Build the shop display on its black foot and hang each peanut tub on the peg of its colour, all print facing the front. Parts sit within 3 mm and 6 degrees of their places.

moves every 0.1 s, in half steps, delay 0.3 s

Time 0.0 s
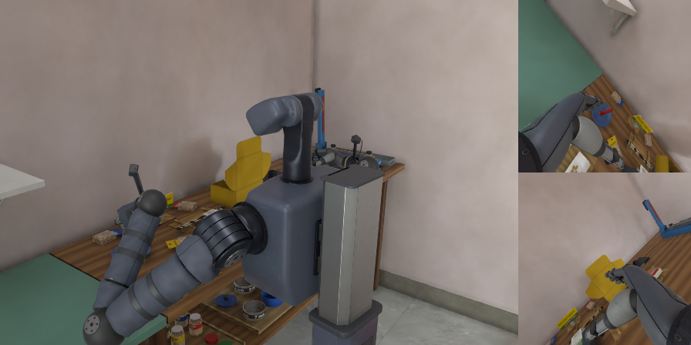C519 R546633665402520507504486599096t515488623i521606624m504606625r487607622l472604602e570697603 L414642575512531594591458502096t515512623i521394624m504394625r487393622l472396602e413672476

hold
R502492500498500500500
R505480497496502499500
R509466496492504500500
R513452495487506499500
R515436492487510497500
R513420493486514495500e580436554
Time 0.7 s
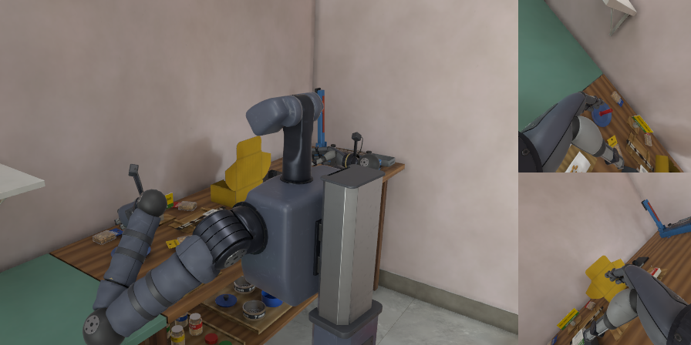C519 R547629664402521507505489599096t515488623i521606624m504606625r487607622l472604602e573695606 L414642575512531594591458502096t515512623i521394624m504394625r487393622l472396602e413672476

R501410496489520490500e596418554
R485408500496528484500e590402556
R480418501500530485500
R482430500500528490500
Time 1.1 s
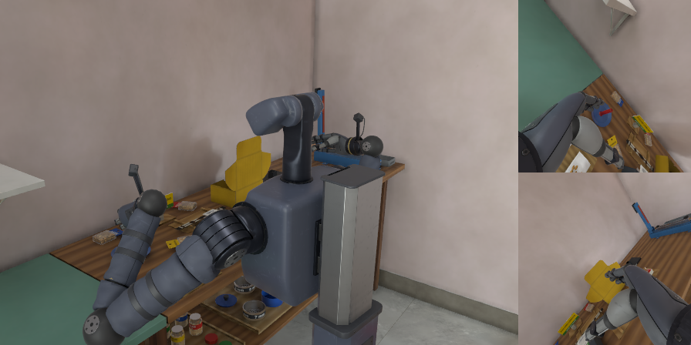C519 R549616664404524513513498599096t515488623i521606624m504606625r487607622l472604602e583686615 L414642575512531594591458502096t515512623i521394624m504394625r487393622l472396602e413672476

R490446500497524495500
R496462499498520499500
R500478500498512500500
hold
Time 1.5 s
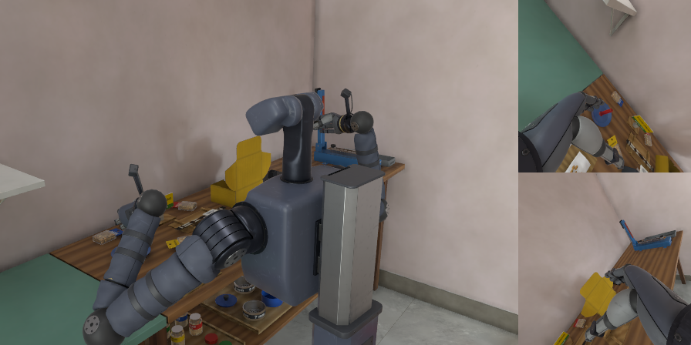C519 R546600664412534533534497594096t515488623i521606624m504606625r487607622l472604602e599665625 L414642575512531594591458502096t515512623i521394624m504394625r487393622l472396602e413672476

R500498500
hold
hold
B500500502
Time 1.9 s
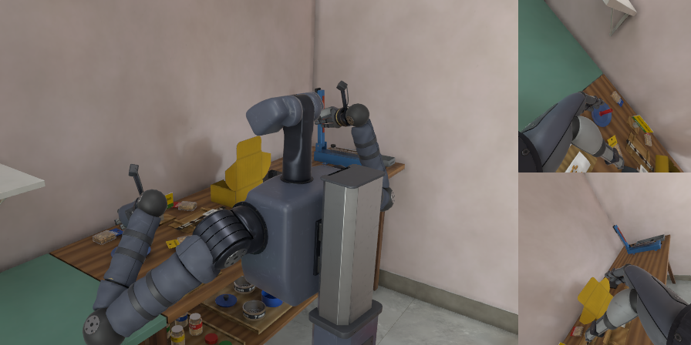C519 R546596665414535538540498591096t515488623i521606624m504606625r487607622l472604602e604656628 L414642575512531594591458502096t515512623i521394624m504394625r487393622l472396602e413672476

B500500507
B500500515
B500500523
L500500498 B500500530
R498500499 B500500536
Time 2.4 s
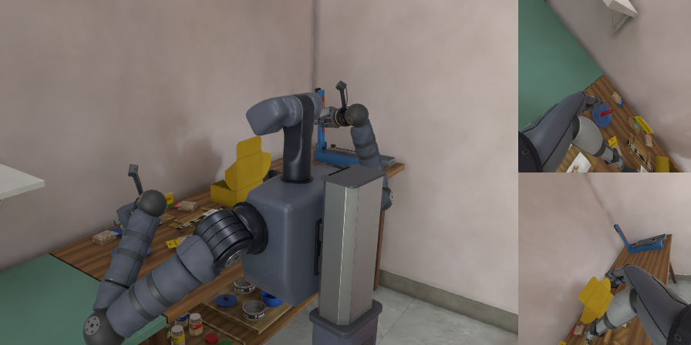C519 R544596665414534537539498592096t515488623i521606624m504606625r487607622l472604602e603656629 L413642574511531594591458503096t515512623i521394624m504394625r487393622l472396602e414672475

L500500498 B500500543
R498500500 B500500549
L500500498 B500500555
B500500560
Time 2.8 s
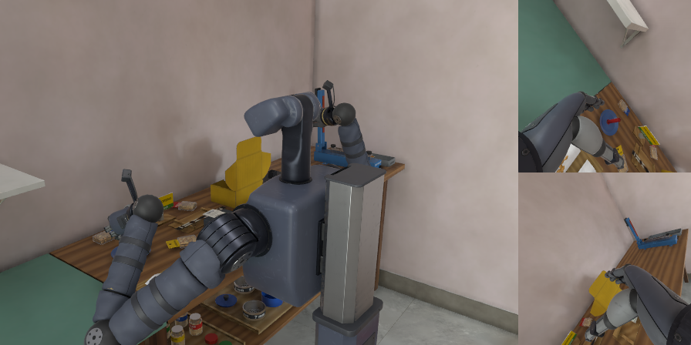C519 R527596665410534527528498596096t515488623i521606624m504606625r487607622l472604602e589656636 L407642560500531595590458513096t515512623i521394624m504394625r487393622l472396602e419672461

L500500498 B500500565
B500500569
R500498498 B500500574
B500500577
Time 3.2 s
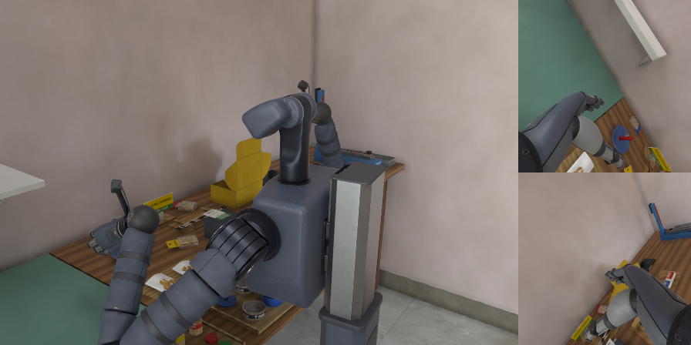C519 R500596662407534511511498599096t515488623i521606624m504606625r487607622l472604602e567656645 L401642537484531594586458529096t515512623i521394624m504394625r487393622l472396602e431672442

R500500498 B500500580
B500500582
R500500500 B500500584
B500500585
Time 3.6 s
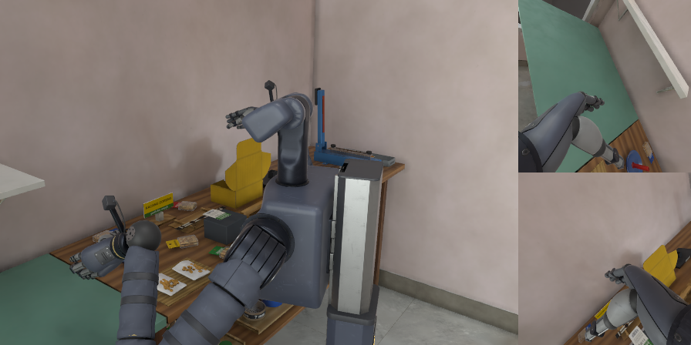C519 R467596651407535490488498599096t515488623i521606624m504606625r487607622l472604602e536656649 L399642507463531587577458548096t515512623i521394624m504394625r487393622l472396602e450672421

B500500585
B500500585
B500500584
B500500582
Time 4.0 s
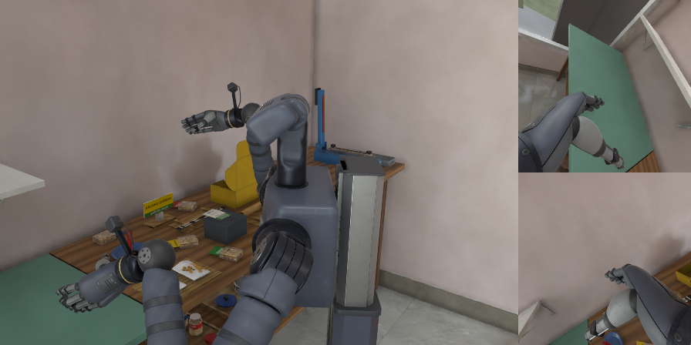C519 R439596634411535469467498594096t515488623i521606624m504606625r487607622l472604602e511656648 L405642478444531577565458564096t515512623i521394624m504394625r487393622l472396602e469672407

B500500580
B500500577
B500500573
B500500569
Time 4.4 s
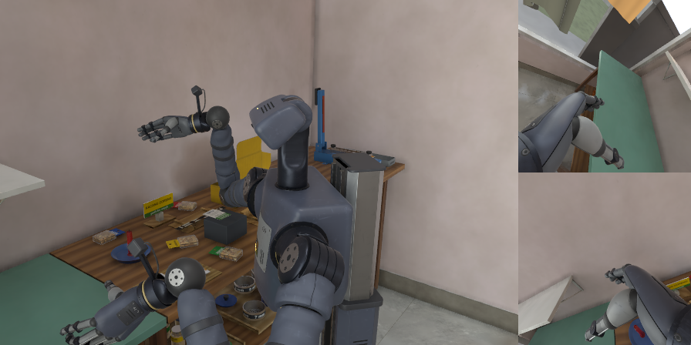C519 R410596604423535446442498581096t515488623i521606624m504606625r487607622l472604602e471656635 L420642444425531559545458579096t515512623i521394624m504394625r487393622l472396602e505672394

B500500565
B500500560
B500500554
B500500548
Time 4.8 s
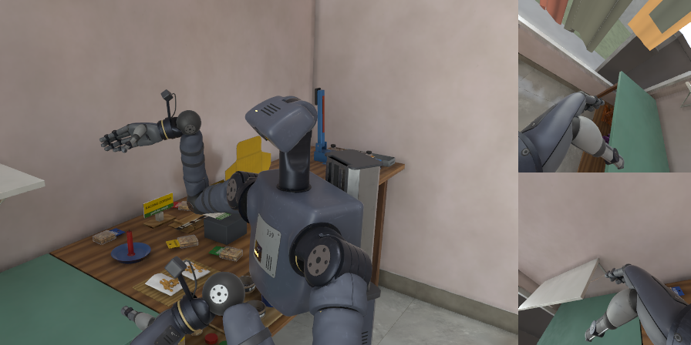C519 R394596576436535431426498567096t515488623i521606624m504606625r487607622l472604602e447656620 L437642423415531542527458587096t515512623i521394624m504394625r487393622l472396602e531672391

R500500502 B500500542
B500500535
R500500502 B500500528
L498500500 B500500521
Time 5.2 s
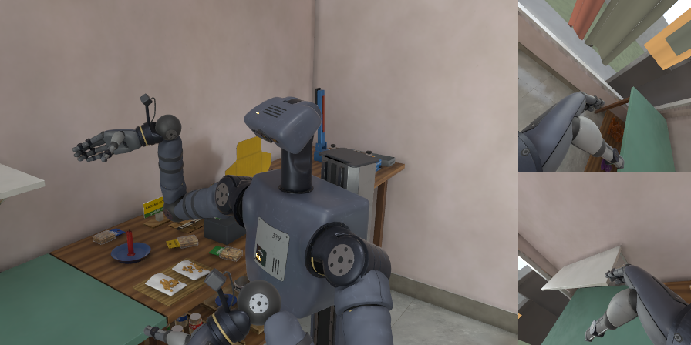C519 R387596557446535423418498557096t515488623i521606624m504606625r487607622l472604602e435656609 L450642411410531530515458589096t515512623i521394624m504394625r487393622l472396602e546672392

R500500502 B500500514
R501500504 L499498502 B500500507
B497500502
B490500500
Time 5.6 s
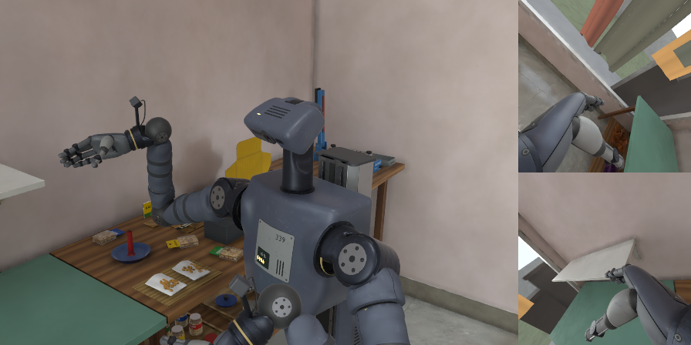C519 R384596546452535419414498550096t515488623i521606624m504606625r487607622l472604602e427656600 L459642405408531523508458590096t515512623i521394624m504394625r487393622l472396602e557672394

B480500500
L505498503 B470500500
B461500500
B453500500
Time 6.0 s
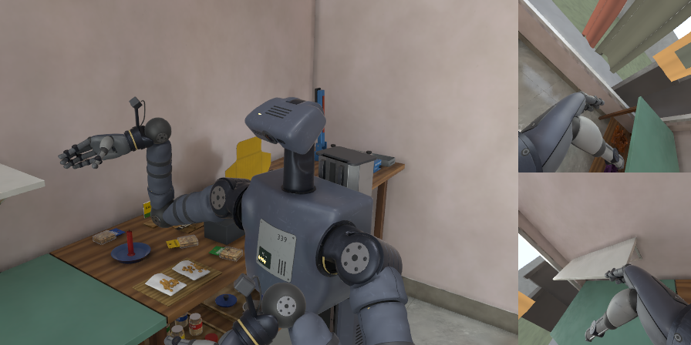C519 R386596547453535419413498549096t515488623i521606624m504606625r487607622l472604602e429656602 L462642407408531522507458590096t515512623i521394624m504394625r487393622l472396602e561672396

B447500500
B441500501
B436500501
B433500501
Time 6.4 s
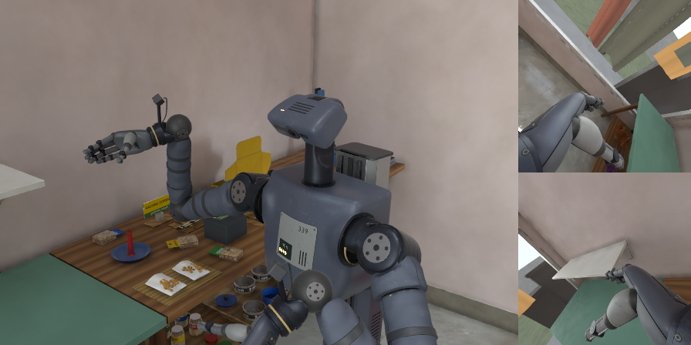C519 R402596560453535419413498549096t515488623i521606624m504606625r487607622l472604602e444656614 L477642419408531522507458590096t515512623i521394624m504394625r487393622l472396602e576672409

B431500501
B430500501
B431500501
B433500500
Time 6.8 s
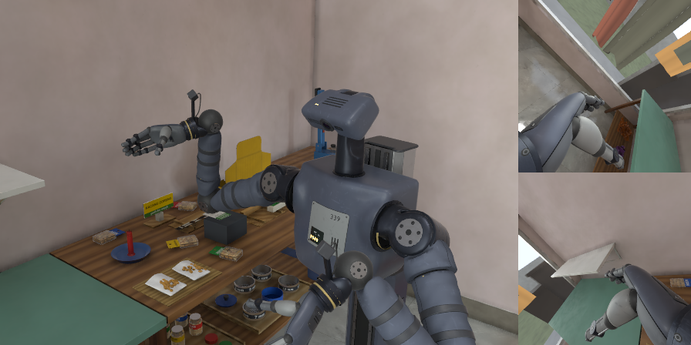C519 R424596577453534419413498549096t515488623i521606624m504606625r487607622l472604602e466656631 L500642437407531522507458590096t515512623i521394624m504394625r487393622l472396602e599672426

B436500500
B441500501
B447500501
B455500501
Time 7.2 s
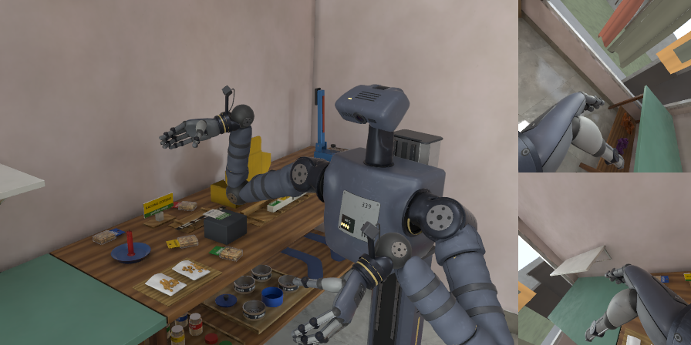C519 R445596594453534419413498549096t515488623i521606624m504606625r487607622l472604602e484656645 L521642453407531522507458590096t515512623i521394624m504394625r487393622l472396602e616672440

B463500500
B471500500
B480500500
B490500500
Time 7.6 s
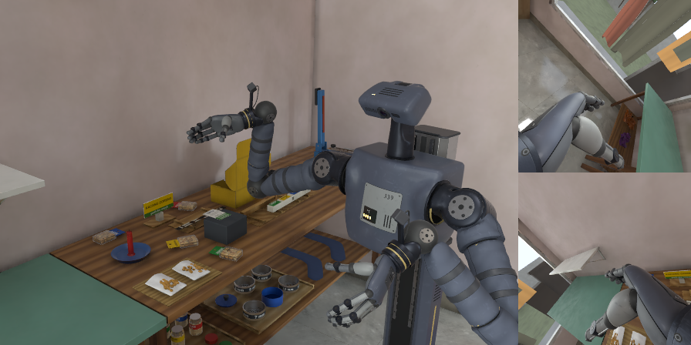C519 R462596607453534418413498549096t515488623i521606624m504606625r487607622l472604602e502656659 L538641467407531521507458590096t515512623i521394624m504394625r487393622l472396602e635672455

B497500497
B500500489
B501500476
B501500464
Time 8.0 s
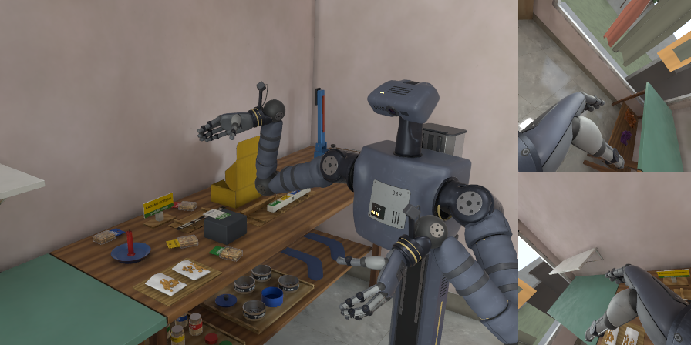C519 R467596612453534418413498549096t515488623i521606624m504606625r487607622l472604602e509656665 L544641471407531521507458591096t515512623i521394624m504394625r487393622l472396602e642672461

R501500506 L499498504 B500500454
R501500504 B500500446
B500500438
B500500431
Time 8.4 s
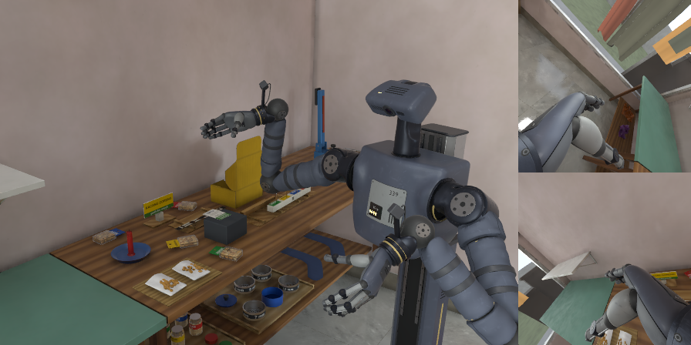C519 R470596626446534423418498557096t515488623i521606624m504606625r487607622l472604602e517656675 L533642478410531530516458589096t515512623i521394624m504394625r487393622l472396602e630672459

R500500502500502500500 B500500426
L500500502 B500500422
B500500421
B500500421
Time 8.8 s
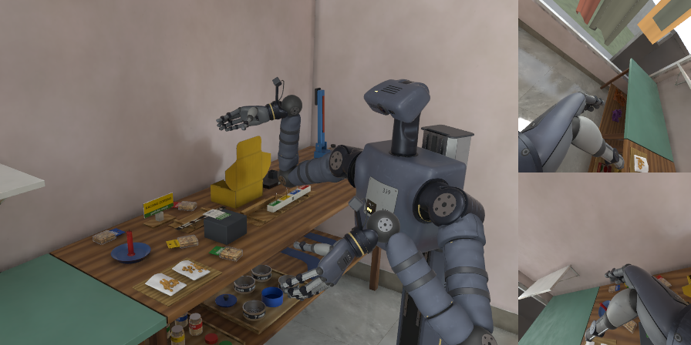C519 R480596650433535434429498571096t515488623i521606624m504606625r487607622l472604602e532656688 L516642494416531545531458585096t515512623i521394624m504394625r487393622l472396602e612672458

R502498500 B500500423
B500500427
B500500433
B500500439
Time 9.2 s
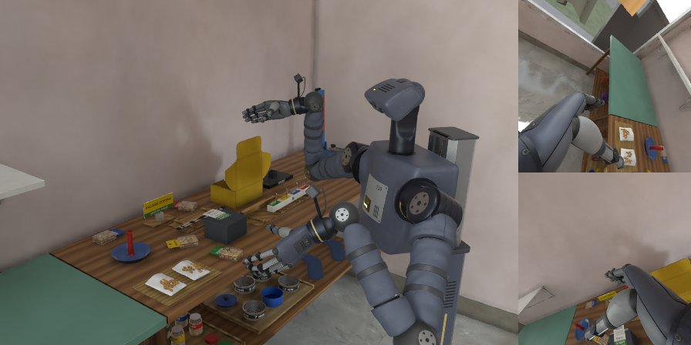C519 R500596680419535452448498586096t515488623i521606624m504606625r487607622l472604602e559656704 L498642520429531564550458576096t515512623i521394624m504394625r487393622l472396602e583673462

R500500498 B500500447
B500500457
R498500499 B500500468
B500500479
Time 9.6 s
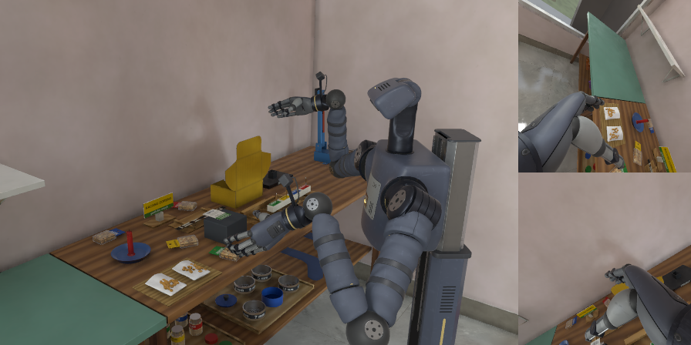C519 R521596700411535469466498594096t515488623i521606624m504606625r487607622l472604602e585656713 L488642544443531576564458565096t515512623i521394624m504394625r487393622l472396602e559673471

L499500496 B500500490
R497500497 L501500496
hold
hold
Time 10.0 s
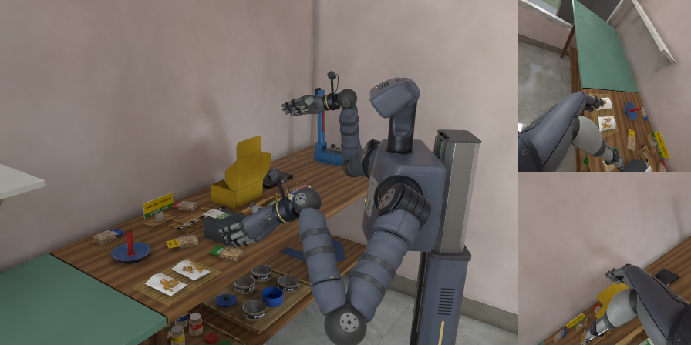C519 R532596708409534477475498597096t515488623i521606624m504606625r487607622l472604602e600656715 L485642555450531581569458559096t515512623i521394624m504394625r487393622l472396602e547673478

R500500500500498500500
hold
hold
hold
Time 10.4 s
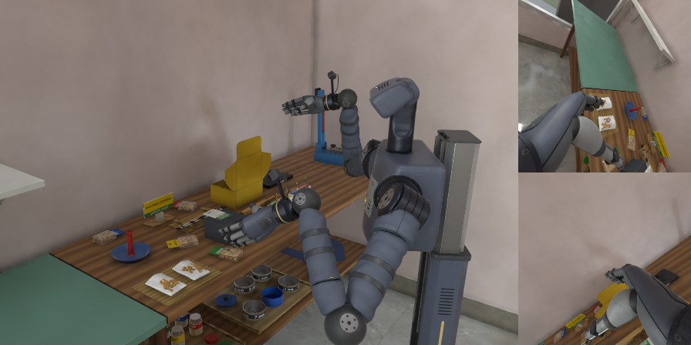C519 R532596707409535476474498597096t515488623i521606624m504606625r487607622l472604602e600656716 L485642555450531581569458559096t515512623i521394624m504394625r487393622l472396602e547672477

Ri501500500r500495501
Rm501500500r500472499l501485506
Ri502500500m502500500r501440477l505454502
Rr502442452l507437477
Rr505468448l506454454
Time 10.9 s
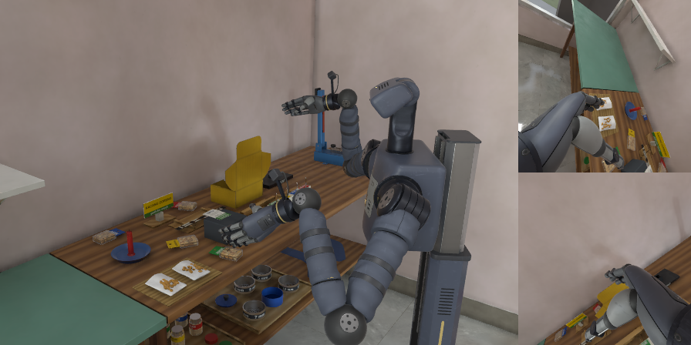C519 R531596707409534476474498596096t515488623i522605624m504606625r487603622l472604603e599656715 L485642555450531581569458559096t515512623i521394624m504394625r487393622l472396602e547672477

Rr502494469l504483458
Rr500500489l501499481
Rl500502495
R499504504498502500500t500506501i500490501m500493500r500500499l501501497
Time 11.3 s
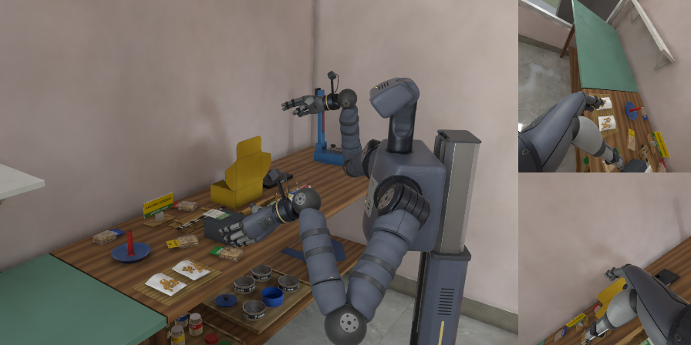C519 R531596707409535476474498596096t515488623i523606624m506606625r490540569l478538566e599656715 L485642555450531581569458559096t515512623i521394624m504394625r487393622l472396602e547672477

R499512513496506501500t500512501i500485501m500488500
R499522527492512500500t500513501i501487500m500488500
R498532542487518499500t500513500i501489500m500488500
R497544554482524500500t500512500i500490500m500488500
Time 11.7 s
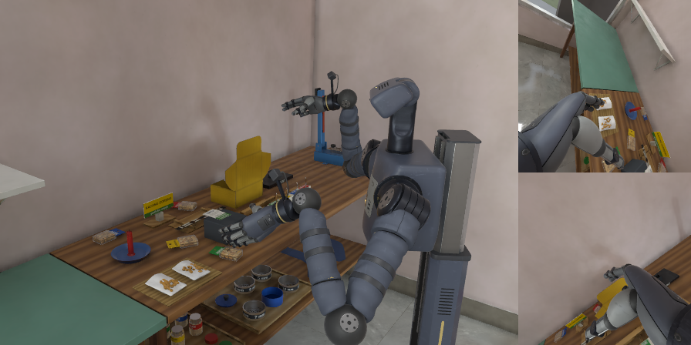C519 R531597709409534477476499597088t515494624i523595626m506600625r490540567l479539560e599657715 L485642555450531581569458559096t515512623i521394624m504394625r487393622l472396602e547672477

R495554569478530501500t500506500i500495500m500489500
R494562582476534502500t500505500i500496500m500495500
R493568588473536500500t500501500i500499500m501500500
R494572592472538497500t500509500i500495500m500497500r500500498l500500499e512526483
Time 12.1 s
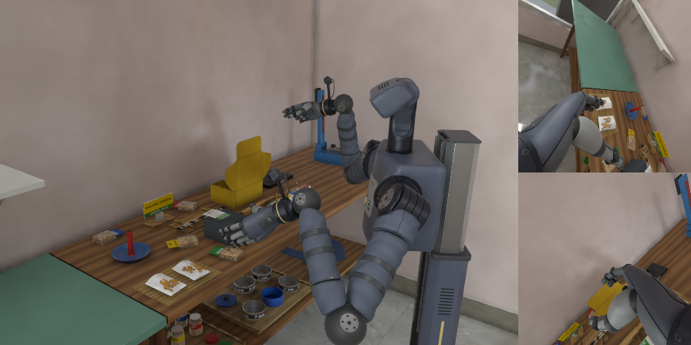C519 R530606721406531489492512599060t515509624i524583625m506584625r490540566l479539560e600665711 L485642555450531581569458559096t515512623i521394624m504394625r487393622l472396602e547672477

R495572594474538494500t500501500i500499500m500499500r500500499l499500500e512514491
R495570594475536492500t500508499i500496499m500495499r500500499l500500499e508504498
R495570594474534488500t500499500i500501500m500499500r500500501l500500501e503492505
R495568594477532483500e501480512
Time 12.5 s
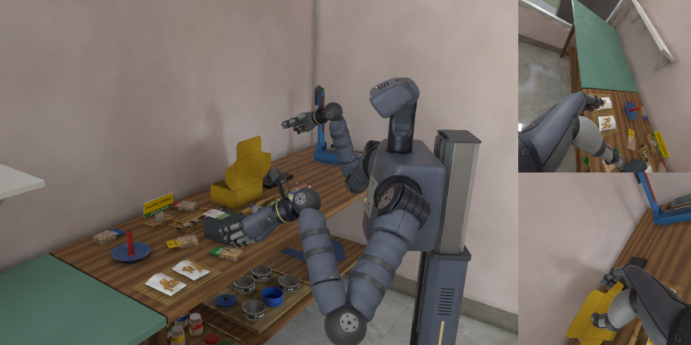C519 R529621741406533508519531593051t515514624i524580625m506581625r490540565l479539559e602671707 L485642555450531581569458559096t515512623i521394624m504394625r487393622l472396602e548672477

R495566596478528479500e499470521
R495568596484524475500m500501500e498462525
R495570594491520471500
R496574590499514469500
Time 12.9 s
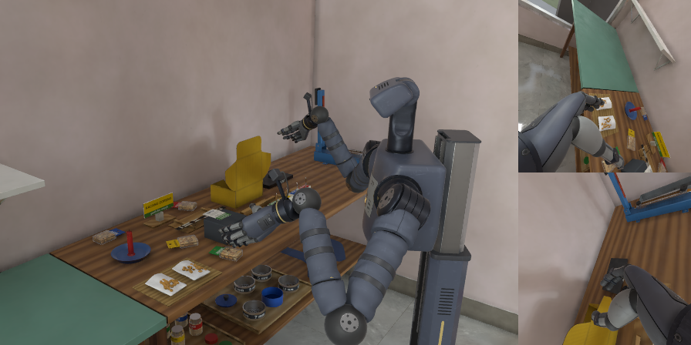C519 R528635760413544521541542581051t515514624i524580625m506580625r490540566l479539560e602670708 L485642555450531581569458559096t515512623i521394624m504394625r487393622l472396602e548672477

R497578585510508467500
R495584578522504466500e510484508
R492586568529498468500e513494503
R491582556530494472500
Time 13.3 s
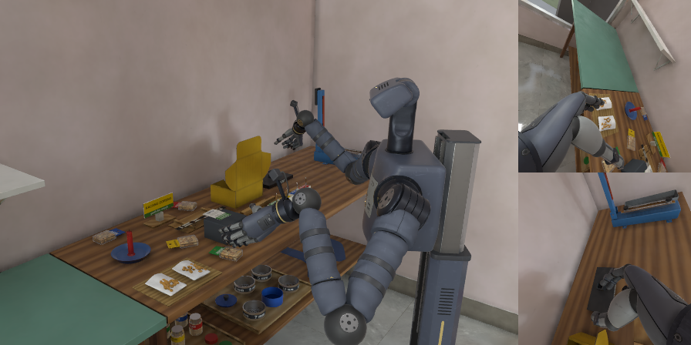C519 R528654782429564530560532573052t515513624i524580625m506581625r490540566l479539560e602662713 L485642555450531581569458559096t515512623i521394624m504394625r487393622l472396602e547673477

R490572542523494478500
R486560528515496486500
R485544516
R490528509
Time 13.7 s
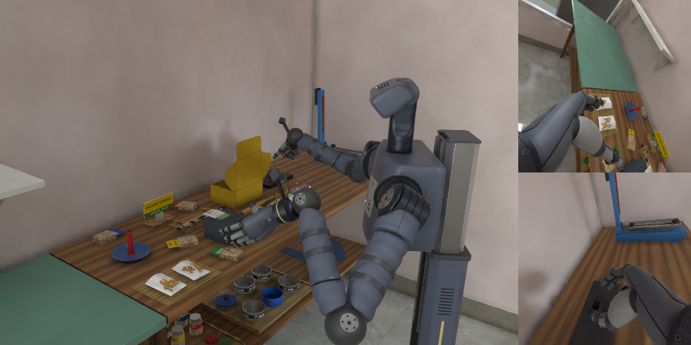C519 R527672795443571542562504578052t515513624i524580625m506581625r490540566l479539560e603662713 L485642555450531581569458559096t515512623i521394624m504394625r487393622l472396602e547673477

R497512503
hold
R500500498
hold
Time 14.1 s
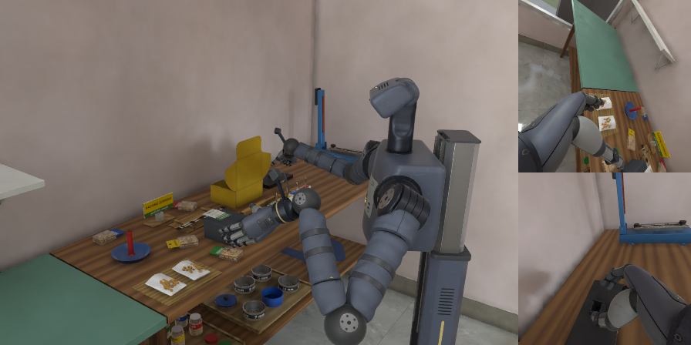C519 R525679798444571543562500579052t515513624i524580625m506581625r490540566l479539560e601663712 L485642555450531581569458559096t515512623i521394624m504394625r487393622l472396602e547673477

R498504500
R495512503
R491524504
R487536507
R485544508e484506496
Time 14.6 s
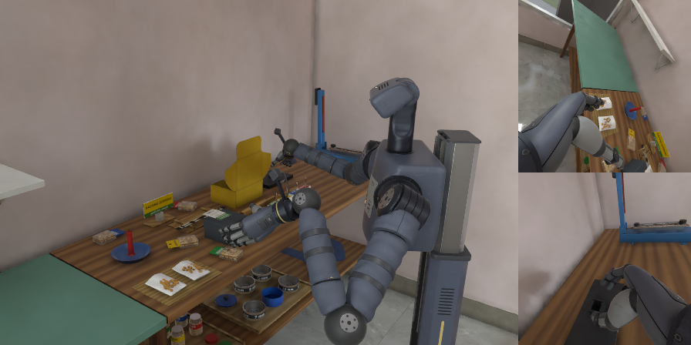C519 R524679798444571543562501579052t515513624i524580625m506581625r490540566l479539560e600664712 L485642555450531581569458559096t515512623i521394624m504394625r487393622l472396602e547673477

R486542510
R490536509
R491528506
R495518503
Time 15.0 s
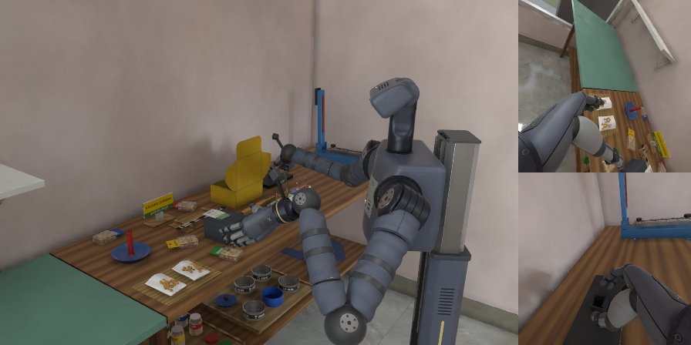C519 R522686799444571543562501579052t515513624i524580625m506581625r490540566l479539560e598665711 L485642555450531581569458559096t515512623i521394624m504394625r487393622l472396602e547673477

R498508500
R500502500
hold
hold
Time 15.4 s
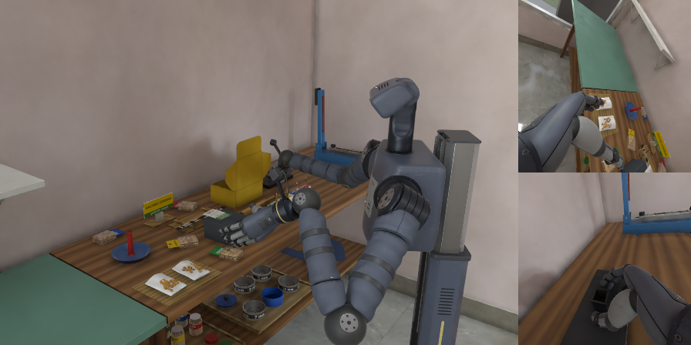C519 R520693801444571543562501579052t515513624i524580625m506581625r490540566l479539560e594666710 L485642555450531581569458559096t515512623i521394624m504394625r487393622l472396602e547673477

Rt500505500i500495500m500495500
hold
Rt500505500i500495500m500495500
Rt500504500i500495500m500495500
Rt500504500i500495500m500495500
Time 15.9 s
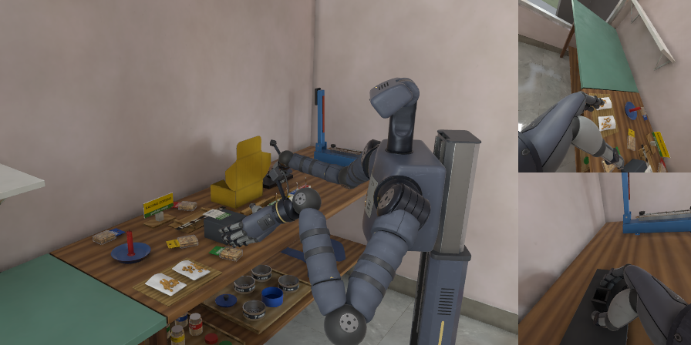C519 R520693801444571543562501579045t515516624i524577625m506577625r490540566l479539560e594666710 L485642555450531581569458559096t515512623i521394624m504394625r487393622l472396602e547673477

Rt500504500i500495500m500495500
Rt500504500i500495500m500495500
Rt500504500i500495500m500495500
Rt500504500i500495500m500495500
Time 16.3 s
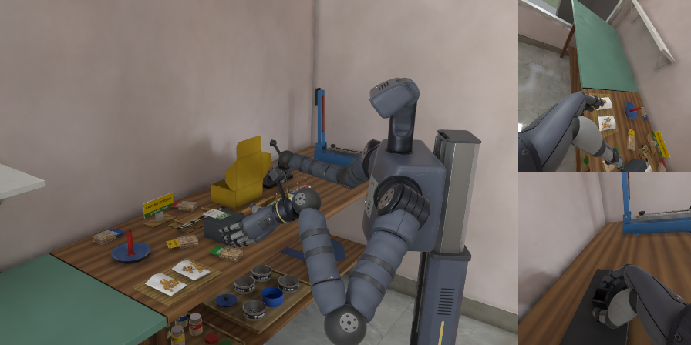C519 R520693801444571543562501579035t515521624i524571625m506571625r490540566l479539560e594666710 L485642555450531581569458559096t515512623i521394624m504394625r487393622l472396602e547673477

Rt500505500i500500499m501500500
Rt500503499i500498499m500498499
Rt501512497i499493499m500494498r500500498l500500498
Rt502521493i498487497m499488495r500500497l501500497
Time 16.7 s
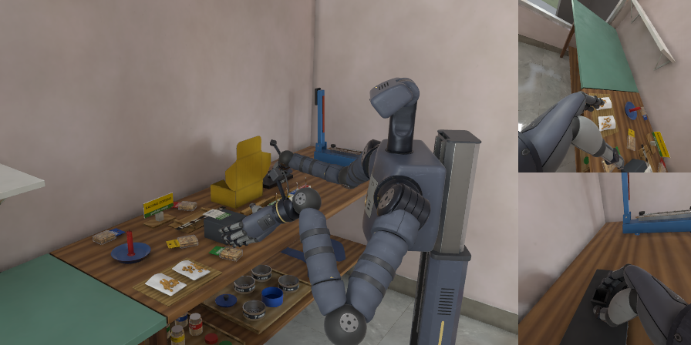C519 R520693801444571543562501579028t515525625i524568625m507568626r490540566l479539560e594666710 L485642555450531581569458559096t515512623i521394624m504394625r487393622l472396602e547673477

Rt502524492i498486496m499486495
Rt502524492m499487495r500500497l501501497
Rt502524492i498486496r500500497
Rr500500497l500500498
Rm500487495r500500497l500500498
hold
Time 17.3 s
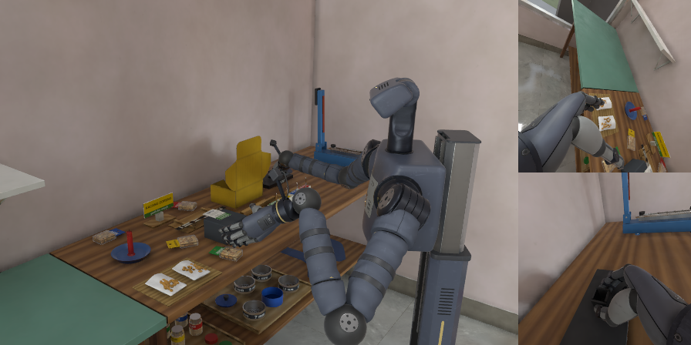C519 R520693801444571543562500579025t515527624i524567625m506567625r490540563l479540557e594666710 L485642555450531581569458559096t515512623i521394624m504394625r487393622l472396602e547673477

R500500500500498500500r500501497l500501498
R502500501500496500500
R505500505500494500500
R508500508500492500500r499501499l500501498
R511500510500490500500
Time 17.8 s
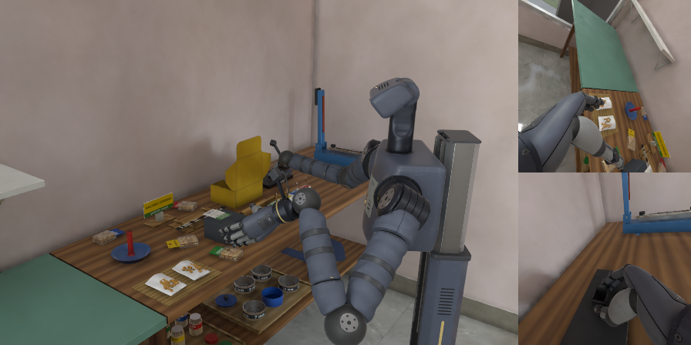C519 R520693801444571543561500579025t515527624i523567625m506567625r491540559l479540553e594666710 L485642555450531581569458559096t515512623i521394624m504394625r487393622l472396602e547673477

R513500511500488500500t501526491i499488496m499490496r499501499
R516498513500488498500
R518498514501490498500t500528491i499491497m500493497r500501499
R520498516502490500500i499492498m500495498 L503498503
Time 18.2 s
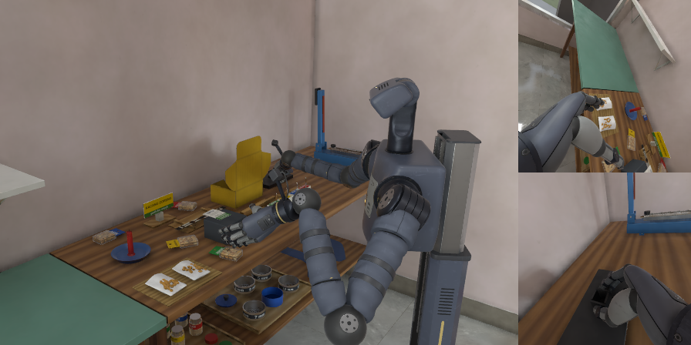C519 R520693801441571540557501583025t516524624i523564625m506564624r490541557l478542551e597666710 L485642554450531581569458559096t515512623i521394624m504394625r487393622l472396602e547673477

R525498518500490500500 L503498503
R526498520500490498500t498531491i499494499m500498500r500501500
R528498522500490498500t499532491i499492498m500495498
R530498521500488500500
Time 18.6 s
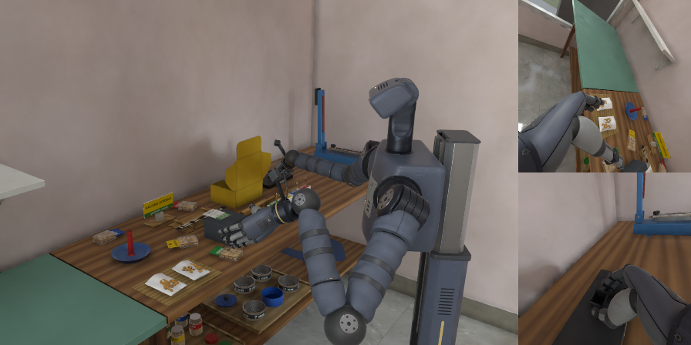C519 R521693802438570534549500587026t518521625i523562624m506561623r490542556l478542551e600665711 L485642554450531581569458559096t515512623i521394624m504394625r487393622l472396602e547673477

R530498521500488500500t499534490
R530496521500490498500
R530496521500490498500
R531496523500488500500i499495498e519476512
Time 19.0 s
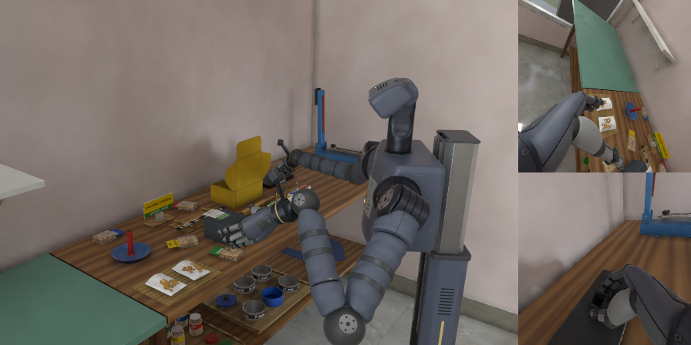C519 R523693804435570528540501592026t520517626i523559624m506557622r490543556l478542551e604663712 L485642554450531581569458559096t515512623i521394624m504394625r487393622l472396602e547673477

R530496521500490500500
R530496521500490500500
R528496520498492500500
R525496518498494500500
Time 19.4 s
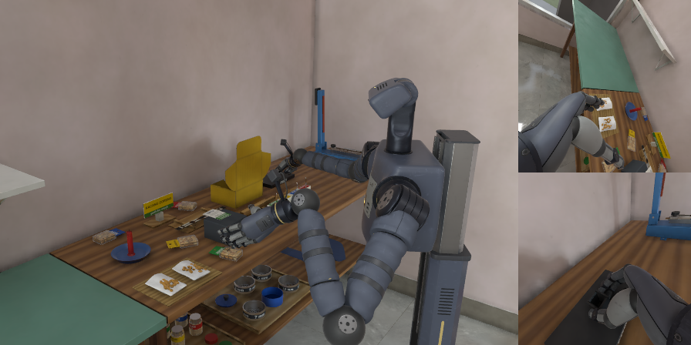C519 R524693805433571524533500594026t522516625i523558624m506556621r490543556l478542551e606661713 L485642554450531581569457559096t515512623i521394624m504394625r487393622l472396602e547673477

hold
hold
hold
hold
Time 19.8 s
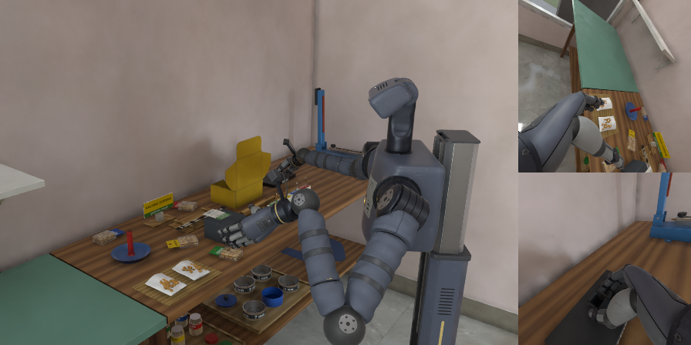C519 R526693807432571520528500596026t522516625i523558624m506556621r490543556l478542551e607659714 L485642554450531581569458559096t515512623i521394624m504394625r487393622l472396602e547673477

R514496507
R510496508 L504498499
R511496512 L504498499
R512496514t497533491i499493498m500497499
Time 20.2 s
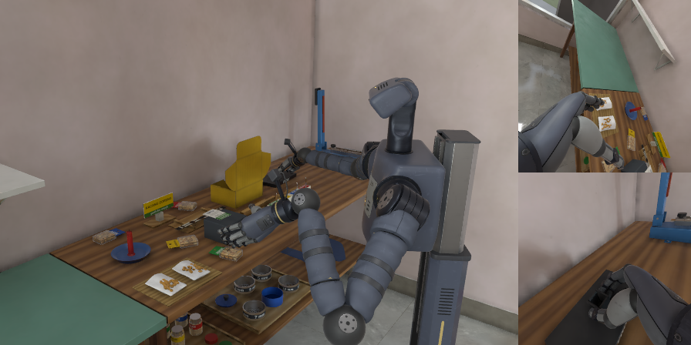C519 R527693807432571521529500596026t522517625i523559624m506557622r490543556l478542551e608658714 L485642555450531581569458559096t515512623i521394624m504394625r487393622l472396602e547673478

R513496517500498500500
R513496519
R514496521
R512496524
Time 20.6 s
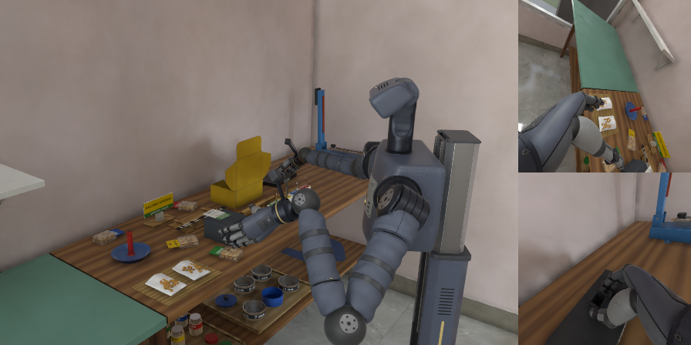C519 R527693808432571520528500596026t521518625i523560624m506557622r490543556l478542551e607658715 L485642554450531581569458559096t515512623i521394624m504394625r487393622l472396602e548673477

R512496524t498535490
R510498524m500499499
R510498524
hold
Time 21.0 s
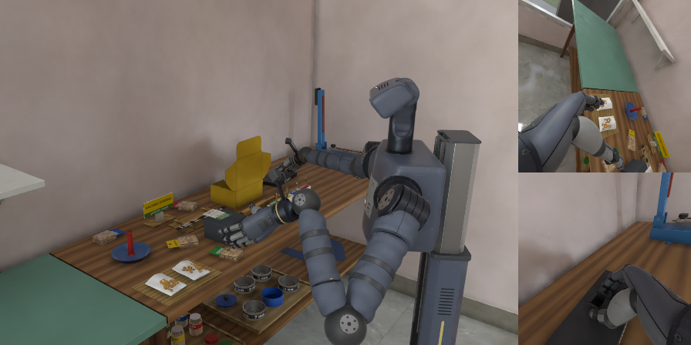C519 R528693810432571520528500596026t519516625i522559624m506556622r490543556l478542551e605657715 L485642554450531581569458559096t515512623i521394624m504394625r487393622l472396602e548673477

hold
hold
hold
Rt499533492 L500498502
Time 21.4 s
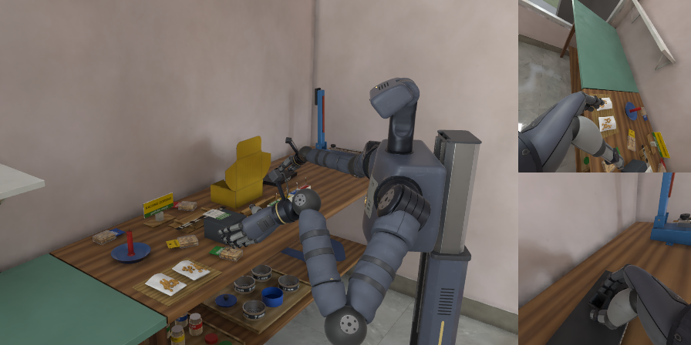C519 R528693811432571520528500596026t518516625i522558624m506556621r490543556l478542551e604657715 L485642554450531581569458559096t515512623i521394624m504394625r487393622l472396602e548673477

R506498507t499516498i500497499m500499500 L500492494500506500500
R503498503t500499500i500499500m500499500 L499482486500512500500
R502498501t500498500i500501500m500501500 L496472474500518500500
R500498498t500497500i500502500m500503500 L492466461500524500500
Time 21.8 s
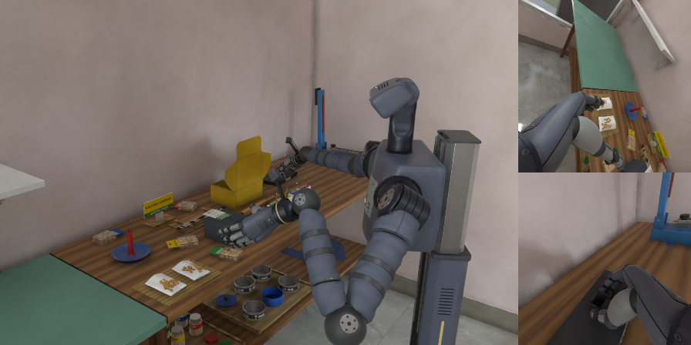C519 R529693812432571520528500596026t518517625i522560624m506557621r490543556l478542551e604656715 L485642554450531581569458559096t515512623i521394624m504394625r487393622l472396602e548673477

R499498494t500497499i500504500m500504500 L489458449500528500500
R496498491t498495499i500512501m500513502r500499502l500499502 L490452443500532500500
R494500493t498491499i500520501m500522503r500497504l500499503 L489454447500530500500
R497500495t497496500i501518501m500520503r500498506l501497504 L491460457500526500500
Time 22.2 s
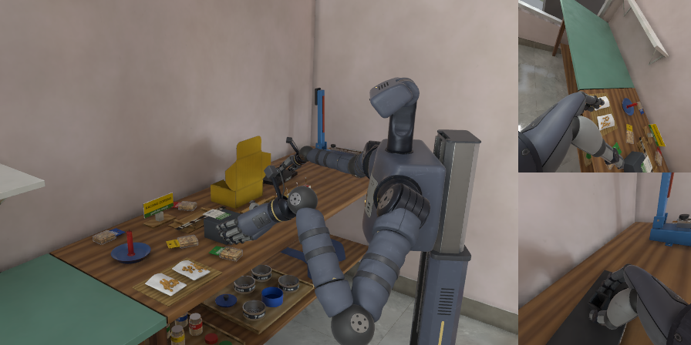C519 R529693813432571520528500596031t519514625i523561624m506558622r490543556l478542551e605656715 L484637549461531587576458549096t515512623i521394624m504394625r487393622l472396602e551668471

R503494497t498499500r500500504l501499505 L492470469500522500500
R514488497t498502500i501504500m500505501r500500503 L495480479500516502500
R519480495m500502500r500500502l500500503 L498488490
R523476492i500501500r500500502 L501496496500502500500
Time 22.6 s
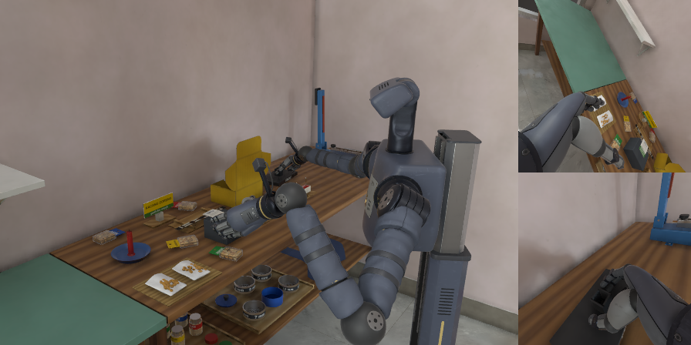C519 R528693811432571520528500596059t516507625i523582626m506581625r490540561l479539555e606657715 L483626537483531593585457530096t515512623i521394624m504394625r487393622l472396602e554661464

R527468485t500501500r500500502l500500502
R531458476r500500502
R532450461 L500500500
R530446453
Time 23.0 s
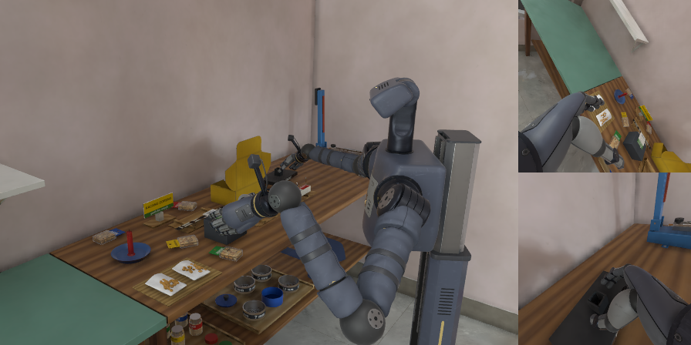C519 R532689810432571520528500596060t515509625i524584625m506584625r490541564l479539558e610656715 L483624535488531594587458525096t515512623i521394624m504394625r487393622l472396602e553660464

R525450452e544510485
R518458456
R510470467
R506480476
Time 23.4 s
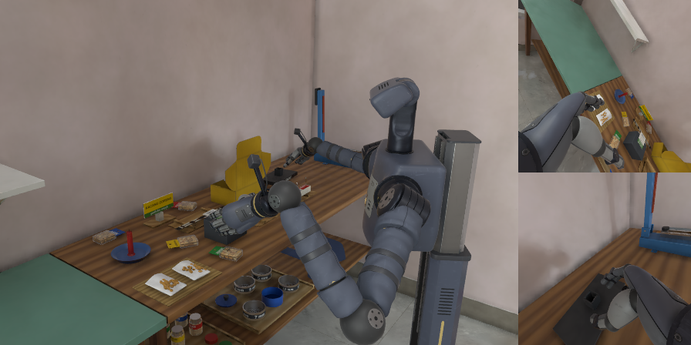C519 R539677801432571520528500596060t515509625i524584626m506584625r490541566l478539559e623658712 L483624535488531594587458525096t515512623i521394624m504394625r487393622l472396602e553660464

R503492487
R501498496
hold
hold
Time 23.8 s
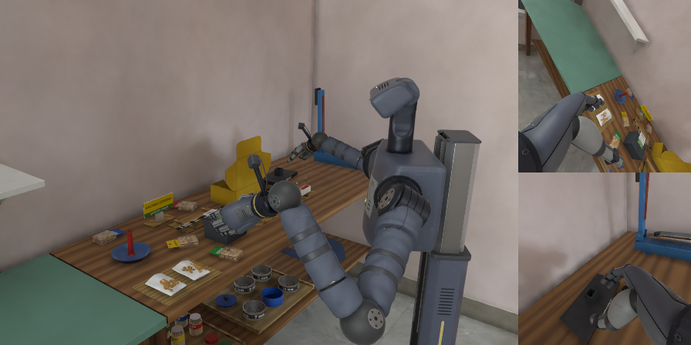C519 R541671795432571520528500596060t515509625i524584626m506584625r490541566l478540559e627660710 L483624535488531594587458525096t515512623i521394624m504394625r487393622l472396602e553660464

B500500498
B500500494
B500500487
B500500479
R502500501 L500500502 B500500472
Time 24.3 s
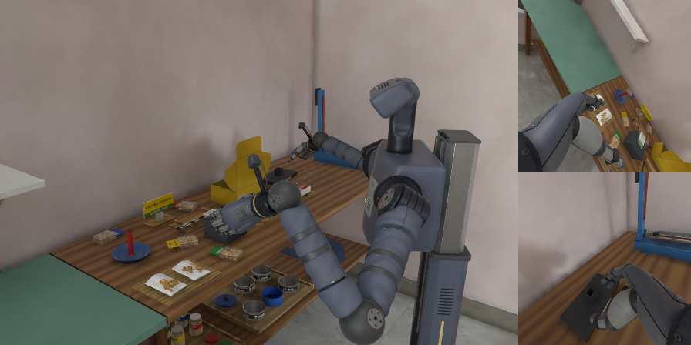C519 R542671795432571520528500596060t515509625i524584626m506584625r490541566l478540559e627660710 L482624536488531594587458525096t515512623i521394624m504394625r487393622l472396602e553660464

B500500466
L500500502 B500500461
R502500500 B500500455
B500500449
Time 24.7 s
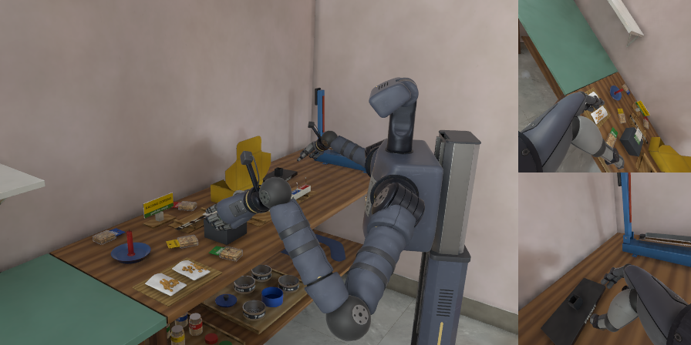C519 R560671800434571525536500593060t515509625i524584626m506584625r490541566l478540559e638660709 L479624547495531595589458518096t515512623i521394624m504394625r487393622l472396602e544660469

R502500501 B500500443
R502500501 L500498502 B500500438
B500500433
R502500500 B500500429
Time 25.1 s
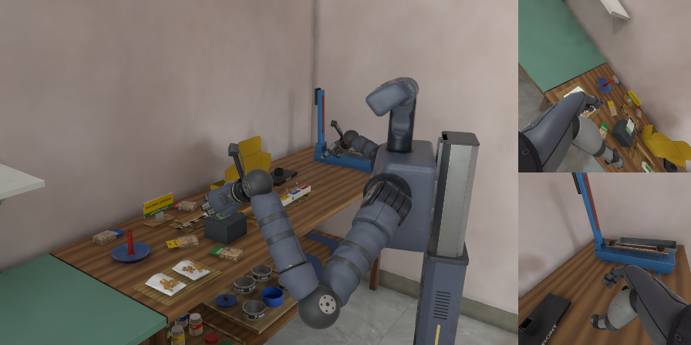C519 R588671805438571534547500588060t515509625i524584626m506584625r490541566l478540559e651660705 L476624564508531595590458507096t515512623i521394624m504394625r487393622l472396602e532660478

L500500500 B500500426
B500500423
B500500420
B500500417
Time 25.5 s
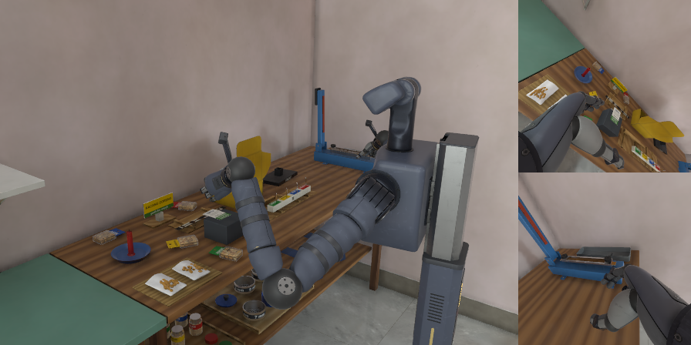C519 R641671805447571547566500575060t515509625i524584626m506584625r490541566l478540559e681660692 L475624597529531590589458485096t515512623i521394624m504394625r487393622l472396602e508660502

B500500415
B500500415
L500500500 B500500414
B500500414
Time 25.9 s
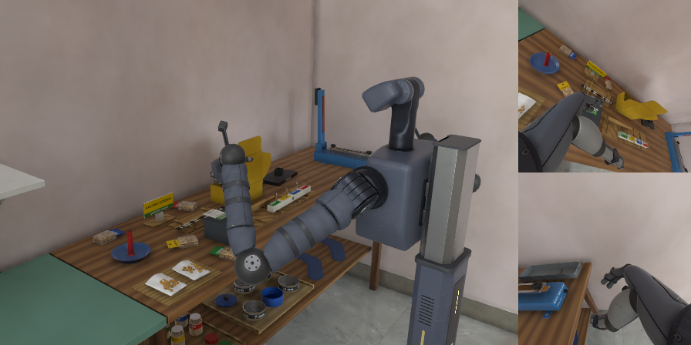C519 R688671794458571557581500559060t515509625i524584626m506584625r490541566l478540559e700660678 L482624626548531582584458467096t515512623i521394624m504394625r487393622l472396602e495660522

B500500415
B500500417
B500500418
B500500420
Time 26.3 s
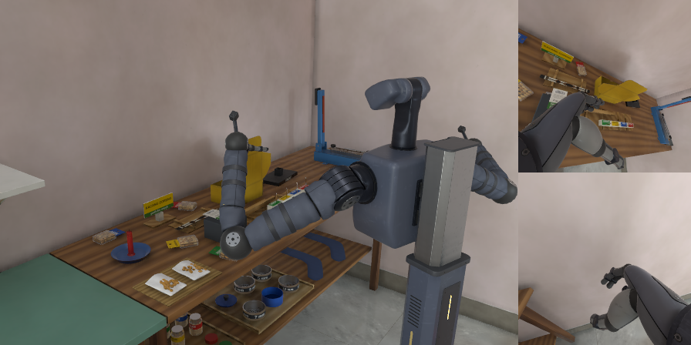C519 R739671768474571566593500536060t515509625i524584626m506584625r490541566l478540559e722660653 L498624659567531567573458446096t515512623i521394624m504394625r487393622l472396602e484660555

B500500423
B500500426
B500500430
B500500435
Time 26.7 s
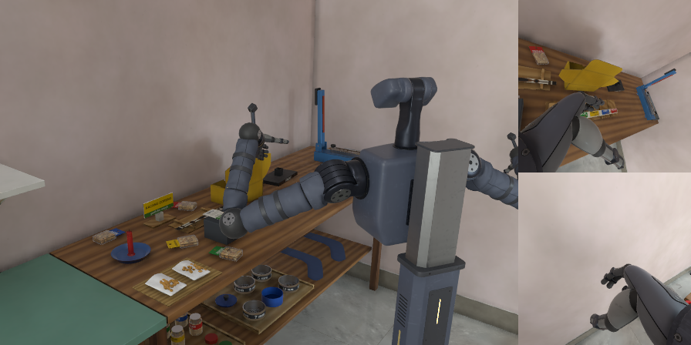C519 R785671728493571570599500510060t515509625i524584626m506584625r490541566l478540559e738660617 L523624687583531547556458429096t515512623i521394624m504394625r487393622l472396602e482660595

B500500440
B500500445
R498500500 B500500450
L498500499 B500500456
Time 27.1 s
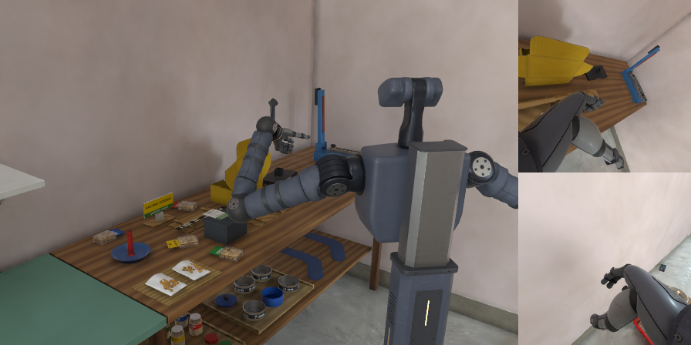C519 R811671691507571570600500490060t515509625i524584626m506584625r490541566l478540559e742660592 L545624703590531529541458419096t515512623i521394624m504394625r487393622l472396602e487660621

R499498502 B500500462
R499498502 B500500469
B500500475
B500500482
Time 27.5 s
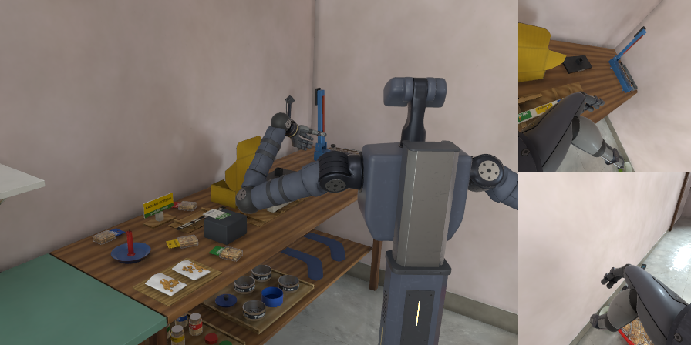C519 R824671663516571569597500477060t515509625i524584626m506584625r490541566l478540559e743660575 L562624711594531517529458414096t515512623i521394624m504394625r487393622l472396602e494660638

R499500502 L498500499 B500500489
hold
B507500500
B520500501
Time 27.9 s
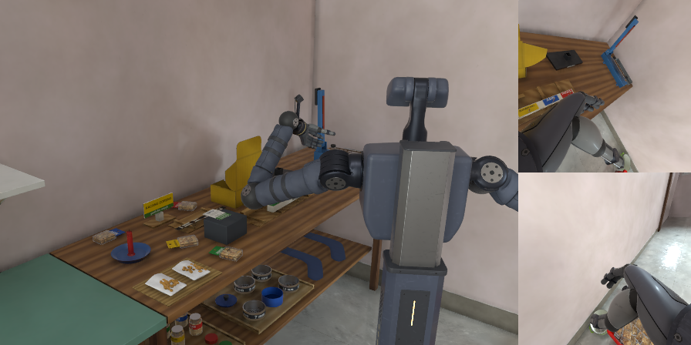C519 R828672651520571568596500471060t515509625i524584626m506584625r490541566l478540559e742660567 L570624714594531511524458413096t515512623i521394624m504394625r487393622l472396602e497660644

B535500500
B547500500
B555500501
B559500501
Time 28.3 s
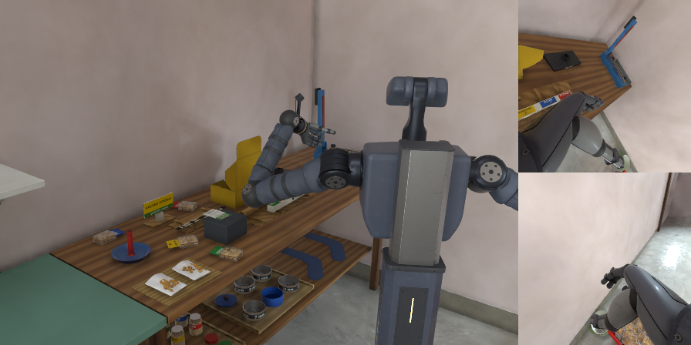C519 R828671656521570568596500471060t515509625i524584626m506584625r490541566l478540559e743660571 L570624718594531511524458412096t515512623i521394624m504394625r487393622l472396602e498660648

B560500501
B557500501
B551500501
B541500500
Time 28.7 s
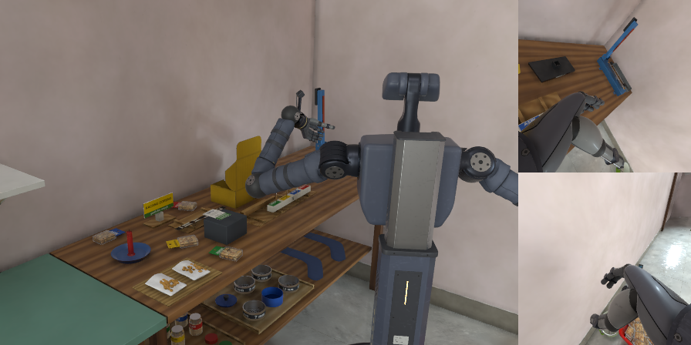C519 R832671684521571568596500471060t515509625i524584626m506584625r490541566l478540559e746660600 L574624746594531511524458413096t515512623i521394624m504394625r487393622l472396602e501660676

B528500500
B514500500
B504500503
B499500511
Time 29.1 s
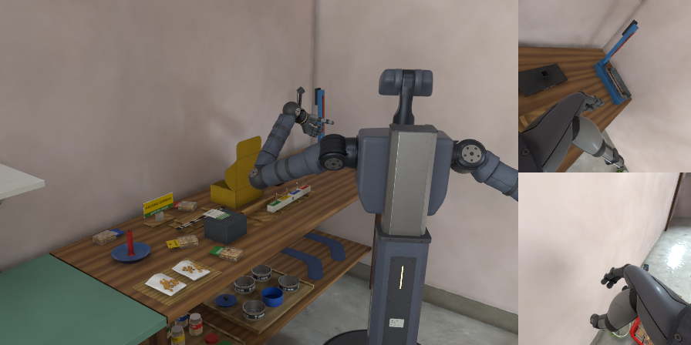C519 R834672703520571567596500471060t515509625i524584626m506584625r490541566l478540559e749660618 L576625765594531511524457413096t515512623i521394624m504394625r487393622l472396602e503660694

B499500522
R499500504 B500500532
R498500507 L497502503 B500500541
B500500550
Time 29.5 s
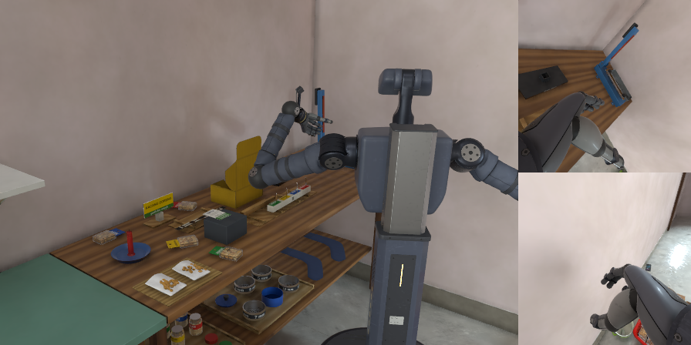C519 R832671709518571569597500474060t515509625i524584626m506584625r490541566l478540559e749660623 L572624763594531514527458413096t515512623i521394624m504394625r487393622l472396602e502660692

R498498500 L497498497 B500500558
B500500564
B500500570
L498502500 B500500574
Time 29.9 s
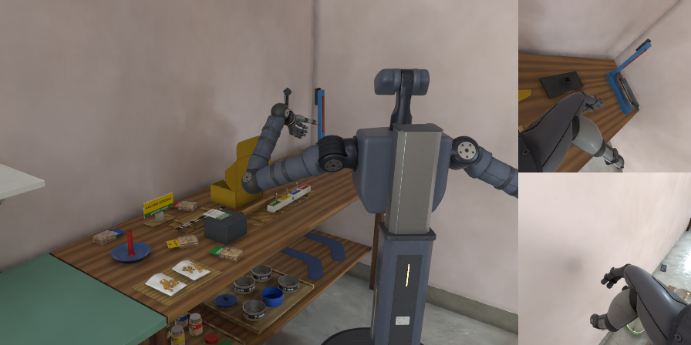C519 R821672735510571570599500486060t515509625i524584626m506584625r490541566l478540559e750660636 L556624757592531526537458417096t515512623i521394624m504394625r487393622l472396602e496660679

R498498500 B500500578
R498498500 B500500580
B500500582
B500500581
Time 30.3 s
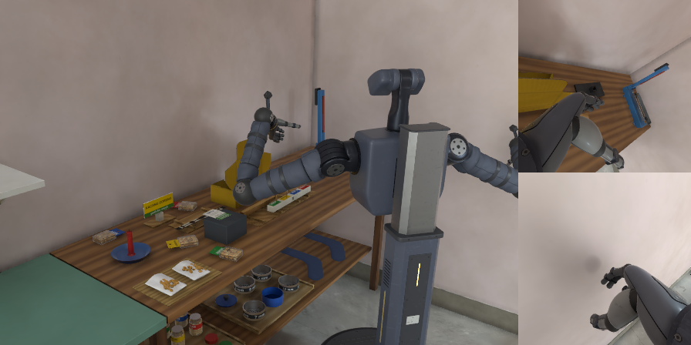C519 R794672775495571571600500507060t515509625i524584626m506584625r490541566l478540559e746660662 L531624740584531544554458427096t515512623i521394624m504394625r487393622l472396602e489660653

B500500580
B500500576
B500500572
B500500567
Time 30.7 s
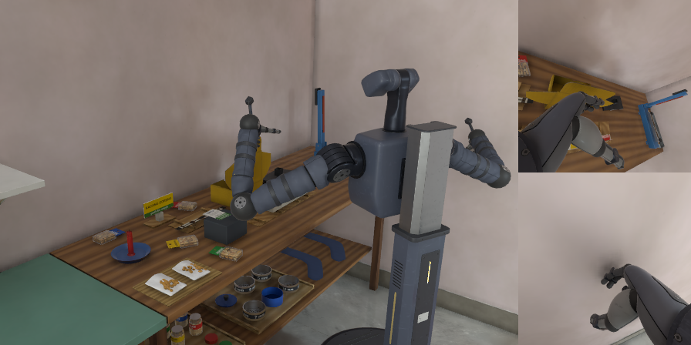C519 R755671813478571567595500531060t515509625i524584626m506584625r490541566l478540559e735659692 L508624715571531563570458442096t515512623i521394624m504394625r487393622l472396602e488660620

R502500500 B500500561
B500500553
B500500544
R504500499 B500500535
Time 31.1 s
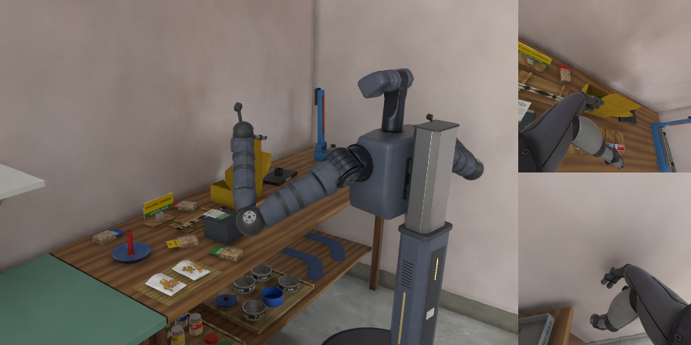C519 R709671840463571560585500552060t515509625i524584626m506584625r490541566l478540559e716659720 L492624687554531578581458460096t515512623i521394624m504394625r487393622l472396602e496660586

L502498501 B500500525
B500500515
R504500499 L501500504
hold
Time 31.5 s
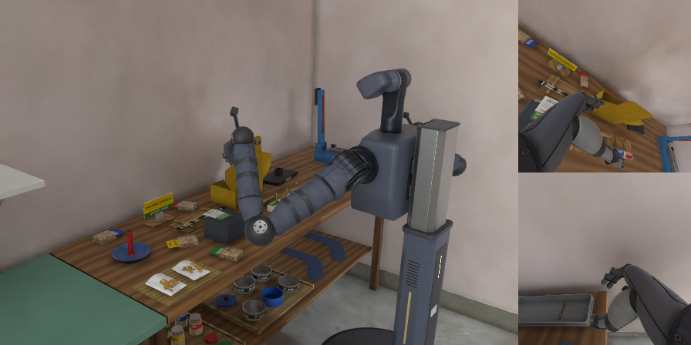C519 R686671848457571556579500561060t515509625i524584626m506584625r490541566l478540559e706659730 L487624672545531584585458469096t515512623i521394624m504394625r487393622l472396602e502660573

hold
hold
R500500498
hold
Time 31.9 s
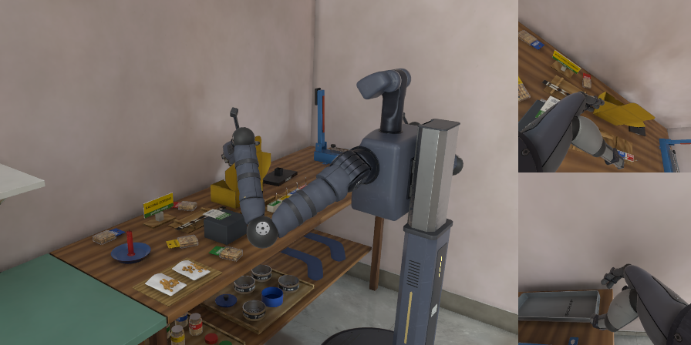C519 R684671849456571555578500562060t515509625i524584626m506584625r490541566l478540559e705660730 L487624671544531584586458470096t515512623i521394624m504394625r487393622l472396602e503660572

hold
hold
R489500490500498500500t500505500i500495500m500495500
R476500479500496502500
R461500467502494501500t500505500i500495500m500495500
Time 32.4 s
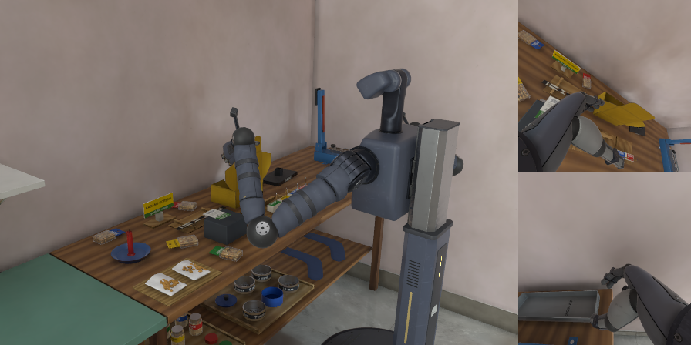C519 R685671848456571555578500562060t515509625i524584626m506584625r490541566l478540559e705660730 L487624671544531584586458470096t515512623i521394624m504394625r487393622l472396602e503660572

R448500457502492501500t500504500i500495500m500495500
R433502445503490503500t500504500e504524468
R420502434503488503500t499500500i500499500m500499500e504524466
R412502427503486503500t500506499i500497499m500497499l500500499e501526465
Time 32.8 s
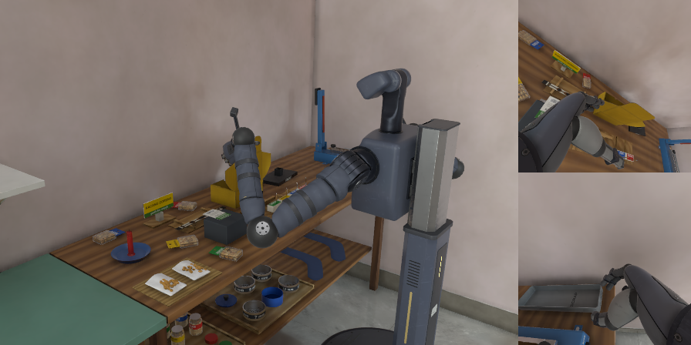C519 R678671843454570555576500565049t515514625i524579626m506579625r490541566l478540559e705663728 L487624672544531584586458470096t515512623i521394624m504394625r487393622l472396602e503660572

R407502424503484505500t500502500i500499500m500499500l500499500e498526467
R404502423501484504500t500504500i500497500m500498500e498524474
R403500423501484504500t500499500i500501500m500501500e495520481
R403498425501482504500i500501500m500501500e493516487
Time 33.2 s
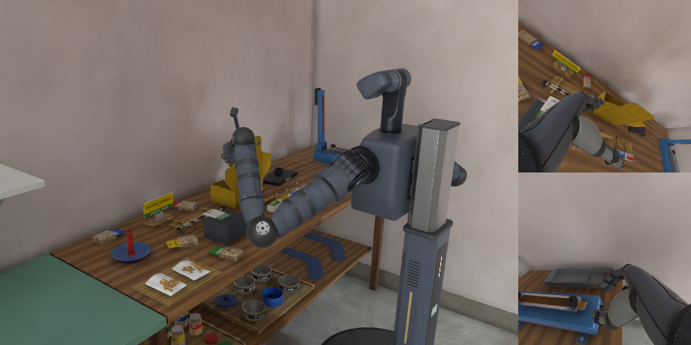C519 R658672826446567551569500572040t515519624i524575625m506574625r490541566l478539559e706670719 L486624671544531584586458470096t515512623i521394624m504394625r487393622l472396602e503660572

R404498427501482504500e492512494
R402498428500482502500e491508504
R400496430500480502500e489504515
R400494430499480502500e486500526
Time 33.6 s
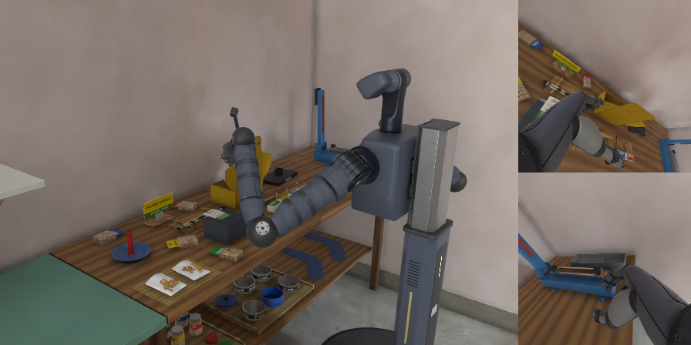C519 R637671810439565545560501580042t515518624i524575625m506575625r490541566l478539559e704673716 L486624671544531584586458470096t515512623i521394624m504394625r487393622l472396602e503660572

R401494432499480502500e480498536
R399492433498478500500e475494548
R397492435498476500500e467492558
R398490437496476501500e456490564
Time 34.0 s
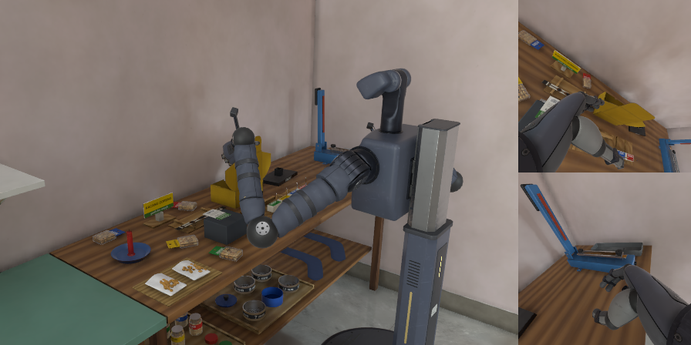C519 R618670796433564538550502587042t515518624i524575625m506575625r490541566l478539559e702674719 L486624671544531584586458470096t515512623i521394624m504394625r487393622l472396602e503660572

R398488437496476499500e443494570
R396488437496476499500e426500568
R396488437496474499500
R394490438495472497500
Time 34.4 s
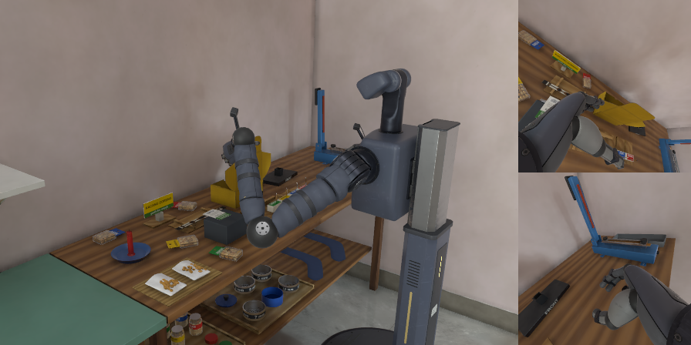C519 R595669781428565525535503594042t515518624i524575625m506575625r490541566l478539559e695673731 L487624671544531584586458470096t515512623i521394624m504394625r487393622l472396602e503660572

R394492438497470497500
R395492435499468496500
R397494433500468494500
R396498431502466493500e396508514
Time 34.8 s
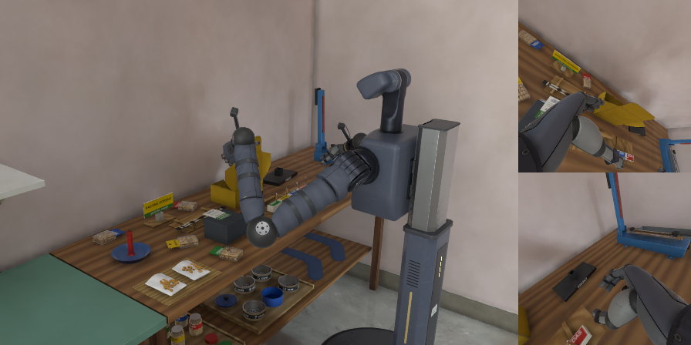C519 R570666765426567507514505599042t515518624i524575625m506575625r490541566l478539559e670677745 L487624671544531584586458470096t515512623i521394624m504394625r487393622l472396602e503660572

R398500431502462491500
R400504430504460491500
R402506428506458490500
R401510426509454487500
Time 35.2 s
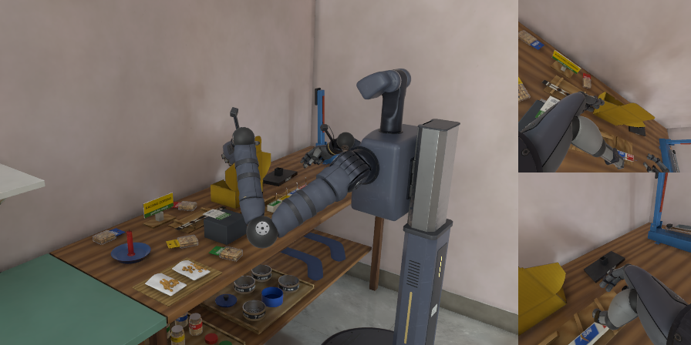C519 R550666752429570492492504600042t515518624i524575625m506575625r490541566l478539559e652679747 L486624671544531584586458470096t515512623i521394624m504394625r487393622l472396602e503660572

R403512425511452487500e415480499
R403516423511450487500e417476496
R404520423511448485500e417474490
R409522426511452487500e418474483
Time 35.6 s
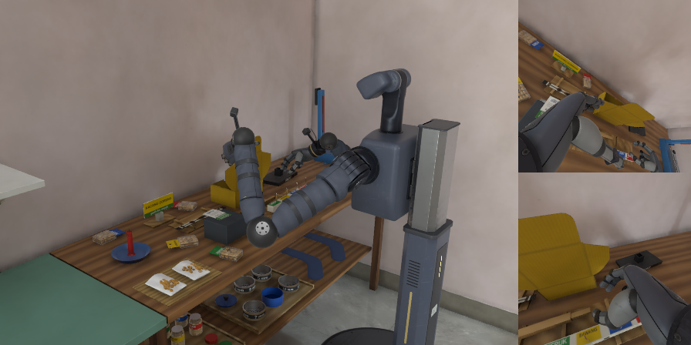C519 R527668733444578473457500590042t515518624i524575625m506575625r490541566l478539559e627677747 L486624671544531584586458470096t515512623i521394624m504394625r487393622l472396602e503660572

R417524430512456489500
R432530441508464490500
R448534455504474493500
R468536473503486497500
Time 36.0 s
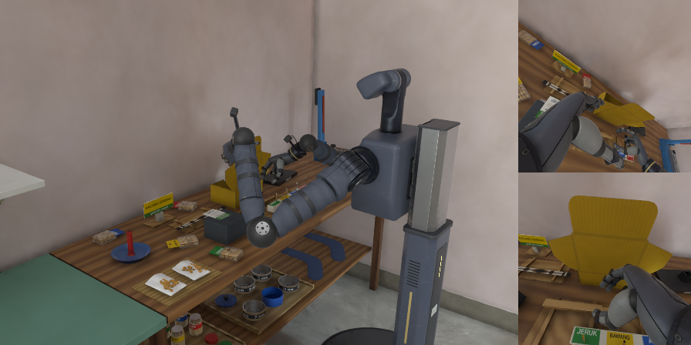C519 R508673716464586464428499569042t515518624i524575625m506575625r490541566l478539559e609671744 L486624671544531584586458470096t515512623i521394624m504394625r487393622l472396602e503660572

R486532487
R497520497
hold
hold
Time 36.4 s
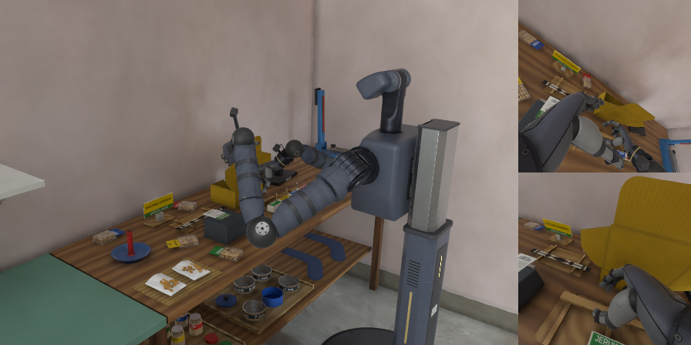C519 R501679710472589463419499559042t515518624i524575625m506575625r490541566l478539559e603671740 L486624671544531584586458470096t515512623i521394624m504394625r487393622l472396602e503660572

hold
R498510499
R497522497
R494536493
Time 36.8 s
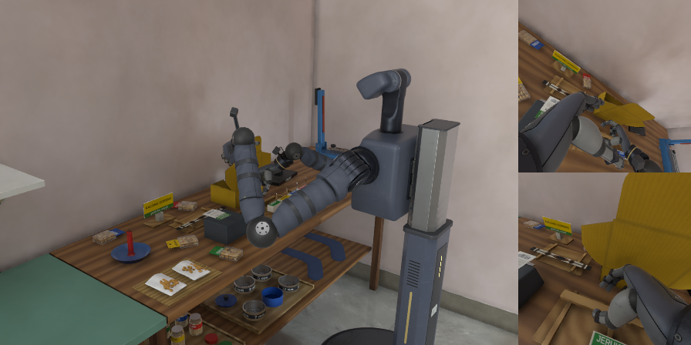C519 R500681709472588463420499560042t515518624i524575625m506575625r490541566l478539559e604672739 L486624671544531584586458470096t515512623i521394624m504394625r487393622l472396602e503660572

R494546491
R493548489
R494540491
R497532495
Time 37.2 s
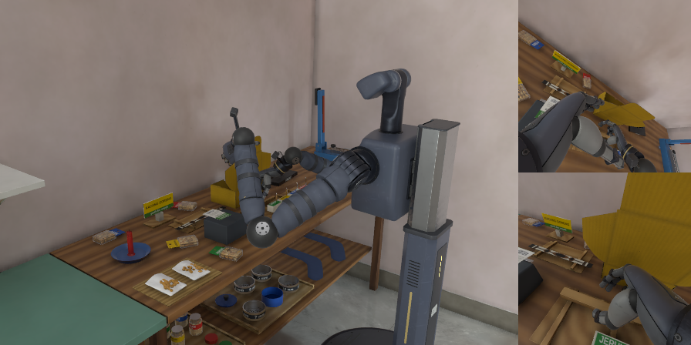C519 R499688708472588463420499560042t515518624i524575625m506575625r490541566l478539559e605675737 L486624671544531584586458470096t515512623i521394624m504394625r487393622l472396602e503660572

R497524497
R499514496
hold
hold
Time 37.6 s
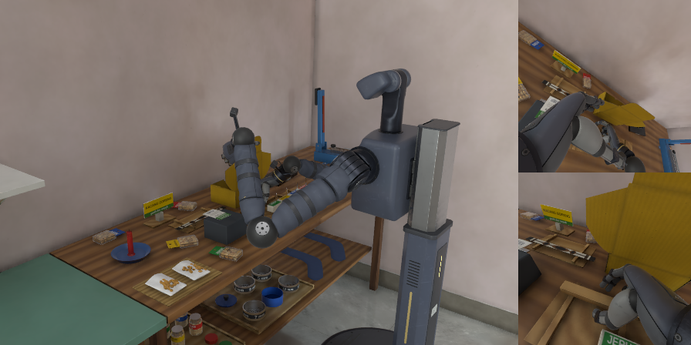C519 R498695707472588463420499560042t515518624i524575625m506575625r490541566l478539559e606678735 L486624671544531584586458470096t515512623i521394624m504394625r487393622l472396602e503660572

hold
Rt500505500i500495500m500496500
hold
Ri500495500m500496500
Rt500504500i500495500m500496500
Ri500495500m500496500
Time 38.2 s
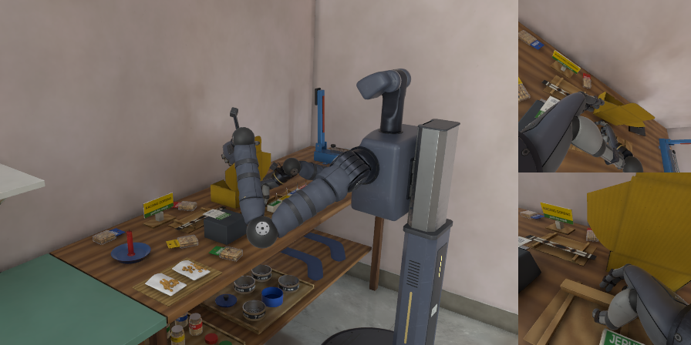C519 R498696706472588463420499560040t515519624i524574625m506574625r490541566l478539559e606678734 L486624671544531584586458470096t515512623i521394624m504394625r487393622l472396602e503660572

Rt500503500i500495500m500496500
Rt500504500i500495500m500496500
Ri500495500m500496500
Rt500504500i500495500m500496500
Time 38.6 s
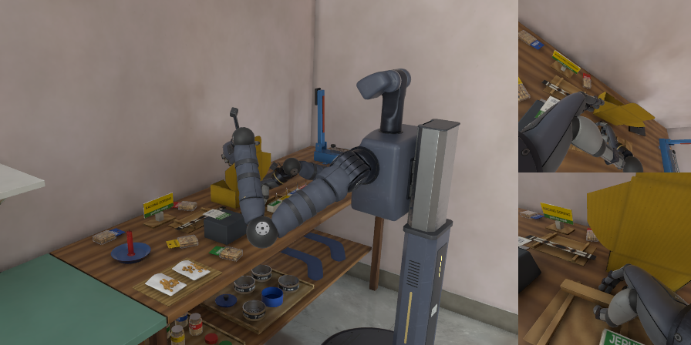C519 R498696706472588463420499560028t515525624i524567625m506569625r490541566l478539559e606678734 L486624671544531584586458470096t515512623i521394624m504394625r487393622l472396602e503660572

Rt500504500i500495500m500496500
Rt500499500i500499500m500496500
Rm500496500
Rt500502499i500497499m500501500
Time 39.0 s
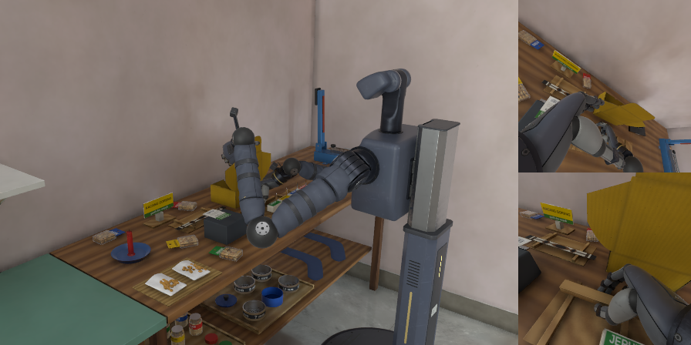C519 R498696706472588463420499560019t515528624i524561626m506563625r490541566l478539559e606678734 L486624671544531584586458470096t515512623i521394624m504394625r487393622l472396602e503660572

Rt500508499i499495499m500500499l501501499
Rt501512497i499494498m500498498r500500497l501501498
Rt501513497i499493498m500495498l501501497
Rr500500497
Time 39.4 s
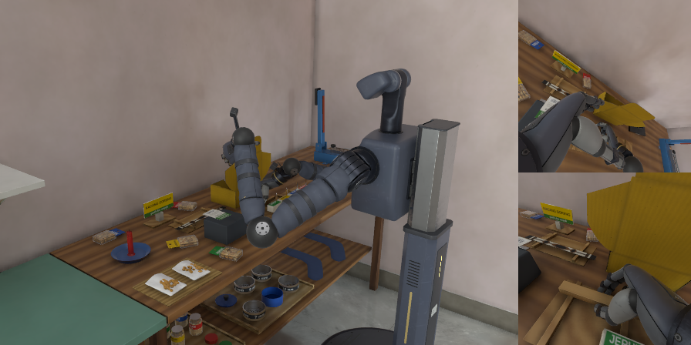C519 R498696706472588463420499560017t515528624i524560626m506562625r490541566l478539559e606678734 L486624671544531584586458470096t515512623i521394624m504394625r487393622l472396602e503660572

Rr500500497l500500498
Rr500500497l500500498
Rr500500497l500500498
hold
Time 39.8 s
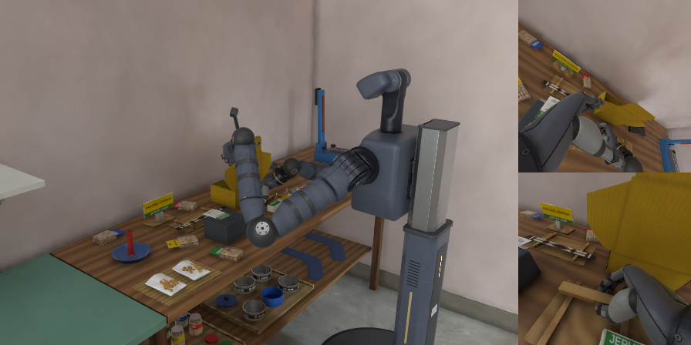C519 R498696706472588463420499560016t515530624i524560626m506561625r490541562l479540556e606678734 L486624671544531584586458470096t515512623i521394624m504394625r487393622l472396602e503660572

R500492500r500501497l500501498e498492507
R500478500
R503460505500498500500
R511442510504494499500r499501498l500501498
R524428521509486496500
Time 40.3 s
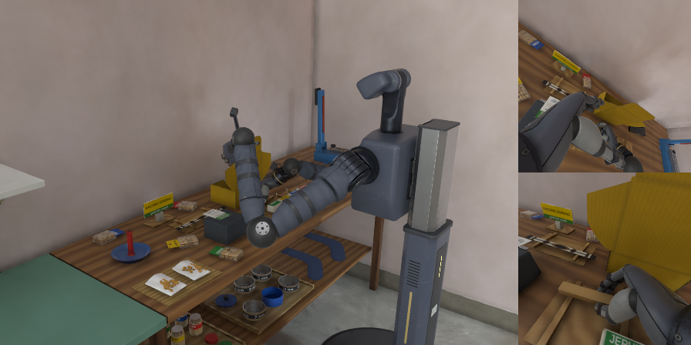C519 R498696706472588463420499560016t515530624i524559626m506561625r490541559l479540554e605677735 L486624671544531584586458470096t515512623i521394624m504394625r487393622l472396602e503660572

R539422533513474493500
R550416545516466492500
R561416555522460490500
R566418560527458491500
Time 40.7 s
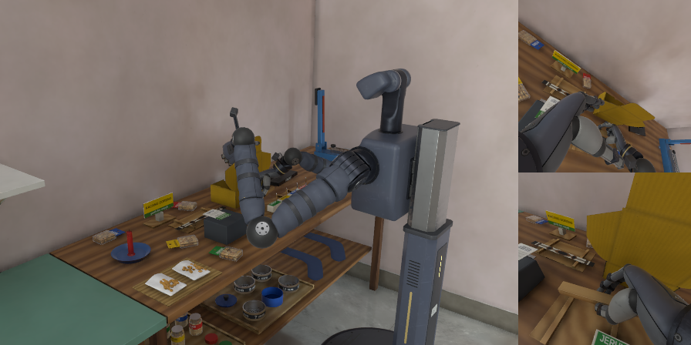C519 R502682710476591465415498553016t515530624i524559626m506561625r490542556l478542551e605669742 L486624671544531584586458470096t515512623i521394624m504394625r487393622l472396602e503660572

R568426566530456495500e543434557
R568434574533456500500
R567446578538456505500
R562458582542458510500
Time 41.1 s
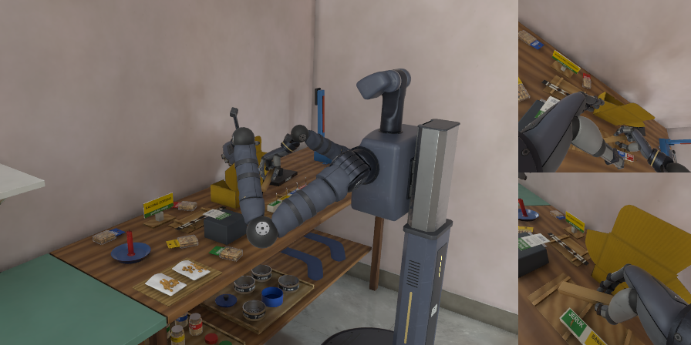C519 R514667720489596474405497530016t515530624i524559626m506561625r490542556l478542551e609659752 L486624671544531584586458470096t515512623i521394624m504394625r487393622l472396602e503660572

R556470583541460515500t503512497i498493497r500501500
R545480588542464518500
R533490591542464518500
R522496596544464518500
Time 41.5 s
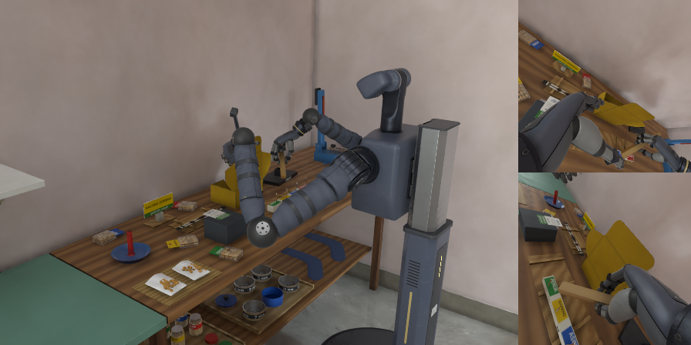C519 R529654740488599502401489493016t515530624i524559626m506561625r490542556l478542551e627649763 L486624671544531584586458470096t515512623i521394624m504394625r487393622l472396602e503660572

R512500598544464520500
R502504600545464522500
R495508602543464522500
R491512605543466522500
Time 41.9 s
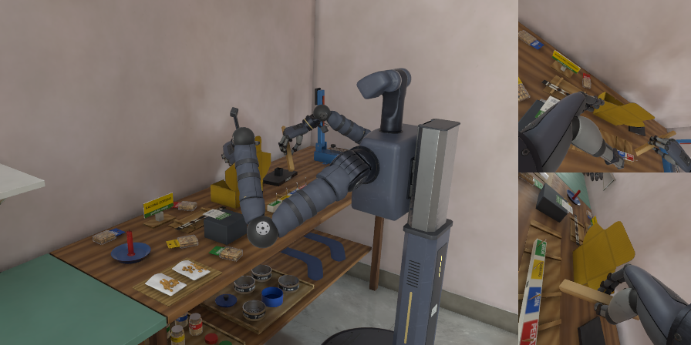C519 R535652761471592527409482462016t516529624i523560625m506561625r490543556l478542551e641648765 L487624671544531584586458470096t515512623i521394624m504394625r487393622l472396602e503660572

R487514606545466522500
R485518605544466520500
R483522599542468520500
R485528588537472517500
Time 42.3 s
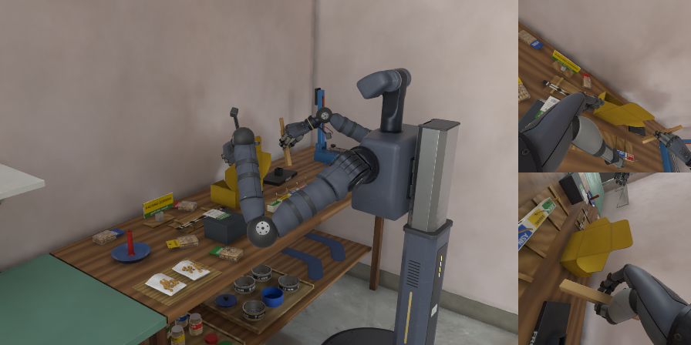C519 R533653784448574543425485435016t516529624i523560625m506560625r490543556l478542551e645651764 L486624671544531584586458470096t515512623i521394624m504394625r487393622l472396602e503660572

R489534571531478515500t500512497
R493536547521484509500
R497538521
R499526504
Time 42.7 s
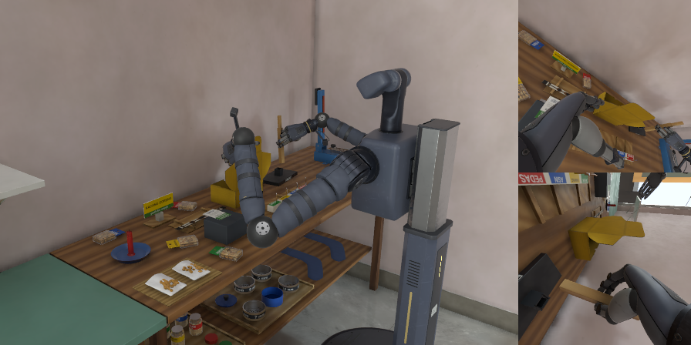C519 R528658804429552547443496418016t516530624i523560625m506560625r490543556l478542551e637654763 L486624672544531584586458470096t515512623i521394624m504394625r487393622l472396602e503660572

hold
hold
hold
hold
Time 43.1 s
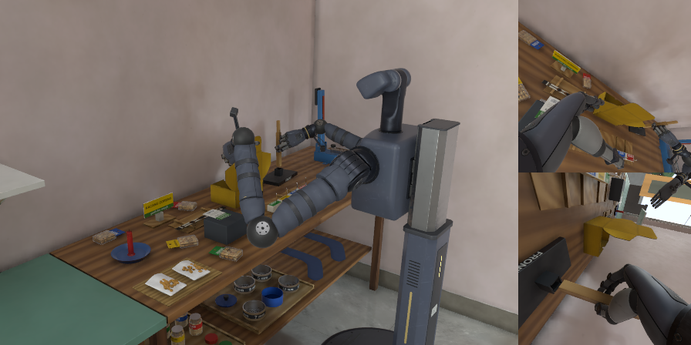C519 R528664809425547546447500415016t515530624i523560625m506561625r490543556l478542551e635656762 L486624671544531584586458470096t515512623i521394624m504394625r487393622l472396602e503660572

R500510502501502504500
R500518506502502508500
R499514504
hold
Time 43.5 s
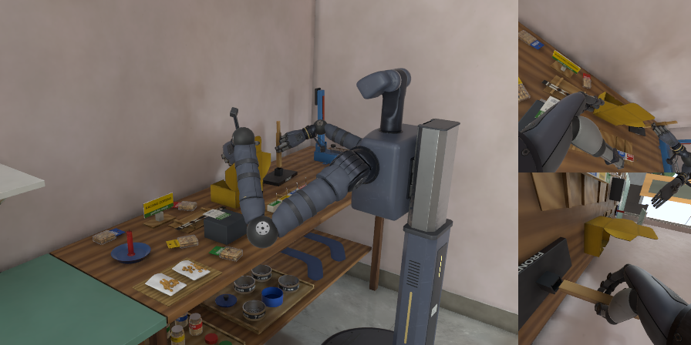C519 R528665809425546547447500415016t515530624i523560625m506561625r490543556l478542551e635657761 L486624671544531584586458470096t515512623i521394624m504394625r487393622l472396602e503660572

R500500498
hold
hold
hold
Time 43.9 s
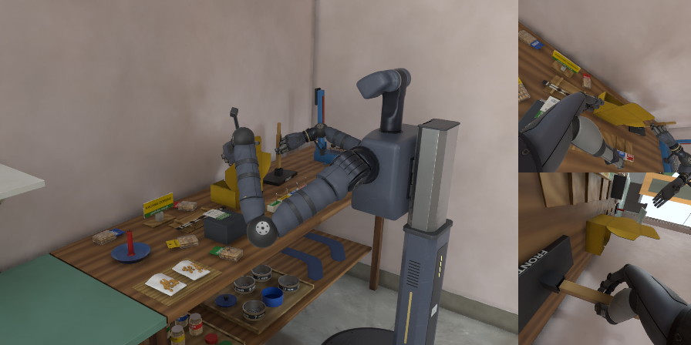C519 R527666809424544547447499415016t515530624i523560625m506561625r490543556l478542551e635658761 L486624672544531584586458470096t515512623i521394624m504394625r487393622l472396602e503660572

R502500500498502500500
R504498499
R504498499498500499500
hold
hold
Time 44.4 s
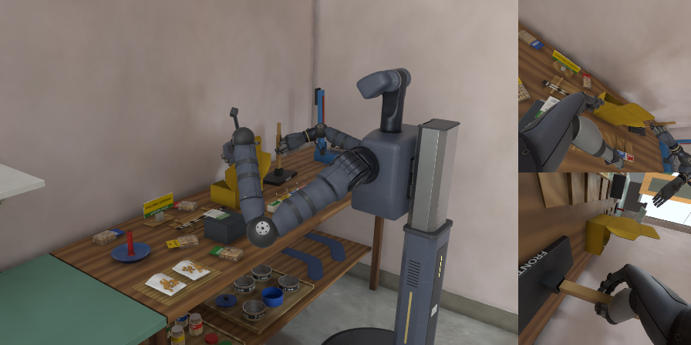C519 R528666809424545548446498416016t515530624i523560625m506561625r490543556l478542551e636659761 L486624671544531584586458470096t515512623i521394624m504394625r487393622l472396602e503660572

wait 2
R500500500500500502500
R500502500
R500504500
R500504500
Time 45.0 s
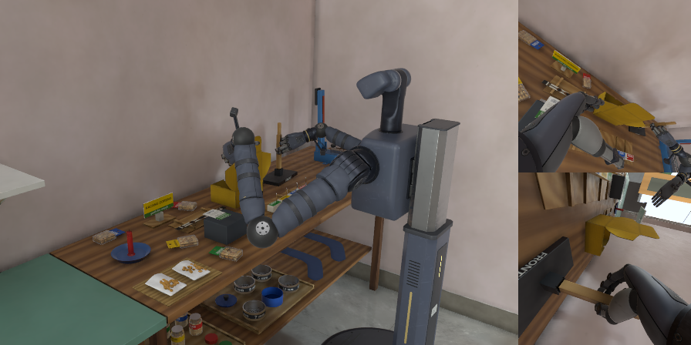C519 R528666809424546547446498416016t515530624i523560625m506561625r490543556l478542551e636658761 L486624671544531584586458470096t515512623i521394624m504394625r487393622l472396602e503660572

R500504500
R502504500
R502504500
R500504500502498500500
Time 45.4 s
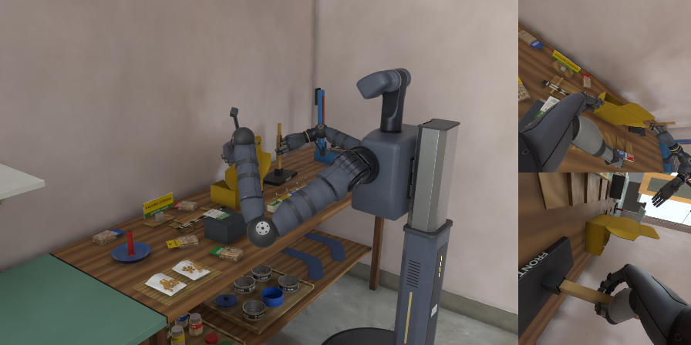C519 R528667809424545547446497416016t515530624i523560625m506561625r490543556l478542551e636659760 L486624671544531584586458470096t515512623i521394624m504394625r487393622l472396602e503660572

R500506500
R500508498500500500500
R500510498
R500510500
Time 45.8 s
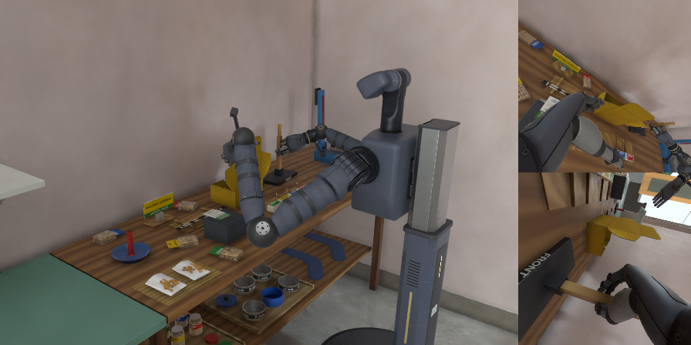C519 R528668809424545547447498415016t515530624i523560625m506561625r490543556l478542551e636659760 L486624671544531584586458470096t515512623i521394624m504394625r487393622l472396602e503660572

R500512500
R500512500
R500510500
R502510500
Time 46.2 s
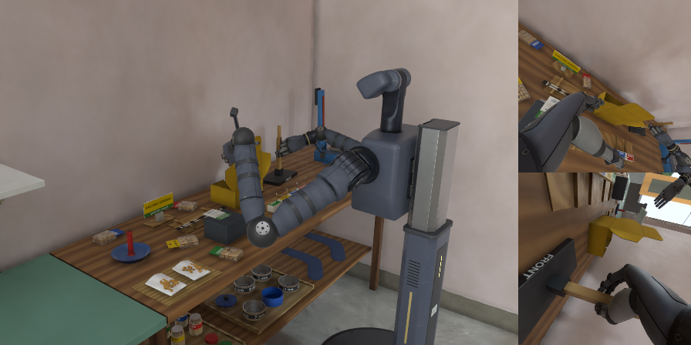C519 R528670809424545547447498415016t515530624i523560625m506561625r490543556l478542551e636660760 L486624671544531584586458470096t515512623i521394624m504394625r487393622l472396602e503660572

R502512500
R500512500
R500510500
R500510500
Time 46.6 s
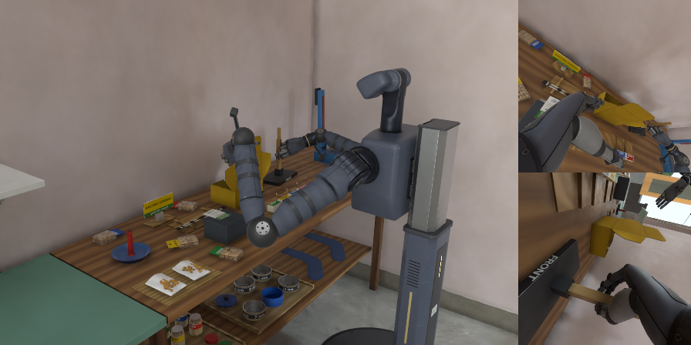C519 R528673809424545547447498415016t515529624i523560625m506561625r490543556l478542551e636662759 L486624671544531584586458470096t515512623i521394624m504394625r487393622l472396602e503660572

R500508500
R500506500
hold
hold
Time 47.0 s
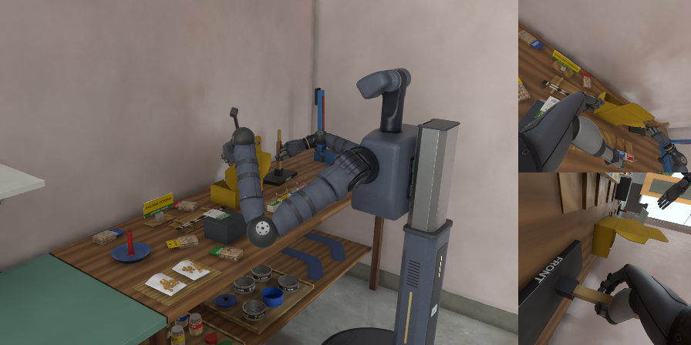C519 R528676809424545547447498415016t515529624i523560625m506561625r490543556l478542551e635662759 L486624671544531584586458470096t515512623i521394624m504394625r487393622l472396602e503660572

Rt501507498i500496499m500498499
Rt500501500i500499500m500499500
Rt500499500i500501500m500501500
R502502500t500498500i500503500m500503500
R509496496t501497500i500504500m500504500
R518488489t501494500i500508500m500507500r500499501l500499501e528498505
R525482484500500498500t500487500i500515500m500514500r500500503l500500503e541494506
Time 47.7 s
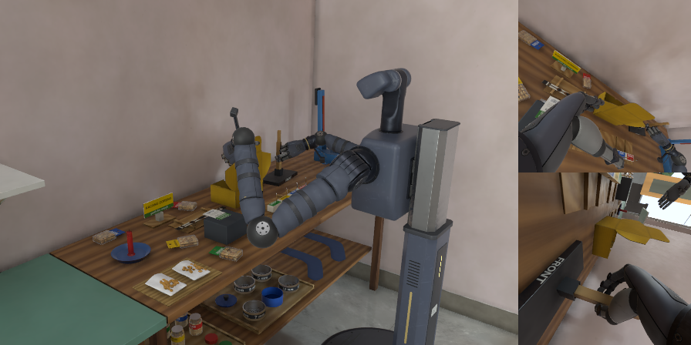C519 R528676809424545547447498415018t514528625i524560625m506561625r490543556l478542551e635662759 L486624671544531584586458470096t515512623i521394624m504394625r487393622l472396602e503660572

R529476474497500497500t500489500i500514500m500514501r500499504l500499503
R530464462488504486500r500497505l501498506
R529456450479506474500i500504500m500504500r500498506
R521448443472508464500l500500503
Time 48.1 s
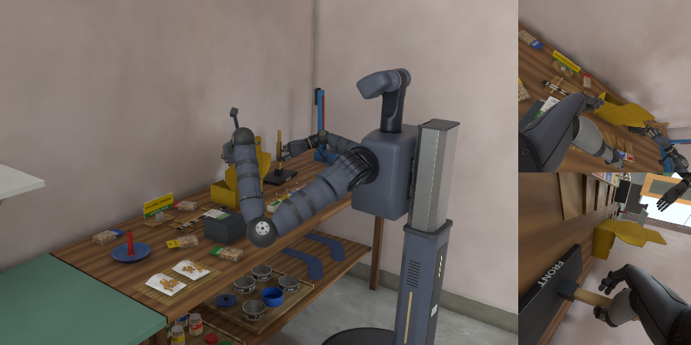C519 R531674807424546547446498416034t515521625i524570625m507570625r490542557l478541552e641662759 L486624671544531584586458470096t515512623i521394624m504394625r487393622l472396602e503660572

R512448441468510456500r500501503l500500502
R504448441465514451500r500500502
R500452440463516451500
R497454437464522453500
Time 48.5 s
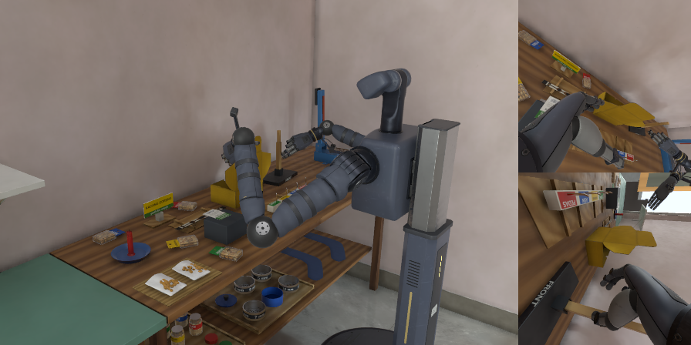C519 R538665795439567541442497419050t515514625i524579625m507579625r490540564l478540558e646652764 L487624671544531584586458470096t515512623i521394624m504394625r487393622l472396602e503660572

R496460435467530457500
R494464434469538460500
R493470432475544465500
R491480430480550470500
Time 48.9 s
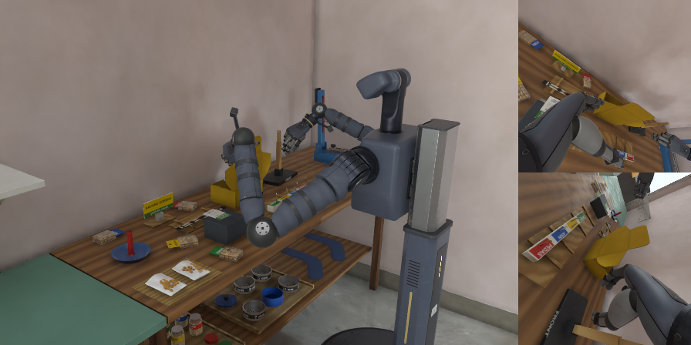C519 R539657783467590529432499427051t515514625i524579625m507580625r490540566l478539559e637643766 L486624671544531584586458470096t515512623i521394624m504394625r487393622l472396602e503660572

R489488431485554475500
R488498427489558482500e477484498
R485510421493560487500e481492497
R484524418499562494500
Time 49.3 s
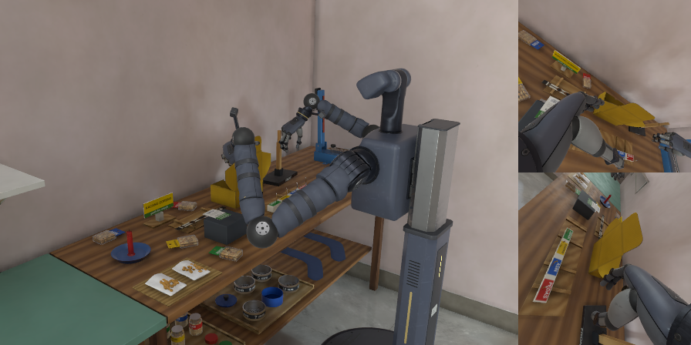C519 R539651766503599514411509455051t515514625i524579625m507580625r490540566l478539559e627636766 L486624671544531584586458470096t515512623i521394624m504394625r487393622l472396602e503660572

R481534414504562501500
R480546412510562506500
R478552413513560509500
R479558415513558511500
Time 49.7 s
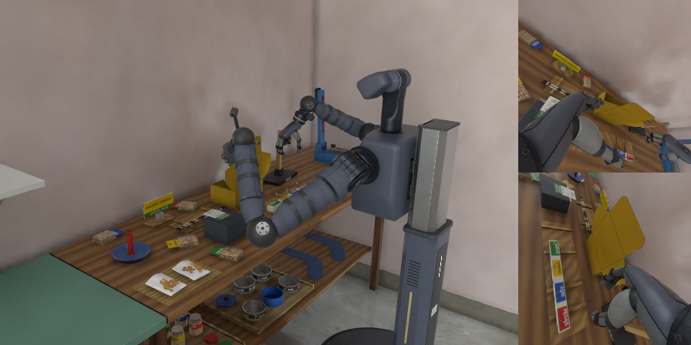C519 R537653752515599508402516492051t515514625i524579625m507580625r490540566l478539559e623635765 L487624671544531584586458470096t515512623i521394624m504394625r487393622l472396602e503660572

R480560420513554511500
R484562434511546510500
R488558451508534506500
R494550475505520503500
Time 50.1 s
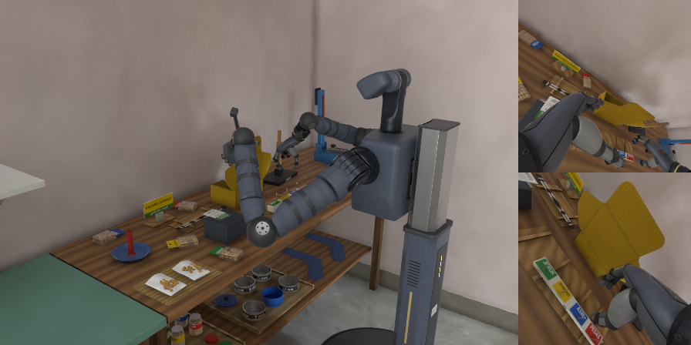C519 R532664733513599510407508536051t515514625i524579625m507580625r490540566l478539559e613640761 L486624671544531584586458470096t515512623i521394624m504394625r487393622l472396602e503660572

R499540494502508501500
R502524501
hold
hold
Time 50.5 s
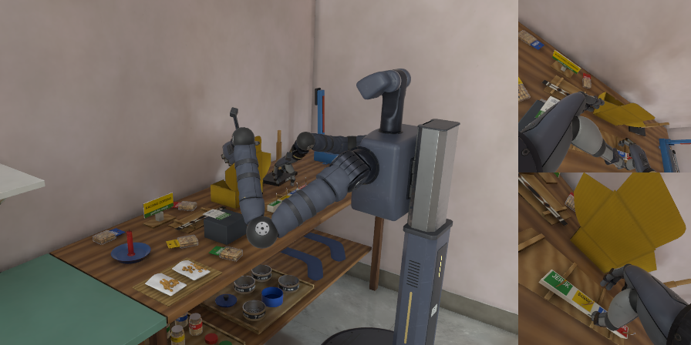C519 R529677722511598514420500560051t515514625i524579625m507580625r490540566l478539559e603648754 L486624671544531584586458470096t515512623i521394624m504394625r487393622l472396602e503660572

hold
R500510500
R500524502
R503538503
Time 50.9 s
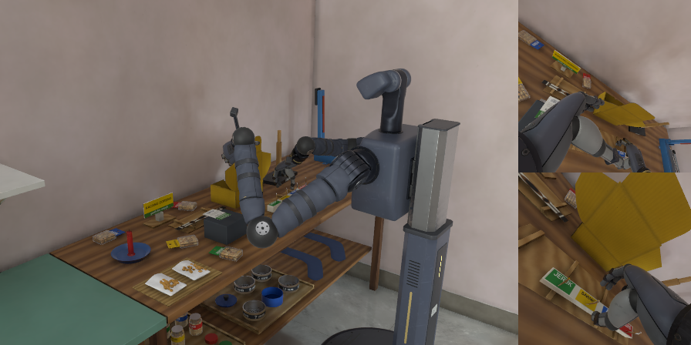C519 R529679722511598514420500560051t515514625i524579625m507580625r490540566l478539559e604648754 L486624671544531584586458470096t515512623i521394624m504394625r487393622l472396602e503660572

R503546503e513514501
R503548503
R503542503
R503534503
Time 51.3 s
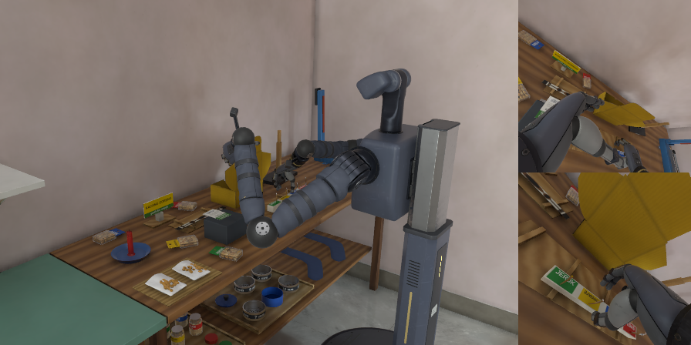C519 R530685723511598514420500560051t515514625i524579625m507580625r490540566l478539559e606651754 L486624671544531584586458470096t515512623i521394624m504394625r487393622l472396602e503660572

R502524501
R502512501
R500504500
hold
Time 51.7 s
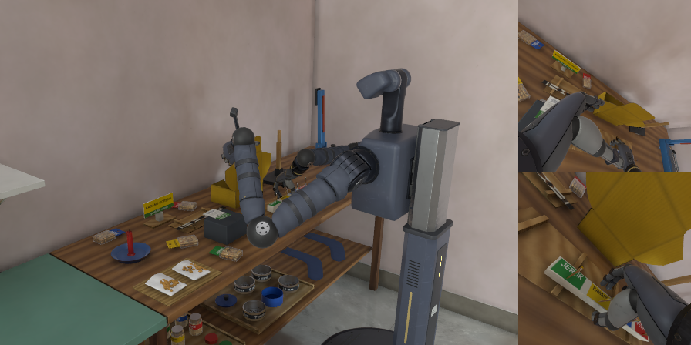C519 R530694724511598514420500560051t515514625i524579625m507580625r490540566l478539559e608655753 L486624671544531584586458470096t515512623i521394624m504394625r487393622l472396602e503660572

hold
Rt500505500i500496500m500496500
Ri500495500m500495500
Rt500505500i500495500m500495500
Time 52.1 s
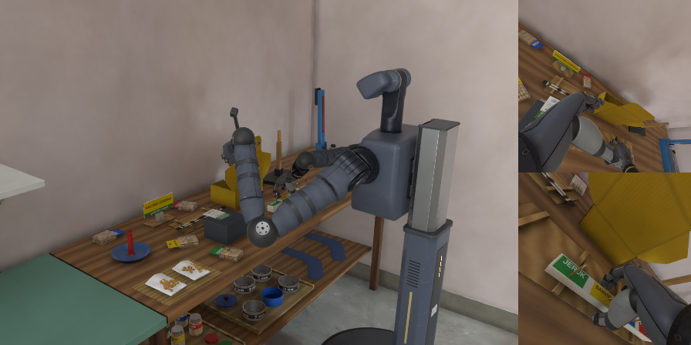C519 R530695724511598514420500560051t515514625i524579625m507580625r490540566l478539559e608655753 L486624671544531584586458470096t515512623i521394624m504394625r487393622l472396602e503660572

Rt500505500i500495500m500495500
Rt500504500i500495500m500495500
Rt500504500i500495500m500495500
Rt500505500i500495500m500495500
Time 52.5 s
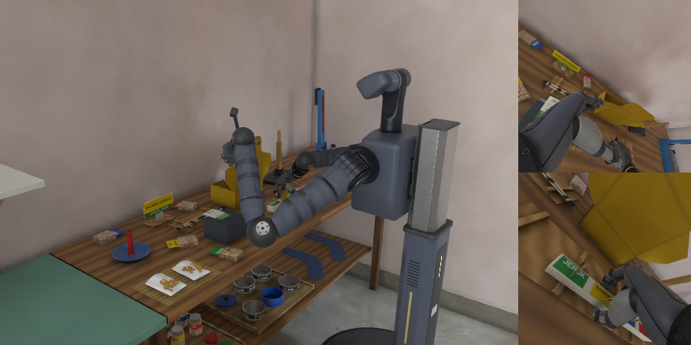C519 R530695724511598514420500560040t515519625i524574625m507574625r490540566l478539559e608655753 L486624671544531584586458470096t515512623i521394624m504394625r487393622l472396602e503660572

Rt500505500i500495500m500495500
Rt500505500i500494500m500495500
Rt500502500i500499500m500499500
Rt500508498i499497499m500498499r500500499
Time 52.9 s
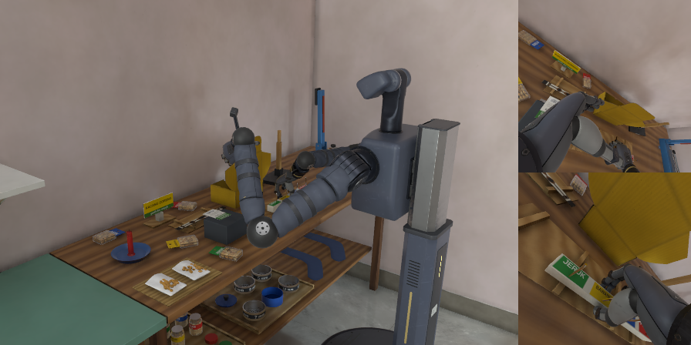C519 R530695724511599514420500560029t515524625i524568626m507568625r490540566l478539559e608655753 L486624671544531584586458470096t515512623i521394624m504394625r487393622l472396602e503660572

Rt501514496i499495498m499496498r500500497l501500497
Rt501516496i499493498m499494498
Rt501514496r500500497
Rt501515496i499491498m500492497r500500497l501501498
Rl501501498
Rr500500497l501501498
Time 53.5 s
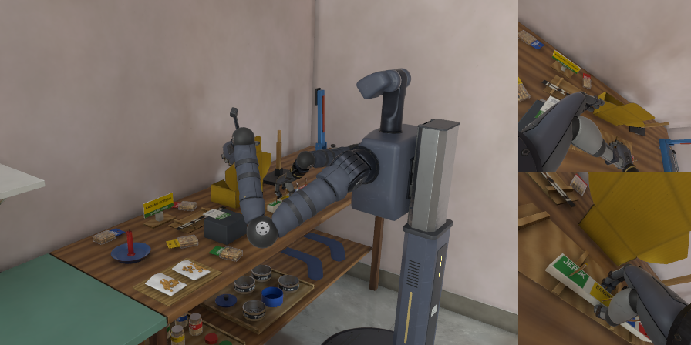C519 R530695724511598514420500560025t515526624i524567626m506567625r490540563l479539556e608655753 L486624671544531584586458470096t515512623i521394624m504394625r487393622l472396602e503660572

R500496500l500500498
R500484500r500501497l500500498
R500468502
R504450507503500505500r500501498l500501498
R507432519509502510500
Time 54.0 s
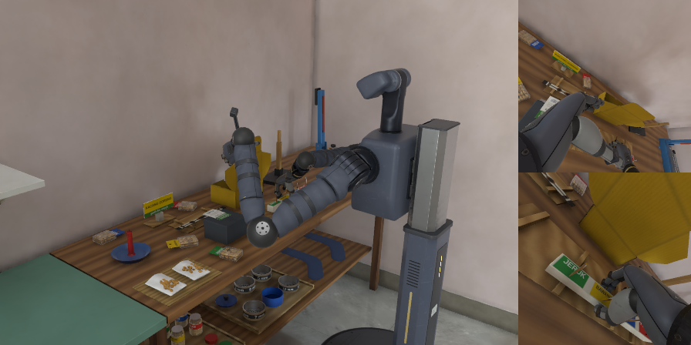C519 R530694724511598514420500560025t515526624i524566626m506566625r490540559l479540554e608654753 L486624671544531584586458470096t515512623i521394624m504394625r487393622l472396602e503660572

R513420536518502522500e523462527
R520414555527504533500r500501499l500501499e542460535
R524416570533504541500e563468538
R526420580536502545500e579474536
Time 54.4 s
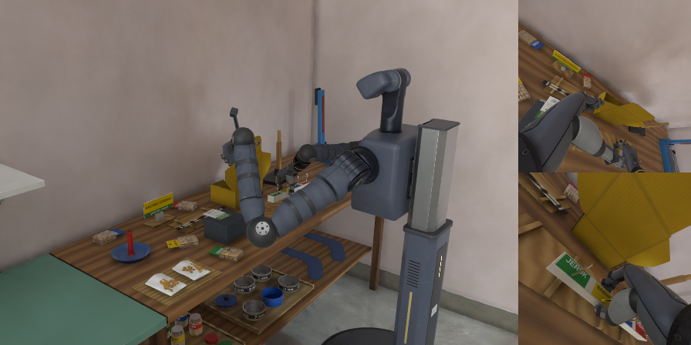C519 R531682727505598518420493560025t515526624i524566626m506567625r490541557l478541551e610649757 L486624671544531584586458470096t515512623i521394624m504394625r487393622l472396602e503660572

R528426588534500547500r499502499e599482533
R527430592531498550500e612484528
R527436598529494550500
R524440603529490550500
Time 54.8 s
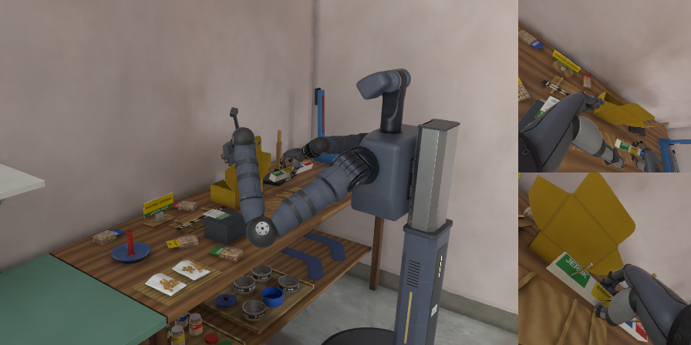C519 R534667741480590538428460557025t515526624i524566626m506566625r490542556l478542551e621644763 L486624671545531584586458470096t515512623i521394624m504394625r487393622l472396602e503660572

R512442604531490548500
R497442604530492546500e563500495
R478442600532494544500e521510495
R465444597533498543500e489518497
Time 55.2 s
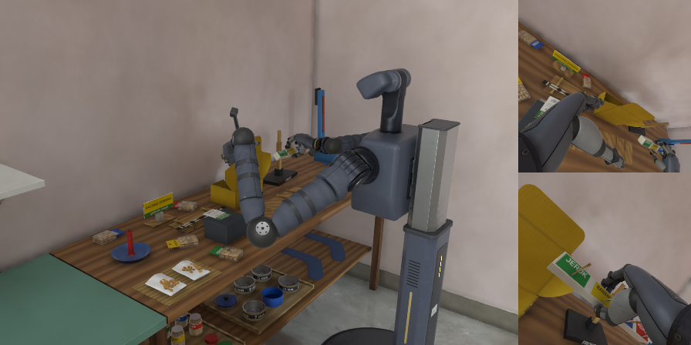C519 R539650765445563555451422539025t516526624i524566626m506566625r490543556l478542551e652642767 L487624671544531584586458470096t515512623i521394624m504394625r487393622l472396602e503660572

R457450591531500542500e458522498
R455454583530500538500e444524498
R460474572526500531500e439526495
R469496557521500526500e443520494
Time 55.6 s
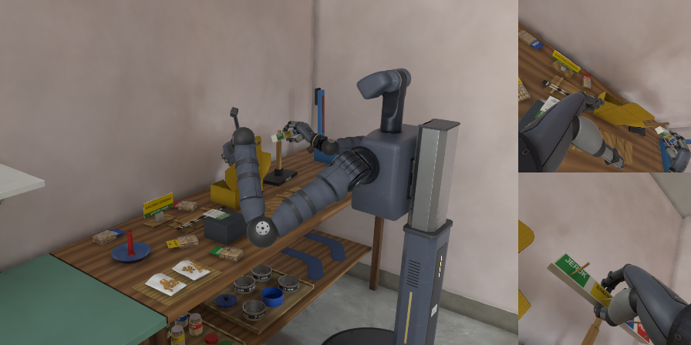C519 R534638785429533563474405520025t516526624i524566626m506566625r490543556l478542551e654643766 L487624671544531584586458470096t515512623i521394624m504394625r487393622l472396602e503660572

R481516532512500516500e461518493
R494524508
R501518498
R501504498t499515496m500494498
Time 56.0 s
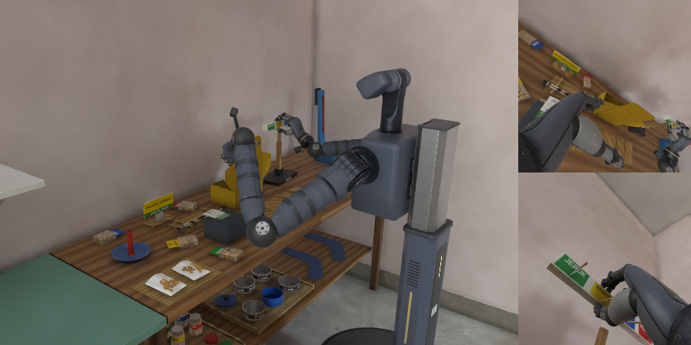C519 R524632802425501566499400501025t516526624i524566626m506566625r490543556l478542551e640649765 L486624672544531584586458470096t515512623i521394624m504394625r487393622l472396602e503660572

hold
hold
R500506502504500499500
R500512502507500496500
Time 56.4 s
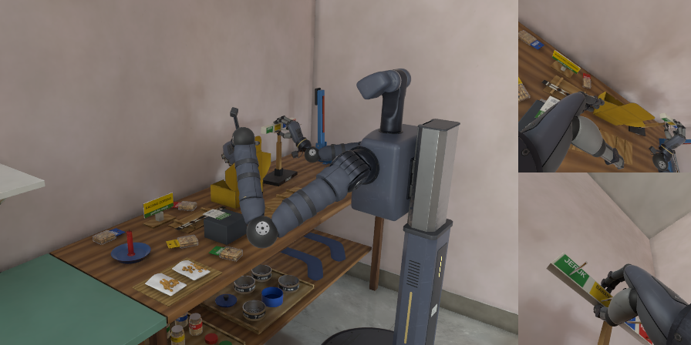C519 R524635802425500566500400500025t516526624i524566626m506566625r490543556l478542551e640650764 L487624671544531584586458470096t515512623i521394624m504394625r487393622l472396602e503660572

hold
hold
hold
hold
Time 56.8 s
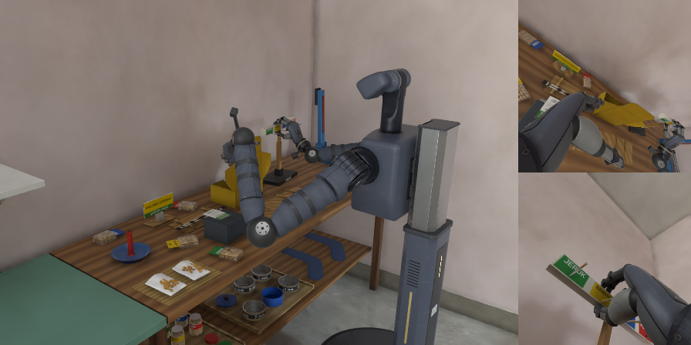C519 R524637802425499566499400498025t516526624i524566626m507566625r490543556l478542551e640651764 L486624671544531584586458470096t515512623i521394624m504394625r487393622l472396602e503660572

hold
R502498500
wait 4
R500502500498500500500
R500504500
R501504498499500502500
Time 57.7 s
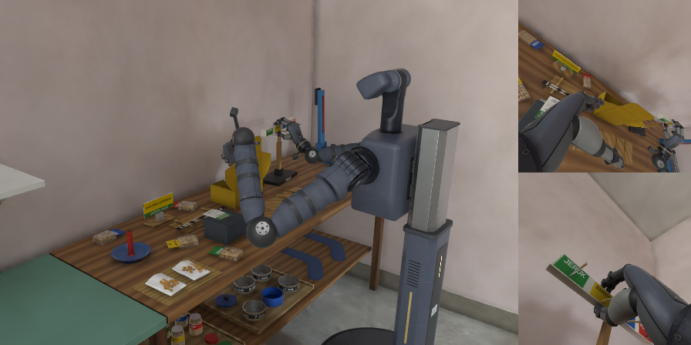C519 R524637802425499566498400497025t515526624i524566626m507566625r490543556l478542551e640651764 L486624672544531584586458470096t515512623i521394624m504394625r487393622l472396602e503660572

R502504500
R500504500
R500504500
R500504498
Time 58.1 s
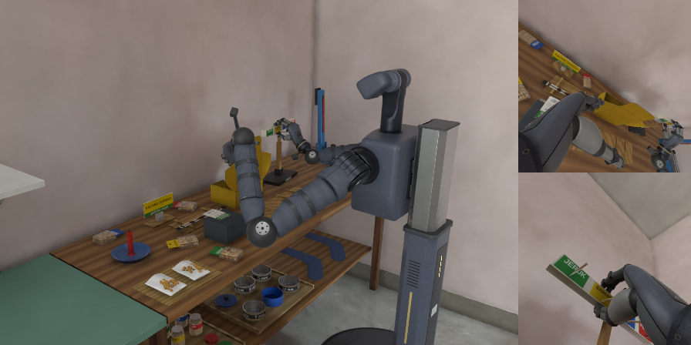C519 R524638802425500566499400499025t515526624i524566626m507566625r490543556l478542551e640651764 L486624672544531584586458470096t515512623i521394624m504394625r487393622l472396602e503660572

R500504498
R500506500
R502508500
R502510500
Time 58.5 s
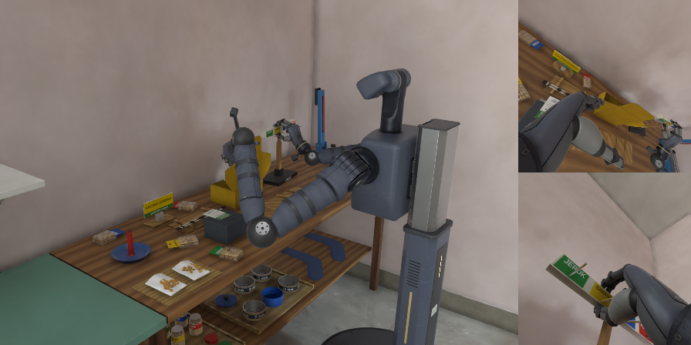C519 R524639802425499566499400499025t515526624i524566626m507566625r490543556l478542551e639652764 L486624672544531584586458470096t515512623i521394624m504394625r487393622l472396602e503660572

R500510500
R500510500
R500512500
R500512498
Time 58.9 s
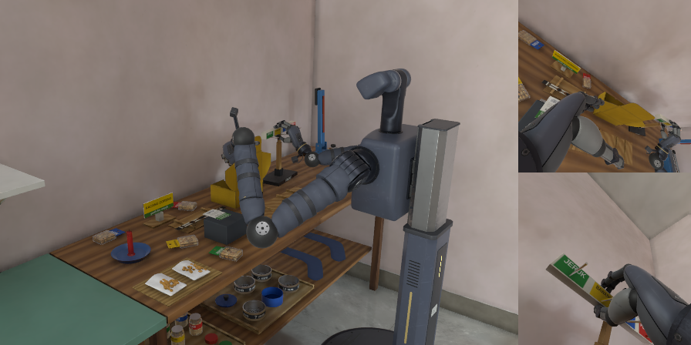C519 R524641802425499566499400499025t515526624i524566626m507566625r490543556l478542551e639653764 L486624672544531584586458470096t515512623i521394624m504394625r487393622l472396602e503660572

R500510498
R502510500
R502510500
R500510500
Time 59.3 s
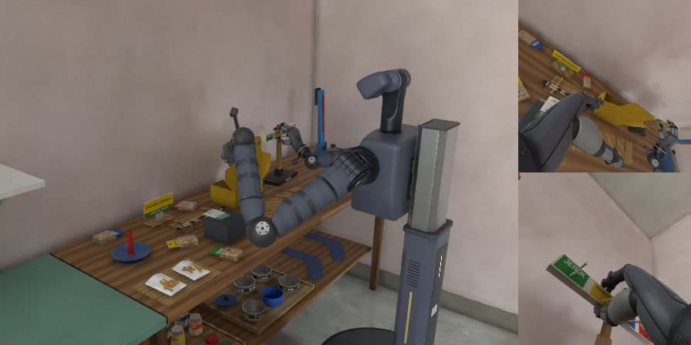C519 R524644802425500566499400499025t515526624i524566626m507566625r490543556l478542551e639654763 L486624672544531584586458470096t515512623i521394624m504394625r487393622l472396602e503660572

R500510500
R500512500
R500512500
R500510498
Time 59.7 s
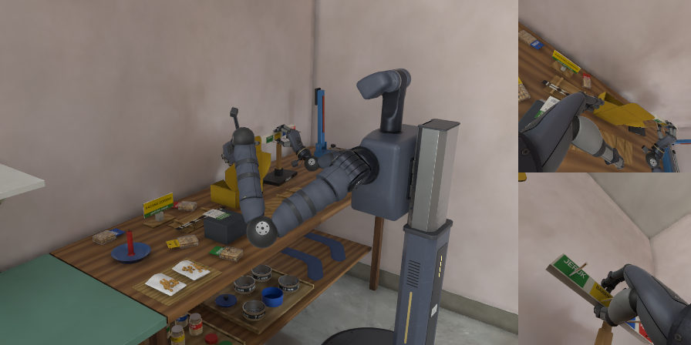C519 R524646802425499566500400499025t515526624i524566626m507566625r490543556l478542551e638655763 L486624672544531584586458470096t515512623i521394624m504394625r487393622l472396602e503660572

R501510498
R502510500
R500510500
R500510500
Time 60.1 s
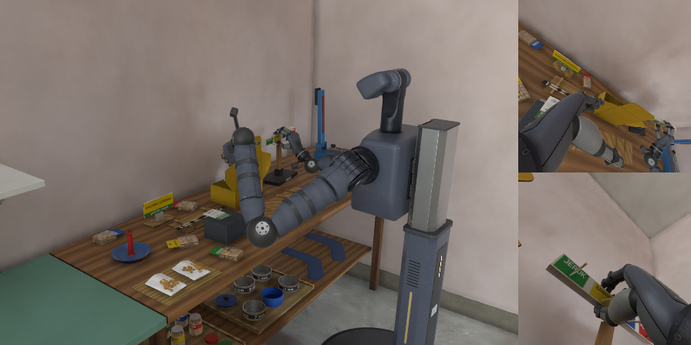C519 R524649802425500566499400499025t515526624i524566626m507566625r490543556l478542551e638656762 L486624672544531584586458470096t515512623i521394624m504394625r487393622l472396602e503660572

R500510500
R500508500
R500506498
R500506498
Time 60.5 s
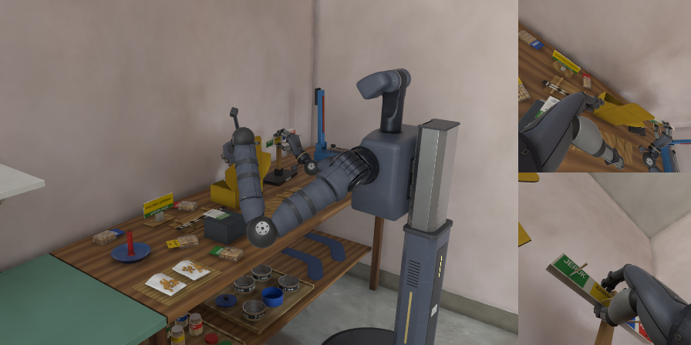C519 R524651802425499566499400499025t515526624i524566626m507566625r490543556l478542551e637657762 L486624672544531584586458470096t515512623i521394624m504394625r487393622l472396602e503660572

hold
hold
hold
hold
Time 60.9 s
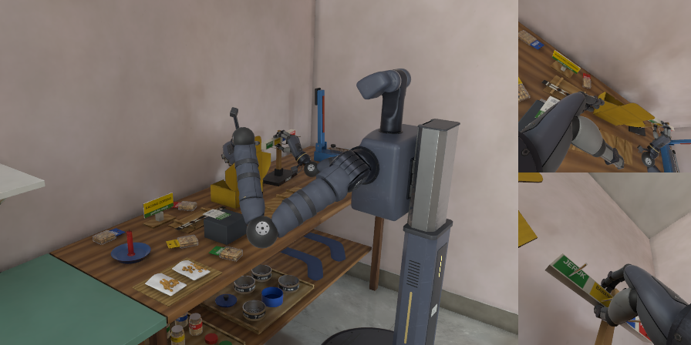C519 R524652802425499566500400498025t515526624i524566626m507566625r490543556l478542551e637657761 L486624671544531584586458470096t515512623i521394624m504394625r487393622l472396602e503660572

hold
R502502501
hold
hold
hold
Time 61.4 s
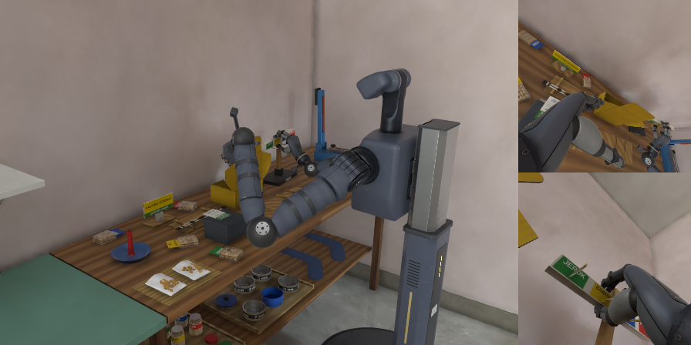C519 R524652802425499566500400498025t515526624i524566626m507566625r490543556l478542551e637657761 L486624671544531584586458470096t515512623i521394624m504394625r487393622l472396602e503660572

Rt500507499i500496499m500497499 L500488500
R500502500t500499500i500499500m500499500 L500472500
Rt500498500i500501500m500501500 L500458500
R502502500t500497500i500503500m500503500 L500452502
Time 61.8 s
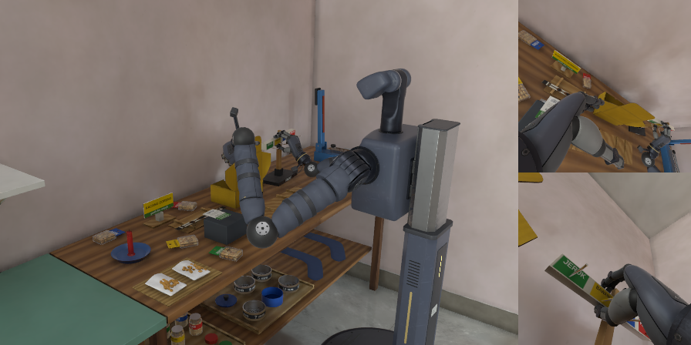C519 R524652802425499566500400498025t515526624i524566626m507567625r490543556l478542551e637657761 L486623671544531584586458470096t515512623i521394624m504394625r487393622l472396602e502659572

R507502496t500497500i500504500m500504500 L500456502
R516500490t500493500i499509500m500508500r500499502l500499501e516492504 L500466500
R523498484t500492500i499511499m500509500r501496504l501497503 L502480500
R530498480t500494500i500508499m500506500r500499505l500499504
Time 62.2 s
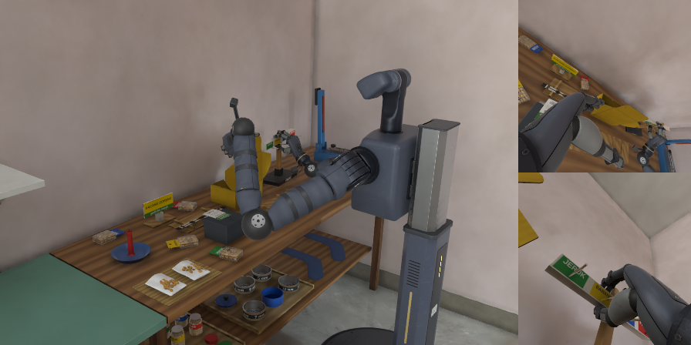C519 R525653802425500566499400498032t515523624i524570626m507570626r490543556l478542551e638658761 L486614671544531584586458470096t515512623i521394624m504394625r487393622l472396602e498653575

R538500472i500502500r500499503l500499503
R549498463r500501505l501499506
R556498451
R557498440
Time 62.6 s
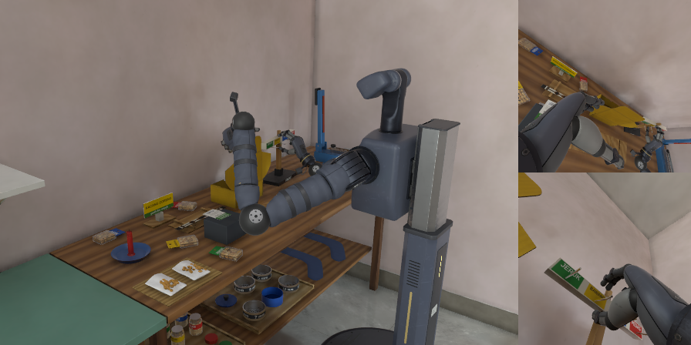C519 R530653798425500566499400499048t515516624i523580625m507578626r490541560l478540554e642657762 L487612671544531584586458470096t515512623i521394624m504394625r487393622l472396602e497652576

R549500440r500500502e545494497
R536500446e531494499
R522500457r500499501
R515500469r500499501
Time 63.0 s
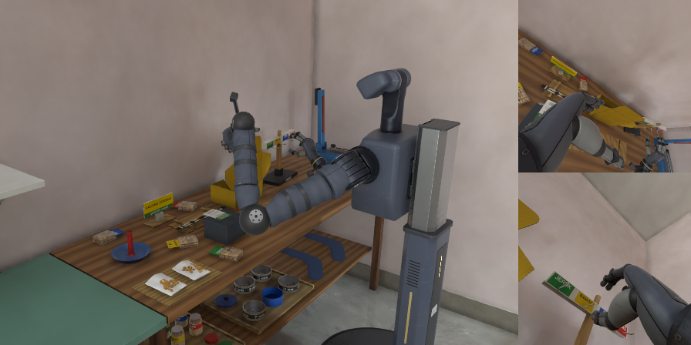C519 R542653787425500566499400499048t515515624i523579626m507578626r490541564l479539559e654656762 L487612671544531584586458470096t515512623i521394624m504394625r487393622l472396602e497652576

R509500485
R503500495
hold
hold
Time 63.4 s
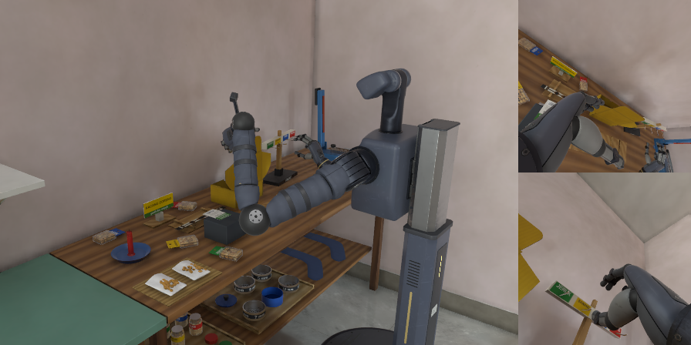C519 R547653779425500566499400499048t515515624i523579626m507578626r490540566l479539559e659656761 L487612671544531584586458470096t515512623i521394624m504394625r487393622l472396602e497652576

hold
hold
hold
B500500494
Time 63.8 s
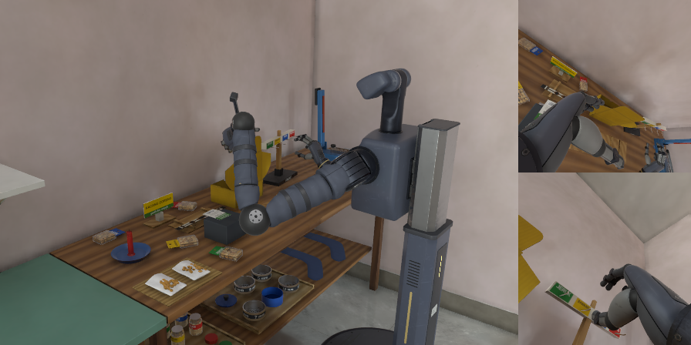C519 R547653779425499566499400499048t515515624i523579626m507578626r490540566l479539559e659656761 L487612671544531584586458470096t515512623i521394624m504394625r487393622l472396602e497652576

B500500483
B500500470
R503500503 L501500504 B500500459
B500500449
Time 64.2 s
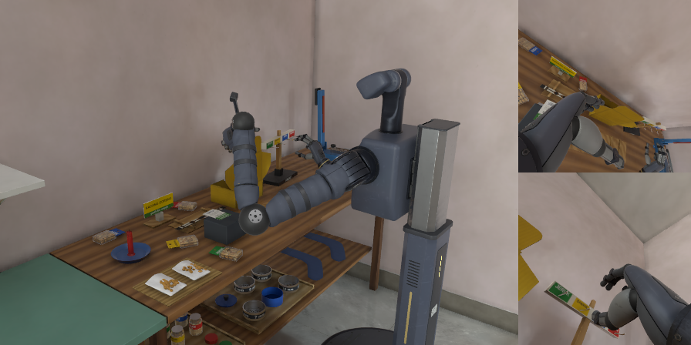C519 R549653780426499568499400498048t515515624i523579626m507578626r490540566l479539559e662656760 L487612674546531583585458469096t515512623i521394624m504394625r487393622l472396602e496652579

R504500501 B500500441
L502498501 B500500433
R502500500500502500500 B500500428
L502500501 B500500424
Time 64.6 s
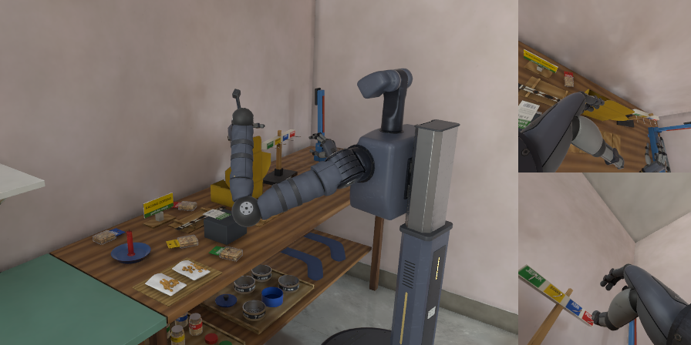C519 R572653789437499578499400499048t515515624i523579626m507578626r490540566l479539559e680656753 L494612693558531576580458457096t515512623i521394624m504394625r487393622l472396602e489652597

B500500422
B500500422
B500500424
B500500428
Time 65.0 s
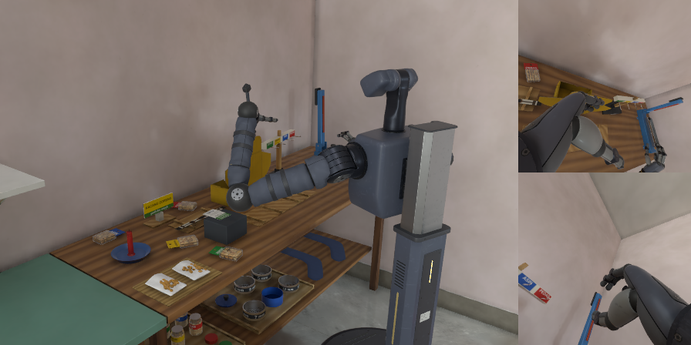C519 R608653796456499590499400499048t515515624i523579626m507578626r490540566l479539559e705656737 L511612720573531561568458440096t515512623i521394624m504394625r487393622l472396602e485652628

B500500433
B500500440
B500500449
B500500460
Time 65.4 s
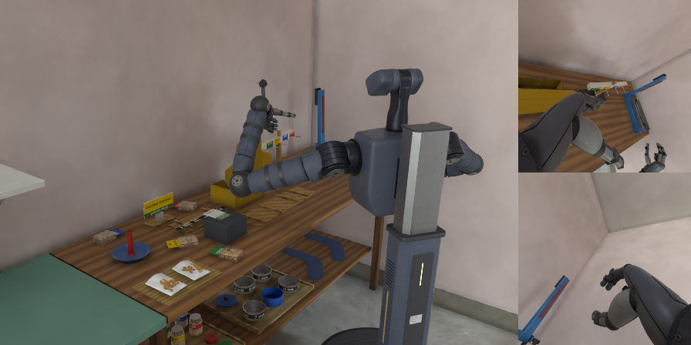C519 R644653795477499597499400499048t515515624i523579626m507578626r490540566l479539559e726656716 L533612742585531543553458427096t515512623i521394624m504394625r487393622l472396602e487652657

R498498500 L498500499 B500500471
R496498501 B500500483
R496498501500498500500 L495500497
R496500499
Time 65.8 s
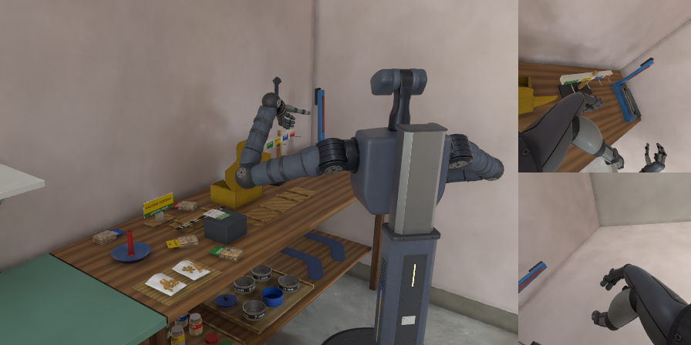C519 R665653791490500599499400499048t515515624i523579626m507578626r490540566l479539559e735656702 L548612752589531532543458420096t515512623i521394624m504394625r487393622l472396602e491652674

hold
hold
hold
hold
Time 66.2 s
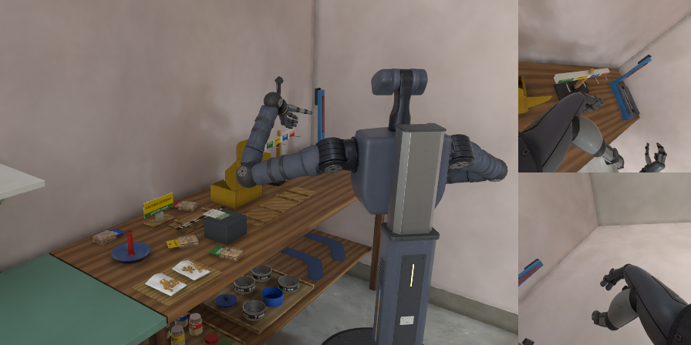C519 R665653790490499599498400499048t515515624i523579626m507578626r490540566l479539559e736656701 L548612752590531531543458420096t515512623i521394624m504394625r487393622l472396602e491652675

hold
hold
Lr500504501
Li501500500m501500500r500524499l501512505
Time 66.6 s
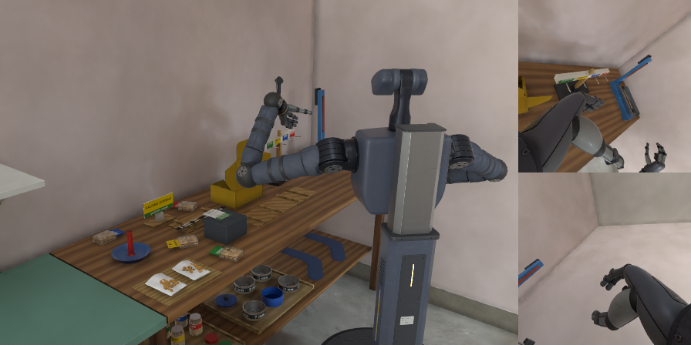C519 R665653790490500599499400499048t515515624i523579626m507578626r490540566l479539559e736656701 L548612752590531532543458420096t515512623i521394624m504394625r487393622l472396602e491652675

Li502500500m502500500r501558481l505543504
Li502500500r502559455l507562480
Lr503536451l505549456
Ll503521459
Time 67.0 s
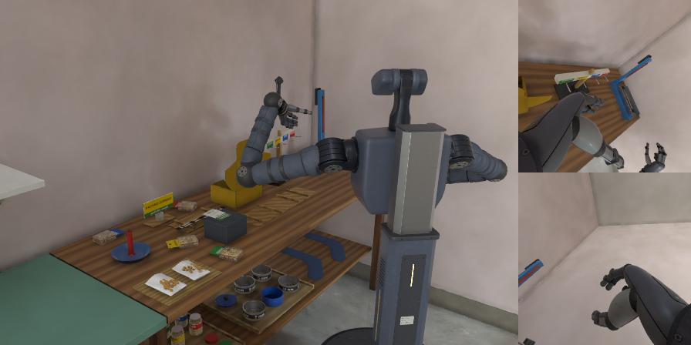C519 R665653790490500599499400499048t515515624i523579626m507578626r490540566l479539559e736656701 L548612752590531532543458420096t515512623i522395624m505394625r487424619l474413608e491652675

hold
Ll500499492
Lr500500498
Lr500500498l500499497
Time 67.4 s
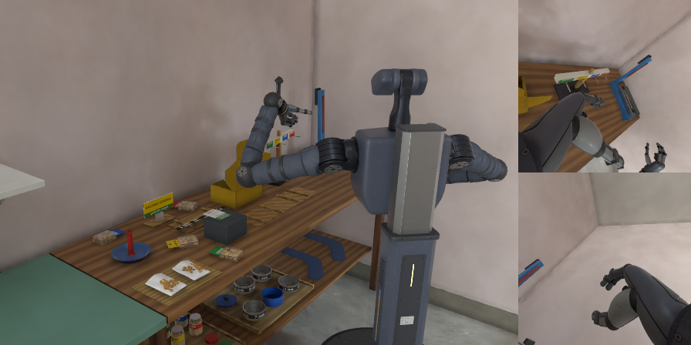C519 R665653790490500599499400499048t515515624i523579626m507578626r490540566l479539559e736656701 L548612752590531531543458420096t515512623i523394624m506394625r490460571l479462564e491652675

L496500499t500495501i500509501m500506500r500500496
L483498496497500503500t500488501i500515501m500512500
L467496492493500504500t500488501i501514500m500512500
L447494486491500506500t500487500i501511500m500512500
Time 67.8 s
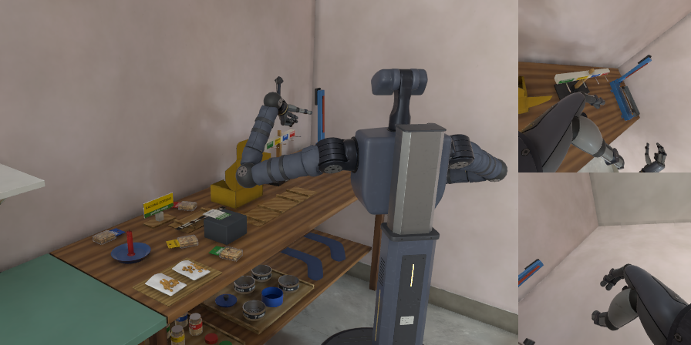C519 R665653790490500599499400499048t515515624i523579626m507578626r490540566l479539559e736656701 L548612752590531531543458420096t515512623i523395624m506394625r490460569l478461560e491652675

L430494483488502509500t500488500i500512500m500512500
L412492477486502512500t500487500i500513500m500512500
L399494474485500514500t500488500i500512500m500512500
L389500470488498517500t500489500i500512500m500512500
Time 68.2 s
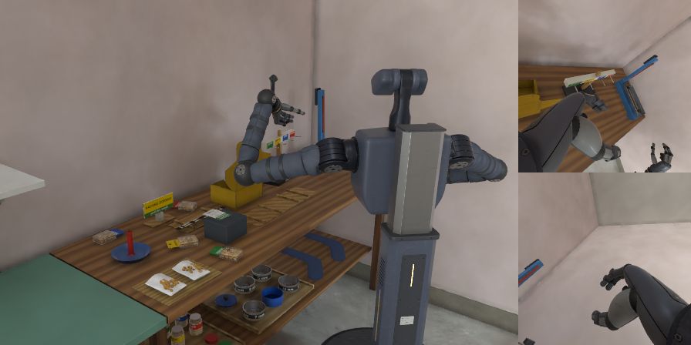C519 R665653790490500599499400499048t515515624i523579626m507578626r490540566l479539559e736656701 L540611750589536530544455422070t515496624i524413625m506410625r490460566l479461560e489649673

L385504467493496522500t500490500i500505500m500512500
L384512463496494526500t500491500i500504500m500505500e480466437
L386516463500492527500t500497500i500502500m500504500e483470432
L387518462503492528500t500497500e493498448
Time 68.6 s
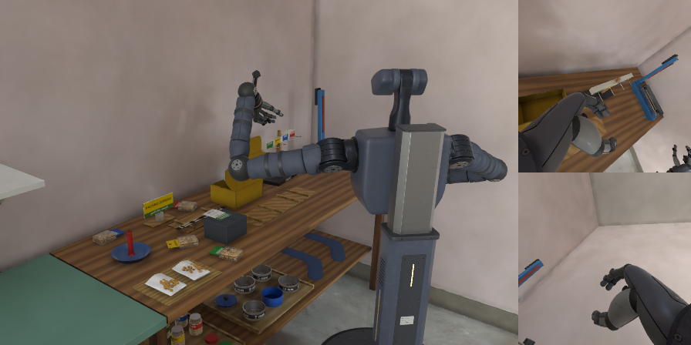C519 R665653790490500599499400499048t515515624i523579626m507578626r490540566l479539559e736656701 L517611744584548526550453427040t515482624i524429625m506425625r490460566l479461560e485641665

L389522462508490531500t500497499i500503499m500504499l500500499
L391528461510490533500t500499500i500501500m501501500l501500500
L391532461510490533500i500499500
L393534459512488532500
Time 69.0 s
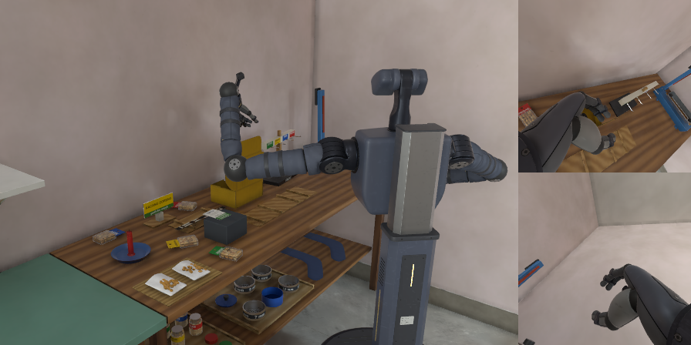C519 R665653790490499599499400499048t515515624i523579626m507578626r490540566l479539559e736656701 L492615736571563531562465429029t515476624i524432625m506431625r490460566l479461560e482637653

L394536454512488532500i500499500
L396538454510490533500
L396538454507492529500
L397542450502492526500
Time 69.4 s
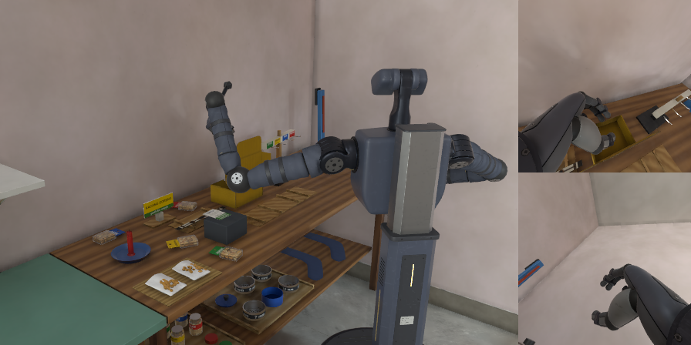C519 R665653790490500599499400499048t515515624i523579626m507578626r490540566l479539559e736656701 L465623726549576543574490433029t515475624i524431625m507432625r490460566l479461560e485650651

L400544447500492525500
L403546442499494521500
L406548439494494518500
L410550436489494513500
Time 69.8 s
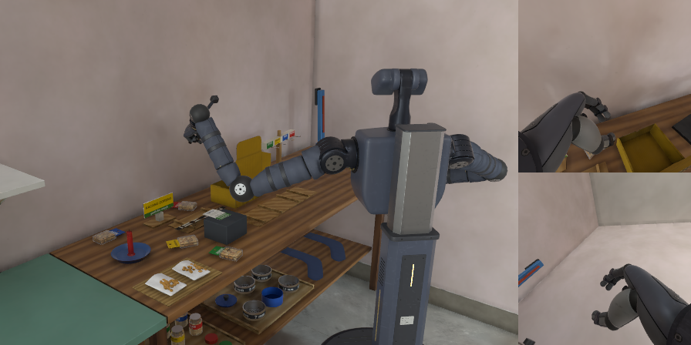C519 R665653790490500599499400499048t515515624i523579626m507578626r490540566l479539559e736656701 L442632715531582548577507437029t515475624i524431625m507432625r490460566l479461560e487656648

L413552433486496510500
L419556430481498507500
L420556429478498503500
L426558434480498503500
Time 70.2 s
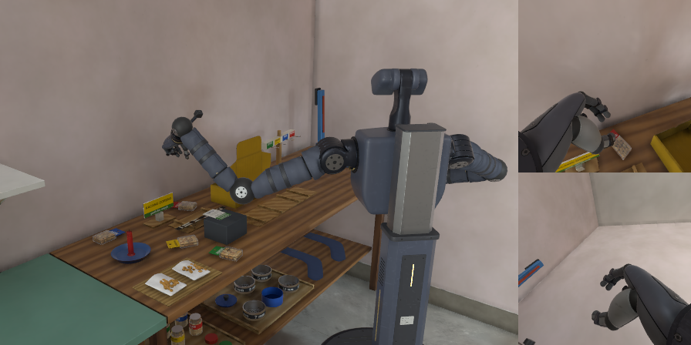C519 R665653790490500599499400499048t515515624i523579626m507578626r490540566l479539559e736656701 L424641703522587544578511439029t515475624i524431625m507432625r490460566l479461560e487656645

L436558442482498502500
L449558453484498502500
L463552468488498503500
L483546488
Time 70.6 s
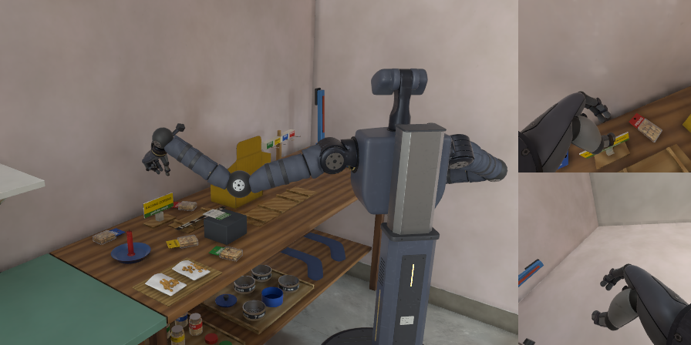C519 R665653790490499599499400499048t515515624i523579626m507578626r490540566l479539559e736656701 L408654688520593531578504438029t515475624i524431625m507432625r490460566l479461560e484648642

L498534499
L502518501
L500504502
hold
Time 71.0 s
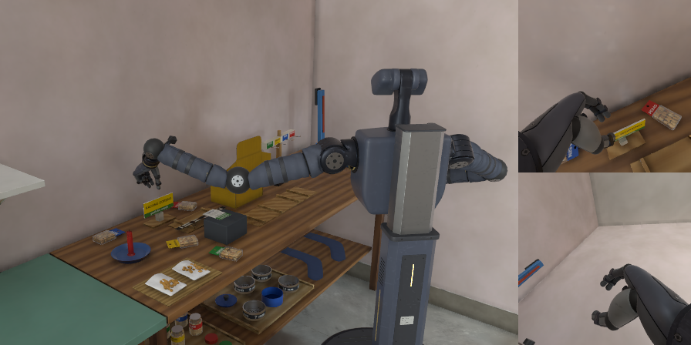C519 R665653790490499599499400499048t515515624i523579626m507578626r490540566l479539559e736656701 L401664682519595525579501438029t515475624i524431625m507432625r490460566l479461560e483644641

hold
hold
L502512501
L503524503
L503538505
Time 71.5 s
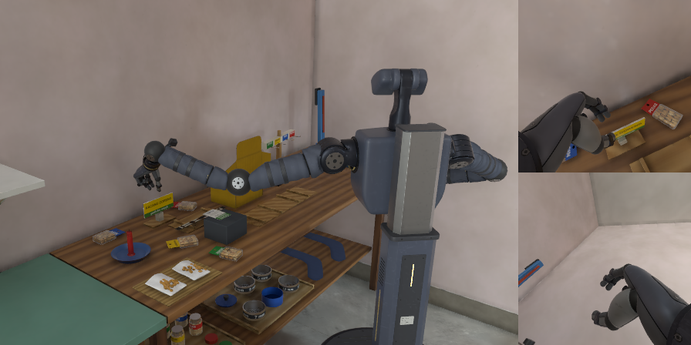C519 R665653790490500599499400499048t515515624i523579626m507578626r490540566l479539559e736656701 L401666682518595525579501439029t515475624i524431625m507432625r490460566l479461560e484646641

L505546505
L505548505
L503540505
L503532505
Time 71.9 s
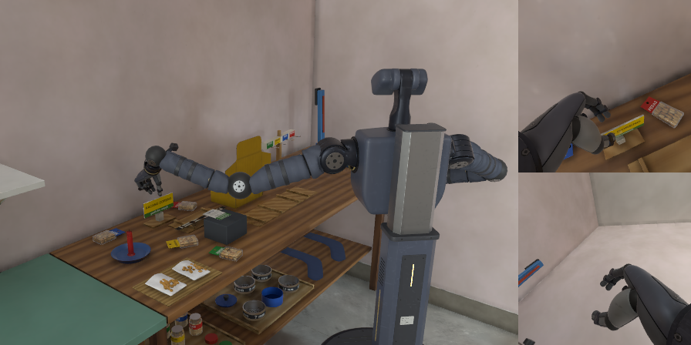C519 R665653790490500599499400499048t515515624i523579626m507578626r490540566l479539559e736656701 L402671683518595525579501439029t515475624i524431625m507432625r490460566l479461560e485649641

L503524503
L502512501
hold
hold
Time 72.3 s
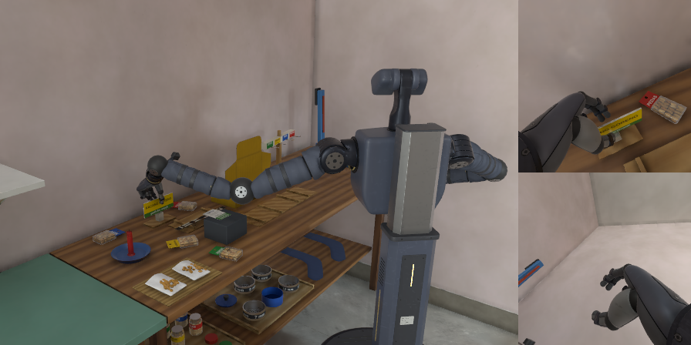C519 R665653790490500599499400499048t515515624i523579626m507578626r490540566l479539559e736656701 L403680684518595525579501439029t515475624i524431625m507432625r490460566l479461560e486654642

hold
Lt500495500i500504500m500504500
Lm500505500
L500500500t500495500i500505500m500505500
Lt500495500i500505500m500505500
Lt500496500i500505500m500505500
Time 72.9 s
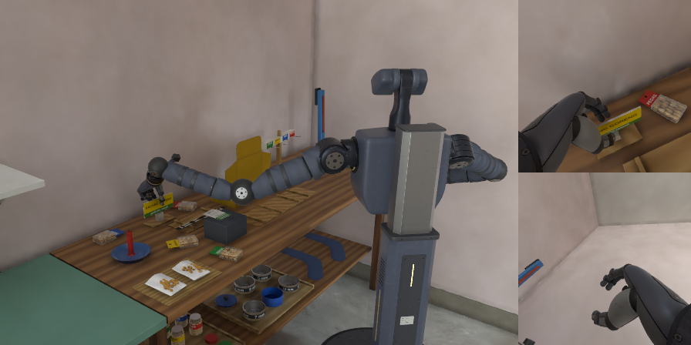C519 R665653790490500599499400499048t515515624i523579626m507578626r490540566l479539559e736656701 L403681684518595525579501439024t515473624i524433625m507434625r490460566l479461560e487655642

Lt500496500i500505500m500506500
Lt500495500i500505500m500506500
Li500505500m500506500
Lt500495500i500505500m500506500
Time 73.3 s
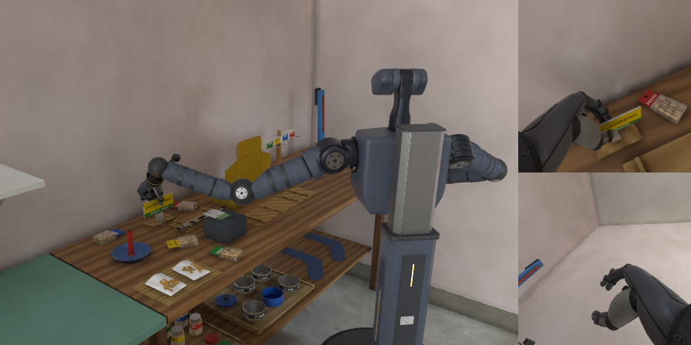C519 R665653790490500599499400499048t515515624i523579626m507578626r490540566l479539559e736656701 L403681684518595525579501439012t515467624i524440625m507440626r490460566l479461560e487655642

Lt500495500i500505500
Lt500498499i500501500m499502499
Lt500494498i499502499m499503498r500499499l500500499
Lt501490496i498504498m499505497r500500497l500500497
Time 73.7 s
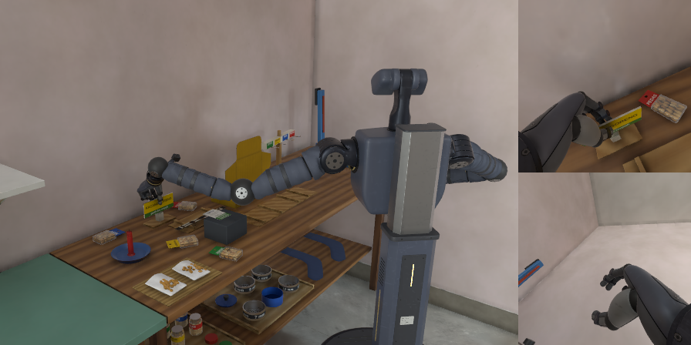C519 R665653790490500599499400499048t515515624i523579626m507578626r490540566l479539559e736656701 L403681684518595525579501439002t515463625i524445626m507447626r490460566l479461560e487655642

Lt501488496
Lr500500497l501500497
Li499506498m500506497r500500497
Lr500500497l501500498
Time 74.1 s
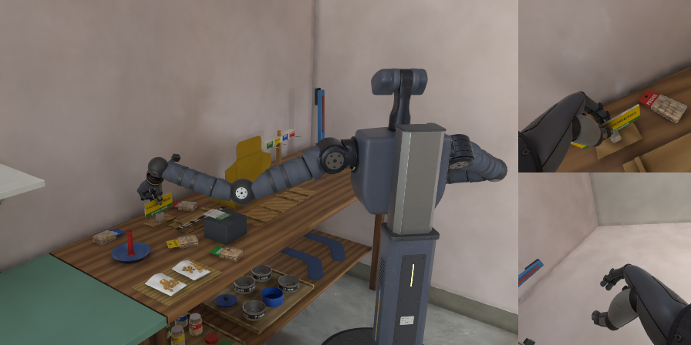C519 R665653790490500599499400499048t515515624i523579626m507578626r490540566l479539559e736656701 L403681684518595525579501439000t515462624i524446625m506448626r490460565l479461558e487655642

Lr500500497l500500498
hold
L500498500i499505498r500499497l500500498
L500488500
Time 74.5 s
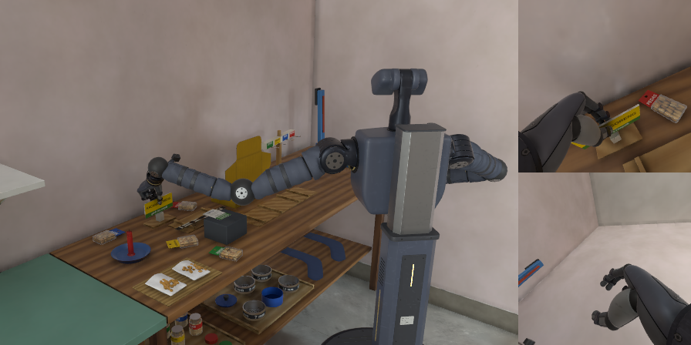C519 R665653790490500599499400499048t515515624i523579626m507578626r490540566l479539559e736656701 L403681684518595525579501439000t515462624i523446625m507448625r490460561l480461555e487655642

L500474500
L502460501500500498500r499499499l500499499
L508454506
L520448522503500495500
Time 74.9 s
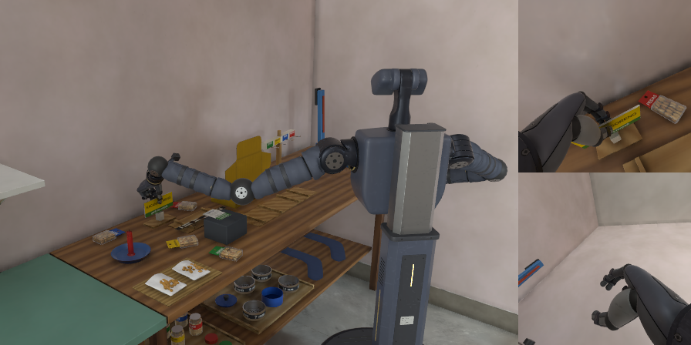C519 R665653790490500599498400499048t515515624i523579626m507578626r490540566l479539559e736656701 L403678684518595525579501439000t515462624i523447625m507448625r491460558l479461553e486654642

L534444537506500490500r500499499l500499499
L551444555507502486500
L563446571508502484500
L571452579510502481500r500498499l500499499
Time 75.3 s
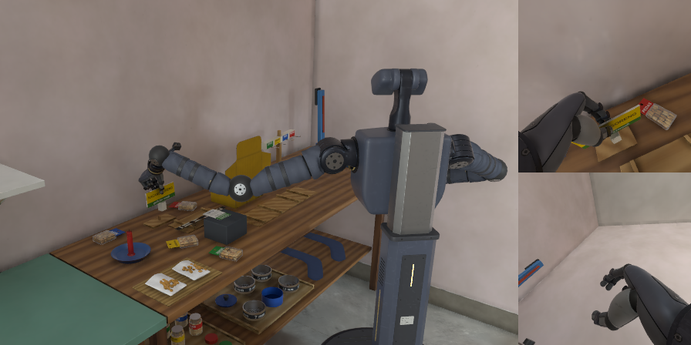C519 R665653790490500599499400499048t515515624i523579626m507578626r490540566l479539559e736656701 L407668689522594527579499439000t515462624i523447625m507448625r490459557l479459552e486652643

L574456582512502481500
L577460586510502483500
L577460586509502487500
L577458586506504492500
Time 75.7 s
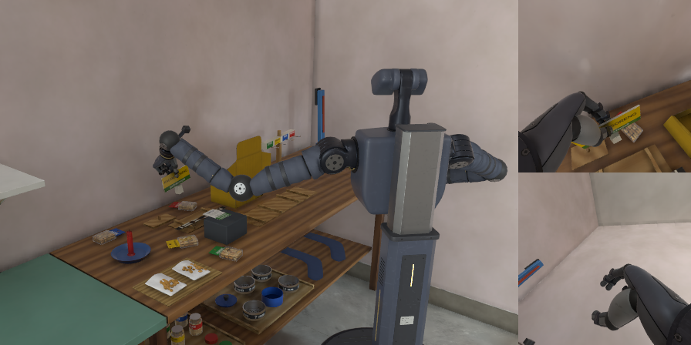C519 R665653790490500599499400499048t515515624i523579626m507578626r490540566l479539559e736656701 L420658703532589531578493438000t515462624i523447625m507448625r490457556l478458551e486653646

L580458587507506496500e503502522
L580458587506506500500
L579458585505506503500
L578456588506506507500
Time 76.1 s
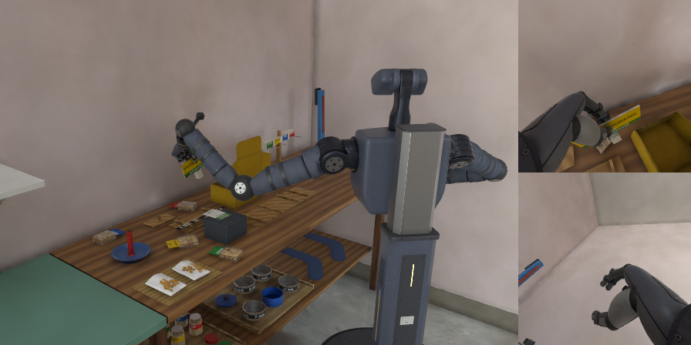C519 R665653790490500599499400499048t515515624i523579626m507578626r490540566l479539559e736656701 L439648724540585535576492435000t515462624i523447625m507448625r490457556l478458550e487655653

L578456588504506509500
L580458587502504510500
L581458585502504510500
L581458585502502508500
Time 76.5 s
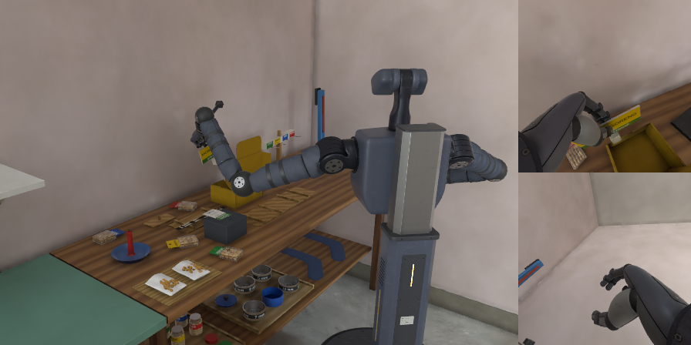C519 R665653790490500599499400499048t515515624i523579626m507578626r490540566l479539559e736656701 L456639743537586536573497432000t515462624i523447625m507448625r490457556l478458550e487652660

L581458585500500508500e517476578
L585460584500498508500e528482588
L587462583498496507500
L587462583496494507500
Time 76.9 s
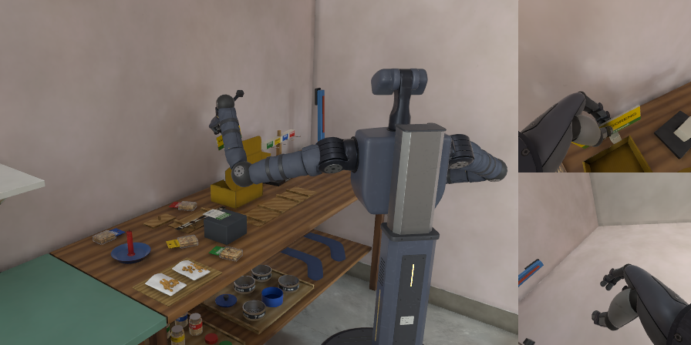C519 R665653790490500599499400499048t515515624i523579626m507578626r490540566l479539559e736656701 L473630761532588535572501431000t515462624i523447625m507448625r490456556l478458550e489647673

L588462581495492505500
L590464581495490505500
L590466579493488504500
L590468579493486504500
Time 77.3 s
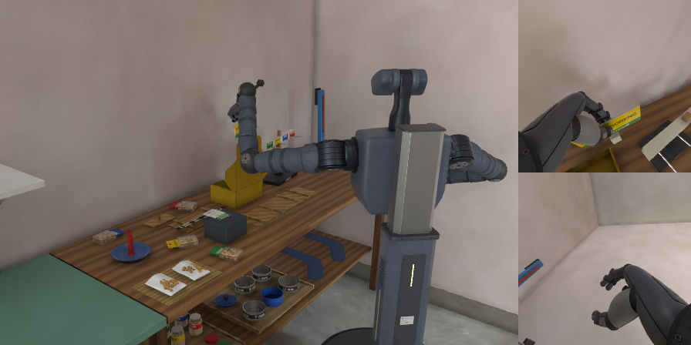C519 R665653790490500599499400499048t515515624i523579626m507578626r490540566l479539559e736656701 L491623779526591533575503434000t515462624i523447625m507448625r490456556l478458550e498640693

L590470579493486504500
L589474575493486504500
L583480570493486504500
L570494559493488504500
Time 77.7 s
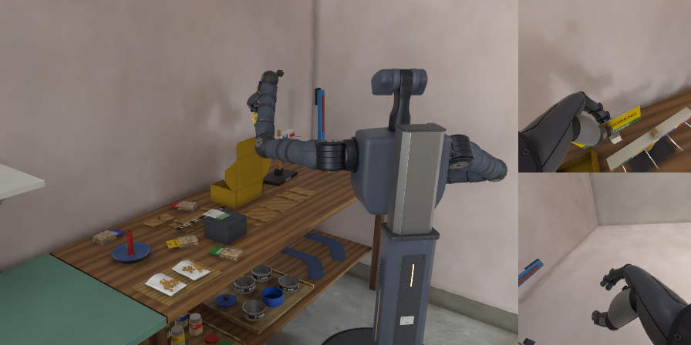C519 R665653790490500599499400499048t515515624i523579626m507578626r490540566l479539559e736656701 L510616796520593530581502441000t515462624i523447625m507448625r490456556l478458550e513629711

L553508547495490503500
L529522526
L508528508
L498522500
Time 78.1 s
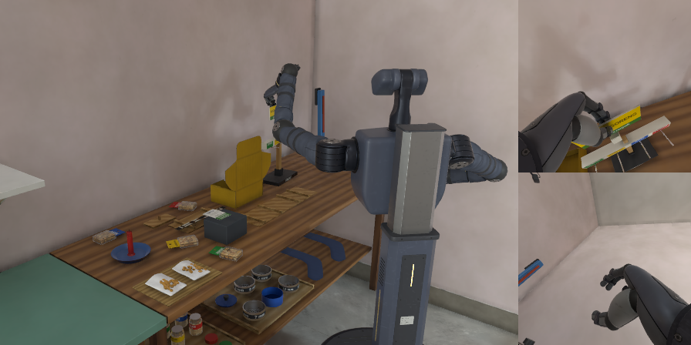C519 R666653790490500599499400499048t515515624i523579626m507578626r490540566l479539559e736656701 L526614809515595526586501448000t515462624i523447625m507448625r490456556l478458550e530619721

hold
hold
hold
hold
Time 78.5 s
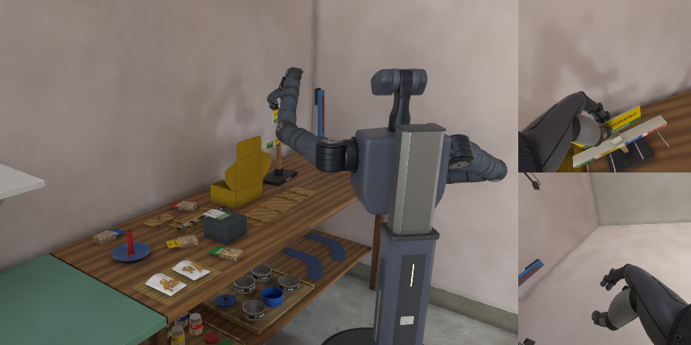C519 R665653790490500599498400499048t515515624i523579626m507578626r490540566l479539559e736656701 L527618810515595526586501449000t515462624i523447625m507448625r490456556l478458550e531621721

L498504499502502501500t500489496i499504498
L498506499503504503500
L500508498503504503500
L500508498503504503500
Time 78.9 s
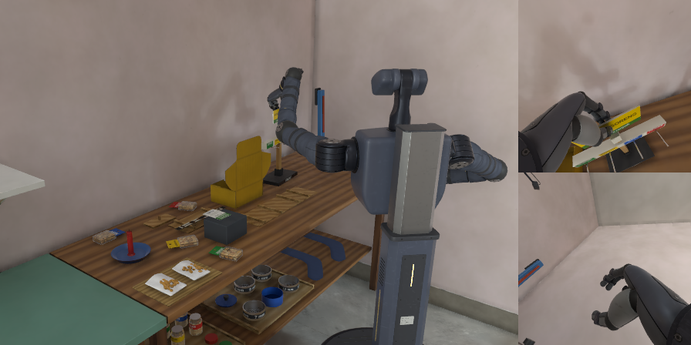C519 R665653790490500599499400499048t515515624i523579626m507578626r490540566l479539559e736656701 L527619810514595527586502448000t515462624i523446625m507448625r490456556l478458550e530622721

L500506498500504502500
L500502500
L500500500500500500500
hold
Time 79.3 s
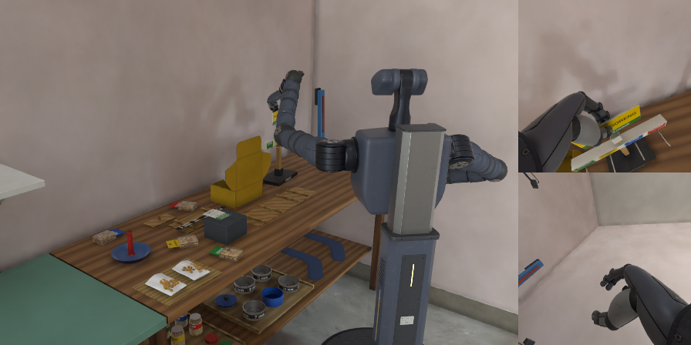C519 R665653790490500599499400499048t515515624i523579626m507578626r490540566l479539559e736656701 L527620810513595528584504446000t515461624i523446625m507448625r490456556l478458550e529625720

hold
L500500500500502502500
L502502500499504504500
L502504500
L502504500500502502500
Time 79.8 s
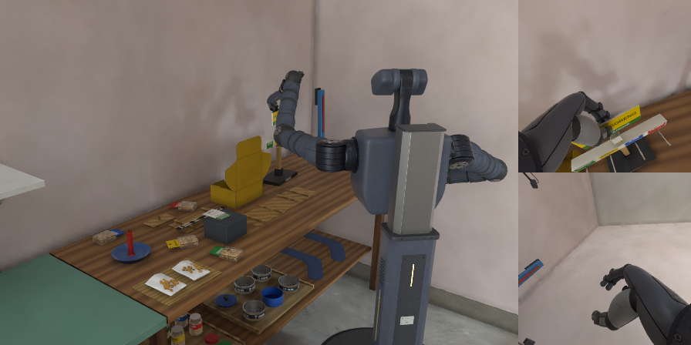C519 R665653790490500599499400499048t515515624i523579626m507578626r490540566l479539559e736656701 L527620810513595528584505445000t515461624i523446625m507448625r490456556l478458550e528625720

L500504500
hold
L500504500
L500506500
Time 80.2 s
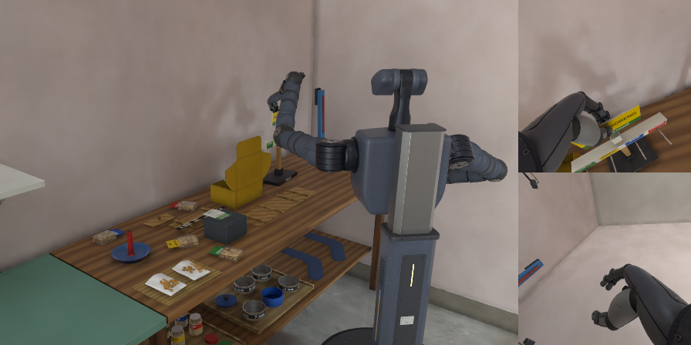C519 R665653790490500599499400499048t515515624i523579626m507578626r490540566l479539559e736656701 L527621810511595528583506444000t515461624i523446625m507448625r490456556l478458550e528626720

L500508500
L500508498
L500508498
L500510500
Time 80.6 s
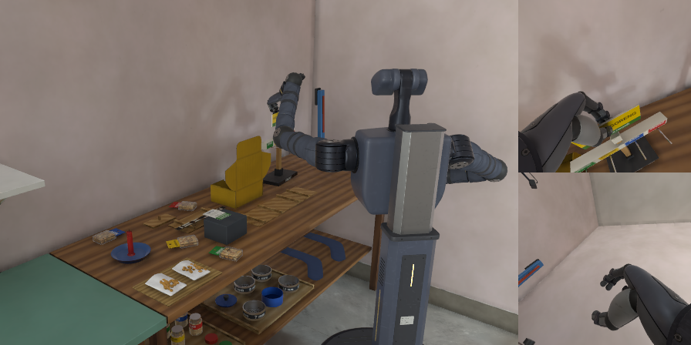C519 R665653790490500599499400499048t515515624i523579626m507578626r490540566l479539559e736656701 L527623810511595528583506444000t515461624i523446625m507448625r490456556l478458550e528627720

L500510500
L500512500
L500510500
L500510498
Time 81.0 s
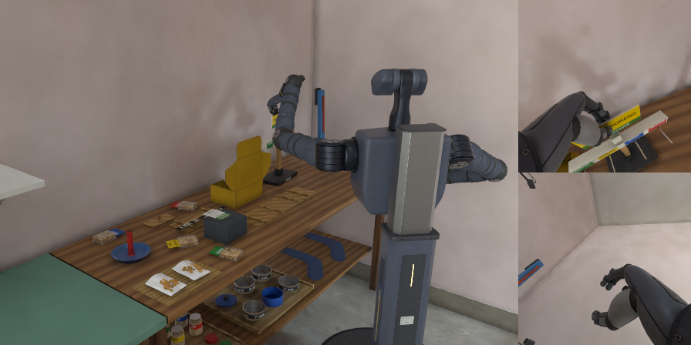C519 R665653790490500599499400499048t515515624i523579626m507578626r490540566l479539559e736656701 L527625810511595528583506444000t515461624i523446625m507448625r490456556l478458550e527629720

L500510498e491502496
L500508500
L500506500
hold
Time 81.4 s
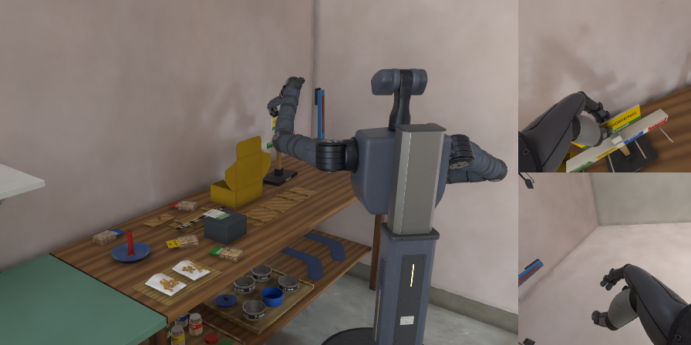C519 R665653790490500599499400499048t515515624i523579626m507578626r490540566l479539559e736656701 L527627810511595528583506444000t515461624i523446625m507448625r490456556l478458550e527630719

hold
L500500500
hold
hold
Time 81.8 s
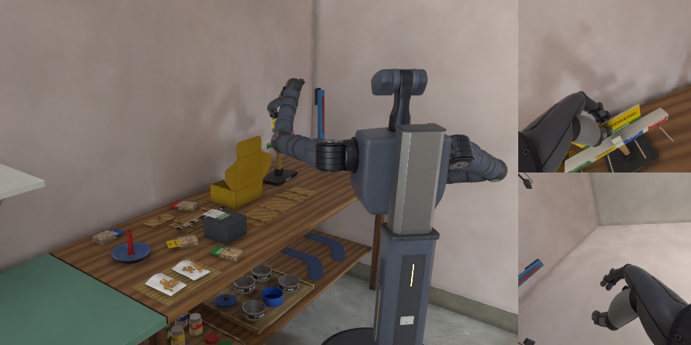C519 R665653790490500599499400499048t515515624i523579626m507578626r490540566l479539559e736656701 L527628810511595528583506444000t515461624i523446625m507448625r490456556l478458550e526631719

Lt500495498i500502499m499503498
Lt501500500i500501500m500501500
Lt500501500i500498500m500498500
L500498498t500502500i500497500m500497500
L499490496t500503500i500496500m500496500
L499480494t500508500i500492500m500490500r500501502l500501501
L496472491i500492500m500490500r500504504l501502505
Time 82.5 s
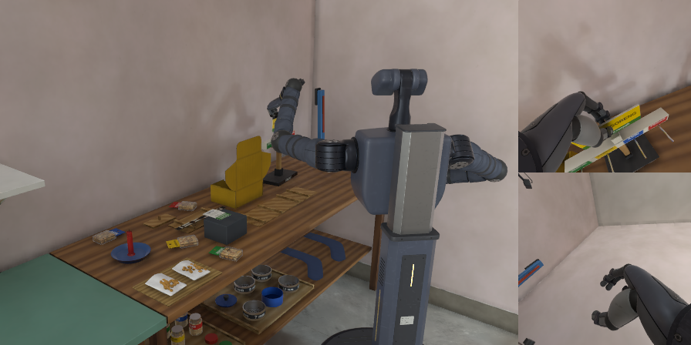C519 R665653790490500599499400499048t515515624i523579626m507578626r490540566l479539559e736656701 L527628810511595528583506444003t515463624i524445625m507446626r490456556l478458550e526631719

L495464489r500501505l500501504
L495448489r500501503l500500504
L497436488r500499504l501501504
L498432490
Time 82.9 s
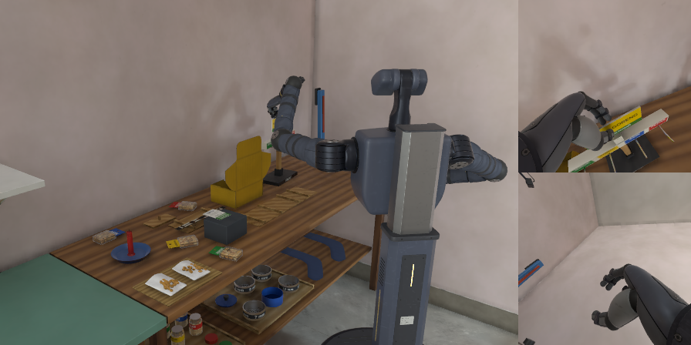C519 R665653790490500599499400499048t515515624i523579626m507578626r490540566l479539559e736656701 L526624809511595528583506444019t515470624i524436625m507436625r490459559l478460553e526628719

L499436494r500500503l501501503
L498448499
L500464500r500500502
L500482500r500501502l500500501
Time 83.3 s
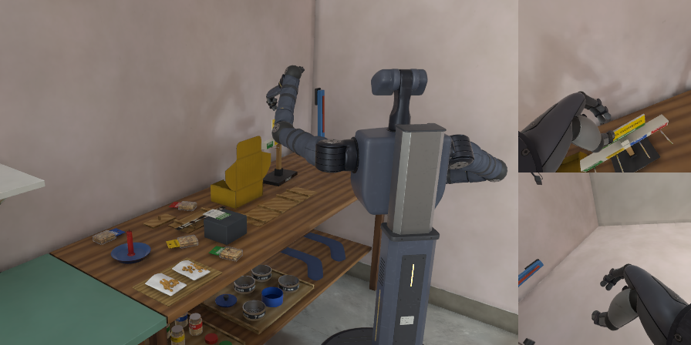C519 R665653790490499599499400499048t515515624i523579626m507578626r490540566l479539559e736656701 L526612807512595528583506444022t515471624i524435625m507435625r490459563l479461558e527621720

hold
hold
L500500500 B499500500
B490500504
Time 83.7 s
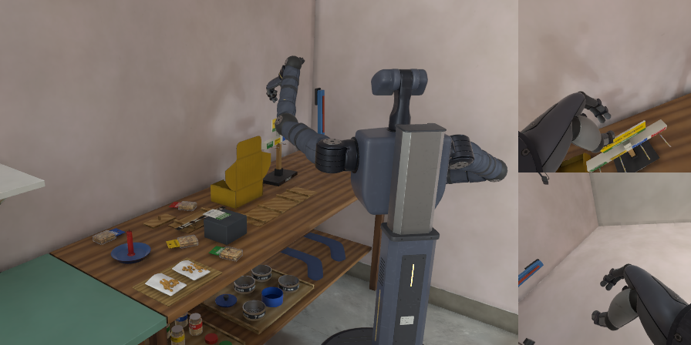C519 R665653790490500599499400499048t515515624i523579626m507578626r490540566l479539559e736656701 L525604807512595528583506444022t515471624i524435625m507435625r490459565l479461559e530614720

B475500512
B462499519
B457499522
R497492488 L496490484 B460499519
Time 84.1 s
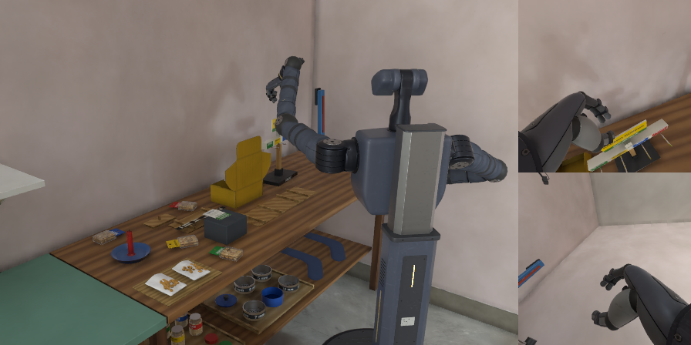C519 R664654788488500599499400500048t515515624i523579626m507578626r490540566l479539559e736656698 L524605803511596527583506445022t515471624i524435625m507435625r490460566l479461560e529614714

R500500500 B472500513
L503508514 B489500507
B500500514
B502500531
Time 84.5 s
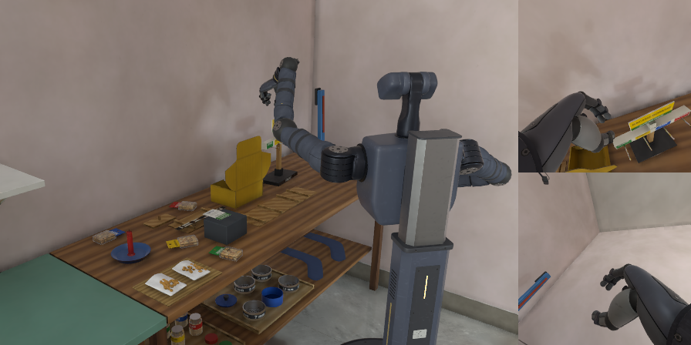C519 R657652770483499598499400499048t515515624i523579626m507578626r490540566l479539559e734656688 L516603777509595529586507450022t515472624i524435625m507435625r490460566l479461560e526614693

L491500498 B501500547
R492494494 B500500549
R495496495 L496496491 B499500539
B499500519
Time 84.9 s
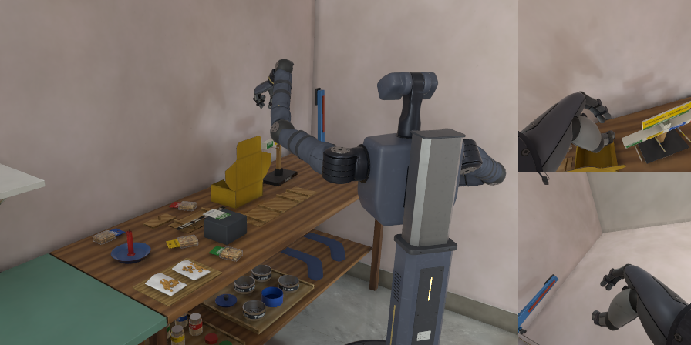C519 R648654775477500597499400500048t515515624i523579626m507578626r490540566l479539559e730656692 L507605773507596528589506455022t515472624i524435625m507435625r490460566l479461560e523614689

R509502504
L510498506
hold
hold
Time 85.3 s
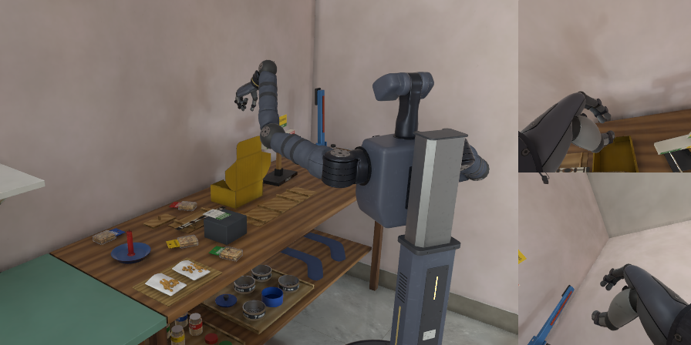C519 R631653775468500595499400499048t515515624i523579626m507578626r490540566l479539559e720656704 L491604760505595530593506464022t515472624i524435625m507435625r490460566l479461560e515614676

hold
hold
L502500500
hold
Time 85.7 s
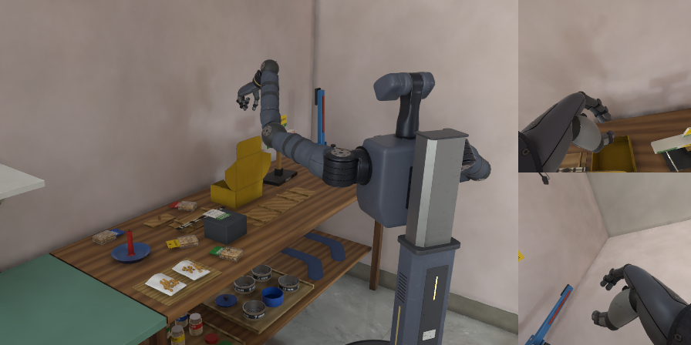C519 R632653775468500595499400499048t515515624i523579626m507578626r490540566l479539559e721656704 L492604761505595529593506464022t515472624i524435625m507435625r490460566l479461560e515614677

R500500498
Lt500503500i500497500m500497500
R500500500 L502504491503504503500t500511500i500489500m500489500
L507510478506508507500t500519500i500481500m500481500
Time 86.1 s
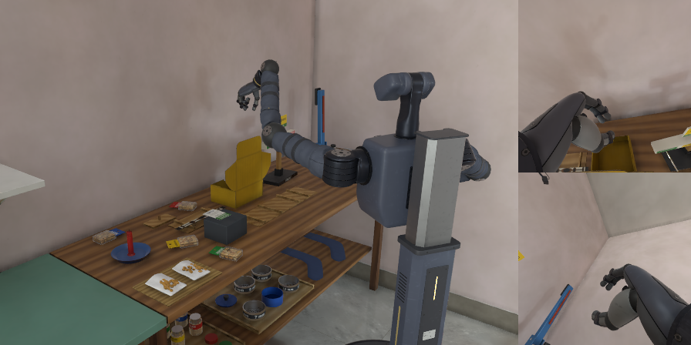C519 R632653775468499595499400499048t515515624i523579626m507578626r490540566l479539559e721656704 L492604760505595529593506464022t515472624i524435625m507435625r490460566l479461560e515614677

L509518461511514512500t500521500i500479500m500480500
L509526446516520517500i500486500
L514534431519524520500
L517538419522530523500
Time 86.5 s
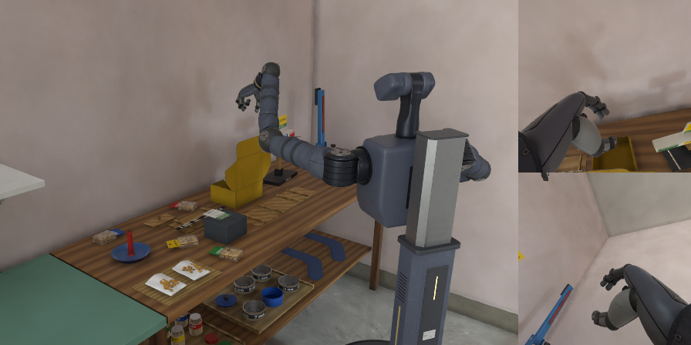C519 R632653775468500595499400499048t515515624i523579626m507578626r490540566l479539559e721656704 L494606756502594534590513459057t515489625i524417625m507416626r490460566l479461560e510622673

L516544405523534527500
L513550394524538531500e436590349
L507548397521534528500e445566338
L501540411516528521500e462538347
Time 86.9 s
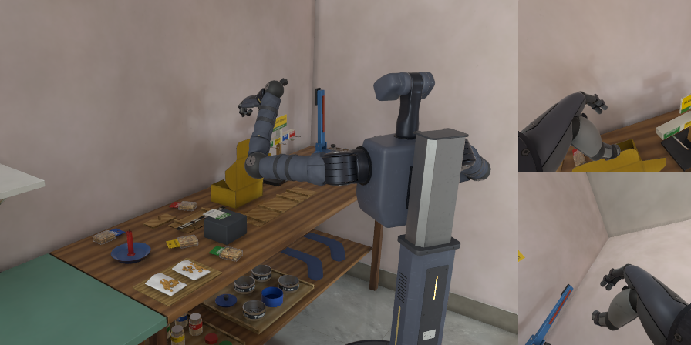C519 R632653775468500595499400499048t515515624i523579626m507578626r490540566l479539559e721656704 L496613743495588547578533447071t515496624i524410625m507411626r490460566l479461560e500637661

L496534425510526516500e470510347
L493530432508522515500
L492528436505520513500e501510380
L491524440503518512500e521544419
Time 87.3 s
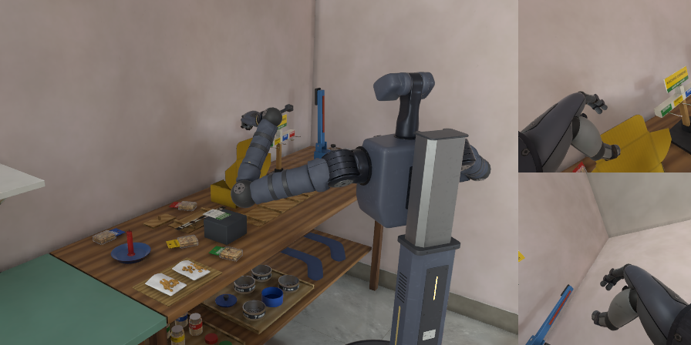C519 R632653775468499595499400499048t515515624i523579626m507578626r490540566l479539559e721656704 L496623721492578561554555437071t515496624i524410625m507411626r490460566l479461560e487652621

L487528441503516512500e538574445
L478534427501518512500e551584442
L468538411498520515500e563580429
L456540400496520516500e565564428
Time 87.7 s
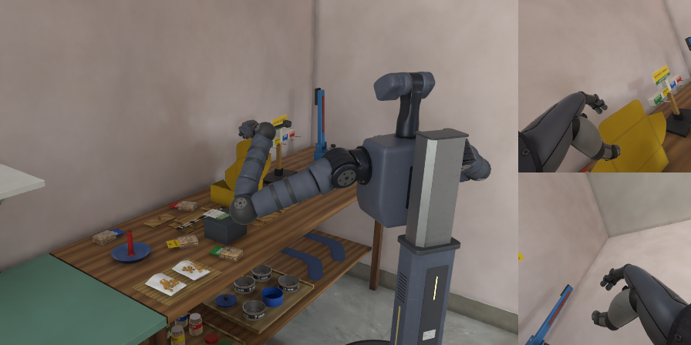C519 R632653775468500595499400499048t515515624i523579626m507578626r490540566l479539559e721656704 L495628708493575565540562433071t515496624i524410625m507411626r490460566l479461560e491660601

L452542397493520514500e562550435
L452544397489520513500e553538448
L455544396486520512500
L460546397484520510500
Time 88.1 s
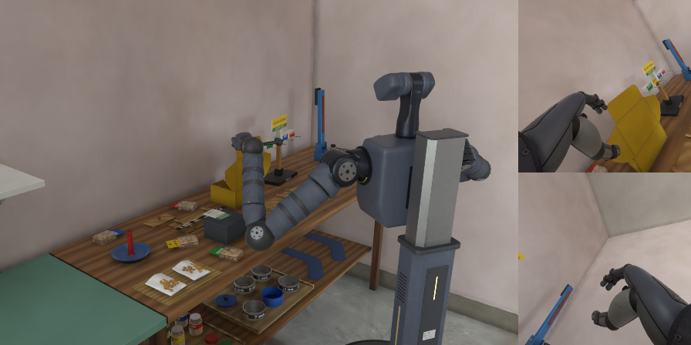C519 R632653775468499595499400499048t515515624i523579626m507578626r490540566l479539559e721656704 L488635690494576565524564427071t515496624i524410625m507411626r490460566l479461560e501672590

L464548396480520509500
L469550394475522506500
L476552395472522503500
L485554397469520500500
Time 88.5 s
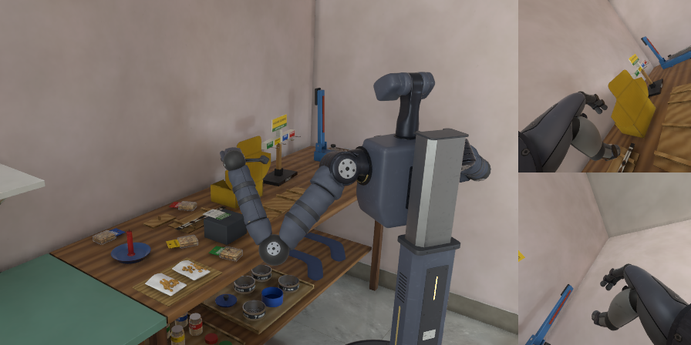C519 R632653775468499595499400499048t515515624i523579626m507578626r490540566l479539559e721656704 L479645668496581558507559419071t515496624i524410625m507411626r490460566l479461560e512679580

L493556399464518497500
L500560401460518496500
L506562402457518494500e516452432
L510564407459516494500e522444424
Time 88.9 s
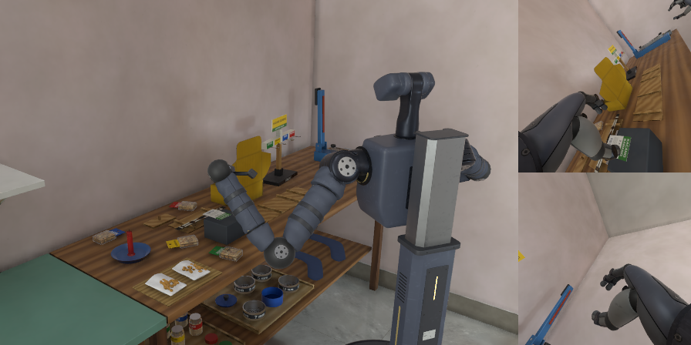C519 R632653775468499595499400499048t515515624i523579626m507578626r490540566l479539559e721656704 L475658642502592538492538408071t515496624i524410625m507411626r490460566l479461560e516676570

L509564413461514493500e522444431
L507562430468512496500e520458450
L506556449476508496500e519478468
L505548470485504498500
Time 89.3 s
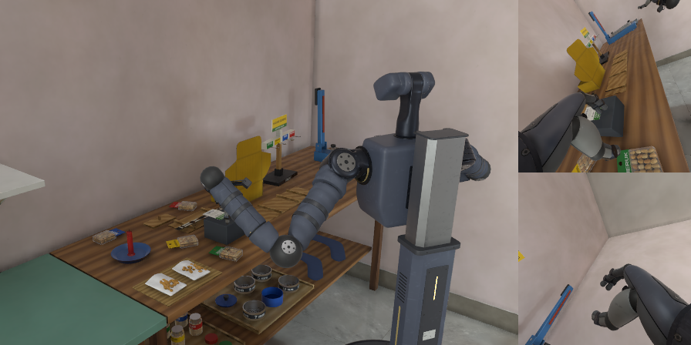C519 R632653775468499595499400499048t515515624i523579626m507578626r490540566l479539559e721656704 L477671621508599510482511402071t515496624i524410625m507411626r490460566l479461560e521667556

L503540487
L503526497
hold
hold
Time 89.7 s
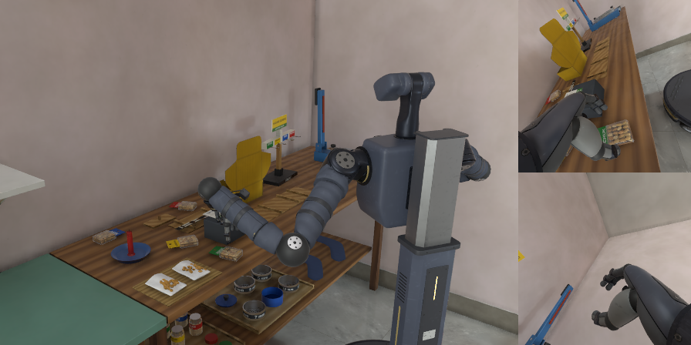C519 R632653775468499595499400499048t515515624i523579626m507578626r490540566l479539559e721656704 L478682613510599498478500402071t515496624i524410625m507411626r490460566l479461560e524664552

hold
L500510502
L502524501
L502538500
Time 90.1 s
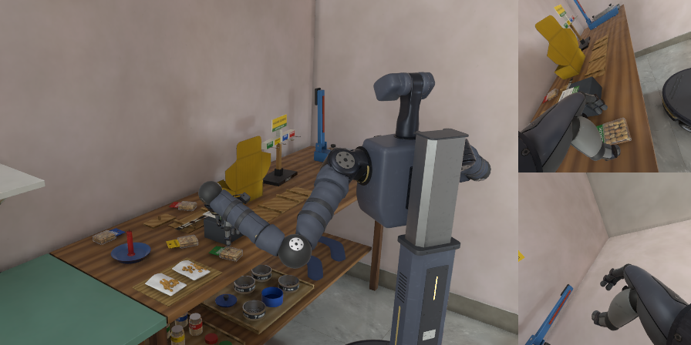C519 R632653775468499595499400499048t515515624i523579626m507578626r490540566l479539559e721656704 L478683613510599498478500402071t515496624i524410625m507411626r490460566l479461560e525665552

L502546500
L504546499
L504542499
L502534500
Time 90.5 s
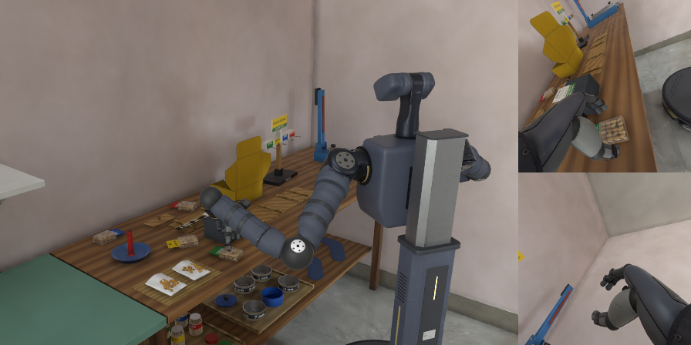C519 R632653775468500595499400499048t515515624i523579626m507578626r490540566l479539559e721656704 L478691613510599498478500402071t515496624i524410625m507411626r490460566l479461560e527667552

L500524500
L500512500
hold
hold
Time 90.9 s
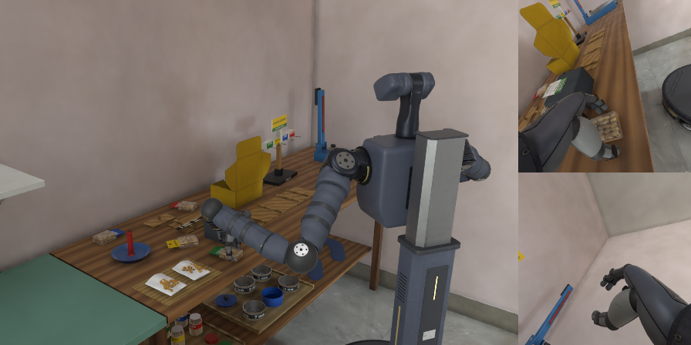C519 R632653775468500595499400499048t515515624i523579626m507578626r490540566l479539559e721656704 L479698613510599498478500402071t515496624i524410625m507411626r490460566l479461560e530670552

Lt500495500i500505500m499504500
Lm499505500
Lt500495500i500505500m500505500
Lt500495500i500505500m500505500
Lt500495500i500505500m500505500
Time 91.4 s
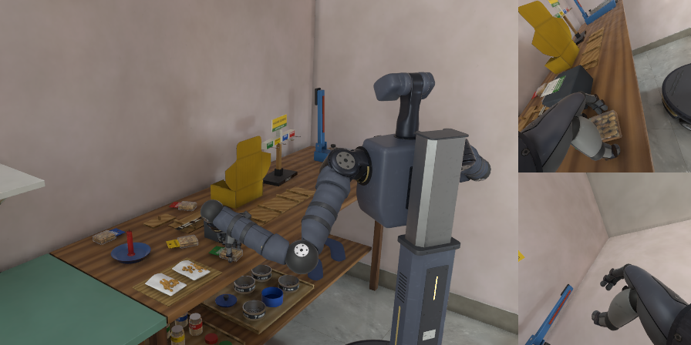C519 R632653775468500595499400499048t515515624i523579626m507578626r490540566l479539559e721656704 L479699613510599498478500402066t515494624i524413625m506413626r490460566l479461560e530670552

Lt500496500i500505500m500505500
Lt500496500i500505500m500505500
Lt500501500i500505500m500501500
Li500505500
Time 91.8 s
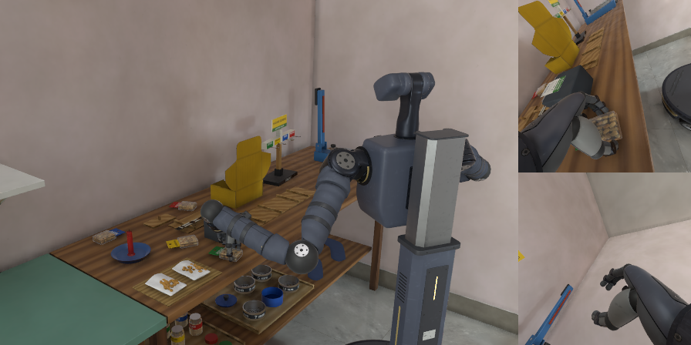C519 R632653775468500595499400499048t515515624i523579626m507578626r490540566l479539559e721656704 L479699613510599498478500402053t515488624i524420625m506419626r490460566l479461560e530670552

Li500505500
Lt500497500i500501500m500502499
Lt500492500i500501500m500504499r500500499l500500499
Lt500487499i499503499m500505499r500500497l500500497
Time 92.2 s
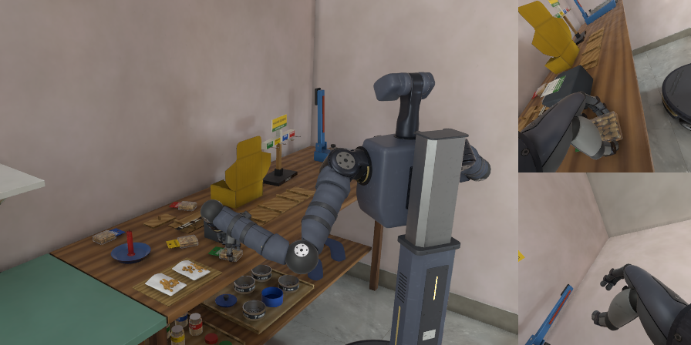C519 R632653775468500595499400499048t515515624i523579626m507578626r490540566l479539559e721656704 L479699613510599498478500402052t515490624i524425625m506420626r490460566l479461560e530670552

Lt500487499i499505499m500506499l501500497
Lt500487499i499506499m500507499r500500497
Li500507499r500500497l501499497
hold
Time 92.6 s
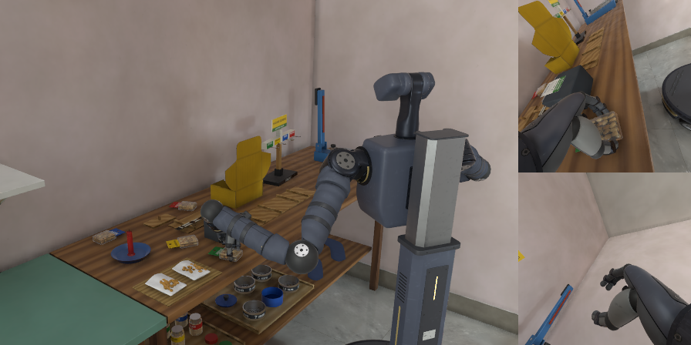C519 R632653775468500595499400499048t515515624i523579626m507578626r490540566l479539559e721656704 L479699613510599498478500402049t515487624i523425625m506421625r490460563l479461557e530670552

Lr500500497l500500498
Lr500500497l500500498
L500498500
L500486500
L500468502t501488498i499506499r499499498l500499498
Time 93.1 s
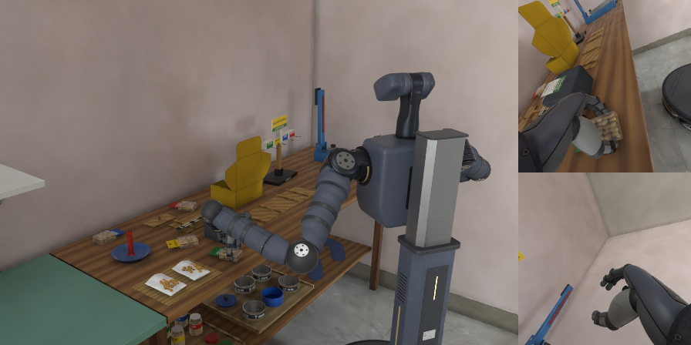C519 R632653775468500595499400499048t515515624i523579626m507578626r490540566l479539559e721656704 L479699613510599498478500402049t515487625i524425625m506422625r491460560l479460554e530670552

L499450511506496500500
L494436524513490503500
L487426547524482506500r500498499l500499499
L482422566535476510500
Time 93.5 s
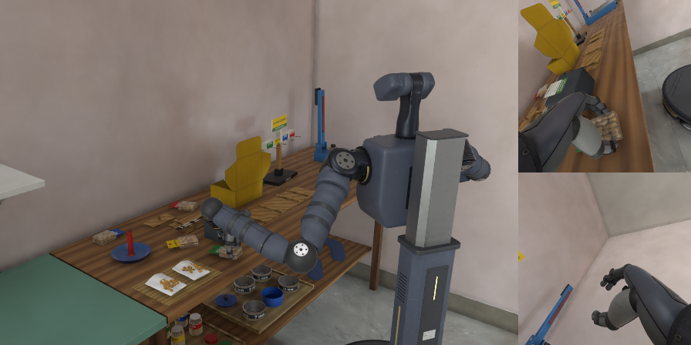C519 R632653775468499595499400499048t515515624i523579626m507578626r490540566l479539559e721656704 L479694613510599498478500402049t515487624i524425625m506422625r490459557l479459552e529669552

L483428582540472513500e503532528
L491434595541470515500e508538531
L512448604535476516500
L534460611525486517500
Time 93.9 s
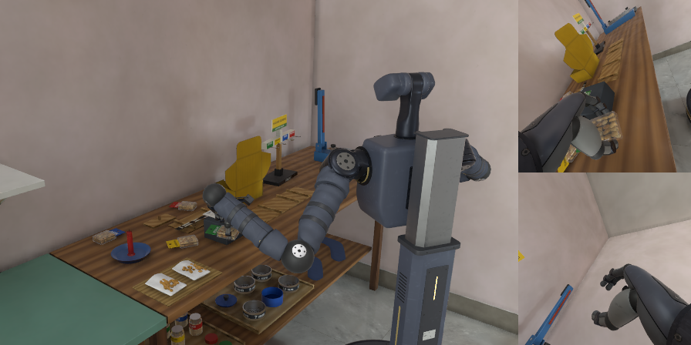C519 R632653775468500595499400499048t515515624i523579626m507578626r490540566l479539559e721656704 L475678625503598520492520402049t516487624i524425625m506422625r490458556l478458551e527673557

L551472613513492517500
L561482613507496519500
L569490611501500520500
L575494609497502519500
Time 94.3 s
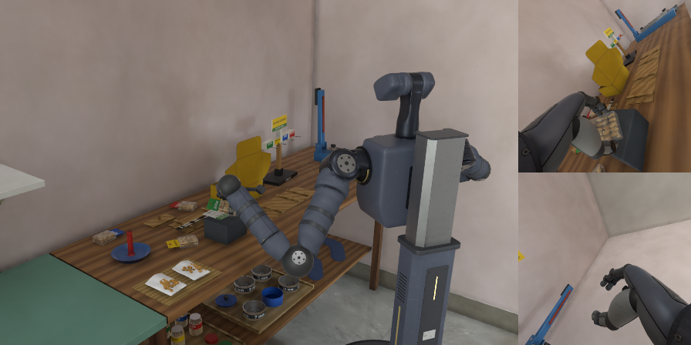C519 R632653775468500595499400499048t515515624i523579626m507578626r490540566l479539559e721656704 L479667649488591540502540408049t516487624i524425625m506422625r490457556l478458551e527679563

L578498606494504518500
L580502604492506516500
L575504595490506517500
L568504584492506516500
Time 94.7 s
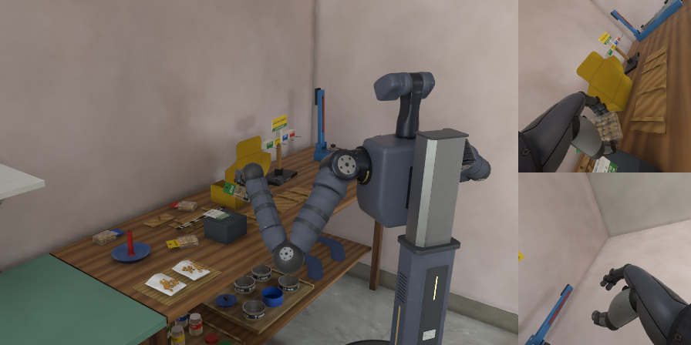C519 R632653775468500595499400499048t515515624i523579626m507578626r490540566l479539559e721656704 L491665669476589539498540408049t516487624i524425625m506422625r490457556l478458551e520679568

L563504577494506516500e421440581
L555504571493506514500e436448590
L547506565493504514500e470494602
L546508569496504516500e515552626
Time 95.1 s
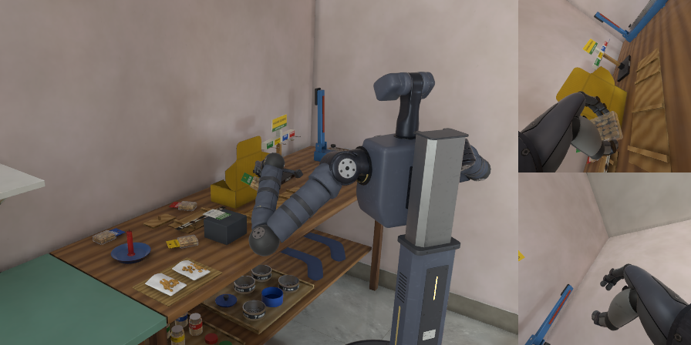C519 R632653775468500595499400499048t515515624i523579626m507578626r490540566l479539559e721656704 L508665692466588535489533406049t516487624i524425625m506422625r490457556l478458551e498667588

L557508589497506521500e542572650
L567508605497506528500e550554659
L569506613500506535500
L563508612506506540500
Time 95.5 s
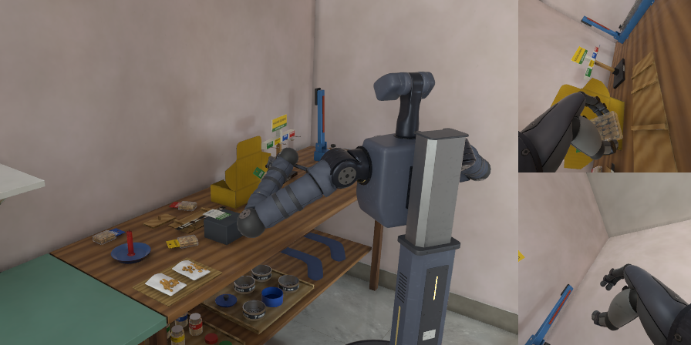C519 R632653775468500595499400499048t515515624i523579626m507578626r490540566l479539559e721656704 L518667707457585532483527405049t516487624i524425625m506422625r490457556l478458551e498673614

L555512614511506543500
L543516615514506548500
L531518614519508553500
L517520611524508556500
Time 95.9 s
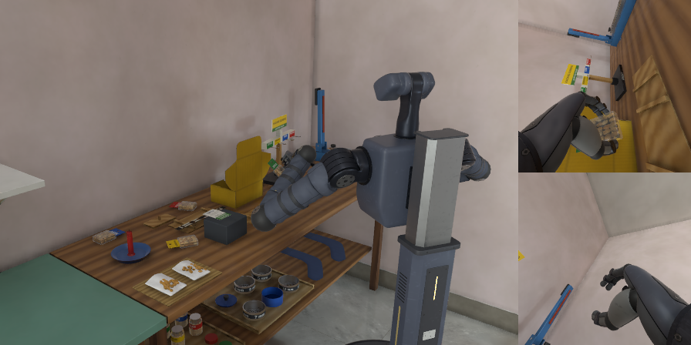C519 R632653775468500595499400499048t515515624i523579626m507578626r490540566l479539559e721656704 L531668731438570535472522407049t516487624i524425625m506422625r490457556l478458551e510678642

L507520610526508553500
L497520602522508548500e526492537
L480518585516506537500e514486530
L466512564510504522500
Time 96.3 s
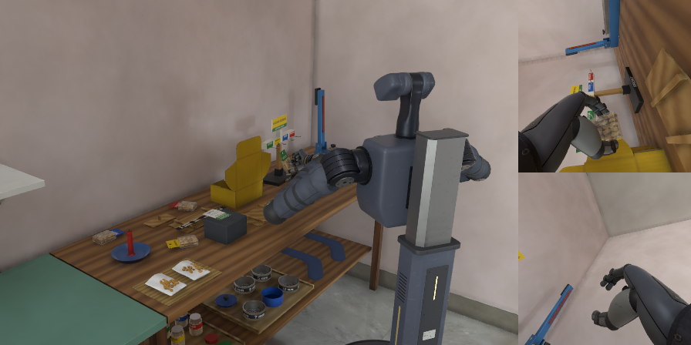C519 R632653775468500595499400499048t515515624i523579626m507578626r490540566l479539559e721656704 L537669753420541545461522411049t516487624i524425625m506422625r490457556l478458551e517678652

L461508541504504509500
L464506521
L477502508500500500500
hold
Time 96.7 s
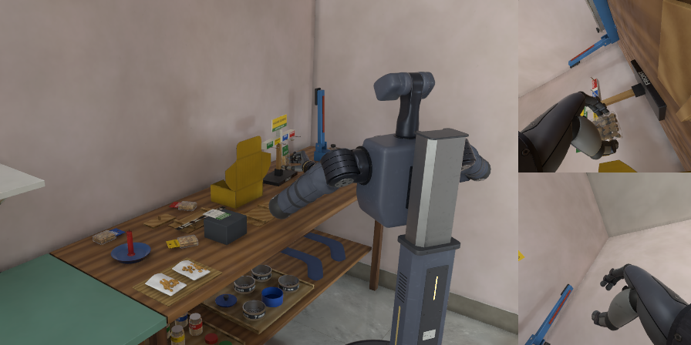C519 R632653775468500595499400499048t515515624i523579626m507578626r490540566l479539559e721656704 L533671774415511551451521415049t516487624i524425625m506422625r490457556l478458551e522675659

hold
L497506503499502502500
L491510504497502505500
L493508504497500505500
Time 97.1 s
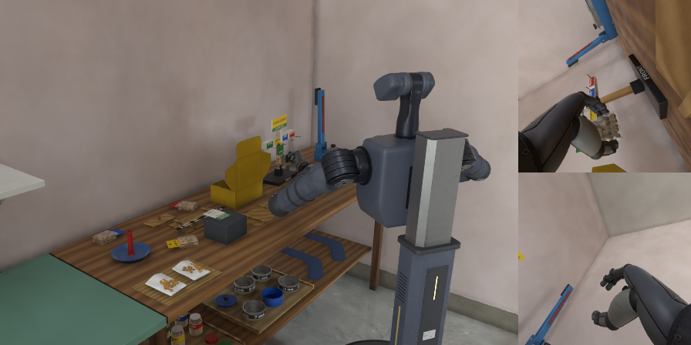C519 R632653775468500595499400499048t515515624i523579626m507578626r490540566l479539559e721656704 L530671775415510552451520415049t516487624i524425625m506422625r490457556l478458551e521675659

hold
Lt499488499
hold
hold
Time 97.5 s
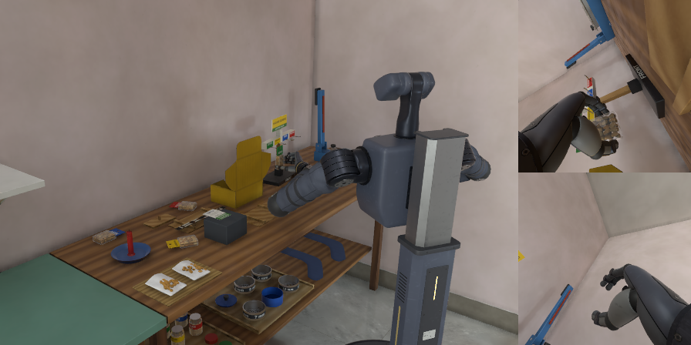C519 R632653775468500595499400499048t515515624i523579626m507578626r490540566l479539559e721656704 L528672776415509552450518415049t516487624i524425625m506422625r490457556l478458551e521674659

L496498501
L495496503
L491498504
L491500504
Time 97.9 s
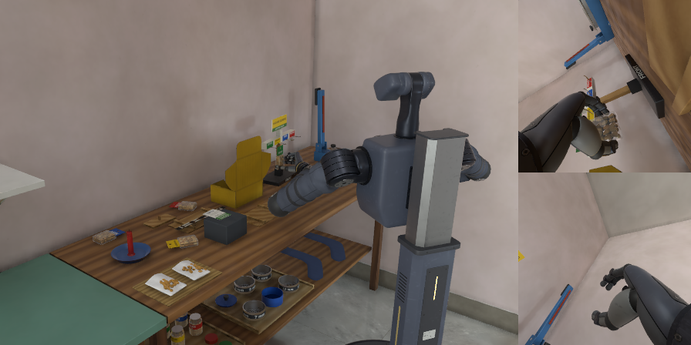C519 R632653775468500595499400499048t515515624i523579626m507578626r490540566l479539559e721656704 L529672776415509552450518415049t515487624i524425625m506422625r490457556l478458551e521674660

L491500504
L491502506
L491502506
L491500504
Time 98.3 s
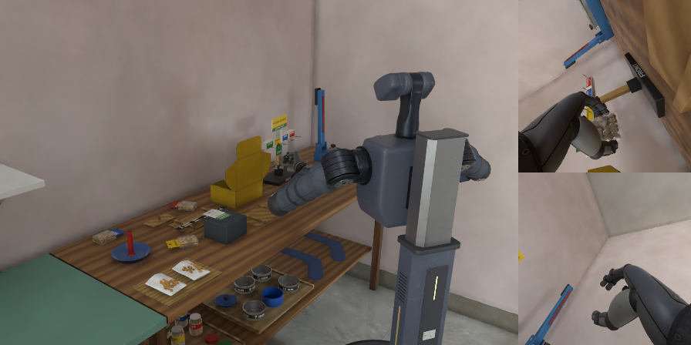C519 R632653775468500595499400499048t515515624i523579626m507578626r490540566l479539559e721656704 L527672777415509552450518415049t515487624i524425625m506422625r490457556l478458551e520674660

L491500504
L489500505
L489500507
L489500507t501487499
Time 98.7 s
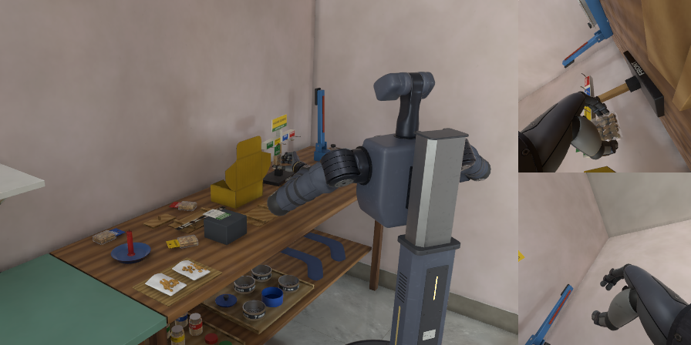C519 R632653775468500595499400499048t515515624i523579626m507578626r490540566l479539559e721656704 L525673778415509552450518415049t515487624i524425625m506422625r490457556l478458551e520673660

L491500504
L493502504
L494504501
L498504500
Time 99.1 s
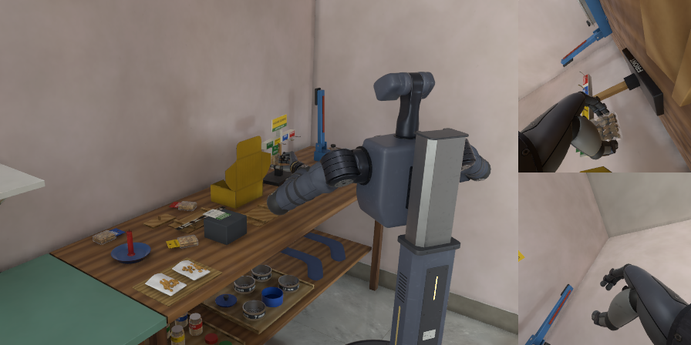C519 R632653775468500595499400499048t515515624i523579626m507578626r490540566l479539559e721656704 L523673780415509552450518415049t515487624i524425625m506422625r490457556l478458551e520673661

L500506498
L499506496
L499506496
L497504497
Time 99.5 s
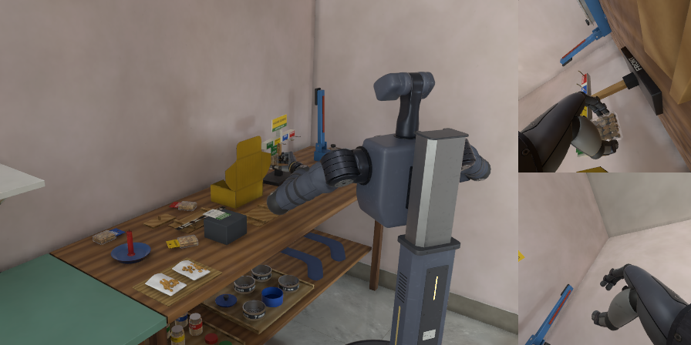C519 R632653775468500595499400499048t515515624i523579626m507578626r490540566l479539559e721656704 L522674780415509552450518415049t516487624i524425625m506422625r490457556l478458551e520673660

hold
hold
hold
L500500500
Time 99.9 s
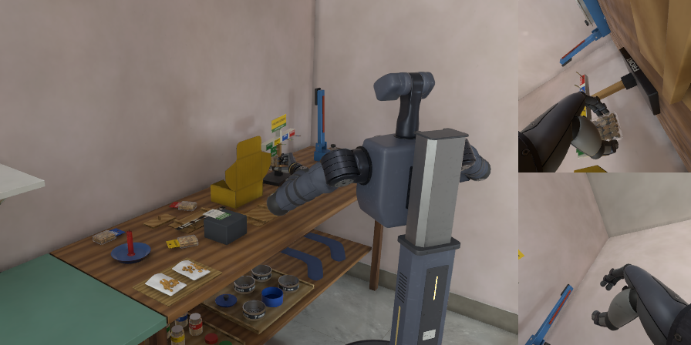C519 R632653775468500595499400499048t515515624i523579626m507578626r490540566l479539559e721656704 L521675780415509552450518415049t516487624i524425625m506422625r490457556l478458551e520673660

hold
hold
L500500500500502500500
hold
L498500500
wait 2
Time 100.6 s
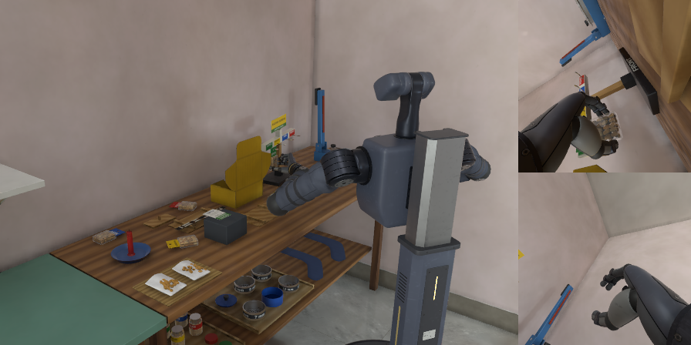C519 R632653775468500595499400499048t515515624i523579626m507578626r490540566l479539559e721656704 L521675780415509552450518415049t516487624i524425625m506422625r490457556l478458551e520673660

hold
Lt500492500i500504500m500504499
Lt500498500i500501500m500501500
Lt500501500i500499500m500499500
L500500500500500502500t500502500i500497500m500497500
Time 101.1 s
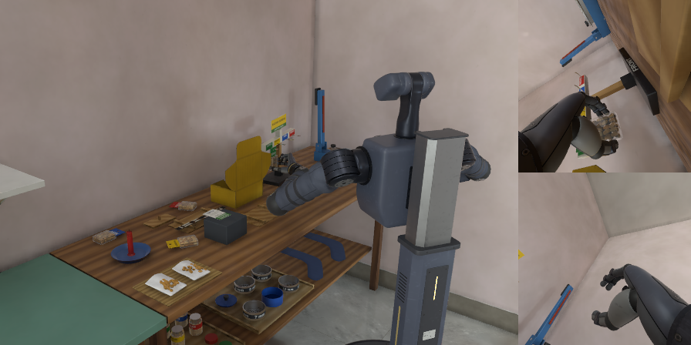C519 R632653775468500595499400499048t515515624i523579626m507578626r490540566l479539559e721656704 L521675780415509553449518416049t516487624i524425625m506422625r490457556l478458551e520673660

Lt500503500i500496500m500496500
L501500498t500505500i500493500m500495500r500500501l500500501
L509500494t500503500i500492500m500495500r500500503l500502504
L517498487r500501503l500501503
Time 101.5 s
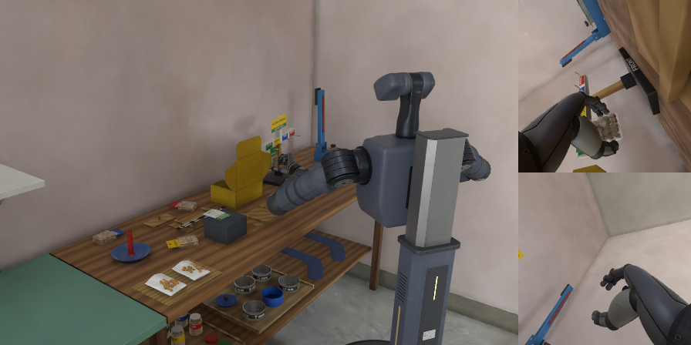C519 R632653775468500595499400499048t515515624i523579626m507578626r490540566l479539559e721656704 L521675780415508553449517416054t515490624i524422625m506419625r490457556l478458551e520673660

L528496481500500498500r500502507l501502505
L532494469499500494500l500500503e495506489
L529492450498496484500r500500504l500500503e488510478
L519486427500490473500r500500502l500500502e485516467
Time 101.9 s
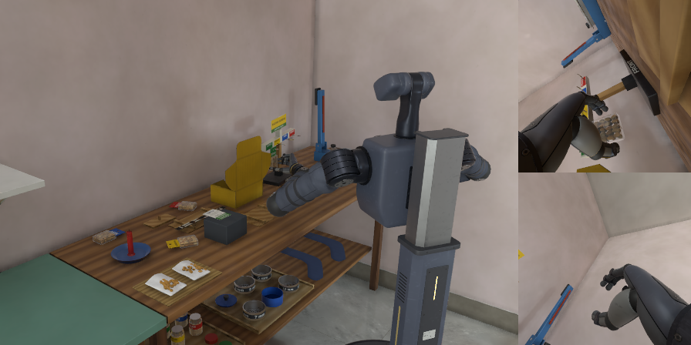C519 R632653775468500595499400499048t515515624i523579626m507578626r490540566l479539559e721656704 L525674777415509553449517416064t515493624i524415625m506414625r490459560l478460555e520675659

L504480408498486459500t500499500r500500502
L489478398498482449500
L477478392496480443500l501500501
L467478393496478441500
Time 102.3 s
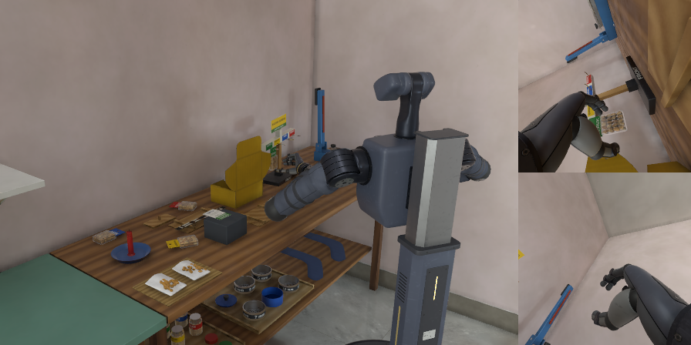C519 R632653775468500595499400499048t515515624i523579626m507578626r490540566l479539559e721656704 L529672763416526548458526413064t515493624i524414625m506414625r490459565l478460558e517677652

L456476389496476443500e470502446
L447476387495476448500l500501501
L437476388493476454500
L430478392492474459500
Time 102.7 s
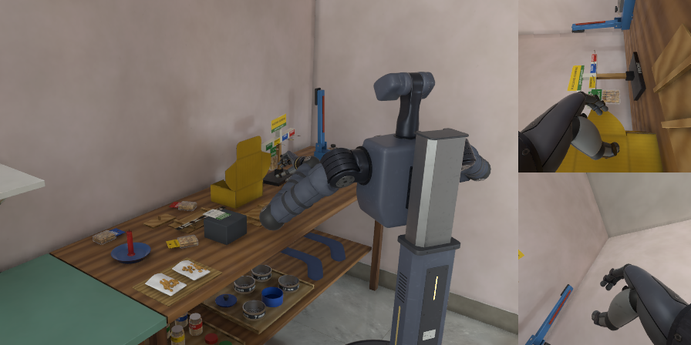C519 R632653775468499595499400499048t515515624i523579626m507578626r490540566l479539559e721656704 L524669742426556537481535408063t515492624i524414625m506414625r490459566l479460559e513680643

L425478397489474466500
L421478400489474472500
L416480403488476476500
L412482404486478479500
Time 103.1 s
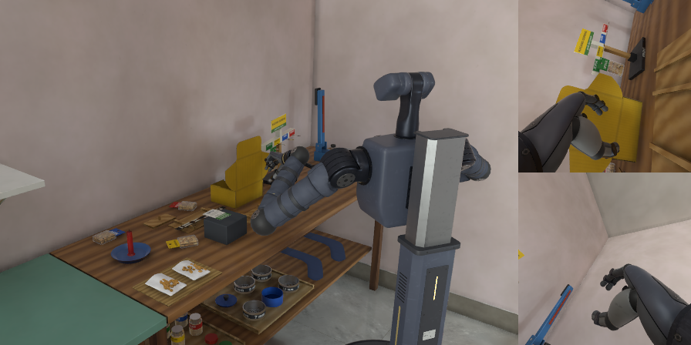C519 R632653775468499595499400499048t515515624i523579626m507578626r490540566l479539559e721656704 L511666718443579522508532406063t515492624i524414625m506414625r490459566l479461560e505678629

L410486405488480478500
L409490407490482478500
L407498408492488477500
L407504408494490477500e520516439
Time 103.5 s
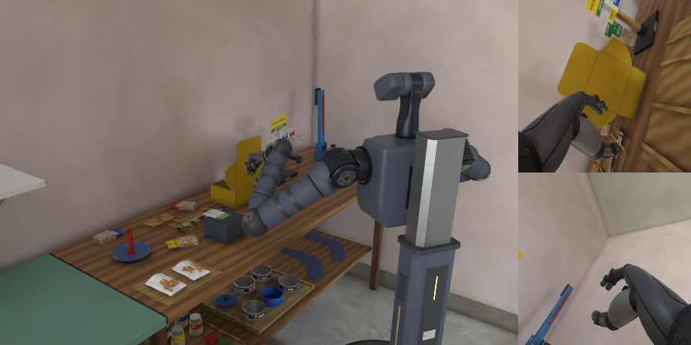C519 R632653775468499595499400499048t515515624i523579626m507578626r490540566l479539559e721656704 L494662697456589507528521406063t515492624i524414625m506414625r490459566l479461560e498673614

L407508408498494476500e526526456
L405514410500496473500e525522467
L404520411501498473500e518514475
L404524411503502472500
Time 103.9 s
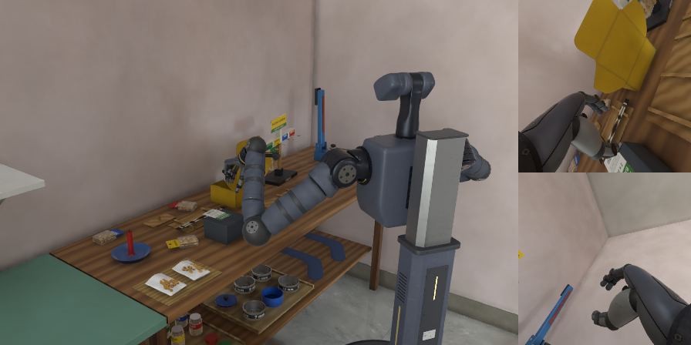C519 R632653775468499595499400499048t515515624i523579626m507578626r490540566l479539559e721656704 L475662676472596499539511408063t515492624i524414625m506414625r490459566l479461560e499672598

L406530412505504472500
L406532414505504472500
L411536417506504474500
L417540422506504474500
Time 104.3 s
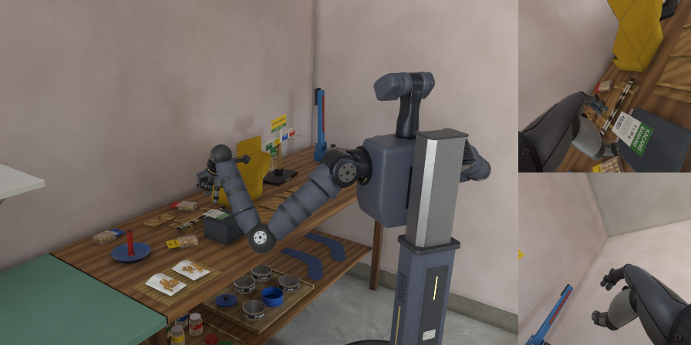C519 R632653775468499595499400499048t515515624i523579626m507578626r490540566l479539559e721656704 L453668655496600503539504408063t515492624i524414625m506414625r490459566l479461560e503675592

L430542435503504479500
L449542451502502485500
L473540474
L492536492500500498500
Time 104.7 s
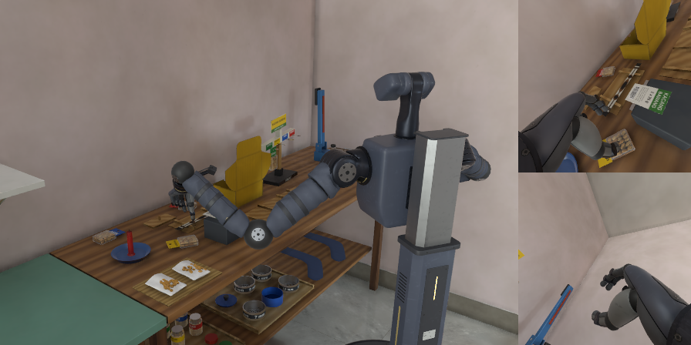C519 R632653775468499595499400499048t515515624i523579626m507578626r490540566l479539559e721656704 L436676639516598507537501407063t515492624i524414625m506414625r490459566l479461560e499669590

L502522500
hold
hold
hold
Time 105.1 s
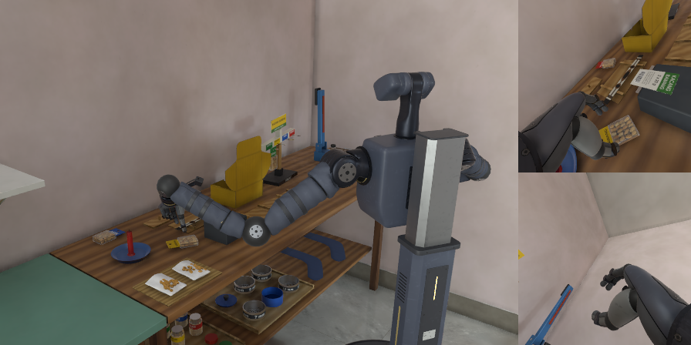C519 R632653775468500595499400499048t515515624i523579626m507578626r490540566l479539559e721656704 L433684635520598508536500407063t515492624i524414625m506414625r490459566l479461560e498669590

L500510502t500502500i500498500m500498500
L502524501
L504538501
L504546501
L504548501
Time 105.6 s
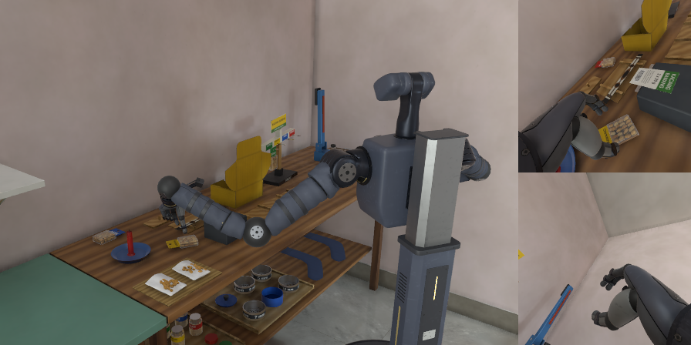C519 R632653775468500595499400499048t515515624i523579626m507578626r490540566l479539559e721656704 L433685635520598507536500407065t515493624i524413625m506413625r490459566l479461560e499670590

L504542501
L504532501
L502524501
hold
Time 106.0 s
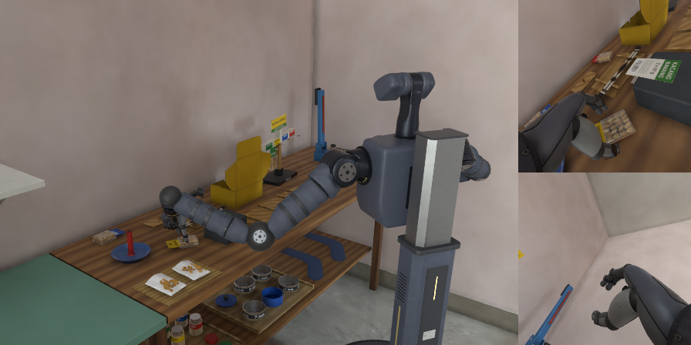C519 R632653775468500595499400499048t515515624i523579626m507578626r490540566l479539559e721656704 L434695636520598507536500407067t515494624i524413625m506412625r490459566l479461560e502674590

hold
L500500500
hold
Lt500496500i500504500m500504500
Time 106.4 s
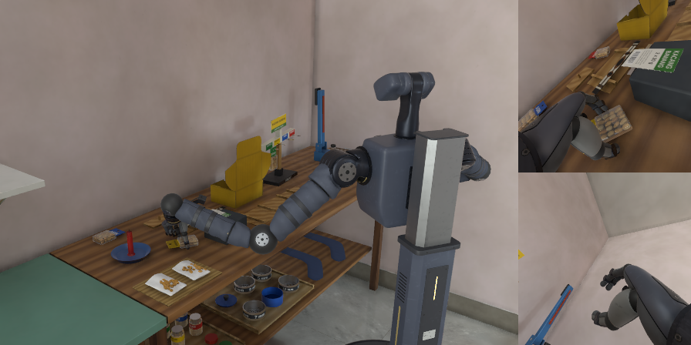C519 R632653775468500595499400499048t515515624i523579626m507578626r490540566l479539559e721656704 L434699636519598507536500407067t515494624i524413625m506412625r490459566l479461560e503675590

Lt500495500i500505500m500505500
Li500505500m500505500
Lt500496500i500505500m500505500
Lt500496500i500505500m500505500
Lt499496500i500505500m500505500
Lt499496500i500505500m500505500
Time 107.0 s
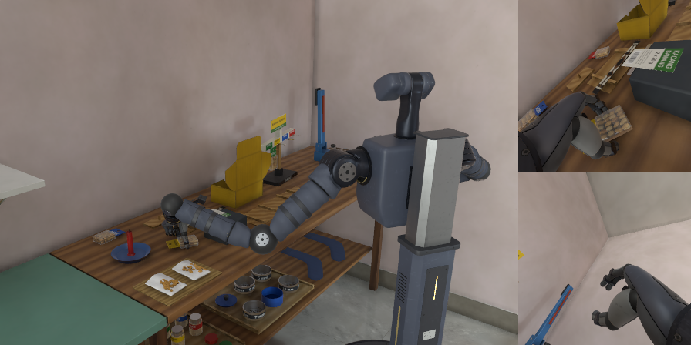C519 R632653775468500595499400499048t515515624i523579626m507578626r490540566l479539559e721656704 L434699636519598507536500407056t516489624i524419625m506418625r490459566l479461560e503675590

Lt500501500i500501500m500505500
Lt500499500i500501500m500501500
Lt501493499i500502499m500502499r500500499l500499499
Lt501488499i499505499m500503499r500500497l501500497
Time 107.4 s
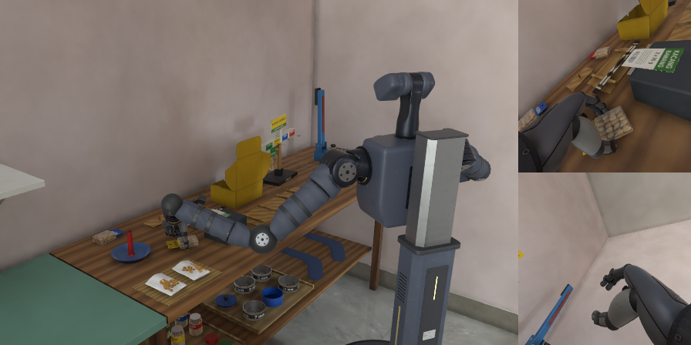C519 R632653775468500595499400499048t515515624i523579626m507578626r490540566l479539559e721656704 L434699636519598507536500407050t515487625i524423626m507423626r490459566l479461560e503675590

Lt501487499m500504499l501500497
Li499507500m500506499r500500497l501499497
Lr500500497l501500497
Lr500500497l500500498
Li500507499r500500497l500500498
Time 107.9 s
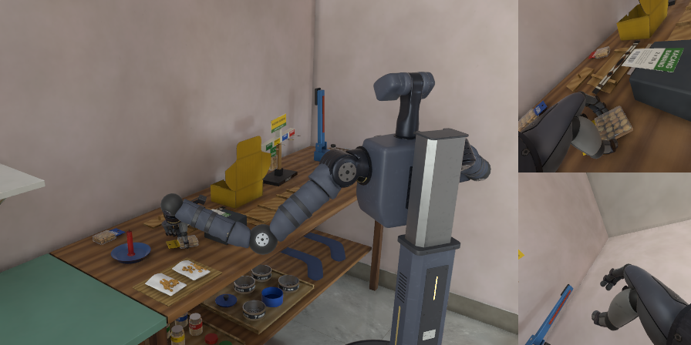C519 R632653775468500595499400499048t515515624i523579626m507578626r490540566l479539559e721656704 L434699636519598507536500407048t515486624i524423625m507423625r490460564l479461557e503675590

hold
L500496500t500488499r500499497l500499498
L500484500
L502468500
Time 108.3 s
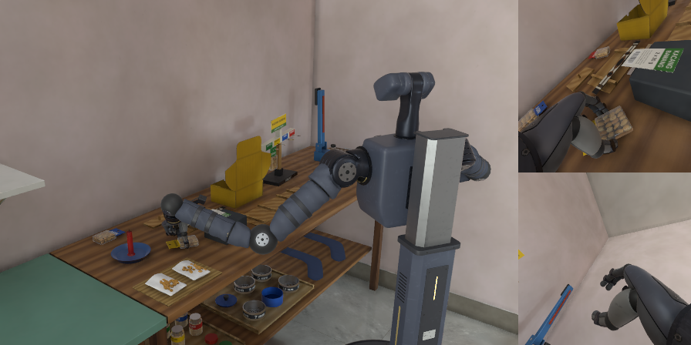C519 R632653775468500595499400499048t515515624i523579626m507578626r490540566l479539559e721656704 L434699636520598507536500407048t515486625i524424626m507423625r490460560l479460554e503675590

L507450496502502500500i499506499r499499498l500499499
L514434490506502500500
L528418479515506500500e500490477
L545412472521510501500e509488454
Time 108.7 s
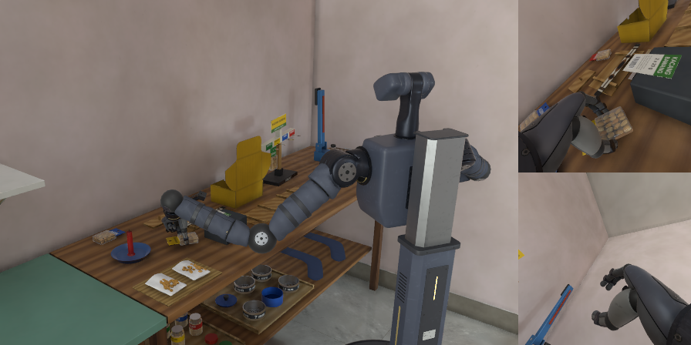C519 R632653775468500595499400499048t515515624i523579626m507578626r490540566l479539559e721656704 L435693636520598508536500407048t515486625i524424626m507423625r490459557l479459552e502674590

L565418494519514512500e523498445
L583430527514514521500e533512452
L590448562505514530500e533524475
L587466585500512535500
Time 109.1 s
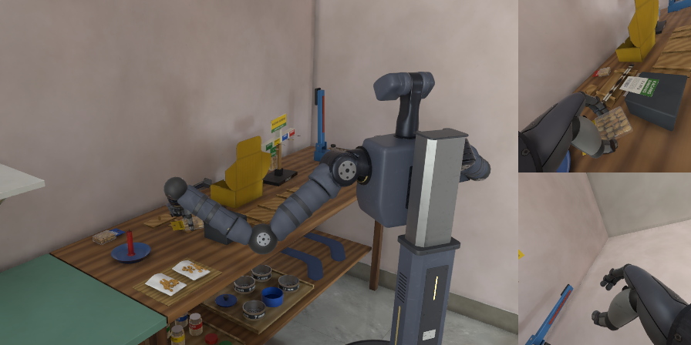C519 R632653775468499595499400499048t515515624i523579626m507578626r490540566l479539559e721656704 L444675633516597519529513405048t515486625i524424625m507423625r490458556l478459552e505672582

L584478597495510538500
L581484601494508541500
L578490604494508541500
L578492604493508539500e484496520
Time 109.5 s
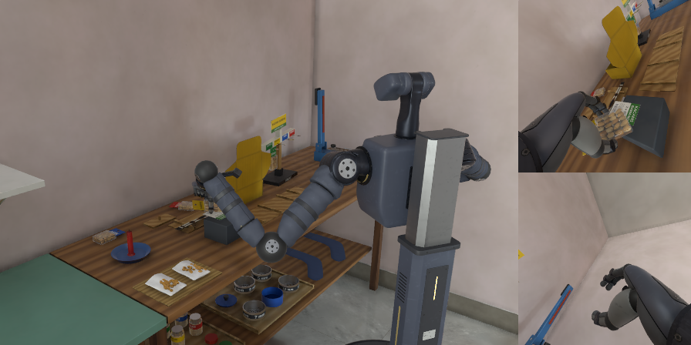C519 R632653775468500595499400499048t515515624i523579626m507578626r490540566l479539559e721656704 L462667649493598518516519403048t515486625i524424625m507423625r490458556l478459552e510677579

L576494605495508538500e473490533
L572496606497508538500e461478541
L568498600496508534500e451464545
L565498597498508532500e451464562
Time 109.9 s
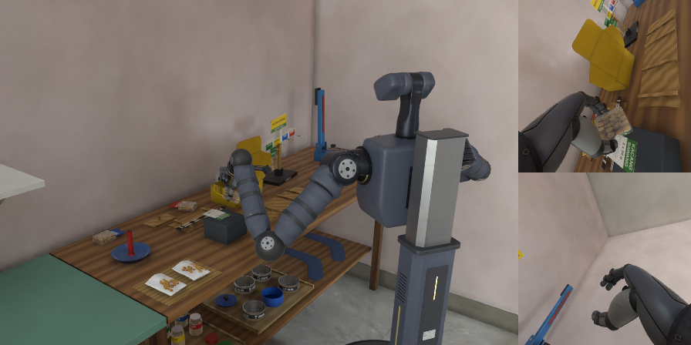C519 R632653775468499595499400499048t515515624i523579626m507578626r490540566l479539559e721656704 L476665668468594514507517402048t515486625i524424625m507423625r490458556l478459552e509677582

L565500595500508531500e460474580
L563500598499510529500e471488600
L562502600501510529500e493508613
L563504604501512529500e516526622
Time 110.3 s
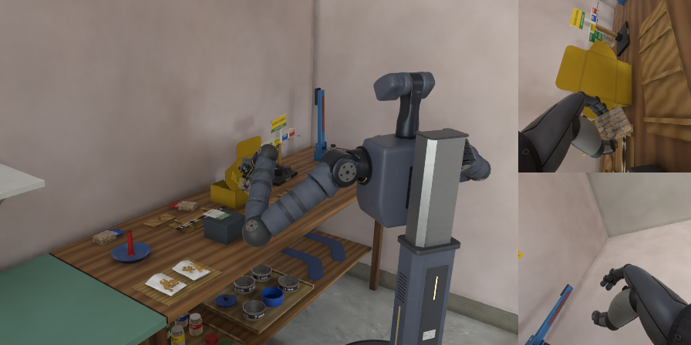C519 R632653775468500595499400499048t515515624i523579626m507578626r490540566l479539559e721656704 L491664692444582514496514401048t515486625i524424625m507423625r490458556l478459552e497669597

L567504605501512529500
L569502604502514526500
L567504605502514526500
L565506605502514526500
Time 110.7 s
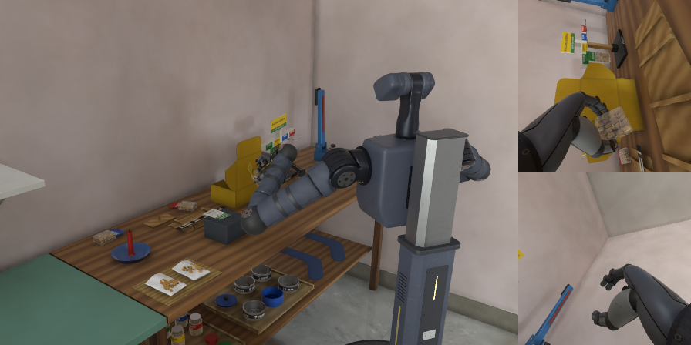C519 R632653775468500595499400499048t515515624i523579626m507578626r490540566l479539559e721656704 L503664711431570519486512402048t515486625i524424625m507423625r490458556l478459552e497671616

L565508605504516524500
L565508605504516524500
L563508604504516524500
L561510604504516524500
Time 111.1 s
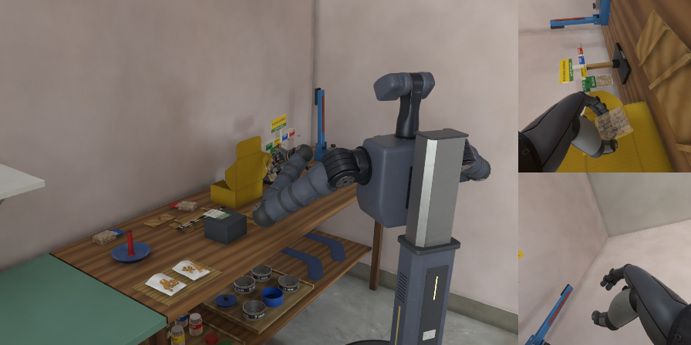C519 R632653775468500595499400499048t515515624i523579626m507578626r490540566l479539559e721656704 L519665737421554528473510404048t515486625i524424625m507423625r490458556l478459552e509676643

L560510607504516524500
L558510607503516522500t502487498m499505499r500499499l500499499
L551510607503516522500
L542510603503516520500
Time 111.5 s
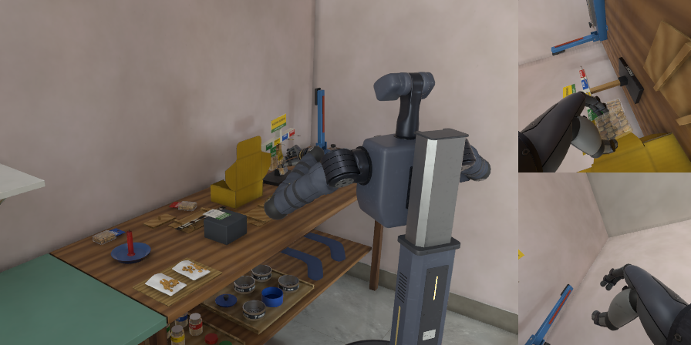C519 R632653775468500595499400499048t515515624i523579626m507578626r490540566l479539559e721656704 L533666760416538538461506408048t515486625i524424625m507423625r490458556l478459552e520675659

L525508593504514516500
L505508579503510512500
L485506557502506508500
L471504534t500488498
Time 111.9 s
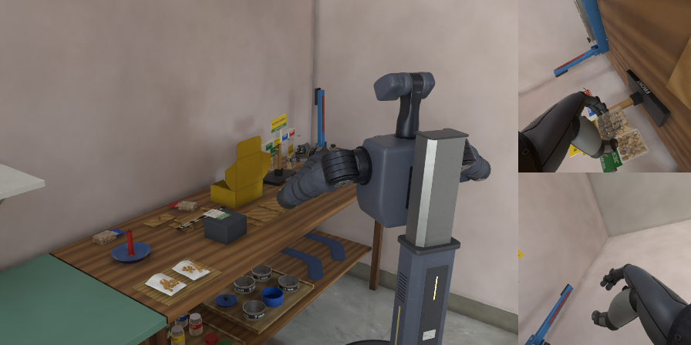C519 R632653775468500595499400499048t515515624i523579626m507578626r490540566l479539559e721656704 L542666782416524548451501413047t516486624i524423625m506423625r490457555l478458551e531669671

L471504516
hold
hold
hold
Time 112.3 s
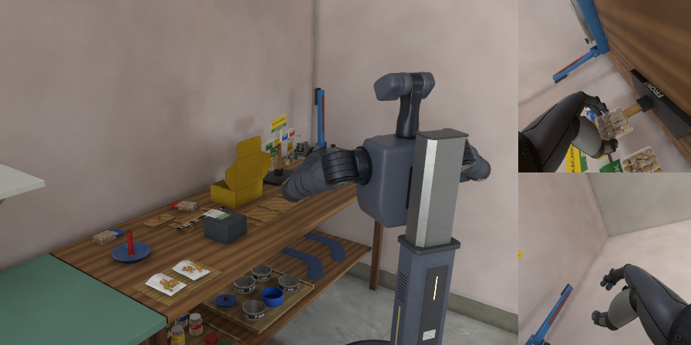C519 R632653775468500595499400499048t515515624i523579626m507578626r490540566l479539559e721656704 L539667791416521550449500414048t516486624i524423625m506423625r490457555l478458551e534666675

hold
L494500501
L491502504498500499500
L489502505t499488499i500506499
L491500504
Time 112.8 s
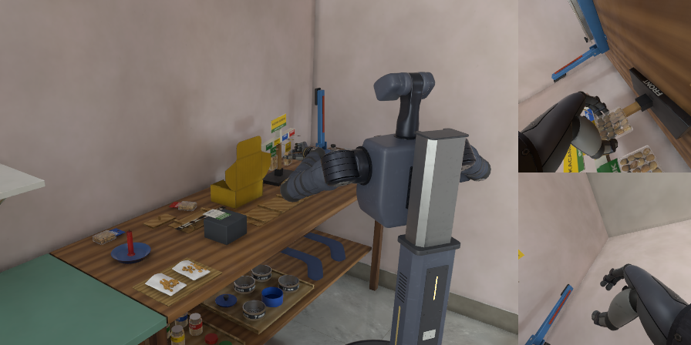C519 R632653775468500595499400499048t515515624i523579626m507578626r490540566l479539559e721656704 L538667791416521551448500414048t516486624i524423625m506423625r490457555l478458551e533666675

L493498504
L493500504
L493502504e494492501
L491502504
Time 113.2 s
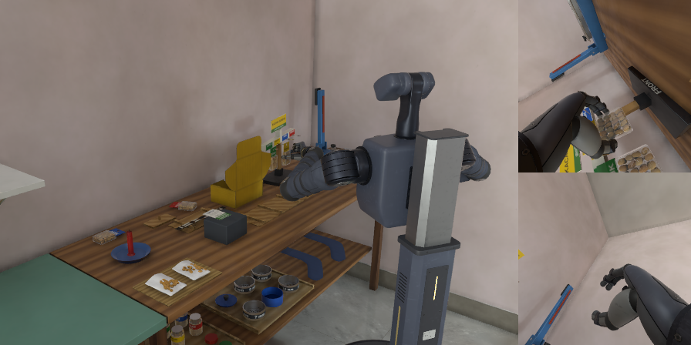C519 R632653775468500595499400499048t515515624i523579626m507578626r490540566l479539559e721656704 L536667792416522550448500414048t514486624i524424625m506423625r490457555l478458551e533665675

L489502505
L491502504
L491500506
L491500506
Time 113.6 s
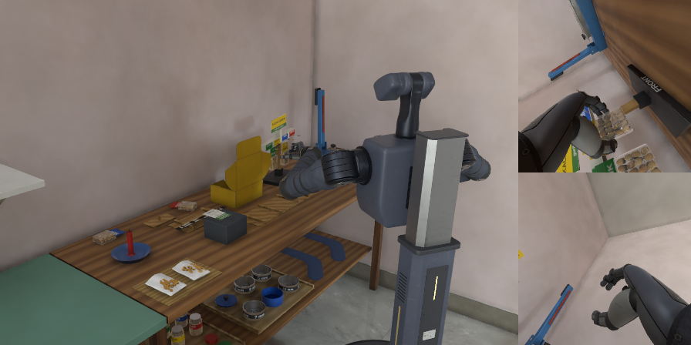C519 R632653775468500595499400499048t515515624i523579626m507578626r490540566l479539559e721656704 L534668793416522550448500414048t514486624i524424625m506423625r490457555l478458551e532664676

L491500506
L491500504
L489500505
L489500505
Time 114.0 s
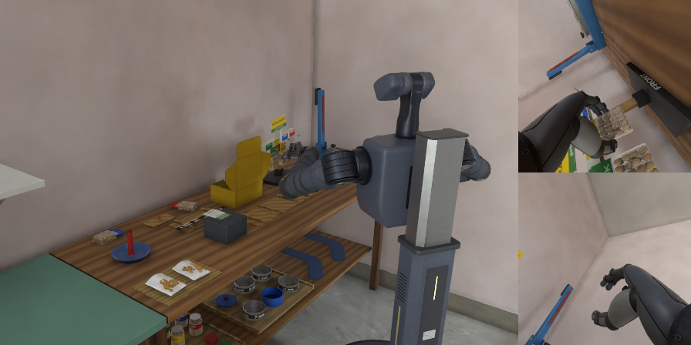C519 R632653775468500595499400499048t515515624i523579626m507578626r490540566l479539559e721656704 L532668795416522550448500414048t514486624i524424625m506423625r490457555l478458551e532663676

L493502504
L497502503
hold
L500502500
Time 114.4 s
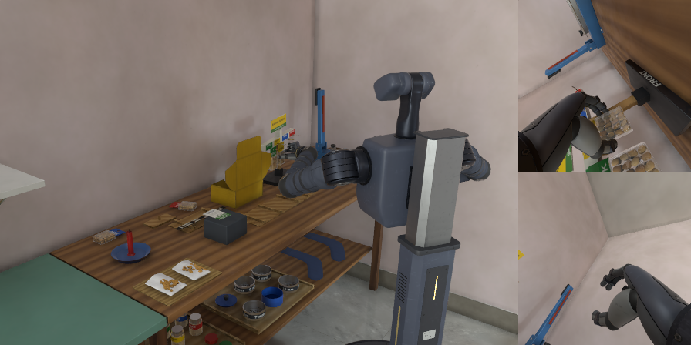C519 R632653775468500595499400499048t515515624i523579626m507578626r490540566l479539559e721656704 L530668796416522550449500414048t514486624i524424625m506423625r490457555l478458551e532662676

hold
Lt502488499
hold
hold
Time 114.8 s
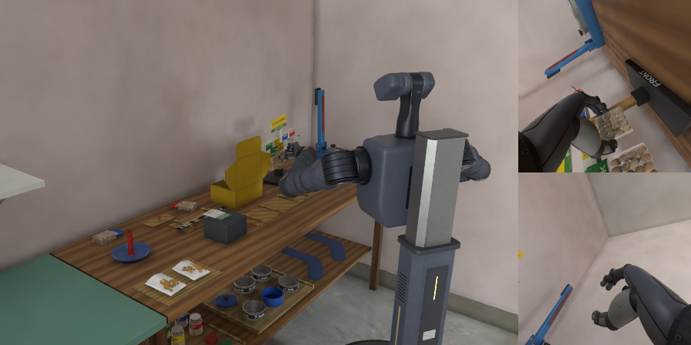C519 R632653775468500595499400499048t515515624i523579626m507578626r490540566l479539559e721656704 L530669796416522550448500414048t514486624i524424625m506423625r490457555l478458551e532662676

hold
R500486500 Lt501494500i500503500m500503500
R500472500 Lt499500500i500501500m500501500
R500458500 Lt500501500i500498500m500498500
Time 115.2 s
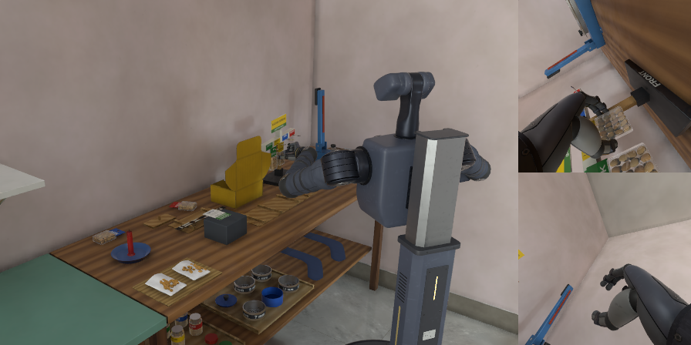C519 R632653775468500595499400499048t515515624i523579626m507578626r490540566l479539559e721656704 L530669796416522550448500414048t515486624i524424625m506423625r490457555l478458551e532663676

R500450498 Lt500502500i500497500m500497500
R500454500 Lt500503500i500496500m500496500
R500466500 L501498498t500506500i500493500m500493500r500501502l500501501
R500482500 L509496494t501504500m500495500r500502506l501503503
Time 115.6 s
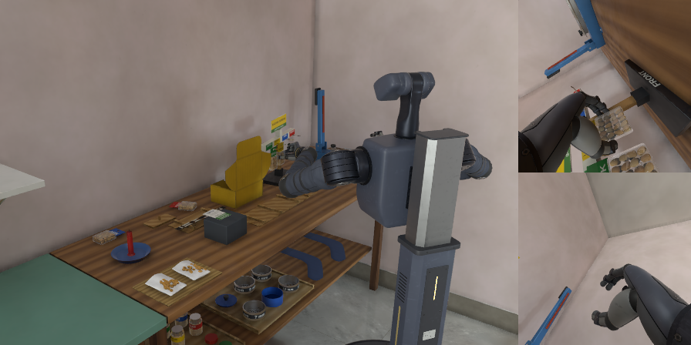C519 R632645775468500595499400499048t515515624i523579626m507578626r490540566l479539559e723653704 L530669796416522550448500414052t514488624i524421625m506421626r490457555l478458551e532663676

L518494489t501501500r500501505l501502506
R500500498 L527492485r500501503l501501503
L533490477r500501505l500500502
L543486465r500501505l500500502
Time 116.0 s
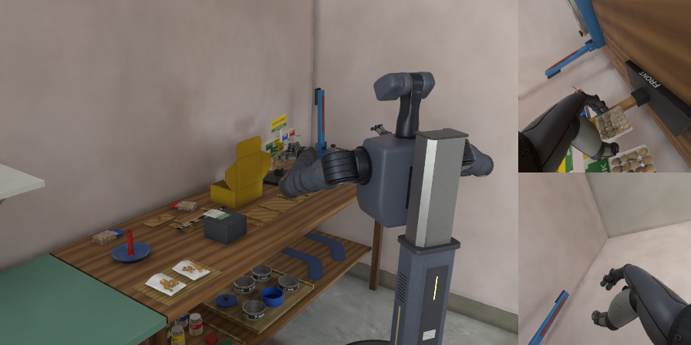C519 R632640775468500595499400499048t515515624i523579626m507578626r490540566l479539559e723652704 L532668795416522550448500414062t515492625i524415625m506415626r490459560l478460554e532663676

R500500500 L550484451502500500500
L552478429
L551474409502500501500l500500502
L550472397e479526466
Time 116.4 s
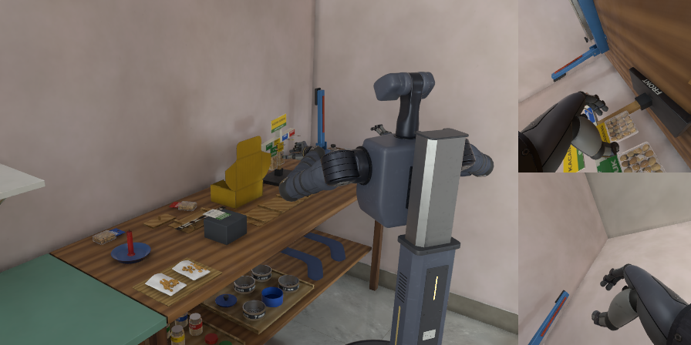C519 R632640775468500595499400499048t515515624i523579626m507578626r490540566l479539559e723652704 L541666788417522551448500414062t515492625i524415625m506415626r490460565l478460557e532667674

L550472393498500500500e483520473
L546472396l501500501
L544472403
L537474419498498500500
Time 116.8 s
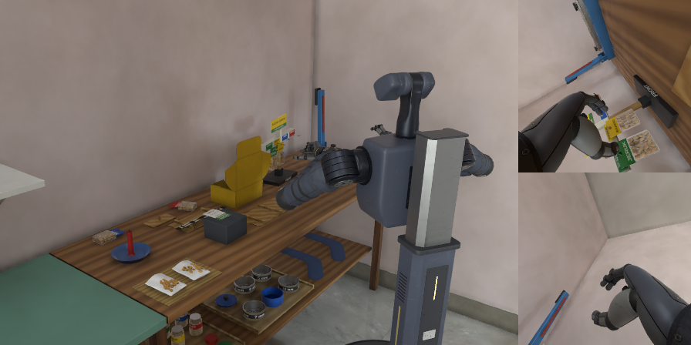C519 R632640775468499595499400499048t515515624i523579626m507578626r490540566l479539559e723652704 L552660767417521552447501415062t515492625i524415625m506415626r490460566l478460559e528672667

L533480432
L525484451
L517490467500498500500
L508496484
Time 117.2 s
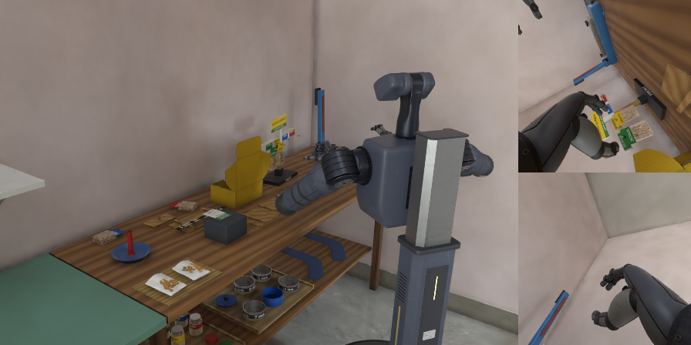C519 R632640775468499595499400499048t515515624i523579626m507578626r490540566l479539559e723652704 L560655748417522551447500415062t515492625i524415625m506415626r490460566l479460559e528676664

hold
hold
hold
B500500501
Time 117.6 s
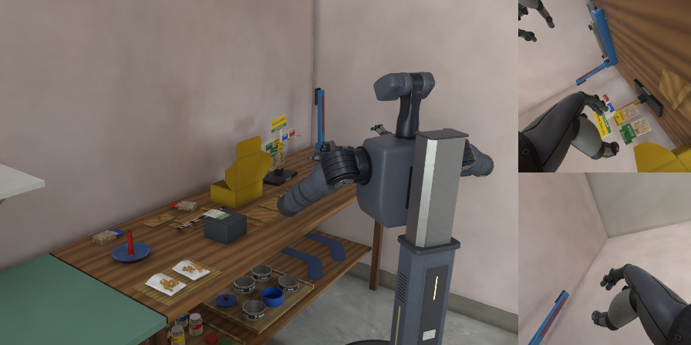C519 R632640775468500595499400499048t515515624i523579626m507578626r490540566l479539559e723652704 L563653744417522551448500415062t515492625i524415625m506415626r490460566l479460559e530677664

B500500505
B500500510
B500500516
L498500499 B500500522
B500500528
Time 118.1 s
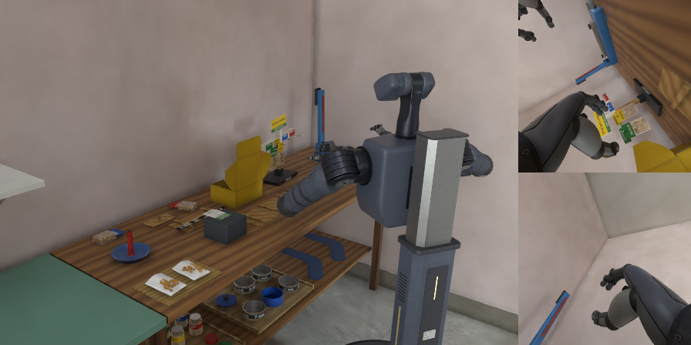C519 R631640775467499594499400499048t515515624i523579626m507578626r490540566l479539559e723652704 L562653743416522550449500414062t515492625i524415625m506415626r490460566l479460559e530677664

R498500499 L498500499 B500500532
B500500537
R498500500 B500500542
B500500547
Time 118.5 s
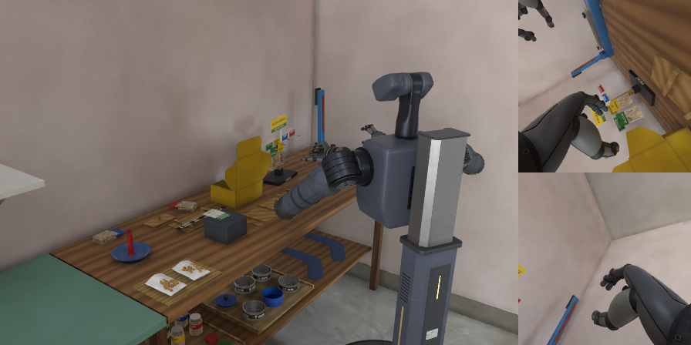C519 R617640775460499591499400499048t515515624i523579626m507578626r490540566l479539559e714652713 L551653738412522543456500410062t515492625i524415625m506415626r490460566l479460559e525677655

L498500499500498500500 B500500551
B500500556
B500500560
R498498499 B500500564
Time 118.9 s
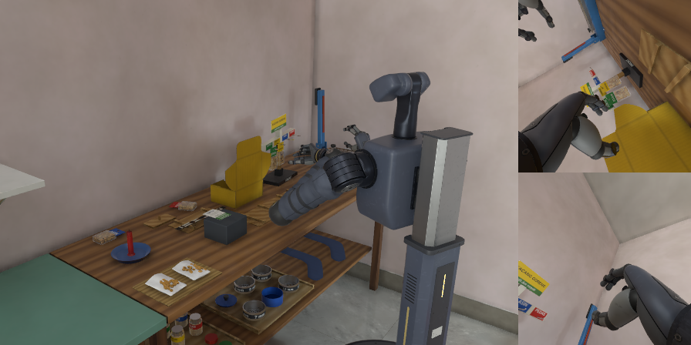C519 R598640774449500586499400499048t515515624i523579626m507578626r490540566l479539559e704652721 L536653728408522532467500406062t515492625i524415625m506415626r490460566l479460559e521677645

B500500567
B500500571
R500500498 B500500574
L500498498 B500500576
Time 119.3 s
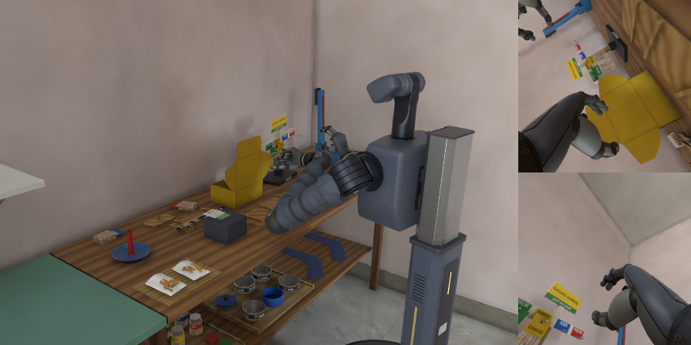C519 R569640766434500575499400499048t515515624i523579626m507578626r490540566l479539559e683652734 L516653710403522514486500401062t515492625i524415625m506415626r490460566l479460559e517677627

B500500579
B500500581
B500500583
B500500585
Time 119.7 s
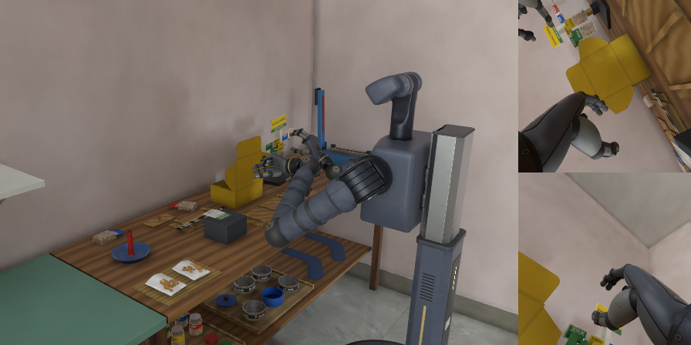C519 R531640747417499556500400498048t515515624i523579626m507578626r490540566l479539559e647652745 L495653680403522489511500401062t515492625i524415625m506415626r490460566l479460559e517677597

B500500586
B500500587
B500500587
B500500588
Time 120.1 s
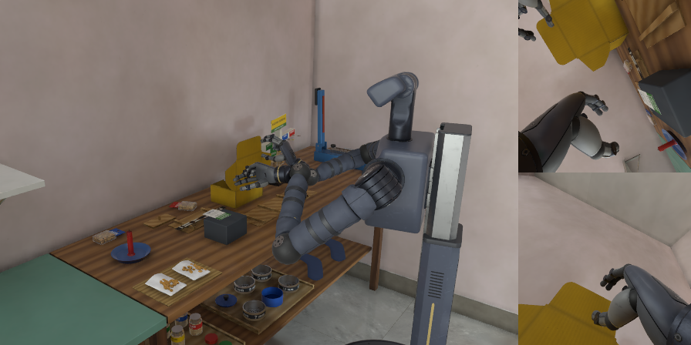C519 R500640720406500534500400498048t515515624i523579626m507578626r490540566l479539559e613652747 L482653646409522465536500407062t515492625i524415625m506415626r490460566l479460559e524677571

B500500587
B500500587
B500500586
B500500585
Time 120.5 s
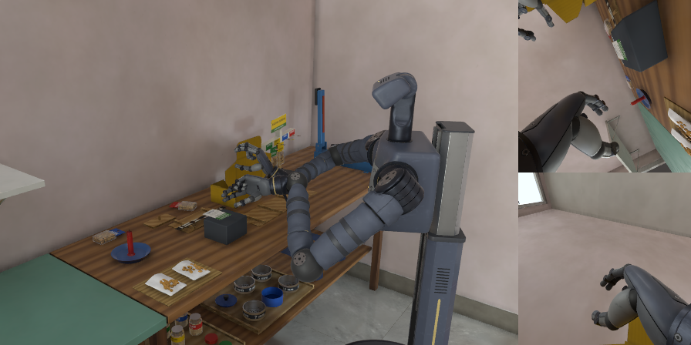C519 R479640689401500511500400498048t515515624i523579626m507578626r490540566l479539559e586652742 L478653612419522445556500417062t515492625i524415625m506415626r490460566l479460559e534677552

B500500582
B500500580
B500500578
B500500576
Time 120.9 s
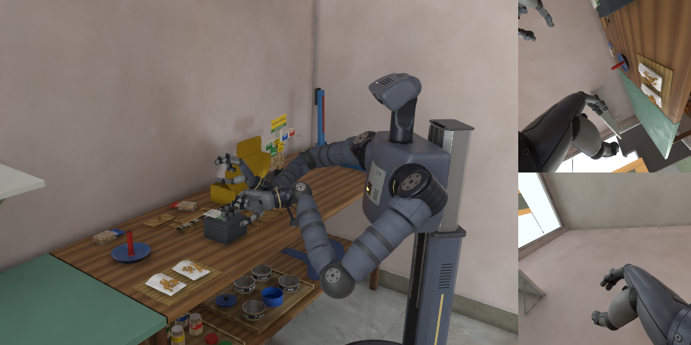C519 R464640650401500486501400499048t515515624i523579626m507578626r490540566l479539559e554652729 L483653575436522427575500434062t515492625i524415625m506415626r490460566l479460559e553677531

B500500573
B500500570
B500500566
B500500562
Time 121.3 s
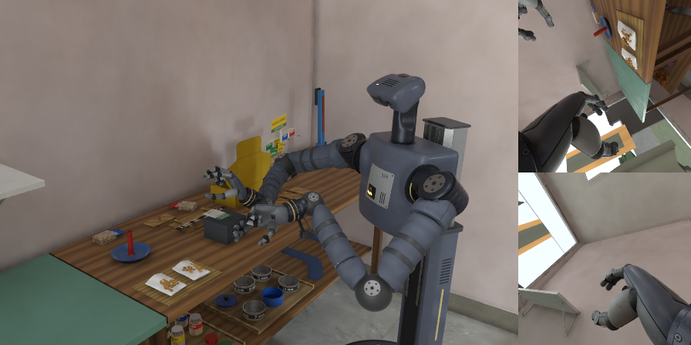C519 R460640608408500461501400499048t515515624i523579626m507578626r490540566l479539559e524652704 L497653541457522413590500456062t515492625i524415625m506415626r490460566l479460559e579677515

R500500502 L500500502 B500500558
B500500554
B500500550
B500501545
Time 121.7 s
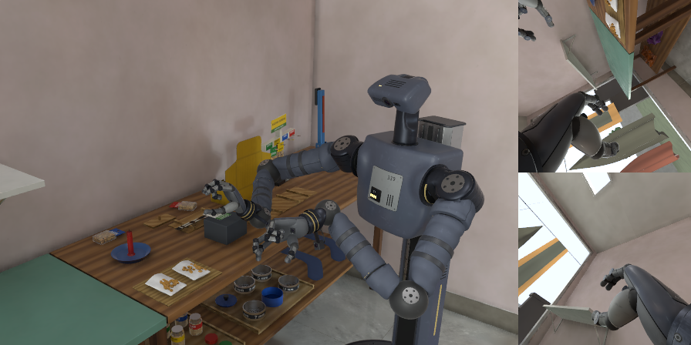C519 R463640580416500446501400499048t515515624i523579626m507578626r490540566l479539559e511652688 L511653520472522407596500471062t515492625i524415625m506415626r490460566l479460559e593677509

B500501540
R500500502 B500501535
B500501530
L499500502 B500501524
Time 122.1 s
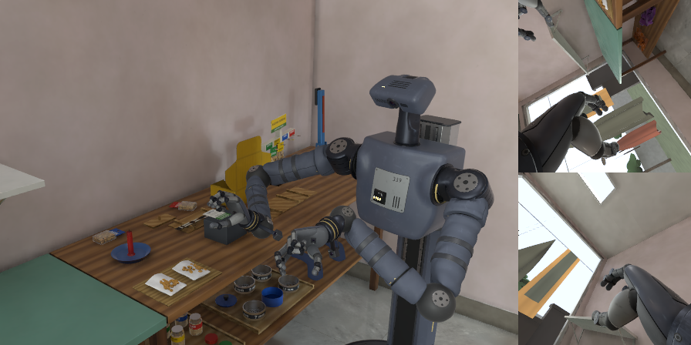C519 R469640557425500434501400499048t515515624i523579626m507578626r490540566l479539559e501652671 L525653505486522403599500486062t515492625i524415625m506415626r490460566l479460559e609677506

B500501519
R499500502 B500501514
B500501508
hold
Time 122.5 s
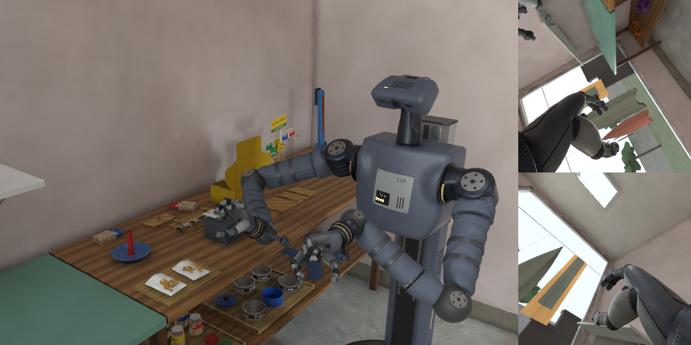C519 R475640544431500428501400499048t515515624i523579626m507578626r490540566l479539559e495652658 L535653497495522403600500495062t515492625i524415625m506415626r490460566l479460559e620677505

B506501500
B517501500
L497502497 B530500498
B540500494
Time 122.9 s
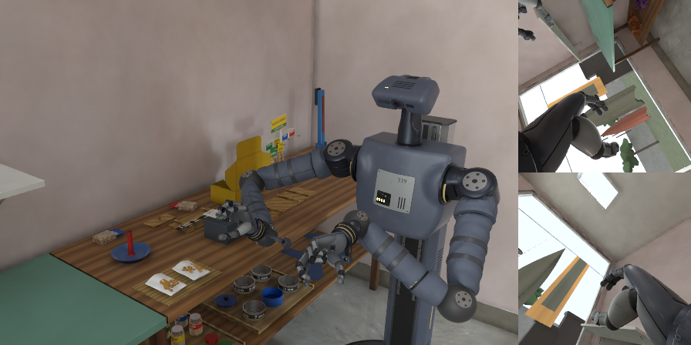C519 R476640541432499426502400500048t515515624i523579626m507578626r490540566l479539559e494652655 L537653495496522402600500496062t515492625i524415625m506415626r490460566l479460559e622677505

B549500494
B556500496
B562500496
B565500496
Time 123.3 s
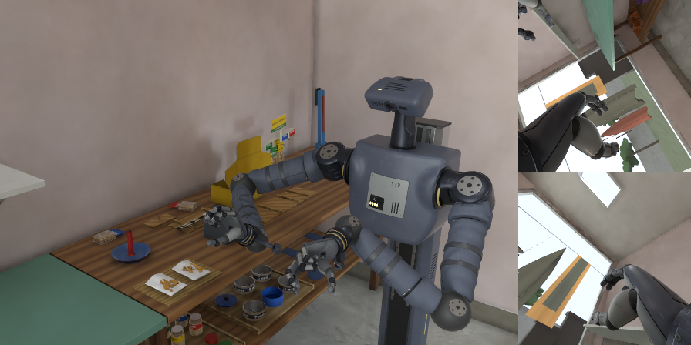C519 R467640531432500426501400499048t515515624i523579626m507578626r490540566l479539559e487652647 L528653485497522402600500497062t515492625i524415625m506415626r490460566l479460559e615677497

B566499496
B565499497
L500498502500502500500 B562499498
B557499499
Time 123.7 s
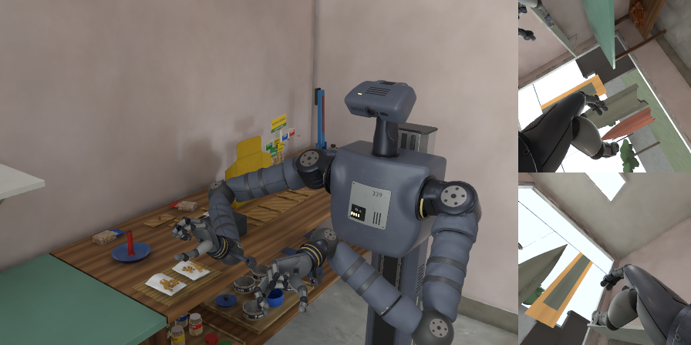C519 R445640509432500427501400499048t515515624i523579626m507578626r490540566l479539559e464652623 L506653463496522403600500496062t515492625i524415625m506415626r490460566l479460559e592677473

R502498501 B549499499
B540499501
B529500501
B518500501
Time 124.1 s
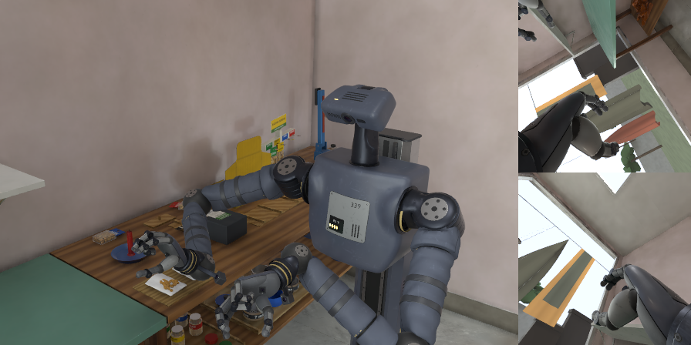C519 R429641493432500427501400499048t515515624i523579626m507578626r490540566l479539559e451652610 L490653447495522403600500495062t515492625i524415625m506415626r490460566l479460559e578677458

B507500500
B501500492
B499500477
B500500460
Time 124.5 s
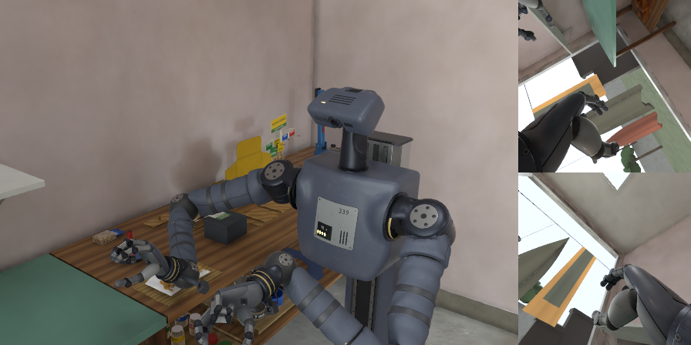C519 R421641485432500427501400499048t515515624i523579626m507578626r490540566l479539559e442652600 L482654439495522403600500495062t515492625i524415625m506415626r490460566l479460559e569677448

R497502503 L497502503 B500500447
L497500503 B500500437
R499498504 L499498502 B500500431
L500498502 B500500429
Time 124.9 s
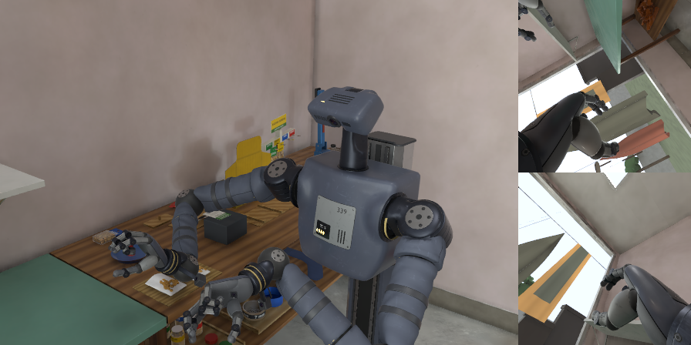C519 R415640502424500435501400499048t515515624i523579626m507578626r490540566l479539559e447652613 L471653449485522404599500484062t515492625i524415625m506415626r490460566l479460559e557677449

B500500432
B500500438
B500500448
R501500498 B500500461
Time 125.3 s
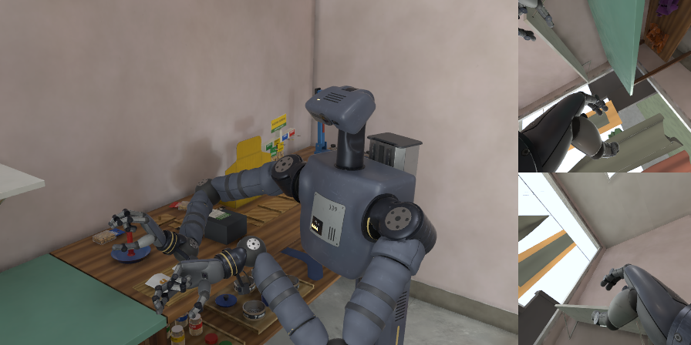C519 R407640536412500452501400499048t515515624i523579626m507578626r490540566l479539559e462652638 L451653473465522409593500464062t515492625i524415625m506415626r490460566l479460559e535677454

B501500476
R501500496 L501500496
R500500494 L500500494
hold
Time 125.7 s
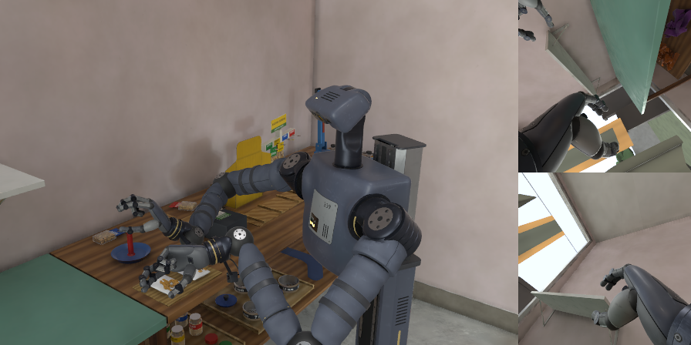C519 R406640556407499463501400499048t515515624i523579626m507578626r490540566l479539559e473652651 L441653488454522414588500453062t515492625i524415625m506415626r490460566l479460559e523677460

hold
hold
hold
hold
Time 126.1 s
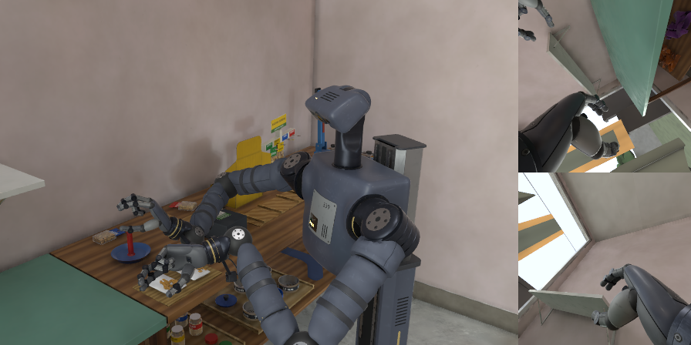C519 R406640556407499463501400499048t515515624i523579626m507578626r490540566l479539559e473652650 L441653487454522414588500453062t515492625i524415625m506415626r490460566l479460559e523677459

R497500513499504494500t500499500i500501500m499502500
R491502529497508486500t500491500i500509500m499510500
R483502549497512478500m500509500
R477504565495518472500
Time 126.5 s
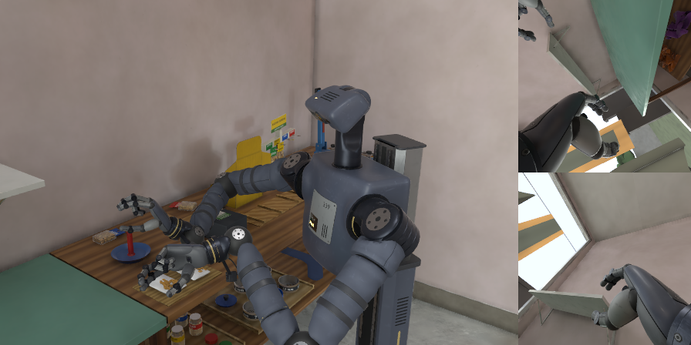C519 R406640556407501464499400499049t515515624i523579626m507579626r490540566l479539559e473652651 L441653487454522414588500453062t515492625i524415625m506415626r490460566l479460559e523677459

R471508581493524465500
R464510596489528457500e522460540
R456516606488530453500e521454536
R453520609487530450500
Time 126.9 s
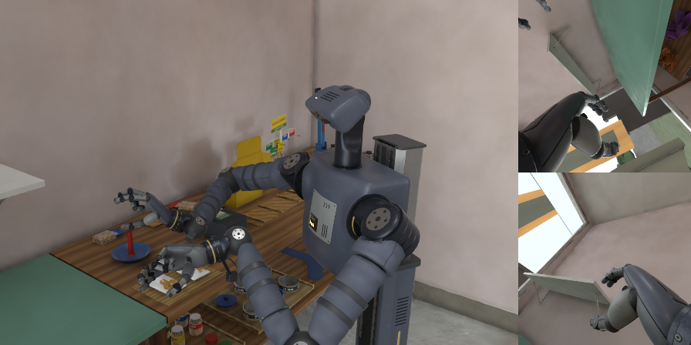C519 R401642570405519476479402505066t515506625i523587626m506587626r490540566l479539559e477648657 L441653487454522414588500453062t515492625i524415625m506415626r490460566l479460559e523677459

R449526608487530450500
R446532606485530450500
R446538606483530449500
R446538606481530449500
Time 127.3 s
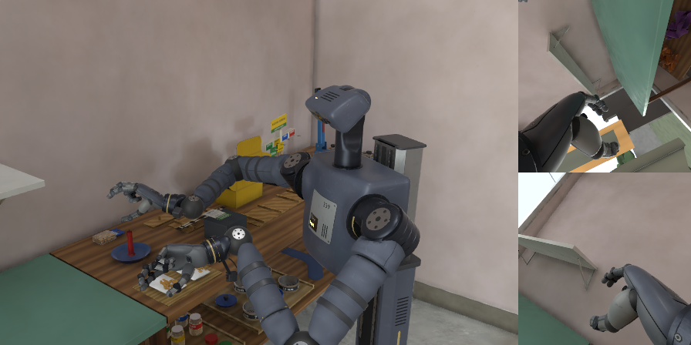C519 R392647591412547490452414519066t515506625i523587626m507588626r490540566l479539559e481640663 L441653488454522414588500453062t515492625i524415625m506415626r490460566l479460559e523677459

R446542606478524454500
R446544606475518457500
R447550608467512459500e503484505
R449554608460508463500e500488502
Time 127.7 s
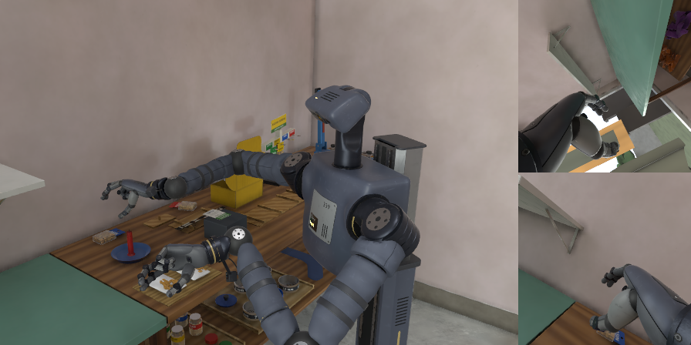C519 R380657617437578499430444543066t515506625i523587626m507588626r490540566l479539559e484635667 L441653487454522414588500453062t515492625i524415625m506415626r490460566l479460559e523677459

R454556604455502470500e500496500
R460560595453498477500
R465558575461498485500
R471558548471498491500
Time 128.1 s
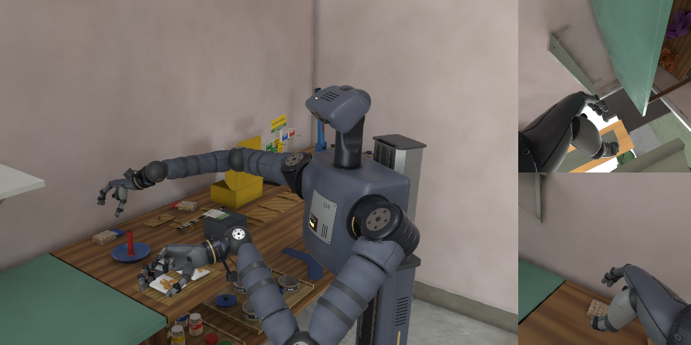C519 R371667637458589482422475557066t515506625i523587626m507588626r490540566l479539559e484633667 L441653487454522414588500453062t515492625i524415625m506415626r490460566l479460559e523677459

R483552521484500494500
R490538502
R497520495
hold
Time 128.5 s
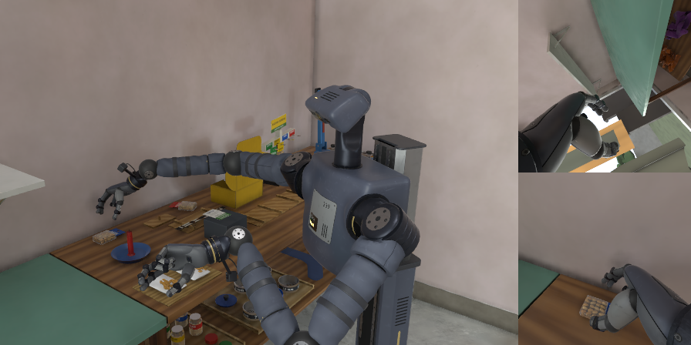C519 R364681650468585457420500560066t515506625i523587626m507588626r490540566l479539559e480637663 L441653488454522414588500453062t515492625i524415625m506415626r490460566l479460559e523677459

hold
R500500500
R500502500
R499510496
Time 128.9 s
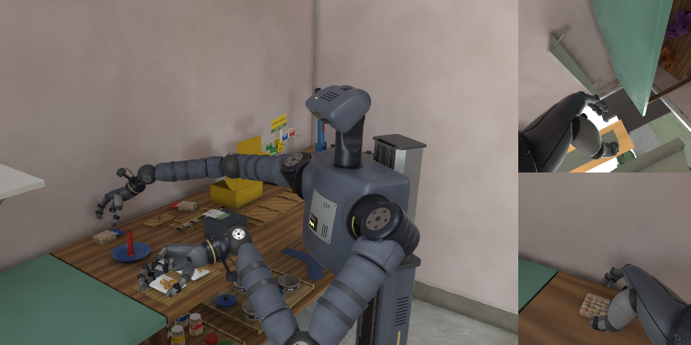C519 R363683650468585457420500560066t515506625i523587626m507588626r490540566l479539559e479638662 L441653488454522414588500453062t515492625i524415625m506415626r490460566l479460559e523677459

R497522495
R494536491
R491546490
R493546489
R494540491
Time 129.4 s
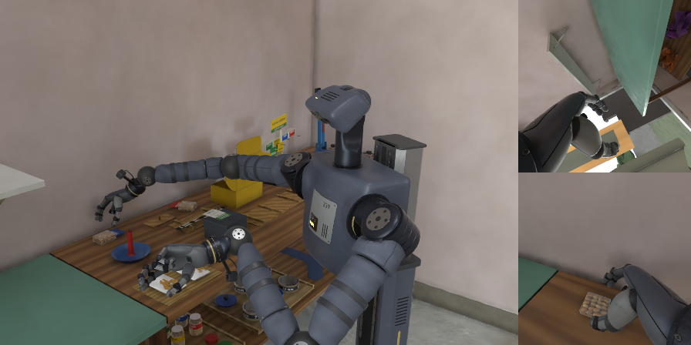C519 R363687649468585457420500560066t515506625i523587626m507588626r490540566l479539559e478640661 L441653488454522414588500453062t515492625i524415625m506415626r490460566l479460559e523677459

R496532493
R496524493
R497512497
hold
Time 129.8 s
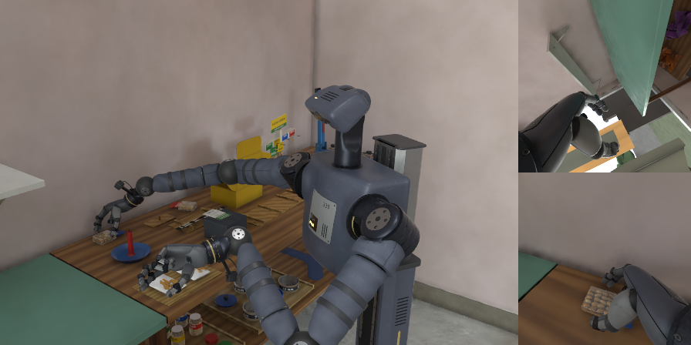C519 R361695647468585457420500560066t515506625i523587626m507588626r490540566l479539559e476643658 L441653488454522414588500453062t515492625i524415625m506415626r490460566l479460559e523677459

hold
hold
hold
hold
R500498500
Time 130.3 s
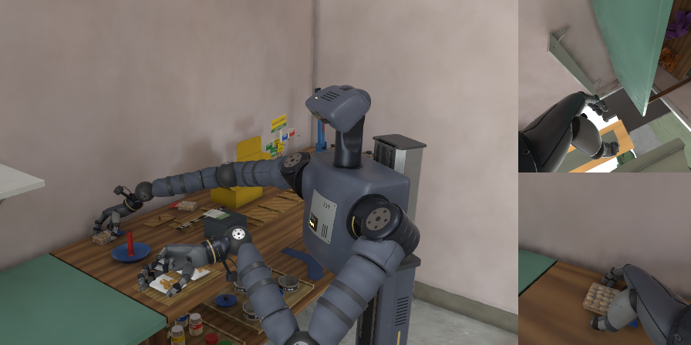C519 R361698646468585457420500560066t515506625i523587626m507588626r490540566l479539559e475644657 L441653487454522414588500453062t515492625i524415625m506415626r490460566l479460559e523677459

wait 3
Rt500505500i500497500m500495500
hold
Rt500505500i500497500m500495500
Rt500504500i500496500m500495500
Rt500504500i500496500m500494500
Rt500504500i500496500m500494500
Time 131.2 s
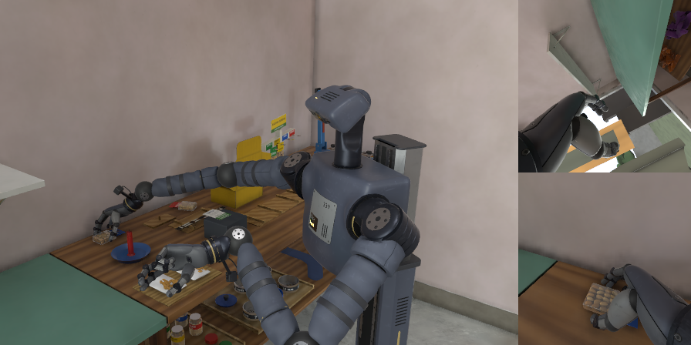C519 R361698646468585457420500560058t515511625i523585626m507583626r490540566l479539559e475644657 L441653487454522414588500453062t515492625i524415625m506415626r490460566l479460559e523677459

Rt500504500i500496500m500494500
Rt500499500i500495500m500500499
Ri500495500
Ri500494500
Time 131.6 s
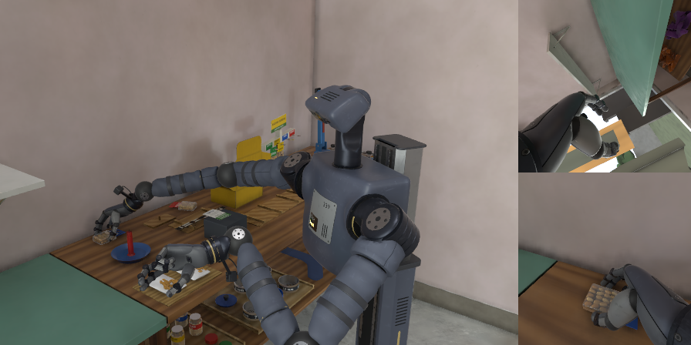C519 R361698646468585457420500560050t515513625i523580626m507578626r490540566l479539559e475644657 L441653487454522414588500453062t515492625i524415625m506415626r490460566l479460559e523677459

Rt500505500i500499500m500497500
Rt501510499i500498499m500495499r500500498l500501498
Rt501515498i500496499m500494499r500500497l501500497
Rt501513499l501500497
Ri499493499m499493499r500500497l501500497
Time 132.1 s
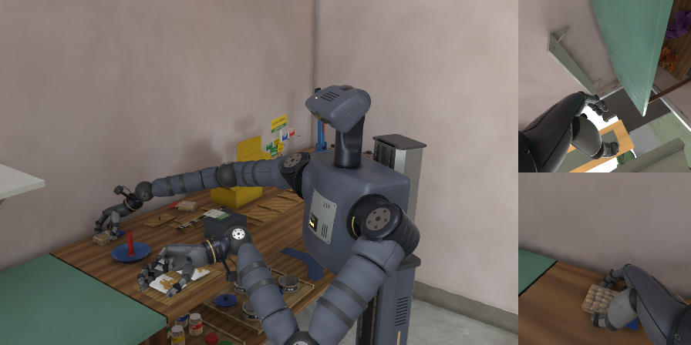C519 R361698646468585457420500560049t515513625i524577626m507577625r490540566l479539559e475644657 L441653487454522414588500453062t515492625i524415625m506415626r490460566l479460559e523677459

Rr500500497
Rr500500497l500500498
Ri500494499m500494499r500500497l500500498
hold
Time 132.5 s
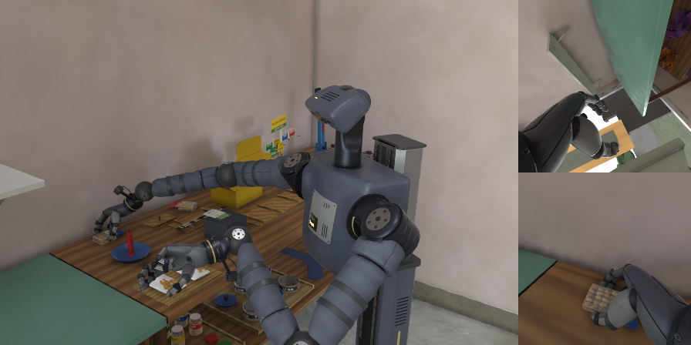C519 R361698646468585457420500560047t515514625i523576625m506576625r490540562l479539555e475644657 L441653487454522414588500453062t515492625i524415625m506415626r490460566l479460559e523677459

R502494500t500513498r500501497l500501498
R502482500
R500470500
R501460498r499501499l500501499
R505446497502504500500e510472516
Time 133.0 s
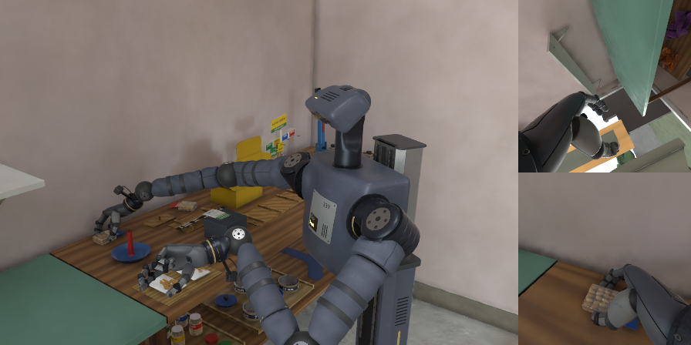C519 R361698646468585457420500560047t515514625i524576625m506576625r491540559l479540553e475644657 L441653488454522414588500453062t515492625i524415625m506415626r490460566l479460559e523677459

R511428495502508501500
R520410489504512501500r500501499l500501499
R529394483506518499500
R531382482507522496500
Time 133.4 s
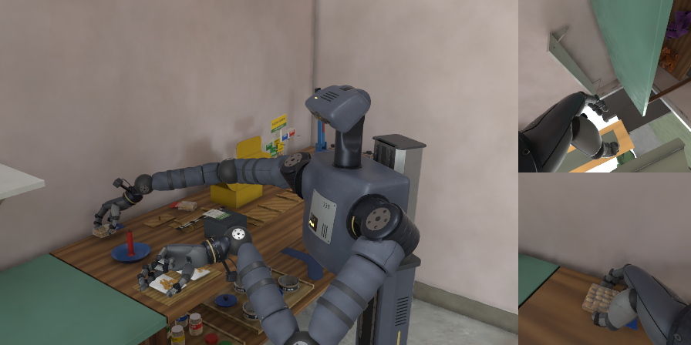C519 R361690646468585458421500561047t515514624i524576625m506576625r490541557l479541551e476640659 L441653488454522414588500453062t515492625i524415625m506415626r490460566l479460559e523677459

R528376487506520492500
R524374488504518491500
R520372489499516494500
R518374491498514499500e482468486
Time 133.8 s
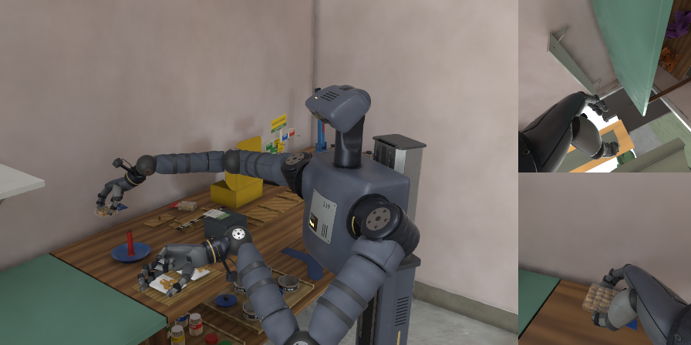C519 R366668644463587466429497570047t515514624i524576625m506576625r490542556l478542551e480633664 L441653488454522414588500453062t515492625i524415625m506415626r490460566l479460559e523677459

R520380491496514501500e484466487
R518392491495512505500
R515410492495510505500
R511430495495508505500
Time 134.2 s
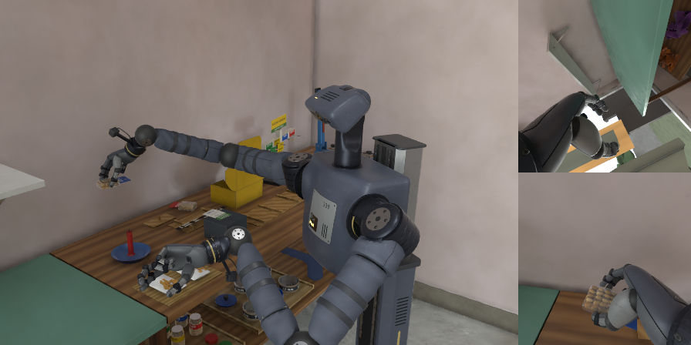C519 R371637642462588472439499580047t515514624i524576625m506576625r490542556l478542551e476625661 L441653488454522414588500453062t515492625i524415625m506415626r490460566l479460559e523677459

R507450496497506505500t502512498m500493498r500501500
R505470497
R502488500
R500496500498500500500
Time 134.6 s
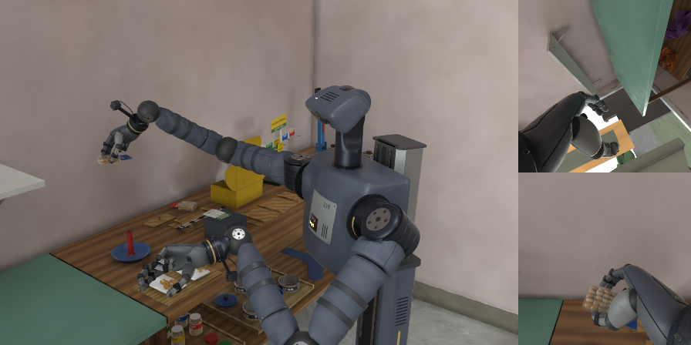C519 R374621641457586472445500584047t515514624i524576625m506576625r490542556l478542551e474622659 L441653487454522414588500453062t515492625i524415625m506415626r490460566l479460559e523677459

R500500500
hold
B500500498
B500500494
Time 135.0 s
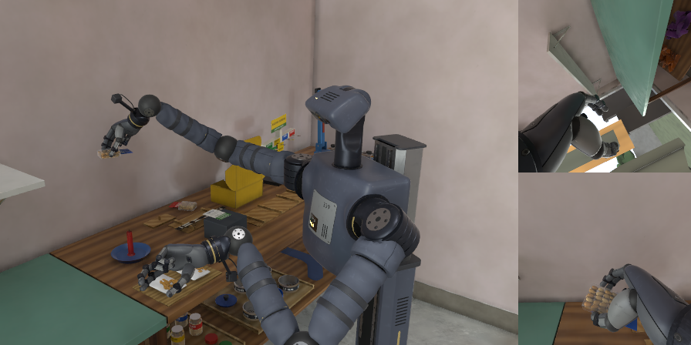C519 R375617640455585471446500584047t516513624i524576625m507576625r490543556l478542551e473621658 L441653488454522414588500453062t515492625i524415625m506415626r490460566l479460559e523677459

B500500487
Rt500513499 B500500479
R501500504 B500500471
B500500464
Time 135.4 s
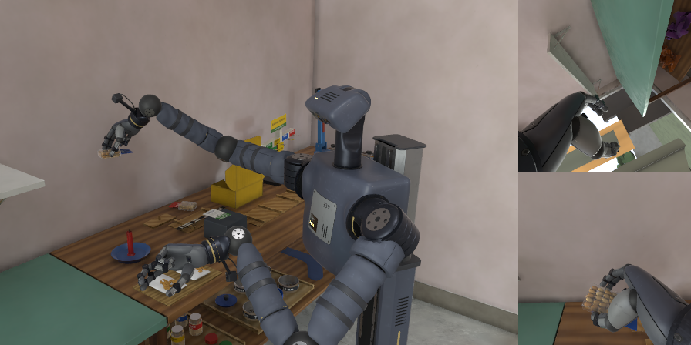C519 R375617641455585471447500585047t516513624i524576625m507576625r490543556l478542551e474621659 L441653488453522414588500452062t515492625i524415625m506415626r490460566l479460559e522677459

L500500502 B500500458
R502498501 B500500453
R502498501500502500500 L500500502 B500500447
L500498502 B500500442
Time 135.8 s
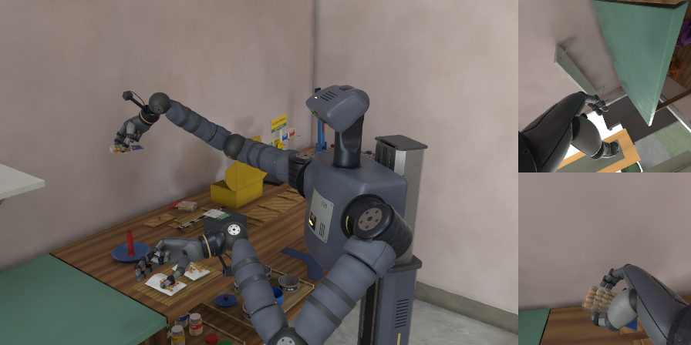C519 R383617657453585475454500589047t515513624i524576625m507576625r490543556l478542551e482621666 L436653499447522418584500445062t515492625i524415625m506415626r490460566l479460559e515677464

R502500501 L500498502 B500500436
B500500432
B500500427
B500500424
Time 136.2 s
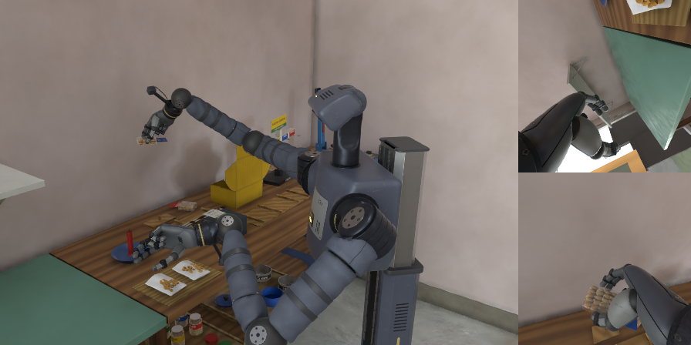C519 R401617685450585483469500595047t515513624i524576625m507576625r490543556l478542551e501621678 L429653521435522428574500433062t515492625i524415625m506415626r490460566l479460559e501677474

B500500421
B500500419
R502498500 B500500417
B500500415
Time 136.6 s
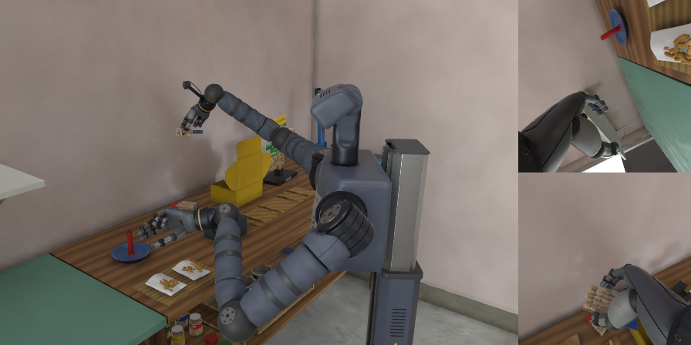C519 R438617722447585496493500600047t515513624i524576625m507576625r490543556l478542551e537621693 L424653556419522446556500417062t515492625i524415625m506415626r490460566l479460559e481677496

R502498500 B500500414
B500500415
B500500416
L500500500 B500500416
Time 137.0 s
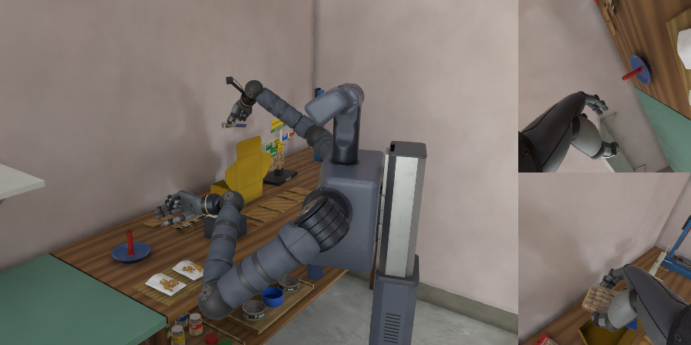C519 R484617750448585509518500598047t515513624i524576625m507576625r490543556l478542551e573621696 L429653592408522467533500406062t515492625i524415625m506415626r490460566l479460559e469677520

B500500418
B500500421
B500500424
B500500427
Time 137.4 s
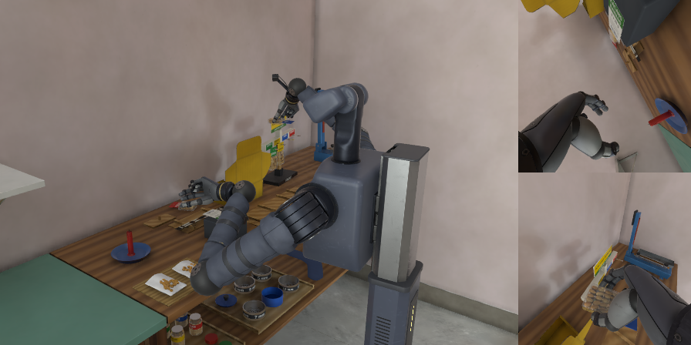C519 R535617765452585522542500591047t515513624i524576625m507576625r490543556l478542551e608621691 L443653627403522492509500400062t515492625i524415625m506415626r490460566l479460559e463677546

B500500431
B500500436
L500500498 B501500442
R498500499 B501500447
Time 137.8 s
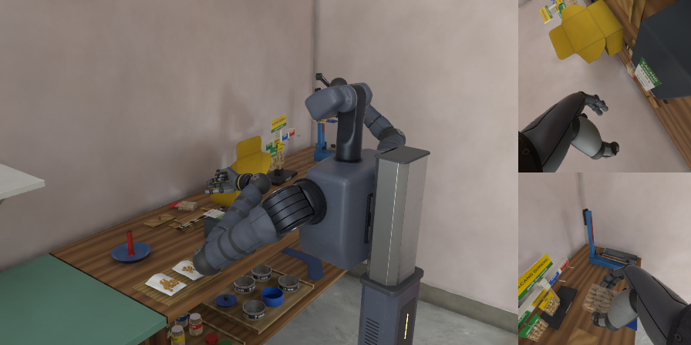C519 R584617768458585532561500579047t515513624i524576625m507576625r490543556l478542551e637621680 L462653653403522514486500401062t515492625i524415625m506415626r490460566l479460559e464677570

R496500501 L498500499 B500500453
L498500499 B499500459
R498498499 B500500466
B500500472
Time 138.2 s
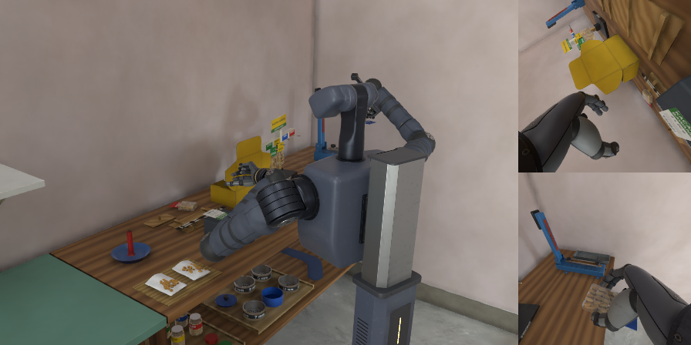C519 R616617763463585538573500569047t515513624i524576625m507576625r490543556l478542551e652621670 L479653668407522528471500404062t515492625i524415625m506415626r490460566l479460559e467677583

B500500479
L498500499 B500500486
R496498499 L497500497 B500500493
B505500498
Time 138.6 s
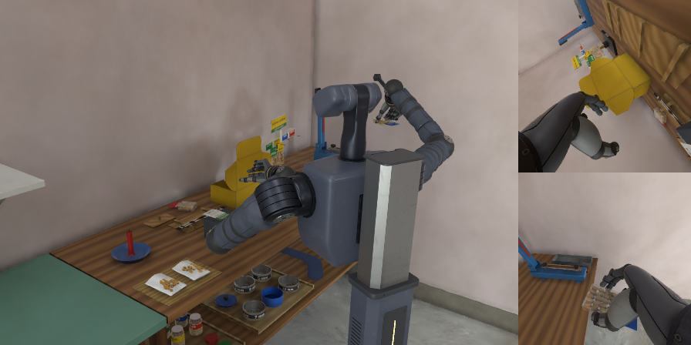C519 R639617757468585542580500560047t515513624i524576625m507576625r490543556l478542551e665621659 L492653678411522539460500408062t515492625i524415625m506415626r490460566l479460559e471677595

B514500501
B520500501
B516500501
Rt499513499i499495499 B506500502
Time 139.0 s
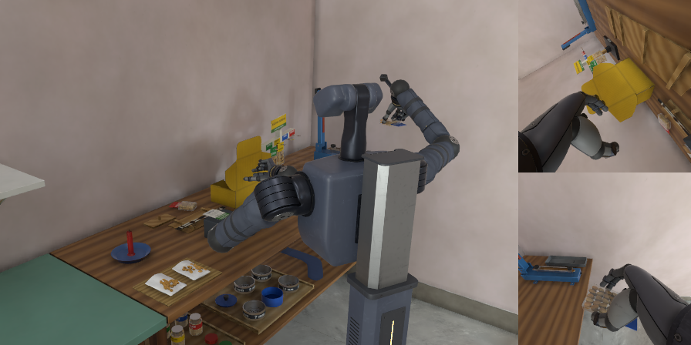C519 R642616756469585543581500558047t515513624i524576625m507576625r490543556l478542551e665621661 L494653680411522541458500409062t515492625i524415625m506415626r490460566l479460559e470677599

L502494493 B500500508
B499500515
B499500524
R492504508500498498500 B500500532
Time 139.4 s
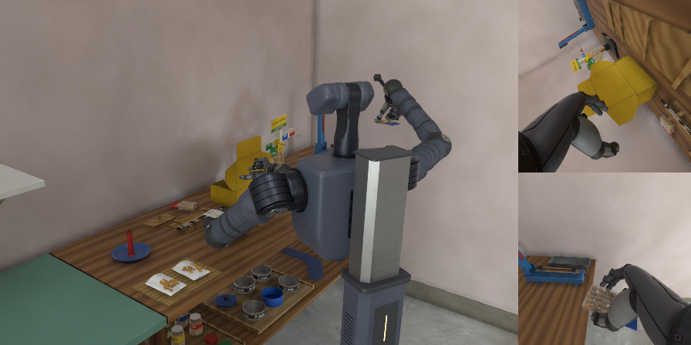C519 R638618763469585542581501559047t515513624i524576625m507576625r490543556l478542551e663621665 L490654686411522540459499409062t515492625i524415625m506415626r490460566l479460559e468677602

L497504503 B500500539
R498498499 B500500545
R499496496 L499498494 B500500551
B500500557
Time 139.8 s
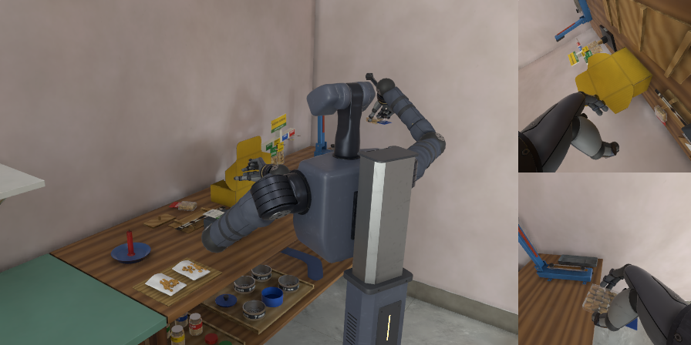C519 R626617766466585541577500564047t514513624i523576625m507576625r490543556l478542551e656621670 L483653680409522535465500406062t515492625i524415625m506415626r490460566l479460559e466677595

R496500501t502513499 B500500562
B500500567
B500500572
B500500576
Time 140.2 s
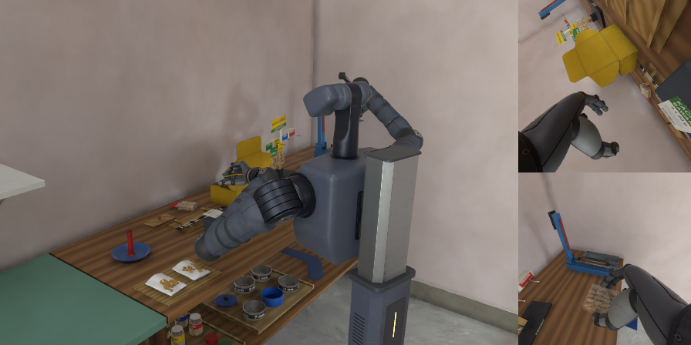C519 R595617772460585535566500575047t514513624i523576625m507576625r490543556l478542551e639621683 L466653665405522521479500402062t515492625i524415625m506415626r490460566l479460559e461677579

R498498499 B500500579
B500500581
L500500498 B500500583
B500500584
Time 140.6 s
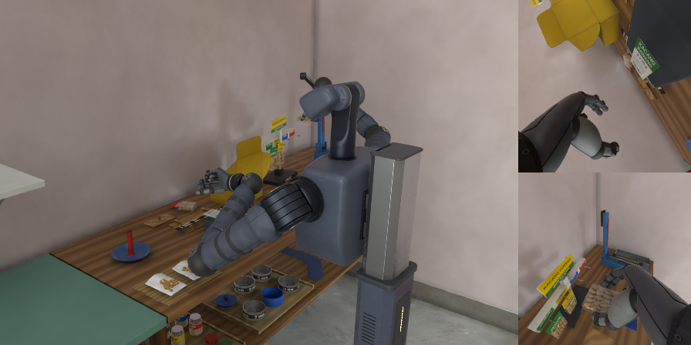C519 R549617773454585526549500587047t515513625i523576625m507576625r490543556l478542551e611621695 L446653642402522500500500400062t515492625i524415625m506415626r490460566l479460559e460677557

B500500585
B500500585
B500500584
B500500581
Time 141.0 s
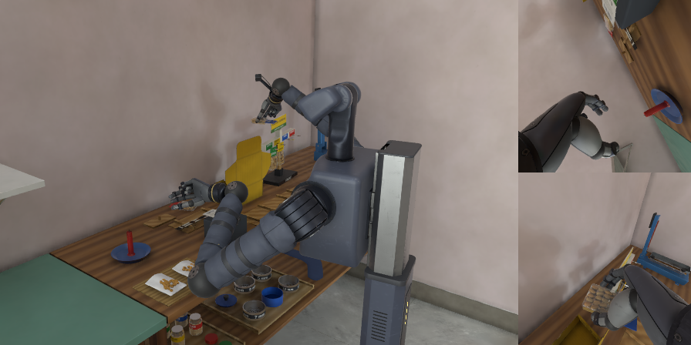C519 R491617760449585512523500597047t515513625i523576625m507576625r490543556l478542551e568621702 L429653605406522473528500404062t515492625i524415625m506415626r490460566l479460559e467677524

B500500579
B500500576
B500500572
L500498500 B500500567
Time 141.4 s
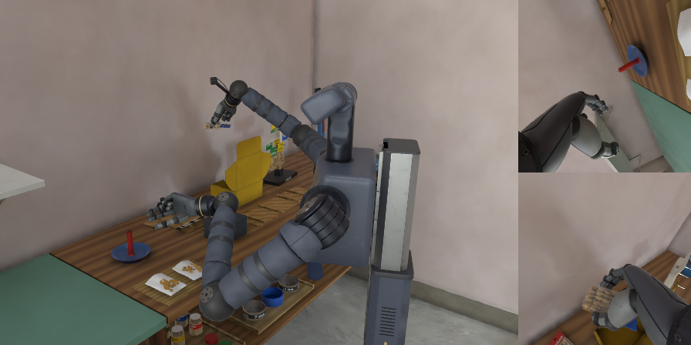C519 R449617739447585501501500600047t515513625i523576625m507576625r490543556l478542551e541621700 L422653574414522453548500412062t515492625i524415625m506415626r490460566l479460559e475677506

Rt500513498i499495500 B500500563
B500500557
R502500501 B500500551
L500500502 B500500544
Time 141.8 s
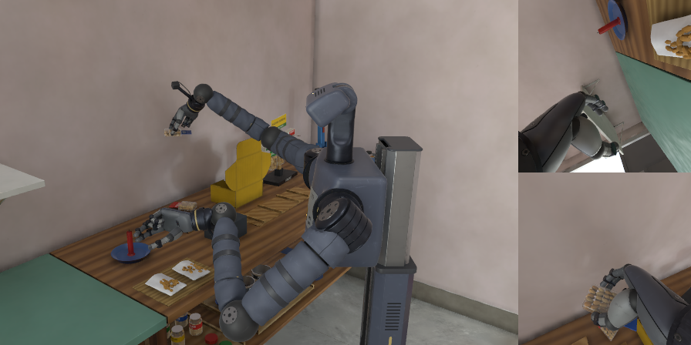C519 R410617705449585488477500597047t515513625i523576625m507576625r490543556l478542551e506621688 L423653539428522434568500426062t515492625i524415625m506415626r490460566l479460559e493677484

B500500538
R502498501 B500500531
B500500523
R502498501 B500500515
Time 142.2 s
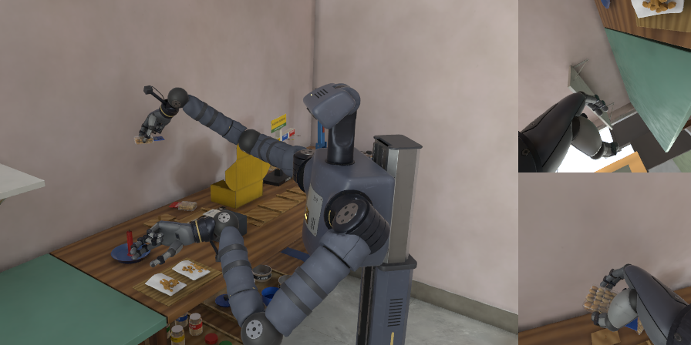C519 R391617680451585481463500593047t515514624i523576626m506576625r490543556l478542551e489621679 L428653518439522424578500437062t515492625i524415625m506415626r490460566l479460559e504677474

R503500505 L501500504 B500500508
hold
hold
hold
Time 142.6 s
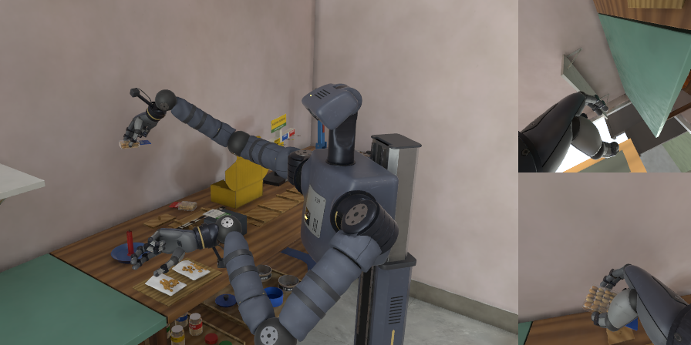C519 R384617669452585478457500590047t515514624i523576626m506576625r490543556l478542551e483621675 L431653509444522420582500442062t515492625i524415625m506415626r490460566l479460559e509677471

hold
R500512498500506500500
R497528497500512498500
R494544493501518496500t499512499i500494499
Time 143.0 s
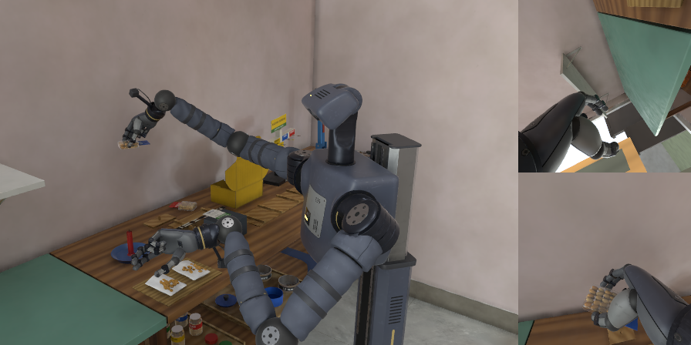C519 R384617669452585477457500590047t515514624i523576626m506576625r490543556l478542551e484621675 L431653510444522420582500442062t515492625i524415625m506415626r490460566l479460559e509677472

R491558490500524494500
R487576489498532492500
R485592489498538490500
R482604486495542487500
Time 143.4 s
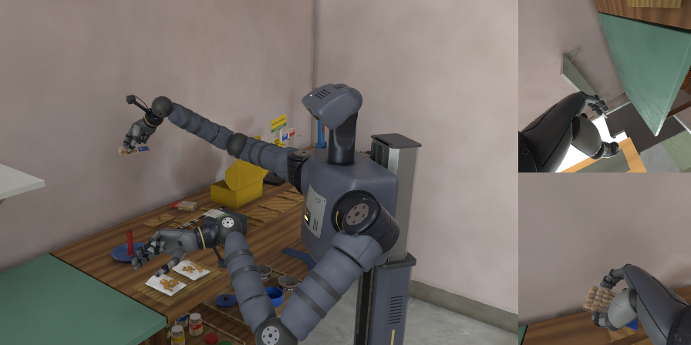C519 R383624669452586483466500594047t514513624i523576625m506576625r490543556l478542551e483623674 L431653510444522420582500442062t515492625i524415625m506415626r490460566l479460559e509677472

R482610484490544486500e455524451
R479610483491544490500t501513499i500496500e456524447
R477610483497540495500e462530446
R476612485503534503500
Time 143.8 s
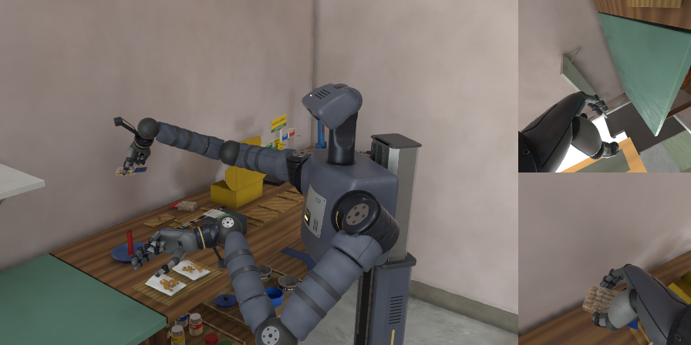C519 R379648666456590494499507600047t514513624i523576625m506576625r490543556l478542551e474629666 L431653510444522420582500442062t515492625i524415625m506415626r490460566l479460559e509677472

R476612487511530510500
R477606489513524511500
R479594491513518511500
R486580493511512510500
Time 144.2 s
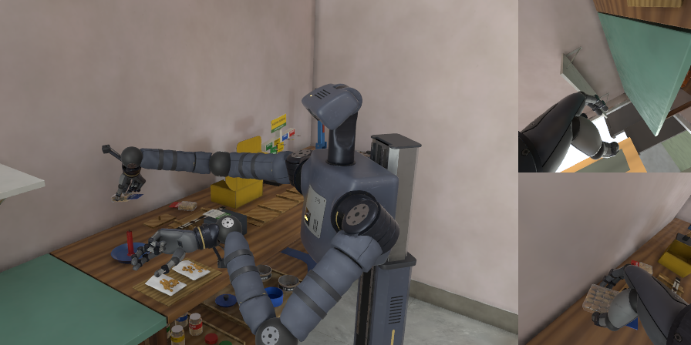C519 R375669664456590504523507597047t514514625i524576626m507576625r490543556l478542551e468634657 L431653510444522420582500442062t515492625i524415625m506415626r490460566l479460559e509677472

R493566496508508506500t502513499i499495499m500493498
R498548500
R500534500
R500518500
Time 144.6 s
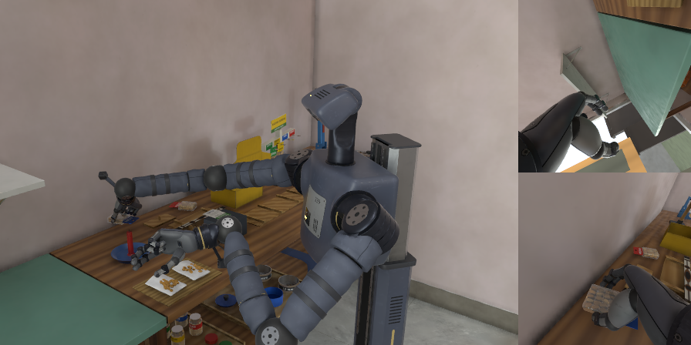C519 R370688663451585518535500594047t514514625i524576626m507576625r490543556l478542551e464644647 L431653510444522420582500442062t515492625i524415625m506415626r490460566l479460559e509677472

hold
hold
hold
hold
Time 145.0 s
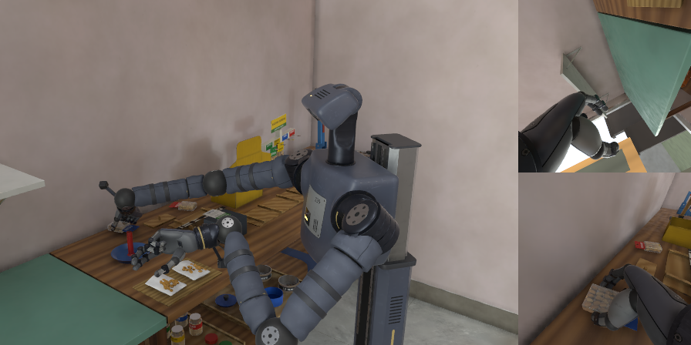C519 R370695663450585519535500593047t515514625i523576626m507576625r490543556l478542551e464647643 L431653510444522420582500442062t515492625i524415625m506415626r490460566l479460559e509677472

R500500500
R500506500500498500500
R500510500
R500510500
R500508500
R500506500
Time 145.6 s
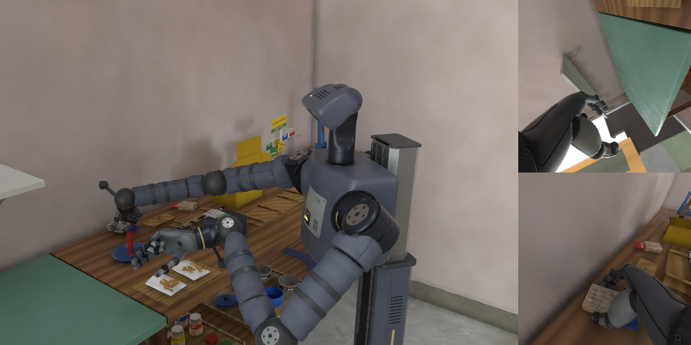C519 R370696663450585518535500594047t515514625i523576626m507576625r490543556l478542551e464648643 L431653510444522420582500442062t515492625i524415625m506415626r490460566l479460559e509677472

R502506500
R502506500
hold
hold
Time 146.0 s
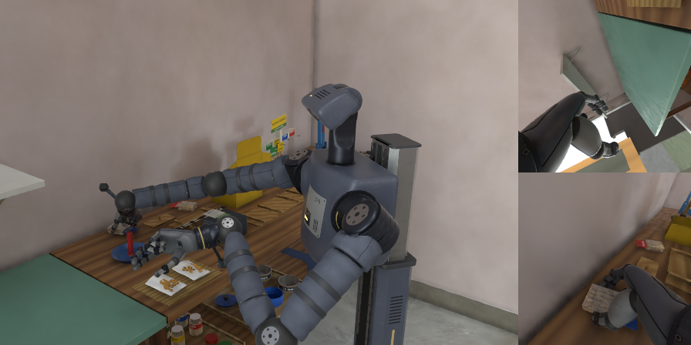C519 R370697663450585518535500594047t515514625i523576626m507576625r490543556l478542551e464648643 L431653510444522420582500442062t515492625i524415625m506415626r490460566l479460559e509677472

hold
hold
hold
R500500498
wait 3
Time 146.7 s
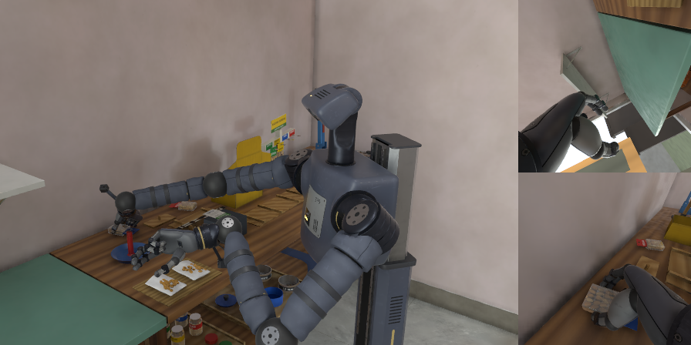C519 R370698663450585518535500594047t515514625i523576626m507576625r490543556l478542551e464649643 L431653510444522420582500442062t515492625i524415625m506415626r490460566l479460559e509677472

Rt500506499i500497499m500497499
Rt499500500i500499500m500499500
Rt500499500i500502500m500501500
R501498498t500498500i500503500m500503500
R505490497t500497500i500504500m500504500e503490512
R510482498t500493500i500509500m500509500r500499502l500499501
R516472496t500493500i500510500m500510500r500500504l501498505
R519466493498496499500r500499503l500499504
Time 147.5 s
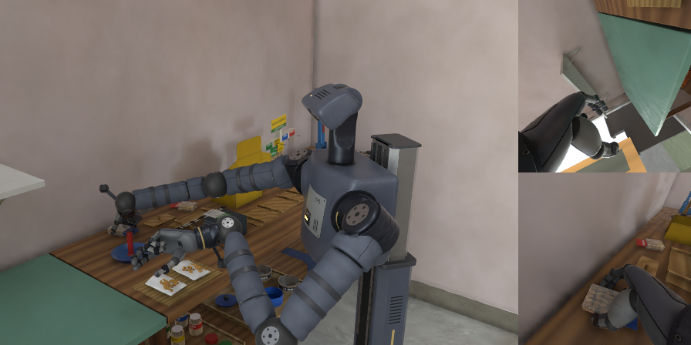C519 R370697662450585518534500594053t515511625i523579625m507579625r490543556l478542551e464648643 L431653510444522420582500442062t515492625i524415625m506415626r490460566l479460559e509677472

R519464495496484493500r500498506l501498504
R518466498497470488500r500498505l500499504
R512472499496460484500r500499505l501499504
R506482500495452481500r500500502l500500503
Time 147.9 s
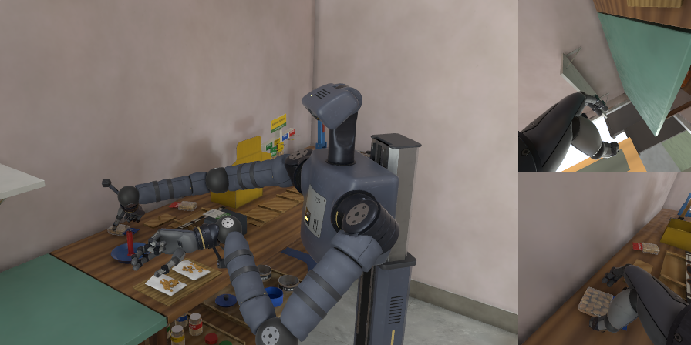C519 R373692661451585516532500595069t515504625i523589625m507588625r490542560l478540555e466646648 L431653510444522420582500442062t515492625i524415625m506415626r490460566l479460559e509677472

R500490502495448479500t500501500r500500502
R497494503494446477500
R495496503495444479500
R495498503497444480500
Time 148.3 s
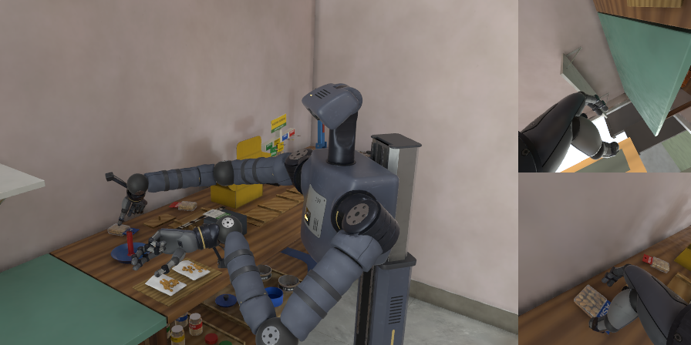C519 R376687660460591500501501600070t515504625i523589625m507589625r490540565l479539559e472643659 L431653510444522420582500442062t515492625i524415625m506415626r490460566l479460559e509677472

R495498503501444481500e510486514
R494496501504444483500
R496496501507444486500
R500496500510442489500
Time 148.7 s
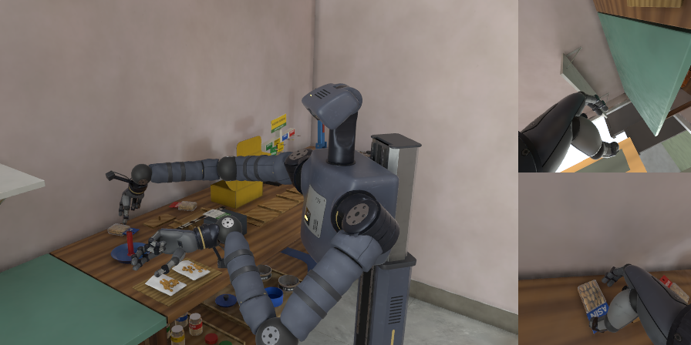C519 R376687660478596484462507592070t515504625i523589625m507589625r490540566l478539559e475641664 L431653510444522420582500442062t515492625i524415625m506415626r490460566l479460559e509677472

R500496500512442491500
R500494498513442495500
R501494496516442496500
R503494497516444498500e512490514
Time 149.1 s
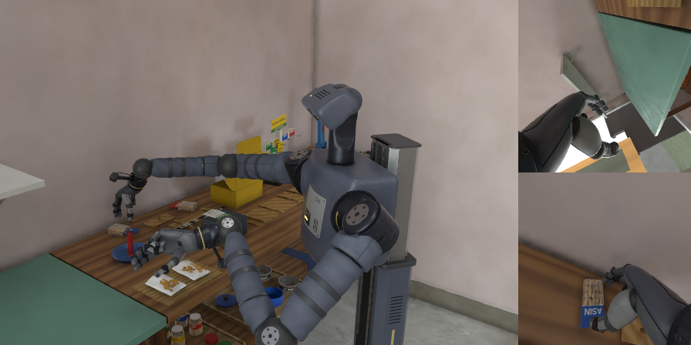C519 R376686661497599485424507565070t515504625i523589625m507589625r490540566l478539559e476639666 L431653510444522420582500442062t515492625i524415625m506415626r490460566l479460559e509677472

R505494497516444500500
R505492497519444503500
R505492497519444503500
R505492497519444503500
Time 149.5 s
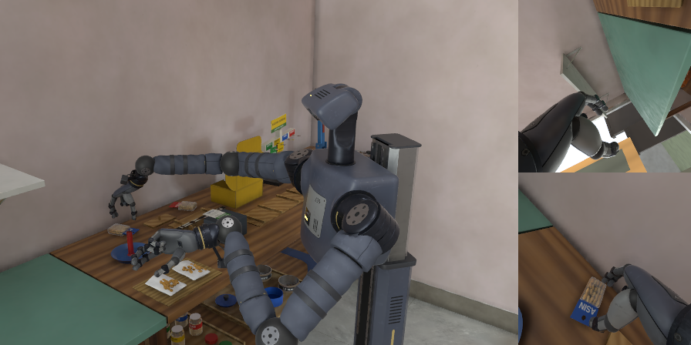C519 R376685660503600497404503529070t515504625i523589625m507589625r490540566l478539559e478637669 L431653510444522420582500442062t515492625i524415625m506415626r490460566l479460559e509677472

R505492497518444506500
R505490497518444508500
R507490496519444510500
R507488496519444510500
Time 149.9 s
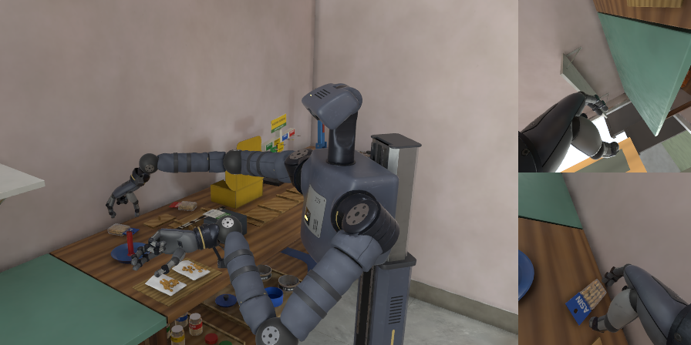C519 R377683660499599511400499492070t515504625i523589625m507589625r490540566l478539559e480637671 L431653510444522420582500442062t515492625i524415625m506415626r490460566l479460559e509677472

R507488496519446512500
R507488496518446514500
R507488496518446514500
R505488497518446516500
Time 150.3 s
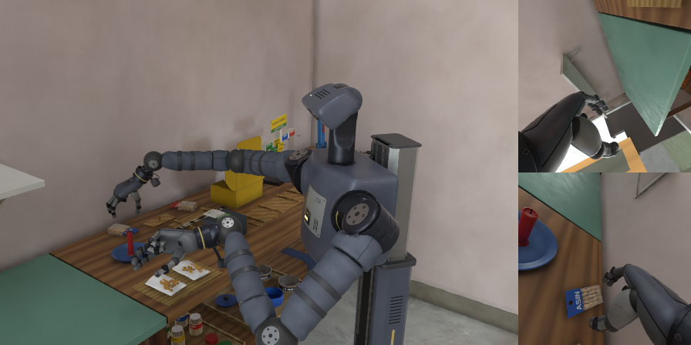C519 R378681660485597521412496453070t515504625i523589625m507589625r490540566l478539559e483637674 L431653510444522420582500442062t515492625i524415625m506415626r490460566l479460559e509677472

R503492497516448517500
R504498499514450515500e503500503
R500508500513458511500
R497516503511468510500
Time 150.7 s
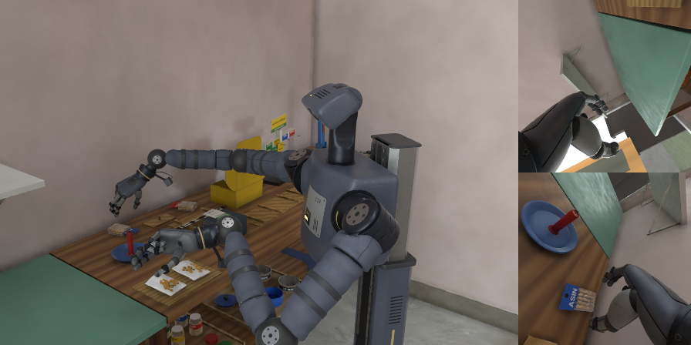C519 R378678659465591524438496422070t515504625i523589625m507589625r490540566l478539559e486637676 L431653510444522420582500442062t515492625i524415625m506415626r490460566l479460559e509677472

R494528501508480506500
R492528502
R496518501500498500500
hold
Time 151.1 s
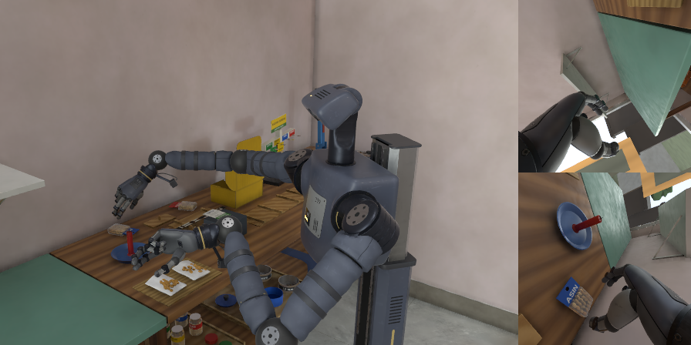C519 R377681659451585519463500407070t515504625i523589625m507589625r490540566l478539559e486639675 L431653510444522420582500442062t515492625i524415625m506415626r490460566l479460559e509677472

R500500500
hold
hold
R498510500
R494522501
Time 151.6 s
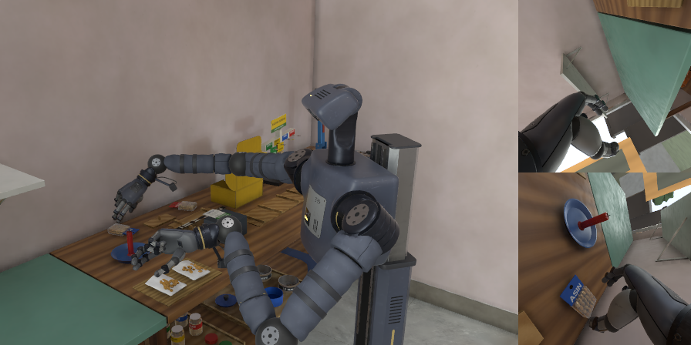C519 R377684659451585519464500407070t515504625i523589625m507589625r490540566l478539559e485640674 L431653510444522420582500442062t515492625i524415625m506415626r490460566l479460559e509677472

R490536502
R488546501
R488548503
R488540503
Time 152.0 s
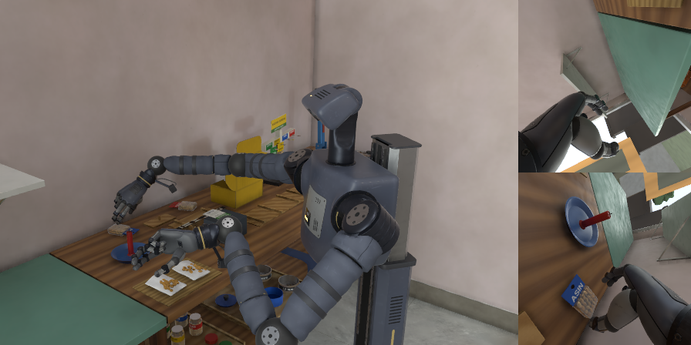C519 R376687660451585519464500407070t515504625i523589625m507589625r490540566l478539559e484642672 L431653510444522420582500442062t515492625i524415625m506415626r490460566l479460559e509677472

R493530504
R495524503
hold
hold
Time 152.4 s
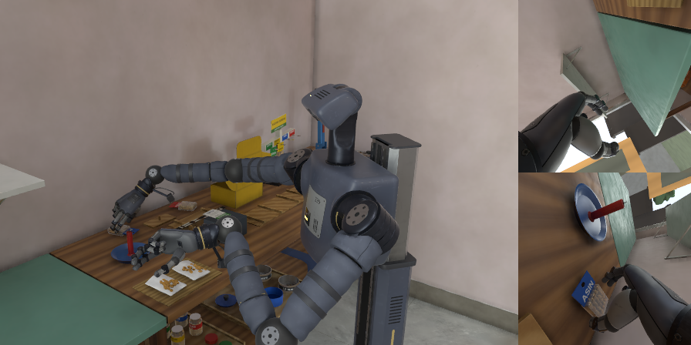C519 R373696660451585519464500407070t515504625i523589625m507589625r490540566l478539559e481646668 L431653510444522420582500442062t515492625i524415625m506415626r490460566l479460559e509677472

R500498500
hold
Rt500503500i500496500m500496501
Rt500504500i500495500m500495501
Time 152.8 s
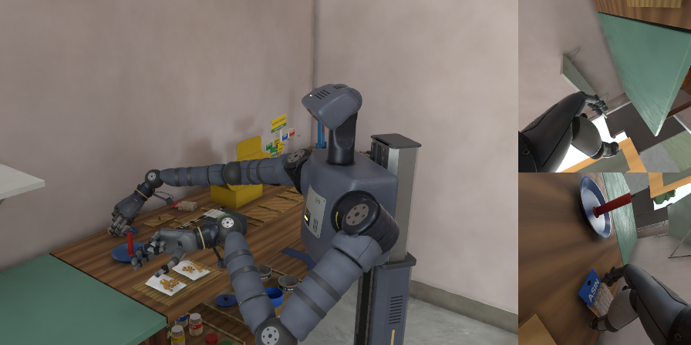C519 R373698661451585519464500407070t515504625i523589625m507589625r490540566l478539559e480647667 L431653510444522420582500442062t515492625i524415625m506415626r490460566l479460559e509677472

Rt500504500i500495500m500495500
Rt500504500i500495500m500495500
Rt500504500i501495500m500495500
Ri501495500m500495500
Rt500504500i500495500m500495500
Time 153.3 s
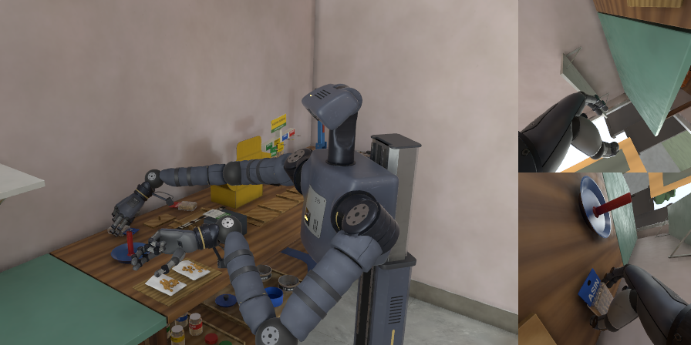C519 R373698661451585519464500407061t515508625i523584625m507584625r490540566l478539559e480647667 L431653510444522420582500442062t515492625i524415625m506415626r490460566l479460559e509677472

Rt500504500i500495500m500495500
Rt500504500i500495500m500495500
Rt500501500i500499500m500499500
Rt500506500i499499500m500498499r500500499
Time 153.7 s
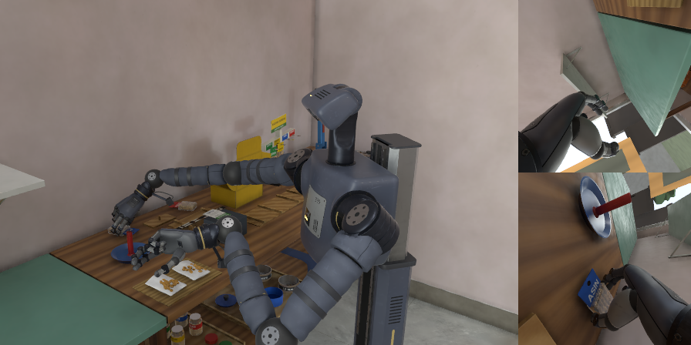C519 R373698661451585519464500407050t515512625i524578625m507578626r490540566l478539559e480647667 L431653510444522420582500442062t515492625i524415625m506415626r490460566l479460559e509677472

Rt500511499i499497500m499496499r500500497l501500497
Rt501513498i499495499m499495498
Rm500494498r500500497
Rt501512498i500492499m500492498r500500497l501500497
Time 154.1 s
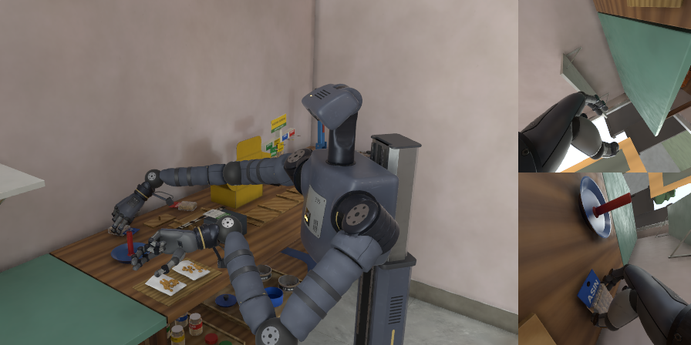C519 R373698661451585519464500407049t515512625i524576626m507576626r490540566l479539559e480647667 L431653510444522420582500442062t515492625i524415625m506415626r490460566l479460559e509677472

Rt500512499
Ri500493499r500500497
Rt500513499r500500497l500500498
R500490498
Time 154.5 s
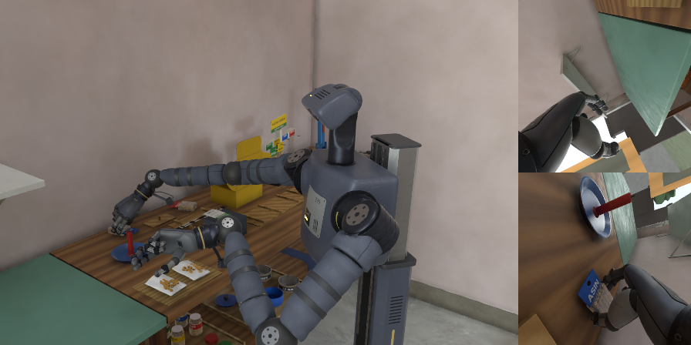C519 R373698661451585519464500407047t515513624i524576625m506576625r491540561l479539555e480647667 L431653510444522420582500442062t515492625i524415625m506415626r490460566l479460559e509677472

R500478498m500494499r499501497l500501498
R502468500
R503460497501500498500
R509448485503502495500r500501499l500501499
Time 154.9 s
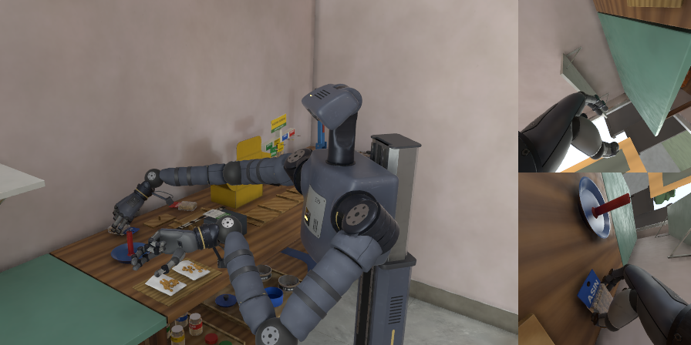C519 R373696660451585519464500407047t515513624i524575625m506575625r490540558l479539553e480646668 L431653510444522420582500442062t515492625i524415625m506415626r490460566l479460559e509677472

R516436471506502490500e506464517
R526426456510502483500e503456514
R535420444511504479500r500502499l500501500e498456509
R548422435511504479500
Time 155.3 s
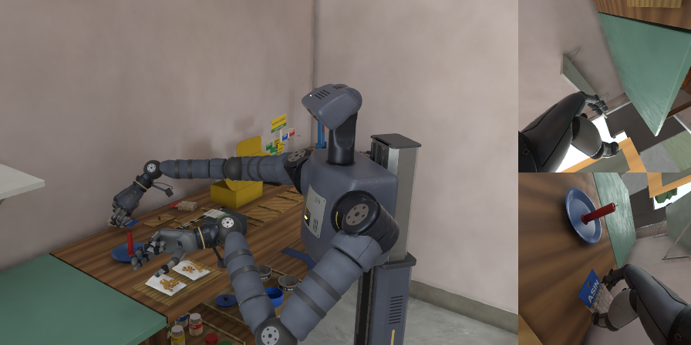C519 R374686657454586521463503407047t515513624i524575625m507575625r490541557l479541551e481641671 L431653510444522420582500442062t515492625i524415625m506415626r490460566l479460559e509677472

R561428429510502481500
R579442435508500490500
R593456442502498500500
R600470456496496507500
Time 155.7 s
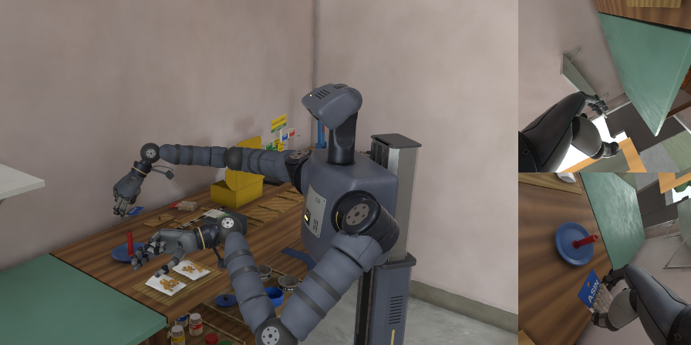C519 R385670644467590530463517409047t515513624i524575625m507576625r490543556l478542551e482633673 L431653510444522420582500442062t515492625i524415625m506415626r490460566l479460559e509677472

R599482469491496513500
R588492490488496517500
R572496509486498518500
R550500520485498516500
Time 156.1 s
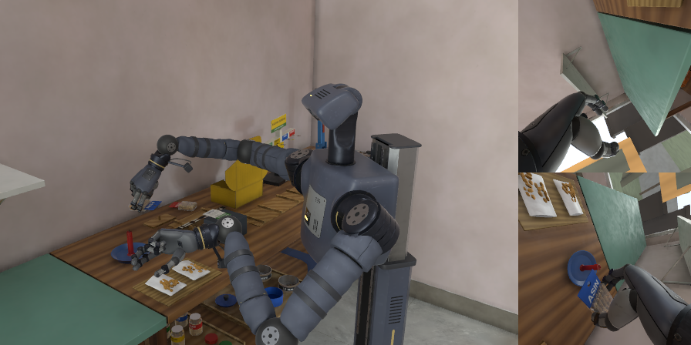C519 R405662635463588528464514408047t515513624i524575625m507576625r490543556l478542551e496629683 L431653510444522420582500442062t515492625i524415625m506415626r490460566l479460559e509677472

R532502521489500513500
R516502513494500508500
hold
hold
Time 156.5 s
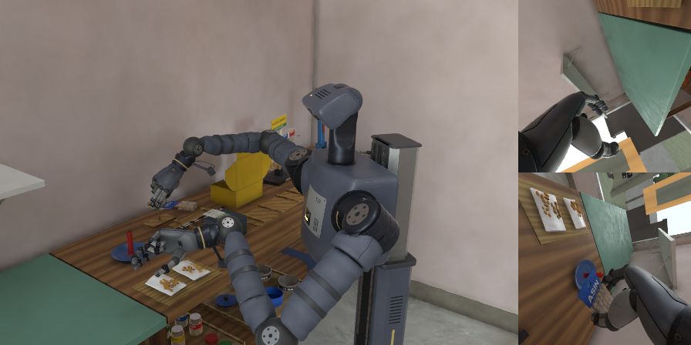C519 R417662637452585520464502407047t515513624i524575625m507576625r490543556l478542551e514622691 L432653510444522420582500442062t515492625i524415625m506415626r490460566l479460559e509677472

hold
B500500501
B500500507
B500500518
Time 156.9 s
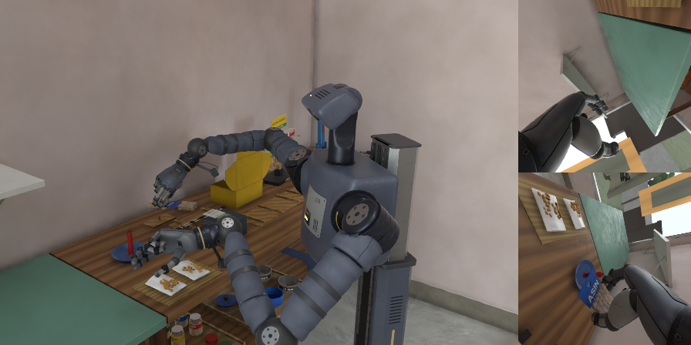C519 R417662638451585519464500407047t515513624i524575625m507576625r490543556l478542551e516621691 L431653510444522420582500442062t515492625i524415625m506415626r490460566l479460559e509677472

B500500532
R499498496 L501500496 B500500544
B500500555
R499500496 B500500563
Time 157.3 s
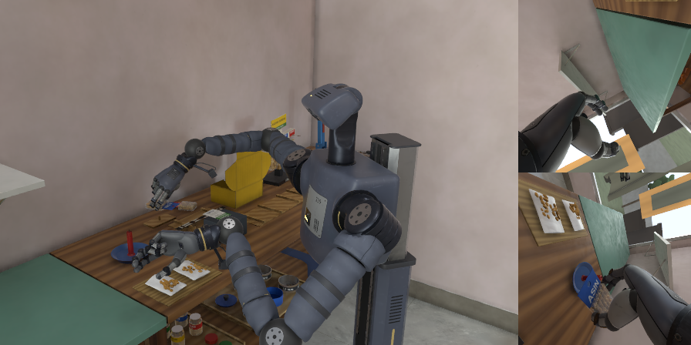C519 R414662630450585517468500405047t515513624i524575625m507576625r490543556l478542551e509621689 L434653503448522418584500446062t515492625i524415625m506415626r490460566l479460559e513677469

Rt502513498 L501500498 B500500570
B500500574
B500500576
R502498500 B500500576
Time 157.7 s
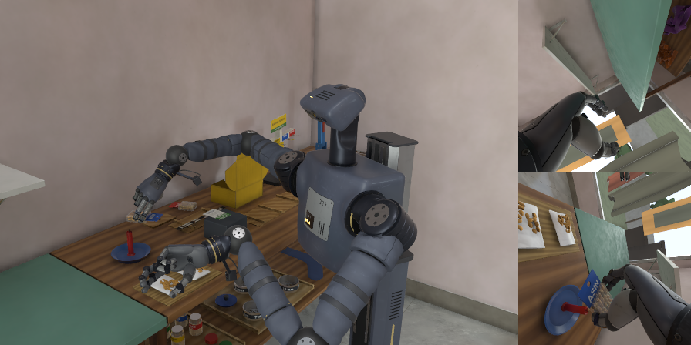C519 R403662601448585507486500401047t515513624i524575625m507576625r490543556l478542551e487622676 L447653480464522409593500463062t515492625i524415625m506415626r490460566l479460559e531677460

B500500574
B500500569
B500500562
B500500553
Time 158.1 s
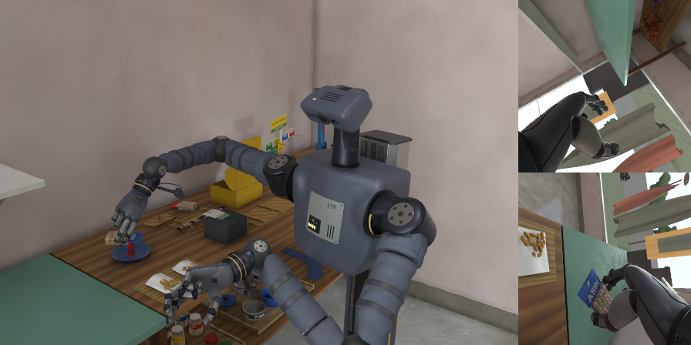C519 R399662567447585497506500400047t516513624i524575625m507575625r490543556l478542551e468622660 L466653457482522404598500482062t515492625i524415625m506415626r490460566l479460559e549677456

B500500543
L499500502 B500500530
R499500504t500513499 B500500517
L497500503 B498500506
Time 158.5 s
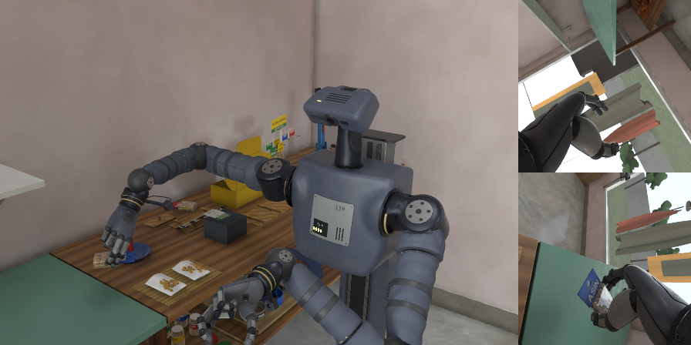C519 R401662535449585487525500403047t516513624i524575625m507575625r490543556l478542551e449622636 L488653440501522402600500501062t515492625i524415625m506415626r490460566l479460559e573677454

R499500504 B489500500
B474500499
B460500500
R508492508 B449500500
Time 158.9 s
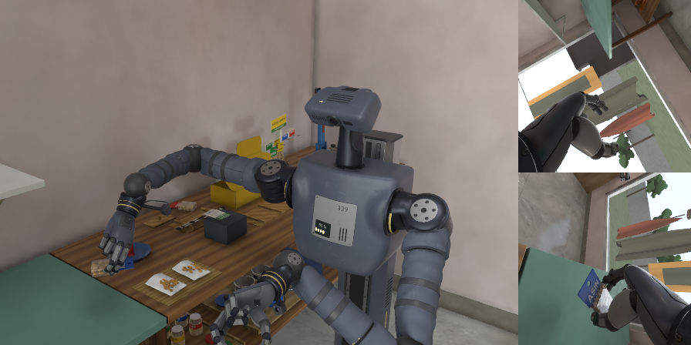C519 R402663531449585486528500404047t516513624i524575625m507575625r490543556l478542551e448621634 L491654438504522403600500504062t515492625i524415625m506415626r490460566l479460559e577677456

B443500500
B441500500
L500500500 B444500501
B452500501
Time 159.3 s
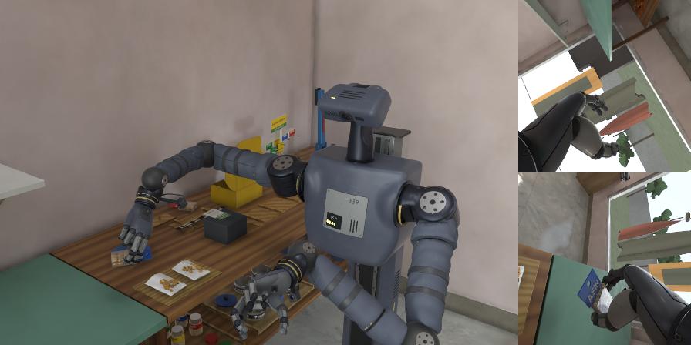C519 R413662545449585485528500404047t516513624i524575625m507575625r490543556l478542551e456621645 L503653452504522403600500504062t515492625i524415625m506415626r490460566l479460559e585677467

B463500500
B478500500
B492500499
B500500492
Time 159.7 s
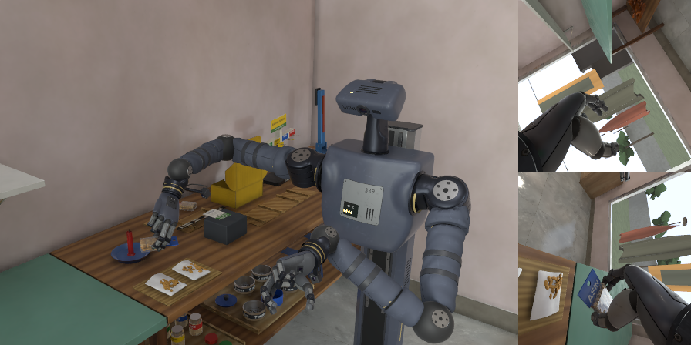C519 R429662565449585485528500404047t516513624i524575625m507575625r490543556l478542551e473621667 L518653472504522402600500504062t515492625i524415625m506415626r490460566l479460559e602677488

B501500479
B500500465
R502496508 L500496506 B500500454
R500498508 B500500444
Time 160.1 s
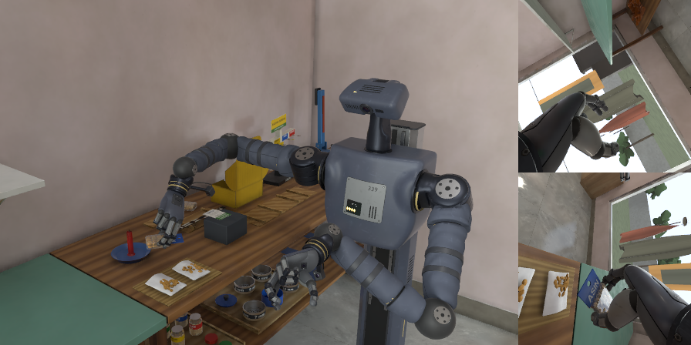C519 R429662567449585486527500404047t516513624i524575625m507575625r490543556l478542551e475621669 L517654474503522403600500503062t515492625i524415625m506415626r490460566l479460559e603677490

L498500500 B500500436
B500500430
Rt499513498 L500498502 B500500426
B500500423
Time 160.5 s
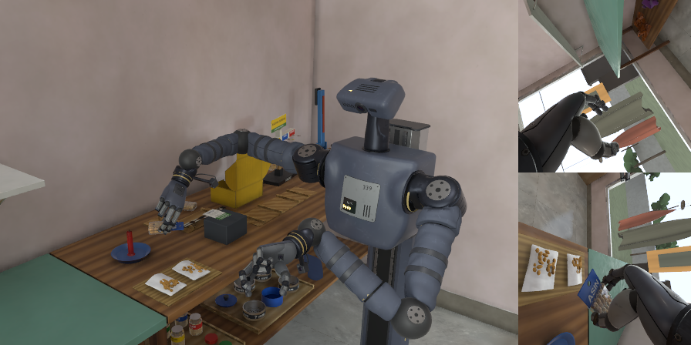C519 R427662597447585495510500401047t516513624i524575625m507575625r490543556l478542551e490621690 L497654489486522403599500486062t515492625i524415625m506415626r490460566l479460559e583677490

L500500502 B500500423
B500500426
B500500431
B500500438
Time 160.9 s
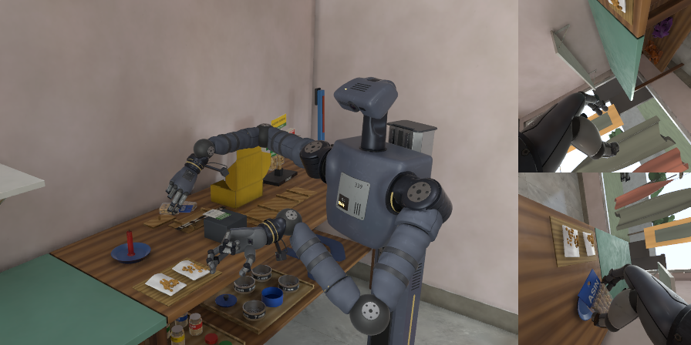C519 R431662635448585507487500401047t514513624i524575625m507576626r490543556l478542551e514621711 L475653514465522409593500464062t515492625i524415625m506415626r490460566l479460559e559677496

B500500447
L501500498 B500500457
Rt501513499 B500500469
R499498496 L501500496 B500500482
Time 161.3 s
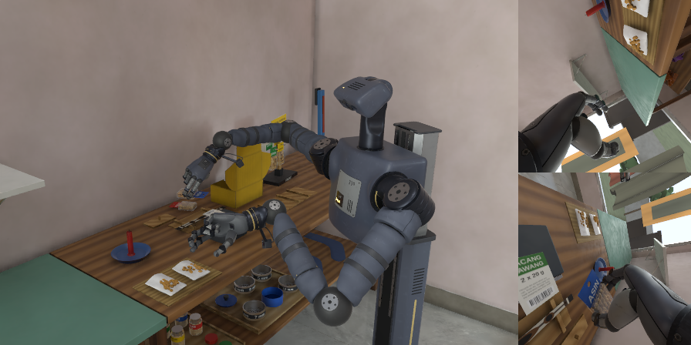C519 R440662663449585516471500404047t514513624i524575625m507576626r490543556l478542551e532621722 L463653536450522416586500448062t515492625i524415625m506415626r490460566l479460559e545677503

hold
R499500496 L501500496
hold
hold
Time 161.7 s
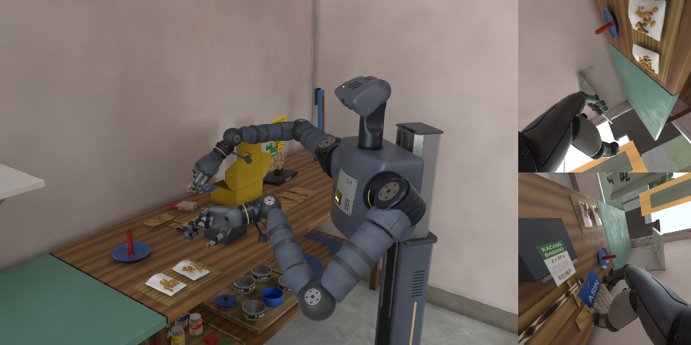C519 R446662675451585520463500407047t514513624i524575625m507576626r490543556l478542551e545621727 L459653547443522421581500441062t515492625i524415625m506415626r490460566l479460559e536677508

hold
hold
hold
hold
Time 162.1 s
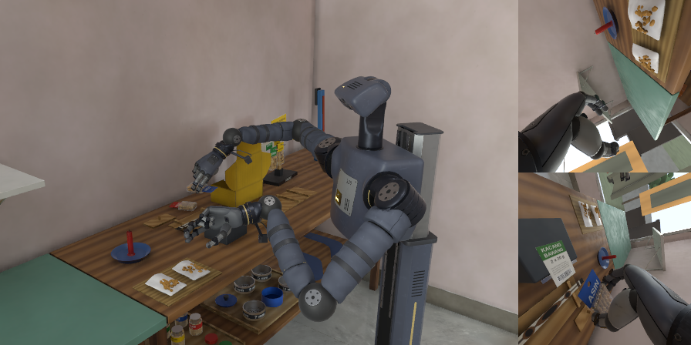C519 R446662674451585520463500407047t514513624i524575625m507576626r490543556l478542551e545621727 L459653546443522421581500442062t515492625i524415625m506415626r490460566l479460559e536677507

Rt502513499i499494499
Re500490500 Le500500500
hold
R501492506498502500500
R501476514494504501500
R507460527491508498500
R509446537489510497500
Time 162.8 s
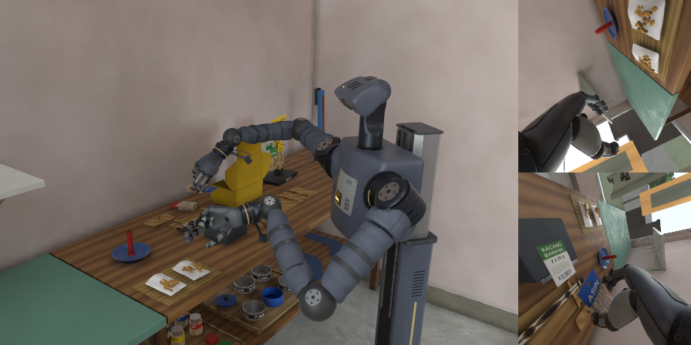C519 R446662674451585520463500407047t516513624i524575625m507575626r490543556l478542551e545620727 L459653546443522421581500442062t515492625i524415625m506415626r490460566l479460559e536677507

R510430549485514498500
R513416559481518497500
R515406568479520497500e540474502
R516400572477520498500e531478500
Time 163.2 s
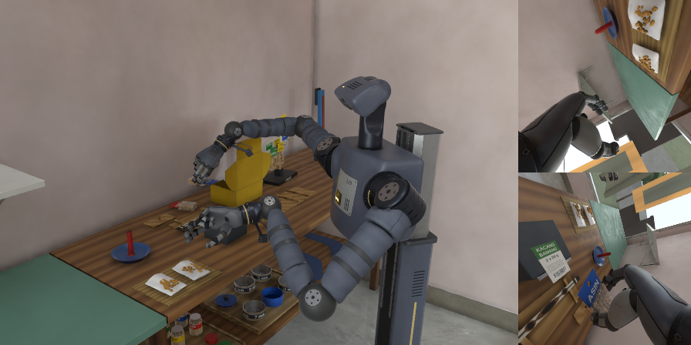C519 R447655680453586517458495409047t516513624i524575625m507575626r490543556l478542551e549617728 L459653546443522421581500442062t515492625i524415625m506415626r490460566l479460559e536677507

R514398573476520496500e523486500
R514398573474522496500e508494500
R516400574474522496500e500498500
R518400574476522496500e494502500
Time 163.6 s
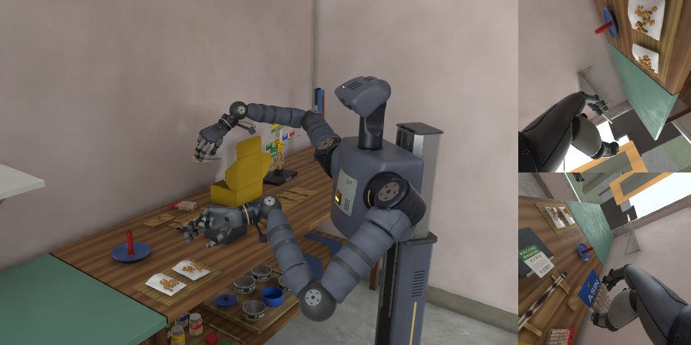C519 R451633695457590508444481419047t516513624i523575625m507575626r490543556l478542551e558611728 L459653546443522421581500442062t515492625i524415625m506415626r490460566l479460559e536677507

R521402575476524496500
R526406578474524496500
R530410579474526494500e476494496
R537412582474526494500
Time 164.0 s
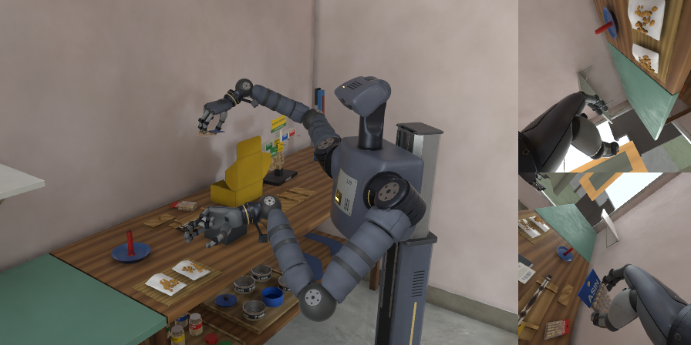C519 R454611711460592498431469434047t516513624i523575625m507575626r490543556l478542551e557611728 L459653546443522421581500442062t515492625i524415625m506415626r490460566l479460559e536677507

R544418584472528495500t499513499
R552420584470530495500
R560426584469530493500
R565436587469530493500
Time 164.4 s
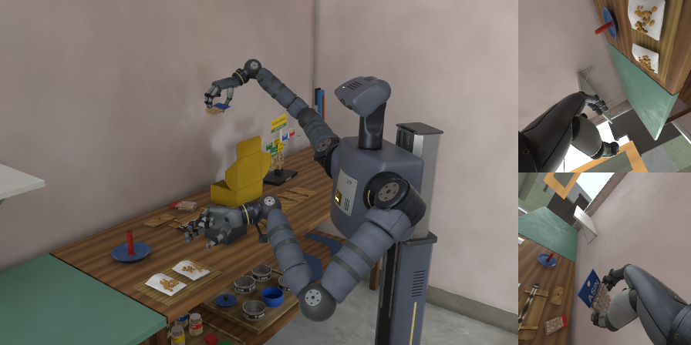C519 R461592728463592486419460456047t516513624i523575625m507575626r490543556l478542551e554606727 L459653546443522421581500442062t515492625i524415625m506415626r490460566l479460559e536677507

R571448587469532493500
R578458588469534491500
R575470576473530492500
R562482557478524495500t502513498
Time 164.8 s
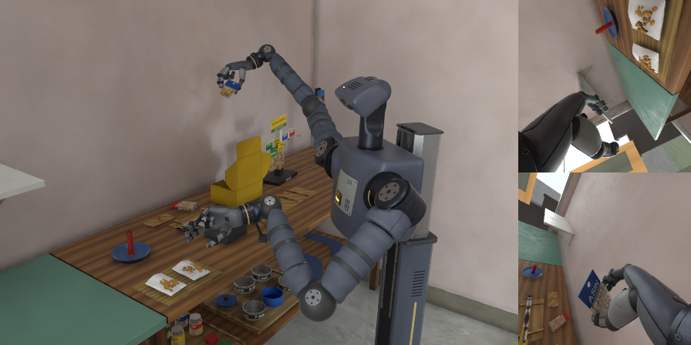C519 R473578744463589475411458481047t514513624i523575625m507575626r490543556l478542551e557596725 L459653546443522421581500442062t515492625i524415625m506415626r490460566l479460559e536677507

R551492547482520494500
R551496547482522494500
R563504552481528497500
R575514560477534498500
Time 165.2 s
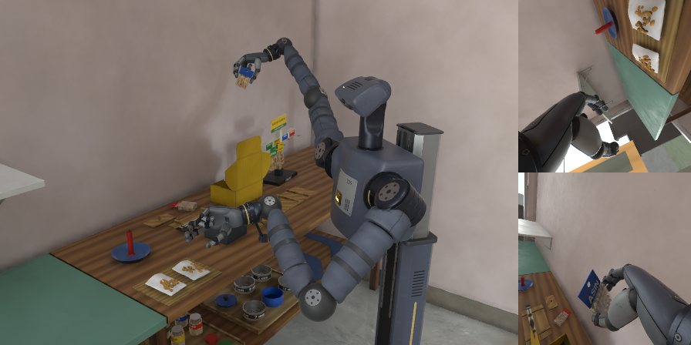C519 R488571760460585465409461510047t514513624i523575625m507575626r490543556l478542551e558587721 L459653546443522421581500442062t515492625i524415625m506415626r490460566l479460559e536677507

R574522558477532498500e549518513
R559526545483528498500e570540524
R545528532488524501500
R540526527488522501500
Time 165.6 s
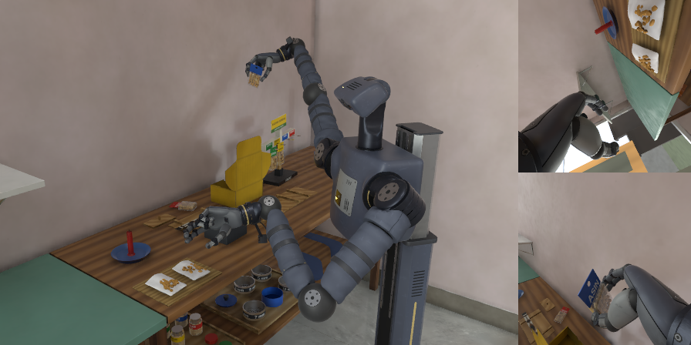C519 R503573773453579460413468537047t515513624i523575625m507575626r490543556l478542551e561585720 L459653546443522421581500442062t515492625i524415625m506415626r490460566l479460559e536677507

R542528527488522501500
R543536524490526502500
R543542524490528502500
R543544524488526503500
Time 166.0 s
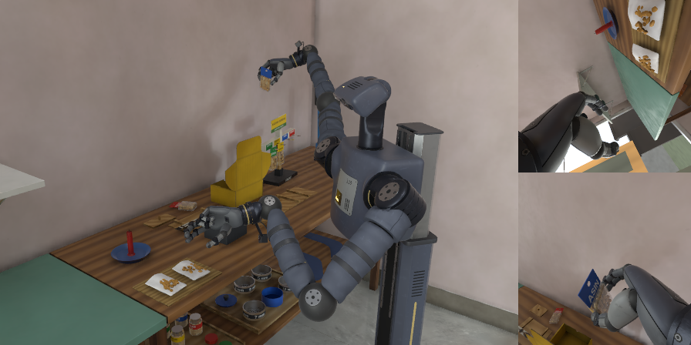C519 R512578780446574460421473555047t515513624i523575625m507575626r490543556l478542551e574596725 L459653546443522421581500442062t515492625i524415625m506415626r490460566l479460559e536677507

R545550524489530505500
R549564523489536505500e562590493
R553576524489538505500e572590482
R557590523487544507500
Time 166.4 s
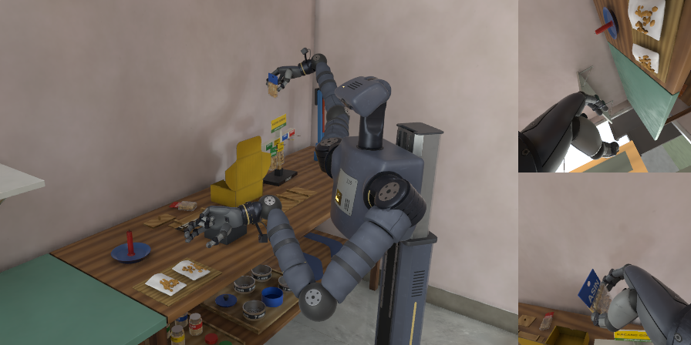C519 R521588786437570466435476572047t515513624i523575625m507575626r490543556l478542551e586613726 L459653546443522421581500442062t515492625i524415625m506415626r490460566l479460559e536677507

R557602521488548509500
R554612517490550509500e556616451
R551614514490550509500e521626453
R549614515490550509500e483638455
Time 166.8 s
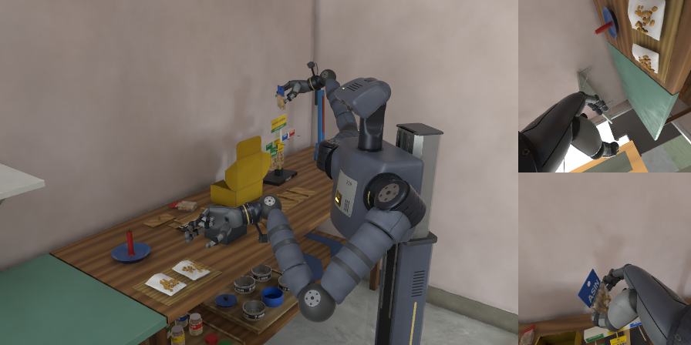C519 R531602791427565480458480588047t515513624i523575625m507575626r490543556l478542551e597629723 L459653546443522421581500442062t515492625i524415625m506415626r490460566l479460559e535678508

R549614517490552509500e450638457
R546612517490552509500e427628456
R544614520490550509500t500513499m500493498e409614457
R540610521490548509500e411592456
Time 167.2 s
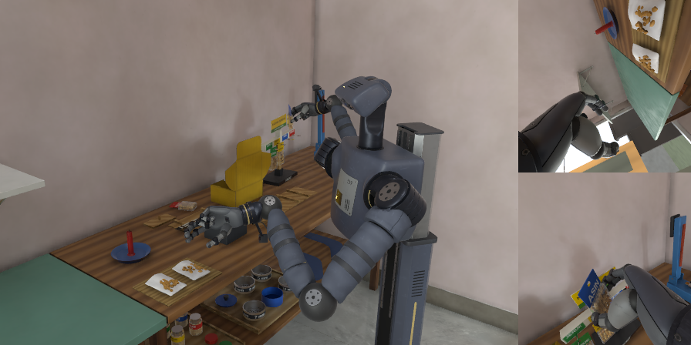C519 R542627795419559504495486599047t515513624i523575625m507575626r490543556l478542551e603656713 L459653546443522421581500442062t515492625i524415625m506415626r490460566l479460559e536677508

R535606524489544507500e400570461
R519590526491536506500e404546472
R499570529493528504500e428526483
R484540527496518501500e470508495
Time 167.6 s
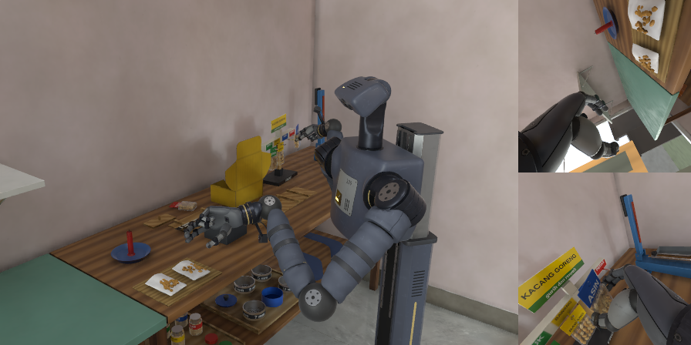C519 R551650801421554530532494594047t515513624i523575625m507575625r490543556l478542551e585681703 L459653546443522421581500442062t515492625i524415625m506415626r490460566l479460559e536677507

R476514520e503498503
R483500513e514494505
hold
hold
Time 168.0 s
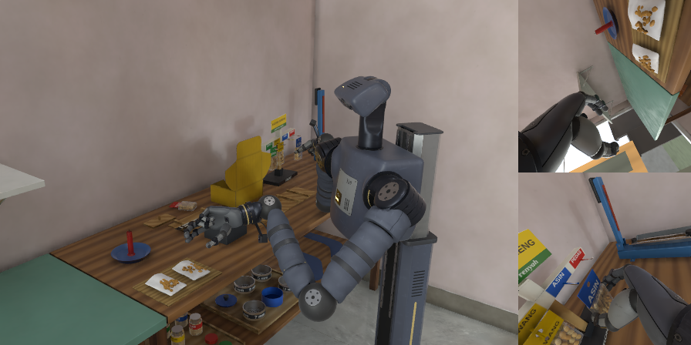C519 R551666807427553544552500585047t515513624i523575625m507575625r490543556l478542551e571687699 L459653546443522421581500442062t515492625i524415625m506415626r490460566l479460559e536677507

hold
hold
hold
R502500501
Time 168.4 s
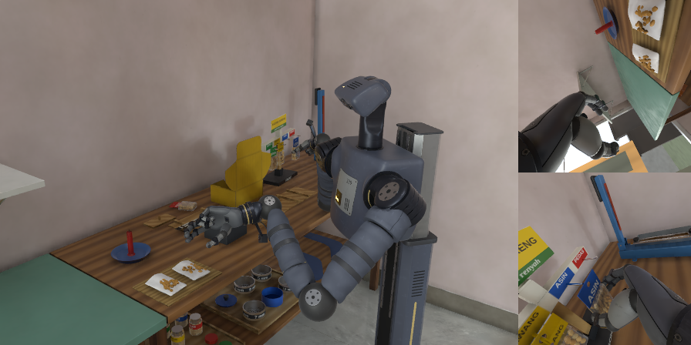C519 R549666809428553544552500585047t515513624i523575625m507575625r490543556l478542551e572687700 L459653546443522421581500442062t515492625i524415625m506415626r490460566l479460559e536677507

R502500501
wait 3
R496498501498498500500
R491498504e510496506
R489500505498498500500e512494505
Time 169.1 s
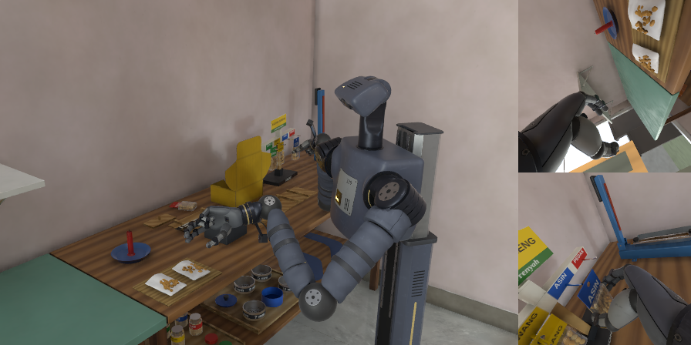C519 R550666809428553544552500585047t515513624i523575625m507575625r490543556l478542551e572687700 L459653546443522421581500442062t515492625i524415625m506415626r490460566l479460559e536677507

R491500504e513496503
R493498504e513496503
R493500504e509496502
R493500504
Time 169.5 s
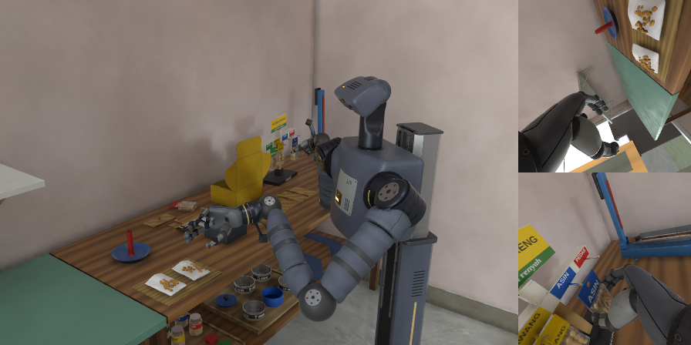C519 R548666810427554542551502586047t515513624i523575625m507575625r490543556l478542551e574686701 L459653546443522421581500442062t515492625i524415625m506415626r490460566l479460559e536677507

R493500504
R491502504
R491502504
R491500506
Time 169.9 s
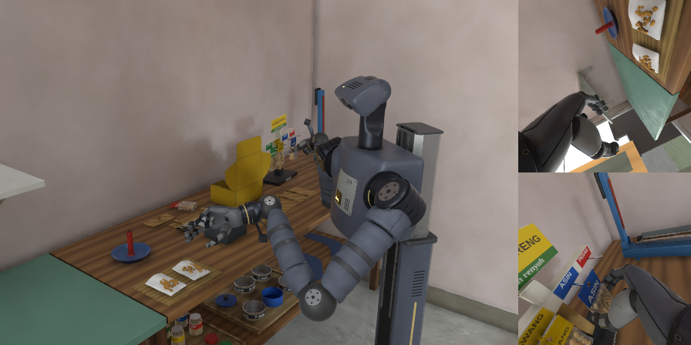C519 R546666811427554542551501586047t515513624i523575625m507575625r490543556l478542551e575685702 L459653546443522421581500442062t515492625i524415625m506415626r490460566l479460559e536677507

R489500507e507496504
R489500505e514494505
R491500504t502513499e511494503
R491500504e507494504
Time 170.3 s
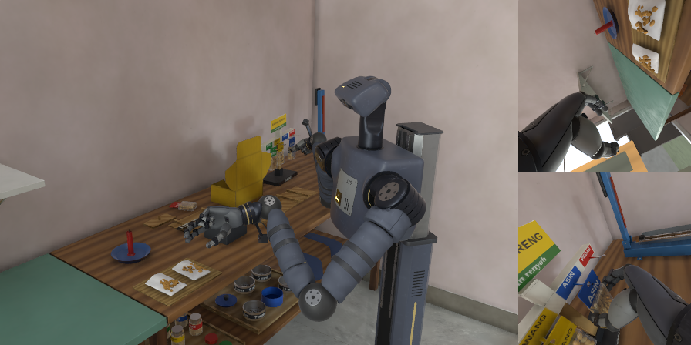C519 R544666812427553542551501586047t515513624i523575625m507575625r490543556l478542551e575684702 L459653546443522421581500442062t515492625i524415625m506415626r490460566l479460559e536677507

R491500506e503496505
R491500506
R493502504
hold
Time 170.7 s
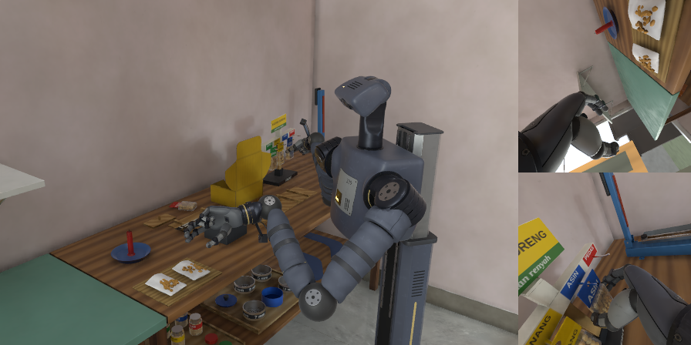C519 R542666813427554542551502586047t516513624i523575625m507575625r490543556l478542551e577683703 L459653546443522421581500442062t515492625i524415625m506415626r490460566l479460559e536677507

R500502500
hold
hold
Rt500512499i500495500m499494499
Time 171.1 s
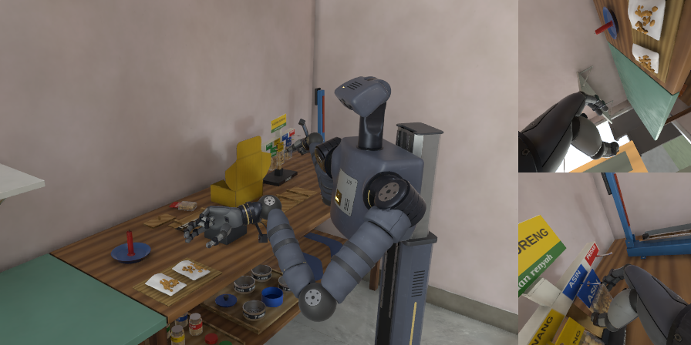C519 R541667814427553542551501586047t516513624i523575625m507575625r490543556l478542551e576683704 L459653546443522421581500442062t515492625i524415625m506415626r490460566l479460559e536677508

Rt500505500i500498500m500497500
Rt500499500i500501500m500501500
Rt500498500i500502500m500502500
Rt500497500i500503500m500503500
R502498500t500496500i500504500m500504500
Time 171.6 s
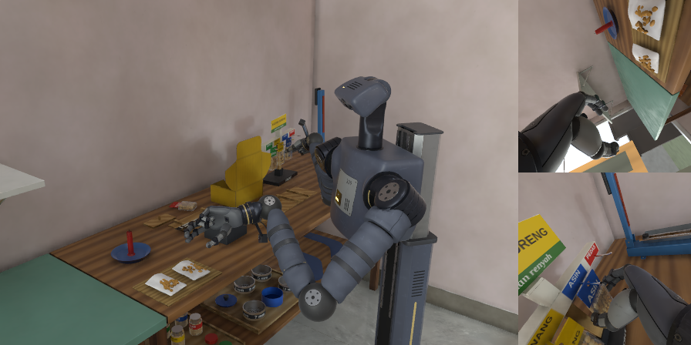C519 R541667814427553542551501586048t515512624i524576626m506575626r490543556l478542551e576683704 L459653546443522421581500442062t515492625i524415625m506415626r490460566l479460559e536677508

R509494494t500496500i500507500m500508500r500499502l500499501
R516488490t500499500i500506500r500498506l500499503
R523480486i500504500r500499504l500499503
R527470485r500497504l501498505
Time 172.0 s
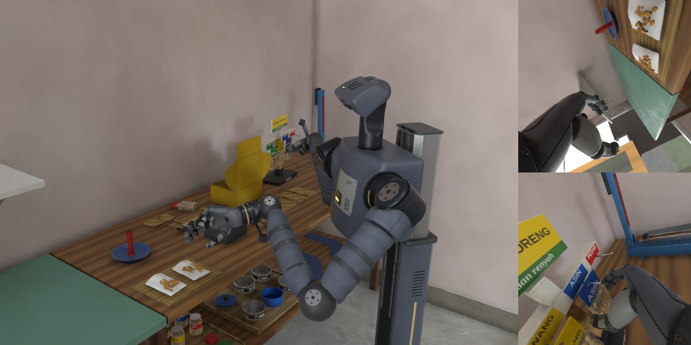C519 R541667814427553542551501586056t515508624i524580625m507580626r490543556l478542551e576683704 L459653546443522421581500442062t515492625i524415625m506415626r490460566l479460559e536677508

R525452484502498500500i500501500r500498504l500499503
R519428485504496499500l500500503
R507404488505494497500l500500502
R498388492507492496500r500500502
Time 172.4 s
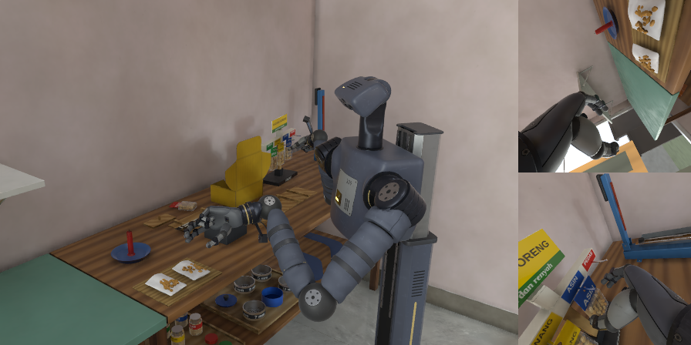C519 R546662811427553542551501586062t515508624i524585626m507585626r490540562l478539556e579683703 L459653546443522421581500442062t515492625i524415625m506415626r490460566l479460559e536677508

R489378497509490496500l501500501
R479378499509490496500r500501501l501500501
R461382493507490496500r500501501
R442392483505490495500
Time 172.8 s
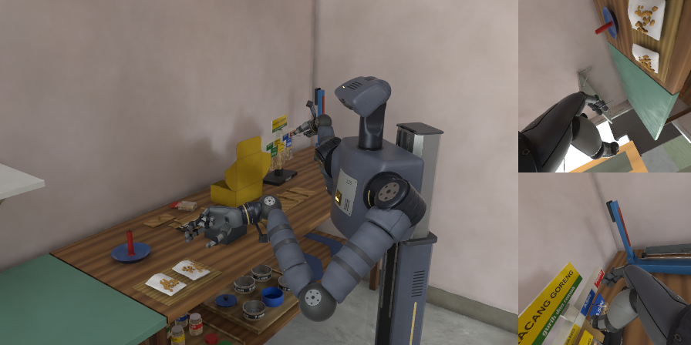C519 R547637808426553541545495589062t515508624i524585626m506585626r490539565l478539558e582672712 L459653546443522421581500442062t515492625i524415625m506415626r490460566l479460559e536677508

R420412470502492493500
R405434458498492492500e462452528
R395458450494494491500e460462520
R389478445492494492500e465466517
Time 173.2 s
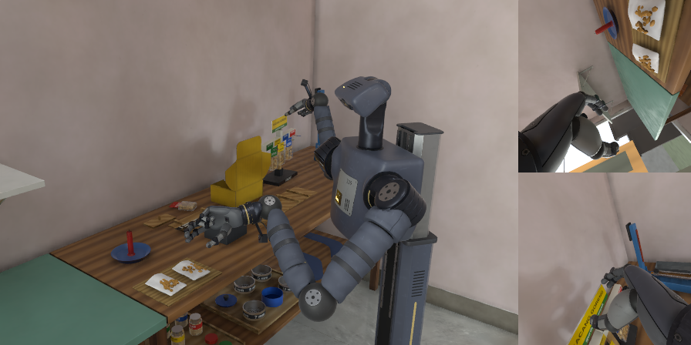C519 R538616806425554538539490591062t515508624i524585626m507585626r490540566l479539559e579661720 L459653546443522421581500442062t515492625i524415625m506415626r490460566l479460559e536677508

R389494443492496492500e470470514
R389504443490496492500e470472512
R390512441489496490500e468466512
R394522438489496488500e467466510
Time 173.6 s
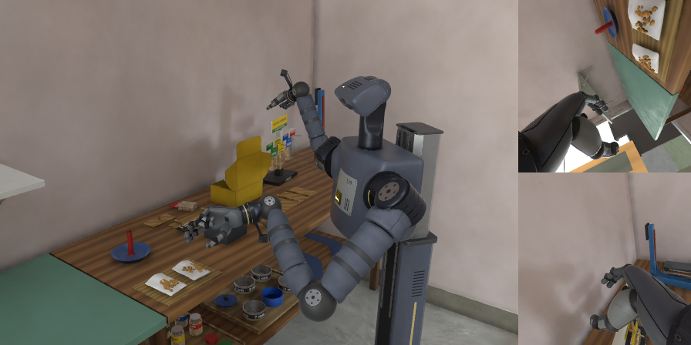C519 R512609793427561532535492594062t515508624i524585626m507585626r490540566l479539559e570650725 L459654546443522421581500442062t515492625i524415625m506415626r490460566l479460559e536677507

R397530435490496486500
R399536434490496484500
R403544433489498480500
R407550433489498480500
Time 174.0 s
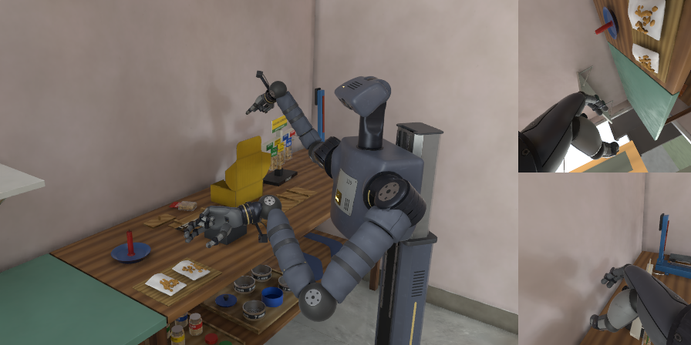C519 R491613781431568526532497595062t515508624i524585626m507585626r490540566l479539559e565645727 L459653546443522421581500442062t515492625i524415625m506415626r490460566l479460559e536677507

R413556431490496478500
R417560430490496476500
R419564430490498476500
R420568429490498476500
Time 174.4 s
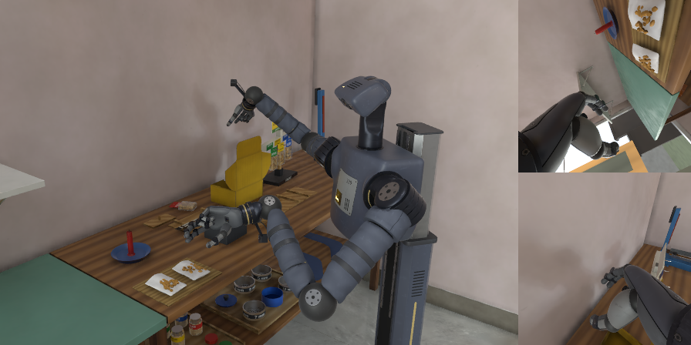C519 R469625765443580519530499595062t515508624i524585626m506585626r490540566l479539559e555633729 L459653546443522421581500442062t515492625i524415625m506415626r490460566l479460559e536677507

R425574430491496473500
R429576431491496471500
R431578431491498471500
R433580430491498473500e411458456
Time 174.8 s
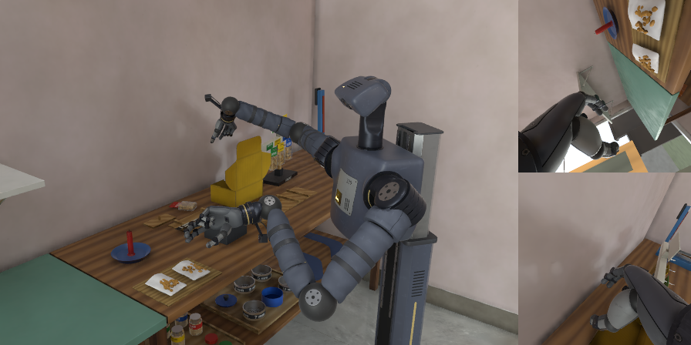C519 R452640749460591512529500596062t515508624i524585626m507585626r490540566l479539559e541622726 L459653546443522421581500442062t515492625i524415625m506415626r490460566l479460559e536677507

R434582432493496473500
R434578434493496473500
R436582435492498475500
R442580440492498477500
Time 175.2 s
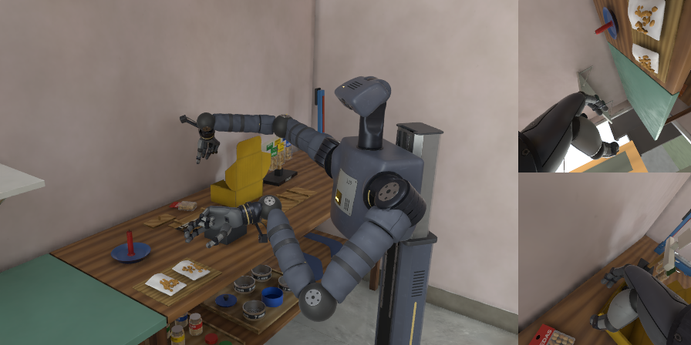C519 R438658734479598506527500596062t515508624i524585626m507585626r490540566l479539559e522614717 L459653546443522421581500442062t515492625i524415625m506415626r490460566l479460559e536677508

R453572452495498481500
R465560466497498486500
R483548482
R494536493
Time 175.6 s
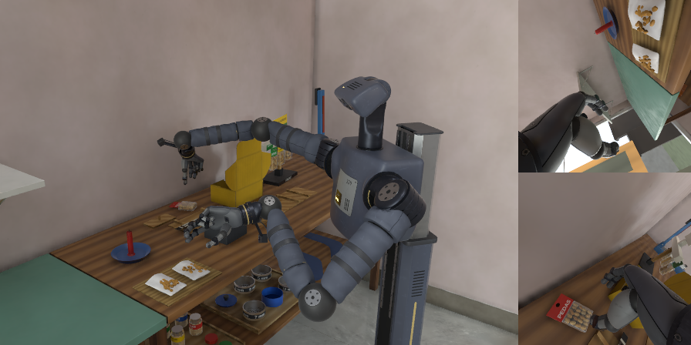C519 R428673723496600501526500597062t515508624i524585626m507585626r490540566l479539559e506614704 L459653546443522421581500442062t515492625i524415625m506415626r490460566l479460559e536677508

R500520500
hold
R500498500500500500500
hold
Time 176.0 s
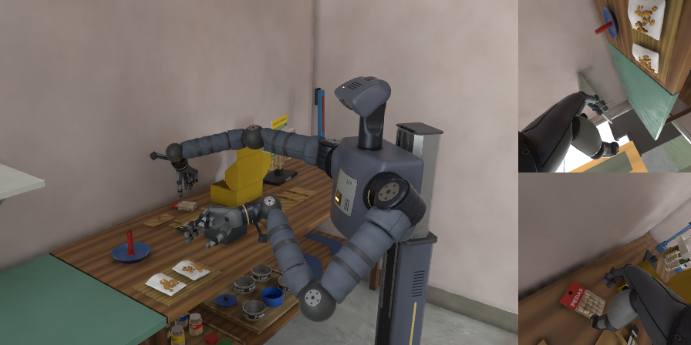C519 R424683719500600500525500597062t515508624i524585626m507585626r490540566l479539559e498620695 L459653546443522421581500442062t515492625i524415625m506415626r490460566l479460559e536677508

hold
hold
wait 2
R500500500
hold
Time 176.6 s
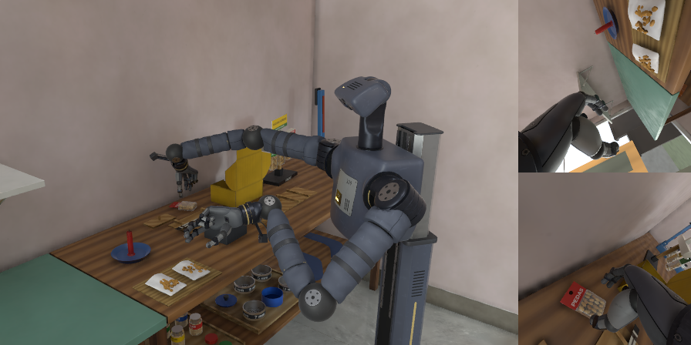C519 R424683719500600500525500597062t515508624i524585626m507585626r490540566l479539559e498620695 L459653546443522421581500442062t515492625i524415625m506415626r490460566l479460559e536677508

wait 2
R500510500t500498500i500503500m500503500
R500524500
R500538500i500502500e496512493
R500546500e493514489
R500546500
R500542500
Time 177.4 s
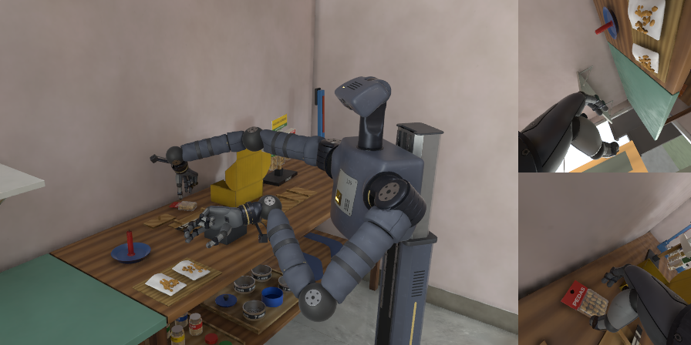C519 R424687719500600500525500597066t515506624i524588626m507588626r490540566l479539559e497622695 L459653546443522421581500442062t515492625i524415625m506415626r490460566l479460559e536677508

R502534500
R500524500
R500512500
hold
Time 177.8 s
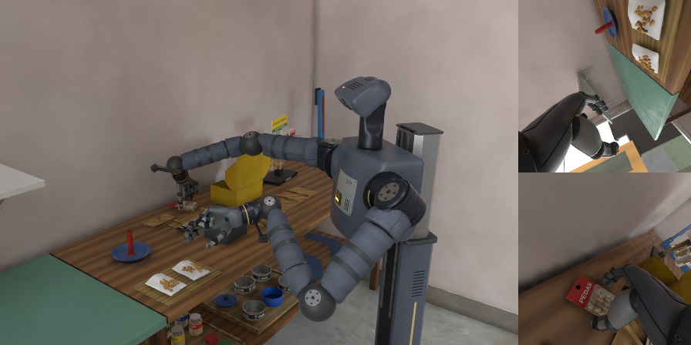C519 R424697719500600500525500597067t515506624i524588626m507588626r490540566l479539559e496626693 L459653546443522421581500442062t515492625i524415625m506415626r490460566l479460559e536677508

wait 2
Rt500504500i500496500m500496500
Rt500505500m500495500
Ri500496500m500495500
Rt500504500i500495500m500495500
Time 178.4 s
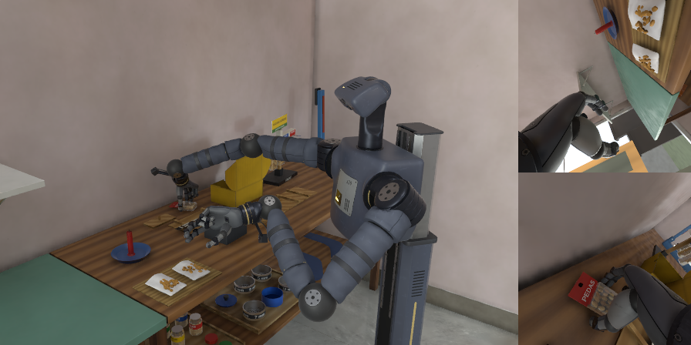C519 R424699719500600500525500597065t515507624i524587626m507587626r490540566l479539559e496627692 L459653546443522421581500442062t515492625i524415625m506415626r490460566l479460559e536677508

Rt500504500i500495500m500495500
Rt500504500i500495500m500494500
Rt499504500i500495500m500494500
Rt499499500i500495500m500499500
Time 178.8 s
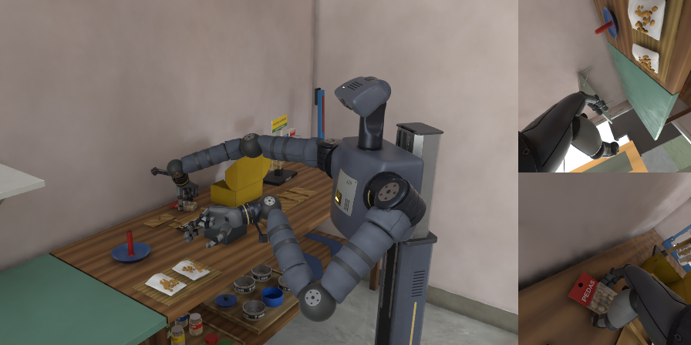C519 R424699719500600500525500597055t515512624i524581626m506581626r490540566l479539559e496627692 L459653546443522421581500442062t515492625i524415625m506415626r490460566l479460559e536677508

Rt500501500i500499500m500499500
Rt501506500i500499500m500497499r500500499
Rt501512499i499497499m500495498r500500497l500500498
Rt501513498i499495499m500494498
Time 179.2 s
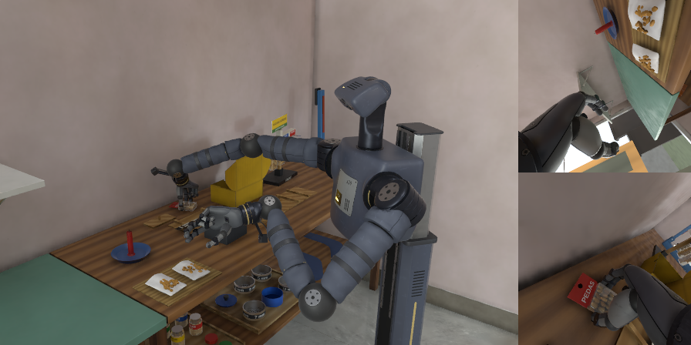C519 R424699719500600500525500597050t515512625i524577626m507578626r490540566l479539559e496627692 L459653546443522421581500442062t515492625i524415625m506415626r490460566l479460559e536677508

Rr500500497l501500497
Ri500494500m500493499r500500497
Rl501500498
Rr500500497l500500498
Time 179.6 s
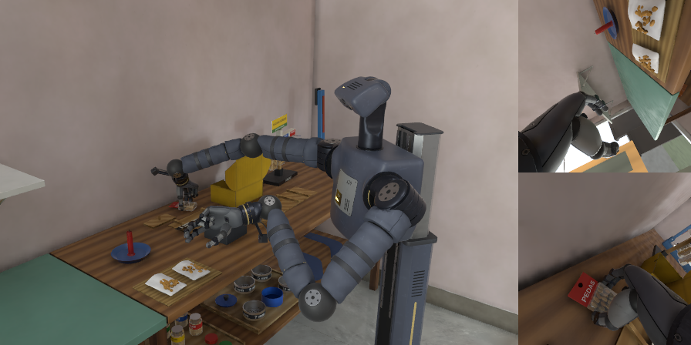C519 R424699719500600500525500597048t515514624i523577625m507577625r490540563l479539557e496627692 L459653546443522421581500442062t515492625i524415625m506415626r490460566l479460559e536677508

hold
Rt501512499i499494499r500500497l500500498
Re500508502
Rr499501498l500501498e503518505
Re506522507
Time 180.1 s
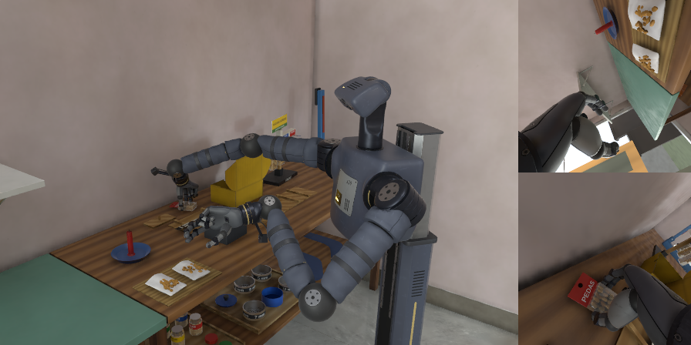C519 R424699719500600500525500597048t515514624i524577626m507577626r491540560l479540554e496627692 L459653546443522421581500442062t515492625i524415625m506415626r490460566l479460559e536677508

Re506528507
Ri500495499r500501499l500501499e505526505
Re505524503
Re507522502
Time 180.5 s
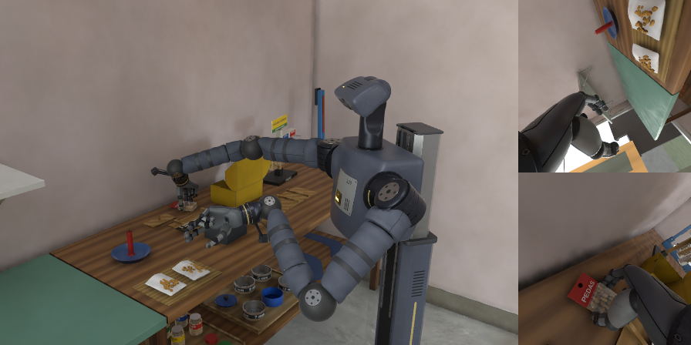C519 R424699719500600500525500597047t516514624i523576626m507576626r490541557l479541552e497632693 L459653546443522421581500442062t515492625i524415625m506415626r490460566l479460559e536677507

Rr500502499e504524501
Re504524499
Re503524497
Re501524496
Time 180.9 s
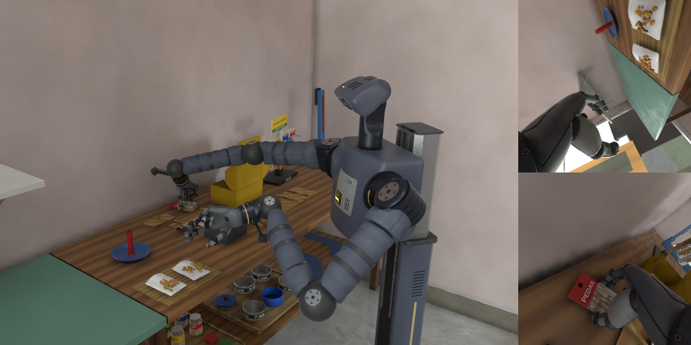C519 R424699719500600500525500597047t516514624i524576625m507576626r490541557l478541551e498637694 L459653546443522421581500442062t515492625i524415625m506415626r490460566l479460559e536677507

Re503526495
Re502526493
Re502524491
R500490500
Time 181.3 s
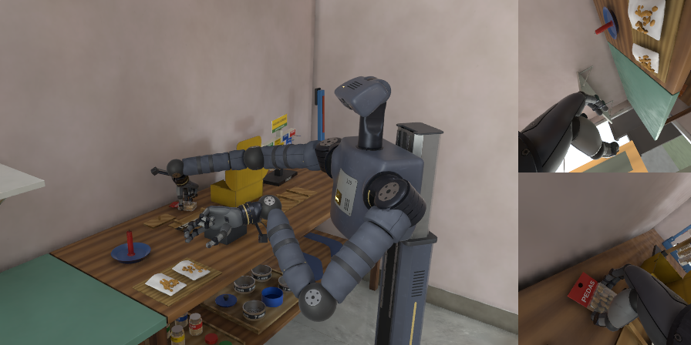C519 R424699719500600500525500597047t516514624i524576625m507576626r490543556l478541551e498641693 L459653546443522421581500442062t515492625i524415625m506415626r490460566l479460559e536677507

R502478501
R505458505
R511442510501500504500
R521424519503500505500
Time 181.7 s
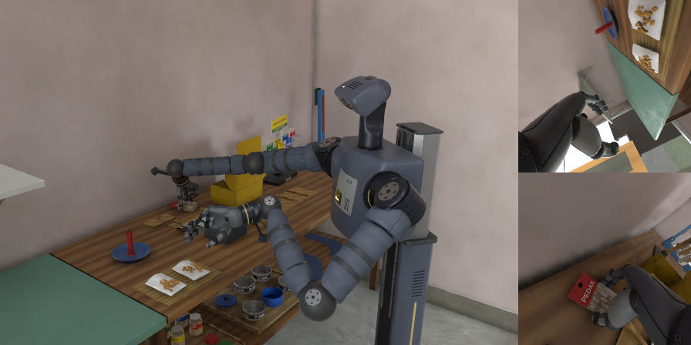C519 R424698719500600500525500597047t516514624i524576625m507576626r490543556l478541551e499645692 L459653546443522421581500442062t515492625i524415625m506415626r490460566l479460559e536677507

R532412529506498509500
R541402539507498511500
R548398544507498513500
R550396545508496515500
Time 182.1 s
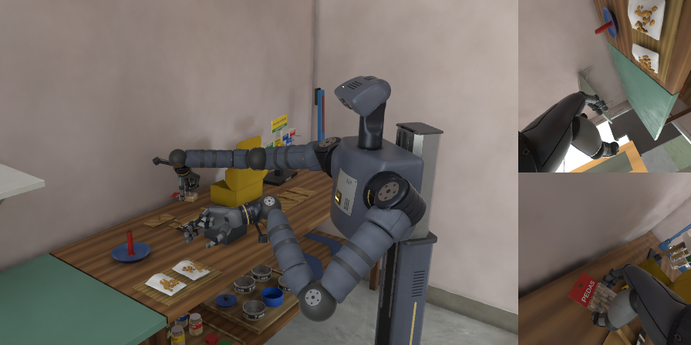C519 R426687721498600501525499597047t516514624i524576625m507576626r490543556l478541551e502642698 L459653546443522421581500442062t515492625i524415625m506415626r490460566l479460559e536677507

R551396547508496515500
R551396549510498514500
R551398549510498514500
R554400550508496515500
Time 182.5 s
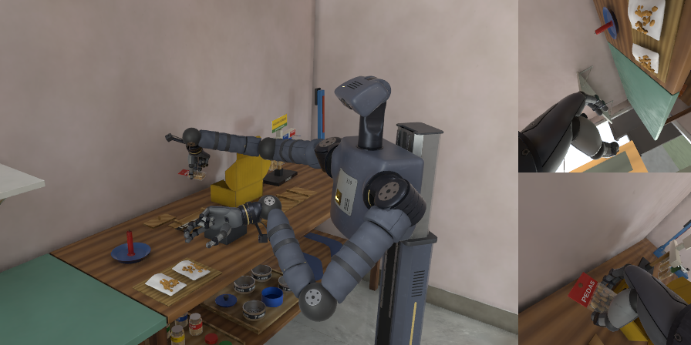C519 R437662732486599508523495597047t516514624i524576625m507576626r490543556l478541551e518633714 L459653546443522421581500442062t515492625i524415625m506415626r490460566l479460559e536677507

R556402552508496515500
R559406555506496515500
R560410559506494515500
R563412563506494515500
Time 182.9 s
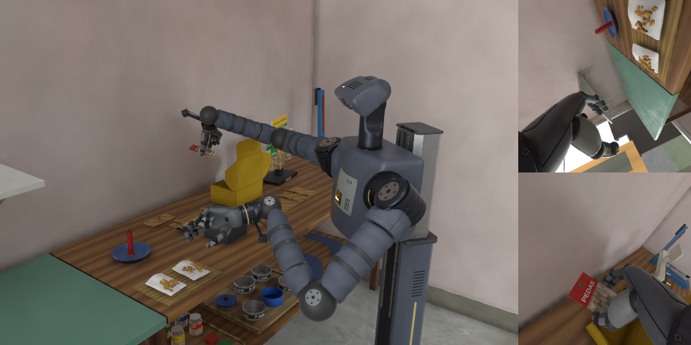C519 R446643742477596513522492597047t516514624i524576625m507576626r490543556l478541551e527628721 L459653546443522421581500442062t515492625i524415625m506415626r490460566l479460559e536677507

R566416566504494516500
R567420570502494518500
R569424571502492518500
R572428573500490516500e560488508
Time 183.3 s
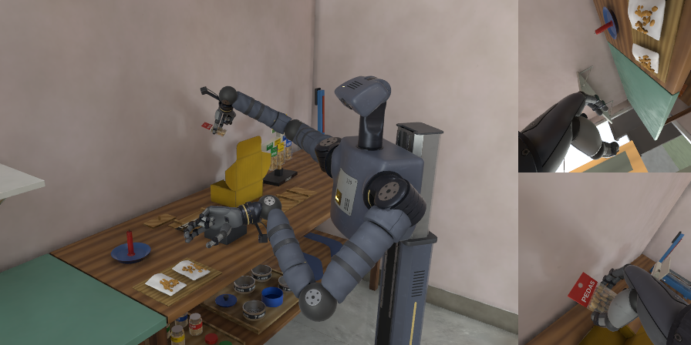C519 R461621756464592516518490598047t516514624i524576625m507576626r490543556l478541551e545619727 L459653546443522421581500442062t515492625i524415625m506415626r490460566l479460559e536677507

R575432576500490516500e553494505
R575436578500490516500
R576440582498490517500
R579446583498490517500
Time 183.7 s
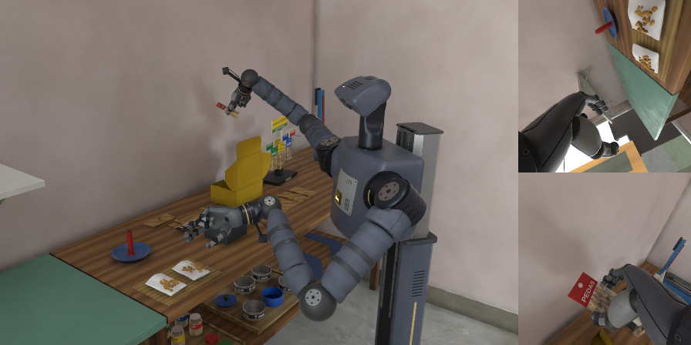C519 R473606770453587515514491599047t516514624i524576625m507576626r490543556l478541551e556616729 L459653546443522421581500442062t515492625i524415625m506415626r490460566l479460559e536677507

R579450583499488519500
R581456585497488519500
R583464586497490519500
R587476583499492521500
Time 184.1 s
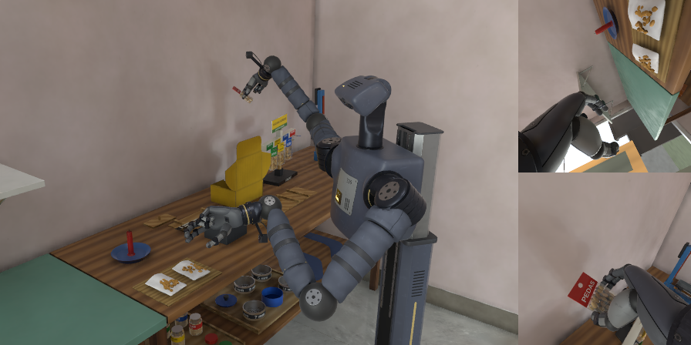C519 R492592790440580508506494600047t516514624i524576625m507576626r490543556l478541551e563615729 L459653546443522421581500442062t515492625i524415625m506415626r490460566l479460559e536677507

R594486580500494523500
R599506576500498525500
R601528567501504529500
R589544552502506526500
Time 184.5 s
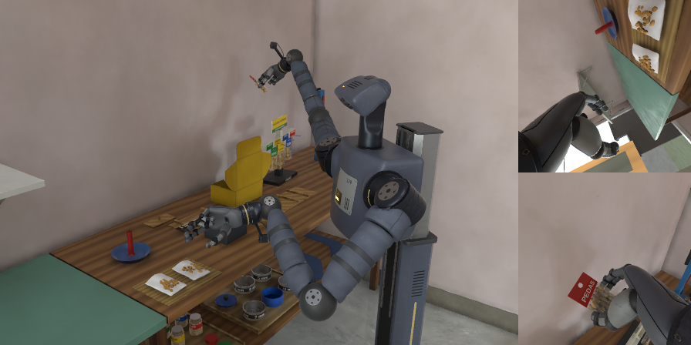C519 R509585808428570501498497600047t516514624i524576625m507576626r490543556l478541551e567607728 L459653546443522421581500442062t515492625i524415625m506415626r490460566l479460559e536677507

R564548534503508520500
R546546517501510514500e508570508
R540544511501508514500e511568503
R541546508503508514500e518570500 Le498504500
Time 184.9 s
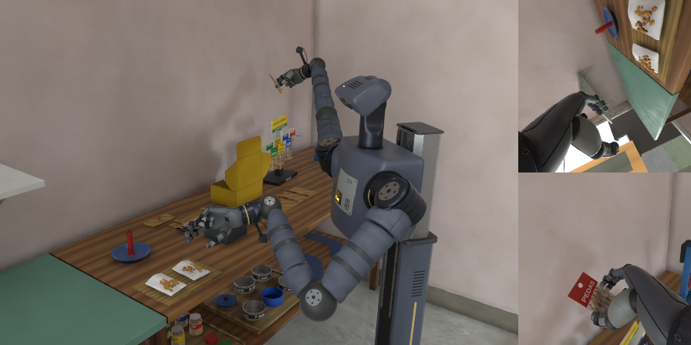C519 R529591821416555503501496600047t516514624i524576625m507576626r490543556l478541551e572613729 L459653546443522421581500442062t515492625i524415625m506415626r490460566l479460559e536677507

R540550504503510514500e522578497
R535554501501510512500e525576492
R533556500501510512500e528574487
R539568499504514516500e540588478
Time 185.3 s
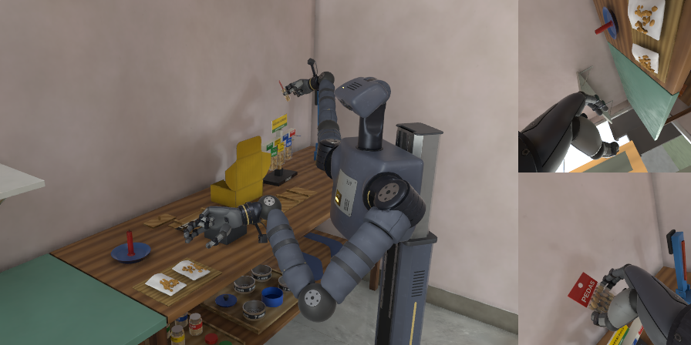C519 R537599823412547508507495600047t516514624i524576625m507576626r490543556l478541551e574625729 L459653546443522421581500442062t515492625i524415625m506415626r490460566l479460559e536677508

R548592492505518519500e534614463
R551614489504520524500e517628451
R549620488504520524500
R547620488504522524500
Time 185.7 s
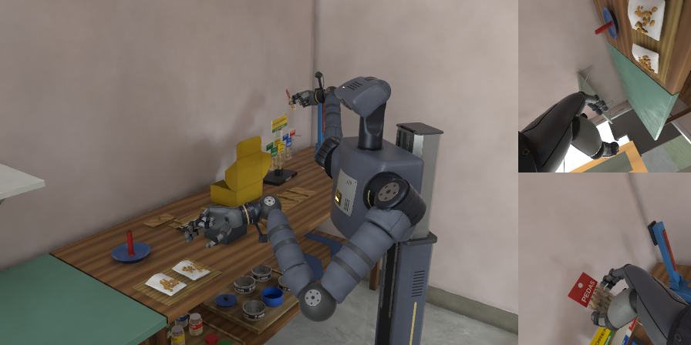C519 R546614824409535519518494598047t516514624i524576625m507576626r490543556l478541551e582649724 L459653546443522421581500442062t515492625i524415625m506415626r490460566l479460559e536677508

R545618489506522523500
R543616491506522523500
R538612495503520522500
R525600500502518518500
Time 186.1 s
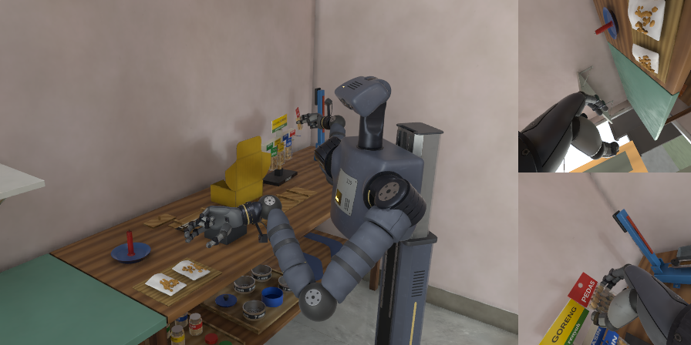C519 R556639822408518535535496594047t516514624i524576625m507576626r490543556l478541551e580674711 L459653546443522421581500442062t515492625i524415625m506415626r490460566l479460559e536677508

R506582509504516516500
R489552513502510510500
R477522516501504504500
R479502514
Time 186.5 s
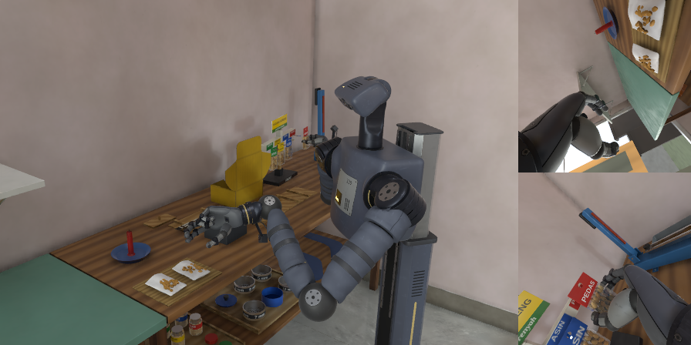C519 R562659822412505547547499588047t516514624i524576625m507576626r490543556l478541551e575683704 L459653546443522421581500442062t515492625i524415625m506415626r490460566l479460559e536677508

R489498507
hold
hold
hold
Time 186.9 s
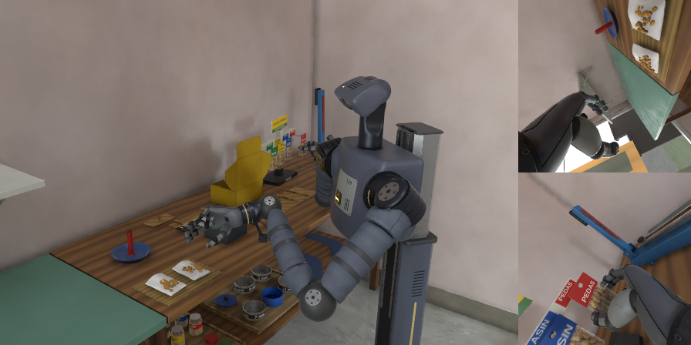C519 R559666825414500551551500586047t516514624i524576625m507576626r490543556l478541551e569684703 L459653546443522421581500442062t515492625i524415625m506415626r490460566l479460559e536677508

hold
R500500500
R496500501
R492500502498498499500
R490500502
R492498502
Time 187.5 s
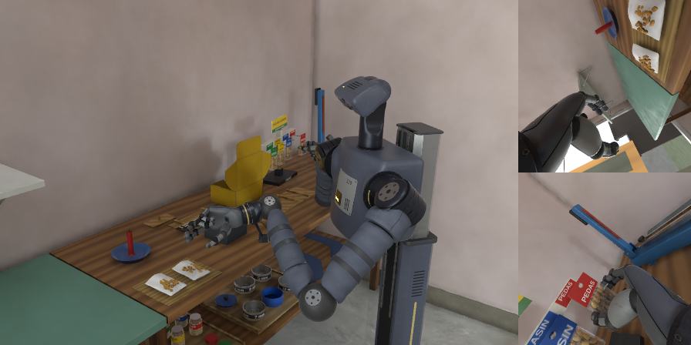C519 R559666825414500551551500586047t516514624i524576625m507576626r490543556l478541551e570684704 L459653546443522421581500442062t515492625i524415625m506415626r490460566l479460559e536677508

R493500504
R493500504
R491502504
R491502506
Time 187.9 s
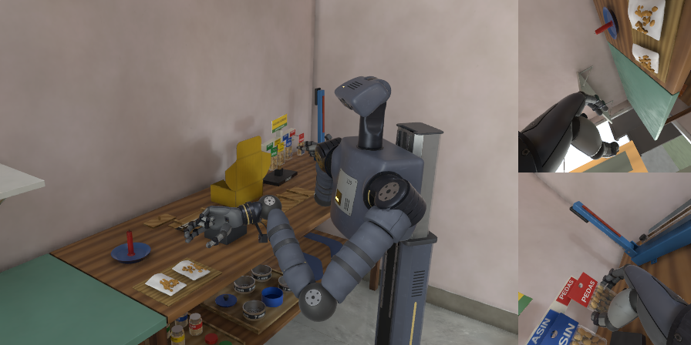C519 R557666826414501551551500586047t516514624i524576625m507576626r490543556l478541551e569683704 L459653546443522421581500442062t515492625i524415625m506415626r490460566l479460559e536677508

R491502506
R491500504
R489500505e504498501
R489500507e509498502
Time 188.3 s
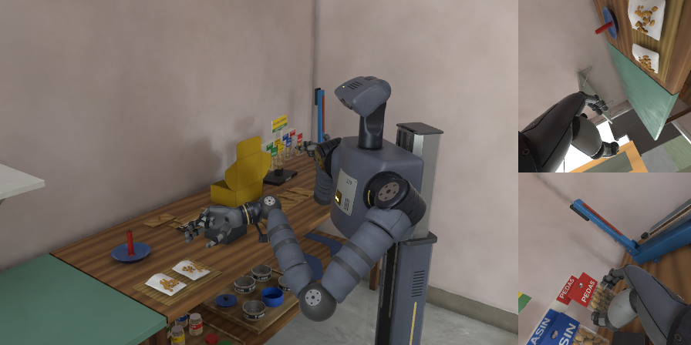C519 R555666827414501551551500586047t516514624i524576625m507576626r490543556l478541551e568683705 L459653546443522421581500442062t515492625i524415625m506415626r490460566l479460559e536677508

R491500506e509498502
R491498504e505498503
R491500504e500496502
R493502504
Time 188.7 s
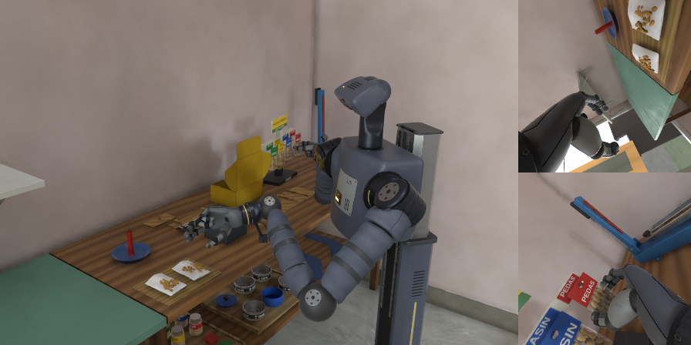C519 R552667829414501551551500586047t516514624i524576625m507576626r490543556l478541551e569682706 L459653546443522421581500442062t515492625i524415625m506415626r490460566l479460559e536677508

R497502503
R499502502
R500504502
R503506503
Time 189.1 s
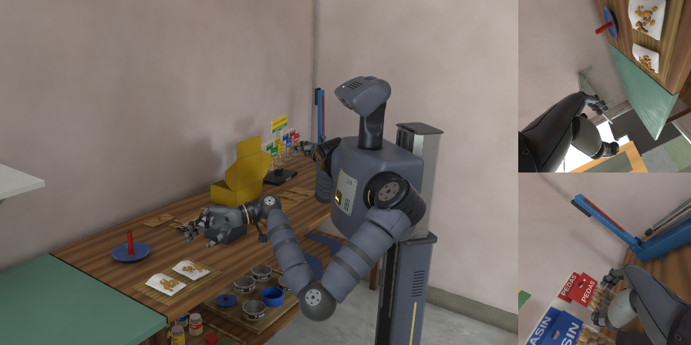C519 R551667830414501551551500586047t516514624i524576625m507576626r490543556l478541551e569681706 L459653546443522421581500442062t515492625i524415625m506415626r490460566l479460559e536677508

R503508503
R503506503
hold
hold
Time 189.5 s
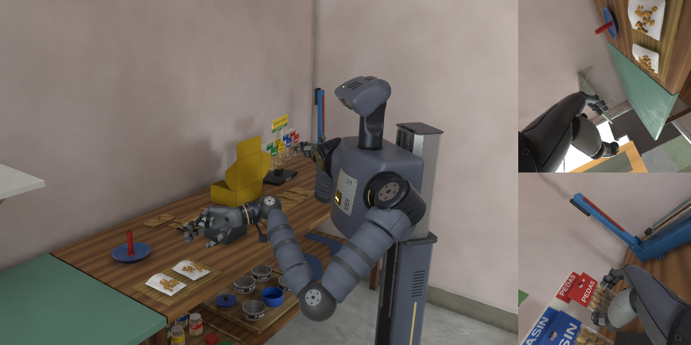C519 R551668830414501551551500586047t516514624i524576625m507576626r490543556l478541551e569681707 L459653546443522421581500442062t515492625i524415625m506415626r490460566l479460559e536677508

Rt500513499m499494499
hold
hold
hold
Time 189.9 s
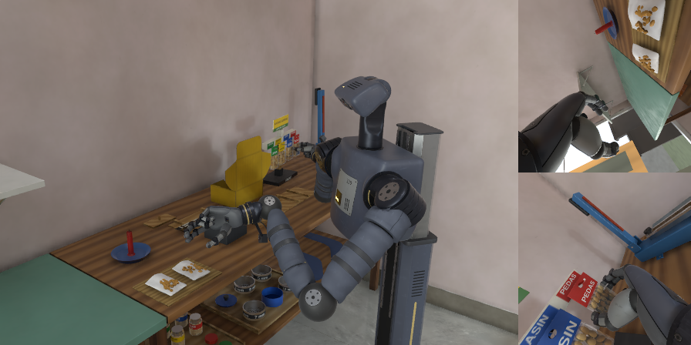C519 R551669831414501551551500586047t516514624i524576625m507576626r490543556l478541551e569680707 L459653546443522421581500442062t515492625i524415625m506415626r490460566l479460559e536677508

hold
hold
hold
hold
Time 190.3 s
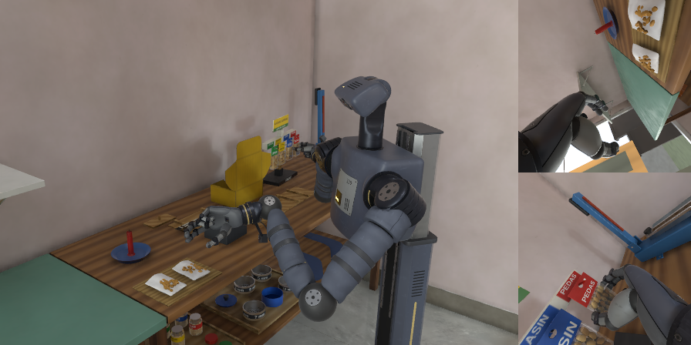C519 R551669831414501551551500586047t515514625i524577625m506577626r490543556l478541551e569680707 L459653546443522421581500442062t515492625i524415625m506415626r490460566l479460559e536677508

hold
hold
hold
hold
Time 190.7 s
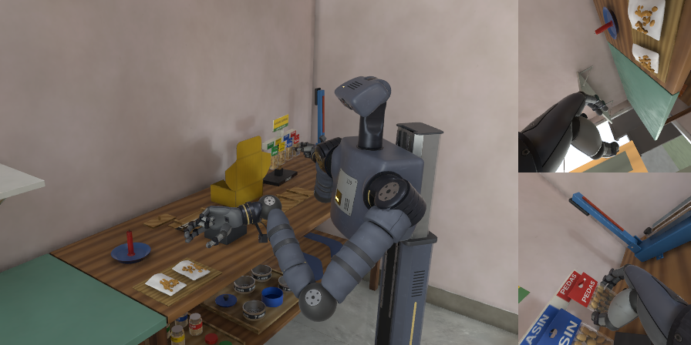C519 R551669831414501551551500586047t515514625i524577625m506577626r490543556l478541551e569680707 L459653546443522421581500442062t515492625i524415625m506415626r490460566l479460559e536677508

hold
hold
hold
hold
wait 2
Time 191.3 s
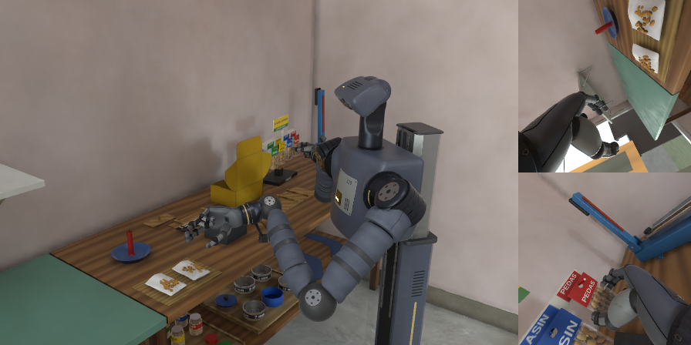C519 R551669831414501551551500586047t515514625i524577625m506577626r490543556l478541551e569680707 L459653546443522421581500442062t515492625i524415625m506415626r490460566l479460559e536677508

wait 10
Rt500509499i500496500m500495499
Rt500503500i500499500m500498500
Rt500499500i500501500m500501500
Rt500498500i500502500m500502500
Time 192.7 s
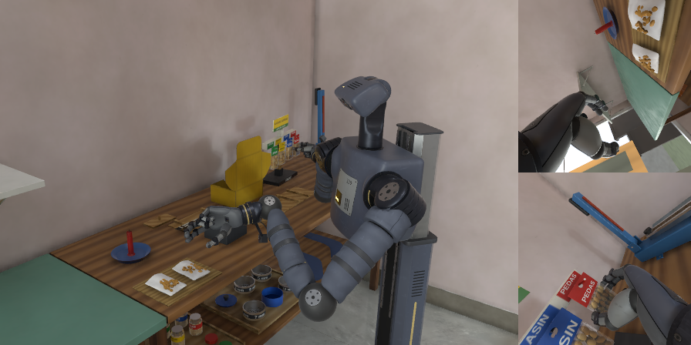C519 R551669831414501551551500586048t515514625i524577625m506577626r490543556l478541551e569680707 L459653546443522421581500442062t515492625i524415625m506415626r490460566l479460559e536677508

Rt500497500i500503500m500503500
R501500498t500496500i500504500m500504500
R511500493t500496500i500506500m500507500r500498504l500499501
R520500489r500499504l500498505
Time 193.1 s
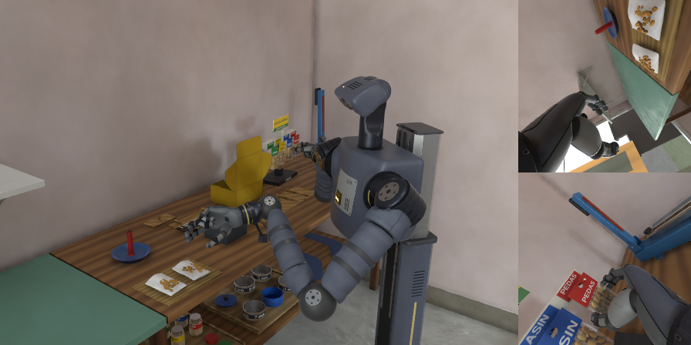C519 R551669831414501551551500586052t515512625i524579626m506579626r490543556l478541551e569680707 L459653546443522421581500442062t515492625i524415625m506415626r490460566l479460559e536677508

R529494483t500499500r500498507l500499504
R534486481l500499503
R535462483497500497500r500500503l500500502
R530432486495500495500m500500499r500500502
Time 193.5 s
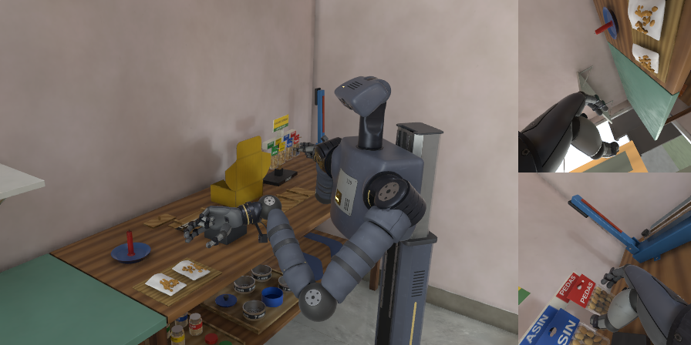C519 R554669829414501551551500586062t515508625i524584626m506585626r490541560l478540554e570681706 L459653546443522421581500442062t515492625i524415625m506415626r490460566l479460559e536677508

R521402495495500495500r500500502l501500502
R513386501495500495500
R502374508492500494500r500500501l500500502
R497372511492500494500l500500502
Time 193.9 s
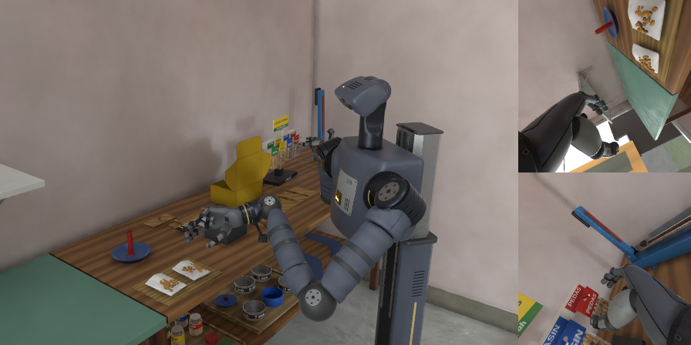C519 R561658826414505551551501586062t515508625i524585626m506586625r490541564l478540557e576682705 L459653546443522421581500442062t515492625i524415625m506415626r490460566l479460559e536677508

R494370510492500494500
R491370506492500492500
R486370501491500490500
R481372497491500490500
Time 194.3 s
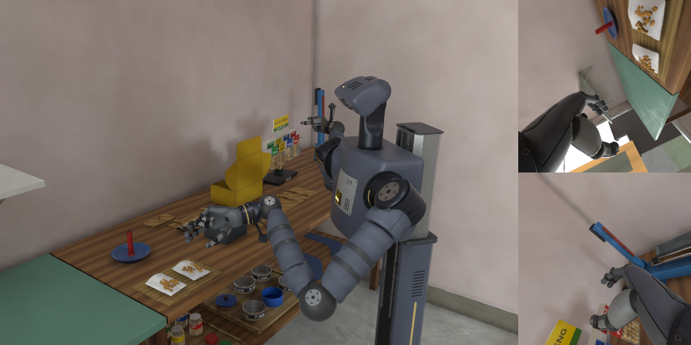C519 R562632827414511550551504586062t515508625i524585626m506586625r490540566l478539559e580671713 L459653546443522421581500442062t515492625i524415625m506415626r490460566l479460559e536677508

R471376484493500487500
R462384470492500485500
R448414449491502482500
R440456433492502475500
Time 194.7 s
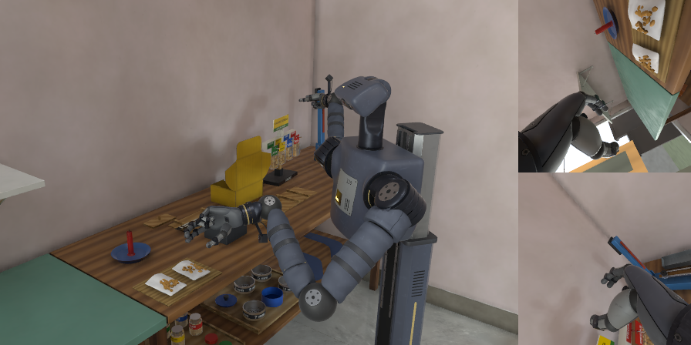C519 R557601827415522549551506586062t515508625i524585626m506586625r490540566l478539560e581647725 L459653546443522421581500442062t515492625i524415625m506415626r490460566l479460559e536677508

R451524434492504475500
R466582447491504480500
R480616460492504485500
R484626469493502487500
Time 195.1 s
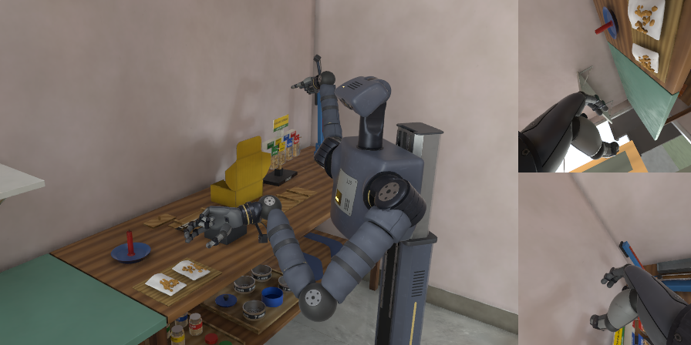C519 R546592814422539549553502584062t515508625i524585626m506586625r490540566l478539560e581642726 L459653546443522421581500442062t515492625i524415625m506415626r490460566l479460559e536677508

R483624473493502487500
R478614477493502487500
R474594486495500489500
R468572498496500493500
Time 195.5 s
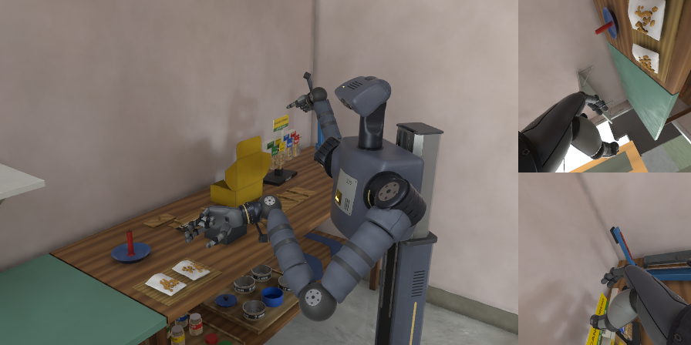C519 R542618807428549549557501582062t515508625i524585626m506586625r490540566l478539560e588658718 L459653546443522421581500442062t515492625i524415625m506415626r490460566l479460559e536677508

R467540508
R470514514
R482502511
hold
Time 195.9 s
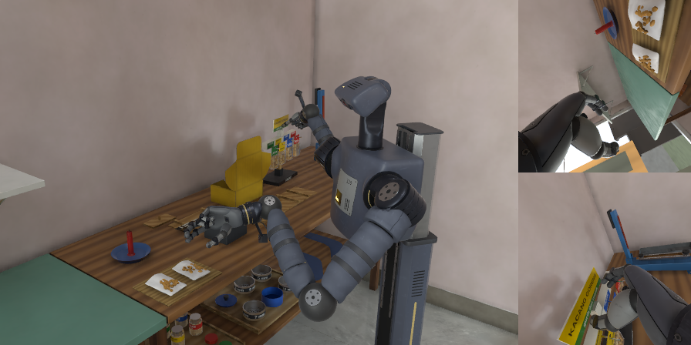C519 R536634806431554549558500582062t515508625i524585626m506586625r490540566l478539560e589665714 L459653546443522421581500442062t515492625i524415625m506415626r490460566l479460559e536677508

hold
hold
hold
R492498502500500498500
R486498503
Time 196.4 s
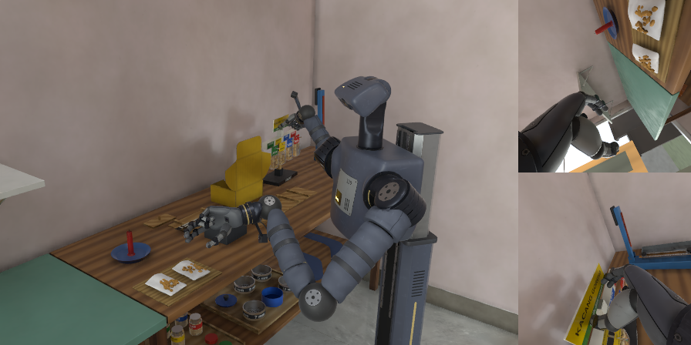C519 R534634807431554548557500582062t515508625i524585626m506586625r490540566l478539560e588664715 L459653546443522421581500442062t515492625i524415625m506415626r490460566l479460559e536677508

R483498506
R484500508
R487500507
R491500506
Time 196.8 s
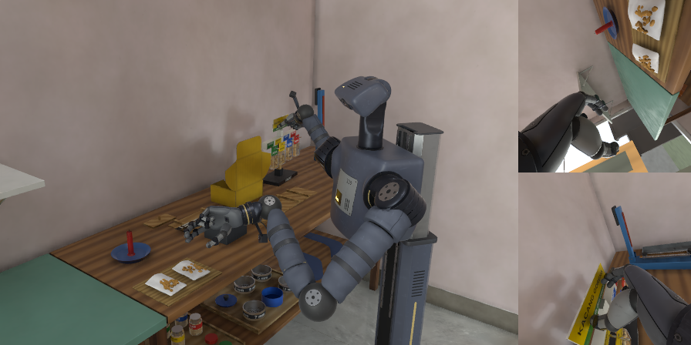C519 R532634808432555548557500582062t515508625i524585626m506586625r490540566l478539560e587663716 L459653546443522421581500442062t515492625i524415625m506415626r490460566l479460559e536677508

R491498504
R491500504
hold
R498500500t501501500
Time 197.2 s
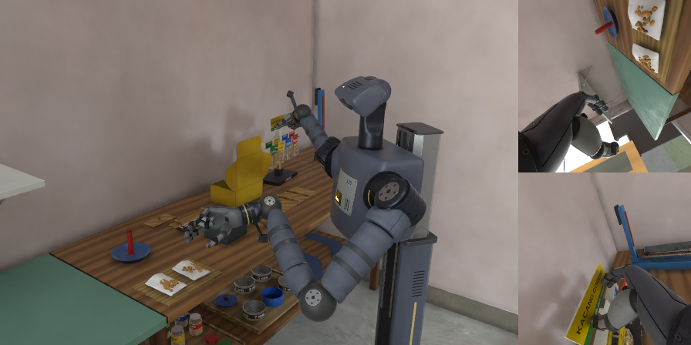C519 R529634809432555548557500582062t515508625i524585626m506586625r490540566l478539560e585662717 L459653546443522421581500442062t515492625i524415625m506415626r490460566l479460559e536677508

R500500500i500501500
R503502497t502501500
R507500494
R509500496
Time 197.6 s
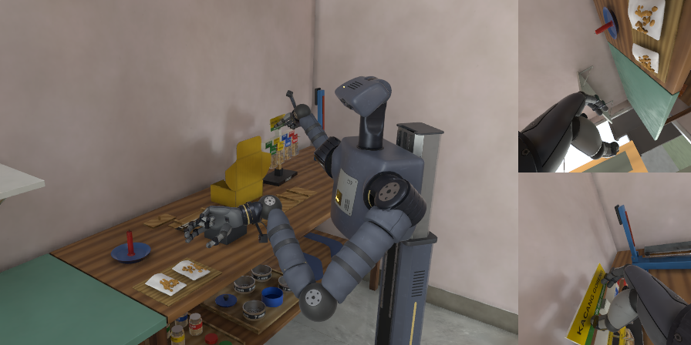C519 R529634809431555548557500582062t514508625i524585626m506586625r490540566l478539560e585662718 L459653546443522421581500442062t515492625i524415625m506415626r490460566l479460559e536677508

R509500496
R509500494
R514500490t499500500
R522498488
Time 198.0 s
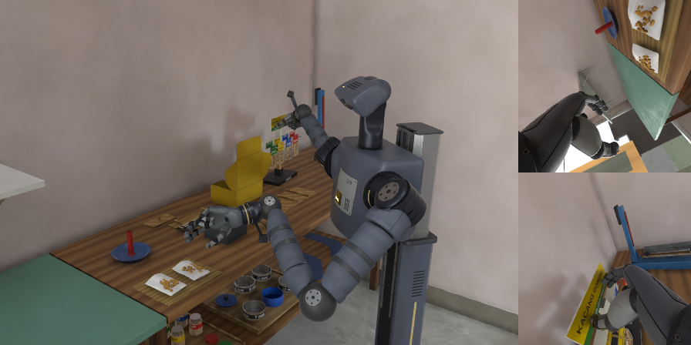C519 R530634808431555548557500582062t515509625i524586626m506586625r490540566l478539560e586662717 L459653546443522421581500442062t515492625i524415625m506415626r490460566l479460559e536677508

R533488482
R539472474
R535442475498502500500
R528412481
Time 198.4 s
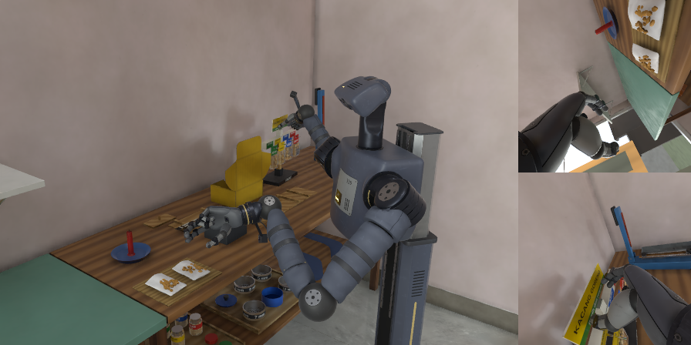C519 R535633806432555548557500582062t515509624i524586626m506586625r490540566l478539560e589664715 L459653546443522421581500442062t515492625i524415625m506415626r490460566l479460559e536677508

R517390485
R510378491e466424544
R507372494500502500500e453416543
R505374495
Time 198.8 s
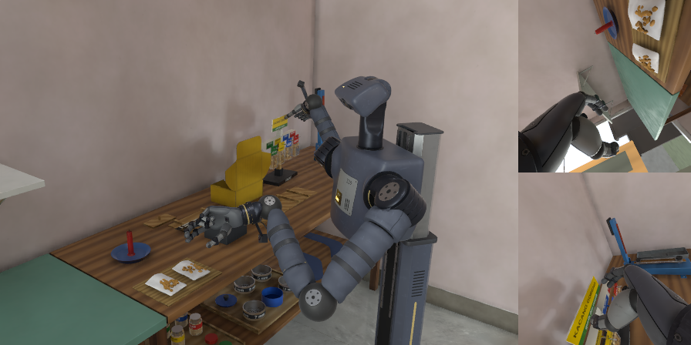C519 R542616801432555548558501581062t515509624i524586626m506586625r490540566l478539560e589655720 L459653546443522421581500442062t515492625i524415625m506415626r490460566l479460559e536677508

R507380496
R514386499500500500500
R528402505500496498500
R546422511501490498500
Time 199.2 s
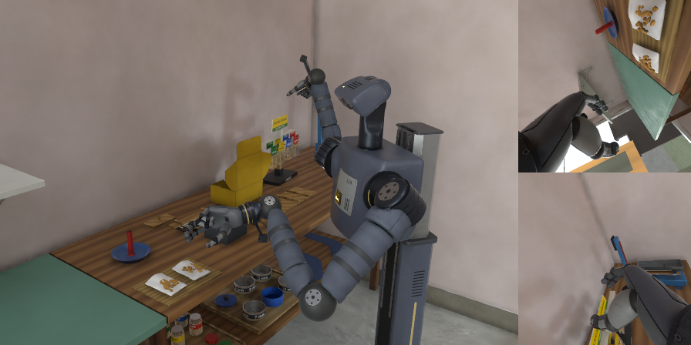C519 R543592800432555549559501581062t515509624i524586626m506586625r490540566l478539560e581641726 L459653546443522421581500442062t515492625i524415625m506415626r490460566l479460559e536677508

R556450511504488499500e524452496
R555504505504492501500e549510496
R549558498504494501500e548562492 Le500502500
R532590494e534592489
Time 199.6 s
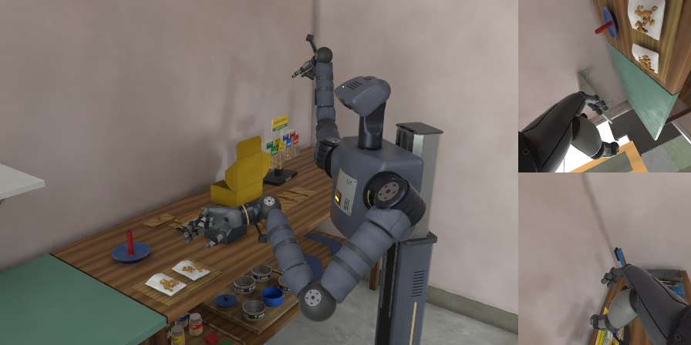C519 R549573801430556544554500584062t515509624i524586626m506586625r490540566l478539560e572623729 L459654546443522421581500442062t515492625i524415625m506415626r490460566l479460559e536677508

R516606490500500500500e527602483
R506614484500504500500e526610473
R503620479500506500500
R498624476498504500500
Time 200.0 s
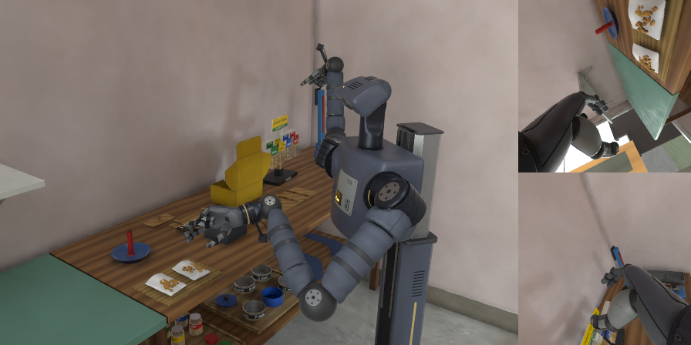C519 R558586801429555543551498586062t515509624i524586626m506586625r490540566l478539560e581632728 L459653546443522421581500442062t515492625i524415625m506415626r490460566l479460559e536677508

R494620477496504501500
R493610479498506500500
R494594483
R497574486498502500500e486562462
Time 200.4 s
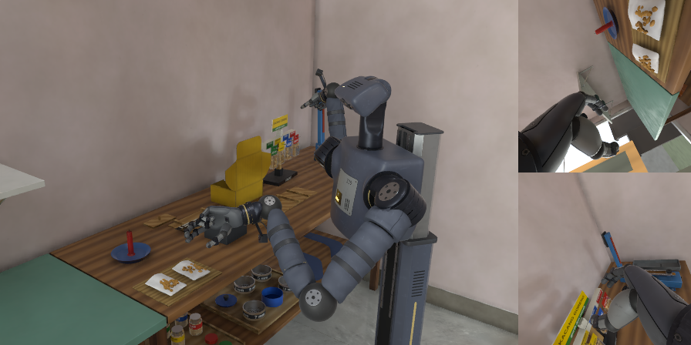C519 R558612796430555546554499584062t515509624i524586626m506586625r490540566l478539560e586656720 L459653546443522421581500442062t515492625i524415625m506415626r490460566l479460559e536677508

R500552490499502502500e471546474
R499534494e479530483
R499516496
hold
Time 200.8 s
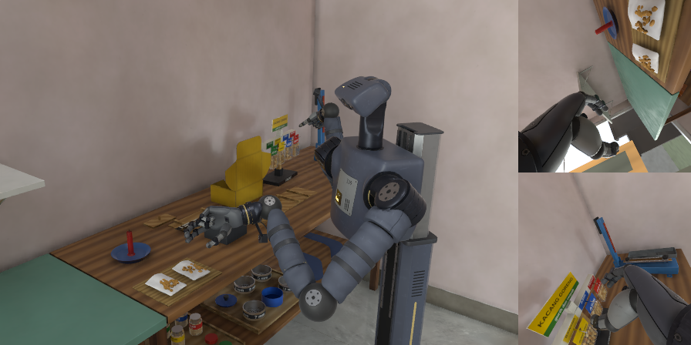C519 R557632793431554548557500582062t515509624i524586626m506586625r490540566l478539560e585675708 L459653546443522421581500442062t515492625i524415625m506415626r490460566l479460559e536677508

hold
hold
R488502493497502495500t500506500i500494500m500493500
R475506483494504491500t500511500i500488500m500488500
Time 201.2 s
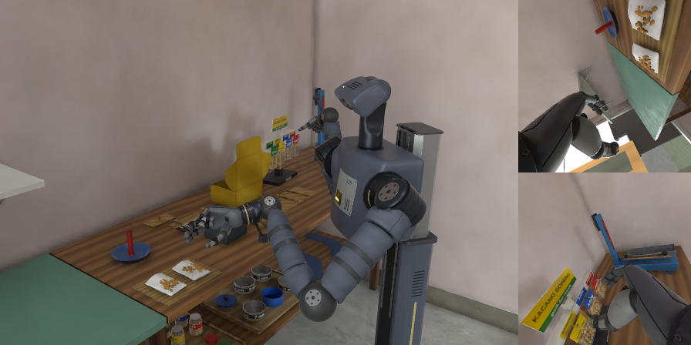C519 R557634792431554548557500582062t515509624i524586626m506586625r490540566l478539560e584677707 L459653546443522421581500442062t515492625i524415625m506415626r490460566l479460559e536677508

R460510473491504488500t500511500i500488500m500488500
R446514464488504484500t500510500i500489500m500490500
R429520454483504480500t500503500i500494500m500495500
R417530449480506476500t500503500m500496500
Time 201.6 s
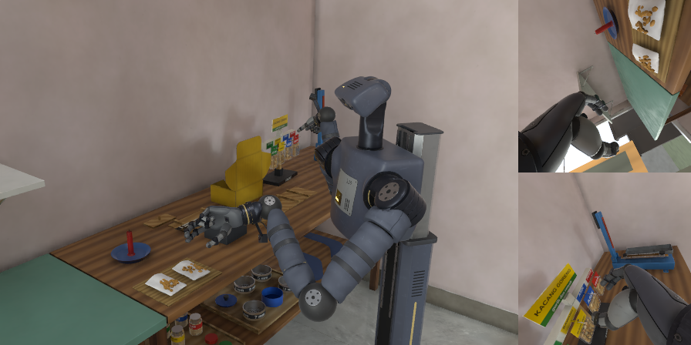C519 R553635790434559548559500581046t515516625i524577626m506577625r490540566l478539560e584677707 L459653546443522421581500442062t515492625i524415625m506415626r490460566l479460559e536677508

R417540457482506476500i500498500m500499500
R424548467485504481500t501506499i500496499m500497499r500500499l500500499
R441550486489502488500t500502500i500499500m500499500r500500501l501500500
R461548501495500495500t500501500i500501500
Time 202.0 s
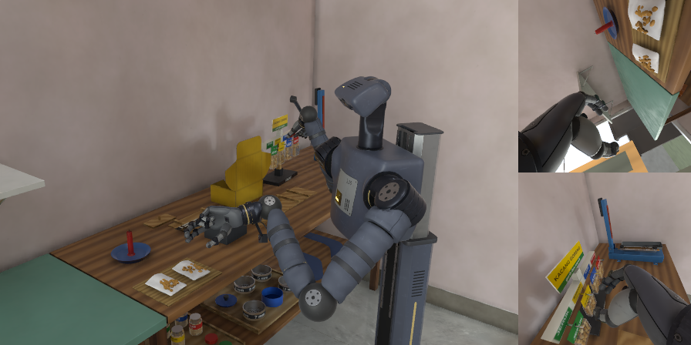C519 R538641780447573542562500578032t515522625i524569626m506569625r490540566l478539560e583674710 L459653546443522421581500442062t515492625i524415625m506415626r490460566l479460559e536677508

R477538508r500500501
R485528508m500501500
R493514504e508500498
hold
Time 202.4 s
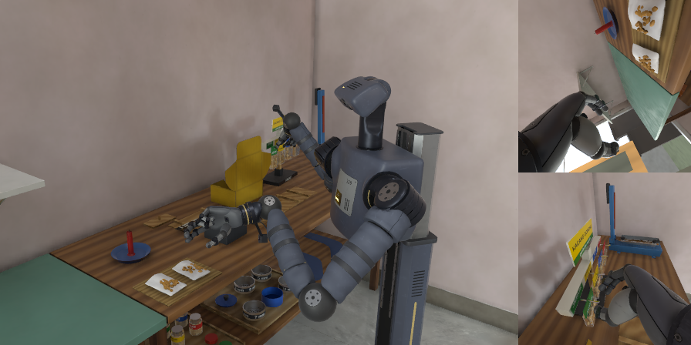C519 R527652777453580538563500577028t515525624i524568625m506568625r490540566l479539560e581672712 L459653546443522421581500442062t515492625i524415625m506415626r490460566l479460559e536677508

hold
hold
R494500501500502500500
R490500502500504500500
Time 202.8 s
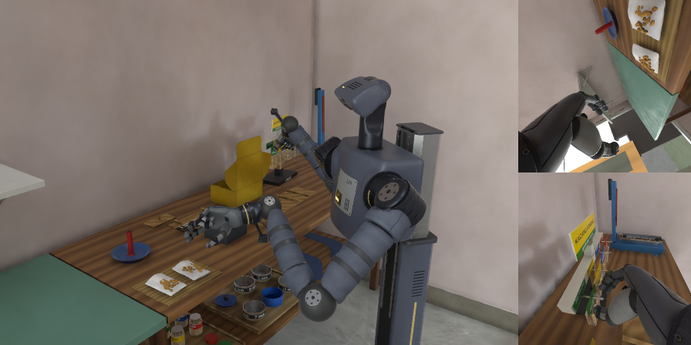C519 R525654778453580538563500577029t515525624i524569625m506569625r490540566l479539560e582673711 L459653546443522421581500442062t515492625i524415625m506415626r490460566l479460559e536677508

R491500504
R493502504500502500500
R494500501500502500500
R496500501500502500500
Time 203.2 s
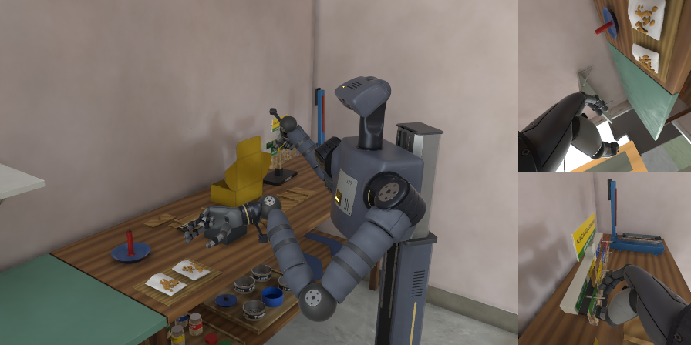C519 R524654779454580539564500576029t515525624i524569625m506569625r490540566l479539560e581673712 L459653546443522421581500442062t515492625i524415625m506415626r490460566l479460559e536677508

R496500501500502500500
hold
hold
hold
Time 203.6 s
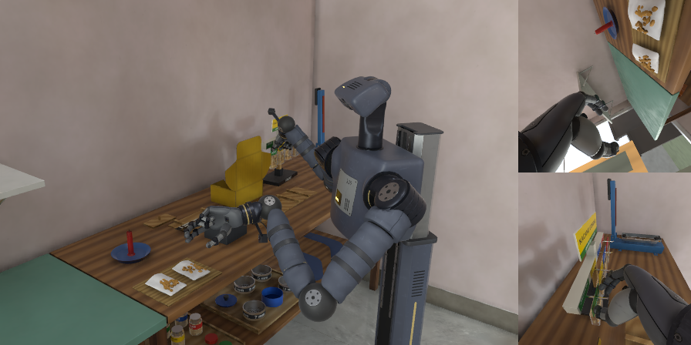C519 R523655779454580539566501575029t515525624i524569625m506569625r490540566l479539560e580672713 L459653546443522421581500442062t515492625i524415625m506415626r490460566l479460559e536677508

hold
R498500500
hold
hold
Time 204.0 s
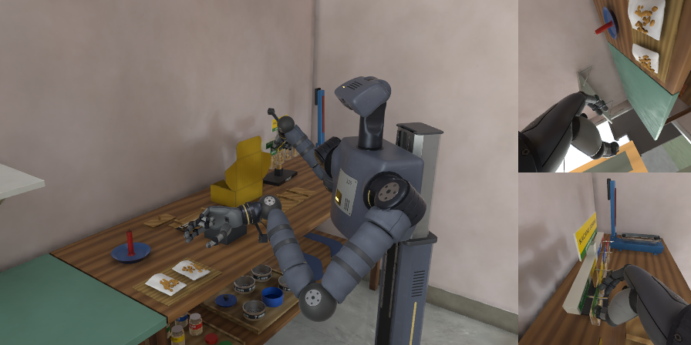C519 R523655779454580539566501575029t515525624i524569625m506569625r490540566l479539560e580672713 L459653546443522421581500442062t515492625i524415625m506415626r490460566l479460559e536677508

hold
R505496497
R515492492
R527488491
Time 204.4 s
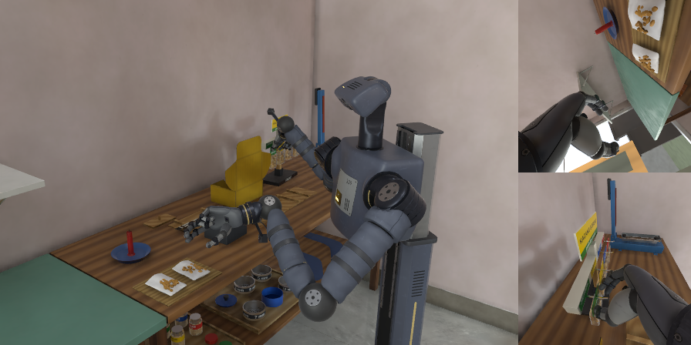C519 R522655779454580539566501575029t515525624i524569625m506569625r490540566l479539560e580672713 L459653546443522421581500442062t515492625i524415625m506415626r490460566l479460559e536677508

R540482494
R557474504
R571472519
R588482538502496501500
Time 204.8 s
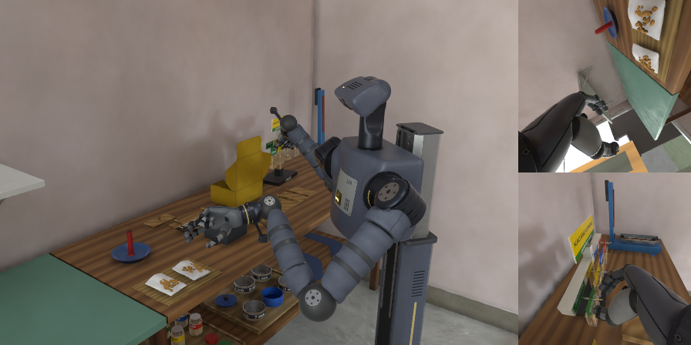C519 R526653778454580539566500575029t515525624i524569625m506569625r490540566l479539560e581672712 L459653546443522421581500442062t515492625i524415625m506415626r490460566l479460559e536677508

R600496553503492505500
R608506562506490507500e534516473
R609512564508488508500e515520476
R604516563508488508500e483524488
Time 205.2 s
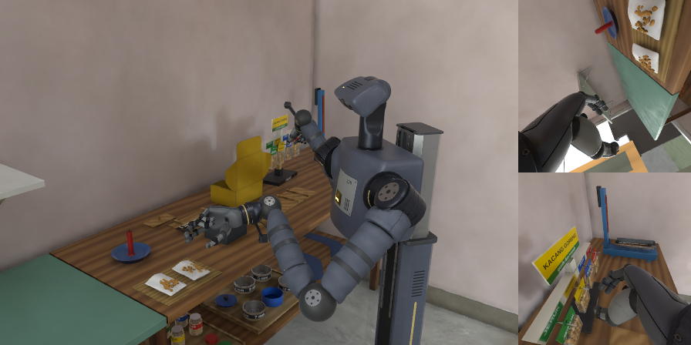C519 R546648785452579539563501577029t515525624i524569625m506569625r490540566l479539560e589673709 L459653546443522421581500442062t515492625i524415625m506415626r490460566l479460559e536677508

R597518560506490509500e459518502
R581518552506492507500e464504511
R566516543505492505500e486492510
R549510531505494503500e490490511
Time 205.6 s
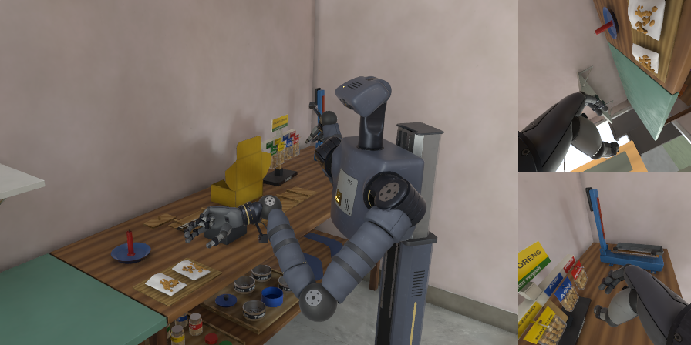C519 R568651799443573537556501583029t515525624i524569625m506569625r490540566l479539560e587676707 L459653546443522421581500442062t515492625i524415625m506415626r490460566l479460559e536677508

R534504520e484492512
R517504510502500500500e485496508
hold
R500500500
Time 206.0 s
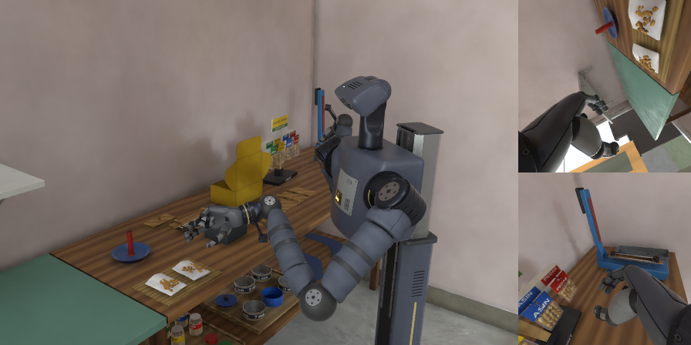C519 R579653806439571536552500586029t515525624i524569625m506569625r490540566l479539560e585675709 L459653546443522421581500442062t515492625i524415625m506415626r490460566l479460559e536677508

hold
Rt500496500i500504500m500504500
Rt500487500i500513500m500512500
Rt500480500i500520500m500520500
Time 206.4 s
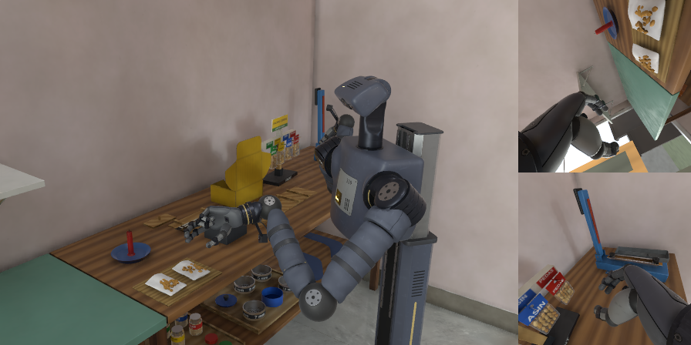C519 R580654807440571537552500585029t515525624i524569625m506569625r490540566l479539560e583674710 L459653546443522421581500442062t515492625i524415625m506415626r490460566l479460559e536677508

R500500500t500483500i500517500m500517500
hold
hold
hold
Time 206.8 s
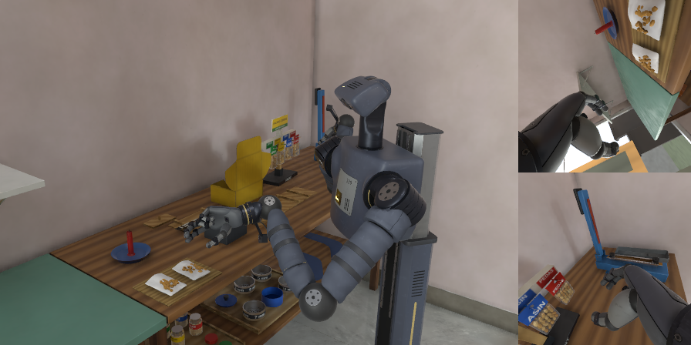C519 R580654807440571537552500585065t515507625i524588626m506587625r490540566l479539560e583674710 L459653546443522421581500442062t515492625i524415625m506415626r490460566l479460559e536677508

hold
hold
hold
hold
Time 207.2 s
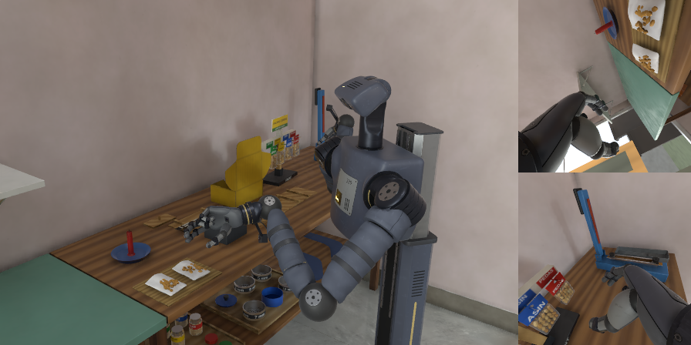C519 R580654807440571537552500585072t515503625i524591626m506591625r490540566l479539560e583674710 L459653546443522421581500442062t515492625i524415625m506415626r490460566l479460559e536677508

hold
hold
hold
hold
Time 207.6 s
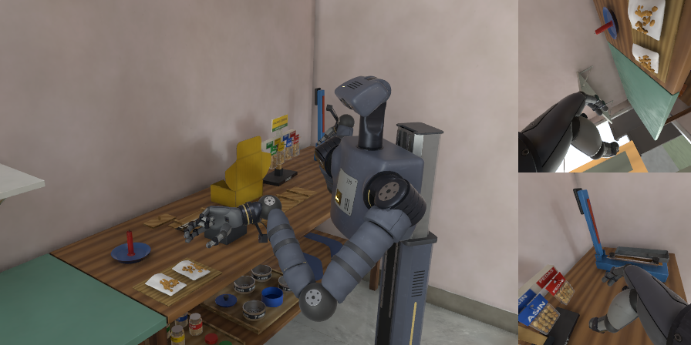C519 R580654807440571537552500585072t515503625i524591626m506591625r490540566l479539560e583674710 L459653546443522421581500442062t515492625i524415625m506415626r490460566l479460559e536677508

hold
hold
hold
hold
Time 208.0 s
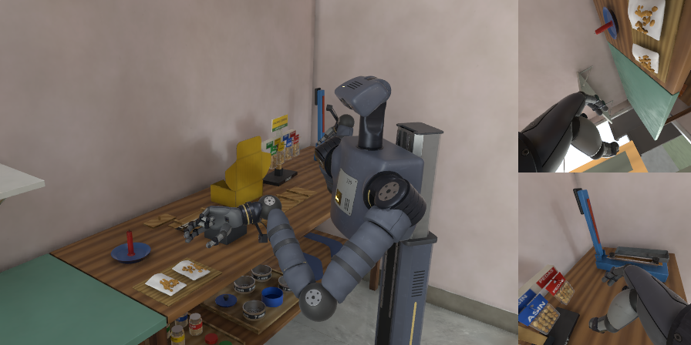C519 R580654807440571537552500585072t515503625i524591626m506591625r490540566l479539560e583674710 L459653546443522421581500442062t515492625i524415625m506415626r490460566l479460559e536677508

done
